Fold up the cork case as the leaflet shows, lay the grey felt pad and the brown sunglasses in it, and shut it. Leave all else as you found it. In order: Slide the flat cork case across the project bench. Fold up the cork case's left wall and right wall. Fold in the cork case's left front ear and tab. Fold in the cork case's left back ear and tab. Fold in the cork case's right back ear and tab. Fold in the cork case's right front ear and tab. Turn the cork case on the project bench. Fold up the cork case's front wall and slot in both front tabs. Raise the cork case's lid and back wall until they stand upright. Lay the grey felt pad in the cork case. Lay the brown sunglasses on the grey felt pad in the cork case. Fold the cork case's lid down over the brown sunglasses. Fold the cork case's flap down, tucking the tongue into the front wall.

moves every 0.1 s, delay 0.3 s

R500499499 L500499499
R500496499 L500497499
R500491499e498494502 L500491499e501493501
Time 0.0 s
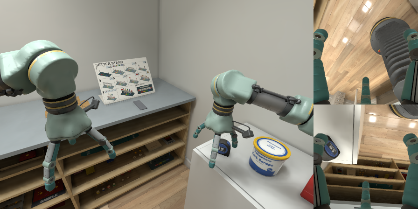C528 R549596353500600500401500486142t500418647i571541647m429541647e605551311 L447575321500600500599500514142t500582647i571459647m429459647e386528288 E492528

R499483499e498485502 L500483499e501485501
R499474499e498477502 L499474498e501476501
R499466498e497470502 L499467498e501470500
R500465498e498469502 L499465498e501469500
R500467499e498470502 L500468499e501470501
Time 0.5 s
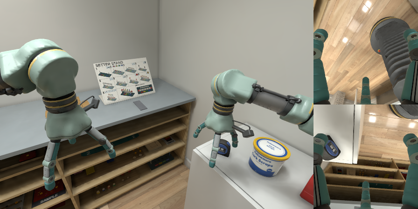C528 R549596353500600500401500486142t500418647i571541647m429541647e605551311 L448575321500600500599500514142t500582647i571459647m429459647e387528288 E492528

R500469499e498471502 L500469499e501471501
R500469499e498472502 L500470499e501472501
R499471499e498473502 L500471499e501473501
R499471499e498474502 L500471499e501474501
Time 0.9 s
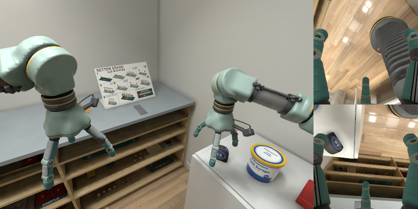C528 R549595353500600500401500486142t500418647i571541647m429541647e605550311 L447573321500600500599500514142t500582647i571459647m429459647e387527288 E492528

R499473498e498475502 L500473498e501475501
R500474498e498477502 L499475498e500476501
R500478498e498479502 L499479498e499479502
R500485499 L499486499e499485502
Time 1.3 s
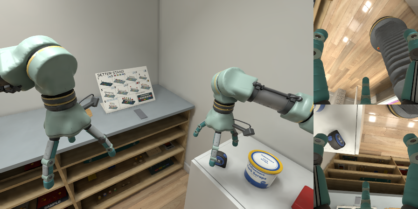C528 R549595353500600500401500486142t500418647i571541647m429541647e605549311 L447573321500600500599500514142t500582647i571459647m429459647e387526288 E492528

hold
hold
L500498499
hold
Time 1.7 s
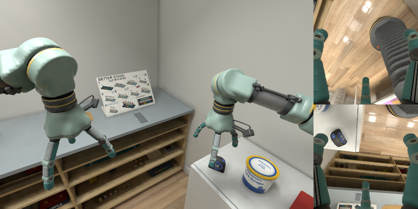C528 R549596353500600500401500486142t500418647i571541647m429541647e605551311 L447574321500600500599500514142t500582647i571459647m429459647e386528288 E492528

hold
R479505505502500501500t500507500i494497500m506497500 L500486498t500493500i494503500m506503500
R459512512504500502500t500512500i490494500m510494500 L500477498501500500500t500488500i489506500m511506500
R442519518505500504500t500511500i490494500m510494500 L500477499t500489500i490506500m510506500
R435521521505500504500t500509499i491495499m509495499 L499485499t500491500i491506500m509506500
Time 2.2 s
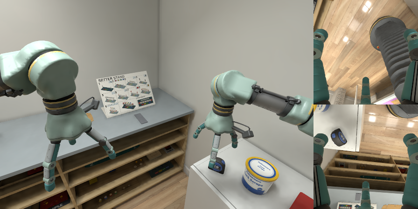C528 R549597353500600500401500486142t500418647i571541647m429541647e605551311 L447575321500600500599500514142t500582647i571459647m429459647e386528288 E492528

R433522521505499504500t500506500i491495500m509495500 Lt500494500i491506500m509506500
R433522521506499504500t500505500i490495500m509495500 Lt500495500i490506500m510506500
R433522521506499505500t500505500i490494500m510494500 Lt500495500i490505500m510505500
R434522520506500505500t500507500i490494500m510494500e444528517 Lt500493500i490505500m510505500
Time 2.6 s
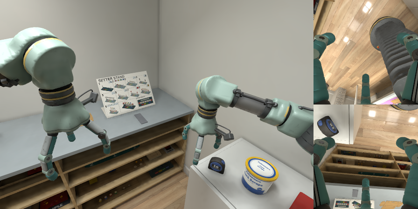C528 R535602358497600504401497486121t500431647i559534647m441534647e595555318 L448570321500600501599500514121t500569647i559466647m441466647e387525287 E492528

R434522520506500505500t500508500i490494500m510494500 Lt500492500i490505500m510505500
R434522520506500505500t500508500i490494500m510494500 Lt500492500i490506500m510506500
R434522521506500504500t500508500i491495500m509495500 Lt500492500i490506500m510506500
R434522521506500504500t500508500i496497500m504498500 Lt500491500i490506500m510506500
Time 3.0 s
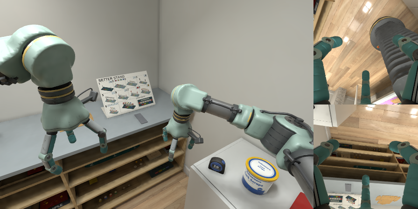C528 R514609366492599509401494485098t500439647i547527647m453527647e578562325 L448569321500600500599500514098t500562647i547472647m453472647e388524287 E492528

R434522521506499504500t500509500i497498500m503498500 Lt500491500i489506500m511506500
R437521520506499504500t500506500i499499500m501499500 Lt500489500i489506500m511506500
R455515514t500506499i489494498m511494498 Lt500488500i489507500m511507500
R475508507503500502500t500503500i499500500m501500500 Lt500488500i489507500m511507500
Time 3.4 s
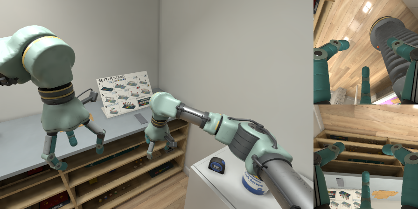C528 R493617373488598515402490484076t500449647i537522647m463522647e560569328 L448569321500600500599500514073t500551647i536479647m464479647e388524287 E492528

Rt500505499i495497499m505497499 Lt500487500i490506500m510506500
Rt500502500i504503500m496502500 Lt500487499i494503499m506503499
R501498499501500501500m497502500 Lt500487499i496502499m504502499
Lt500497499i495503498m505503498
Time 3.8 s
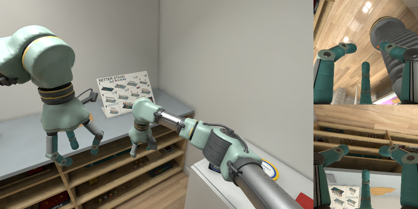C528 R477622378485597519402488483063t500456646i532518646m468519646e544573327 L448569321500600500599500514048t500539647i525486647m475486647e388524287 E492528

Lt500492496i485509493m515509493
Lt500496500i500500501m500500501
Lt500498501m496498502
L501498498t500500502i507496503m493496503
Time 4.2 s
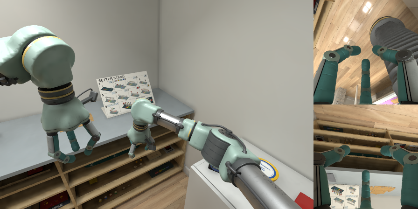C528 R476623379484597520402487483066t500458646i535521646m465520646e543574327 L448569321500600500599500514024t500523646i516491646m484491646e388524287 E492528

R502497498 L502498498t500499501
hold
L502498498
hold
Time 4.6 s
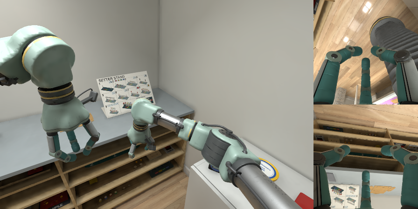C528 R476623379484597520402487483066t500458646i535521646m465521646e544574327 L448569321500600500599500514020t500520646i515492647m485492646e388524287 E492528

hold
hold
B502500501
B505501502
B510502504
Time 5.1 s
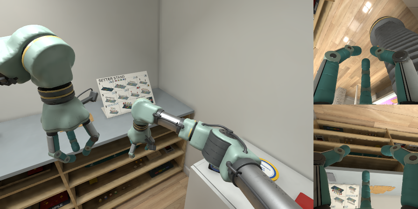C528 R476622378484597520402487483066t500458646i535521646m465521646e544574327 L448569321500600500599500514021t500518647i516491646m484491646e388524287 E492528

B515503506
B520504508
B525506510
B529507512
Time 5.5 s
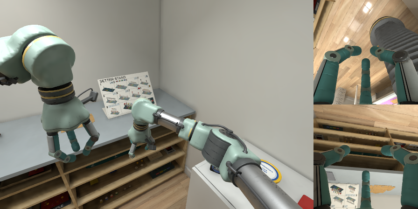C528 R476622379484597520402487483066t500458646i535521646m465521646e543574328 L448569321500600501599500514021t500518647i516491646m484491646e387524288 E492528

B532507513
B535507514
B539508516
B543510517
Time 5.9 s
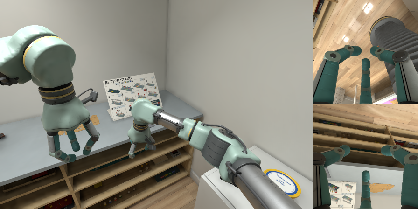C528 R476622379484597520402487483066t500458646i535521646m465521646e545574326 L448569321500600500599500514021t500518647i516491646m484491646e389524286 E492528

B546510518
B548511520
B550511521
B551512521
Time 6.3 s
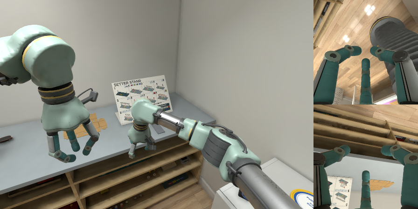C528 R476622379484597520402487483066t500458646i535521646m465521646e545574325 L448569321500600501599500514021t500518647i516491646m484491646e389524286 E492528

B553512521
B554512522
B554512522
B554512522
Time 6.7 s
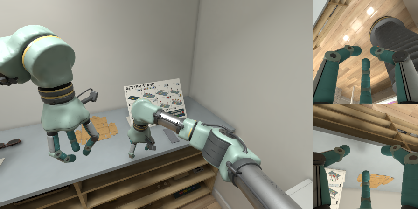C528 R476622378484597520402487483066t500458646i535521646m465521646e546574324 L448569321500600500599500514021t500518647i516491646m484491646e389524285 E492528

B555512522
B554512522
B552512522
R501498498 B551512521
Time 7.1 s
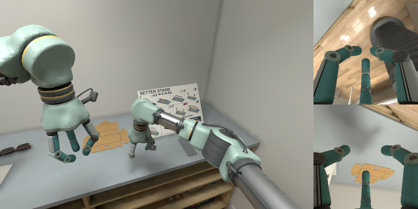C528 R476622378484597520402487483066t500458646i535521646m465521646e546574324 L448569321500600500599500514021t500518647i516491646m484491646e389524285 E492528

B549511520
B547510519
B544510518
B541509517
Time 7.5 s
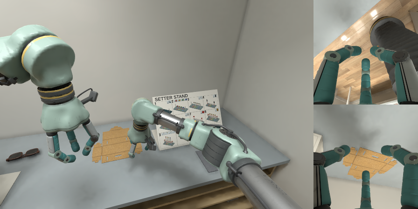C528 R476622378484597520402487483066t500458646i535521646m465521646e546574324 L448569320500600500599500514021t500518647i516491646m484491646e389524285 E492528

B538508515
B535508514
B531507513
B526506511
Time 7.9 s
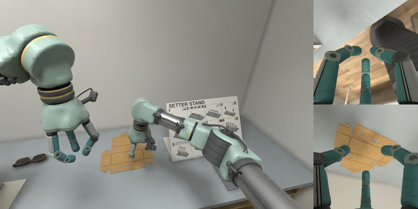C528 R476622378484597520402487483066t500458646i535521646m465521646e546573324 L448569320500600500599500514021t500518647i516491646m484491646e389524285 E492528

B522505509
B518504507
B513502505
B509501504
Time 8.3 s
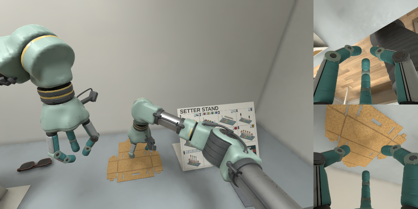C528 R476623378484597520402487483066t500458646i535521646m465521646e545573326 L448569320500600500599500514021t500518647i516491646m484491646e388524286 E492528

hold
hold
hold
hold
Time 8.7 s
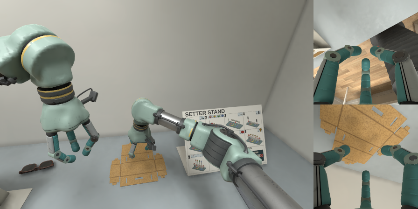C528 R476622378484597520402487483066t500458646i535521646m465521646e545573326 L448569320500600500599500514021t500518647i516491646m484491646e388524286 E492528

hold
hold
R498512498
R495524495
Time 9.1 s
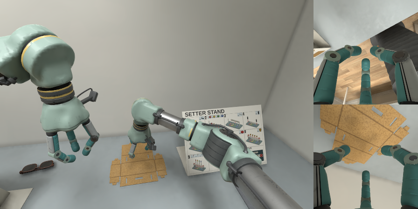C528 R476622378484597520402487483066t500458646i535521646m465521646e544574328 L448569321500600501599500514021t500518647i516491646m484491646e388524287 E492528

R493534493500499500500
R492536493
R494526495
R497515497
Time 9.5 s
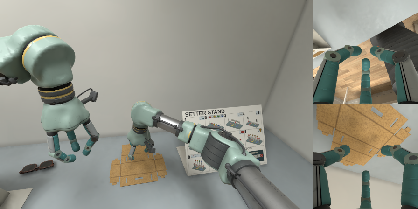C528 R475627378484597520402487483066t500458646i535521646m465521646e543575327 L448569321500600500599500514021t500518647i516491646m484491646e388524287 E492528

R500505498
hold
hold
hold
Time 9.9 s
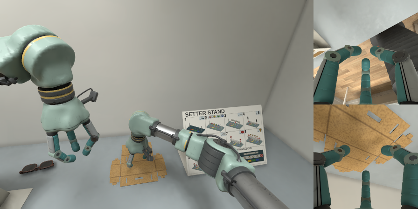C528 R473635377484597520402487482066t500458646i535521646m465521646e541581325 L448569321500600500599500514021t500518647i516491646m484491646e388524287 E492528

R501517499
R501534499
R501541498
R501536498
R501526498
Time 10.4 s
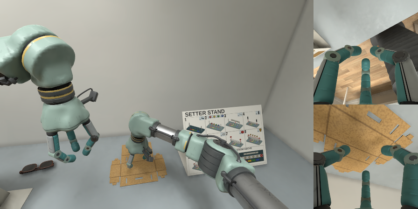C528 R473636377484597520402487482067t500458646i535521646m465521646e541582325 L448569321500600500599500514021t500518647i516491646m484491646e388524287 E492528

R502519498
R501511498
R502505497
R503504490i501500501
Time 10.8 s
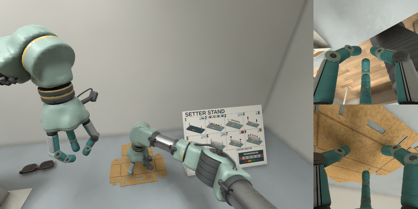C528 R473648377484597520402487482067t500458646i535521646m465521646e540588323 L448569321500600500599500514021t500518647i516491646m484491646e388524287 E492528

R504504482t500500501i501499501
R505504475
R506504471i504499501
R506504465t500498501
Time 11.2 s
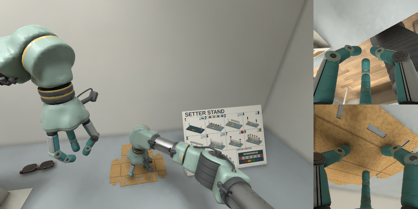C528 R473650377484597520402488482066t500459646i534521646m465521646e539590323 L448569321500600501599500514021t500518647i516491646m484491646e388524287 E492528

R507504459i505500501
R508504455499501501500t500497501i506501502
R508504452i506501502
R508504451t500497501i507501502
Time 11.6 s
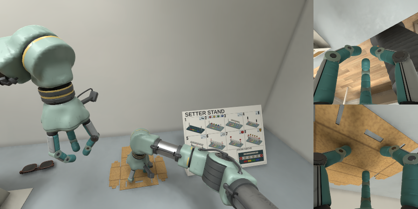C528 R474650370484597521402488482063t500461646i533520646m465521646e545592322 L448569321500600500599500514021t500518647i516491646m484491646e388524287 E492528

R509504451
R508504450t500497500i508501501
R509504451499501500500i508501501
R508504450i509501501
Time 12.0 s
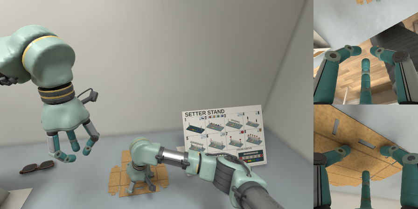C528 R476650356484596521402487483064t500459647i533520646m465521646e553594321 L448569321500600500599500514021t500518647i516491646m484491646e388524287 E492528

R508504451
R508504451i509501501
R508504453499501500500
R506504465t500500501i504501501
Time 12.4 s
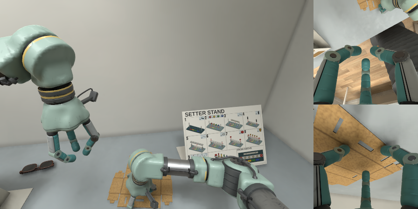C528 R478650342484596521402487483067t500457647i534520646m465521646e558595321 L448569321500600500599500514021t500518647i516491646m484491646e388524287 E492528

R505504478i501500500
hold
Ri501500500
Ri501500500
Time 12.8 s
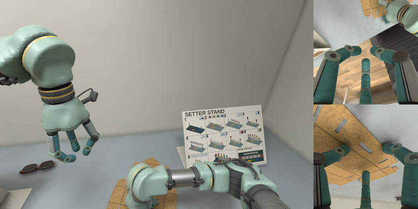C528 R480650329484596521402487484069t500458646i538521647m465521646e559596320 L448569321500600500599500514021t500518647i516491646m484491646e388524287 E492528

Ri501500500
Ri500499500
Rt500497501
R501501496i499499500
R501489496
R501477497t500496501
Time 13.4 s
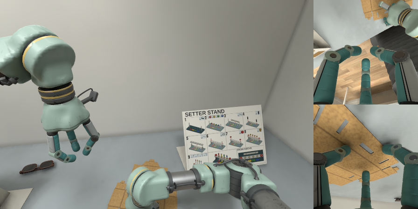C528 R480650327484596521402488484067t500460647i537521647m465521646e559596320 L448569321500600500599500514021t500518647i516491646m484491646e388524287 E492528

R501475499t500498500i499500500
Rt500501499
Rt500502499
R501496499
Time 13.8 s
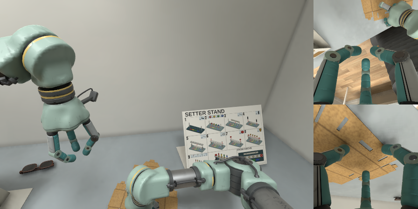C528 R480647326484597520402487484069t500457648i537520647m465521646e559594321 L448569321500600500599500514021t500518647i516491646m484491646e388524287 E492528

hold
hold
R502478501499501498500
R504462505497503495500
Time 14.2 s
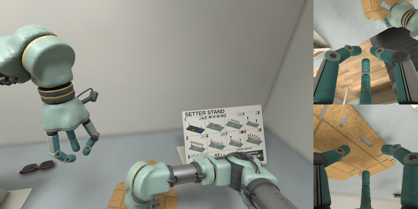C528 R480644326484597520402487484067t500458647i536521647m465521646e559591322 L448569321500600500599500514021t500518647i516491646m484491646e388524287 E492528

R509463517492510487500
R515478529486517479500
R519493538483523472500
R520499540483524470500e453467505
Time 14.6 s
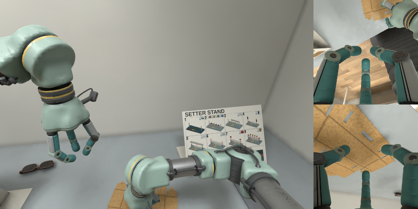C528 R481639326486597519402488485067t500458647i536521647m465521646e559586324 L448569321500600500599500514021t500518647i516491646m484491646e388524287 E492528

R515499530488518477500
hold
hold
hold
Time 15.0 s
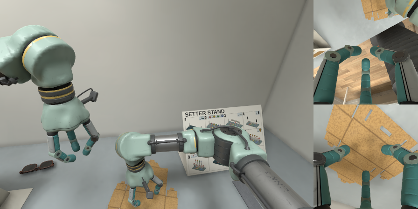C528 R488636338518598501402518508067t500458647i536521647m465521646e549571328 L448569321500600500599500514021t500518647i516491646m484491646e388524287 E492528

hold
hold
hold
R501499499
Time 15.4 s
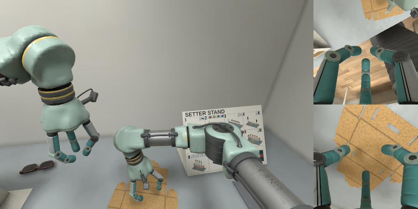C528 R489635340525597496404526513067t500458647i536521647m465521646e543569328 L448569321500600501599500514021t500518647i516491646m484491646e388524287 E492528

R501509498
R502527498
R502539498
R501539498
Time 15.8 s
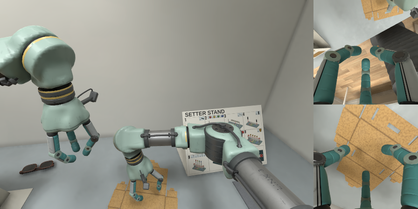C528 R489635340525597496404526513067t500458647i536521647m465521646e543569328 L448569321500600500599500514021t500518647i516491646m484491646e388524287 E492528

R501531498
R501523498
R501516498
hold
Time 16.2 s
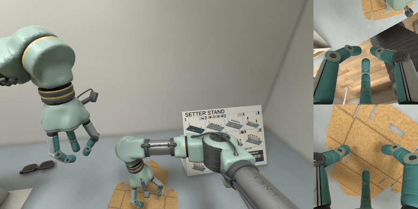C528 R489646340525597496404526513067t500458647i536521647m465521646e542576327 L448569321500600500599500514021t500518647i516491646m484491646e388524287 E492528

R500504495500496500500
R498504487500489499500
R496504479500481499500i500502501m500502501
R494504472500476499500m501503501
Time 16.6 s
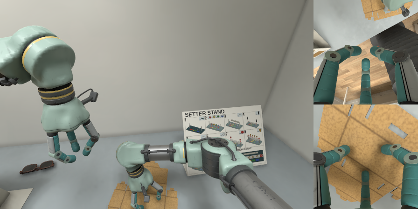C528 R489651340525597496404525513067t500458647i536519646m464520646e542580326 L448569321500600501599500514021t500518647i516491646m484491646e388524287 E492528

R495503473500478499500i504503501
R497503480i506504502m502505501
Ri507504502
Ri508505502m503506501
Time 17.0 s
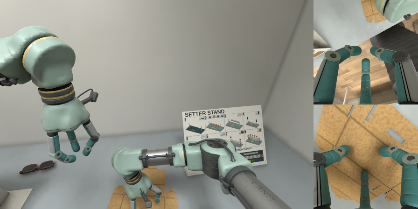C528 R488651336525597501403525499064t500458647i531518645m463518646e541581325 L448569321500600500599500514021t500518647i516491646m484491646e388524287 E492528

Ri509505502
Ri510506502m503506501
Ri511506502m503507501
hold
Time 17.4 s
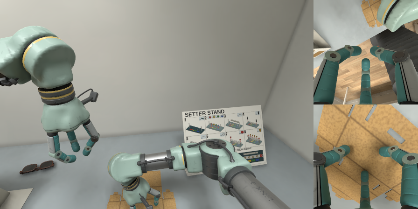C528 R487651332525597505404526487064t500458647i531519645m463518646e541581325 L448569321500600500599500514021t500518647i516491646m484491646e388524287 E492528

Ri511506502
Ri511506502
R501496496i511507502m501507500
R501482496i512507502e500490503
R501476498i510506502e500485504
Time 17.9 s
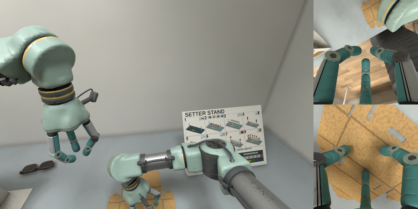C528 R486651332525597505404526487065t500458647i533519646m465520647e541581325 L448569321500600500599500514021t500518647i516491646m484491646e388524287 E492528

R501478499i501500500m498498500e500488503
Ri493496499m498495500e500492502
Ri492495499
hold
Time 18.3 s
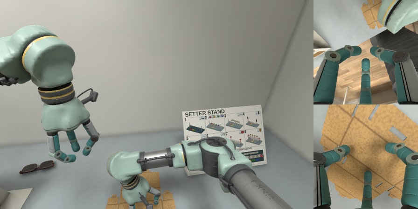C528 R487647331526597504404526486074t500458647i544525648m467526647e541578326 L448569321500600500599500514021t500518647i516491646m484491646e388524287 E492528

hold
Ri498499500
R501490499t500508500i493496500m507495500 L498504499500493498500
R501476499t500512500i489494500m510493500 L493512500500480495500
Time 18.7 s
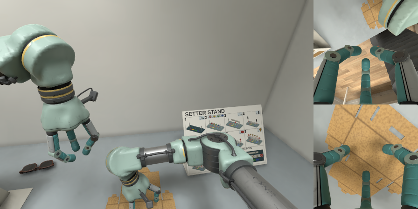C528 R487644331526597504404526486069t500458647i537521647m464521647e541576327 L448569321500600500599500514021t500518647i516491646m484491646e388524287 E492528

R504468500500500503500t500512500i489494500m510493500 L487521501499468492500
R510470500499500508500t500512500i489494500m511494500 L484527502498461490500
R518480500498501515500t500512500i489494500m511494500 L483529502497458489500
R526491500498501521500t500503499i495497498m505498498e566523495 L483530502496458489500
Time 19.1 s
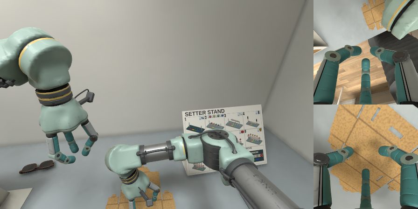C528 R487640331526597504404526486051t500467647i529517647m471517647e541574327 L446571321503600500597497525021t500518647i516491646m484491646e386526287 E492528

R531499500498502526500t500511496i484491493m515491493 L484530502494457489500
R534503500498502528500t500502500i497498499m503499499 L485531502493457489500
R535505501497502528500t500510497i488493495m512493495 L485533502492458489500
R534505501497502528500t500498502i503502503m496502503 L486535502491458489500
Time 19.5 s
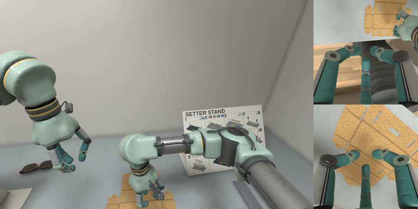C528 R492635332510599502401510487028t500478646i519511646m481511646e553572328 L442580322515599501576488564021t500518647i516491646m484491646e379538283 E492528

R534506501497502528500t500504499i496497499m504498499 L487537503490458489500
R534506501498502528500t500510496i488493494m511493494 L488538503489458489500
R535506501498502528500t500498501i504502502m496502502 L490539503487459489500
R534506501498502528500t500494503i508505504m493504504 L493541503486459488500
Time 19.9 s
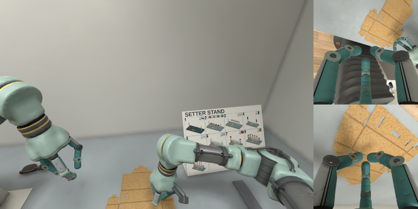C528 R501637332479598499403479489013t500484645i511507644m488507644e578585320 L437591323526597502537488592021t500518647i516491646m484491646e371551278 E492528

R534507501497502528500e550526446 L498542504485460488500
R534507501497502528500e542523447 L503542504484460488500
R528506502498502524500 L507541503482461488500
R519503501499501516500 L510539503481461488500
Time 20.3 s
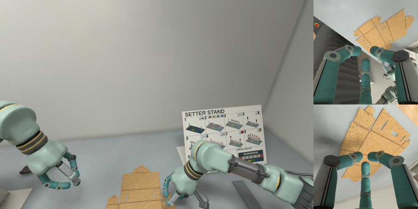C528 R509638332454589497412454492012t500485645i511506645m488507644e599596305 L434602324536593502498498600021t500518647i516491646m484491646e367563272 E492528

L511538503480462488500
L512537503479463488500
L513535503478463488500
L515532502477464488500
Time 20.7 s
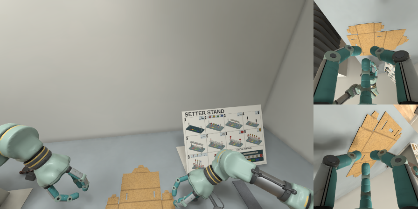C528 R517640333431573495428431495021t500482647i516509647m485509646e611602290 L436617326548588503454522586021t500518647i516491646m484491646e366574269 E492528

L516531502476465488500
L516530502475466488500
L517530502474466488500
L516530502473466487500
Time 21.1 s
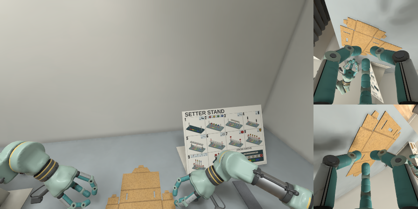C528 R518640333430572495429430495021t500482647i516509647m485509646e612602289 L441628327558582504430547554021t500518647i516491646m484491646e368585266 E492528

L514525502477472489500
L509516500485482493500
hold
hold
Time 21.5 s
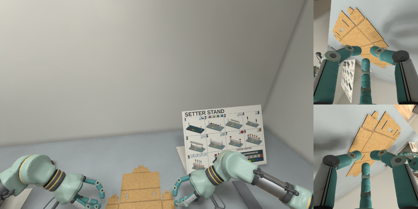C528 R518640333430572495429430495021t500482647i516509647m485509646e612602289 L446638328567574504426566510021t500518647i516491646m484491646e371594265 E492528

L500500499499499500500
L500499499
hold
hold
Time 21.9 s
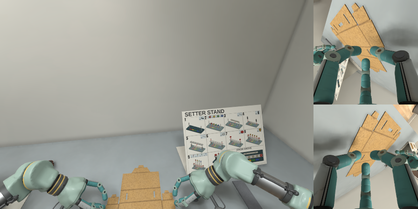C528 R518640333430572495429430495021t500482647i516509647m485509646e612602289 L448641329570572505429570495021t500518647i516491646m484491646e373599263 E492528

hold
R499499499
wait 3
E502502
E519517
E547544
E577572
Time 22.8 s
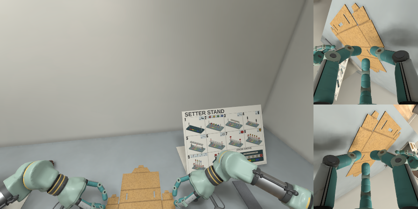C528 R518640333430572495429430495021t500482647i516509647m485509646e612602289 L448641329569572505428570495021t500518647i516491646m484491646e373599264 E492528

E594587
E590583
E565560
hold
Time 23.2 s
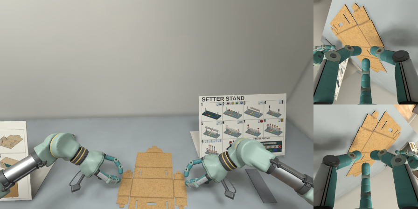C536 R534637330430572506429430506021t500482647i516509647m485509646e620599272 L464637336569572494428570506021t500518647i516491646m484491646e380595284 E501536

hold
hold
hold
hold
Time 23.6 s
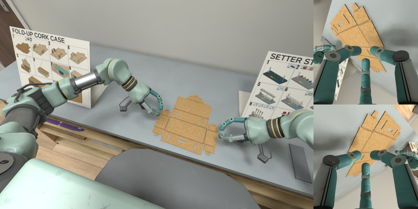C552 R562631319435572526434430527021t500482647i516509647m485509646e628593238 L498632346565572474433570527021t500518647i516491646m484491646e402590320 E518552

hold
R499508498 L498508497
R498517498 L497516495500499500500
R497523497500499500500 L496523494
R497523498 L497523495
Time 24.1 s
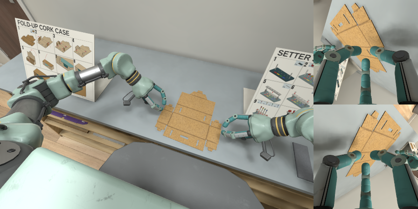C554 R565631317436572528434430529021t500482647i516509647m485509646e628593235 L501631346564572472434570529021t500518647i516491646m484491646e405589323 E520554

R497519498 L498520496
R498515499 L500515497
R499509499 L500509498
R499505499
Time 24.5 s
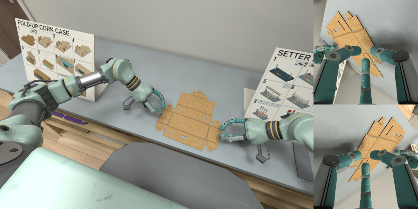C554 R565637317436572528434430529021t500482647i516509647m485509646e626596234 L500637345564572472434570528021t500518647i516491646m484491646e404592321 E520554

R499502499 L500502498
Rt500497501 Lt500503501
Lt500504502
Rt500495502 Lt500505502
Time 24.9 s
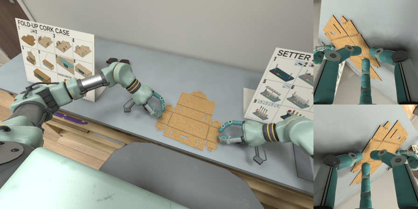C554 R564641317436572528434430528019t500484646i516509647m485509646e625598234 L500641345564572473434570528019t500516645i516491646m484491646e405593321 E520554

Lt500506503
R497500500t500494502 L502499497t500507503
R494499501t500493503 L505498497
R492499502 L507498496t500508503
R491500503t500493503 L508499495
R492500503 L508499495t500507503
R493500502t500493503
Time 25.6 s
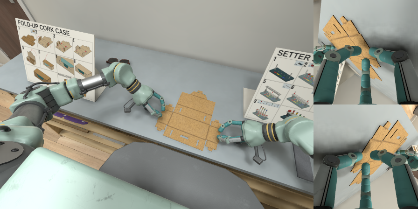C554 R564641317436572528434430528019t500484645i516509647m485509646e625598234 L500641345564572473434570528019t500516646i516491646m484491646e405593321 E520554

L505499496
R495500501
R495499501 L504498497
R495497501 L504497497
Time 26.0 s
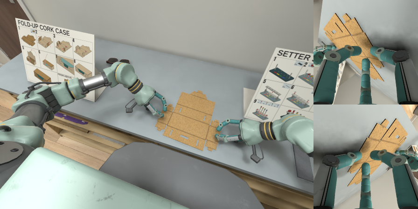C553 R562640318436572528434431528020t500482646i516509647m485509646e624598236 L502640344564572473434569528021t500519647i516491646m484491646e406594322 E520554

R495494501 L504494497
R495492501t500497501 L505491497t500502501
R495490500t500499500 L505489496t500499500
R495488500t500502499 L504487496t500497499
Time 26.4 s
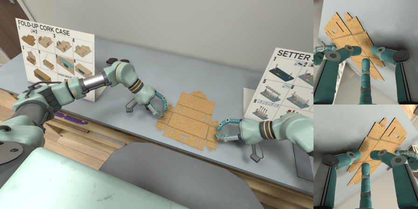C553 R562640318437572528434431529022t500479647i516509647m485509646e624598236 L503640344563572473433569528022t500521648i516491646m484491646e406593322 E520554

R494485500t500505499 L505485496t500494498
R493485501t500508498 L506485495t500493497
R491485502t500509497 L508485494t500492497
R488486503t500510497 L511486493t500491497
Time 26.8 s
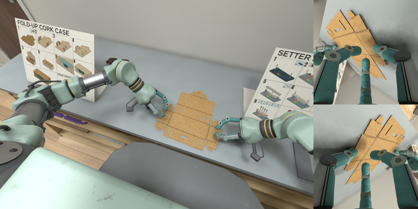C554 R561637318437572527434431529026t500473649i516509647m485509646e625597236 L503637343563572473433569528025t500526649i516491646m484491646e406592322 E520554

R484487505t500511497 L515488492t500492498
R480490507t500509497 L518491491t500494498
R478495508 L519495490t500499500
R478498508t500499501 L519498490t500503502
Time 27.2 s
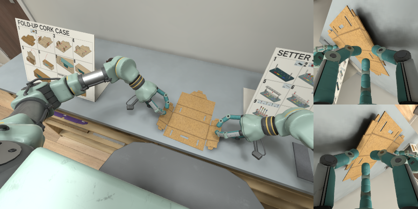C554 R560633319437573528433431529023t500477647i516509647m485509646e626595238 L505633343563573473433569529022t500520647i516491646m484491646e406591323 E520554

R478500508t500495503 L520499490t500506503
R479501507t500492505 L520501489t500509505
R480503507t500489506 L520503490t500511505
R481506506t500487506 L519505490t500513506
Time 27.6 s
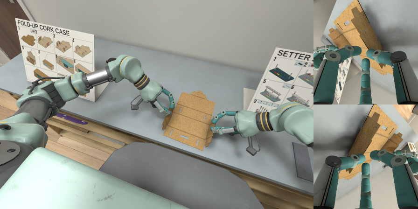C554 R555631321436572528434431529015t500490642i516509647m485509646e624596243 L509631341564572473434569528015t500510643i516491646m484491646e410592325 E520554

R482509506t500485506 L517509491t500514506
R484512505t500484506 L516512492t500516506
R484512505t500490503 L514513492t500512504
R487514504t500496501 L512513493
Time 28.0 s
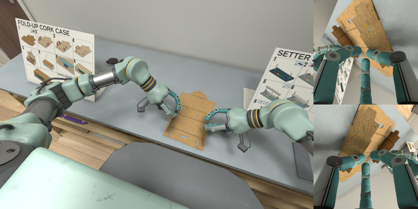C554 R548631324436571528434430528015t500491643i516509647m485509646e621598247 L517631338564572472434570528015t500510643i516491646m484491646e414594326 E520554

R488516503 L510515493t500502501
R490516503t500501499 L509516495t500499500
R490515502 L508515495t500499500
R492512502t500498501 Lt500501501
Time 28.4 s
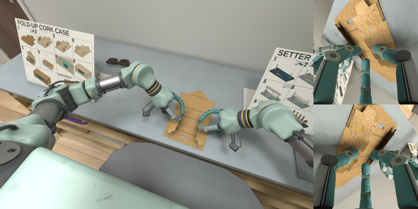C554 R543635326436572527434430528025t500475649i516509647m485509646e617601249 L521635335564572472434570528025t500526649i516491646m484491646e418597325 E520554

Rt500494504
hold
Rt500489506 Lt500509504
Rt500487506 Lt500510505
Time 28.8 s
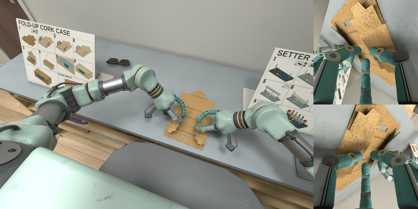C553 R543638327437572528434431529018t500485644i516509647m485509646e616603251 L522638336564572473433569529019t500516645i516491646m484491646e420598326 E520554

Rt500486507 L504505496t500511505
R496503499t500485507 L503503496t500512505
R500495497t500484507 L498495498t500513505
R506487495t500484506 L493487501t500514505
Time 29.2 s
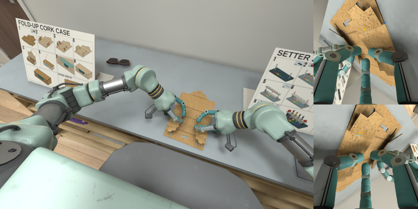C553 R542638327437572528434431529017t500487644i516509647m485509646e616603251 L523638336564572473434569529018t500514644i516491646m484491646e420598326 E520554

R515483491t500484505 L484482504t500513505
R523481488 L477480508
R528485486e516488483 L471484510
R528487486499500498500t500501500 L470487511501500501500t500498499
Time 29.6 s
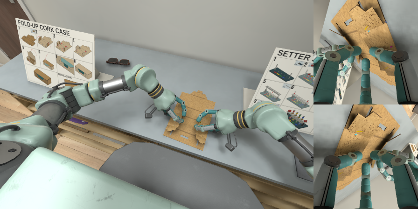C554 R542637326436572528434430528020t500482647i516509647m485509646e616602250 L522637335564572473434569528021t500518647i516491646m484491646e419598325 E520554

R523481488495499490500t500509497 L475481509505500510500t500492497
R517472492492499481500t500511496 L483472507508500519500t500491497
R510474496492500481500 L490474504508500519500
R506483498 Lt500497499
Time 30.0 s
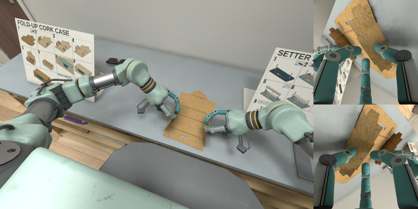C554 R550632323436572527434431529028t500470651i516509647m485509646e621598245 L514632338564572473434569528027t500528650i516491646m484491646e413594325 E520554

Rt500502500
Rt500501500 L499496499
hold
hold
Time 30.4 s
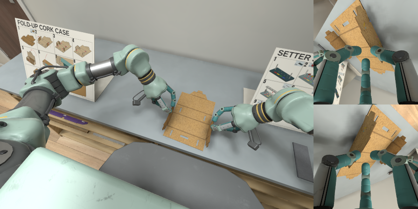C554 R555626321450584521423445533021t500481647i516509647m485509646e625588251 L509626340550584478423555533021t500519647i516491646m484491646e413584330 E520554

R498499500499500497500t500496500i503502500m496502500 L499499496508512500500t500496500i497502500m503502500
R496500501498500494500t500488500i511506500m489506500 L499500493516525499500t500496498i496502498m504502498
R494500502496500491500t500480500i517510500m482510500 L498500490522535499500t500489495i487507493m513507493
R493501502496500490500t500475500i522513500m478513500 L498500489523540500500t500498499i498501499m502501499
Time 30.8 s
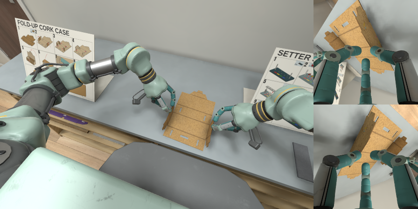C554 R555625320451585521422447534021t500482647i516509647m485509646e625587252 L509625340549585479422553533021t500519647i516491646m484491646e414583331 E520554

R492501502496500489500t500479500i520511500m480512500 L498500489523541500500t500494498i493504497m507504497
R493501502496500489500 L498500489522542501500t500490495i489507493m511507493
R492501502495500489500 L498500489521543501500t500502501i502499501m498499501
R493501502495500490500 L498500488520544501500t500503502i502498502m498498502
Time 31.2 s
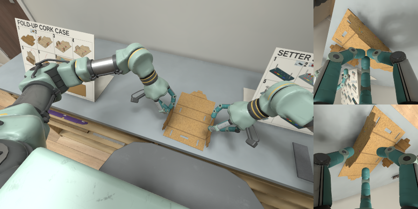C554 R554626321458589518419454535058t500462647i531518647m469518647e623585257 L509625338543588481438544564003t500510644i508495643m492495643e415580333 E520554

R493501502495500490500i501501500 L498500489520544502500t500505502i505497503m495497503
R493501502496500490500 L498500488519544502500t500499500i499500500m501500500
R493500502496500489500 L498500489517545503500t500503502i503498503m497498503
R493501502496500489500 L498500488516545503500
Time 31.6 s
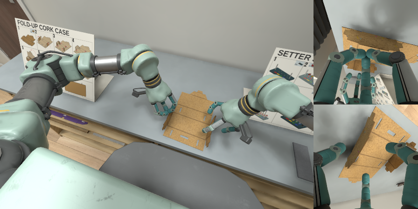C554 R552627322468594513414466537085t500450647i544525647m456525646e620581265 L508626335535593485475525594003t500511644i508496643m492496643e418575336 E520554

R493501502495500489500 L498500489515545504500
R493501502496500489500 L497500489514546504500t500501500
R492500502496500490500 L498500489513546505500i501500500m499500500
R492501502496500490500 L498500488512546505500
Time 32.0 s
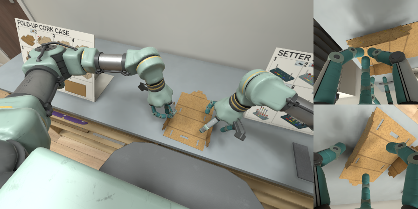C554 R550627323479597509411477539086t500449647i544525647m456526646e616578273 L507626332525596488522506597010t500513646i511494646m489494646e422569339 E520554

R493501502495500490500 L498500488511546506500
R493505502495500490500 L498500489509544506500
R495522501497500492500e481511512 L498500492506533505500
R497539501e484530501
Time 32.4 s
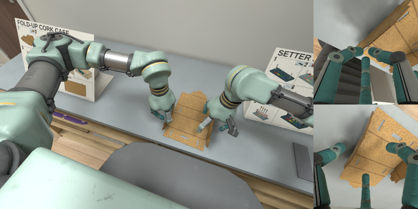C554 R548628323490599504409490539086t500449647i544525647m456526646e611573280 L506627329516598493566495575012t500514646i512493647m488493647e428563342 E520554

R499545499499500497500
R500540499499500498500
R500530499499500497500
R500524499
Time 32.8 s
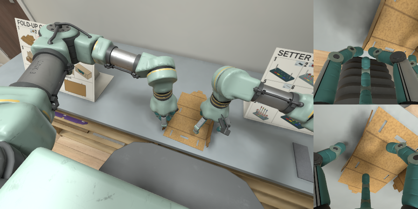C554 R547634324500600500408500540086t500449647i544525647m456526646e605574285 L506627326508600496590494543012t500514646i512493647m488493647e433557344 E520554

R500520498499500497500
hold
R501519497i498502502m499502502 L501500501500500500500
Ri498503503m499503503
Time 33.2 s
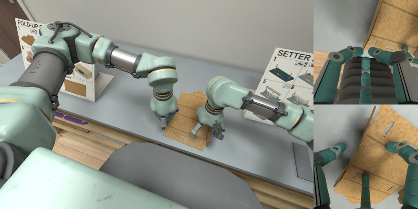C553 R546642325501600500408501540085t500449647i545524645m457524645e603581285 L505627326508600496591495541012t500514646i512493647m488493647e434557345 E520554

Ri497504503m499504503
Ri496505504
Rm498505504
hold
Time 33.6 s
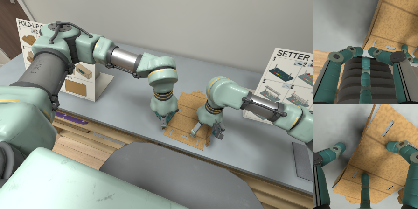C553 R546643326500600500408500540085t500449647i546523644m457523645e603582285 L506627327508600496591494541012t500514646i512493647m488493647e434557345 E520554

Ri495506504m497506504 L500500502
hold
Ri495507504m496507503
Ri495507503
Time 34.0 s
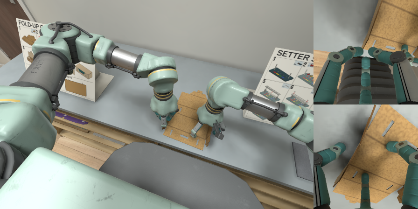C553 R546642326500600501408499539085t500449647i546523646m457523646e603582285 L506627327508600496591494541012t500514646i512493647m488493647e434557345 E520554

Rm496508502
Ri495508502
Rm496508501
Ri494508502m495509501
Ri494508502 L500503501500499500500
Ri494508502m495509501 L500508501500498500500
Ri494508502 L501513501500497500500
L501516501
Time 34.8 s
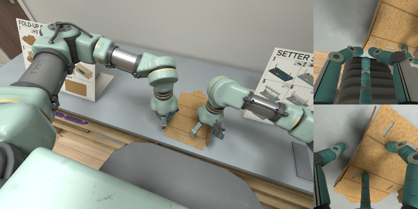C553 R546642326499600501408499539085t500449647i545524647m457524647e604582285 L506628327508600496591494541012t500514646i512493647m488493647e434557346 E520554

Ri494509502m495509502 L501517501
L501517500
Rm495510501 L501517500
Ri494509501 L501517500
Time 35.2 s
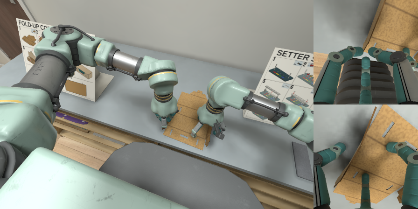C553 R547642326499600500408499539085t500449647i545525647m456524646e603582285 L506630328508600497590494543012t500514646i512493647m488493647e434560345 E520554

L500514500
L500510500
Rm494510502
hold
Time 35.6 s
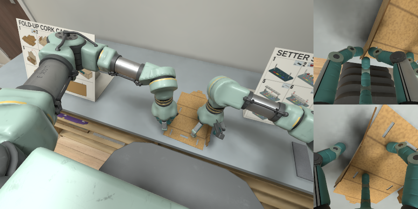C553 R547642326499600500408499539086t500449647i545525647m456525646e603582285 L506636327508600497590494544012t500514646i512493647m488493647e435563345 E520554

Ri493509502
hold
hold
hold
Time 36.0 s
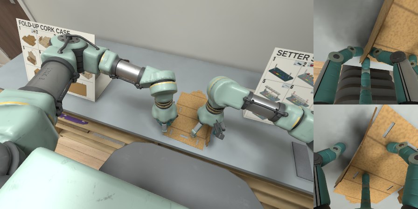C553 R547642326500600500408500539086t500449647i545526646m456525646e603582285 L507639327508600497590494544012t500514646i512493647m488493647e435565345 E520554

hold
Rm494510502 L499500502
hold
Ri493508503
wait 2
L502500500498485500500
Ri493508502 L505499500497469501500
L507500499496457501500
L508500500496452502500
L509500501496450502500
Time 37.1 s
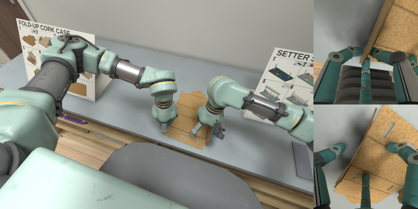C553 R547642326500600500408499539086t500449647i544526647m456525647e603581285 L507639328508600497589494546012t500514646i512493647m488493647e435565345 E520554

L509501501496449502500
Rm493510502 L510501502496449502500
L511501504496453501500i499500499
L510501504498474501500i498500499
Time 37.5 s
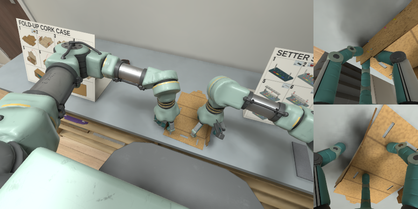C553 R547642326500600500408499539086t500449647i544526647m456525647e603581285 L509639327508600496562498578013t500514646i513493647m488493647e436571344 E520554

L509501503500500500500
Rm493510501 L506501501502525499500i497500499
L504501500503540498500t500500501i497500499
L502501499504547498500i497501499
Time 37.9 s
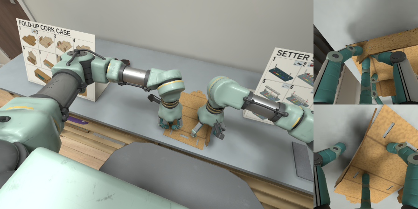C553 R547642326500600501408499539086t500449647i544526647m456525647e603581285 L512639328508600496511503599013t500514646i514493647m488493647e439576342 E520554

L500500498504550498500i497502499
L499500498504551498500
L499500499504551498500
L498500499504551498500t500500499i497505498
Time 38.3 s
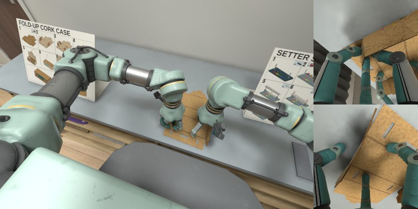C553 R547642326500600501408499539086t500449647i544526647m456526647e603581285 L514639328508600497542500591014t500514647i513491647m488493647e441573343 E520554

L497500499504551498500i497506498m501498500
Ri493507501 L495500499504551498500i497507498
Ri494507501 L495500499504549498500m502497500
Rm494510500 L496500500503536499500i498508497m502496499
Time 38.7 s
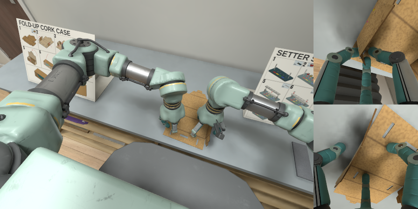C553 R547642326500600500408500539086t500449647i544526647m456526647e604581285 L514639327508600497584495555014t500514647i512488647m487495647e442568345 E520554

hold
Li499509498m502496500
Li500509498m502497500
Li500510499
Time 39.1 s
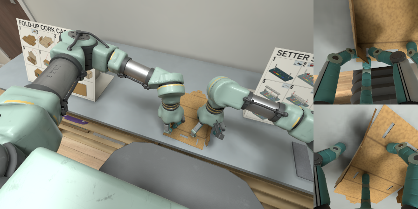C553 R547642326500600501408500539086t500449647i544526646m455526646e604582285 L512640326508600497600492506014t500514646i510488647m487494647e442562346 E520554

Rm494509502 Li501510498
Ri494507503 Li501511498m502499499
Rm495509502 Li502511498
L501499502500501499500t500505501i507509499m498497500
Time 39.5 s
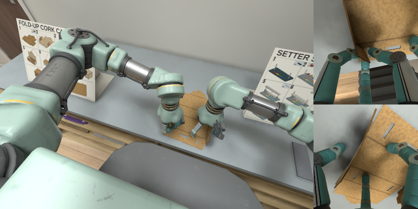C553 R547642326500600500408500539086t500449647i544526646m455526646e604582285 L512640326507600497600493498014t500514646i509489646m487492647e443562346 E520554

L498498501500506499500t500513501i516505499m489493500
L495497500501511499500t500515500i521502498m484491499
Rm495509502 L492495500501514499500i522500499m488495500
L491493501501513499500i520499500m494499500
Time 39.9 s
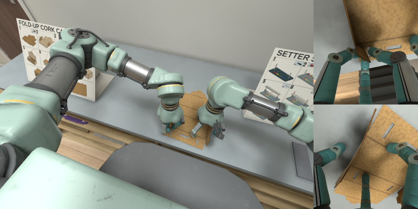C553 R547642326500600500408500539086t500449647i544526646m455526646e604582285 L512640326507600497600493498014t500515647i510490646m487491646e443562346 E520554

Ri495506503 L492487502501509499500i516499501
L494480501500504500500i511500501
L496475501500496501500i496496502
Rm495509502 L497474501499488500500i491495502
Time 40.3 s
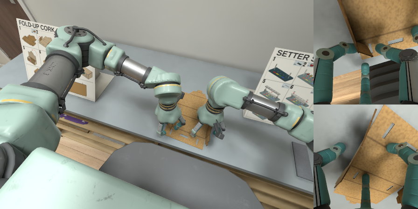C553 R547642326500600500408500539086t500449647i544526646m455526646e603582286 L510639325508600496599492485044t500530647i528489644m474484646e440560346 E520554

Ri495506502 L497481500500477499500i490496501
L495488500501467498500
L494494500502460497500
L493496500503457496500
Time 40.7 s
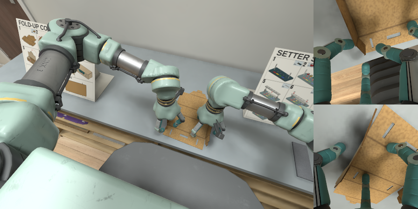C553 R546642326499600500408499539086t500449647i544526647m456526646e603581285 L508633326508600497598492484049t500530647i534487646m474485646e438555346 E520554

L493497500504456495500
L493498499504456495500e494509498
L494498499504456495500e499510498
Ri496506502 L494498499503456496500
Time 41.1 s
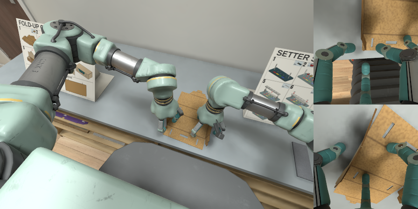C553 R546642326500600500408499539086t500449647i544526647m456526647e603581285 L507629326511599502596489524045t500530647i527485646m474485646e435557346 E520554

L494497499503456496500
L494497499503455496500
Rm496509502 L494497499504455495500
L494498500504458496500
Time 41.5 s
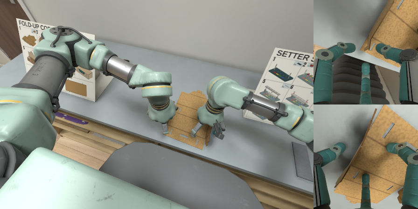C553 R547642326500600500408499539086t500449647i544526647m456526647e603582285 L505628325513598512574482565045t500530647i527485646m474485646e434560345 E520554

L496498500503469497500
Ri496505501 L498499500501482498500
Rm495508501
hold
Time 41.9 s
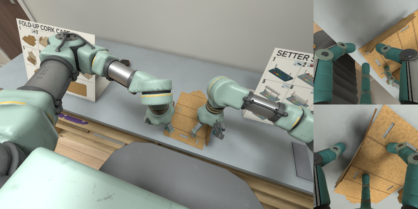C553 R547642326500600500408499539086t500449647i544526647m456526647e603582285 L503627325509597522535477591045t500530647i527485646m474485646e436564345 E520554

Rm495508501
Ri496505502
L499500501500501500500
L498502503500508500500
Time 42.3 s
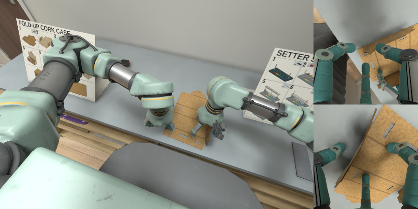C553 R547643326500600501408499539086t500449647i544526646m456526647e603582285 L502627325507597524520475595045t500530647i527485646m474485646e437565345 E520554

Ri496505503 L496504505500514500500
L496504505500513500500
L497505504
L499511502
Ri496505503 L501518501
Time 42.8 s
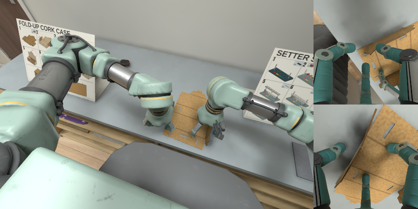C553 R546643326500600501408499539086t500449647i544526646m456526646e603582285 L502627325508597524524475594045t500530647i527485646m474485646e435565345 E520554

L502524500500502500500
L502526500500503500500
Rm496507502 L501520500
Ri497504503 L501511501500502500500
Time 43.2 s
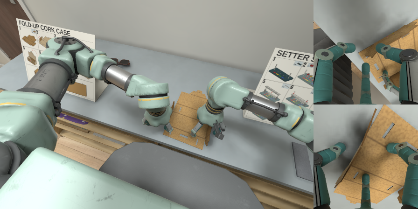C553 R547643326500600501408499539086t500449647i544526646m455526646e603582285 L501631326510597523532475591045t500530647i527485646m474485646e433567344 E520554

L501505503500504500500
L501501504500507500500
L501500506500510500500
L501500506500511500500
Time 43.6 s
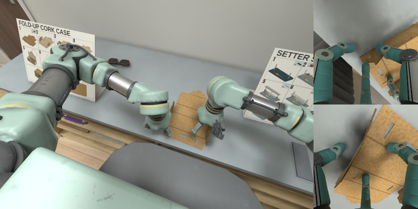C553 R546642326500600500408499539086t500449647i544526647m456526647e603582285 L502637326510597522535475590045t500530647i527485646m474485646e433571343 E520554

L501500506500512500500
L501500507500512500500
Ri497505502 L501500507500510500500
Rm496507501 L501500507500508500500
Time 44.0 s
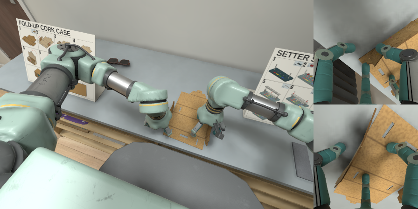C553 R546642326499600500408499539086t500449647i544526647m456526647e603582285 L502638327512597522541475588045t500530647i527485646m474485646e432571343 E520554

L501500507
L502500506500503500500
L503500506500500500500m501501501
L504500506500498500500
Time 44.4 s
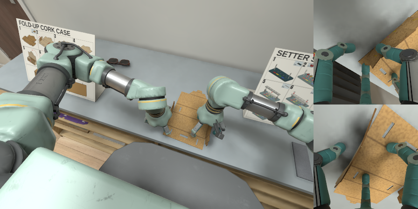C553 R546642326499600500408499540086t500449647i544526647m456526647e603582285 L503638329515597520552475581045t500530646i527485646m473484646e430570343 E520554

L505500506500496500500
L505500506500494500500m502503500
L505500506500491500500m502504499
Ri498504502 L505500505500489500500m503505499
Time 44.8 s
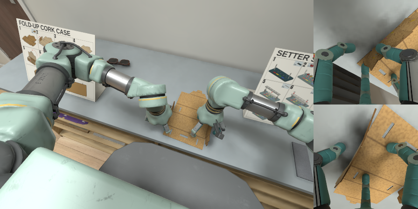C553 R547643326499600500408499540086t500449647i544526646m456526646e603582285 L504638331515597520554475581046t500530646i527485646m473483647e430569343 E520554

Rm497507502 L504500505500490500500m504506498
L503500503500493500500m504507498
L502500503500495500500m505508498
L502500503501496500500
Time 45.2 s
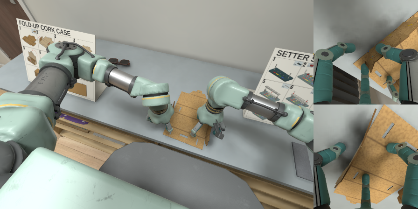C553 R547643327499600500408499540086t500449647i544526646m455526646e603582285 L505638332513597520547476585047t500530646i527485646m472481648e432570343 E520554

L502500503501496500500m506509497
L502500503501496500500m507509497
Rm497506502 L501500503500496500500m508509497
L501500503t500502501
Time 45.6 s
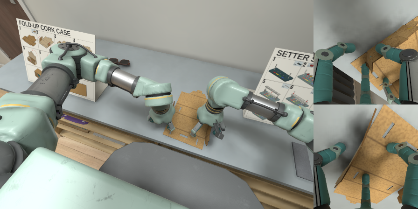C553 R546643327500600501408499540086t500449647i544526646m456526646e603582285 L506638332512597521542476587047t500530646i527485646m471482647e433570343 E520554

L501500503500497500500m509509497
L501500503500497500500m510509497
L502500503500496500500m511509496
L502500504
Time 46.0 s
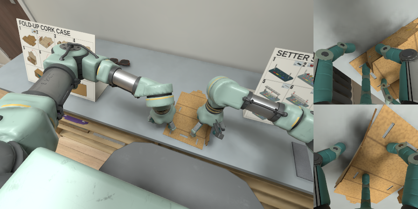C553 R546643327500600501408499540086t500449647i544526646m456526647e603582285 L506638333511597522539476589047t500529646i527485646m470484647e434571343 E520554

L502500504500496500500m512508496
L502500505t500502500m512508496
L502499505501497500500m513508496
Ri499503503 L502499506
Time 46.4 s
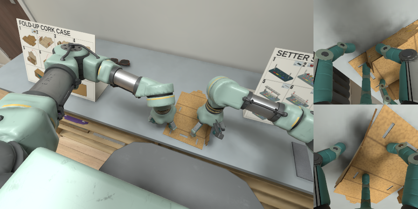C553 R546643327500600501408499540086t500449647i544526646m456526647e603582285 L506638333511597522536476590047t500530647i527485646m471485647e435571343 E520554

L502499506
Ri499502502m498506501 L502499507500501500500m512509495
Ri499501502 L502499509500504500500m513509495
Ri500500502 L502499511500507500500
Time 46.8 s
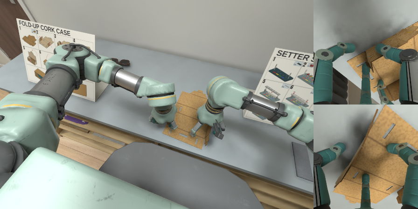C553 R546642327500600501408499540087t500449647i544527646m455526647e603582285 L507638333510597522533476591046t500530646i527485646m472484647e436571343 E520554

Ri500499503 L502499512501507500500
Rm500507502 L503499513t500503501
L504499513501504499500
L504499513m513510495
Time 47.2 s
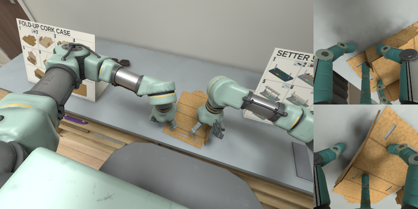C553 R546643327499600501409499540087t500449647i543529646m454525646e603582285 L507638335511597522536476590045t500530646i527485646m473484647e435571343 E520554

Rm503506502 L504499512500505500500
Ri502496503m505504501 L503499511500506500500
Ri502495503m506503501 L503499509
Ri502494503m507502501
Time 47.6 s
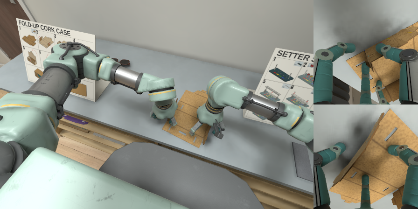C553 R546642327499600501409499541090t500449647i542531646m451527647e603582285 L508638338512597522540475588045t500530647i527485646m474484647e434570343 E520554

Rm508501501
Ri502493503m509501501 L501499503501500500500m511510495
Ri502492503m510500501 L501499497501494500500
Ri502491502m510499500 L500499491501489500500
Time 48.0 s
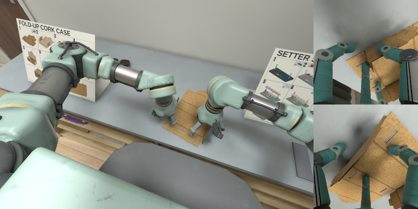C553 R546642327499600501409499541091t500449647i542531646m451529647e604582285 L509638340513597520545476586045t500530647i527485646m474485647e434570343 E520554

Ri502490502m511499500 L497499486500492500500
Rm511498501 L493498483500501500500
Ri501491502m512498501 L491492485500510500500t500498499m506506497e491490501
Ri500491502m512498501 L491483488500514500500t500497499m502503499e488484502
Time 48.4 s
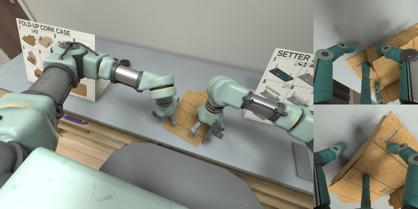C553 R546642327499600501409499541091t500449647i544529647m452529647e603582285 L509638339513597521542475587045t500532647i527485646m475486646e435570343 E520554

Ri499491502m513497501 L494472490500507500500m498499501
L496466489500498500500t500498500m496497502
Ri498492503m514496501 L499472491500494501500m492493503
Rm515496501 L500483494m492493503
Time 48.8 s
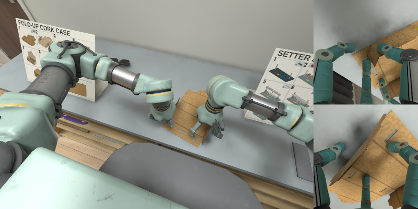C553 R546642327499600501409499541090t500449647i546526646m453528646e603582285 L506636334513597521545475586038t500532647i527485646m484493643e433568343 E520554

Ri497493503
Ri496493502m516495500 L500497499
hold
Rm517494500
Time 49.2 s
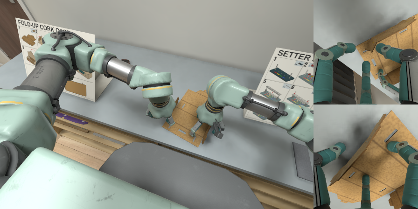C553 R546642327499600501409499541090t500449647i547525646m453528646e603581285 L505627332513597522543475587042t500530647i527485646m477487645e433562344 E520554

Ri495493502m516494500
hold
L502499499
Rm511495501 L503499499
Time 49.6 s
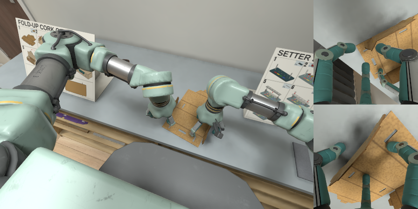C553 R546642327499600500409499541087t500449647i546525646m457526646e603581285 L505627331512597522543475587045t500530647i527485646m474485646e433562344 E520554

Ri495494502
hold
Ri494494502m510495501
hold
Rm509495501
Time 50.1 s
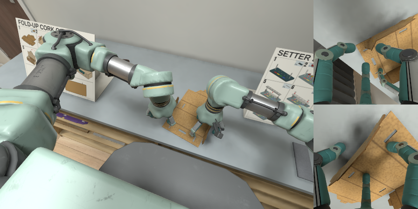C553 R546642327499600501409499540086t500449647i546525646m458526646e603581285 L505627331512597522543475587045t500530647i527485646m474485646e434562344 E520554

Ri494494502
R504518493t500492500i501499503m501500502 L502500501499507501500t500491500i493504500m507504500
R503515494t500483500i511505503m491505503 L503500504499519504500t500488500i490506500m510506500
R502512495t500476500i522511502m480511503 L504500507498531507500t500494500i495503500m504502500
R501509497t500476499i529514500m473514501 L505500509498538509500t500492497i490506496m510505496
R499507498t500486500i532515497m467516498 L506500509497541509500t500498500i497502500m503502500
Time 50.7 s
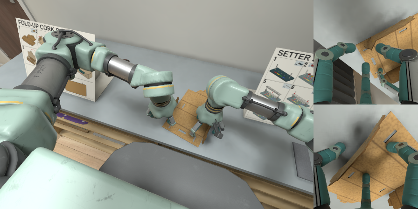C553 R546642327499600501408499540087t500448647i545525646m457526647e603581285 L506627331512597521544476586042t500528647i525485647m475486646e434562344 E520554

R496506497t500494499i534516492m475512493 L505500510497542508500t500494498i493504497m507504497
R495499498t500498500i521510491m492504496 L504499509496542506500t500489495i487508493m513508493
R496490500i510505494m499500498 L504499508496542505500t500499500i499500500m501500500
R497484500i499500500m498501497 L505499508496543505500t500497499i496502499m504502499
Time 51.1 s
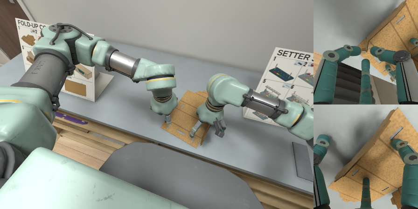C553 R546642326500600499408500540137t500420647i562535651m433539649e602580285 L506627333510598515573482566019t500518645i515491645m485491645e434557345 E520554

R499479500i491497503m499501497 L506499508496543504500t500507504i508495505m492495505
R500477499i490497504m501500499 L505499508496543503500
R500475499m502499500 L505499509496543502500t500505502
R500475499i497499501 L504500507496536501500
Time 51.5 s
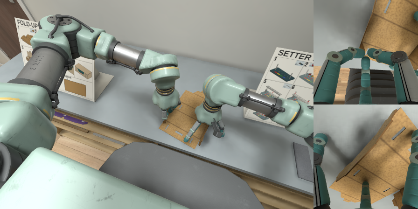C554 R545641326503600499408503540142t500417647i582545642m428541648e601578287 L508627335509599507594489532006t500512644i509495643m491495642e436553345 E520554

R500475499e501486504 L503499504498524500500
R500476499
R499478499 L500499500
R499484500500503500500 L500499499500501500500
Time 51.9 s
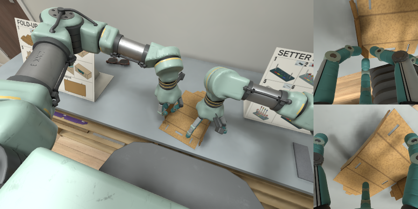C554 R545633326503600499408504540142t500418647i572542646m428541646e602572288 L509627338506600498598493482020t500518646i516491646m485491646e438549345 E520554

R498493501501507501500
R496502502501511502500
R496506504501514502500
R496516503501512501500
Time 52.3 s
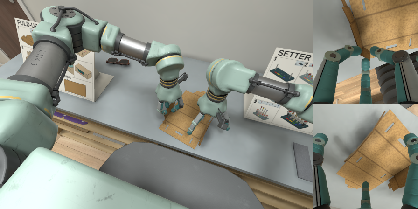C554 R545627326503600499408504540142t500418647i571541647m429541646e602568289 L510627339506600496596493472020t500518646i516491646m485491646e439548345 E520554

R497529502500508501500 L500499499
R498538499
R499540499
R501535498500500499500
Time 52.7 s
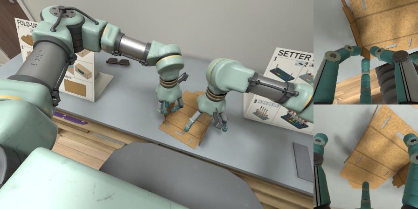C554 R544628327502600499414502552142t500418647i571541647m429541646e602569290 L510627339506600496596493472020t500518646i516491646m485491646e439548345 E520554

R504527496499500497500e493522495
R506520495498500495500
R508517494497500494500
R508520493496500494500
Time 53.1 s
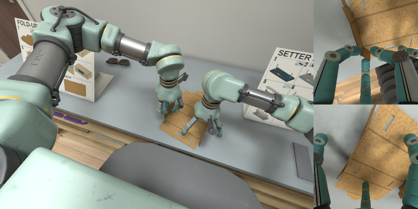C554 R543640327501600498416502554142t500418647i571541647m429541646e600577288 L510627339506600496596493472020t500518646i516491646m485491646e439548345 E520554

hold
R506519494i498494503m501495502
hold
Ri496491504m503492503
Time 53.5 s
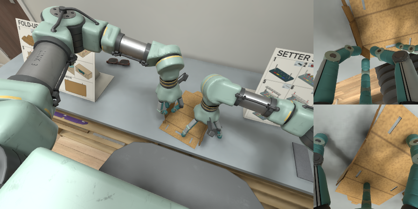C553 R545643328503600498416504554142t500418647i573545645m428545645e600580288 L510628339506600496596493472020t500518646i516491646m485491646e439549346 E520554

Ri495490505m503491504
Ri494489505m504490504
Ri493487505m504489504
Ri493486505m504488504
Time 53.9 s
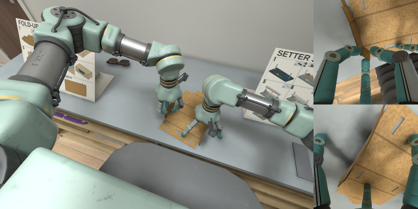C553 R545643328502600499416503554142t500418647i574547644m427547645e601580287 L510628340506600496596493472020t500518646i516491646m485491646e439549346 E520554

Ri492485505m504487504 L500499500
Ri492485505m505486504
Ri492484505 L500499500
Ri491484505m506486504
Ri491484505m506485505
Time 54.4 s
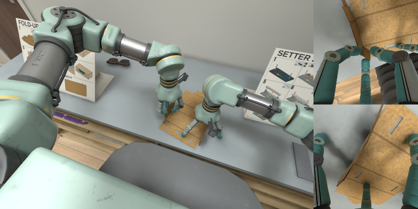C553 R545643328502600499416502554142t500417647i573545645m427545645e601580287 L510628340506600496596493472020t500518646i516491646m485491646e440549346 E520554

Ri490483505m507485505
hold
Ri490483506m508485505 L500499499
Ri489482506m509484505 L494501496500502501500
L488503494500503500500
Ri488481506m510484505 L488504494500503500500
Rm510484505 L493504496500502500500
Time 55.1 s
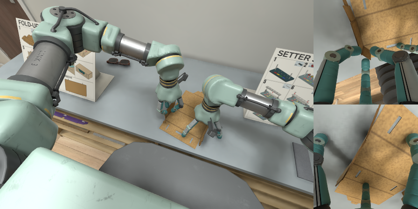C553 R545643328502600499416502554142t500418647i573543645m426543645e601580287 L510628340506600496596493472020t500518646i516491646m485491646e440549346 E520554

Ri487481507m511483505 L498510497
Ri486481507 L502518498
Ri486480507 L503525498
Ri485480507m512483506 L503526498
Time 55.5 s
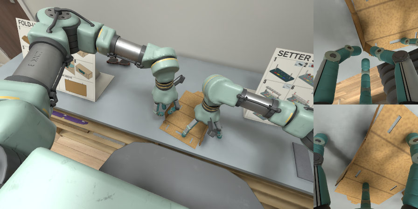C553 R545643328502600499416502554142t500418647i574543645m427542646e601580287 L507629338506600496595493469020t500518646i516491646m485491646e437549345 E520554

L503520498
Ri484480507m513482506 L503511499500497500500
L505504500499482501500
Ri483479507m514482506 L508501501498464501500
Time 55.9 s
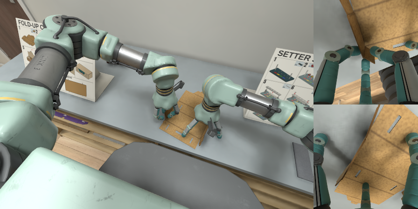C553 R545643328501600499416502554142t500418647i573542646m427542645e601580287 L507636337506600496595493469020t500518646i516491646m485491646e438553345 E520554

Ri483479506 L510500502497452502500
Rm515482506 L510500504497448502500
Ri482479507 L510499506498457502500
Ri482479507m516482507 L510499509498469501500
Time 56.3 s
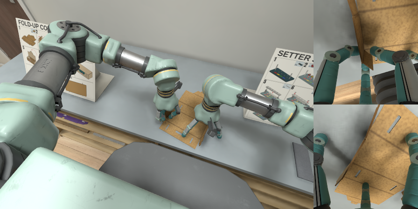C553 R545643328501600499416502554142t500418647i573542646m427542645e601580287 L508638338506600496598493484020t500518646i516491646m485491646e439557345 E520554

Rm517482507 L509499510499487501500m501502499
Ri481478507 L509499512500503500500m501504499
Ri480478507m518481507 L508499512502521499500m502505499
L508499512503534499500
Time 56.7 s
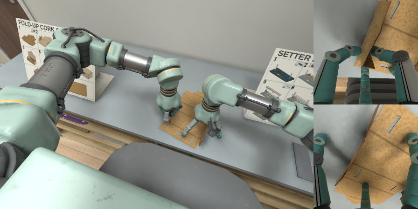C553 R545643328501600499416502554142t500418647i573542646m427542646e601580287 L511638340506600496594496534022t500518646i516491646m483488647e440561345 E520554

L505499508502530499500m504504498
Ri479478507m519481507 L504499505
L502499502500509500500m505502498
Ri478477507m520481507 L501499500500501500500i500502500m504501499
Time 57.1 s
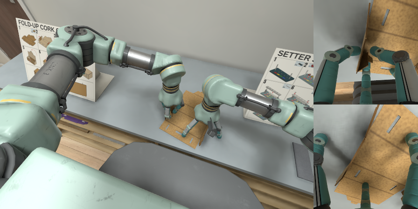C553 R545643328501600499416502554142t500418647i573542646m427541646e601580287 L513638343506600496599495514022t500518646i516490647m482491647e442560345 E520554

L499499495500488500500m504500499
Ri477477507m521481507 L497499490499477501500m503499500
L494499486499482501500i499502500m502498500
Ri476477507m522481507 L491499484499495501500i498501499
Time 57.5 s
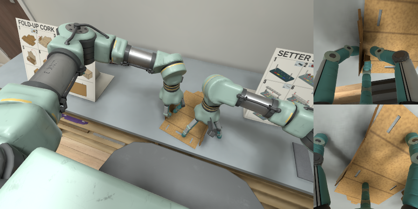C553 R545643328501600499416502554142t500418647i573542646m427541646e601580287 L513638344506600496600494504020t500518646i516490647m484493646e444558345 E520554

L491495485501510500500i497501499m500498500
Ri475477507m523481507 L492488487501519499500m500498500
L494475490501518499500m499498500
Ri475481507 L496465493500513500500i500499500m499499500
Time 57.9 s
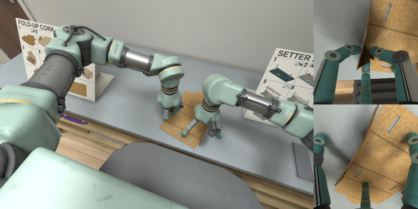C553 R545643328501600499416502554142t500418647i573540646m428540646e601580287 L511638340506600496598495519020t500518646i517491647m486492646e441560345 E520554

Ri475483507m522486506 L498469496m498500500
Ri475484507
Ri474486507m522488506
Ri474487507
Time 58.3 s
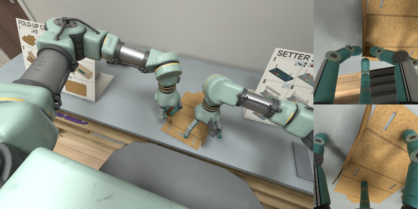C553 R545643328502600499416502554142t500418647i574534647m428537647e601580288 L509631338506600496600494502020t500518646i515491647m485490646e438555346 E520554

Ri474488507m522489506
Ri473489507m522490506
Ri473490507m522491507 L502499502500498500500t500496500i496502500m503502500
Ri472491507m522492507 L507499513499487500500
Ri472492507m522492506 L513499526498474500500t500499500i499501500m501501500
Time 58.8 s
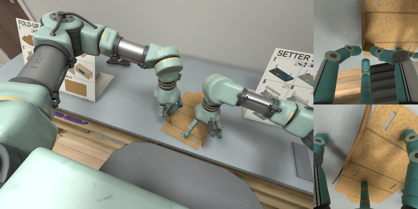C553 R545643328502600499416502554142t500418647i574534647m429537647e601580288 L509628337506600496600494500021t500518646i516491647m484491646e438552346 E520554

Ri472492507m522492506 L518500537497463501500t500496498i494504497m505503498
Ri471493507m522493506 L520500542497459501500t500499500i499501500m501501500
L520500544497457501500t500497499i495503498m504502498
Ri470494506m522494505 L519500541497459501500t500495497i493504496m507504496
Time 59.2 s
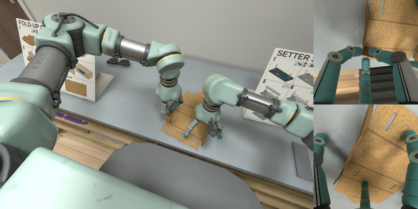C553 R545643328502600499416502554142t500418647i574536647m429538647e601580288 L511628342506600495599494516015t500515646i513492647m486492646e439552346 E520554

Ri470494506 L514500530498469501500t500501501i502499501m499500501
Ri469495506m522494505 L508500518
Ri469496507
Ri468496507m523494506
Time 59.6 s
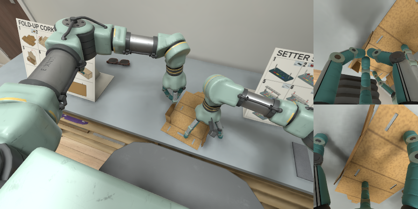C553 R545643328502600499416502554142t500418647i574537647m429539647e601580288 L517628355507600495582497558003t500510644i507496644m492495643e444555346 E520554

Ri468497507m523494506 L500499501
R502520496i467497507
Ri466497506 L500500500500501499500
Ri466498506m523494506 L501506500500505499500
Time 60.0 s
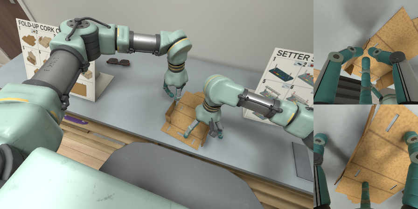C553 R546643328502600499416502554142t500418647i573539646m428540646e601580287 L518628358507600495575498566012t500514647i512493647m488494646e446556347 E520554

Ri465498506 L502511500501509499500
Rm524494506 L503516500501509500500
Ri465498506 L503517499
L503517499
Ri464498506m525494506 L502517499
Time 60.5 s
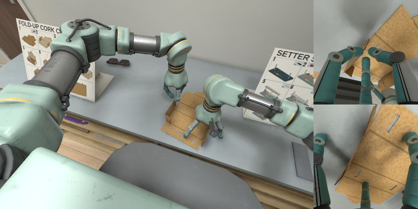C553 R546643328502600499415502553142t500418647i573540646m428541646e601580287 L518629358508600495578497563012t500514647i512493647m488494646e446557347 E520554

L501518499
Ri463498506 L501517499
Rm526494507 L501512500
Ri463498506 L501507500
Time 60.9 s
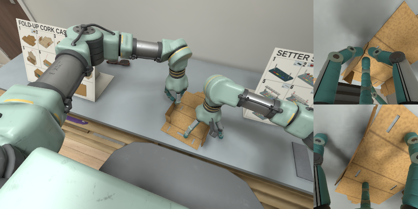C553 R546643328502600499415502553142t500417647i573540646m428541646e601580287 L519634358507600496581497559012t500514647i512493647m488493646e448560346 E520554

Rm527494507
Ri462498506
hold
Ri462498506m528494507
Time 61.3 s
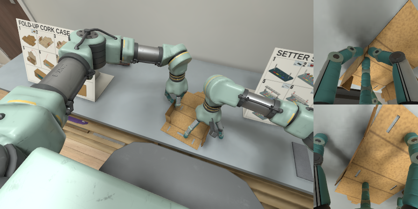C553 R546643328502600499415502553142t500417647i572541646m427541646e601580287 L520639357507600496581497559012t500514647i512493647m488493646e449562346 E520554

hold
Ri461498506
Rm529494507 L499500501
hold
Ri460498506
Rm530494507
hold
L499500501
Ri459498506m531493507
hold
L500500500500508499500
L503500498501523499500
Ri458498506m532493507 L504500496502536498500
L506500495503545498500
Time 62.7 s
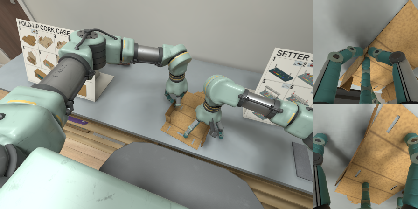C553 R546643328502600499415502553142t500417647i572541646m428541646e601580287 L520639357507600496581497559012t500514647i512493647m488493646e449563346 E520554

L505500493504549498500
Ri457497506m533493507 L505501493504550498500
L505501491504550498500m500499500
L504502490503549498500
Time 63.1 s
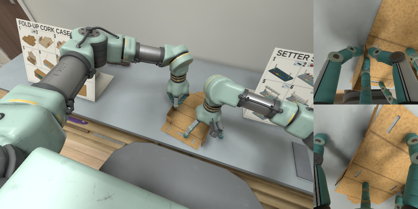C553 R546643328502600499415502553142t500417647i572541646m428541646e601580287 L521639356507600495597494525012t500514647i512493647m488494646e450561346 E520554

L504502490
Ri456497506m534492507 L503501491500506499500
L503501494498480500500i499502499m500499501
L502501497497462501500
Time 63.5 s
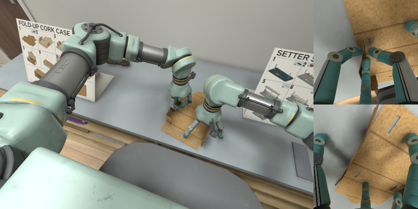C553 R546643328502600499415502553142t500417647i572542646m428542646e601580287 L523639354507600496597492478013t500514647i513492647m488494646e453558346 E520554

L502501500496454502500i498502499
Ri455496506 L502501502496451502500i497501499
Rm535492507 L501501502496450502500i496501499
L501500503496450502500
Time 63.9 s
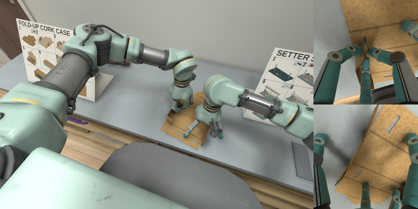C553 R546643328502600499415502553142t500417647i572542646m428541646e601580287 L524640351507600496599492489014t500514647i514493647m488493647e453559346 E520554

Ri454496506 L500500503496449502500
L499500504496449502500i494499498
Rm535491507 L498500504496449503500i493498498
Rm536491507 L498500505496449503500
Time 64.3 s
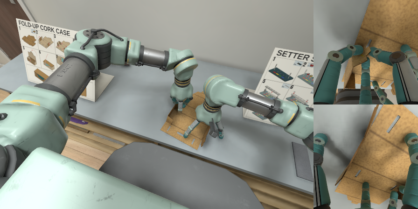C553 R546643328502600499415502553142t500417647i572541646m428541646e601580287 L525640352508600496591495542014t500514647i515495647m488493647e453562346 E520554

L498500504496457502500i492497498
Ri453496506 L499500503497472501500i492496498
L499500501
Li493495498
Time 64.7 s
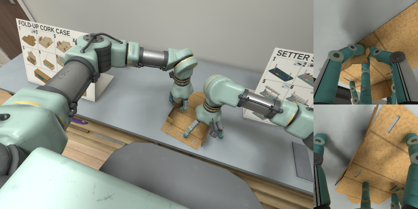C553 R546643328502600499415502553142t500417647i572541646m428541646e601580287 L524640353507600496555499583013t500514647i515496647m488493647e452565345 E520554

Li494495498
Ri452495505m537491507 Lm500500499
hold
Li496495499m501501499
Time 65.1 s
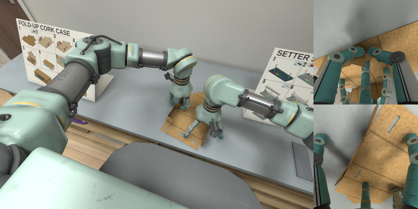C553 R546643328502600499415502553142t500417647i572541646m428541646e601580287 L524640354508600495540501592012t500514647i511495646m487492647e452567345 E520554

L499499501500497500500t500508499i504490499m493497499
L498498505499492500500t500516500i514485499m485492499
L496497507499488501500i516484500m485492500
Ri451495505m538491507 L495496508499486501500i516485500m491495500
L495491508499488501500i512489501m498498501
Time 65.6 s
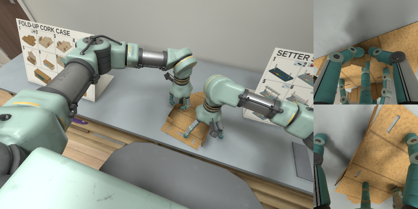C553 R546643328502600499415502553142t500417647i572541646m428541646e601580287 L524640354508600495539501592012t500514647i511494646m487492647e452567345 E520554

L496483508i507495501
L497477506500500500500i499505502
L498474503500508500500i496508502
Ri451495504m538490506 L498477502499518499500
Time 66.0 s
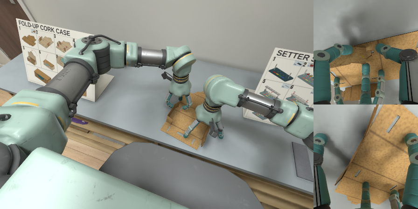C553 R546643328502600499415502553142t500417647i572541646m428541646e601580287 L523639356507600496526502597049t500530647i528477645m473485646e451567345 E520554

L497485503498529500500i497504500
L497491506496537500500
L497495507495541500500
Rm537490506 L497496508494543500500
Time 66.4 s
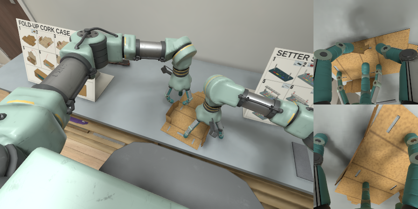C553 R546643328502600499415502553142t500417647i572541646m428541646e601580287 L523631357507600495531502595046t500530647i528483647m474484647e450562346 E520554

L497497507494544500500
Rm536490506 L498497507494545500500
L497498507494545500500
L498497506494545500500
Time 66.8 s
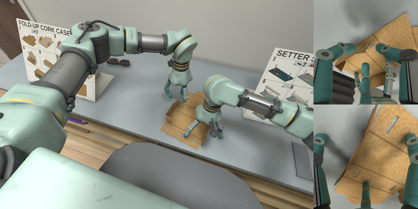C553 R546643328502600499415502553142t500417647i571541647m430541647e601580288 L522629359504599488566506575045t500530647i526484647m474484647e453557347 E520554

Ri453496504 L497497507495545500500
L497497506495545501500
Rm535490507 L497497507495544501500
L498498506495537501500
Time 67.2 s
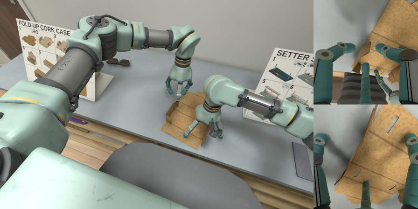C553 R545643328502600499415502553142t500418647i571541647m430541647e601580288 L521628360497598482591510540045t500530647i526484647m474484647e459554346 E520554

L499499504496524500500
hold
Ri453496504m534490506
L499500501500502500500
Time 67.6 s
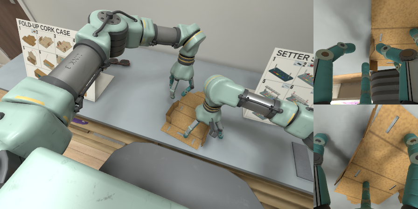C553 R545643328502600499415502553142t500418647i571541647m430541647e601580288 L519627362486597480599512488045t500530647i526484647m474484647e467550345 E520554

hold
hold
L497503502500493500500
Rm533490506 L495506502500487500500
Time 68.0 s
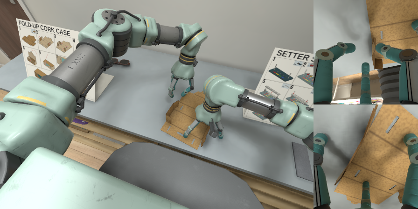C553 R545643328502600499415502552142t500418647i571541647m430541647e601580288 L519627362484597480597511478045t500530647i526484647m474484647e468550345 E520554

L495514502500487500500
L498521501
L501526500500495500500
Rm532490506 L502527498500497500500
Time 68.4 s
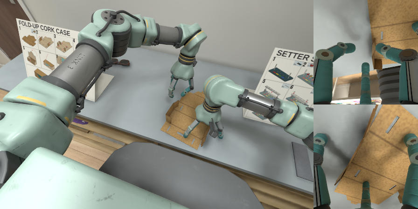C553 R545643328502600499415502552142t500418647i571541647m430541647e601580288 L519628363485597480598512482045t500530647i526484647m474484647e467550345 E520554

L501520499500497500500
hold
L498505499500496499500
L497502498500493499500
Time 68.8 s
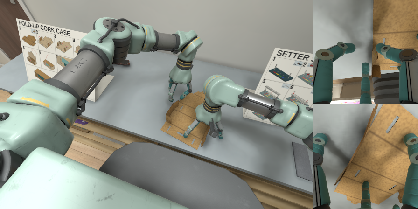C553 R545643328502600499415502552142t500418647i571541647m430541647e601580288 L519635362487597479599512490045t500530647i526484647m474484647e467555345 E520554

Rm531490506 L496501496500490500500
L496500496500489500500
L496500496499488500500
Ri454496504 L495500496499488500500
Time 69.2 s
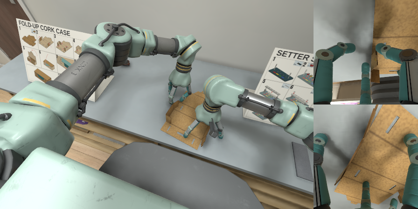C553 R545643328502600499415502552142t500418647i571541647m430541647e601580288 L519638362488597478599511495045t500530647i526484647m474484647e467558345 E520554

Rm531490505 L495501496499489500500
Rm530490505 L495501496500491500500
L495501496
L496500496500497500500
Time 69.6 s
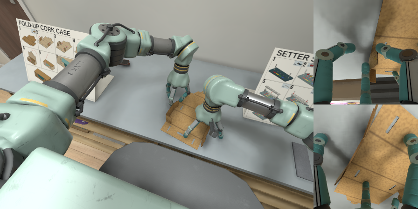C553 R545643328502600499415502552142t500418647i571541647m430541647e601580288 L518638360491597477599511507045t500530647i526484647m474484647e463558345 E520554

Rm530490506 L497500495500500500500
L497500494500502500500
Rm530490507 L498500494500504500500t500499499
L498500495500506500500
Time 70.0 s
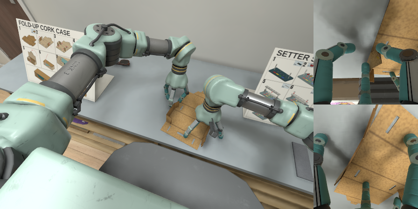C553 R545643328502600499415502552142t500418647i571541647m430541646e601580287 L516638359492597476598511515045t500531647i526484647m474484647e460559346 E520554

L500500495499508500500t500498499
Rm530490507 L500500495499510500500
Ri455496504 L501500495499509500500
L500500497500507500500t500499500
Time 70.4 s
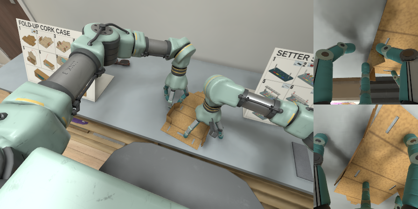C553 R545643328502600499415502552142t500418647i570541647m429541646e601580287 L516638357492597477599511512045t500531646i526484647m474484647e459558346 E520554

L500500498500505500500
Rm529490507
L500501499500503500500
L499501499500503500500
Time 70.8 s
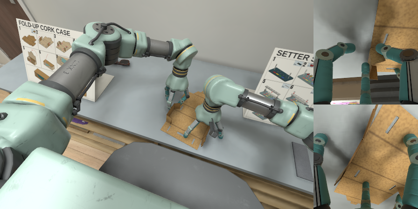C553 R545643328502600499415502552142t500418647i570541647m429541647e601580288 L516638355490597477599511502045t500530646i526484647m474484647e460558346 E520554

L499500499500503500500
L499500499500503500500
Ri456496505 L499500499500503500500t500498500
L499501499500503500500
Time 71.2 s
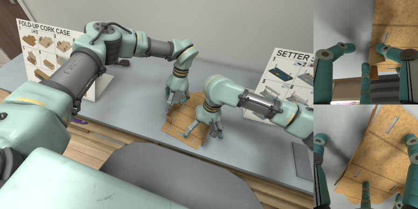C553 R545643328502600499415502552142t500418647i570541647m429541647e601580288 L516638355489597478599511499045t500531646i526484647m474484647e460557346 E520554

L499501499499503500500
L499501498499503500500m499501500
L498501498499503500500
Rm528490507 L498501498500503501500
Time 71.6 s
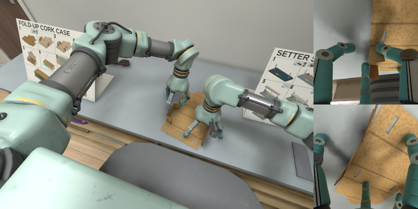C553 R545643328502600499415502552142t500418647i570541647m429541647e601580288 L516638355488597478599511496045t500531647i526484647m474484647e460557346 E520554

Ri457496505 L497501498
L497501497t500497499m499501499
L496501497
L496501497500499500500t500496499
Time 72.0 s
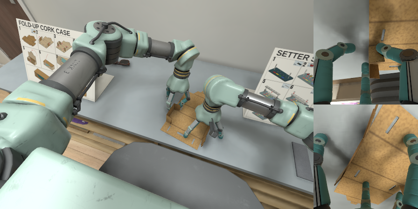C553 R545643328502600499415502552142t500418647i570541647m430541647e601580288 L516638354488597478599511493045t500531647i526484647m474485647e461557346 E520554

Rm528490506 L494500497500496500500
L493500496500493500500
L493500494500493500500m500500501
Rm527490506 L493500493
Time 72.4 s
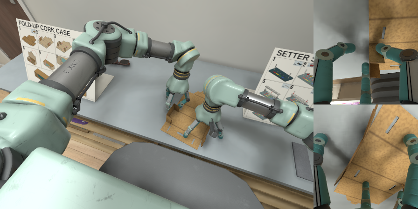C553 R545643328502600499415502552142t500418647i570541647m430541647e601580288 L515638353487597479599512492044t500530646i526484647m474485646e460557346 E520554

L494500492499497500500t500500501e489506500
Ri458496505 L494500492499497500500e489505500
L493500493499495500500t500501500
L493500494500494500500t500500499
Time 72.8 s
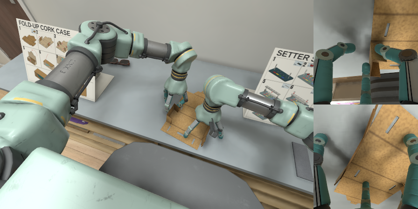C553 R545643328502600499415502552142t500418647i570541647m430541647e601580288 L514638351489597478599511498044t500528646i526484647m473485647e457557346 E520554

L495500496
Lm500499500
Rm526491506 L498500499
L500500501
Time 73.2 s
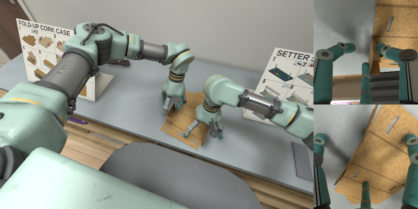C553 R545643328502600499415502552142t500418647i570541647m430541647e601580288 L512638349489597477599511502045t500530647i526484647m474485647e453558346 E520554

L504500505500506500500t500498500m499500500
L509500509500511500500
Ri459496505 L510500514500508500500
L509499517500499500500m499501500
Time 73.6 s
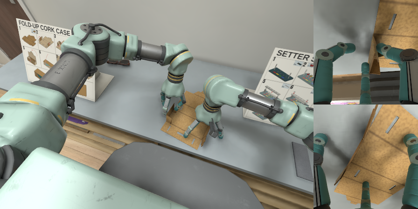C553 R545643328502600499415502552142t500418647i570541647m430541647e601580288 L511638348490597477599511505045t500531647i526484647m475484647e452559346 E520554

L505493516500490500500
L503485514500486500500m500501500
Rm525491506 L503473512500493500500t500501500
L505466511500502500500
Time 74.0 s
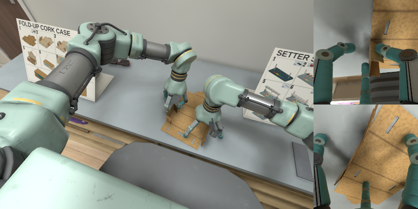C553 R545643328502600499415502552142t500418647i570541647m430541647e601580288 L514638351488597478599511498045t500530647i526484647m474484647e457558346 E520554

L505471507500506500500
L504483504
hold
Ri460496505 L500498502499501500500
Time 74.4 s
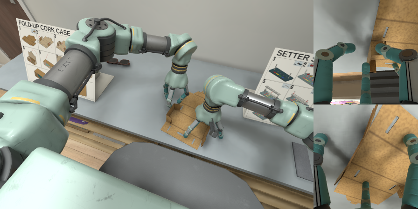C553 R546643328502600499415502552142t500418647i570541647m430541647e601580288 L515631355491597477599511507045t500530647i526484647m474485647e457554346 E520554

hold
hold
Rm524491506
R502519498 L499500499501499500500t500504500i503499500m497498500
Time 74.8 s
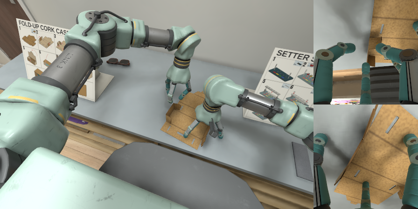C553 R545643328502600499415502552142t500418647i570541647m430541647e601580288 L516627356489597478599511503045t500530647i526484647m474485647e459551347 E520554

R501512498 L496501493505491500500t500512500i511494500m489494500
R500503499 L493502486510483500500t500520500i517490500m483490500
R499489500 L490502480514477499500t500525500i522487500m478487500
R499476499i465494505m522492505 L488501476515474498500t500526500i524486500m476486500
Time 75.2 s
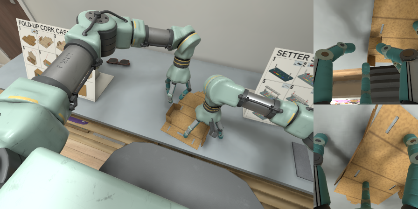C553 R545643328502600499415502552142t500418647i570541647m430541647e601580288 L516627356490597478599511503048t500533647i528484647m472484647e459551347 E520554

R500462498i477494503m515494503 L488501474516472496500t500526499i524486499m476486499
R499452497i509498500m493502499 L489500474515473496500t500521500i522488499m478487499
R499459497i530503496m481506496 L492499480511479496500
Ri533504495m480507495 Lt500506500
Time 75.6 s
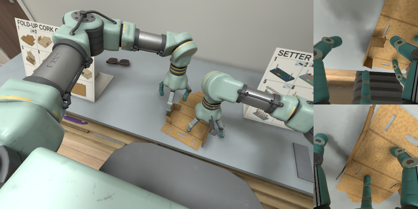C554 R545639326505600496416507554115t500418647i537539652m450534652e600576288 L513628349494599490596509527108t500563647i553469648m447469648e450551345 E520554

R500490499i523503495 Lt500505499
Ri512501496m494503497 L500500498t500503499
Lt500501500
hold
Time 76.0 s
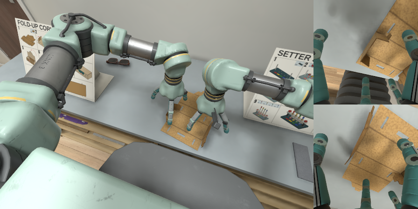C554 R545628326508600495416509554141t500418647i563540649m433539649e600565292 L511628344499600501588500548142t500580647i571459646m429459646e443553346 E520554

Rt500505500i497498500m503498500
R501499499t500513500i490494500m510494500 L500499498
R502499500500501501500i490494500m510494500 L501499497
R504499500501502501500t500510499i491495499m509495499 L503499497
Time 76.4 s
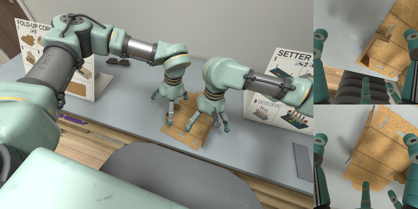C554 R545628326508600495416509554142t500418647i571540647m430541647e600565292 L511628344499600501588500548142t500582647i571459646m428459646e443553345 E520554

R504499500t500506500i491495500m509495500 L503500497
R504499500501502501500t500505500i490495500m510494500 L504500497
R503499500t500505500i490494500m510494500 L503499497
R503499501501501501500t500506500i490494500m510494500 L503499497
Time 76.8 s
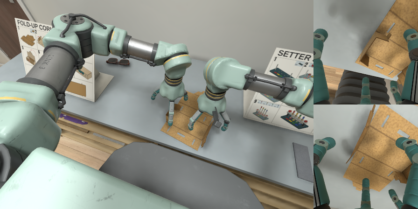C554 R546628326507600495417509555119t500432647i558533647m442534647e601565291 L511628343499600501588500548142t500582647i571459646m428459646e443553345 E520554

R503499501501501501500t500508500i490494500m510494500e503507496 L503499497
R504499501501501502500t500508500i490494500m510494500 L503499497
R504499501t500509500i490494500m510494500 L503499497
R504499501501502501500t500509500i490494500m510494500 L503499497
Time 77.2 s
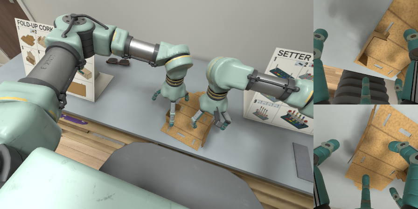C554 R547628327506600496418507556096t500439647i547527647m454527647e602565291 L512628343499600501588500548142t500582647i571459646m428459646e444553345 E520554

R503499500501502501500t500509500i489494500m510494500 L503499497
R503499500t500511500i489494500m511494500 L503500497
R503499500501501501500t500512500i489494500m511494500 L503500497
R503499500501501501500t500512500i489494500m511494500 L503499496
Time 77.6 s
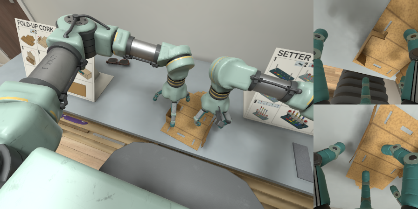C554 R548628327504600497418506557071t500450647i535520647m465520647e603567289 L513628342499600501588500548142t500582647i571459646m428459646e445553345 E520554

R503498501501501501500t500513500i489494500m511493500 L503499496
R503498501501502501500t500513500i489494500m511493500 L503499496
R504498501501502501500t500513500i495497500m505497500 L503499497
R504499501501502501500t500513499i495497499m505497499 L503499497
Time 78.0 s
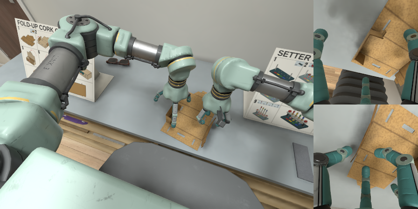C554 R549628328503600498419504559042t500465647i522513647m478513647e604567288 L514629342499600501587500548142t500582647i571459646m429459646e446554345 E520554

R504499500501501502500t500504499i495497498m505497498 L503499497
R504499500501501502500t500509495i484491492m516491492 L503499497
R504499500501501501500t500503500i499500500m501500500 L503499497
R503499501501501501500t500508498i493496496m507496496 L502499497
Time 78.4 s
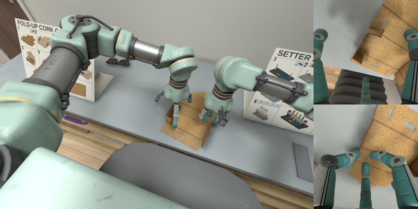C554 R550628329502600498420503560019t500481647i514508647m486508647e605567287 L515629341499600501588500548142t500582647i571459646m429459646e447554345 E520554

R503499501501502501500t500497503i505504503m495504503 L502499497
R503499501t500499500i500499500m501500500 L502499497
R503499500501502501500t500505497i493496496m507496496 L503499497
R503499500501501501500t500501500i501500500m499500500 L503499497
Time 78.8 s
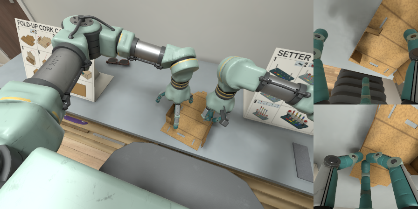C554 R551628329501600499421501561004t500487645i507504644m493504644e606568286 L516629340499600501587500548142t500582647i571459646m429459646e448554345 E520554

R503499500501501501500t500504499i497498498m503498498 L503499497
R503498501501501501500t500505498i492497496m507497496 L503499497
R503498501501501501500i493497496m507497496 L503499497
R504498501501502501500t500496502i506504503m494504503 L503499497
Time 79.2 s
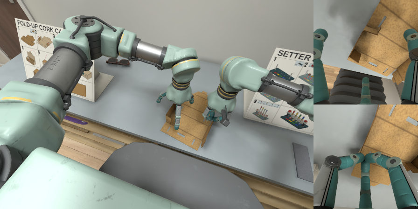C554 R552628329499600500422499563002t500488644i507503643m493503644e607568285 L517629340499600501587500548142t500582647i571459646m428459646e449554345 E520554

R504499501501502501500t500496503 L503499497
R503499501501502502500 L503499497
R503499501 L502502497
R503499500i501501501m499501501 L501516497
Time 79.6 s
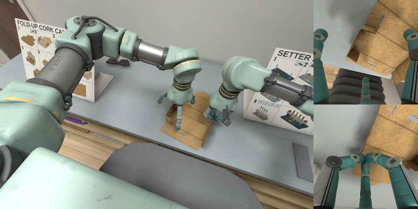C554 R553628330498600501423498564004t500488644i508504644m492504644e608569284 L518629339499600501588500548142t500582647i571459646m429459646e450554345 E520554

R503498500501501501500 L500531498
R503499500501501501500 L500539499
R503499501501502501500 L499538499500500501500
R503499501 L497530500501500502500
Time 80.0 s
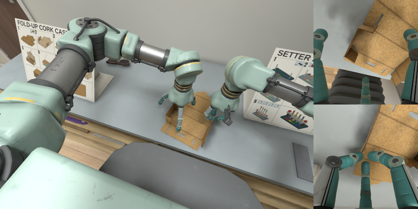C554 R554628331497600502424496565012t500486646i512506646m488506646e609569283 L519630339499600501588500548142t500582647i571459646m428459646e451555345 E520554

R503499501501502501500 L494523502503500504500
R503498500 L492518504504500505500
R503499500501501502500 L490519504504500506500
R504499502501501502500 L491519503503500506500m504501501
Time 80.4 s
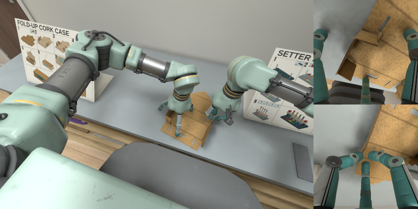C554 R556628331496600503425495566013t500486646i513507647m488507647e610570282 L519643339498600501588502548142t500582647i571459646m428459646e453563344 E520554

R504500503 L491519502t500497501m506500502
R504500503500502501500 Lm508500503
R503500503500502501500 Lt500495502m510500504
R502499502 Lm511500505
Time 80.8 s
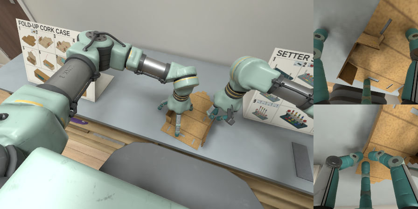C553 R557628333494600504426493567013t500486646i513507647m488507647e611570283 L518644341497600503588501547142t500585646i571459646m423460644e453563345 E520554

Lt500494502m513500505
Lt500493503m515500506
Lm516500506
Lt500492503m518500506
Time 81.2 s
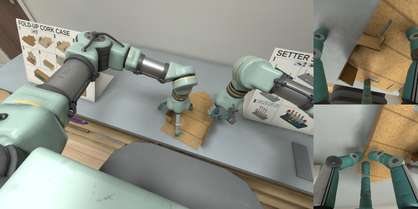C553 R558628333493600504427492568013t500486646i513507647m488507647e612571282 L518644341498600502588500547142t500585645i571459646m422459643e452564345 E520554

Lt500492503m519500506
Lt500491504m520500507
Lm521501507
R499500501 Lt500490504m523501507
R498500502 Lm524502507
Lt500490504m525502507
Lt500489504m526502507
Lm527503508
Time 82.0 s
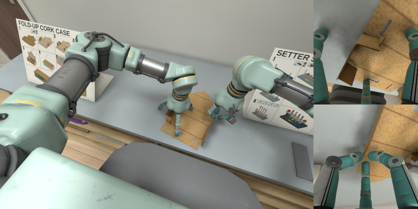C553 R558628333493600504427492568013t500486646i513507647m488507647e612571282 L518644341499600502588500548142t500584646i571459646m423458644e452564345 E520554

Lt500488504
Lm528504508
L491518500503500508500t500488504m529505508
R499502501 Lt500488504m530505508
R498508502500501500500 Lt500487504m531506508
R498513502500502500500 Lm532507508
R498516502
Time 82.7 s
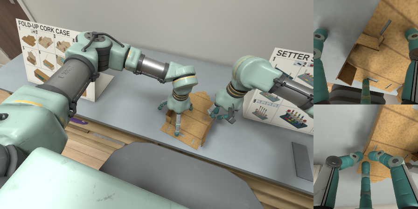C553 R558628334493600504427492568013t500486646i513507647m488507647e612571282 L519644341499600502588500548142t500584646i571459646m425457645e452564345 E520554

R498517502 Lt500486504m533508508
R498517502 Lm534508508
R498517501 Lm534509508
R497517501 Lm535510508
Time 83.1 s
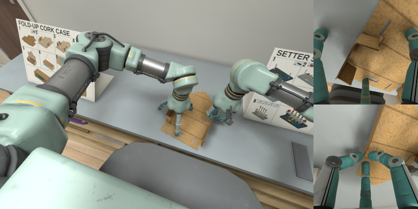C553 R557631334493600505428491569013t500486646i513507647m488507647e611573282 L519643341498600502587500549142t500584646i571459646m425456645e453564345 E520554

R497514501e495514498 Lt500485505
Lm536511508
L490519501t500484505m537512508
R499501501
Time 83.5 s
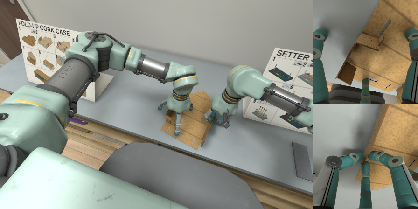C553 R557637334493600505429491569013t500486646i513507647m488507647e610577281 L519643341498600502587500549142t500584646i571459646m426456645e453564345 E520554

Lm538513508
Lt500483505
Lm539514507
R498499501500492500500
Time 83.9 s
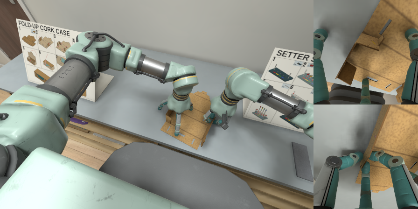C553 R557639334493600505429491569013t500486646i513507647m488507647e609579281 L519644341498600502587500549142t500584646i571459646m426456645e453564345 E520554

R495499502502477499500 Lt500482505m540515507
R493499503503463498500 Lt500482506
R491499503503454498500 Lt500481506m539516507
R490500502503450498500
R489500502504449498500 Lm537517507
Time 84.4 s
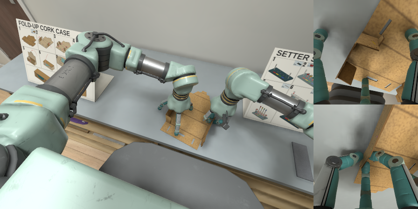C553 R557639335492600505424491564013t500486646i513507647m488507647e609580281 L519643341498600501587501549142t500584646i571459646m428456645e452564345 E520554

R488501501504448498500e491511503 Lm537518507
R488500500504448497500e490512503 Lt500481505m536518507
R488501499503461498500e491510503 Lm536519507
R489501499501484499500 Lt500480505
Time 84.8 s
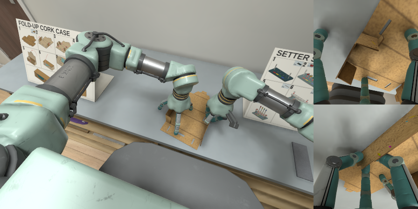C553 R554639335492600504403491525013t500486647i512507647m488507647e607581282 L519643341498600501588501548142t500583646i571459646m430456646e453564345 E520554

R491501500499509500500 Lt500480506m535520508
R493501502498530501500
R496500503497543502500 Lt500480506m534521508
R498500503497549502500 Lm533521507
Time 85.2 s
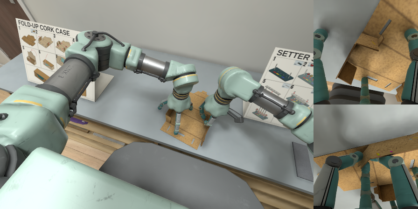C553 R551639335492600504403494475013t500485647i512507647m488507647e604584283 L519643341498600501588501548142t500583646i571459646m431457646e453563345 E520554

R499500503496551502500 Lt500479505m533521507
R500500502496551502500e500495502
R501500502496552503500t500503499 Lm532521506
R501500501496552503500 Lm532522506
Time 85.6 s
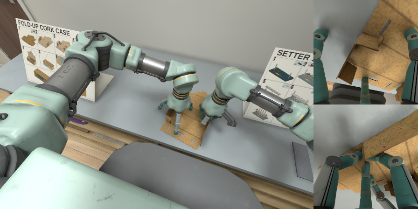C553 R549639335493600505401492511013t500485647i512507647m488507647e604582284 L519643341498600501588502548142t500583646i571459646m431457647e453563345 E520554

R503500501496552503500
R503499500496552503500t500503499m499498500 Lm531523506
R503499500496544502500t500503499m499497500 Lt500478505
R502499500497529501500m499497499
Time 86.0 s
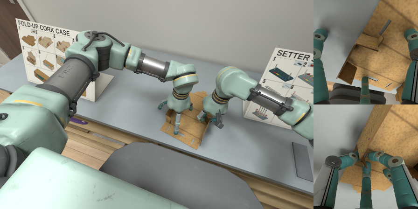C553 R550640336493600505422491562013t500485647i512507647m489509647e604580284 L518643341498600501588501547142t500583646i571459646m431457647e453563345 E520554

R500499501m500499499 Lt500478506m531523506
Rt500501499i498500499m500501500 Lm530523506
hold
Lt500477506
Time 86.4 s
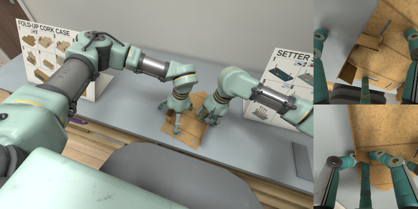C553 R552640336493600505460493591013t500487647i514507647m487506647e605578285 L518643341498600501588502547142t500583646i571459646m430458647e453563345 E520554

Ri497499499 Lm530523506
R500498500500503501500t500491500i505504499m493504500 Lm529524506
R503497501500508501500t500481499i513509498m486508500
R506496501499512501500t500479499i515510498
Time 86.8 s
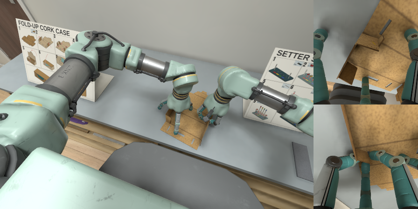C553 R552640337493600504465493593014t500487646i514508647m487507647e605578285 L518643341498600501588501547142t500583646i571459646m430458647e453563345 E520554

R508495500499514501500t500482499i509505500m492505500 Lt500476506
R509490500499512500500t500490500i503501501
R508483500t500502501 Lm529524506
R505477500500500500500t500506502e505488501
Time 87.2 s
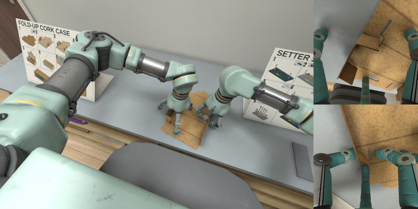C553 R553639337492600505473494596044t500468645i525515645m476514647e606577284 L518643341498600501588501547142t500583646i571459646m430459647e453563345 E520554

R502474500500492500500
R502477500500482500500
R503484500499471502500 Lm528523506
R505491500498463503500t500501500
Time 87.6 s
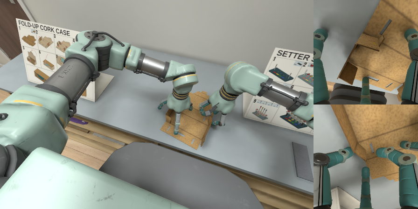C553 R555635337493600505481494598047t500466646i527515646m474515647e608574284 L518643341498600501588501547142t500583646i571459646m430459647e453563345 E520554

R506495501497459504500
R506497501497457505500
R505497501497456505500
R505497501497456505500e492507504 Lt500476507m528523507
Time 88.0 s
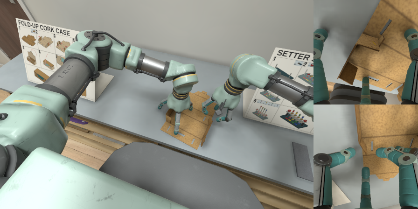C553 R557629336490599501451494587045t500469647i526515646m474515647e610571284 L518643342498600501588501547142t500583646i571459646m430459647e453563345 E520554

R506497501497455505500e490507506
R506497501497455505500
R506497501497455505500 L492520499t500476506
R506497501497456505500
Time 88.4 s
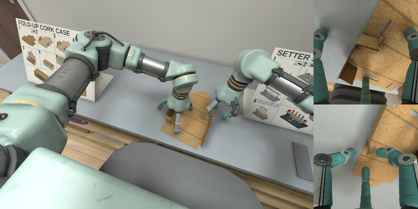C553 R558628336486599492417493556045t500470647i526515646m474515647e608572285 L518643342498600501588501547142t500583647i571459646m429459647e453563345 E520554

R505497501497456505500 Lt500477506
R504497501498463504500 Lm528524507
R502498501499476502500
R501499501499488501500
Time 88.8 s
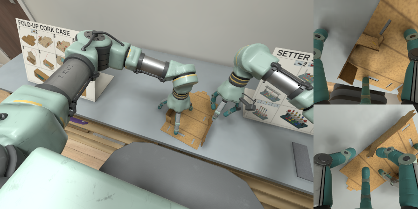C553 R560627336487598482401489511045t500470647i526515646m474515647e605574287 L518643341498600501589501547142t500582647i571459646m429459647e453563345 E520554

Lt500478505
hold
hold
Lm527523507
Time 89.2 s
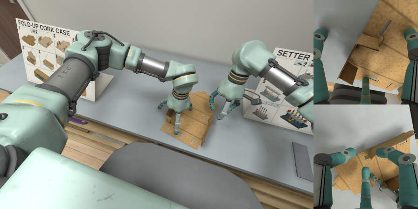C553 R561627336490597477402486485045t500470647i526515646m474515647e603574289 L518643341498600501589501546142t500582647i571459646m429459647e453563345 E520554

hold
R499500500
R499502500
R499505500500499500500 Lt500479505
R499512500
R498520501
R497526501500501500500 Lt500479506
R496527501500503500500
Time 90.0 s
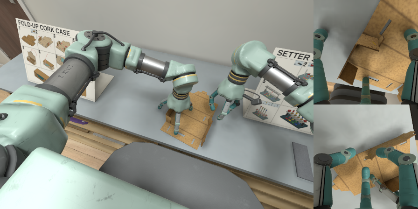C553 R561627336490597477402486484045t500470647i526515646m474515647e602574289 L518643341498600501589501546142t500583647i571459646m429459647e453563345 E520554

R497520501e492518497
hold
R499504499500505500500
R499501497500509500500
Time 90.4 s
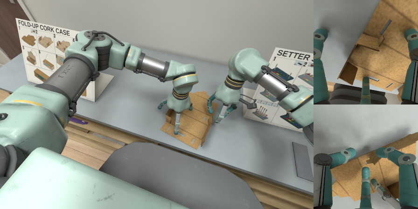C553 R561633336490597477402486484045t500470647i526515646m474515647e600579288 L518643341498600501589501546142t500583646i571459646m429459647e453563345 E520554

R498500495500512500500
R497500494500513500500
R497500494500514500500 Lm527522507
R498500494500514500500
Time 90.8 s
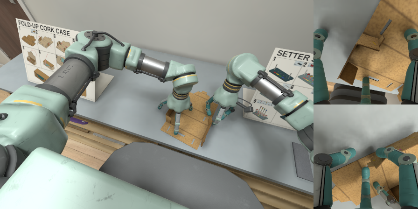C553 R560637336488597478402486490045t500470647i526515646m474515647e600582287 L518643341498600501589501546142t500583646i571459646m429460647e453563345 E520554

R499500493500513500500
R498500493500510500500
R497500494500507500500
R497500494500505500500
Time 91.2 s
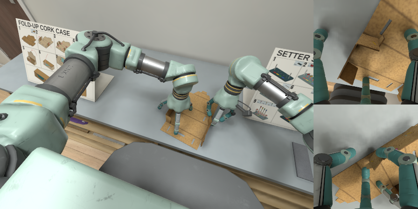C553 R560638334485597480401486504045t500470647i526515646m474515647e603582285 L518643341498600501589501546142t500583647i571459646m429459647e453563345 E520554

R496500495500502500500
R495500495500500500500
R494500496499497500500 Lm527521507
R494500496499495500500
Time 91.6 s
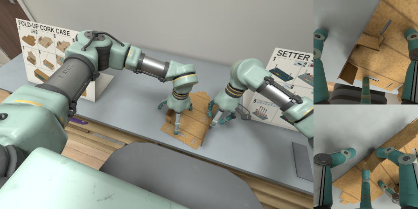C553 R559638332483597482402486513045t500470647i526515646m473515647e605582283 L518643341498600501589501546142t500583647i571459646m429459647e453563345 E520554

R494499497500493500500
R494499498500492500500
R495499499500493500500 Lt500480505
R496500499500494500500
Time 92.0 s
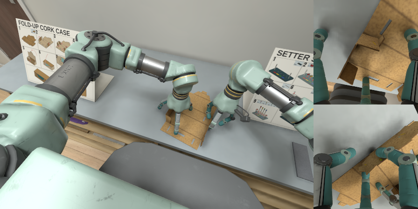C553 R558638331484597481402486513045t500470647i526515646m473515647e605583283 L518643341498600501589501546142t500583647i571459646m429459647e453563345 E520554

hold
R498500499500497500500
Lm526521507
R498499500500497500500
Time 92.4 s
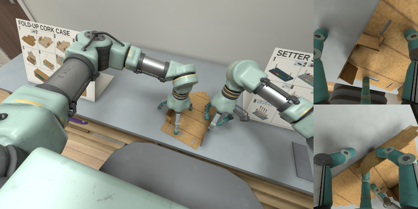C553 R556638330485597480401486505045t500470647i526515646m474515647e604583284 L518643341498600501589501546142t500583646i571459646m429459647e453563345 E520554

Lt500480506
R498499500500497500500
Lm526520507
R498500499500497500500
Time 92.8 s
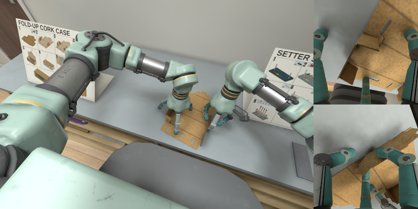C553 R556638330486597480401486502045t500470647i526515646m474515647e604583284 L518643341498600501589501546142t500583646i571459646m429459647e453563345 E520554

R498500499
R498500498500497500500
R498500498
R497500498499498500500
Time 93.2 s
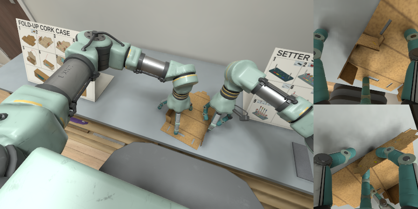C553 R555638330486597479401486499045t500470647i526515646m474515647e603583284 L518643341498600501589501547142t500583647i571459646m429459647e453563345 E520554

R498500497
R498499497
R498499497500501500500
R498499496500502500500 Lt500481505
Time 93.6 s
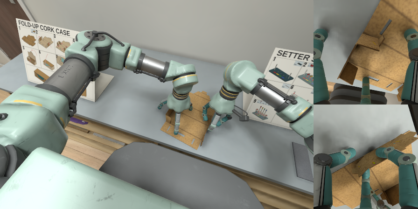C553 R555638329487597479401486496045t500470647i526515646m474515647e603583284 L518643341498600501589501547142t500583647i571459646m429459647e453563345 E520554

R498500494500506499500
R497500491500509500500 Lm526519507
R496500490500510500500
R495499489500508500500
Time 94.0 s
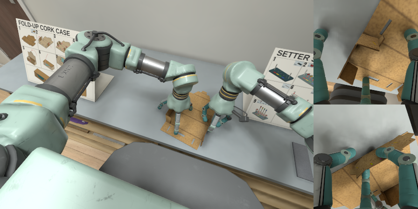C553 R554638328487597479401486496045t500470647i526515646m474515647e603583284 L518643341498600501589501547142t500583647i571459646m429459647e453563345 E520554

R495499489500507500500
R496499490500507500500
R497500493e503505495
R498500496 Lm525519507
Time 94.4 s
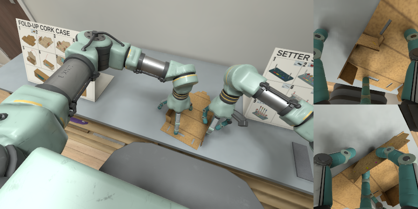C553 R553638325485597480401486504045t500470647i526515646m474515647e606583282 L518643341498600501588501547142t500583647i571459646m429459647e453563345 E520554

hold
R499499501 Lt500482505
R501499506500494500500
R503499512500489500500
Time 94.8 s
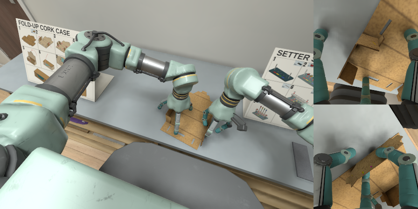C553 R552638322484597481402486511045t500470647i526515646m474515647e607584280 L518643342498600501588501547142t500583647i571459646m429459647e453563345 E520554

R506499516500492500500
R509498516500501500500
R511492513500510500500
R510484509500514500500
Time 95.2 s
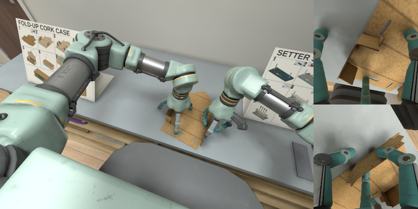C553 R552638323485597480401486507045t500470647i526515646m474515647e606584281 L518643342498600501588501547142t500583647i571459646m429459647e453563345 E520554

R508473509500507500500
R506466509500498500500
R503471509
R501483506500495500500 Lt500483505
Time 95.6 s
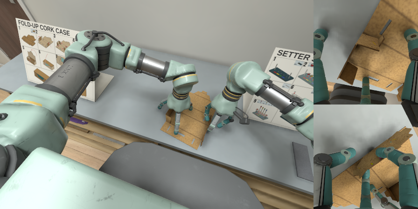C553 R555636327484597481401486510045t500470647i526515646m474515647e606581282 L518643341498600501589501547142t500583647i571459646m429459647e453563345 E520554

hold
hold
R500499500
Lm524518507
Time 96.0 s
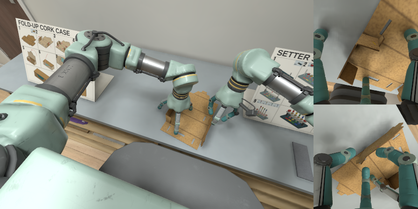C553 R557627330484597481402486510045t500470647i526515646m474515647e607575285 L518643341498600501588501547142t500583647i571459646m429459647e453563345 E520554

R501500502
R509502510500495499500
R517505518500490499500
R516505517500490500500
R510505511
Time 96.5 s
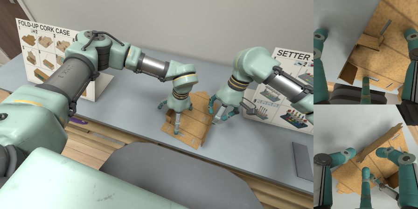C553 R557627330484597481401486509045t500470647i526515646m474515647e607574285 L518643341498600501588501547142t500583647i571459646m429459647e453563345 E520554

R503510505
R500518503e491516500
R498524502500501499500e490521498
R497526501500502499500
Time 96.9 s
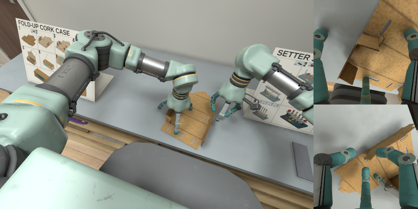C553 R561628335486597480401486501045t500470647i526515646m474515647e605575286 L518643341498600501589501547142t500583647i571459646m429459647e453563345 E520554

R497520500 Lt500484504
R498511500500502500500
hold
Lt500484505
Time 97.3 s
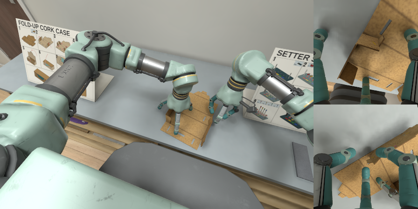C553 R562635336486597479401486500045t500470647i526515646m474515647e603580286 L518643341498600501588501547142t500583647i571459646m429459647e453563345 E520554

Lm524517507
hold
Lt500483505
hold
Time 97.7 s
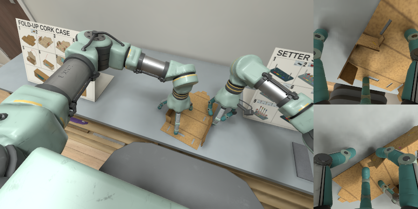C553 R561637335486597480401486502045t500470647i526515646m474515647e602582285 L518643341498600501588502547142t500583646i571459646m429459647e453563345 E520554

R500500500
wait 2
R501500499500503500500
R501500497500506500500 Lm523516507
R501500496500508500500 Lt500483506
R499500495500509500500
R498500495500510500500
R498500495500510500500 Lt500483505
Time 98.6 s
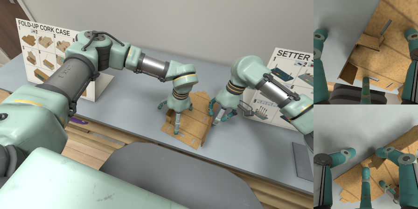C553 R562638335486597480401486504045t500470647i526515646m474515647e603582285 L518643341498600501588502547142t500583646i571459646m429459647e453563345 E520554

R498500495500510500500
R497500495499509500500
R497500495499508500500
R497500495499507500500
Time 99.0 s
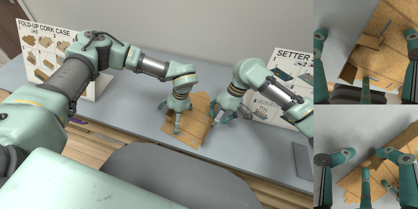C553 R561638333483597482402486516045t500470647i526515646m474515647e605583283 L518643341498600501588501547142t500583647i571459646m429459647e453563345 E520554

R497499495500504500500 Lt500484504
R496499495500501500500
R495500496500498500500m502501500 Lt500485504m523516506
R495500496500496500500
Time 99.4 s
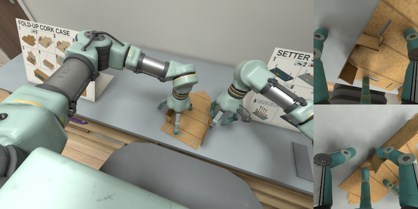C553 R560638332482597483404486524045t500470647i526515646m473515647e606583282 L518643341498600501588501547142t500582647i571459646m429459647e453563345 E520554

R494500497500494500500
R494499497500492500500m503501499 Lm522516506
R494499498500490500500
R494499499500489500500
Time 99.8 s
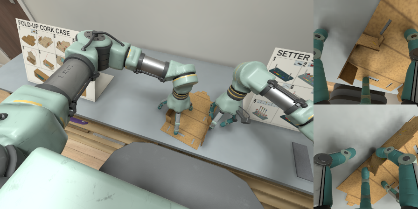C553 R559638330482597483404486523045t500470647i526515646m473515647e607583281 L518643341498600501588501547142t500583646i571459646m429459647e453563345 E520554

R495499500500491500500m502501500
R496500500500494500500
R498500500500496500500
R498500499500496500500
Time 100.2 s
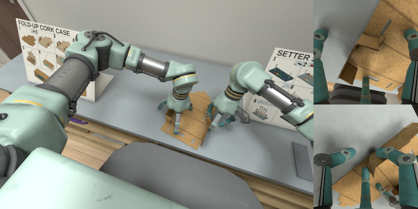C553 R558638330484597481402486513045t500470647i526515646m473515646e606583282 L518643341498600501588501547142t500583646i571459646m429459647e453563345 E520554

Rm504500500 Lm522515507
R498500499499497500500
R498500500499497500500m504500499
R498500500499497500500
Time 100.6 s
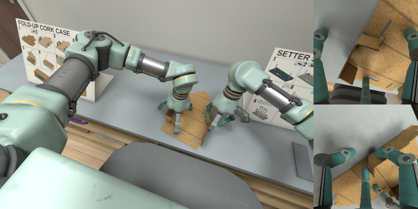C553 R557638330485597481401486508046t500470647i526515646m473515647e605583283 L518643341498600501588501547142t500583646i571459646m429459647e453563345 E520554

R498500499500497500500m505500499
R498500499500497500500
R497500498500497500500
R497500498500497500500
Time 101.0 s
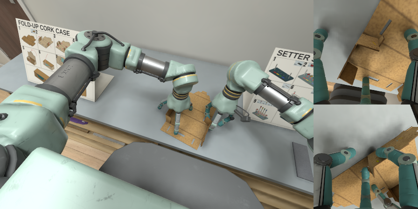C553 R557638330485597480401486505045t500470647i526515646m473515647e604583283 L518643341498600501588501547142t500583646i571459646m429459647e453563345 E520554

R497500498499496500500m505500499
R497500498m506500499 Lt500485505
R498500497499497500500
R498500496m506499499
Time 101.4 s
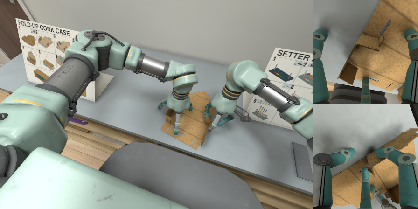C553 R556638329486597480401486502045t500470647i526515646m473516647e604583283 L518643341498600501588501547142t500583646i571459646m429459647e453563345 E520554

R498500496500499500500
R498500495500501500500i499502501m505498499 Lm521515506
R498500494500504500500
R497500492500507500500i500501500m501499499
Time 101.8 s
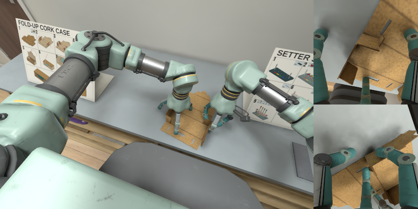C553 R556638329487597479401486499044t500470647i526514646m475516647e604583284 L518643341498600501588501547142t500583647i571459646m429459647e453563345 E520554

R496500492500507500500i500499500 Lm521514506
R495500492m500500499
R495500491500503500500m500501500
R495500491500503500500
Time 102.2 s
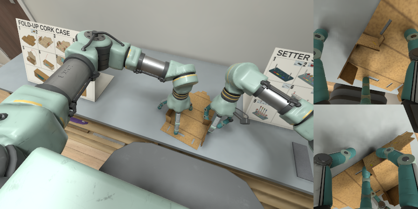C553 R555638327486597480401486502043t500470647i526516647m477514646e605583283 L518643341498600501588501547142t500583647i571459646m429459647e453563345 E520554

R495500491499504500500
R496500491499506500500
R497499493m502501501
hold
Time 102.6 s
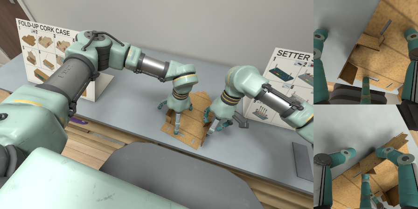C553 R554638324485597481401486507044t500470647i526515647m474514646e606583281 L518643341498600501588501547142t500583647i571459646m429459647e453563345 E520554

Rm502500500
R500500501500499500500i500501499
R501500507500493500500e493504504
R503500513500489500500
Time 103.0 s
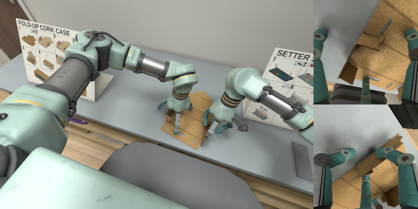C553 R553638322484597481402486512045t500470647i526514647m473516647e608583280 L518643341498600501588501547142t500583647i571459646m429459647e453563345 E520554

R506499516500493500500i501501500 Lm521513506
R509498516500501500500i500501500 Lt500485504
R511492512500510500500m501498499
R510484509500514500500m500499500 Lm520513506
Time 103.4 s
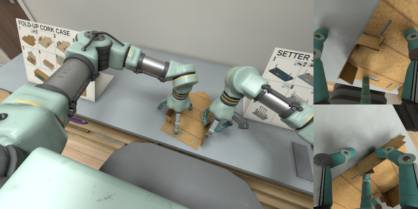C553 R553638324485597480401486505045t500470647i526515646m475516647e606584281 L518643342498600501588501547142t500583647i571459646m429459647e453563345 E520554

R508472509500508500500m499499500
R506466510500498500500m499500500
R503472508500494499500m499500500
R501483505
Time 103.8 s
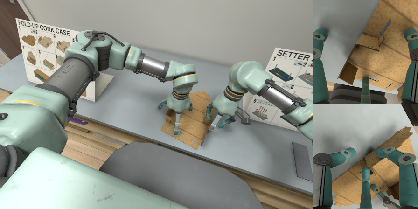C553 R557635328483597481402486514044t500470647i526516646m475515647e606582282 L518643341498600501588501547142t500583646i571459646m429459647e453563345 E520554

Ri500499500
R500497501500499500500
hold
hold
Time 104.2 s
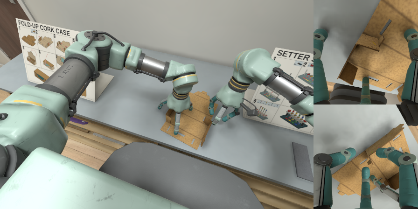C553 R558627330485597481401486510045t500470647i526516646m474515647e607575284 L518643341498600501588501547142t500583646i571459646m429459647e453563345 E520554

R492500490503504498500t500505500i497499501m504498500 Lt500486505
R484500480505508497500t500512500i490495501m510494500
R477501471508512495500t500512500i490494500m510494500
R475500467509513495500t500511500i489493500m510494500e509506489
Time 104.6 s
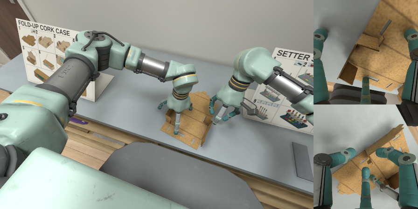C553 R558627330485597481401486509044t500470647i526515646m474515647e607575284 L518643341498600501588501547142t500583646i571459646m429459647e453563345 E520554

R475501466509514495500t500507497i491495496m508495496
R474500466509514496500t500503500i497499500m503499500
R474501466509514496500t500505498i494497497m506497497
R476501468509513497500t500511495i486492493m514492493
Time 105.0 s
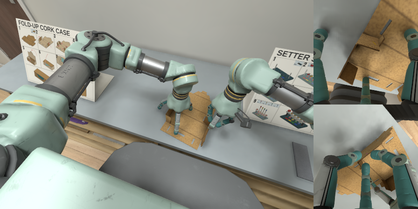C553 R551627322488599491402490520018t500484647i515509647m485509647e610576282 L518643342498600501588501547142t500583647i571459646m429459647e453563345 E520554

R482500476t500501500i498499500m501499500
R490499487504505499500t500504498i495497497m505497497
Rt500494503i505503504m494503504
R498500499500501500500i505503503m495503503
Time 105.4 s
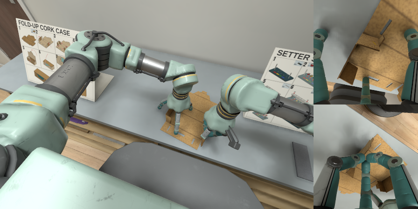C553 R544628312492600503406492533000t500492643i506504643m494504643e611576280 L518643342498600501588501547142t500583647i571459646m429459647e453563345 E520554

R499500500
hold
R500500500
R500505499500501500500 Lt500486504m519512506
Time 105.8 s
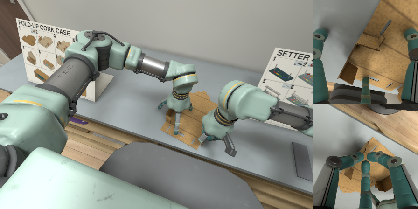C553 R542627309493600505407491536008t500487646i510506646m490506645e611576281 L518643342498600501588501547142t500583647i571459646m429459647e453563345 E520554

R501511498500502500500e500513494
R500515498
R500517500
R499517501
R498517502 Lm519512507
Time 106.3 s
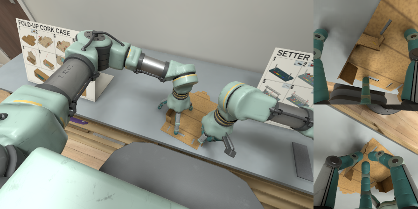C553 R542629309492600505407491537013t500486647i512507647m488507646e611577280 L518643342498600501588501547142t500583647i571459646m429459647e453563345 E520554

R497517502
R497516502
R498512501
Lm519512506
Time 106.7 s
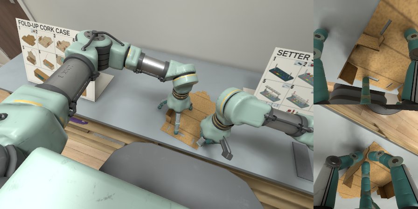C553 R542634309492600505408491537013t500486647i512507647m488507646e610582278 L518643342498600501588501547142t500583646i571459646m429459647e453563345 E520554

hold
hold
Lt500487504
hold
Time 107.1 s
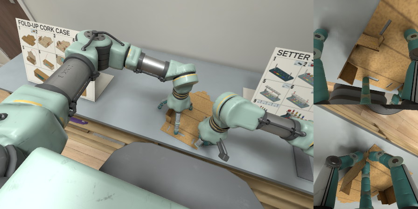C553 R542638309492600505408491537013t500486647i512507647m488507646e609585277 L518643342498600501588501547142t500582647i571459646m429459647e453563345 E520554

R499499501500503500500
R497499502499516501500 Lm519512505
R495499504497530501500e496497505
R494499506496542502500e495496507
R494500507496548502500e495495508
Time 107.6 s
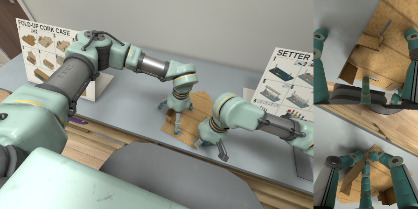C553 R542639309492600505408491539013t500486647i512507647m488507646e609586277 L518643342498600501588501547142t500583646i571459646m429459647e453563345 E520554

R494500508496550502500e495495508 Lm518512506
R494500509496550502500
R495500511497550502500t500501500
R495501512497545502500
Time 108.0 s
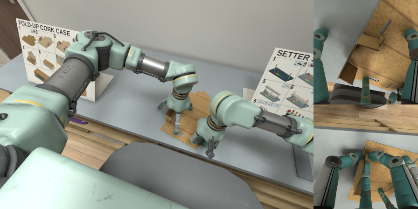C553 R540639311493600504433492574013t500485647i512507647m488507646e608584279 L518643342498600501588501547142t500583646i571459646m429459646e453563345 E520554

R495501511499523501500
R496501509500496500500
R496501505502472499500t500502499e495508500
R497501502503459498500e496510498
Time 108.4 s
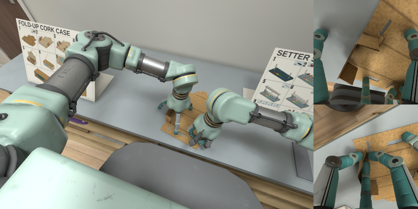C553 R539639314493600505479494598013t500485647i512507647m488507646e607582282 L518643342498600501588501547142t500583646i571459646m429459646e453563345 E520554

R497500500504452498500
R498500500504450498500
R498500499504449498500
R499500499504449498500e497509497
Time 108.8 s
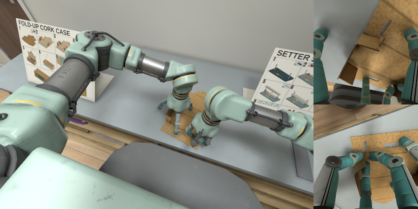C553 R538640316493600505455493589013t500485647i512507647m488507646e605583283 L518643342498600501588501547142t500583646i571459646m429459646e453563345 E520554

R500500498504449497500t500503499 Lm519511507
R500499498504449497500i501498500
R501499497504449497500e499509495
R501498497504452498500t500503499i502497500
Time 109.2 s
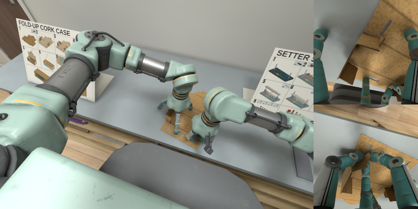C553 R537640315492600505415491552013t500485647i511509647m488507646e604586282 L518643342498600501588501547142t500583646i571459646m429459646e453563346 E520554

R501499497503464499500
Ri500499500
Ri499501500
Rm502499500 Lm518511506
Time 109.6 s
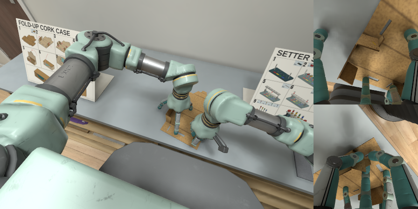C553 R537640313492600505400492501013t500487646i513507647m487507647e604588281 L518643342498600501588501547142t500583646i571459646m429459647e453563345 E520554

Rt500501500
Rm503499499
R500498502500499499500t500497500i503502500m500501499
R501498499500494499500t500487499i511506500m491506499
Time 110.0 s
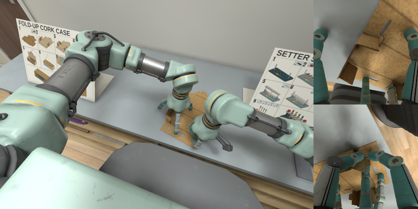C553 R537640313492600505401492488013t500487647i512507647m486507647e604589280 L518643342498600501588501547142t500583646i571459646m429459647e453563346 E520554

R502497495501489499500t500480499i514508500m486509499
R504495493501487499500t500479499i511506500m487508499 Lm518511505
R505494493501487499500t500484499m493504500
R504487493t500494500m498501500
R503480494t500503501 Lt500487505
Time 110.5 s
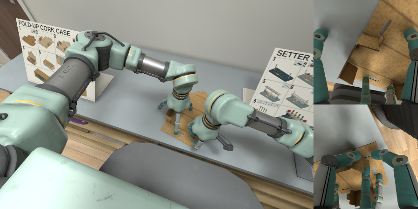C553 R537640312492600504402493483030t500477645i520512647m480512646e604589280 L518643342498600501588501547142t500583646i571459646m429459647e453563345 E520554

R502474497500503500500t500507502
R501474499499512501500 Lm518511506
R501481498501523501500e505483505
R502488497502533500500t500501500e505487503 Lt500487504
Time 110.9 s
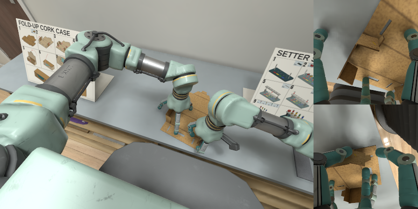C553 R539636310493600505404494472049t500464645i526515647m473516646e607587279 L518643342498600501588501547142t500583646i571459646m429459646e453563345 E520554

R502494495504539500500e504489502
R503496494505542500500e503488503
R503497494505543500500e501487505
R503497494505544499500e499486508
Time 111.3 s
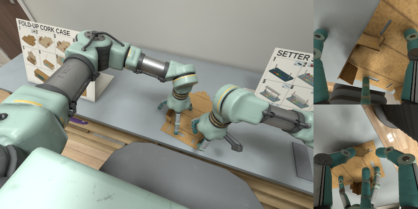C553 R539630309493600506401494486045t500470647i526515647m473516646e609580281 L518643342498600501588501547142t500583647i571459646m429459646e453563345 E520554

R502497494505544499500
R502496495506544499500 Lt500488503
R502497495506544500500
R502497495506544500500
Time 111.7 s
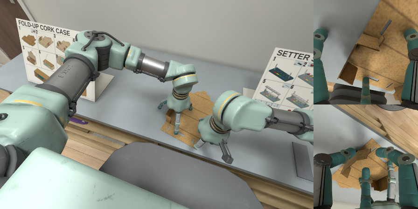C553 R541628307498599514407493536045t500470647i526515647m473516646e609576283 L518643342498600501588501547142t500583647i571459646m429459646e453563346 E520554

R502497495506544500500e488479516 Lt500488504m518511507
R502497495505542500500e486479516
R501498496504531500500e489485512
R501499498e494493506 Lm518510506
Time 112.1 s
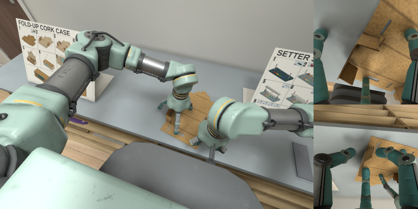C553 R542628306507598520433490574045t500470647i526515647m473516646e607569287 L518643342498600501588501547142t500583646i571459646m429459646e453563345 E520554

hold
hold
hold
Lt500487504
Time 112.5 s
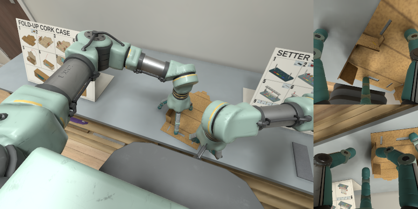C553 R542627304514597520463486592045t500470647i526515647m473516646e603564291 L518643342498600501588501547142t500583646i571459646m429459647e453563345 E520554

hold
R499501500500503500500
R498505500500505500500
R497512500
R496520500 Lm518510505
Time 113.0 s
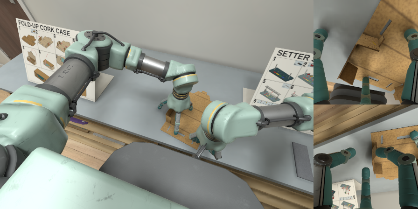C553 R543627304515597520467486593045t500470647i526515647m473516646e603564291 L518643342498600501588501547142t500583646i571459646m429459647e453563345 E520554

R497525501499499500500
R497527502 Lt500487505
R498520502500498500500
hold
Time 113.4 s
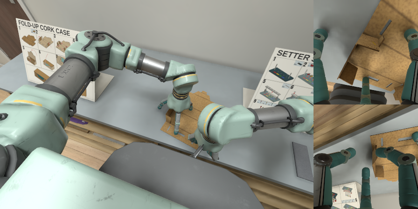C553 R542631304516597520471486594045t500470647i526515647m473516646e602566292 L518643342498600501588501547142t500583646i571459646m429459647e453563345 E520554

hold
R500501500500499500500
hold
Lt500488504
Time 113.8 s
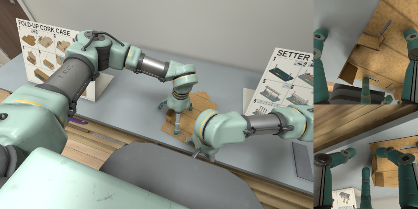C553 R541637305516597520469486594045t500470647i526515647m473516646e601573290 L518643342498600501588501547142t500583647i571459646m429459646e453563345 E520554

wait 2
R501499501500498500500 Lm517510506
R502499502500495500500
R503499504500491500500e507507492 Lt500488503
R504500504500489500500e508509490
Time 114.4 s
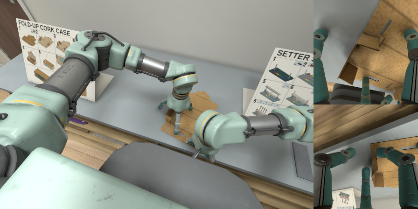C553 R541637305515597520468486594045t500470647i526515647m473516646e602573290 L518643342498600501588501547142t500583647i571459646m429459646e453563345 E520554

R504500505500488500500e508508490 Lt500489503
R504500505500488500500e509507490
R504500505500488500500e509507490
R505500504500488500500
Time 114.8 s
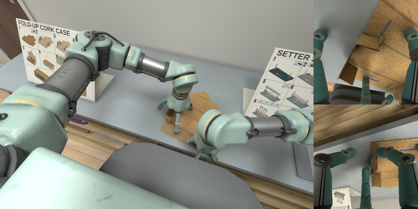C553 R542637306514597521460486590045t500470647i526515647m473516646e603575288 L518643342498600501588501547142t500583646i571459646m429459646e453563345 E520554

R505500504500489500500 Lt500488504
R505500505500491500500
R504500505500494500500
R503500506i498501500
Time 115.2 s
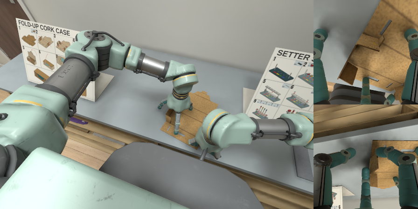C553 R543637307511597522449486585046t500470647i527515647m473516646e606577285 L518643342498600501588501547142t500583646i571459646m429459646e453563345 E520554

R502500506i497501500 Lm518510506
R502500507500501500500
R501500507500504500500
R501500507500506500500i497501499 Lm518510506
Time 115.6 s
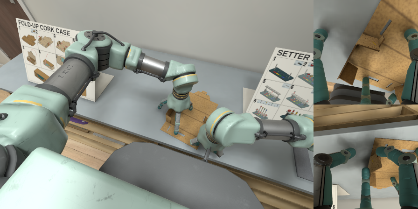C553 R545637309509597523442486581046t500470647i528515647m473515646e608577283 L518643342498600501588501547142t500583646i571459646m429459646e453563346 E520554

R500500507500508500500 Lm518510507
R500500507500509500500
R499499505500507499500
R500499504500505499500
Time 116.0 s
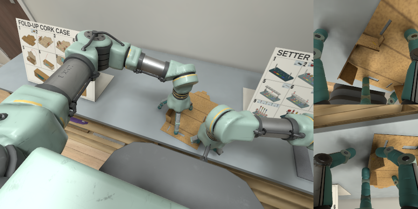C553 R545638310510597523446486583045t500470647i526515647m473515646e608577283 L518643342498600501588501547142t500583646i571459646m429459646e453563346 E520554

R500499503500504500500i497501500 Lt500487505
R500500503500503500500
R500500502500503500500i497501500m501500501
R500500502 Lm518509505
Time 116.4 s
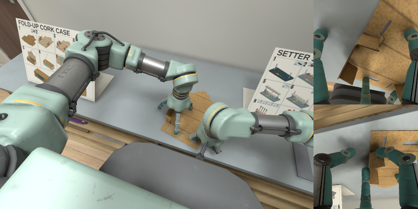C553 R545638312512597522451486586045t500470647i527515646m473515646e607576285 L518643342498600501588501547142t500583646i571459646m429459647e453563345 E520554

R500500502500502500500 Lt500488504
R500500502500502500500i496501499
R500500502500503500500i496500499
R501500502500503500500m500500499
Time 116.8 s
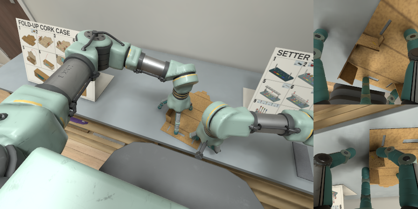C553 R545638312512597522454486588046t500470647i527516647m474515647e606576285 L518643342498600501588501547142t500582647i571459646m429459647e453563346 E520554

R501500503500503500500
R501500503i496499499
R501500504500502500500i495499499m499501500 Lt500489503
R502500504500502500500m499502500
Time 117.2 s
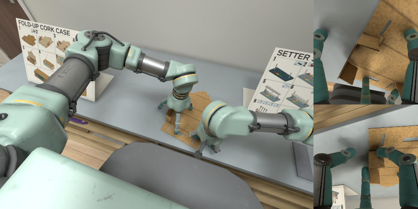C553 R545638313513597522457486589045t500470647i527516647m474514646e606575286 L518643342498600501588501547142t500583647i571459646m429459647e453563346 E520554

R502500504m499502501
R503500504500500499500i495498499
R503500503500499499500i495497499m500503501
R503500503500497499500
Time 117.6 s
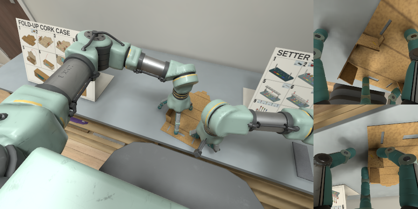C553 R546638314513597521459486590045t500470647i527517647m474514646e606575286 L518643342498600501588501547142t500583646i571459646m429459647e453563346 E520554

R504500504500494500500i496497499 Lm517509505
R506500506500490500500m500501500
R508499508500491500500i499500500m500499500
R508499509500492500500i500501500e506506491
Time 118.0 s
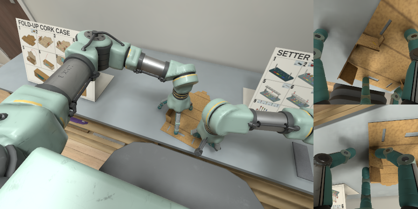C553 R547638315513597522457486589043t500470647i524514646m474516647e606575286 L518643342498600501588501547142t500583646i571459646m429459647e453563345 E520554

R508499510500493500500i500501500
R508500510500493500500i500501500
R506500507500494500500i499501500 Lm517509506
Lt500488504
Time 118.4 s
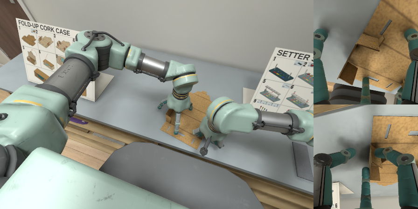C553 R548638317511597523450486585043t500470647i524513646m474516647e609576283 L518643342498600501588501547142t500583646i571459646m429459646e453563346 E520554

hold
R500500500500501500500
R495500497500507500500
R491500492500512500500
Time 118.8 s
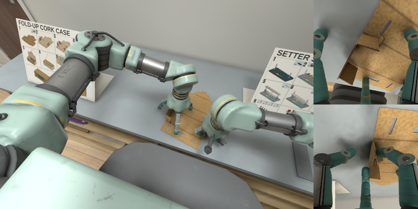C553 R550638319510597523444486582045t500470647i526515647m474515647e610578281 L518643342498600501588501547142t500583646i571459646m429459646e453563345 E520554

R488499488499508500500m500500499
R490498485499499500500i499499500
R494492485499490500500
R497484486500486500500i500499500 Lm518510506
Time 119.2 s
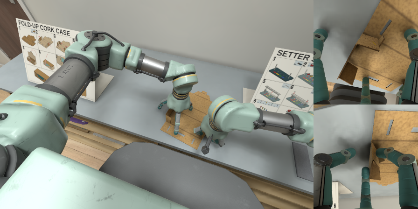C553 R549638318511597523450485586044t500470647i525516647m474515647e609577282 L518643342498600501588501547142t500583646i571459646m429459646e453563345 E520554

R496473488500492500500i501500500m500500501 Lm518510507
R494466491500501500500
R494472494500506500500
R495483497i501500500
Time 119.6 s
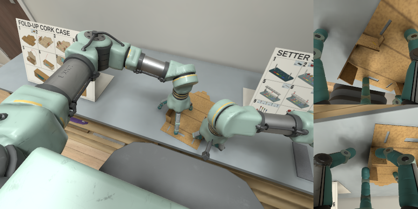C553 R547635313509597523443486581044t500470647i525515647m474515646e609576283 L518643342498600501588501547142t500583646i571459646m429459646e453563345 E520554

R498493498
hold
hold
hold
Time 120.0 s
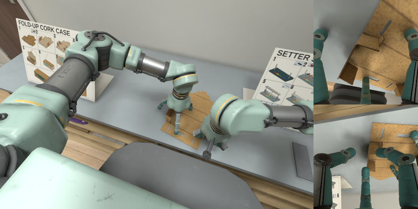C553 R546627311510597523446486583044t500470647i526515647m474515647e609567286 L518643342498600501588501547142t500583646i571459646m429459647e453563345 E520554

L496510499m518509505
L499497500
L500477501
R499499503499498499500 L499457501504498505500t500488504
R497499520496486498500e496508501 L497446500502493501500m506504502
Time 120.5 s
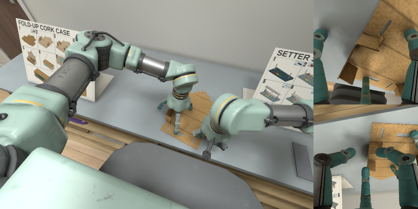C553 R546627311510597523447486583045t500470647i526515647m474515647e608566286 L518643342498600501588502547142t500583646i571459646m429459647e453563345 E520554

R495498539492473497500e491512504 L493448499501486498500t500507498m489495497
R495499554488463497500e486516507 L487464500499476494500t500510497m485492495
R495500562487458498500 L483479503497467491500m487493495
R495500566487456499500 L480490505495460489500t500505498
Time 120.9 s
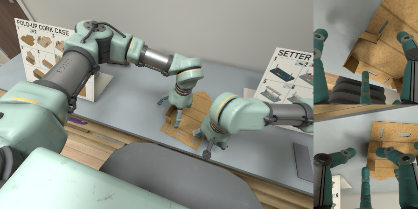C554 R545627311510597522444487582045t500470647i526515647m474515647e607566285 L518634341493600504587504549129t500571650i571459646m445467652e454555345 E520554

R495500567488455500500 L478495505494457488500t500502499
R495500566489454502500 L477497504492456488500
R495500562490456503500 L478497504491456488500
R497500544493467503500 L478497504489456489500
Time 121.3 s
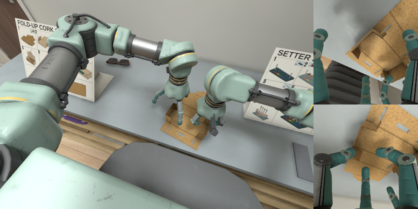C554 R544627330506599512415499553045t500470647i526515647m474515647e602570289 L514625342501600501568499574142t500581647i571459646m431460647e444554345 E520554

L478497504488456490500
L479497504486457491500
L479497503485457491500
L479497503483458492500
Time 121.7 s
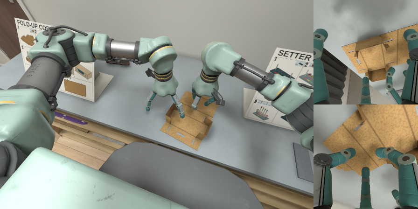C554 R542627349500600501400500510045t500470647i526515647m474515647e589572296 L508624343515599495526501597142t500582647i571459646m430459646e429561342 E520554

R500499499 L479497504482458493500
L479497504480459493500
L479497504479459494500
R501499499 L479497504478460494500
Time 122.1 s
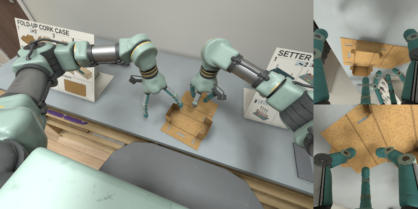C554 R542627351500600500400500502045t500470647i526515647m474515647e587573297 L502623344527596491486514598142t500582647i571459646m430459646e415568337 E520554

L479497504477460495500
L479497504475461495500
L480498503475464495500
L486498502482474496500
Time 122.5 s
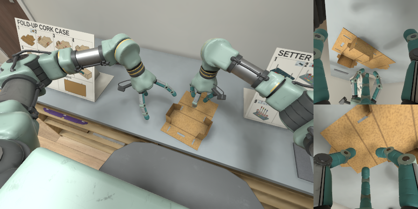C554 R542628351500600500400500502045t500470647i526515647m474515647e587573297 L495622346541590485443538573142t500582647i571459646m430459646e405573330 E520554

L492498501489485498500
hold
hold
hold
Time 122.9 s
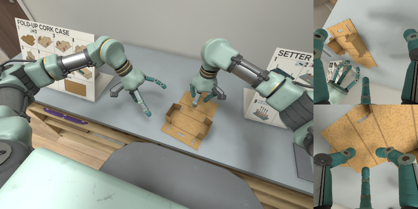C554 R542628351500600500400500503045t500470647i526515647m474515647e588573297 L489622347553583481424556534142t500582647i571459646m430459646e397576324 E520554

hold
hold
hold
R500498498 L501499497
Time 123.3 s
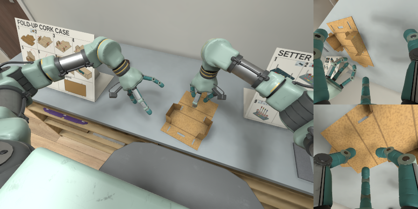C554 R542628351500600500400500503045t500470647i526515647m474515647e588573297 L488622348554582480423558527142t500582647i571459646m430459646e396576323 E520554

R501497497 L501498496
hold
R501498497 L501498497
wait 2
Rt500499500m499501500
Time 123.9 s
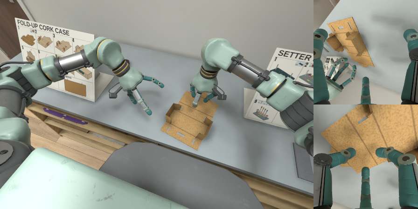C554 R542627351500600500400500503045t500470647i526515647m474515647e588573297 L488622347554582480423558527142t500582647i571459646m430459646e396576323 E520554

Rt500491500i508505500m492505500
Rt500483500i515509500m485509500
Rt500476500i521512500m479512500
Rt500474500i523514500m477514500
Rt500472499i524514499m476514499
Rt500473499i524514499m476514499
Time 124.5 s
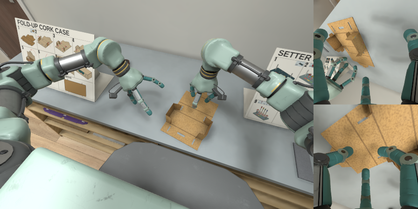C554 R542627351500600500400500503060t500461647i532519647m467519647e588573297 L489622347554582480423558527142t500582647i571459646m430459646e396576323 E520554

Rt500484500i517510499m483510499
hold
Rt500496500
Rt500497499
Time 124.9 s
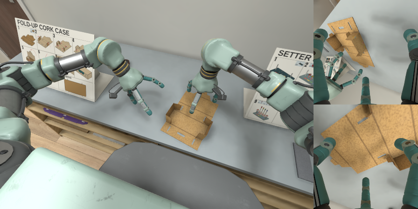C554 R542627351500600500400500503128t500427647i561536647m438536647e588573297 L489622347554582480423558527142t500582647i571459646m430459646e396576323 E520554

Rt500499499 Lt500499500i499500500m501501500
R501509499t500501500e494512499 Lt500491500i491505500m508505500
R501525499 Lt500488500i489506500m511506500
R501537499 Lt500489500i490506500m510506500
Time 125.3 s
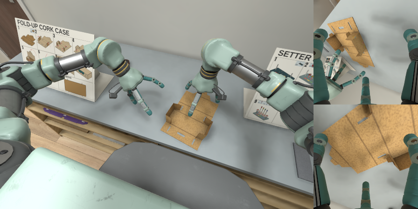C554 R542627351500600500400500503142t500417647i571541646m429541647e588573297 L489622347554582480423558527142t500582647i571459646m430459646e396576323 E520554

R501540499 Lt500492500i490505500m510506500
R500534499 Lt500494500i490506500m510506500
R500525499 Lt500495500i490506500m510506500
R500515499 Lt500494500i490506500m510506500
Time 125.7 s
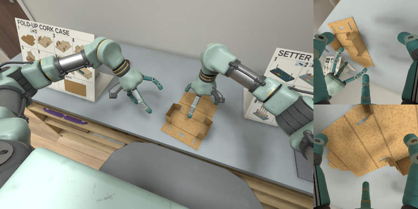C554 R542632351500600500400500503142t500418646i571541646m429541647e587578296 L489622347554582480423558527127t500572647i562464647m439464647e396576323 E520554

Lt500493500i490506500m510506500
R502503494500507500500 Lt500492500i490506500m510506500
R505503486500517500500 Lt500491500i490506500m510506500
R507503479500527500500m500499500 Lt500491500i490506500m510506500
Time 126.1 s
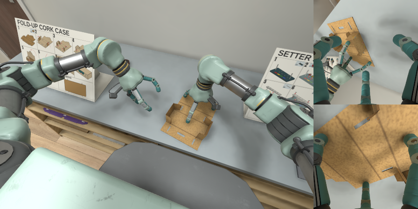C554 R542643351500600500400500503142t500418646i571541646m429541647e584584294 L489622347554582480423558527101t500563647i549472647m452472647e396576323 E520554

R509503474500533500500i500500501 Lt500491500i489506500m511506500
R510503472500536500500 Lt500491500i489506500m511506500
R510503471500537500500m501498501 Lt500488500i489506500m511506500
R510503471499537500500i498499501m501498501 Lt500488500i489506500m511506500
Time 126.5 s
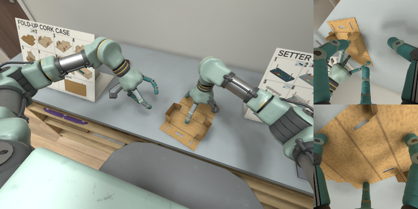C554 R543643349500600501401500516142t500418646i571541646m429542646e587584293 L489622347554582480423558527076t500552647i537479647m463479647e396576323 E520554

R510503472499537500500i497499501 Lt500487500i489506500m511506500
R509502472500537500500t500501501m501497501e519501487 Lt500487500i495503500m505503500
R509502472500537500500i496499501 Lt500486499i495503499m505503499
R510503471500537500500 Lt500492499i498501499m502501499
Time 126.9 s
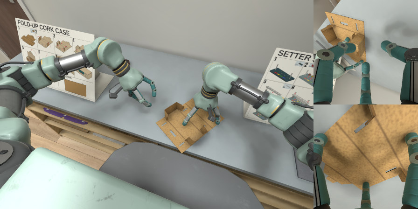C554 R546643341500600501414500551142t500417646i573542646m428542646e594583290 L489622347554582480423558527047t500539647i524486647m476486647e396576323 E520554

R510503471500537500500 Lt500493497i488507495m512507495
R510503471500537500500t500502501i496499502m503498502 L513502494499500496500t500496500i498501500m501501500
R510502472499537500500i496498502 L532507486497500491500t500495499i495503498m505503498
R508504476499530500500t500501500m503497502 L547517481496500488500t500488495i488507493m512507493
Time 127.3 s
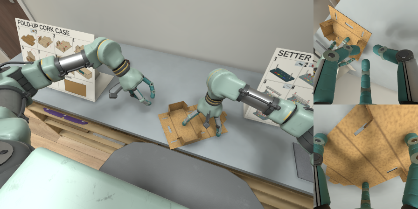C554 R548643334500600500440500580142t500417647i572542646m428541646e601582286 L489622347554582480423558527026t500523647i518490646m483490646e396576323 E520554

R506508483499520500500i495498502 L551528479496500488500t500499500i500500501m499500500
R503510490i495498502m504496501 L540529483497500491500t500497499i496502498m504502498
L525520489t500506504i509495505m491494505
Ri494498503 Li507496503
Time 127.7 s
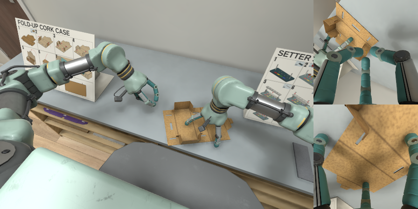C554 R551643326500600501473499596142t500419647i572542646m428542646e606580282 L496624344560577479427564526009t500516644i510494643m491495643e399581323 E520554

Ri493498503m504494502 Lt500503502
Rt500501500m504493503
R501509495i492498503
Rm504492503
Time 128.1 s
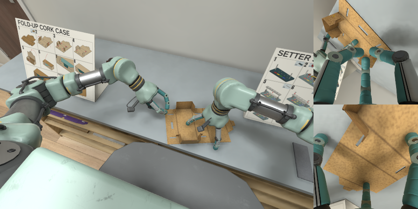C554 R551643325500600501481499598142t500418647i573541646m428543645e607580281 L506631340566572476432570524015t500517646i513493646m487492646e404589323 E520554

Rt500501500i492498503
Ri491498503m505492503
Rt500501501m505491504 L501499500
hold
Ri490498503m506491504
Rm506491504
Rt500502501m506490504
Ri490497504m507490504
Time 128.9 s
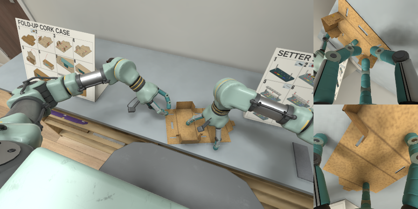C554 R551643325500600501480499598142t500417646i572541646m428543646e608580281 L506631341566572477433570524020t500518647i515491646m484491647e405590323 E520554

hold
Ri489497504 L501499496500497500500
L498500486500486500500
Rm508490504 L496502474500475501500
Rm508489504 L495504467500469500500
Rt500503501i488497504 L497507468500470499500
Rm508489504 L502514477500479499500
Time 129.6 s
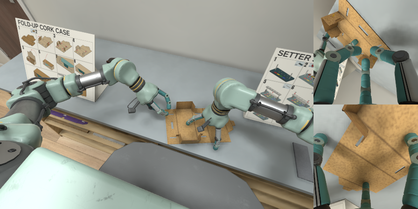C554 R551643325500600501480499598142t500417646i572541646m428542646e607580281 L506631340566572479432570522020t500518647i515491646m484491647e404590322 E520554

L506521487500488499500
Rm509490503 L507522495
L505519498
Ri488497505 L503512499
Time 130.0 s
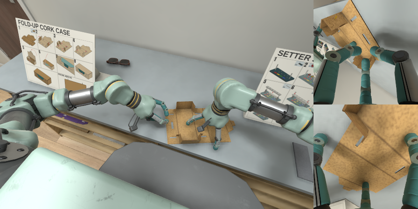C553 R552643325500600501480499598142t500418646i572541646m428541646e608580282 L505634331569572500428569500020t500518647i515491646m484491647e397595313 E520554

Ri487497505m509491504 L502506499
hold
Lt500502501
Lt500503501
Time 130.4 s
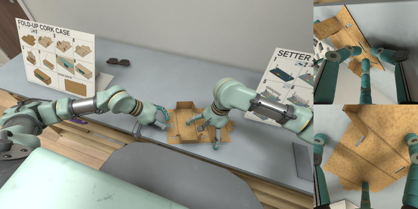C554 R551643325500600501480499598142t500418646i572541646m428540646e607580282 L507641330570572503429570497020t500518646i515491646m484491647e398599310 E520554

Rm509492504
Rm510492505 Lt500504502
Ri487496504 L503499500t500505502
L506499500
Rm510493504 L509499500t500506502
Ri486496504 L510500500
L510500500t500505502
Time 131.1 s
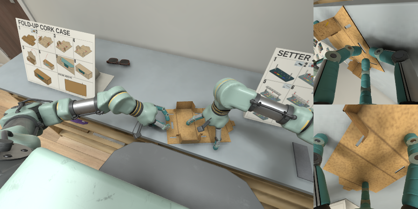C553 R552643325500600502481498598142t500418646i572541647m428540647e608580282 L507641331570572503428570497019t500516646i515491646m484491647e398600310 E520554

L508500499
Rm510494504 L507500499
L506499499t500504502
L505498499
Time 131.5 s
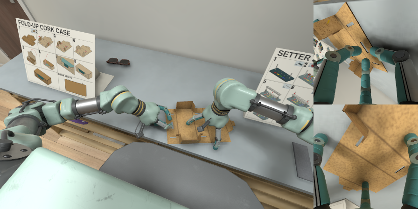C553 R552643325500600502481498598142t500418646i571541646m429540647e608580282 L509641331570572503428570497020t500518646i515491646m484491647e400601311 E520554

Rm511495504 L505496499t500503502
L505494499
L505491499t500501501
Rt500503502m512496504 L506489499t500499500
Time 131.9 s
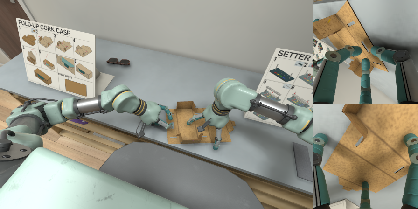C553 R552643325500600502481498598142t500418647i571541647m428540647e608580282 L510640331569572503428569497022t500520647i515491646m484491647e402601312 E520554

L506487499t500496499
L506486499t500494498
Rt500502501 L507485499t500492497
L510485499t500491497
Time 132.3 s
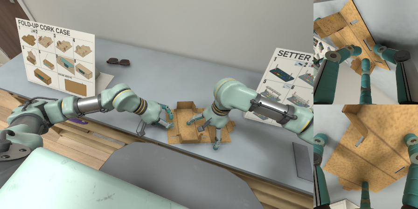C553 R552643325500600502481498598142t500418647i571541647m428540647e608580282 L510638331569572503428569497025t500525649i515491646m484491647e402600313 E520554

Rt500502500m512496504 L511486499t500490497
L508491499t500497499
Lt500501500
Ri487497504
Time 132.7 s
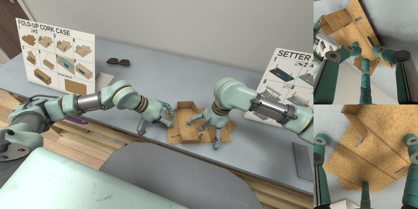C553 R552643325500600501481499598142t500418647i571541647m428540647e608580282 L512634331569572503428570497021t500520647i515491646m484491647e403600314 E520554

Rm512496503
hold
Ri488497504
Rm513496504 L498499500
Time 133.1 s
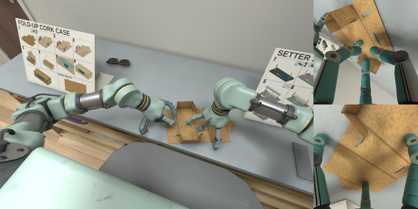C553 R552643325500600501482499598142t500418647i571541647m429541646e608580282 L514632331570572503428570497020t500518646i515491646m484491647e404600316 E520554

R501512496 L488503499
R501514496t500501500 L479508499
R501516496 L478516498
R501517496 L483522499e485499488
Rm513496505 L492523499
Rt500502501 L499519500
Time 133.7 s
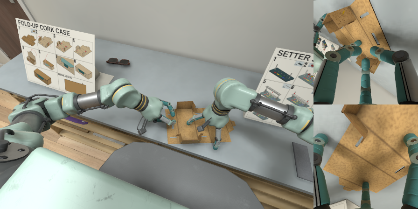C553 R552643325499600501482499598142t500418646i571541647m429541646e608580282 L511633331570572503429570497020t500518646i515491646m484491647e402599314 E520554

R501518495 L504512501
L508505501
L509501501
L510500500t500502501
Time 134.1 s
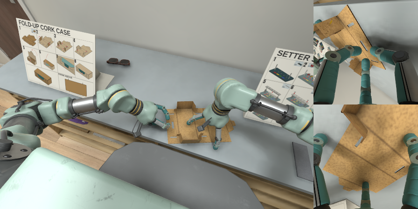C553 R552643326499600502482498598142t500418646i571540647m429541646e608581282 L507640331570572503428570497020t500518647i515491646m484491647e398600311 E520554

Rt500502502i488498504m513497504 L510500500
Rt500503502 L510499500t500503501
L509499500
L508499500t500502501
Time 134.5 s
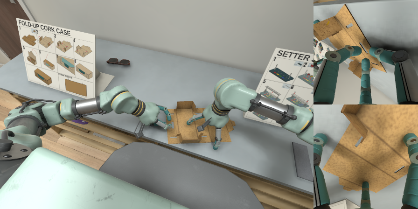C553 R552643326500600502482498598142t500418646i571540647m429540647e608581282 L509641331570572503429570497019t500517646i515491646m484491647e400601312 E520554

Ri488499504 L507498500500501499500
Rm513498504 L507496500t500500501
L507494500t500499501
L507492500
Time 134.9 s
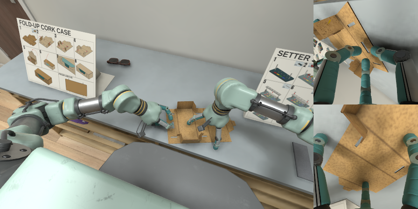C553 R552643326500600502482498598142t500418647i571540647m429540647e608581282 L511640331569572503428569497021t500520646i515491646m484491647e403601313 E520554

L508490500t500496499
L508488500t500493498
R501518495 L508486500t500491497
L509485500t500488497
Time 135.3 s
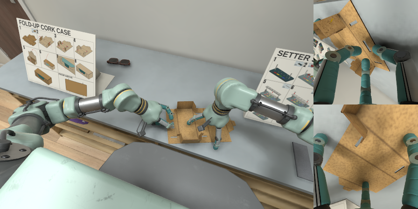C553 R552643326499600502482498598142t500418647i571540647m429541647e608581282 L511639331569572503428569497024t500524649i515491646m484491647e403601314 E520554

Ri488500503 L511485500t500487496
L512485500t500486495
Rt500504501 Lt500486495
Rm514498505 Lt500489496
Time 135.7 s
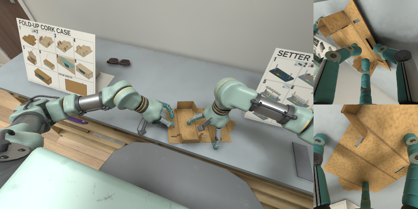C553 R552643326499600502482498598142t500418647i571540647m429541647e608581282 L512636331569573503427569497025t500526649i515491646m484491647e404600315 E520554

Ri489500504
Rm514498505 L502499500t500503501
Lt500507502
Ri489499503 Lt500507502
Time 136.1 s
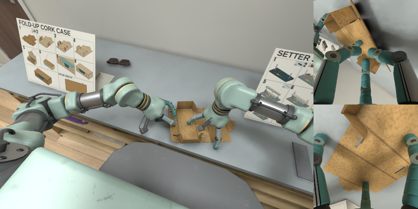C553 R552643326499600502482498598142t500418646i571541647m428541646e608581282 L514632331569572503428569497016t500512644i515491646m484491647e405600317 E520554

Lt500504502
Rm514497504 Lt500502501
hold
L501500501
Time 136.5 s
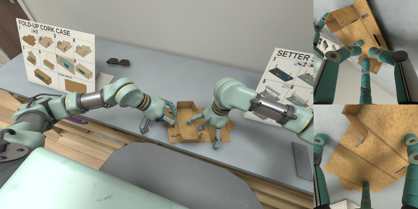C553 R552643326499600502482498598142t500418646i571541647m429542647e608581282 L514632331570571503429570497018t500515645i515491646m484491647e405600316 E520554

hold
Rm514497504
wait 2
Rm514496504 L490503500
L481508500e481493492
L478514500
L483519499
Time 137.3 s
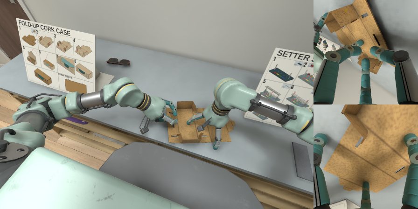C553 R552643326500600502482498598142t500418646i571541647m429542647e608581282 L514632332570571503429570497020t500518647i515491646m484491647e405600316 E520554

Rt500504502 L491520500
L498518500
L504512500
L507506500
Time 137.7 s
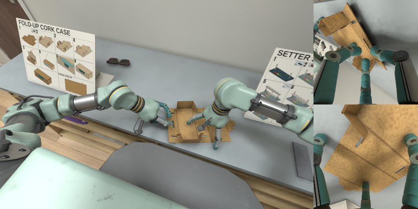C553 R552643326499600502482498598142t500418646i571541647m429541646e608580282 L508636331570571503429570498020t500518647i515491646m484491647e400599313 E520554

Rt500505502i490499503 L508498500
L508492500
L509488500
Rm514495505 L510486500
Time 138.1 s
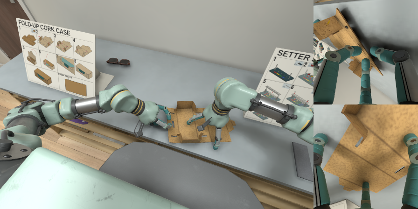C553 R552643326499600501482498598142t500418647i571541647m429541646e608580282 L509640332570571503429570497020t500518646i515491646m484491647e400600312 E520554

L512486501
L512487501
L510491500
Lt500498499
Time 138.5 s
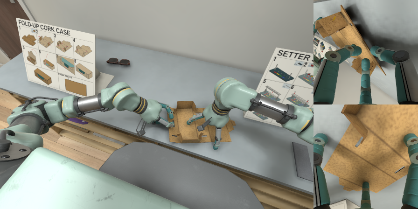C553 R552643326500600501482498598142t500418647i571541647m429541646e608580282 L511637332570571503429570497021t500519647i515491646m484491647e402601313 E520554

hold
Rm515495505 Lt500497499
L502499500
Lt500497499
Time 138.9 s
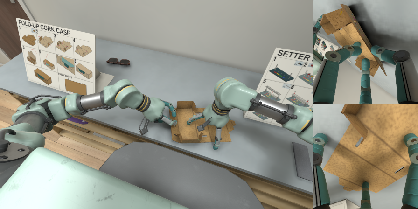C553 R552643326500600502482498598142t500418647i571541647m429541646e608580282 L513634332570572503429570497022t500520647i515491646m484491647e405601315 E520554

Lt500496499
hold
hold
hold
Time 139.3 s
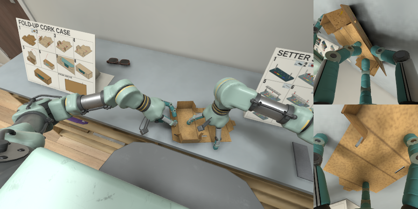C553 R552643326500600502482498598142t500418647i571541647m429541646e608580282 L514634332570571503429570498021t500520647i515491646m484491647e405601316 E520554

hold
L495498500t500507500i508496500m493496500
L489494499t500518500i515491500m485492500
L489477499t500523499i517490500m483490500e488483505
R501516496 L493461498501501502500t500520498
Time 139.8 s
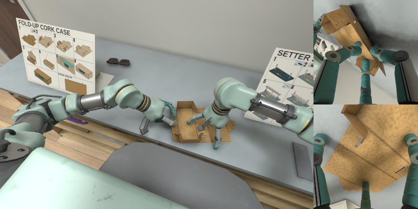C553 R552643326500600502482498598142t500418647i571541647m429541646e608580282 L514634332570571503429570497020t500518647i515491646m484491647e405601316 E520554

R500507498 L500463490505507509500t500507500
R500494499e498497503 L505476480510514517500t500499501
R500475500i490499504e501483507 L509490471514520523500t500496501
R499456501499502500500e504469510 L509497466515524527500t500497500
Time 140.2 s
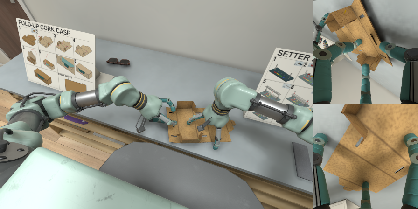C553 R552643326500600502482498598142t500418647i571541646m429541646e608580282 L511631331570571503429570497055t500538646i530483647m470483647e402597317 E520554

R497448504501506500500t500498499i499499501m503498501e503462513 L509500463515527528500
R494454508502513501500t500496499i507500498m491503497e499467513 L508502462513529529500
R491471516503523502500t500496498i508501497m488504496e493479513 L508503463511530529500
R488487523504532503500t500498499i507501497m490504496e488490513 L508504464509530529500
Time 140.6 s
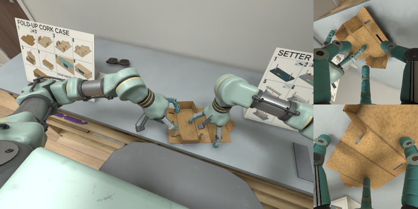C554 R551638325500600500483500598132t500422648i563541650m441537651e607576282 L512624323554584501417553519063t500540647i534481646m466480647e412589327 E520554

R486497529505539504500m494502498e484499513 L509504464506531529500
R485502531505541505500 L508504466504530528500
R484503532505542506500 L506502475502522521500
R485503530505540506500
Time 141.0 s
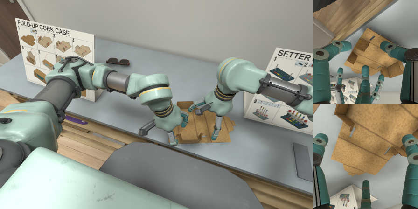C554 R549627330499600503503497600142t500418647i569541648m432540648e607568287 L514625312526597500417522551062t500539646i534481646m466480647e436579339 E520554

R488502521504529505500
R492501512502517503500
L499499498500501500500
hold
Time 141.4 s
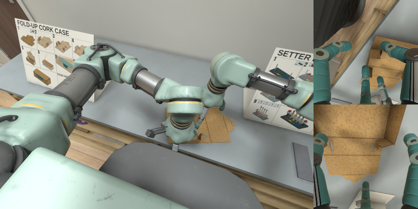C554 R544628340496599509546494588142t500418647i571541647m429541647e601568290 L515627303501600500431501572062t500539646i534481646m466480647e456571342 E520554

R500499499
hold
hold
hold
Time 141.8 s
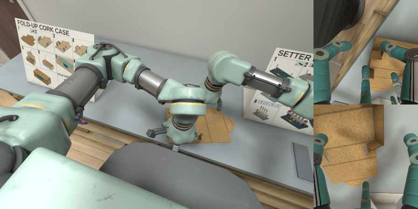C554 R542629343495599511559494581142t500418647i571541647m429541647e600568291 L515627302500600500432500573062t500539646i534481646m466480647e458571342 E520554

hold
L499499498
hold
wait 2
R500511498 L493507498
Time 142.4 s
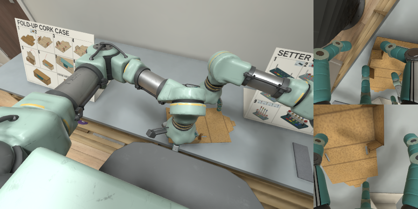C554 R542629343495599512559494581142t500418647i571541647m429541647e600568291 L515627302500600500432500573062t500539646i534481646m466480647e458571342 E520554

R500522497 L487515498
R499532496 L487525498
R499532496 L492531498
R499525493 L496534499
R500516490 L499534499
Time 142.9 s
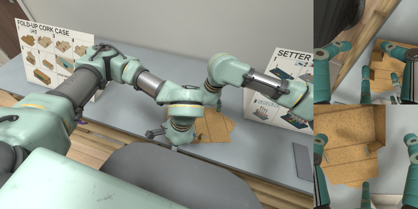C554 R542631343495599511559494581142t500418647i571541647m429541647e599570291 L514629302500600500432500573062t500539646i534481646m466480647e456572342 E520554

R500512491 L499525499
R501512494 L500514499
R500510496 L501505503
L503501507
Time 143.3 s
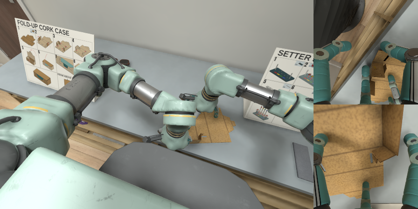C554 R542640341495599511559494581142t500418647i571541647m429541647e599576289 L512639302500600500432500573062t500539646i534481646m466480647e453579340 E520554

L506500508
L508499507
L509497503
Rm501498500 L509495501
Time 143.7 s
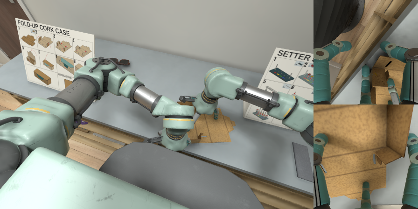C554 R542642341495599511559494581142t500418647i571541647m429542647e599577289 L512643303500600500432500573062t500539646i534481646m466480647e453581340 E520554

L508492500
Rt500499500 L506489500m499501500
L506486500
Rm501497501 L506484500
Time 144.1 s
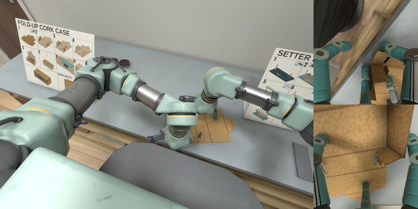C554 R542642341495599510559495581142t500418647i571541647m429542646e599577289 L514643305500600500432500573062t500539646i534481646m467480647e454580340 E520554

L508484500
L510485500t500498500
Rm501497502 L512488500
L513491500m499501500
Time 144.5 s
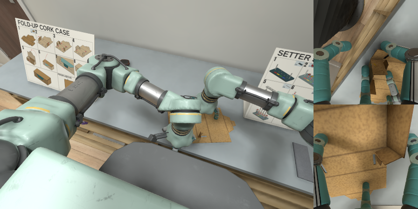C554 R543642341495599510559495581142t500418647i571541647m429542646e599577289 L516639305500600500432500573063t500540647i534481646m467480647e456578340 E520554

L514494500
L515497500t500497500
L515499500
L514501501
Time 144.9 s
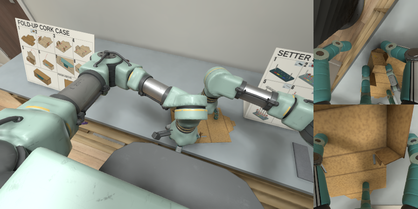C554 R543642341495599510559495581142t500418647i571541647m429542646e599577289 L519635305500600500432500573063t500540647i534481646m466481647e460576341 E520554

Rm502497501 L513501501t500497499
L511501501m500499500
hold
hold
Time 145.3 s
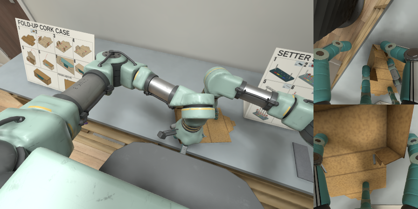C554 R543642341495599510559494581142t500418647i571541647m429541647e599577289 L524635305500600500432500573062t500539647i534481646m466481647e463576340 E520554

hold
Rt500501500m502496501 L501500499
L497498496
L492494493t500499500
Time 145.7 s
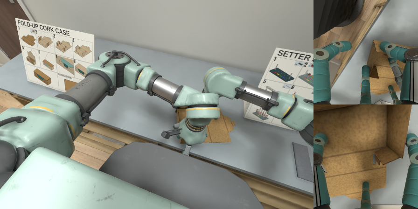C554 R543642341495599510559494581142t500418647i571541647m429541646e599577289 L526635306500600500432500573062t500538646i534481646m466480647e465576340 E520554

L490482492
Rm502496502 L490473493
L492475495t500501500
L496484497
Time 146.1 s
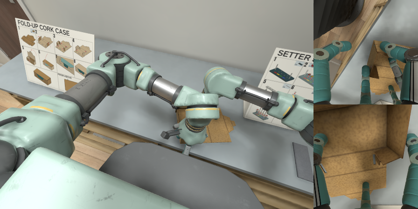C554 R542642341495599510559495581142t500418646i571541647m429541646e599577289 L525635305500600500432500573062t500539646i534481646m466480647e465576340 E520554

hold
hold
hold
Rm503495502
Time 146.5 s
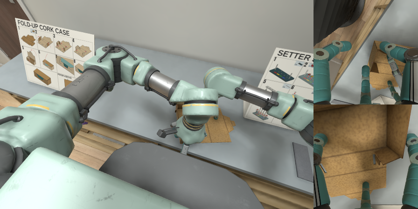C554 R542642341495599510559494581142t500418646i571541647m429541646e599577289 L523628303500600500432500573062t500538646i534481646m466480647e464572341 E520554

R500505497t500501501 Lt500496500i497502500m504502500
R500490498 Lt500488500i490506500m510506500
R500473499 Li490506500m510506500
R501453499502499501500e508474504 Lt500498499i496502499m504502499
R503443498502496501500m500501500 Lt500489496i486508494m515509494
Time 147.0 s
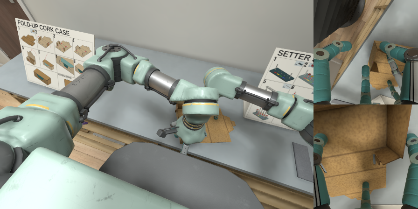C554 R542642341495599510559494581142t500418646i571541647m429541647e599577289 L523627303500600500432500573061t500538646i533481646m467481647e464571341 E520554

R509456493501484502500m498503499 Lt500498500i497502499m504502499
R515475488501471503500m498504498 Lt500489497i487507495m513508495
R521492484502462504500 L499499499t500502502i504498503m496498503
R524500482503457505500t500499499 L499499502t500497499i496502499m504502499
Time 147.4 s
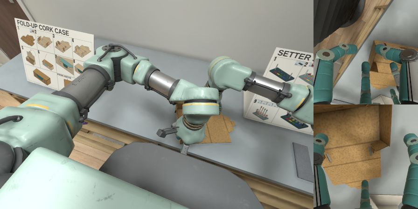C554 R543629340494599512557494582142t500419647i571541647m431538648e601570290 L523627303500600500432500573031t500525644i520488644m481489644e464571341 E520554

R526503482504456505500e524521470 L498499517500503500500t500505502i506496503m493496503
R526503482505455505500e522521470 L496499534500507500500m495497502
R525503482506455505500e521520469 L494498549500510500500i505497502
R524503481507455506500e519519469 L493498555500511500500t500501501
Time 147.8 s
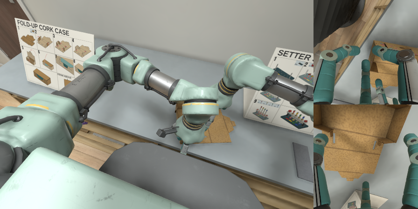C554 R549626336486598510521493598142t500418647i571541647m429541646e608570284 L522627303500600500432500573025t500522645i517490644m483490644e464571341 E520554

R525504482509456506500 L493498557500511500500
R525504481510456507500 L494498554501511500500
R525504481511456507500 L495499540501508500500
R525503481512456507500
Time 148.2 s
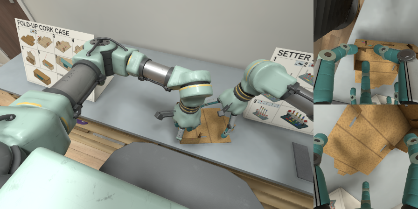C554 R557627330476597506474487596142t500418646i571541647m429541646e616576274 L521627318500600499440500580035t500526646i522487646m478487647e457568343 E520554

R525503482513457507500
R525504482514457508500
R525504482515458508500e507516474
R525504481516458509500
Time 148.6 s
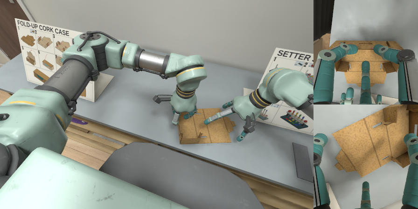C554 R565629325466594504435473571142t500418646i571541647m429541646e621581264 L520627330500600500446500584035t500526647i522487646m478487647e451564344 E520554

R525504481517459509500
R524503482517461509500
R517502487513471506500
hold
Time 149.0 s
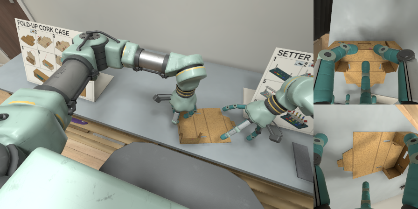C554 R572630319456590501415458530142t500418646i571541647m429541646e624585255 L520627331500600500447500585035t500526647i522487646m478487647e451564344 E520554

hold
hold
hold
hold
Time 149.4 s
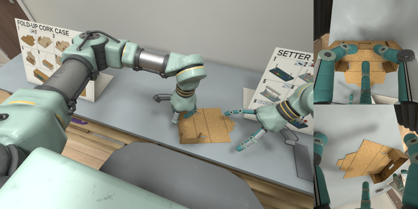C554 R578631315450587498413450498142t500418646i571541647m429541646e625588249 L520627331500600500447500585035t500526647i522487646m478487647e451563344 E520554

hold
hold
R498498500
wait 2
Rt500506503i497498502m503498502
Rt500530510i486493506m515491507
Rt500562509i466483510m534479511
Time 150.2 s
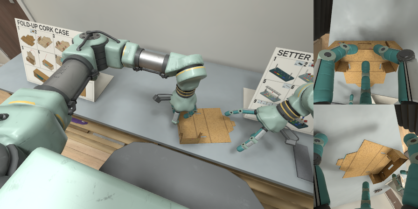C554 R578631315450587498413450497142t500418646i571541647m429541646e626588249 L520627331500600500447500585035t500526647i522487646m478487647e451564344 E520554

Rt500586494i454478508m545473508
Rt500582478i457479503m540477503
Ri473487500m524486500
Rt500523486
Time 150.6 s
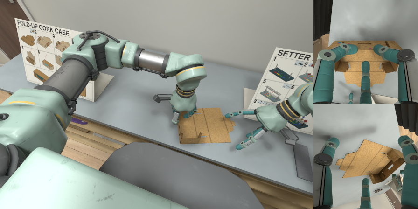C554 R578631315450587498413450497109t500447656i558535652m442533653e626588249 L520627331500600500447500585035t500526647i522487646m478487647e451564344 E520554

Rt500505496i495497499m505497499
Rt500498501i489492491m509495492
Rt500486508i495493476m507496475
Rt500478510i499495460m504498459
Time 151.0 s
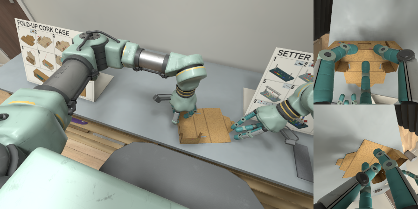C554 R578631315450587498413450497034t500527635i518515656m479512657e626588249 L520627331500600500447500585035t500526647i522487646m478487647e451564344 E520554

Rt500477509i506500463m495504461
Ri506505474m495505477
Rt500486507i499502486m498504490
Rt500495502i504503497m497502497
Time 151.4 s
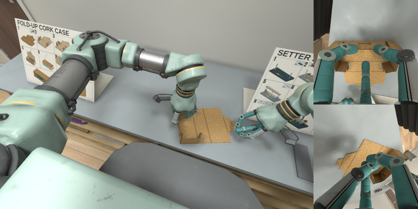C554 R578631315450587498413450497013t500521638i510505635m490504634e626588249 L520627331500600500447500585035t500526647i522487646m478487647e451564344 E520554

Ri502501498m498501497
R489498505500500501500 L499499496500504500500t500509500i508496501m492496500
R472497515500500502500i501501499 L500500488500511500500t500512500i510494501m489494500
R456498524500500503500 L501501482500518500500i509495500
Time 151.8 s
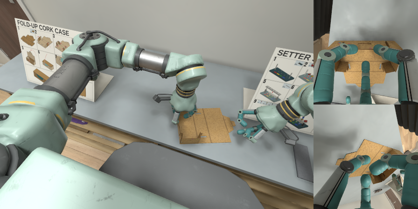C554 R578631315450587498413450497009t500502646i514508609m484509611e626588249 L520627331500600500447500585035t500526647i522487646m478487647e451564344 E520554

R446501529500500503500 L502501477500522500500m495497500
R442506530e465517540 L502501476500524500500
R442511530e461519540 L502501475499524500500
R445517525 L501501475499524500500
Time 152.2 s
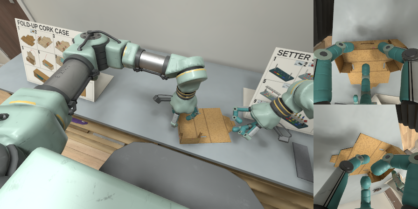C554 R571631319449586498414449497010t500500646i516509608m483509609e623589254 L520628328500600500454500589055t500536647i530482647m469482647e452563344 E520554

R452522517 L502502475500524499500
R463524510 L502502475500524499500
R475524504501500500500 L502502475500524499500
R485522501 L502501479500520500500
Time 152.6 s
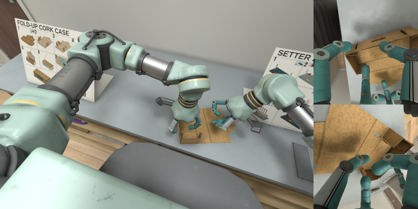C554 R556633327447585498415447497010t500500646i517510608m483509609e612594265 L521628321500600500476500597059t500537647i532481646m468482647e456563344 E520554

R492519500 L501500486500513500500
R496513499
R498508499t500498501
Rt500494503
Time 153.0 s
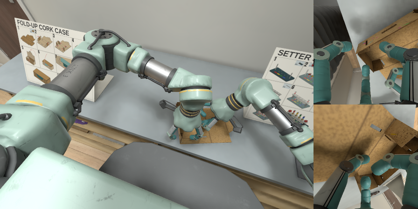C554 R544642331447585498415447497010t500500646i517510608m483509609e605600269 L522629313500600500504500600059t500537647i532481646m468482647e460562344 E520554

hold
Rt500492505
Rt500491506
Rt500490506
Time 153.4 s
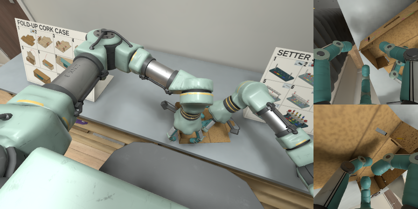C554 R544644332447585499415447497014t500507642i517510608m483509609e603602268 L522629312500600500510500600059t500537647i532481646m468482647e460562344 E520554

Rt500488507
Rt500487507
Rt500486508 L498499500
Rt500485508
Rt500484508
Rt500483509
Rt500482509
Rt500481509
Rt500480509
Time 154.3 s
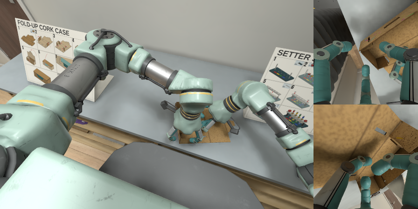C554 R544644332446584499416446497013t500505644i517510608m483509609e604601269 L522629312500600500510500600059t500537647i532481646m468482647e460562344 E520554

Rt500479509 L499500500
Rt500478510 L498508500
Rt500478510 L498516500
Rt500477510 L498523500
L498524500
Rt500476510 L498518496
L498510491
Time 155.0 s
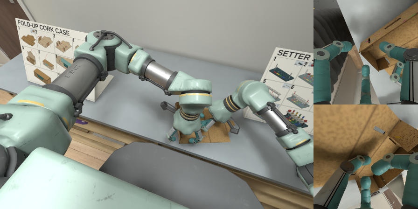C553 R544643332446584499416446497012t500504645i517510608m483509609e604601269 L522630312500600500510500600059t500537647i532481646m468482647e460563344 E520554

Rt500475510 L499503488
L499500488
Rt500474510
L499499495
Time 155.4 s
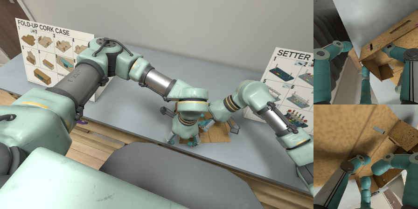C553 R543643332446584499416446497012t500503645i517510608m483509609e604601269 L521638311500600500510500600059t500537647i532481646m468482647e460568343 E520554

Rt500473510
hold
Rt500473510
Rt500472510
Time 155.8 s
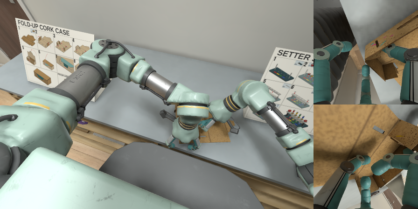C553 R543643332446584499416446497011t500502646i517510608m483509609e604601269 L521638309500600500510500600060t500539647i532481646m468482647e461568343 E520554

hold
Rt500472510
Rt500471510 Lt500499500
L500499504
L501498508
Rt500471510 L501496511
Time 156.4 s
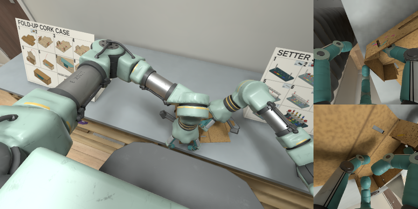C553 R543643332446584499416446497011t500502646i517510608m483509609e604601269 L521638308500600500510500600059t500538647i532481646m468482647e461568343 E520554

L501494511
Rt500471510 L501494511
L501495510
Rt500470510 L500496508
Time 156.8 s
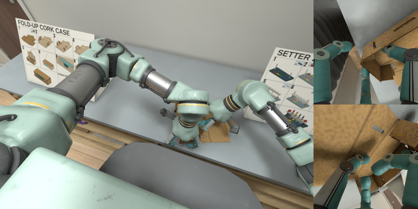C553 R543643332446584499416446497011t500501646i517510608m483509609e604601269 L522637311500600500510500600059t500537647i532481646m468482647e461568343 E520554

hold
hold
L500499501
hold
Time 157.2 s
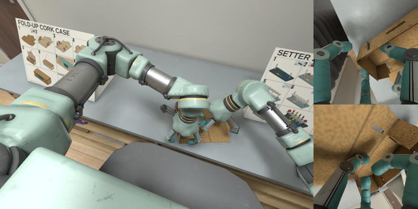C553 R543643332446584499416446497010t500501646i517510608m483509609e604601269 L522636313500600500510500599060t500537647i532481646m467480647e460566344 E520554

Lm501503499
hold
Lm501504499
R501508498 L500498500t500496500i497502500m500502500
R501503499 L501495497t500488500i490506500
R502495498 L502489495t500494498i493504498m508506498
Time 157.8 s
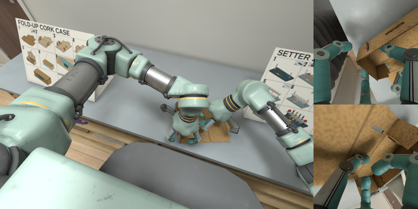C553 R543643332446584499416446497010t500500646i517510608m483509609e604601269 L522636314500600500510500599060t500537647i532481646m467479647e459566344 E520554

R514483497t500472509 L502481495t500488495i484510493m520513493
R530472493t500475508 L501475498500497500500t500483491i476514486m530518486
R543471484500499498500t500478506 L499478510500487501500t500481491i476514486m527516485
R551474475t500492502e534480475 L496484522500476501500t500481492i480511489m521513488
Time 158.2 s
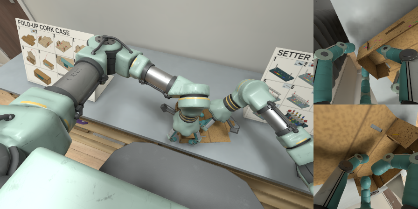C553 R543642332446584499416446497012t500497648i517510608m483509609e604601270 L522635313500600500510500600048t500529646i526485646m468481646e460565344 E520554

R553481469500499498500t500513497e534484468 L494491531500466501500t500490498i492504498m508505498
R554487468t500525492 L492495536500462500500t500515509i517488512m484489511
R556495469500500498500t500521493 L492496538500460500500
R554500471500500498500t500514494 L492497537500462500500t500513505m485490508
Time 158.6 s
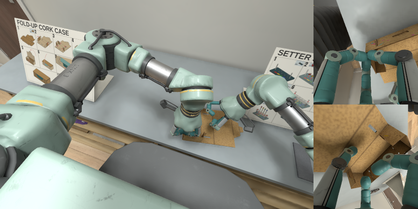C554 R554634328448585498415448496029t500472656i517510608m483509609e612595265 L522628315500600500499500600000t500510637i505499634m494498635e459562344 E520554

R540502479 L494497527501472500500i507496503
hold
L498499505501493500500
R502499498 Lt500502500
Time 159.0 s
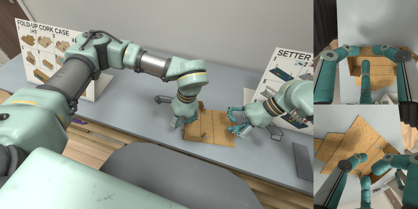C554 R571632319449586499414449496012t500497648i517510608m483509609e622591253 L520627327500600500459500591030t500524646i520488646m480489645e452563344 E520554

L499499500500499500500
Lt500501501
R499500499 L501500501500502500500
R501503496500503500500 L513506508500511500500
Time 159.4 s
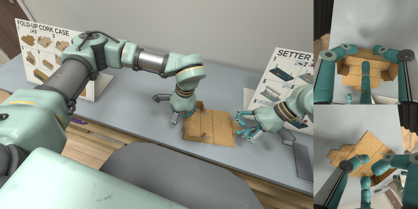C554 R577633316450586498414450496010t500500647i517510608m483509609e625589249 L519627330499600500446500584035t500525646i522487647m478487647e451564344 E520554

R503507492500505500500 L524515514500520500500
R506510489500508500500 L524531514500519500500
R507512488500509500500 L516543508
R507513488500509500500 L508540503
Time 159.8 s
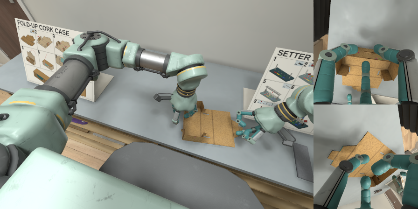C554 R577634315450586499414450497010t500500647i517510608m483509609e625590248 L521628332499600500451500587036t500526647i522487647m478487647e452564344 E520554

R506513488500509499500 L504529500
R506513488500509499500 L502520499
R506512488500508499500 L501517499
R504508491500506500500 L500512499
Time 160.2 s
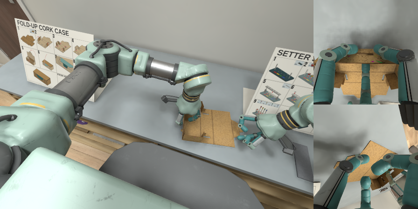C554 R579638312450586503414449505010t500500647i517510608m483509609e626591242 L527640335499600500463500593036t500526647i522487647m478487647e458569343 E520554

hold
R500502499
Lm497499503
Lm496498503
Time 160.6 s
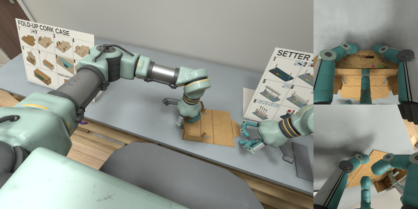C553 R582641310451587508414450513010t500500647i517510608m483509609e627593237 L528643336500600501463500593034t500526647i523488646m480488645e459572343 E520554

hold
Li499499501m495498504
Lm494498504
hold
R499500501 Lm493497505
Lm492497505
Li499498501
Lm491497505
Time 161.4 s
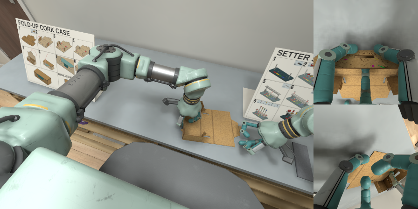C553 R582642310451587508414450513010t500500647i517510608m483509609e627593237 L528643336500600500463500593034t500526647i523488646m480488645e459572343 E520554

Li498498500m490496505
Lt500500499
Lm489496505
R498500500 Lm488496506
R496501501 Lt500499500m488495506
R494503501 L497510499500500502500i498497500m487495506
R493505501 Lm486495506
R491504501
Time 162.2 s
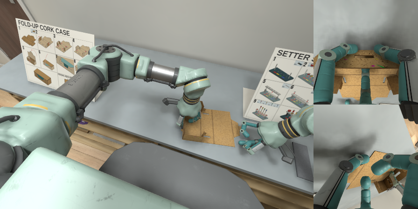C553 R582642310451587508414450513010t500500647i517510608m483509609e627593237 L528643336501600500463500593034t500526646i523488646m481488645e459572343 E520554

R489502502 Lm485494506
R489499501 Lt500499500m484494506
R491493501
R494488501t500498501 Li498498501m483494507
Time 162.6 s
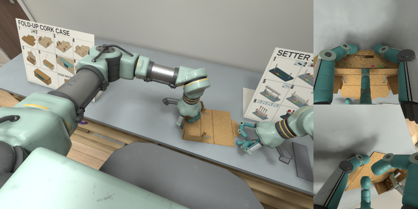C553 R580643310451587508414450513011t500501646i517510608m483509609e626595237 L528643336501600500464500593034t500526646i523487646m481488645e459572343 E520554

R494484501e501497505
R494480501 Lt500499500m482493507
R493478501t500503499 Lm481493506
R492476501 Lt500498500m480493506
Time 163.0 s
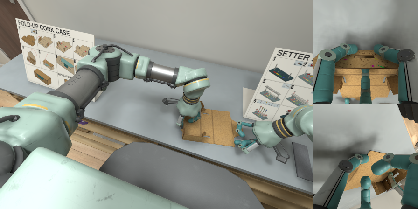C553 R578643310451587508414450513011t500499647i517510608m483509609e626594238 L528643336501600500464500593034t500526647i522487646m480488645e459572343 E520554

R490475502t500506497 Li498497500m480492506
R487474502t500507497 Lm479492506
R485474502t500508496 Lt500499499
R488483502t500509495 Li499498499m478492506
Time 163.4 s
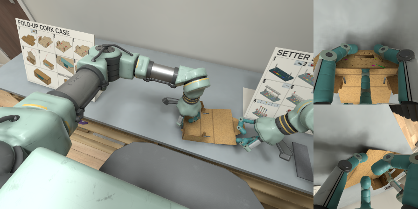C553 R577636311451587508414451513013t500495649i517510608m483509609e627592240 L528642336501600500464500593034t500526647i522487647m480488646e459572343 E520554

R498501500t500509495
R507518499t500507496 Lm477491506
R513530498 Lm476491506
R515534498t500502499
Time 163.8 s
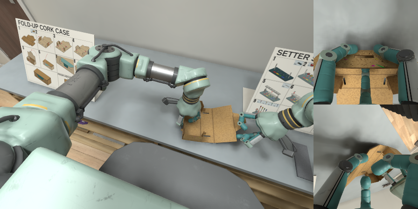C553 R574629311451587508414451513011t500499647i517510608m483509609e628588242 L528642336501600500464500593034t500526647i522487647m480488646e458572343 E520554

R514534498t500501500 Lm476491506
R511528498 Lm475491506
Rt500499501
R504508499t500496502 Lm474490506
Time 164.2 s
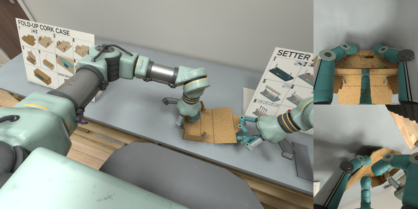C553 R577634311451587508414450513012t500504645i517510608m483509609e628591240 L528642336501600500464500593034t500526646i522487646m480488646e459572343 E520554

Lm474490505
Li499499500
Li499500500m473490505
Lt500501500
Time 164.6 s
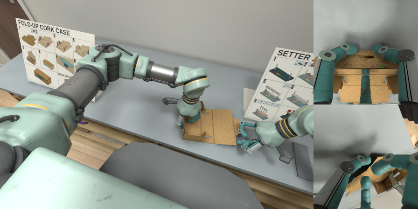C553 R580643310450586508415450513012t500503645i517510608m483509609e627594237 L528642336501600500464500593034t500525646i522486646m480488646e459572343 E520554

Lm473490506
R498499500
R493500501 Lm472490506
R487501502
R483500502e493508506
R482498501500501501500 Li500501500
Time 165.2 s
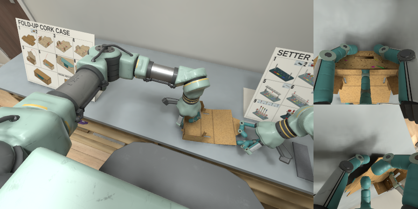C553 R580643310451587508414450513010t500500646i517510608m483509609e627594237 L528643336501600500464500593035t500526646i522486646m479487645e459572343 E520554

R485491500501509506500
R488483499503519511500
R489476497505526514500
R488472496506530515500
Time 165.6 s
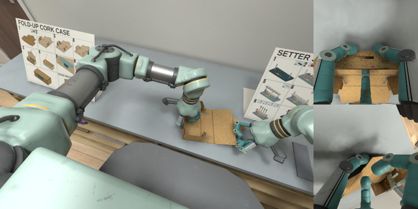C553 R576643311450586508415450514010t500501646i517510608m483509609e625596239 L528643336501600500464500593035t500526646i522487646m479488646e459572343 E520554

R486471496507530516500
R483472498508528515500
R479477500508523513500 Li501500500
R475483501507517511500e489516480
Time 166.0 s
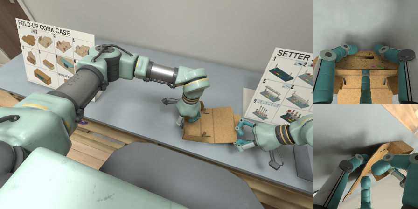C553 R572636310443578527429437532010t500500647i517510608m483509609e626597230 L528643336501600500464500593035t500526646i522487646m479488645e459572343 E520554

R471492503505512508500
R469500504
R470507505502503502500
R471512506501499501500
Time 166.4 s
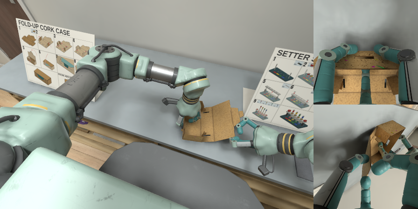C553 R565629311442567547448426542010t500499647i517510608m483509609e626599220 L528643336501600500464500593035t500526646i522487646m479488646e459572343 E520554

R473514509501494500500t500501499
R477514514500488500500
R482511521500481500500t500501500
R486507527500475500500t500501500
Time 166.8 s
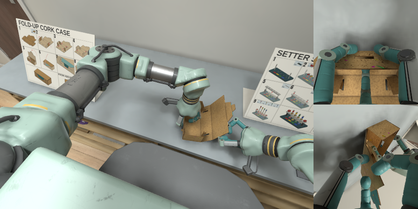C553 R556631313442564550452423542010t500500647i517510608m483509609e621606220 L528643336501600500464500593035t500526646i523487646m479488645e459572343 E520554

R490505531500472500500t500497502
R493503532500472500500t500495504
R493501529500477500500t500493504
R493498522500483500500t500495503 Lm472489506
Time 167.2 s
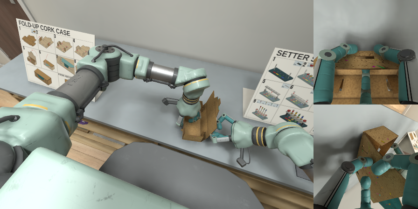C553 R551634319433564538444423531015t500508642i517510608m483509609e618608231 L528643336501600500464500593035t500526646i523487646m479488645e459572343 E520554

R492498514500490500500
R491498507
R490499504500498500500t500501500
R489499503t500502499e492506506
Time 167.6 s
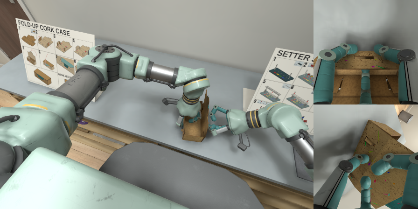C553 R549635326426564520438423517011t500498648i517510608m483509609e615606247 L528643336501600500464501593035t500526646i523487646m479487645e459572342 E520554

Rt500503499e493506504
Rt500504498
R497499500500500500500t500505498 Lt500499500
R503499499500500499500t500506497 Li499499500
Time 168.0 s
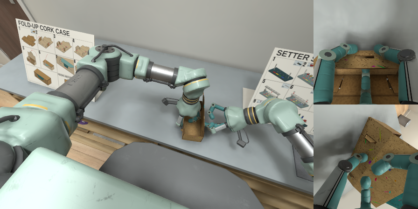C553 R547635327426565518437424515013t500496649i517510608m483509609e613605251 L528643336501600500464500593035t500526646i523487646m479488645e458572343 E520554

R510498498t500507497 Li498499500
R515497498500501498500t500508496 Lm477490505
R514497498 Lt500499500
R510498498t500499500 L498512498m482493505
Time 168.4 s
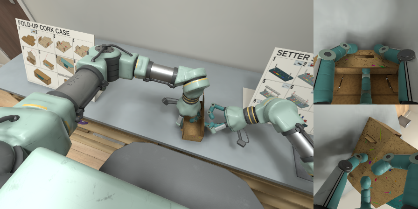C553 R548635327427566517436424515012t500497648i517510608m483509609e613605251 L528643336502600500464501593039t500526647i523487647m474486646e458572343 E520554

R505499499t500497501 Lm485494505
Lm488496505
Li499500500m491497504
Lm494499503
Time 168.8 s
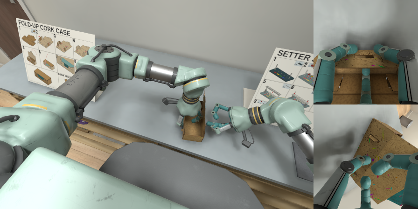C553 R552634326428567518435425516012t500502645i517510608m483509609e615604249 L529642336503600500464501593043t500526647i523487647m468483648e458572343 E520554

Lm496500503
Lm498501503
Lm500501503
R500500500 Lm502502502
Li498500499m504503501
Lm505504501
Lm507505500
Lm508505500
Lm509505500
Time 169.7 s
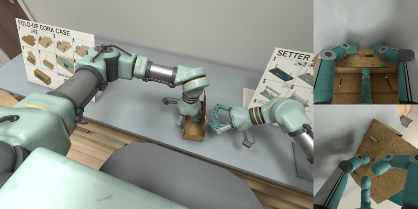C553 R552634326428567518435425516010t500500646i517510608m483509609e615604249 L529642336504600500464501593043t500526647i523488647m469483649e458572343 E520554

Li497499500m509505500
Lm508504500
hold
hold
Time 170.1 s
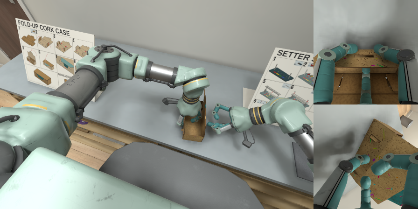C553 R552635326428567518435425516010t500500646i517510608m483509609e615604249 L529642336503600500464501593038t500526647i523488646m475486647e458572343 E520554

hold
Lm499499502
hold
Li498498500m496497503
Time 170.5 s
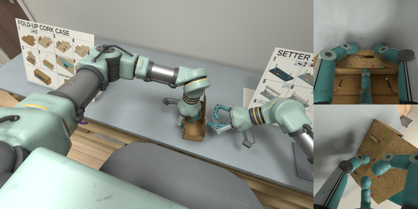C553 R552635326428567518435425516010t500500646i517510608m483509609e615604249 L529643336502600500464500593032t500526647i522488646m482490645e459572342 E520554

Lm494496504
Lm493496504
Lm492495504
Lm491494505
Lm489494505
Li499499501m488493505
Lt500501500m487493505
Li500499501m486492506
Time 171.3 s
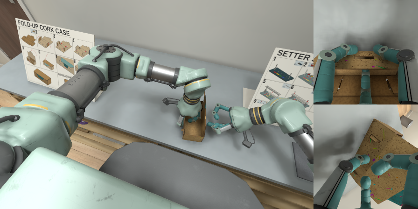C553 R552635326428567518435425516010t500500646i517510608m483509609e615604249 L529643336501600500464500593031t500525646i521487646m483490645e459572342 E520554

R503488498498501499500 L496502498499500499500m486491506
R510471496495503497500 L495489499499501495500i501499501m485491506
R526466490490508494500 L492475500497501486500i502499501m484490506
R544474482483515490500 L489463501496501475500i501500500m486491504
R559487475478521486500 L476456503495500469500i501501500m502501499
R567495471475525484500 L460457505495499470500m509505496
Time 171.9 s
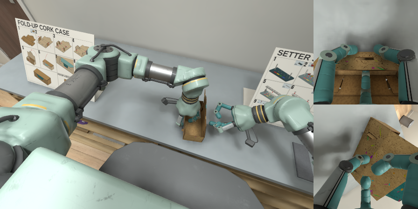C554 R554630325429568518434427519010t500500646i517510608m483509609e617602249 L527642335503600499464502593038t500526646i521486647m475486649e457572342 E520554

R570498471476528482500 L445467504494492477500m510506496e405504480
R571500472477529482500 L436479502491482486500
R572500472479531481500 L431490498487473493500
R573500471480531481500 L430495496485468497500
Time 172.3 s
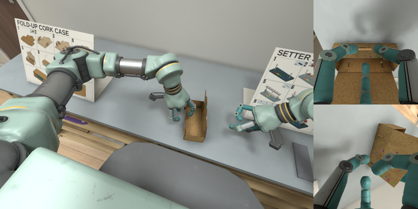C554 R572626318443581514433444549010t500500646i517510608m483509609e627588244 L521629336533594494467517593039t500526646i522487647m474485648e435574341 E520554

R573500471482532480500 L429498494483467499500
R573501471485533480500 L428498494483467499500
R573501471487534479500 L428498494482467499500
R572501471489534479500 L428498494482466500500
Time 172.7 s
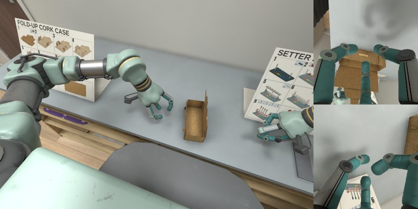C554 R596627309465593509446472579010t500500646i517510608m483509609e635576237 L500626336543590493445532577036t500526646i522487647m477487647e408574332 E520554

R558500476492528482500 L428499494482466500500
R537500485 L428499494482467500500
L442499496485473500500
R506499497499503498500 L463498498
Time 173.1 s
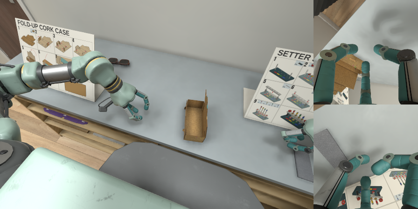C554 R620628301489599504474494596010t500500646i517510608m483509609e639568230 L478625334547588492423545545036t500526646i522487647m477487647e386571318 E520554

R501499498499501499500 L483498499
hold
hold
hold
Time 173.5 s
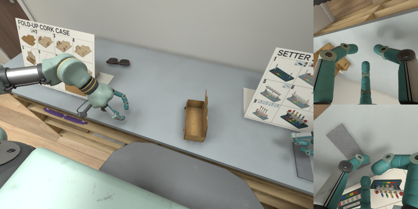C553 R627628298497600502485498599010t500500646i517510608m483509609e640566228 L461625334549587492415550515036t500526646i522487647m477487647e373562304 E520554

hold
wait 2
L500499498
hold
hold
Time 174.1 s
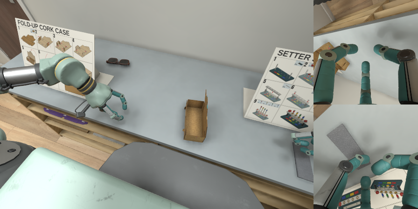C554 R626628298497600501485498599010t500500646i517510608m483509609e639566227 L460625333549587492414550514036t500526646i522487647m477487647e372561303 E520554

hold
R499498499t500498501i500500501m500500501
Rt500480507i507504515m493504514
Rt500442507i532518533m468519532 L500499499
Rt500416493i563536526m437537526
Rt500414474i570540504m430541504
hold
Rt500474482i523514487m477513487
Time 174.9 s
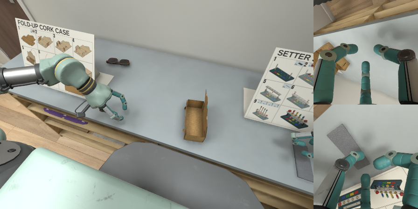C554 R626628298497600501485498599037t500477654i525514625m475514625e639566227 L460625333549587492414550514036t500526646i522487647m477487647e372561303 E520554

L500499499
hold
R500501498t500505505i495497504m505497504
R498509497t500509508i493495506m507496506
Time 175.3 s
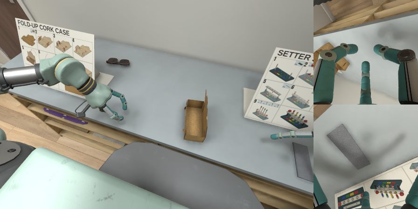C554 R626628298497600501485498599142t500393629i593554631m407554631e639566227 L460625333549587492414550514036t500526646i522487647m477487647e372561303 E520554

R497518496500499500500t500506504i493496506m507496506
R496524495t500505504i498499501m502498501e496516499
R496526496t500505504i498499501m502499501e496516499
R497523496i498499500m502499500
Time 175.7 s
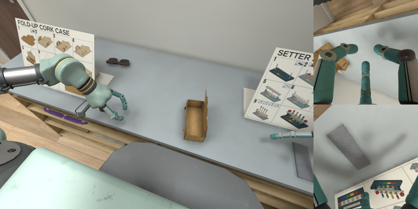C554 R626629298497600501485498599142t500396631i591553632m409553632e639566227 L460625333549587492414550514036t500526646i522487647m477487647e372561303 E520554

R498519498i497498501m503498502
R499516499i497498502m503498502
R499514499t500507504i492495505m508495505
R499514499t500515507i483490509m518490509
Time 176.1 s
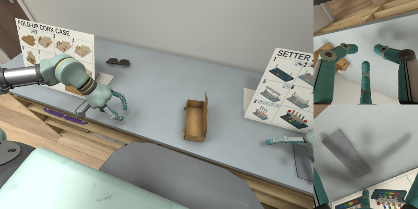C554 R625636297497600501484499599142t500401636i588551635m412550635e638570227 L460625333549587492414550514036t500526646i522487647m477487647e372561303 E520554

R500514499t500499499i500500501m500501500
R500512499i505503497
R500508499m490505495
R500504499
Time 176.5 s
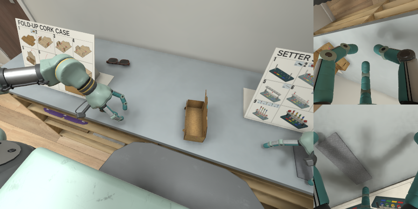C554 R625642297497600501484498599142t500410641i578545640m422545640e638573227 L460626333549587492414550514036t500526646i522487647m477487647e372561303 E520554

hold
Rt500499500
hold
hold
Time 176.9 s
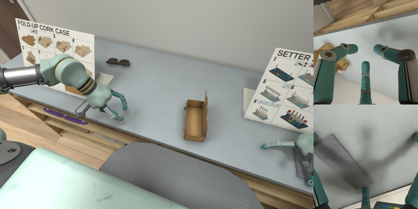C554 R625645297497600501484498599142t500404637i583548637m416548637e637574227 L460626333549587492414550514036t500526646i522487647m477487647e372561303 E520554

hold
Rt500506504i498499503m505497504
Ri492495507
Rt500506504m505497504
Rt500507504i495497504m506497504
Ri496498502m506496504
Rm507496505
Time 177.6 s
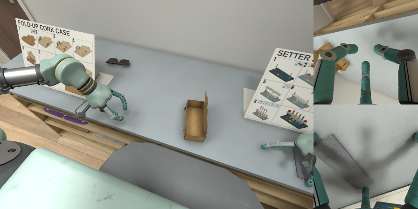C554 R625645297497600501484499599142t500404639i582547639m417548638e637575227 L461626333549587492414550514036t500526646i522487647m477487647e372561303 E520554

Rt500506504
hold
Rt500504502i499500500m504497502
Rt500508503i492496504m511493506
Rt500513505i485491506m518489508
Rt500517507i480488508m523486510
hold
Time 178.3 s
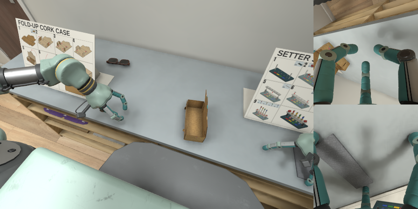C554 R625645297498600501484499599142t500407641i576544643m419547640e637574227 L461626333549587492414550514036t500526646i522487647m477487647e372561303 E520554

R499505498500499501500t500510504i491495504m513492506
Rt500505502i500500501m506495503
Rt500504501i503502499m503495502
Rt500503501i504502498m502496502
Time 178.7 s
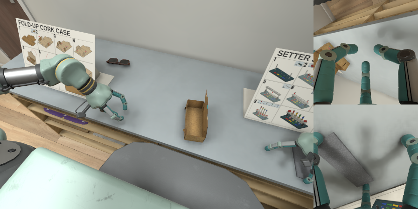C553 R626644297497600502484498599142t500412643i568539647m426544644e638574227 L461626333549587492414550514036t500526646i522487647m477487647e372562303 E520554

Rt500502502i504502498m502496502
Ri504502498m501497501
Rt500502501
Rm501498501
Rm501499501
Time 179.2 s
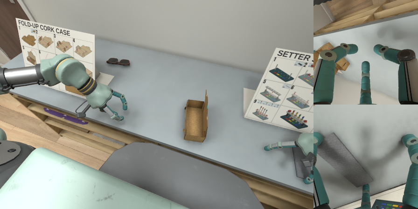C553 R625644297497600502484498599142t500411643i570541646m425544644e638574227 L461626333549587492414550514036t500526646i522487647m477487647e372562303 E520554

Rt500502501
Rm501499501
R500504498
R500503498
hold
R500502498t500501501
R500501498
R500500498
hold
R501499498i501501500
R501498498
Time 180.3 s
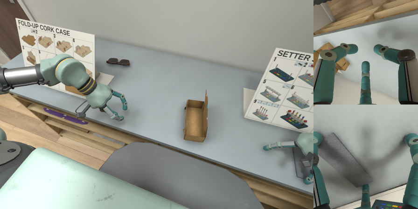C554 R625644297498600501483498599142t500411643i572542645m424544643e638574227 L461626333549587492414550514036t500526646i522487647m477487647e372561303 E520554

R501496498
R500494499
R500490499
R500484499
R500476499
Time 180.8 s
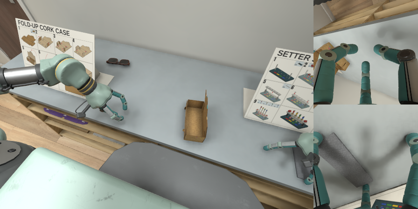C554 R625644297497600501483498599142t500411643i574543645m424544643e637574227 L461626333549587492414550514036t500526646i522487647m477487647e372561303 E520554

R500468499
R499464499
R499472499
hold
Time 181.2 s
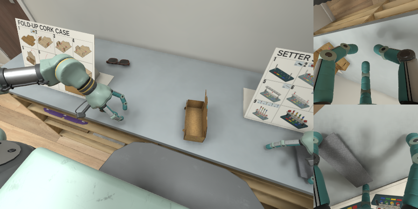C554 R625639296497600501483498599142t500411643i574543645m424544643e638572226 L460626333549587492414550514036t500526646i522487647m477487647e372561303 E520554

hold
hold
hold
R481487510504498499500
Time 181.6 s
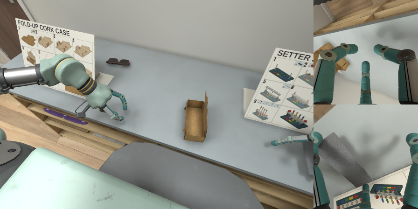C554 R625631297497600501484498599142t500411643i574543645m424544643e639568226 L460626333549587492414550514036t500526646i522487647m477487647e372561303 E520554

R463475520507496499500
R447466529510495498500
R441462532511494498500
R439461533512494498500
R439460533512494497500
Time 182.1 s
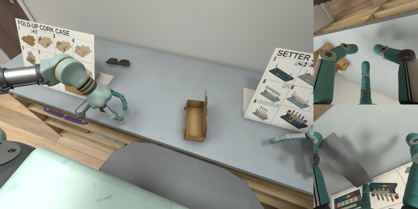C554 R621628299497600504482495598142t500411643i573543645m424544643e639567228 L460625333549587492414550514036t500526646i522487647m477487647e371561303 E520554

R439460533512494497500
R439461532512493497500
R439461533512493497500e481491555
R439461532512494497500e476489558
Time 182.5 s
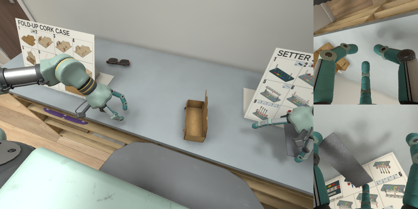C554 R602616310499599516476484596142t500411643i573543645m424544643e637566239 L460626333549587492414550514036t500526646i522487647m477487647e372561303 E520554

R438462532511494497500
R437466530510495497500
R432475524507496498500
R428486518
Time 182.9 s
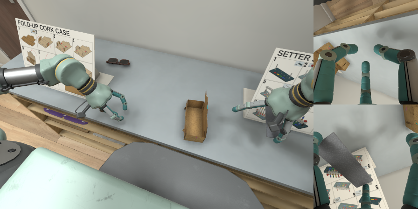C554 R586606319501596527469475592142t500411643i573543645m424544643e632563256 L460626333549587492414550514036t500526646i522487647m477487647e372561303 E520554

R424493513e450486559
R422497511e444488557
R422498511e438490554
R422499511501500500500e436490549
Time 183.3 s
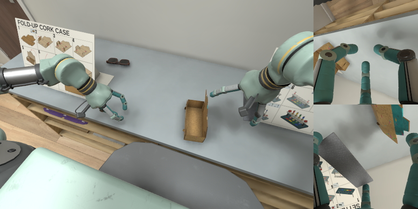C554 R565596329502593536463467587142t500411643i573543645m424544643e621556275 L460625333549587492414550514036t500526646i522487647m477487647e372561302 E520554

R423500510e432492544
R427505509e433499537
R443525507
R462547503
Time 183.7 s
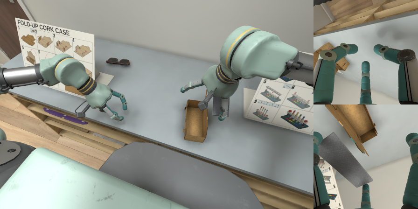C554 R541595333503593537463467587142t500411643i573543645m424544643e603552292 L461625333549587492414550514036t500526646i522487647m477487647e372561302 E520554

R488564499
R507567496e503564487
R513550496e509551485
R509528496
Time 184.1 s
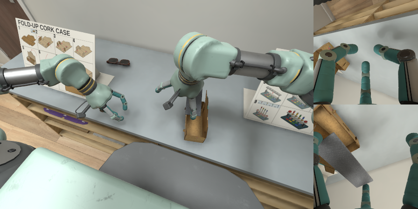C554 R519602337503593537463466587142t500411643i573543645m424544643e586555302 L461626333549587492414550514036t500526646i522487647m477487647e373561302 E520554

hold
hold
hold
hold
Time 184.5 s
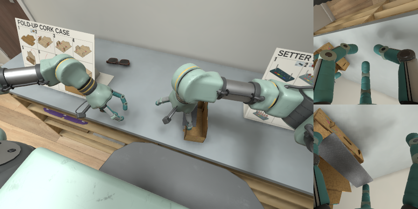C554 R520619336502593538463466586142t500411643i573543645m424544643e586571298 L461626333549587492414550514036t500526646i522487647m477487647e372561302 E520554

hold
hold
R502499499
R502498499
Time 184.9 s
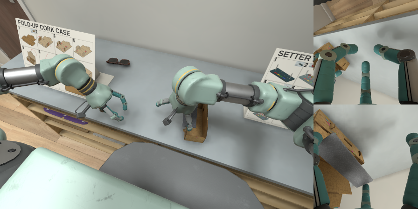C554 R520620336503593538463466586142t500411643i573543645m424544643e587572298 L461626333549587492414550514036t500526646i522487647m477487647e372561302 E520554

hold
hold
hold
R509505496
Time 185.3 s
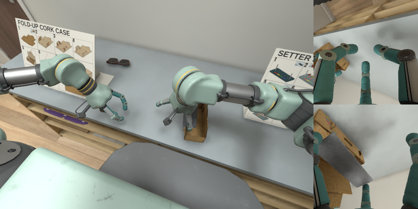C554 R520620336502593538463466586142t500411643i573543645m424544643e587572298 L461626333549587492414550514036t500526646i522487647m477487647e372561302 E520554

R516511494
R518519494
R515522495
R510524496
R506525496
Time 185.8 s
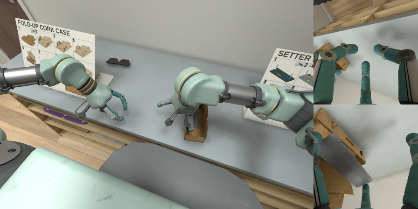C554 R521621336502593538463466586142t500411643i573543645m424544643e589573297 L461626333549587492414550514036t500526646i522487647m477487647e372561302 E520554

R503523497
R502520498499501500500
R502516499e498516494
R501513499498500500500
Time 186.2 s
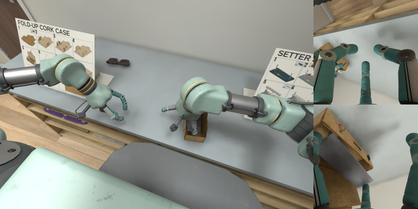C554 R526628335502593538463466586142t500411643i573543645m424544643e592579293 L461626333549587492414550514036t500526646i522487647m477487647e372561302 E520554

R501510500495500501500
R501508502493500502500
R501505502493500502500
hold
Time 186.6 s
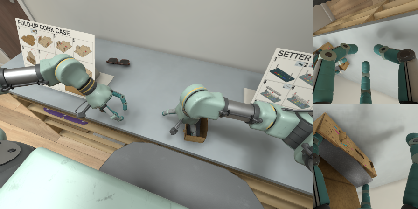C554 R526635334503593536463467587142t500411643i573543645m424544643e592584291 L461626333549587492414550514036t500526646i522487647m477487647e372561302 E520554

hold
R500500499500500500500
R500499498
hold
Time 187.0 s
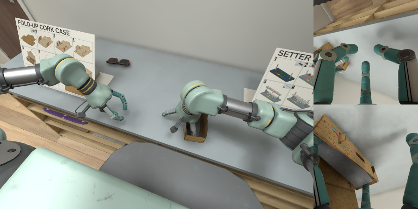C554 R527637335501596530464473589142t500411643i573543645m424544644e591584291 L461625333549587492414550514036t500526646i522487647m477487647e372561302 E520554

hold
Rt500501500
Rm500499500
Rt500499500i501500500m499500500
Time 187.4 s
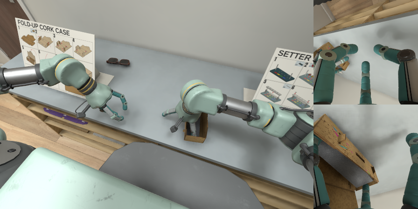C554 R527637335501596529464474589142t500411643i573543645m424544644e591584291 L461625333549587492414550514036t500526646i522487647m477487647e372561302 E520554

Rt500498499i502501499m498501499
Rt500496498i503502498m497502498
Rt500495497i504503497m496502497
Rt500496497m498501498
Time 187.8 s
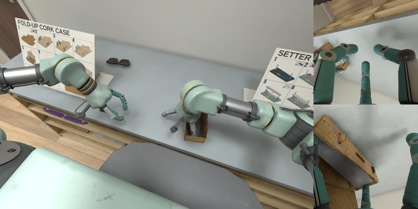C554 R526637335501596529464473589142t500410643i574543645m423544643e591584291 L461625333549587492414550514036t500526646i522487647m477487647e372561302 E520554

Rt500499499i503502497
hold
hold
Rt500501501
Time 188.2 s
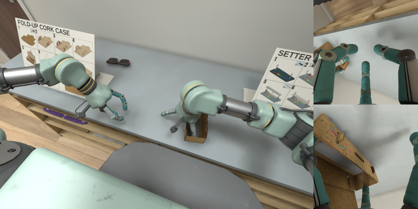C554 R526638335501596529464473589142t500405640i578546642m420546641e591584291 L461625333549587492414550514036t500526646i522487647m477487647e372561302 E520554

Rt500502501i501500500
R501498499
R501494498504500500500
R500488497507500499500
R500478497508500499500
R499468497507500499500
R497461499505500499500
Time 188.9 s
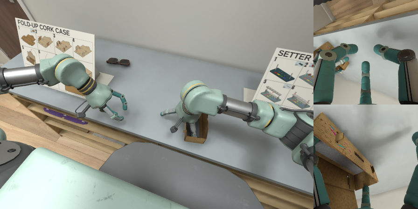C554 R526637335501595530464472589142t500408641i580546641m421546641e591584291 L461625333549587492414550514036t500526646i522487647m477487647e372561302 E520554

R494460502501501499500
R486467514492505501500
R478476527482510504500e465472525
R477486541478518506500e455479525
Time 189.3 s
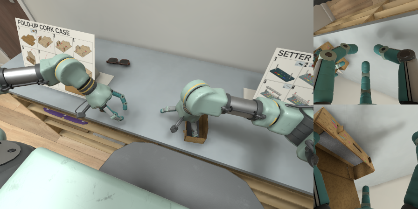C554 R526629335502593537463466587142t500408641i580546641m421546641e592579293 L461625333549587492414550514036t500526646i522487647m477487647e372561302 E520554

R480494550479525507500e448485523
R486499552482528506500
R491501550485527505500
R494501545487525504500
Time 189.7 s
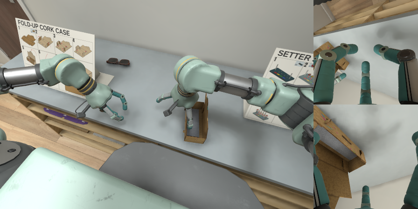C554 R522622340503596528469474592142t500408641i580546641m420546641e584570300 L461625333549587492414550514036t500526646i522487647m477487647e372561303 E520554

R496501533491519503500
hold
hold
hold
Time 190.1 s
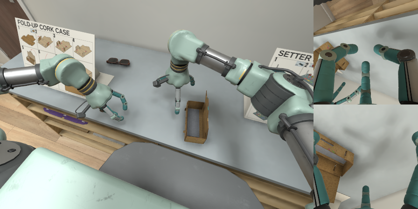C554 R517621357502600505501495600142t500408641i580546641m420546641e567566305 L461626333549587492414550514036t500526646i522487647m477487647e372561302 E520554

hold
hold
hold
R502499498
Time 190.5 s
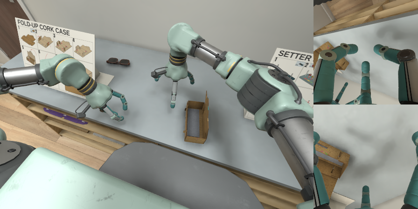C554 R516622362500600500511500599142t500408641i580546641m420546641e561564307 L461625333549587492414550514036t500526646i522487647m477487647e372561302 E520554

R504498498500501500500 B500501502
R507498497 B500502504
R509498497 B499503505
R512499497500502500500 B499503507
R516499496 B499504509
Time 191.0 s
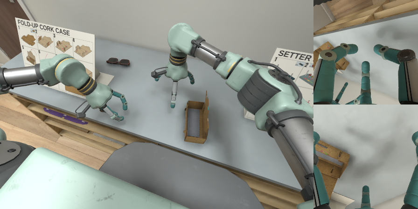C554 R516622362500600500511500599142t500408641i580546641m420546641e561564307 L461625333549587492414550514036t500526646i522487647m477487647e372561302 E520554

R519498495500503500500 B499505510
R522499495500503500500 B499505511
R524498494500504500500 B499506513
R527498493500504500500 B498507514
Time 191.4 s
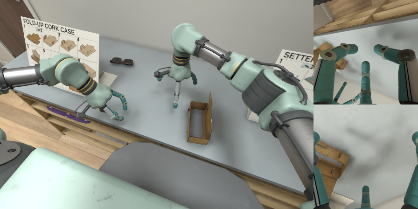C554 R519622361500600500513500599142t500408641i580546641m420546641e564565306 L461625333549587492414550514036t500526646i522487647m477487647e372561302 E520554

R530498492500504500500 B498508515
R532498491500504500500 B498508517
R534498491500504500500 B498508519
R536499490500505500500 B498509519
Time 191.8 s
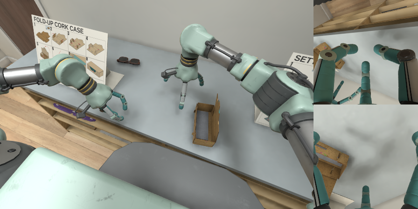C554 R526622360500600500517500599142t500408641i580546641m420546641e571565305 L461625333549587492414550514036t500526646i522487647m477487647e372561302 E520554

R538499489500506500500 B498510520
R540499488500506500500 B498510521
R540499486500506500500e532504485 B498510522
R542498485500506500500e533503483 B497510522
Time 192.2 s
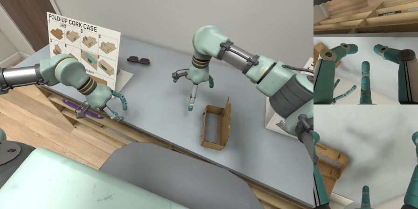C554 R537622358500600500521500598142t500408641i580546641m420546641e580565302 L461625333549587492414550514036t500526646i522487647m477487647e372561302 E520554

R543499484500506500500e533504481 B497511523
R544498483500506500500e533502480 B497511524
R544499482500507500500e532503479 B498512525
R545499481500507500500 B498512525
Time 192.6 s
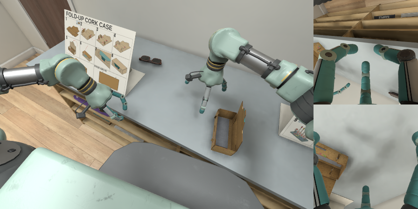C554 R549622354500600500528500596142t500408641i580546641m420546641e591565297 L461625333549587492414550514036t500526646i522487647m477487647e372561302 E520554

R545499480500507500500 B497512524
R545499479500507500500 B497511524
R545498477500507500500 L501498498500500500500 B497512525
R545498477500507500500 B497512525
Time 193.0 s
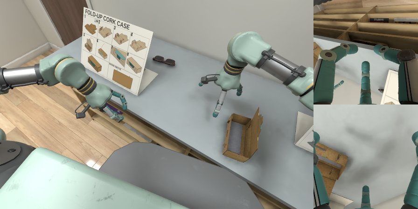C554 R563622350500600500535500594142t500408641i580546641m420546641e602566291 L461625333549587492414550514036t500526646i522487647m477487647e372561302 E520554

R544499477500506500500 L500499499 B497512524
R542499477500506500500 B498511524
R542499476500506500500 B498511524
R541499476500506500500 B497511523
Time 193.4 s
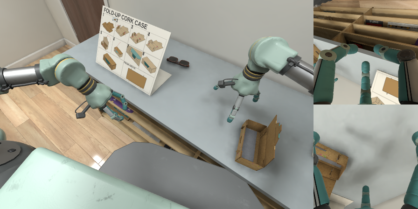C554 R577622343500600500542500591142t500408641i580546641m420546641e613565282 L461625333549587492414550514036t500526646i522487647m477487647e372561302 E520554

R539499476500507500500 B497511522
R537498475500506500500e519501473 B497510522
R535498476499506500500e517502473 B498509521
R534499476499506500500 B498509520
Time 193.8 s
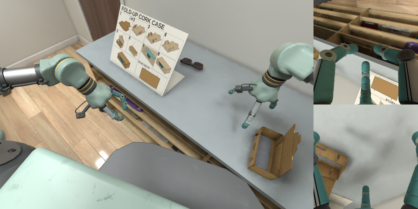C554 R590622336500600500548500588142t500408641i580546641m420546641e621564272 L460626333549587492414550514036t500526646i522487647m477487647e372561302 E520554

R533499478500505500500 B498509519
R530499479500505500500 B498509518
R527498479500505500500 B498508517
R525499480500504500500 B498507515
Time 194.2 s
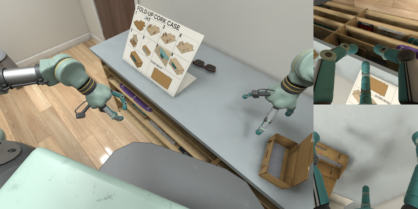C554 R601622329500600500553500585142t500408641i580546641m420546641e628564264 L460625333549587492414550514036t500526646i522487647m477487647e372561302 E520554

R523499481500504500500 B499507514
R522499482500504500500 B499506513
R519499485 B499505511
R516499486500503500500 B499504509
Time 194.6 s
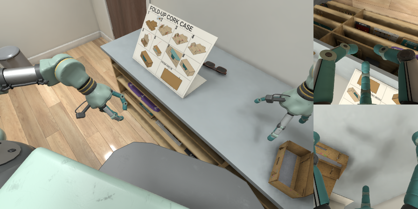C554 R610622323500600500558500582142t500408641i580546641m420546641e632564256 L460626333549587492414550514036t500526646i522487647m477487647e372561302 E520554

R514499487 B499504508
R511499489500502500500 B499503507
R509499492 B499503505
R506499494500501500500 B500502503
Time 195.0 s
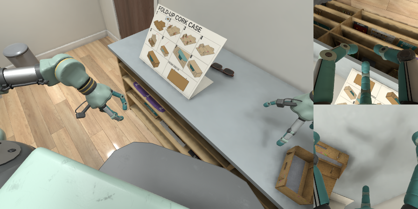C554 R617622318500600500561500579142t500408641i580546641m420546641e635563250 L460626333549587492414550514036t500526646i522487647m477487647e372561302 E520554

R504499496500501500500
R503499496 B500500501
R502499494500501500500 B501500502
R502499492 B501500503
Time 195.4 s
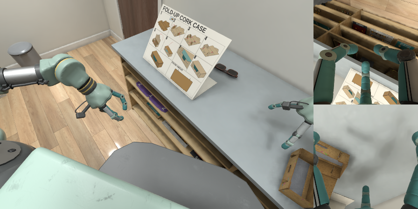C554 R620622316500600500562500578142t500408641i580546641m420546641e636563247 L460625333549587492414550514036t500526646i522487647m477487647e372561303 E520554

R503499491500501500500 B502501505
R504499489500502500500 B503501507
R505498486 B504501508
R506499483500503500500 B504501509
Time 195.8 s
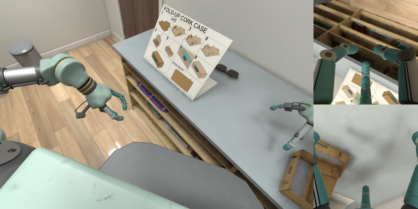C554 R620622315500600500563500578142t500408641i580546641m420546641e636563246 L460625333549587492414550514036t500526646i522487647m477487647e371561302 E520554

R508499480500503500500 B505502511
R508499477500503500500 B506502513
R509498475500503500500 B507502514
R509499472500504500500 B507502515
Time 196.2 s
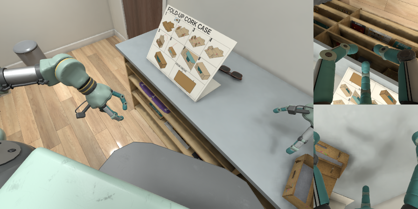C554 R622622311500600500564500576142t500408641i580546641m420546641e637562242 L460626333549587492414550514036t500526646i522487647m477487647e372561302 E520554

R510499470500504500500 B507502516
R511499467500505500500 B508502517
R511498464500505500500 B509503519
R511499463500505500500 B509503520
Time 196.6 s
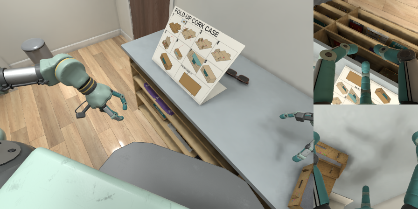C554 R624622305500600500567500574142t500408641i580546641m420546641e639561236 L460625333549587492414550514036t500526646i522487647m477487647e371561302 E520554

R511499461500505500500 B509503521
R510498459500506500500 B509503521
R510498456500506500500 B510503522
R510498455500506500500 B511503523
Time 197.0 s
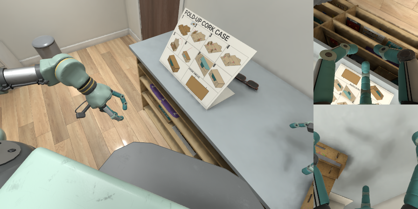C554 R628622293500600500571500570142t500408641i580546641m420546641e641559224 L460625333549587492414550514036t500526646i522487647m477487647e371561303 E520554

R510499455500506500500 L500499499 B511504524
R509500454500506501500 B511504524
R508499453500507500500 B511504524
R507498451500507500500 B511503525
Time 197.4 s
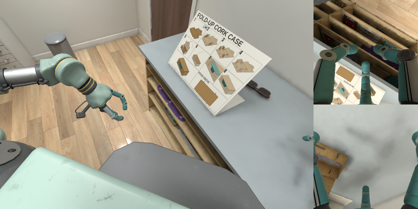C553 R632622280501600500575499566142t500408641i580546641m420546641e641556211 L460625333549587492414550514036t500526646i522487647m477487647e372561303 E520554

R507498450500507500500 B511503525
R506498450500507500500 B511504525
R505499450500506500500 B511504525
R503499451499506500500 B511504525
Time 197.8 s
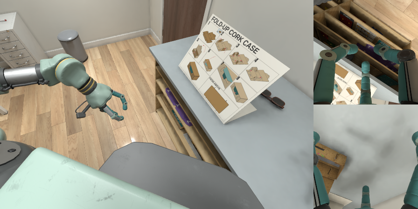C554 R635622266500600500580500560142t500408641i580546641m420546641e639550196 L461625333549587492414550514036t500526646i522487647m477487647e372561303 E520554

R502499451499506500500 B511503524
R503498452500507500500 B511503524
R502498452500507500500 B511503524
R501499453500507500500 B511504523
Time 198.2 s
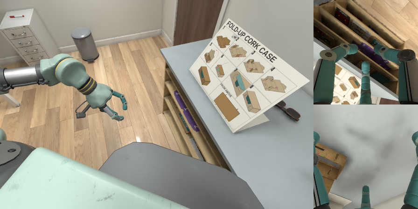C553 R637622250500600500584500554142t500408641i580546641m420546641e635543183 L461625333549587492414550514036t500526646i522487647m477487647e372561303 E520554

R499499455500506500500e477483467 B510504522
R498498456500506500500 B510503521
R498498458500505500500 B509503521
R498499459500505500500 B509503520
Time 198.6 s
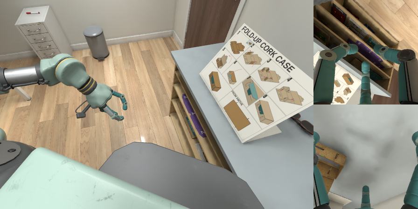C553 R638622236500600500588500548142t500408641i580546641m420546641e628535172 L460625333549587492414550514036t500526646i522487647m477487647e371562303 E520554

R498499462500505500500 B508503519
R497499464500505500500e478490478 B508502517
R497499466500505500500e479493480 B507502516
R497499468500504500500e479494480 B507502515
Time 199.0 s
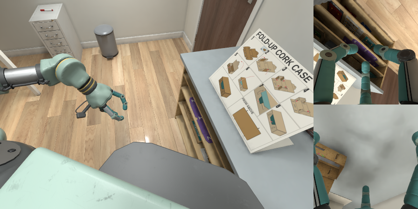C553 R637622222501600500590500543142t500408641i580546641m420546641e621530162 L461625333549587492414550514036t500526646i522487647m477487647e372562303 E520554

R496499470500504500500 B507502514
R496499473500504500500 B506502513
R497499477 B505502511
R497499479500503500500 B504501509
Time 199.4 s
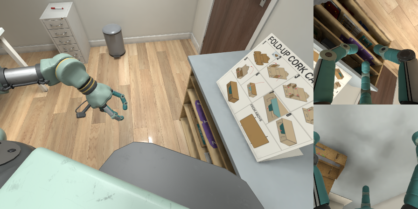C553 R637622212501600500593500538142t500408641i580546641m420546641e614527155 L461625333549587492414550514036t500526646i522487647m477487647e372562303 E520554

R497499482 B504501508
R498499485500502500500 B503501507
R498499488 B502501505
R498499492500501500500 B501500503
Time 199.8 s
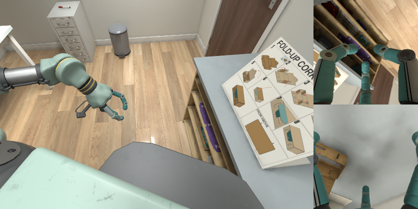C553 R636622204501600500594500535142t500408641i580546641m420546641e608526151 L461625333549587492414550514036t500526646i522487647m477487647e372562303 E520554

R499499494e496502496
hold
R500499498
hold
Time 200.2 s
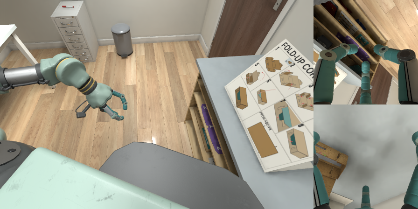C553 R635622200500600500594500533142t500408641i580546641m420546641e606524149 L461625333549587492414550514036t500526646i522487647m477487647e372562303 E520554

hold
R502499502500501500500
R516499515500507500500
R532500531500514500500e533509526
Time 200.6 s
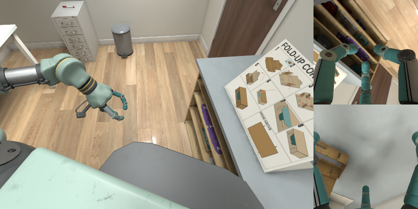C553 R635622200500600500595500533142t500408641i580546641m420546641e605525148 L461625334549587492414550514036t500526646i522487647m477487647e372562304 E520554

R546500544500519499500
R551500551501522499500
R551500554501523499500
R549500557501523499500e541522547
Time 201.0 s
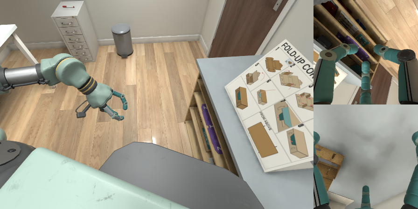C553 R641622205500600500597500525142t500408641i580546641m420546641e609526152 L461625334549587492414550514036t500526646i522487647m477487647e372562304 E520554

R546499558501523499500e538527548
R544499561501523499500e535533549
R540499563501523499500
R535499567501523499500
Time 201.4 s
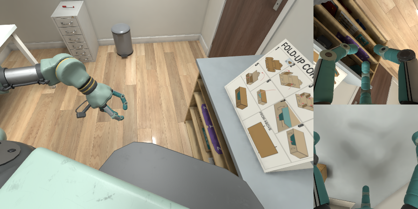C553 R657622222501600500600499500142t500408641i580546641m420546641e623531165 L461625333549587492414550514036t500526646i522487647m477487647e372562303 E520554

R527499569501523499500
R521500571501523499500
R516499573501523498500
R513499574501523498500
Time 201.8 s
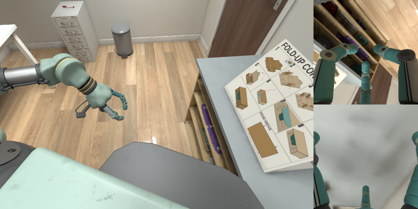C553 R670622242501600500597499475142t500408641i580546641m420546641e634541182 L461625333549587492414550514036t500526646i522487647m477487647e372562303 E520554

R510499574501524498500
R507499575501524499500
R504499575501523499500
R502498572501522499500
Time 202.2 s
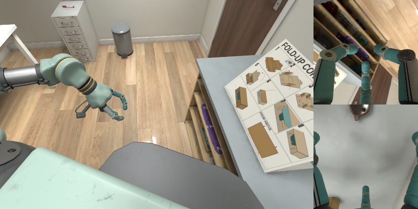C553 R675623262502600501589499455142t500408641i580546641m420546641e640553201 L460625333549587492414550514036t500526646i522487647m477487647e371561303 E520554

R501498552500516499500
R500498529
hold
hold
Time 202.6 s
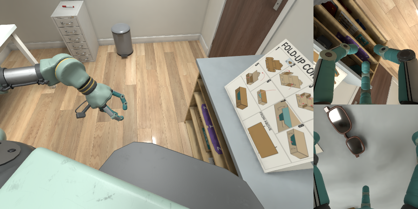C554 R677623288503600501573499431142t500408641i580546641m420546641e640560224 L460625333549587492414550514036t500526646i522487647m477487647e371561303 E520554

hold
hold
hold
hold
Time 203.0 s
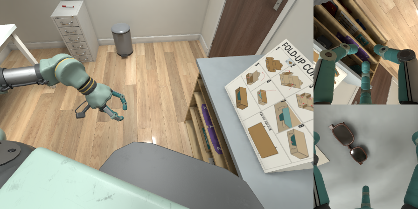C554 R677623293503600500569498428142t500408641i580546641m420546641e639561232 L460625333549587492414550514036t500526646i522487647m477487647e371561303 E520554

R498499500
hold
hold
hold
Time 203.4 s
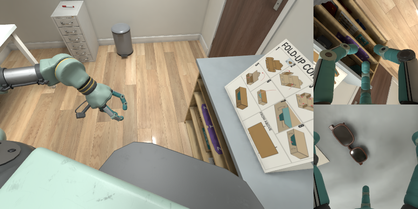C554 R677623293503600500569498428142t500408641i580546641m420546641e639561232 L460625333549587492414550514036t500526646i522487647m477487647e371561303 E520554

R499507504t500499499i500500499m499500499
R500516508
R500523512
R500525513501501500500i501500500
R500523509
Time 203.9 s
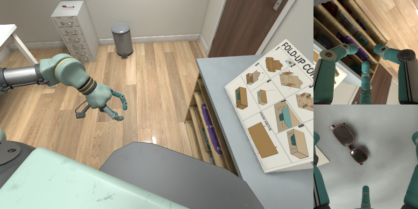C554 R677623294503600500569498428142t500408641i580546641m420546641e639562232 L460625333549587492414550514036t500526646i522487647m477487647e371561303 E520554

R500520505
R500517501
R499515500
R499515499
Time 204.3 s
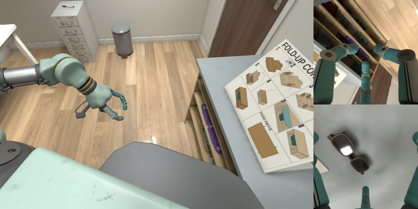C554 R677631297503600501569499427142t500407640i581546640m420546640e638565237 L460625333549587492414550514036t500526646i522487647m477487647e371561302 E520554

R499514499
R499511499
R499508499
hold
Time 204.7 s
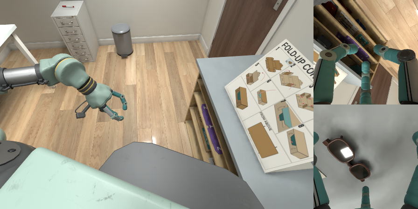C554 R678636298503600501569499427142t500407640i581546640m420546640e637568239 L460625333549587492414550514036t500526646i522487647m477487647e371561303 E520554

hold
hold
hold
Rt500509506i492496506m506497505
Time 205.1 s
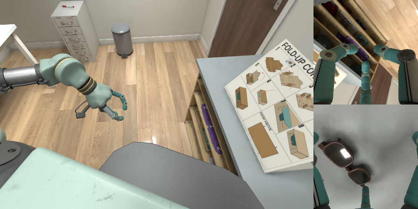C554 R678640298503600501569499427142t500407640i581546640m420546640e636570240 L460625333549587492414550514036t500526646i522487647m477487647e371561303 E520554

Rt500512507i489494507m509495507
Rt500512505i488493505m510495506
Rt500497497i488493502m499500499
Rt500498499i497498501m504497502
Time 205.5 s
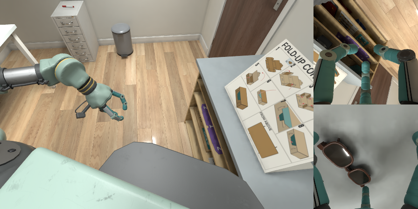C554 R678640298503600501568499427142t500407640i580546640m419546640e636570240 L460625333549587492414550514036t500526646i522487647m477487647e371561303 E520554

Rt500502501i497498502m508494504
Rt500507503i497498503m511493505
Rt500508504i494497503m510494505
Rt500508503m509493504
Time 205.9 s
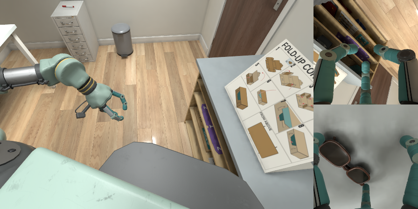C554 R678640298503600501568499427142t500414644i566538647m424544643e636570240 L460625333549587492414550514036t500526646i522487647m477487647e371561303 E520554

R500497499m507492504
R500495499i498499500
R500493499
R499487499
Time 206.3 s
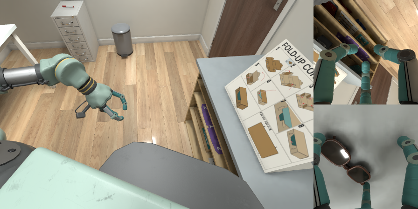C554 R678640298503600501568499427142t500415645i562536650m429544646e636570240 L460625333549587492414550514036t500526646i522487647m477487647e372561303 E520554

R499480499
R499470499e504484498
R499460499
R499461499m507490504
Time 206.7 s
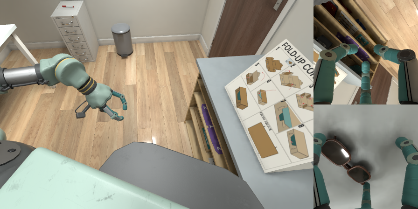C554 R678639298503600501569499427142t500416645i560535650m428544646e636569239 L460625333549587492414550514036t500526646i522487647m477487647e371561303 E520554

R499473499
hold
hold
R499497499
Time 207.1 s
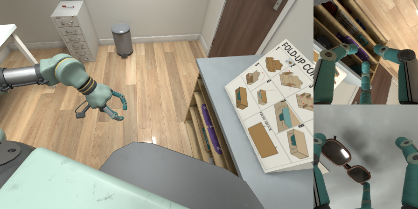C554 R678629298503600501569499427142t500416645i560535650m428544646e638564238 L460625333549587492414550514036t500526646i522487647m477487647e371561303 E520554

hold
hold
R500497479499494500500
R501497459499488500500t501507503m506490504
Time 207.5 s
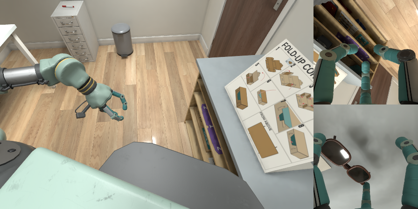C554 R678625298503600501569499427142t500416645i560535650m428544646e638562237 L460625333549587492414550514036t500526646i522487647m477487647e371561303 E520554

R502496441499483500500
R501496434500481501500
R499495432500481501500
R496495433499481501500
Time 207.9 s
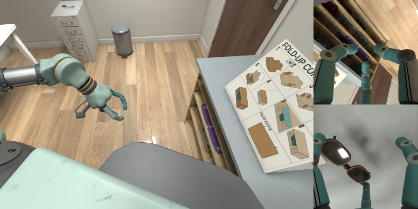C554 R678625291503600500574498432142t500415645i560535650m428543646e639562232 L460625333549587492414550514036t500526646i522487647m477487647e371561302 E520554

R493495433499480501500
R490495434499480501500
R485495435499480501500
R479495436499481501500
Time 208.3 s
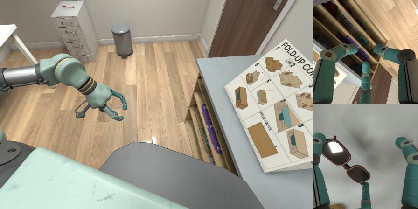C553 R678624271503600501586498449142t500415645i560535650m427543646e641558212 L460625333549587492414550514036t500526646i522487647m477487647e371561303 E520554

R472496439499481501500
R466496441500481501500
R462495444500480502500e478464454
R459495446500480502500e475468455
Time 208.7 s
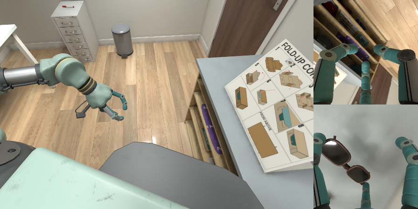C553 R673623250502600500595498469142t500415645i560535650m427543646e638549193 L460625333549587492414550514036t500526646i522487647m477487647e371561303 E520554

R456495449499480502500e473471457
R454496451499481501500e471475458
R452496452499481501500e469476460
R453497455500482501500
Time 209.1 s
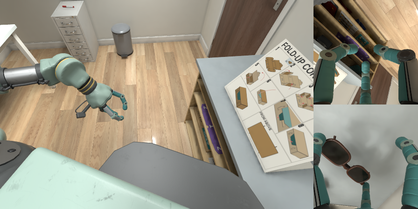C553 R662622233501600500600499490142t500415645i560535650m427543646e631537178 L460625333549587492414550514036t500526646i522487647m477487647e372561303 E520554

R465497467500486501500
R479498481
hold
hold
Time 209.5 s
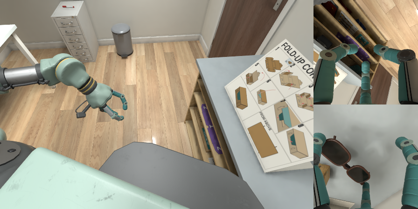C553 R648622218501600500599499511142t500415645i560535650m427543646e622529165 L461625333549587492414550514036t500526646i522487647m477487647e372562303 E520554

R500499499500500501500
hold
hold
hold
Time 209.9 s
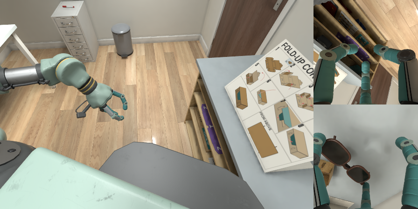C553 R645622216500600500599500516142t500415645i560535650m427543646e618526161 L461625334549587492414550514036t500526646i522487647m477487647e372562304 E520554

R499499500
R499499501
R499499502 B500500498
R499499504500499500500 B499499497
R499499506 B499499496
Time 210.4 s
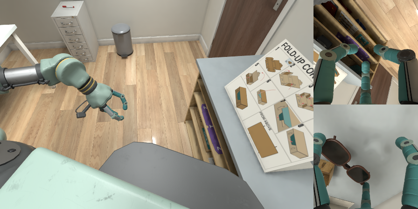C553 R645622215500600500599500515142t500415645i560535650m427543646e618526161 L461625334549587492414550514036t500526646i522487647m477487647e372562303 E520554

R499499508500499500500 B498499495
R499499510500498500500 B498499493
R499498513 B498498492
R499498515500497500500 B498498491
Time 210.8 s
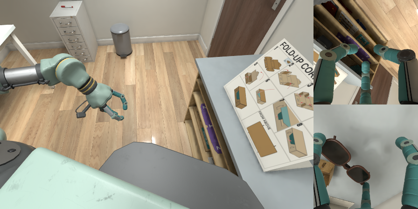C553 R645622217500600500599500516142t500415645i560535650m427543646e619527161 L461625333549587492414550514036t500526646i522487647m477487647e372562303 E520554

R499499518 B497497490
R499499519500497499500 B497497489
R498499520500497499500 B497497488
R497499522500496500500 B497497487
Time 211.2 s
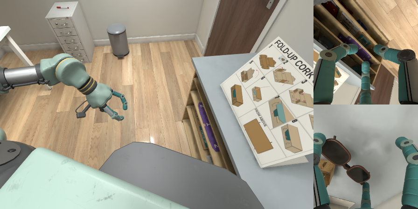C553 R644622221500600500598500518142t500415645i560535650m427543646e621528164 L461625333549587492414550514036t500526646i522487647m477487647e372562303 E520554

R496499525500496500500 B496497485
R496499527500496500500 B496497484
R496499529501496500500 B496497484
R495499530501495500500 B496496483
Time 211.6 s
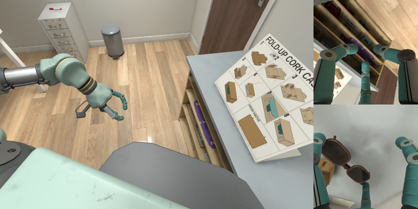C553 R644622227500600500598500521142t500415645i560535650m427543646e625529168 L461625333549587492414550514036t500526646i522487647m477487647e372562303 E520554

R495499533500495500500 B495496482
R494499533500495500500 B495496481
R493499535500495500500 B495496480
R492498536500495500500 B495495479
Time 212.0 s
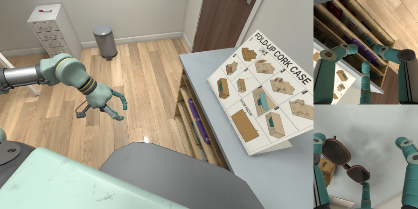C553 R643622236500600500597500526142t500415645i560535650m427543646e629533173 L461625333549587492414550514036t500526646i522487647m477487647e372562303 E520554

R492499538500494500500 B494495479
R491499539500494500500 B494495478
R490499539501494500500 B494495478
R489498540501494500500 B494495477
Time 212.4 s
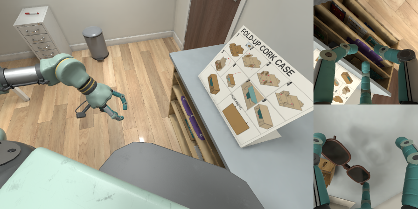C553 R641622247500600500595500531142t500415645i560535650m427543646e634539181 L461625333549587492414550514036t500526646i522487647m477487647e372561303 E520554

R488498541501493500500 B494495477
R486499542500493500500 B494495476
R485499542500493500500 B493495476
R485499543500493499500 B493494475
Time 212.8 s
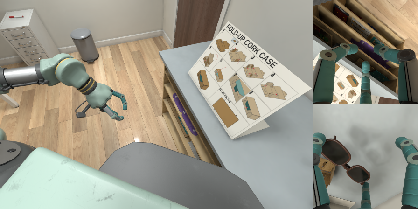C553 R638622259500600500593500537142t500415645i560535650m427543646e637546191 L460625333549587492414550514036t500526646i522487647m477487647e372561303 E520554

R484498542500493499500 B494494475
R483499543500493500500e503519546 B494494475
R482499544500493500500e501517547 B493495475
R481498543500493500500e499516548 B493495475
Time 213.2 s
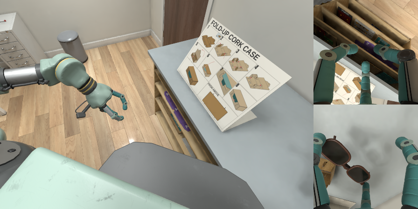C554 R634622271499600500590501543142t500415645i560535650m427543646e640555201 L460625333549587492414550514036t500526646i522487647m477487647e373561303 E520554

R480498542501493499500 B493495475
R479498541501493500500 B493494475
R479499541501493500500 B494494474
R478499540500493500500 B494494475
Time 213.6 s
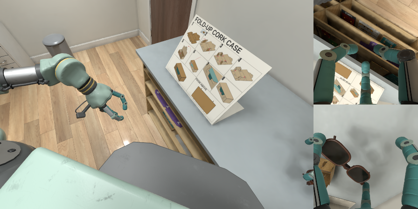C554 R629622285500600500586501550142t500415645i560535650m427543646e640561215 L460625333549587492414550514036t500526646i522487647m477487647e372561303 E520554

R478499541500493500500 B494495475
R476498540500493500500 B493495476
R476497538500494500500 B493495476
R475498536500494499500 B494495476
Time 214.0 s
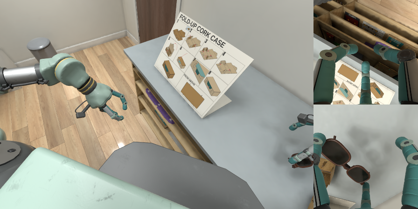C553 R623621298500600500582500557142t500415645i560535650m427543646e639565230 L461625333549587492414550514036t500526646i522487647m477487647e373561304 E520554

R476498535501494499500 B494495476
R476499536501493500500 B494495477
R476499534501493500500t501507502m506491503 B494495478
R476499532500494500500t501507502 B495495479
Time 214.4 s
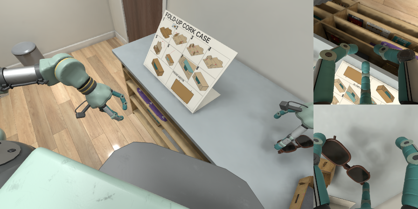C554 R615621312500600500578500563142t500415645i560535650m427543646e636567245 L461625333549587492414550514036t500526646i522487647m477487647e372561303 E520554

R476499531500494500500t501507502e480505536 B495495479
R477498530500494500500t501507503e479505535 B495495480
R477499528500495500500e479506532 B494496480
R478498526501495500500 B495496481
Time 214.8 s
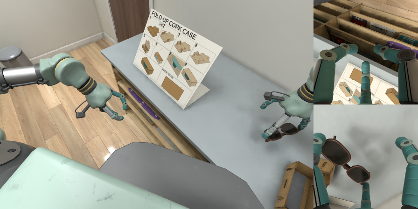C554 R607621323500600500573500569142t500415645i560535650m427543646e630568257 L460625333549587492414550514036t500526646i522487647m477487647e372561302 E520554

R478498524501495500500t501507503 B495496482
R479498523501495500500t501507503 B496496484
R480499522500495500500t501507503m507491504 B496496484
R481499520500496500500t501507502 B496497485
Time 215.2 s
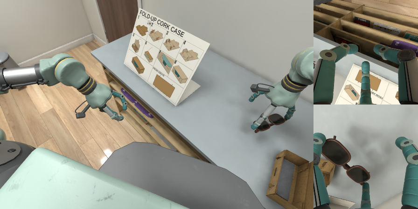C554 R601622331500600500569500572142t500415645i560535650m427543645e625570265 L460625333549587492414550514036t500526646i522487647m477487647e372561303 E520554

R481499519500496500500t501507502 B496497486
R482498517500496500500t501507502 B497497487
R484498515t501507503 B497497488
R486499514500497500500t501507503 B497498489
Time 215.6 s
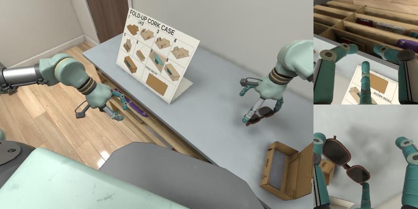C554 R593621340500600500565500576142t500415646i560535650m427543645e619570274 L460625333549587492414550514036t500526646i522487647m477487647e372561302 E520554

R487499512501497500500t501507503 B497498490
R488498510t501507502 B498498492
R489498509501498500500t501507502 B498498493
R492498507500498500500t501507502 B498499494
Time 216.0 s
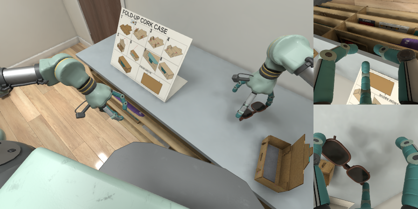C554 R588621345500600500562500579142t500415645i560535650m427543646e614569280 L460625333549587492414550514036t500526646i522487647m477487647e372561302 E520554

R493499506t501507503 B499499495
R495499504t501507503 B499499496
R497499503500499500500t501507503
R498499501t501507502
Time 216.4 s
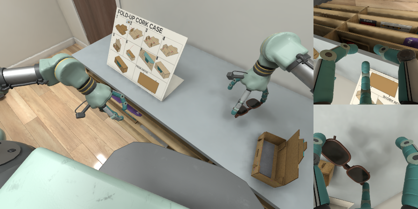C554 R585621349500600500560500580142t500415645i560535650m427543646e610569283 L460625333549587492414550514036t500526646i522487647m477487647e372561302 E520554

Rt501507502
Rt501507502
Rt501507503
Rt501507503
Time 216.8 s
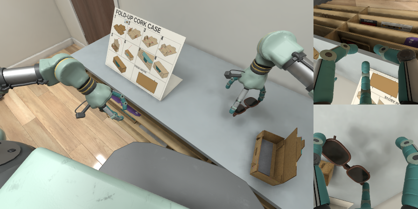C554 R583621350500600500559500581142t500415645i560535650m427543646e609569285 L460625333549587492414550514036t500526646i522487647m477487647e372561302 E520554

Rt501507503
Rt501507502
Rt501507502
Rt501507502
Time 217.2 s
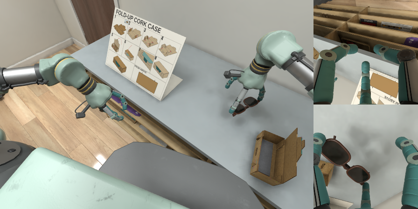C554 R583621351500600500559500581142t500415645i560535650m427543646e609569285 L461625333549587492414550514036t500526646i522487647m477487647e372561302 E520554

Rt501507503
Rt501507503
Rt501507503
Rt501507503
Rt501507502
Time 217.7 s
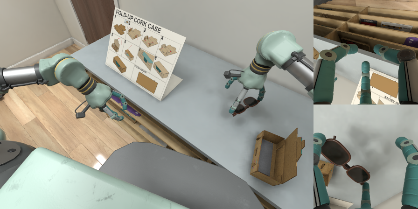C554 R583621350500600500559500581142t500415645i560535650m427543646e609569285 L461625333549587492414550514036t500526646i522487647m477487647e372561302 E520554

R501499493500498500500t501507502 L506499498
R502498473500490501500t501507502 L525499497500503500500
R503498451501481501500t501507503 L546499495500506500500
R504498434501474501500t501507503 L563499494500508501500
R504498425501471501500t501507503 L571499493500508501500
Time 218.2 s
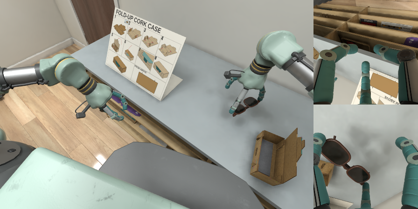C554 R583621350500600500558500582142t500415645i560535650m427543646e609569284 L461625333549587492414550514036t500526646i522487647m477487647e372561302 E520554

R504498422500470501500t501507502e537508446 L573499494501508501500
R503497421500470502500t501507502 L573499494501508500500
R503497422500470502500t501507502 L573499494501508500500
R503497427501472501500t501507503 L573500493500508500500e571519539
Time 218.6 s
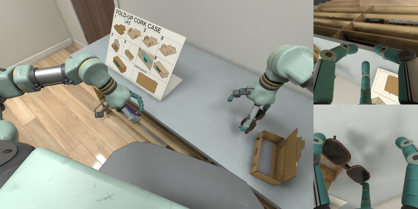C554 R584621334499600501538499592142t500415645i560535650m427543646e620571272 L477626331548587488415550520036t500526646i522487647m477487647e383571313 E520554

R502498447500480501500t501507503 L573499493500508500500
Rt501507503 L573500493500509500500
Rt501507503 L572500494500509500500
Rt501507502 L572500494500509499500
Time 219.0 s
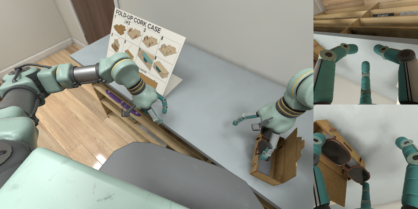C554 R585621310497600502507498600142t500415645i560535650m427543646e630572254 L500626330547587484417549528036t500526646i522487647m477487647e403580327 E520554

R499499498500499500500t501507502 L572500494500508499500
Rt501507502 L567499494500508499500
R499498498t501507503 L548499494
Rt501507503
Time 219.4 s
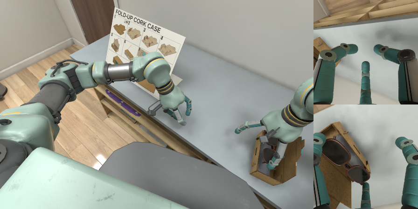C554 R585621303497600501497498600142t500415645i560535650m427543646e632572249 L525626328545587479421549536036t500526646i522487647m477487647e426583336 E520554

Rt501507503
Rt501507502
Rt501507502
Rt501507502
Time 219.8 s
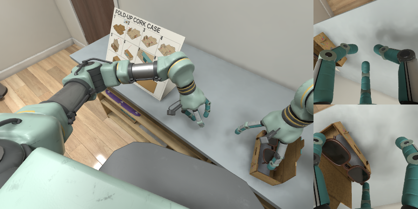C554 R585621303496600502497498600142t500415645i560535650m427543646e632572249 L540626327544587476423550541036t500526646i522487647m477487647e444584338 E520554

Rt501507503
Rt501507503
Rt501507503 L499498500
Rt501507503
Rt501507502
Rt501507502
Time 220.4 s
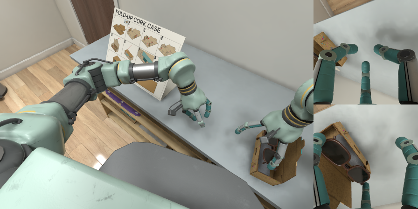C554 R585620303497600502497498600142t500415645i560535650m427543646e632572249 L540626327544587476423550541036t500526646i522487647m477487647e445584338 E520554

Rt501507502
Rt501507503
Rt501507503
Rt501507503
R504504497t501507502
R511512493500501500500t501507502
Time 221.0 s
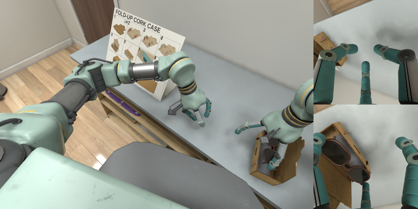C554 R585620303497600502497498600142t500415645i560535650m427543646e632572249 L540626327544587476423550541036t500526646i522487647m477487647e445584338 E520554

R514520491500502500500t501507502
R513524491t501507503 L499499499
R509526494t501507503
R506526496t501507503e495521490
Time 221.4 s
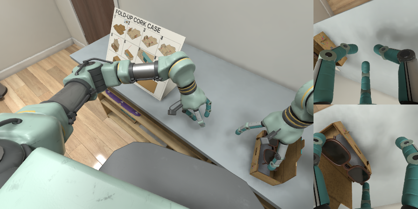C554 R586622302497600502497498600142t500415645i560535650m427543646e633573247 L540626327544587476423550541036t500526646i522487647m477487647e445584338 E520554

R502524498t501507503
R501519498t501507502
R499515498t501507502
R500511499t501507502
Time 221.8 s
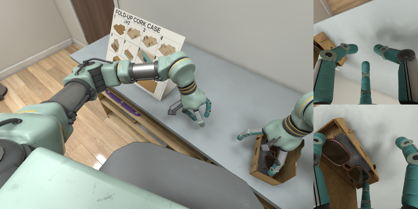C554 R590630300496600502498498600142t500415645i560535650m427543646e633578242 L540626327544587476423550541036t500526646i522487647m477487647e444584338 E520554

R499508499t501507503
Rt501507503
Rt501507503
Rt501507502
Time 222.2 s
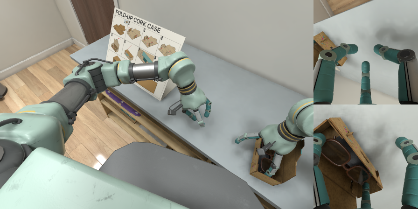C554 R590636300496600502498498600142t500415645i560535650m427543646e631582240 L540626327544587476423550541036t500526646i522487647m477487647e445584338 E520554

Rt501507502
Rt501507502
Rt501506503m507492504
Rt501503501m503496502
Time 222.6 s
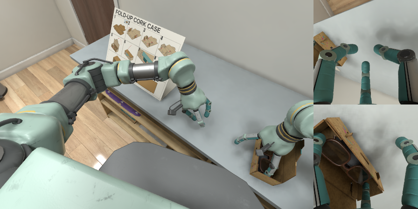C554 R590638300496600502498498600142t500415645i560535650m427543646e631583240 L540626327544587476423550541036t500526646i522487647m477487647e445584338 E520554

Rt500500501m499500500
Rt500499500i502501500m498501499
Rt500498499i503502500m498501498
Rt500496498i504502500m497502498
Rt500495496i509505496m496502496
Rt500498498i511506495m498501499
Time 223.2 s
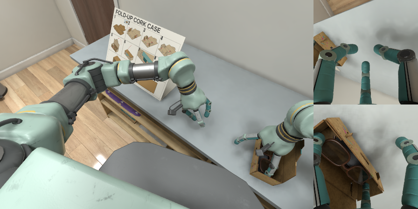C554 R590638300496600502498498600142t500414645i560535650m426543645e631583240 L540626327544587476423550541036t500526646i522487647m477487647e445584338 E520554

Ri510506495
Ri507504496m499501499
Rt500499500
Ri502501499
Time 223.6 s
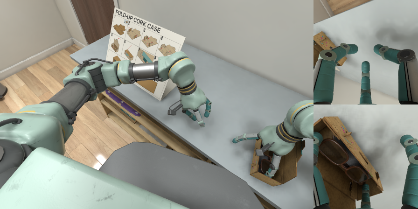C554 R590638300496600502498498600142t500411643i567539648m424544643e631583240 L540626327544587476423550541036t500526646i522487647m477487647e445584338 E520554

Rt500501500
Rm498502499
hold
R499495500m499501500
R499488500t500499500
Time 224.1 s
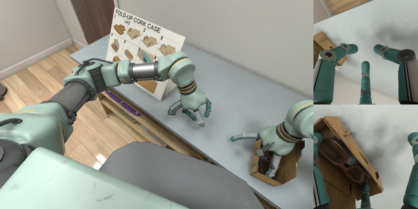C554 R590638300496600502498498600142t500411643i576544643m424543643e631583240 L540626327544587476423550541036t500526646i522487647m477487647e445584338 E520554

R498477500
R496467501
R489459505
R480454510m501500500
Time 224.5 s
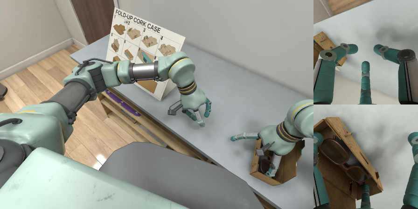C554 R590637300496600502498498600142t500413643i576544643m423544643e631582240 L540626327544587476423550541036t500526646i522487647m477487647e445584338 E520554

R479460510
R484474507
R491487503
hold
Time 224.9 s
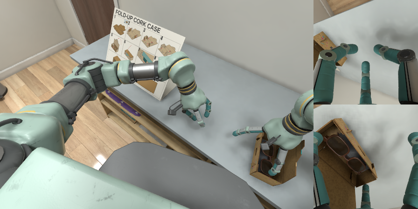C554 R588626301496600502498498600142t500411643i576544643m423545643e632575245 L540626327544587476423550541036t500526646i522487647m477487647e444584338 E520554

hold
hold
R499496500t500501501i499499501
R495484501499503499500t500510504i492495503m507495504
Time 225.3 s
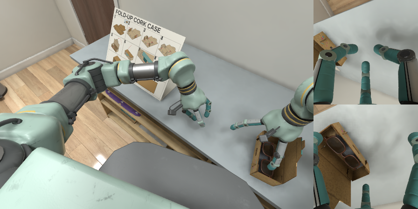C554 R584619303497600502498498600142t500411643i576544643m424544643e632571250 L540626327544587476423550541036t500526646i522487647m477487647e445584338 E520554

R491471503499507498500t500512504i489494503m510494504e498478518 L501499498
R489460504499510497500t500511502e497469523 L515499490
R490455503499512497500i489494501m509495501e498463521 L532499481500501500500
R498453499499515498500t500502500i489494500m510494500e500460513 L546498474
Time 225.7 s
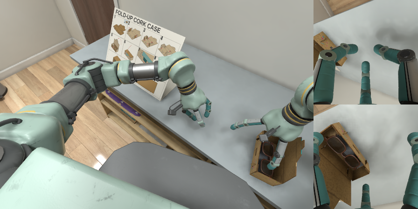C554 R584618303497600501499498600142t500414644i574543645m425544644e632570250 L540626327544587476423550541036t500526646i522487647m477487647e445584338 E520554

R506454494499519499500t500503500i490494500m510494500e506460499 L553498471501501500500
R516461489499521500500t500509500i490494500m509495500e509466487 L555498469501501500500
R523468486500521500500t500510500i490494500m510494500e510473479 L553498470
R529479482500521500500t500509500i490494500m510494500e513483469 L538498477
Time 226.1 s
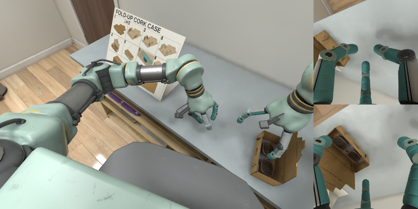C554 R582607304499600501509499600131t500425646i562536647m436537647e632559256 L546626324544587476424550541036t500526646i522487647m477487647e453584338 E520554

R534488479500520500500t500508500i490494500m510495500e513491463 L521498487
R538494477500520500500t500508500i490494500m510494500e513496458 L507498495500500499500
R539496476500519500500t500509500i490494500m510494500e511498457
R540497476500519500500t500509500i490494500m510494500
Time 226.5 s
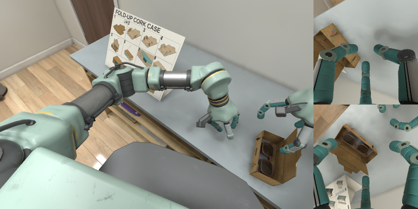C554 R588595301500600500533500594103t500435647i548528647m450529647e635549250 L564626314543587476424549542036t500526646i522487647m477487647e469585335 E520554

R541499475500519500500t500510500i496497500m510494500 L499499499
R541500475500519499500t500509500i496497500m505497500
R541501475500518499500t500511500i497498500m504498500
R540501476499518499500t500512500i497499500
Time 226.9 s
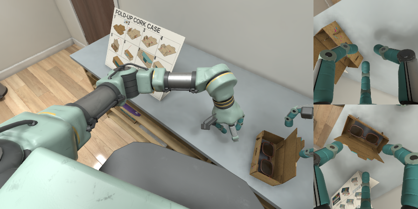C554 R600594294499600500552500585078t500446647i536521647m462522647e639548236 L566626313544587476424550542036t500526646i522487647m477487647e471585334 E520554

R538503477500518501500t500506499i490495498m511494497
R529509482502516507500t500502500i499500500m501499500
R518517488505514513500t500502500
R508524494508513518500
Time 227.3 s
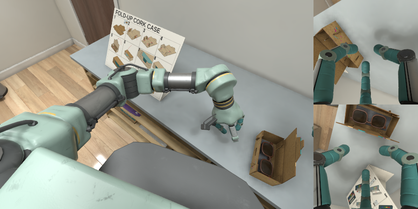C554 R612595287500600501567500575063t500457647i533518647m467519647e641548222 L566627313544587476424550542036t500526646i522487647m477487647e471585334 E520554

R503528497510512520500
R498529501510510519500
R494531503508508516500
R487533507506506510500
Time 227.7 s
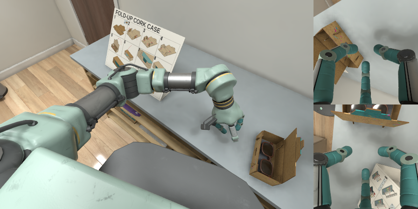C554 R621600282489599504579506561056t500463647i530518647m469517647e641549211 L566627313544587476424550542036t500526646i522487647m477487647e471585335 E520554

R482534509
R484525507
R489513504
R494504501
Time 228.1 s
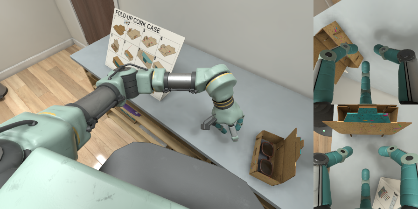C553 R619610283472595515583516554056t500464647i531518647m469518647e640551204 L566627313544587476424550542036t500526646i522487647m477487647e471585335 E520554

R497500500500500500500
R498499499
hold
Lt500499500
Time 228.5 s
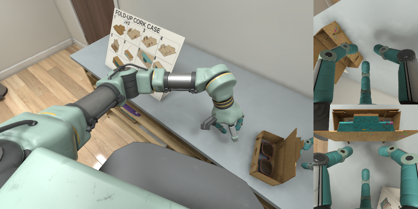C554 R616616285470594517583517553056t500464647i531518647m469518647e640553205 L566627313544587476424550542036t500526646i522487647m477487647e471585334 E520554

Lt500490501i498500502m502501502
Lt500474500i500498506m502501506
Lt500456492i493500507m506504508
Lt500453484i491501506m503503507
Lt500467484m506504502
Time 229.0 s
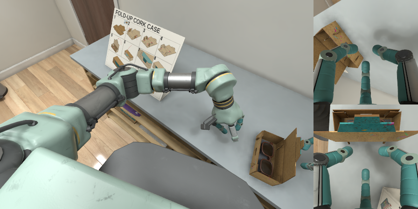C554 R615616285470594517583517553056t500464647i531518647m469518647e640553205 L566627313544587476424550542034t500524647i522487647m478487647e471585335 E520554

Lm504503500
Lt500496497m504502500
Lt500504503i496503497m504502497
Lt500513509i495506486m506503486
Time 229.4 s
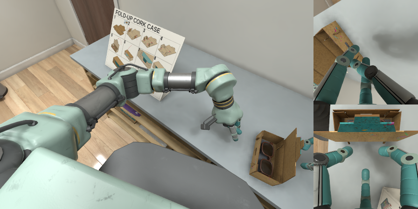C554 R615616285470594517583517553056t500464647i531518647m469518647e640553205 L566627313544587476424550542031t500473635i517486656m480489656e471585335 E520554

Lt500520512i500504466m504502467
Lt500523511i507500461m496497459
Lt500520508i509496470m492495468
Lt500518508i503496481
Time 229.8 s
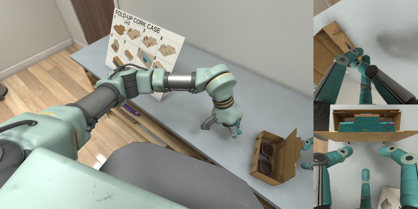C554 R615616285470594517583517553056t500464647i531518647m469518647e640553205 L566627313544587476424550542013t500477638i507493647m490495647e471585335 E520554

Li503497495m497497496
Lt500503501i502499496m499499498
R498499500 L501500498
R496499501 L517506489499500498500m500500498
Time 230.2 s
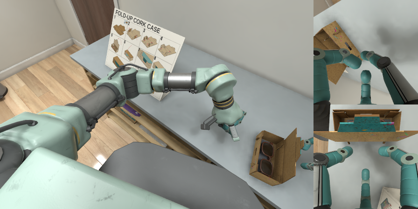C554 R615616285470594517583517553056t500464647i531518647m469518647e640553205 L566627313544587476424550542009t500498646i515491611m484491610e471585335 E520554

R494500503 L534514479497500495500i500500499
R492500503 L549521471496500493500
R491501504 L553523469496500492500
R490500504 L546517473
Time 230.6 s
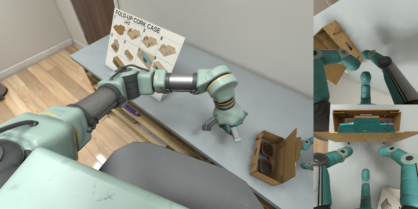C554 R615616286470594517583517553056t500464647i531518647m469518647e640553206 L569628312544586475425551542010t500500647i517491608m484491608e472586334 E520554

R489501505 L533509479
R487503506 L519503487
R486506507
R486508506 L502502498499500498500
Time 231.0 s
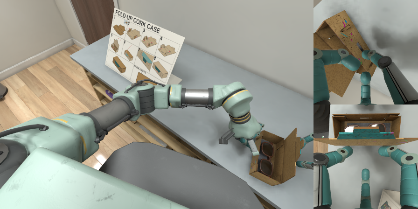C554 R612617287470594517583517553056t500464647i531518647m469518647e640554207 L585634303550582472429558540010t500500647i517491608m484491608e484593325 E520554

R487510506 L500505499498500497500
R488511505 L499508499498500495500
R490512504 L498511499497500495500
R491512503i501500500 L498512499497500494500
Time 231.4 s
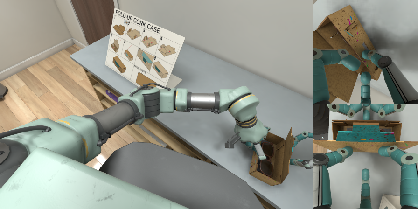C554 R609619289470594517583517553056t500464646i531518647m469518647e640556210 L588635301551581471429559540010t500500647i517491608m484491608e488594322 E520554

R492512503t500499500 L498513499497500494500
R493512502 L499510500t500501499
R495511502 L498506501498500497500
R496509501 L491503504498500497500t500501500
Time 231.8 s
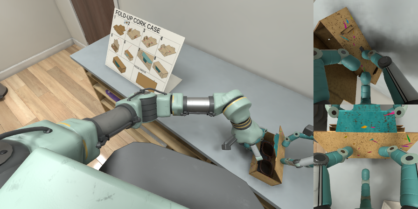C554 R606623291470594517583517553056t500464646i531518646m469518647e640558213 L588639301556577469433564538010t500500647i517491608m484491608e486598321 E520554

R497507500 L482502509498500496500
R498505500500500501500 L471500514499500498500
R497505500501500502500i500502501 L464497519501500502500
R497505501502500504500 L465489518504500507500
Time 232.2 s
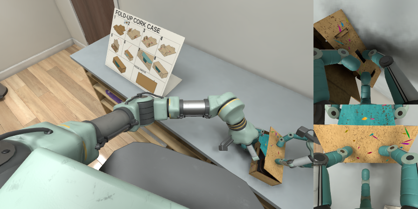C553 R605627291470594517583517553057t500463646i532517646m469518647e640559214 L587641301559574467435567536010t500500646i517491608m484491608e483601319 E520554

R496507501503500506500 L472480515507500511500
R497508501505500509500 L484472508508500513500
R497509501506500511500 L494470502507500513500
R498509500507500513500 L502474498506500511500
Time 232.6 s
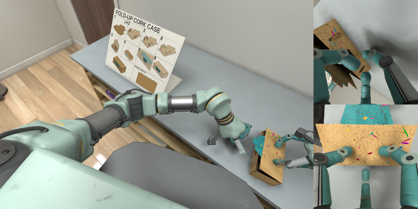C554 R604628292467593518583519553057t500463646i531518647m469518647e640560214 L578640307557576468434565537010t500500646i517491608m484491608e474602323 E520554

R499509499507500513500 L505483496504500508500
R500506499506500509500 L504490496
hold
R498503500501500502500 L500497499501500501500
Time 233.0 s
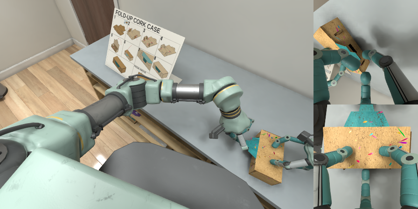C554 R603631292457587524580525555057t500463646i532518647m469518647e640561211 L575632308546585474426553541010t500500646i517491608m484491608e477591329 E520554

Ri499502500
hold
Rt500501500i499502501
R498501499i499503501 L499499499
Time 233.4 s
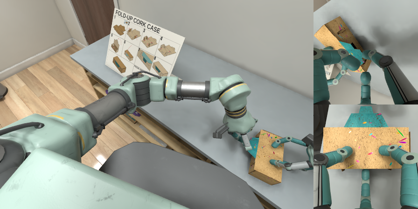C553 R604632292451583528579527556057t500463646i532517646m469518647e639561209 L576631308544587476424550542010t500500646i517491608m484491608e481588330 E520554

L500501499
L501502498
Ri498503501 L503503498
L504502497
L504503497499500498500
L503504497498500496500
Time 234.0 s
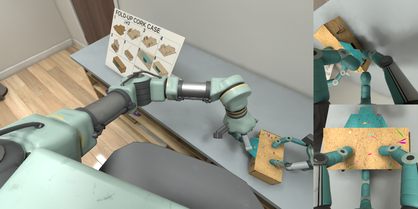C553 R603632292451583528578528555057t500464647i532517646m469518647e639562209 L577631308543587476424550542010t500500646i517491608m484491608e481588330 E520554

Ri498504502 L503505498497500494500
L503506497496500493500t500499500
L504507496495500491500t500498500
L505506496494500490500t500497499
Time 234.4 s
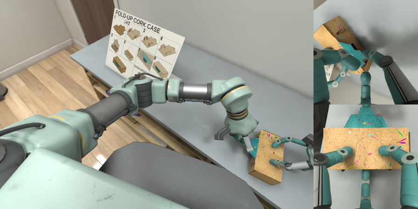C553 R603632292451583528578528556057t500464647i532517646m469518647e639562209 L578633307545586475425551542010t500501647i517491608m484491608e482589329 E520554

Ri499504501 L506505496494500489500t500495498
L505503496495500490500
L504501497496500491500t500495498
L503500497496500493500t500496498
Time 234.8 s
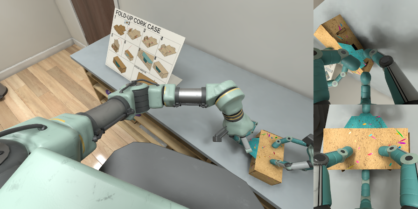C553 R604632292451583528579527556056t500464646i531518647m469518647e640561209 L579635306550582472429558540012t500503648i517491608m484491608e479595326 E520554

hold
hold
Ri499505500 L497498500501500501500
L494498502503500505500
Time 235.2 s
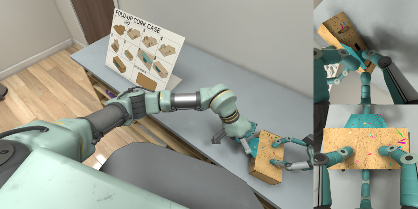C553 R604632292451582528578527556056t500464646i532518647m469518647e640561209 L581636305559574467436568536010t500499647i517491608m484491608e477600324 E520554

L492497503505500509500t500499499
L492498504507500513500
Ri498505501 L492499504508500514500
L493500503508500514500t500501500
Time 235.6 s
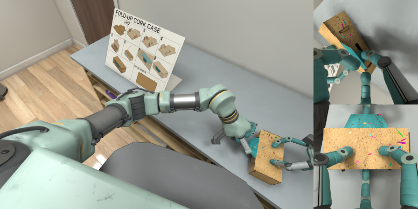C553 R604632292451582528578527556056t500464646i532518646m469518647e640561209 L581636305559574467436568536010t500498646i517491608m484491608e476600324 E520554

L494501503506500510500t500502501
L496500501
hold
hold
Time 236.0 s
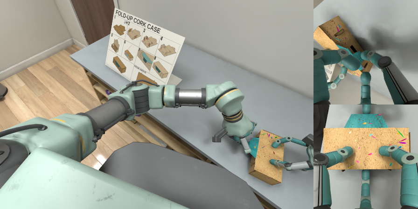C553 R603632292451582528578527556057t500464646i532518646m469518647e640562209 L579636307548583473427555541011t500498646i517491608m484491608e480593327 E520554

hold
L501499499
L503499498
Ri497505501 L504498497
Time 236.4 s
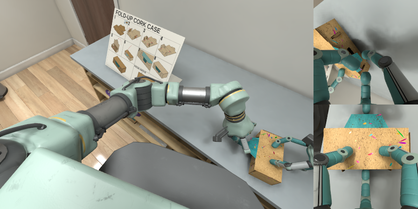C553 R603632292451582528578527556057t500464646i532518646m469518647e640562209 L578636307544586475425550542010t500499646i517491608m484491608e482591328 E520554

L504498497499499499500
L503498497498499497500
L503499497498500495500
L502499497497500494500
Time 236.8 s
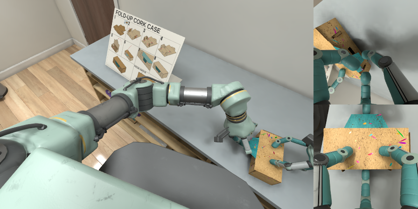C553 R603632292451582528578527556057t500464646i532518646m469518647e640561209 L579636306544586475425550542010t500499646i517491608m484491608e483591327 E520554

L502499497496500493500
L503499497496500492500
L505500497495500491500
L505500496495500490500
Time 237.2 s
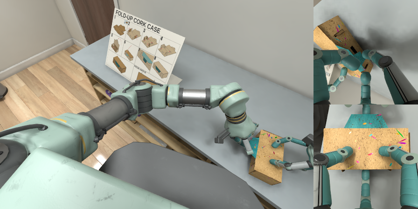C553 R603632292451582528578527556056t500464646i531518646m469518647e640561209 L580636306547584474426554541010t500501647i517491608m484491608e482593326 E520554

L505499496494500490500
L504497497495500491500t500498499
L503496497496500492500
Ri498505501 L502495498
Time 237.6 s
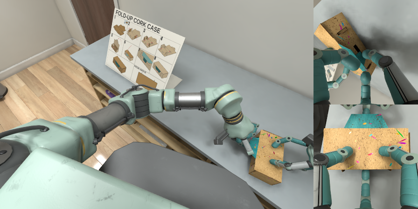C553 R603632292451582528578527556056t500464646i531518646m469518647e640561209 L582636305556577469432564537010t500501647i517491608m484491608e480598324 E520554

L502495498
hold
Lt500497499
hold
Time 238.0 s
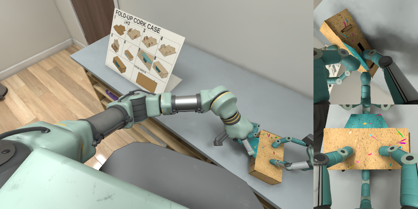C553 R603632292451582528578527556056t500464646i531518647m469518647e640561209 L584635304561571466438570535010t500501647i517491608m484491608e477602322 E520554

hold
L497500500501500501500
L496503501502500504500t500498499
L493504503504500507500
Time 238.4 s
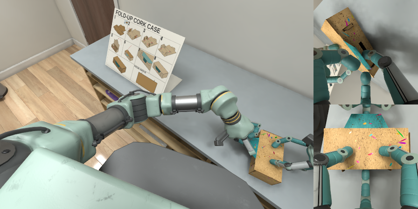C553 R603632292451582528578527556056t500464646i532518647m469518647e640562209 L584635304562571466438570534010t500500647i517491608m484491608e478602322 E520554

L491503504506500511500t500499499
L488498506507500513500
L488492506508500515500t500500499
L490486505509500515500t500501500
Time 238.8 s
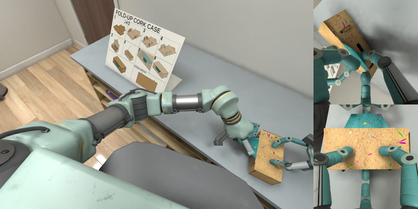C553 R603632292451582528578527556056t500464646i532518647m469518647e640561209 L583636304559573467436568536010t500499647i517491608m484491608e478601323 E520554

L495481502509500515500t500502501
L502478498508500515500
L507479494508500514500
Ri497505501 L508484494505500510500
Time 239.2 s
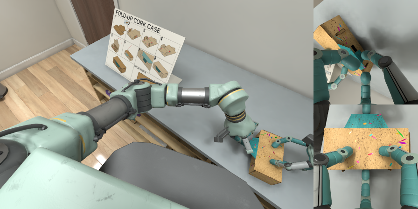C553 R604632292451582528578527556056t500464646i532518647m469518647e640562209 L579634306546585475426553541010t500499646i517491608m484491608e482593327 E520554

L505490496
hold
hold
hold
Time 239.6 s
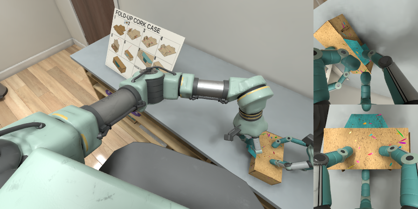C553 R603632292451582528578527556057t500464646i532518647m469518647e639561209 L581629305535592481420540545010t500500647i517491608m484491608e491581328 E520554

hold
L502504498
L504508496
L504512496499500497500
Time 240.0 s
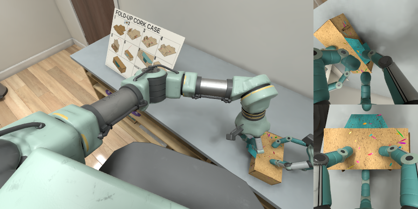C553 R603632292451582528578527556056t500464646i531518647m469518647e640561209 L581628305533593481419538545010t500500647i517491608m484491608e493580328 E520554

L503513497497500493500
L501513498494500489500
Ri497506500 L502513498492500486500
L503512498491500484500
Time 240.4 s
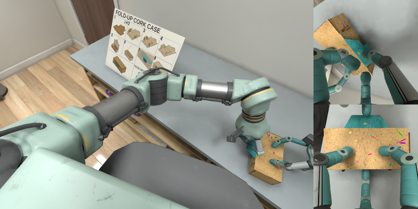C553 R603632292451582528578527556056t500464646i531518647m469518647e639561209 L583631304534592481419539545010t500500646i517491608m484491608e493581327 E520554

L503511497491500484500
L502507498494500488500
Ri498505501 L501503499t500501501
L498497500501500501500
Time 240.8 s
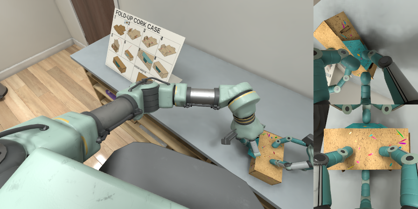C553 R603632292451582528578527556056t500464646i531519647m469518647e640562209 L584634304545586475425551542010t500499646i517491608m484491608e488590325 E520554

L495493502504500507500t500502501
L492489503506500511500t500502501
R499502499499500500500 L490488504507500512500
R499500500500500502500 L491488504506499511500
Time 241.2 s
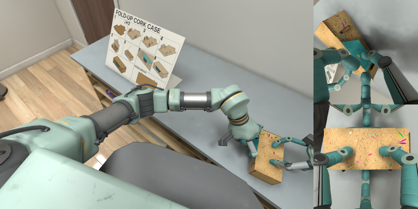C553 R604632292451582528578527556057t500464646i531519646m469518647e640562209 L584636304552581471430559539010t500499646i517491608m484491608e484596324 E520554

R498498500501500504500i497505501 L493489503505500509500
R498498500501500504500 L495492502
R499498500 L497495501t500499500
Ri499503500
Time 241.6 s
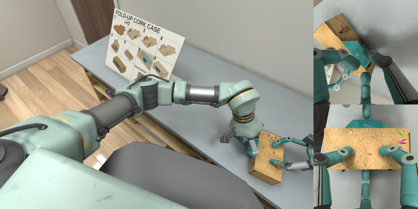C553 R603632292451582529578528556057t500464646i532519647m469518647e639562209 L582633305543587476424549543010t500501647i517491608m484491608e487588327 E520554

hold
Rm500500499
R499498500500500500500i500502500
hold
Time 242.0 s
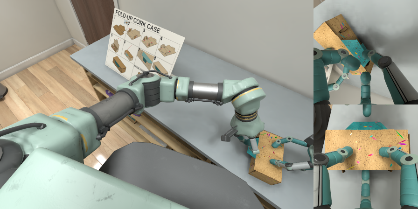C553 R603632292448580529577530556056t500464646i530520647m468518647e639562208 L580632305538590479421544544010t500500647i517491608m484491608e488585328 E520554

Ri500501500
R499498500
R499497500i501500500
hold
hold
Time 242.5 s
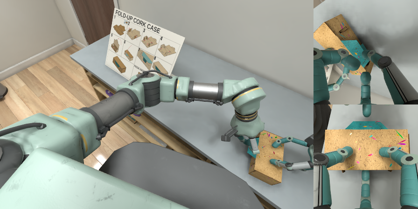C554 R603631292447580529577530556057t500464646i530520647m468518646e639562208 L580631305538590479421544544010t500500647i517491608m484491608e488585328 E520554

Ri501500500m500500501
hold
Ri501500500
Ri501500500
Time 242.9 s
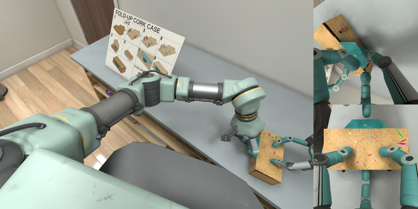C554 R603631293447580529577530556057t500464646i531519647m468518646e639561208 L581631305538590479421544544010t500500647i517491608m484491608e488585328 E520554

Ri501499500
hold
hold
R498499499
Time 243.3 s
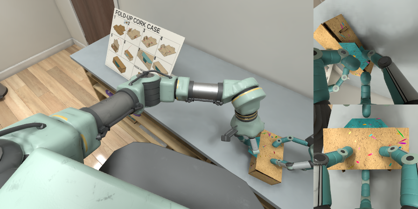C554 R603631293447580529577530556057t500464646i531519647m468518647e639561208 L580632305538590479421544544010t500500647i517491608m484491608e488585328 E520554

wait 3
R497499500i499500500 L501500498500499500500
R496500500500499500500 L503502496500499499500
L505505495498499496500
L505507495496499492500
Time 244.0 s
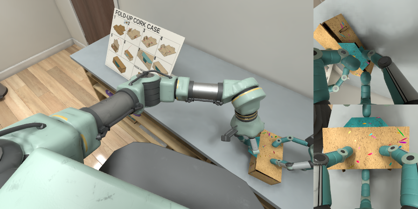C554 R603631292447580529577530556057t500464646i532518647m468518647e639561208 L580632305538590479421544544010t500500647i517491608m484491608e488585328 E520554

L505508496494500489500t500499499
Ri499499500 L504507497494500488500t500498498
Rm501500499 L504505497494500489500
Ri498499500 L503504497495500490500t500497498
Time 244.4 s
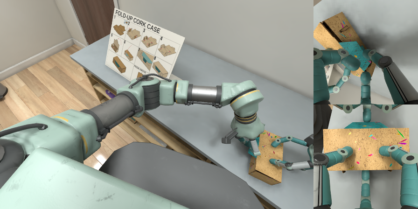C554 R602631293447580529577530557057t500464646i532518646m468518647e639562208 L582633304542588477423548542011t500502648i517491608m484491608e488587326 E520554

L504502497495500490500t500496498e491515495
L503502496496500491500
R498501500499500499500 L504501497t500496498
R498502500498500498500i499500500 L503501496498500496500
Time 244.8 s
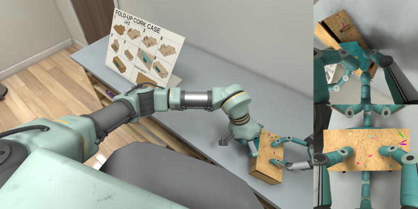C554 R603631292447580529577530557057t500464646i532518646m468519646e639562208 L584635303552580471429559538011t500502647i517491608m484491608e484595324 E520554

R498503500498500496500m502499500 L503501497498500497500t500496498
R498503500498500496500 L503501497
Ri499502501 L504501496
Rm502500501 L505500496
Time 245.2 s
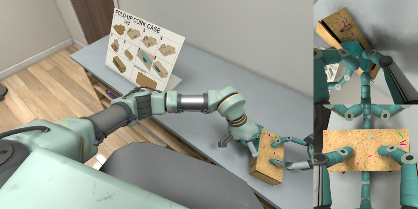C554 R603631293448581529577529557057t500464646i531517646m468518646e639562209 L585636303557576469433565536010t500501647i517491608m484491608e481598323 E520554

Ri499503501 L506499495t500495497
L505498495
Ri499504501 L504498496t500494497
L502498497
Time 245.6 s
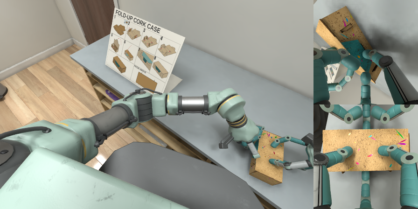C553 R603632293451582528578528556056t500464646i532516646m469518647e640562209 L587637302558575468434566536011t500502647i517491608m484491608e482599322 E520554

L497497500t500493497
L492495503
Ri499505501 L486491506503500504500t500493496
R497502500 L481487509505500510500
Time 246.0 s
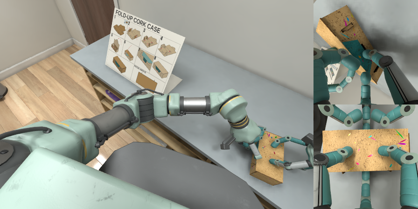C553 R603632293451583528578527556056t500464646i531517646m469518647e640562209 L588637301558575468434566536010t500501647i517491608m484491608e483599321 E520554

L478483512508500514500t500501500
Rm501499499 L477481513508500515500t500504502
Ri498505501 L481485510506500512500t500505503
L488490505
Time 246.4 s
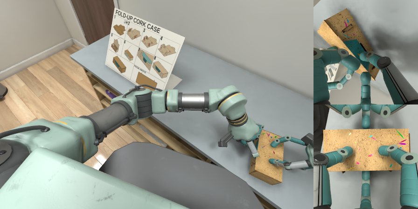C553 R603632293451582528578527556057t500464646i532517647m469518647e639562210 L584635303554579471431562538013t500495644i517491608m484491608e482597324 E520554

Ri498506501
hold
hold
Rm501499500
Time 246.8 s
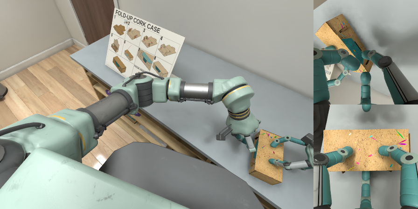C553 R603632293451582528578527556056t500464646i532517647m469518646e639562209 L579631306544586476424551541010t500500647i517491608m484491608e483588329 E520554

R499501499t500496500i502509500m497501500 L497498500
R501495498t500487500i511514500m488506500 L489493498
R505487496t500480500i521519499m479511500 L479487497
R512471492t500479500i526519497m480511500 L471482496
R517457487i515505499m488507500 L467479495
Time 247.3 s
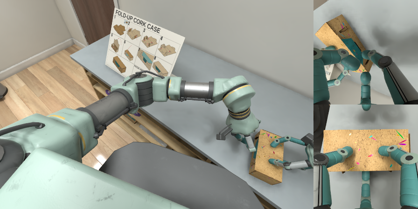C553 R603632293451582528578527557058t500463647i532518647m468519646e639562209 L578630306544587476424550541010t500500647i517491608m484491608e483587329 E520554

R520455473i504497500 L466479494
R521460460i498494501 L466479494
R521466450i497496501 L466479494
R519471449 L468480495
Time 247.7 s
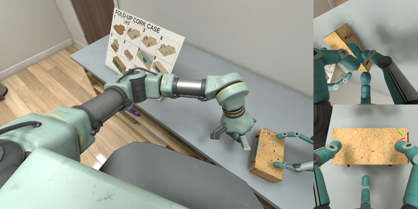C554 R606625291451583527578528556109t500440647i556537646m448529647e639558206 L571626305544587476424550541010t500500647i517491608m484491608e477586332 E520554

R513479461 L476485496
hold
L493496499
hold
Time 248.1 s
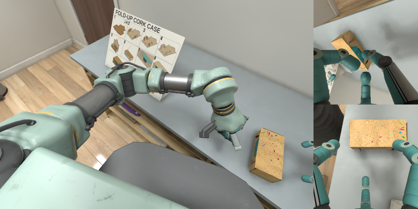C553 R613614278451583528578528556107t500439647i554532647m447530647e637548193 L561620304544587476424550541010t500500647i517491608m484491608e469584336 E520554

hold
hold
hold
hold
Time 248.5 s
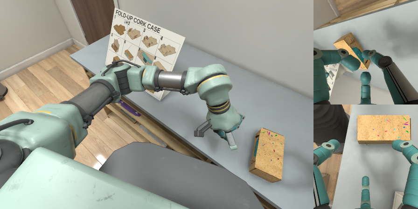C553 R615611272451583527578528556107t500439647i553531647m447530647e636545188 L558618303544587476424550541010t500500647i517491608m484491608e466583337 E520554

Lt500504502i501500504m499499504
Lt500524507i508495521m492495521
Lt500549508i529483537m471483537
Lt500567500i543475533m457475533
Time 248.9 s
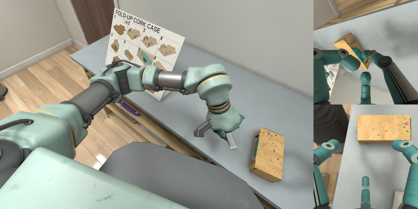C553 R615611272451583527578528556107t500439647i553531647m447530647e636545188 L558618303544587476424550541010t500500647i517491608m484491608e466583337 E520554

Lt500558493i545474517m455474517
hold
Li514492498m486492498
hold
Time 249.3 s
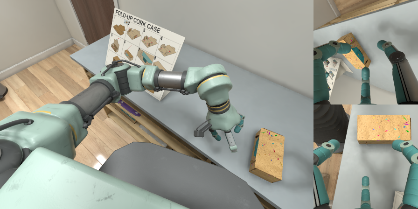C553 R615611272451583527578528556107t500439647i553531647m447530647e636545188 L558618303544587476424550541079t500547655i542476644m459476644e466583337 E520554

hold
hold
hold
hold
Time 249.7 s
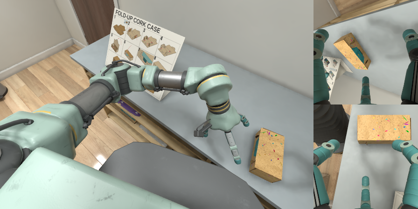C553 R615611272451583527578528556107t500439647i553531647m447530647e636545188 L558618303544587476424550541142t500581647i571459647m430459647e466583337 E520554

hold
hold
hold
hold
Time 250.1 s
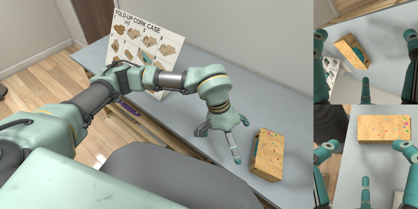C553 R615611272451583527578528556107t500439647i553531647m447530647e636545188 L558618303544587476424550541142t500582647i571459646m429459646e466583337 E520554

hold
hold
hold
hold
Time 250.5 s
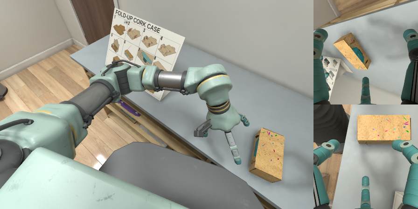C553 R615611272451583527578528556107t500439647i553531647m447530647e636545188 L558618303544587476424550541142t500582647i571459646m429459646e466583337 E520554

done
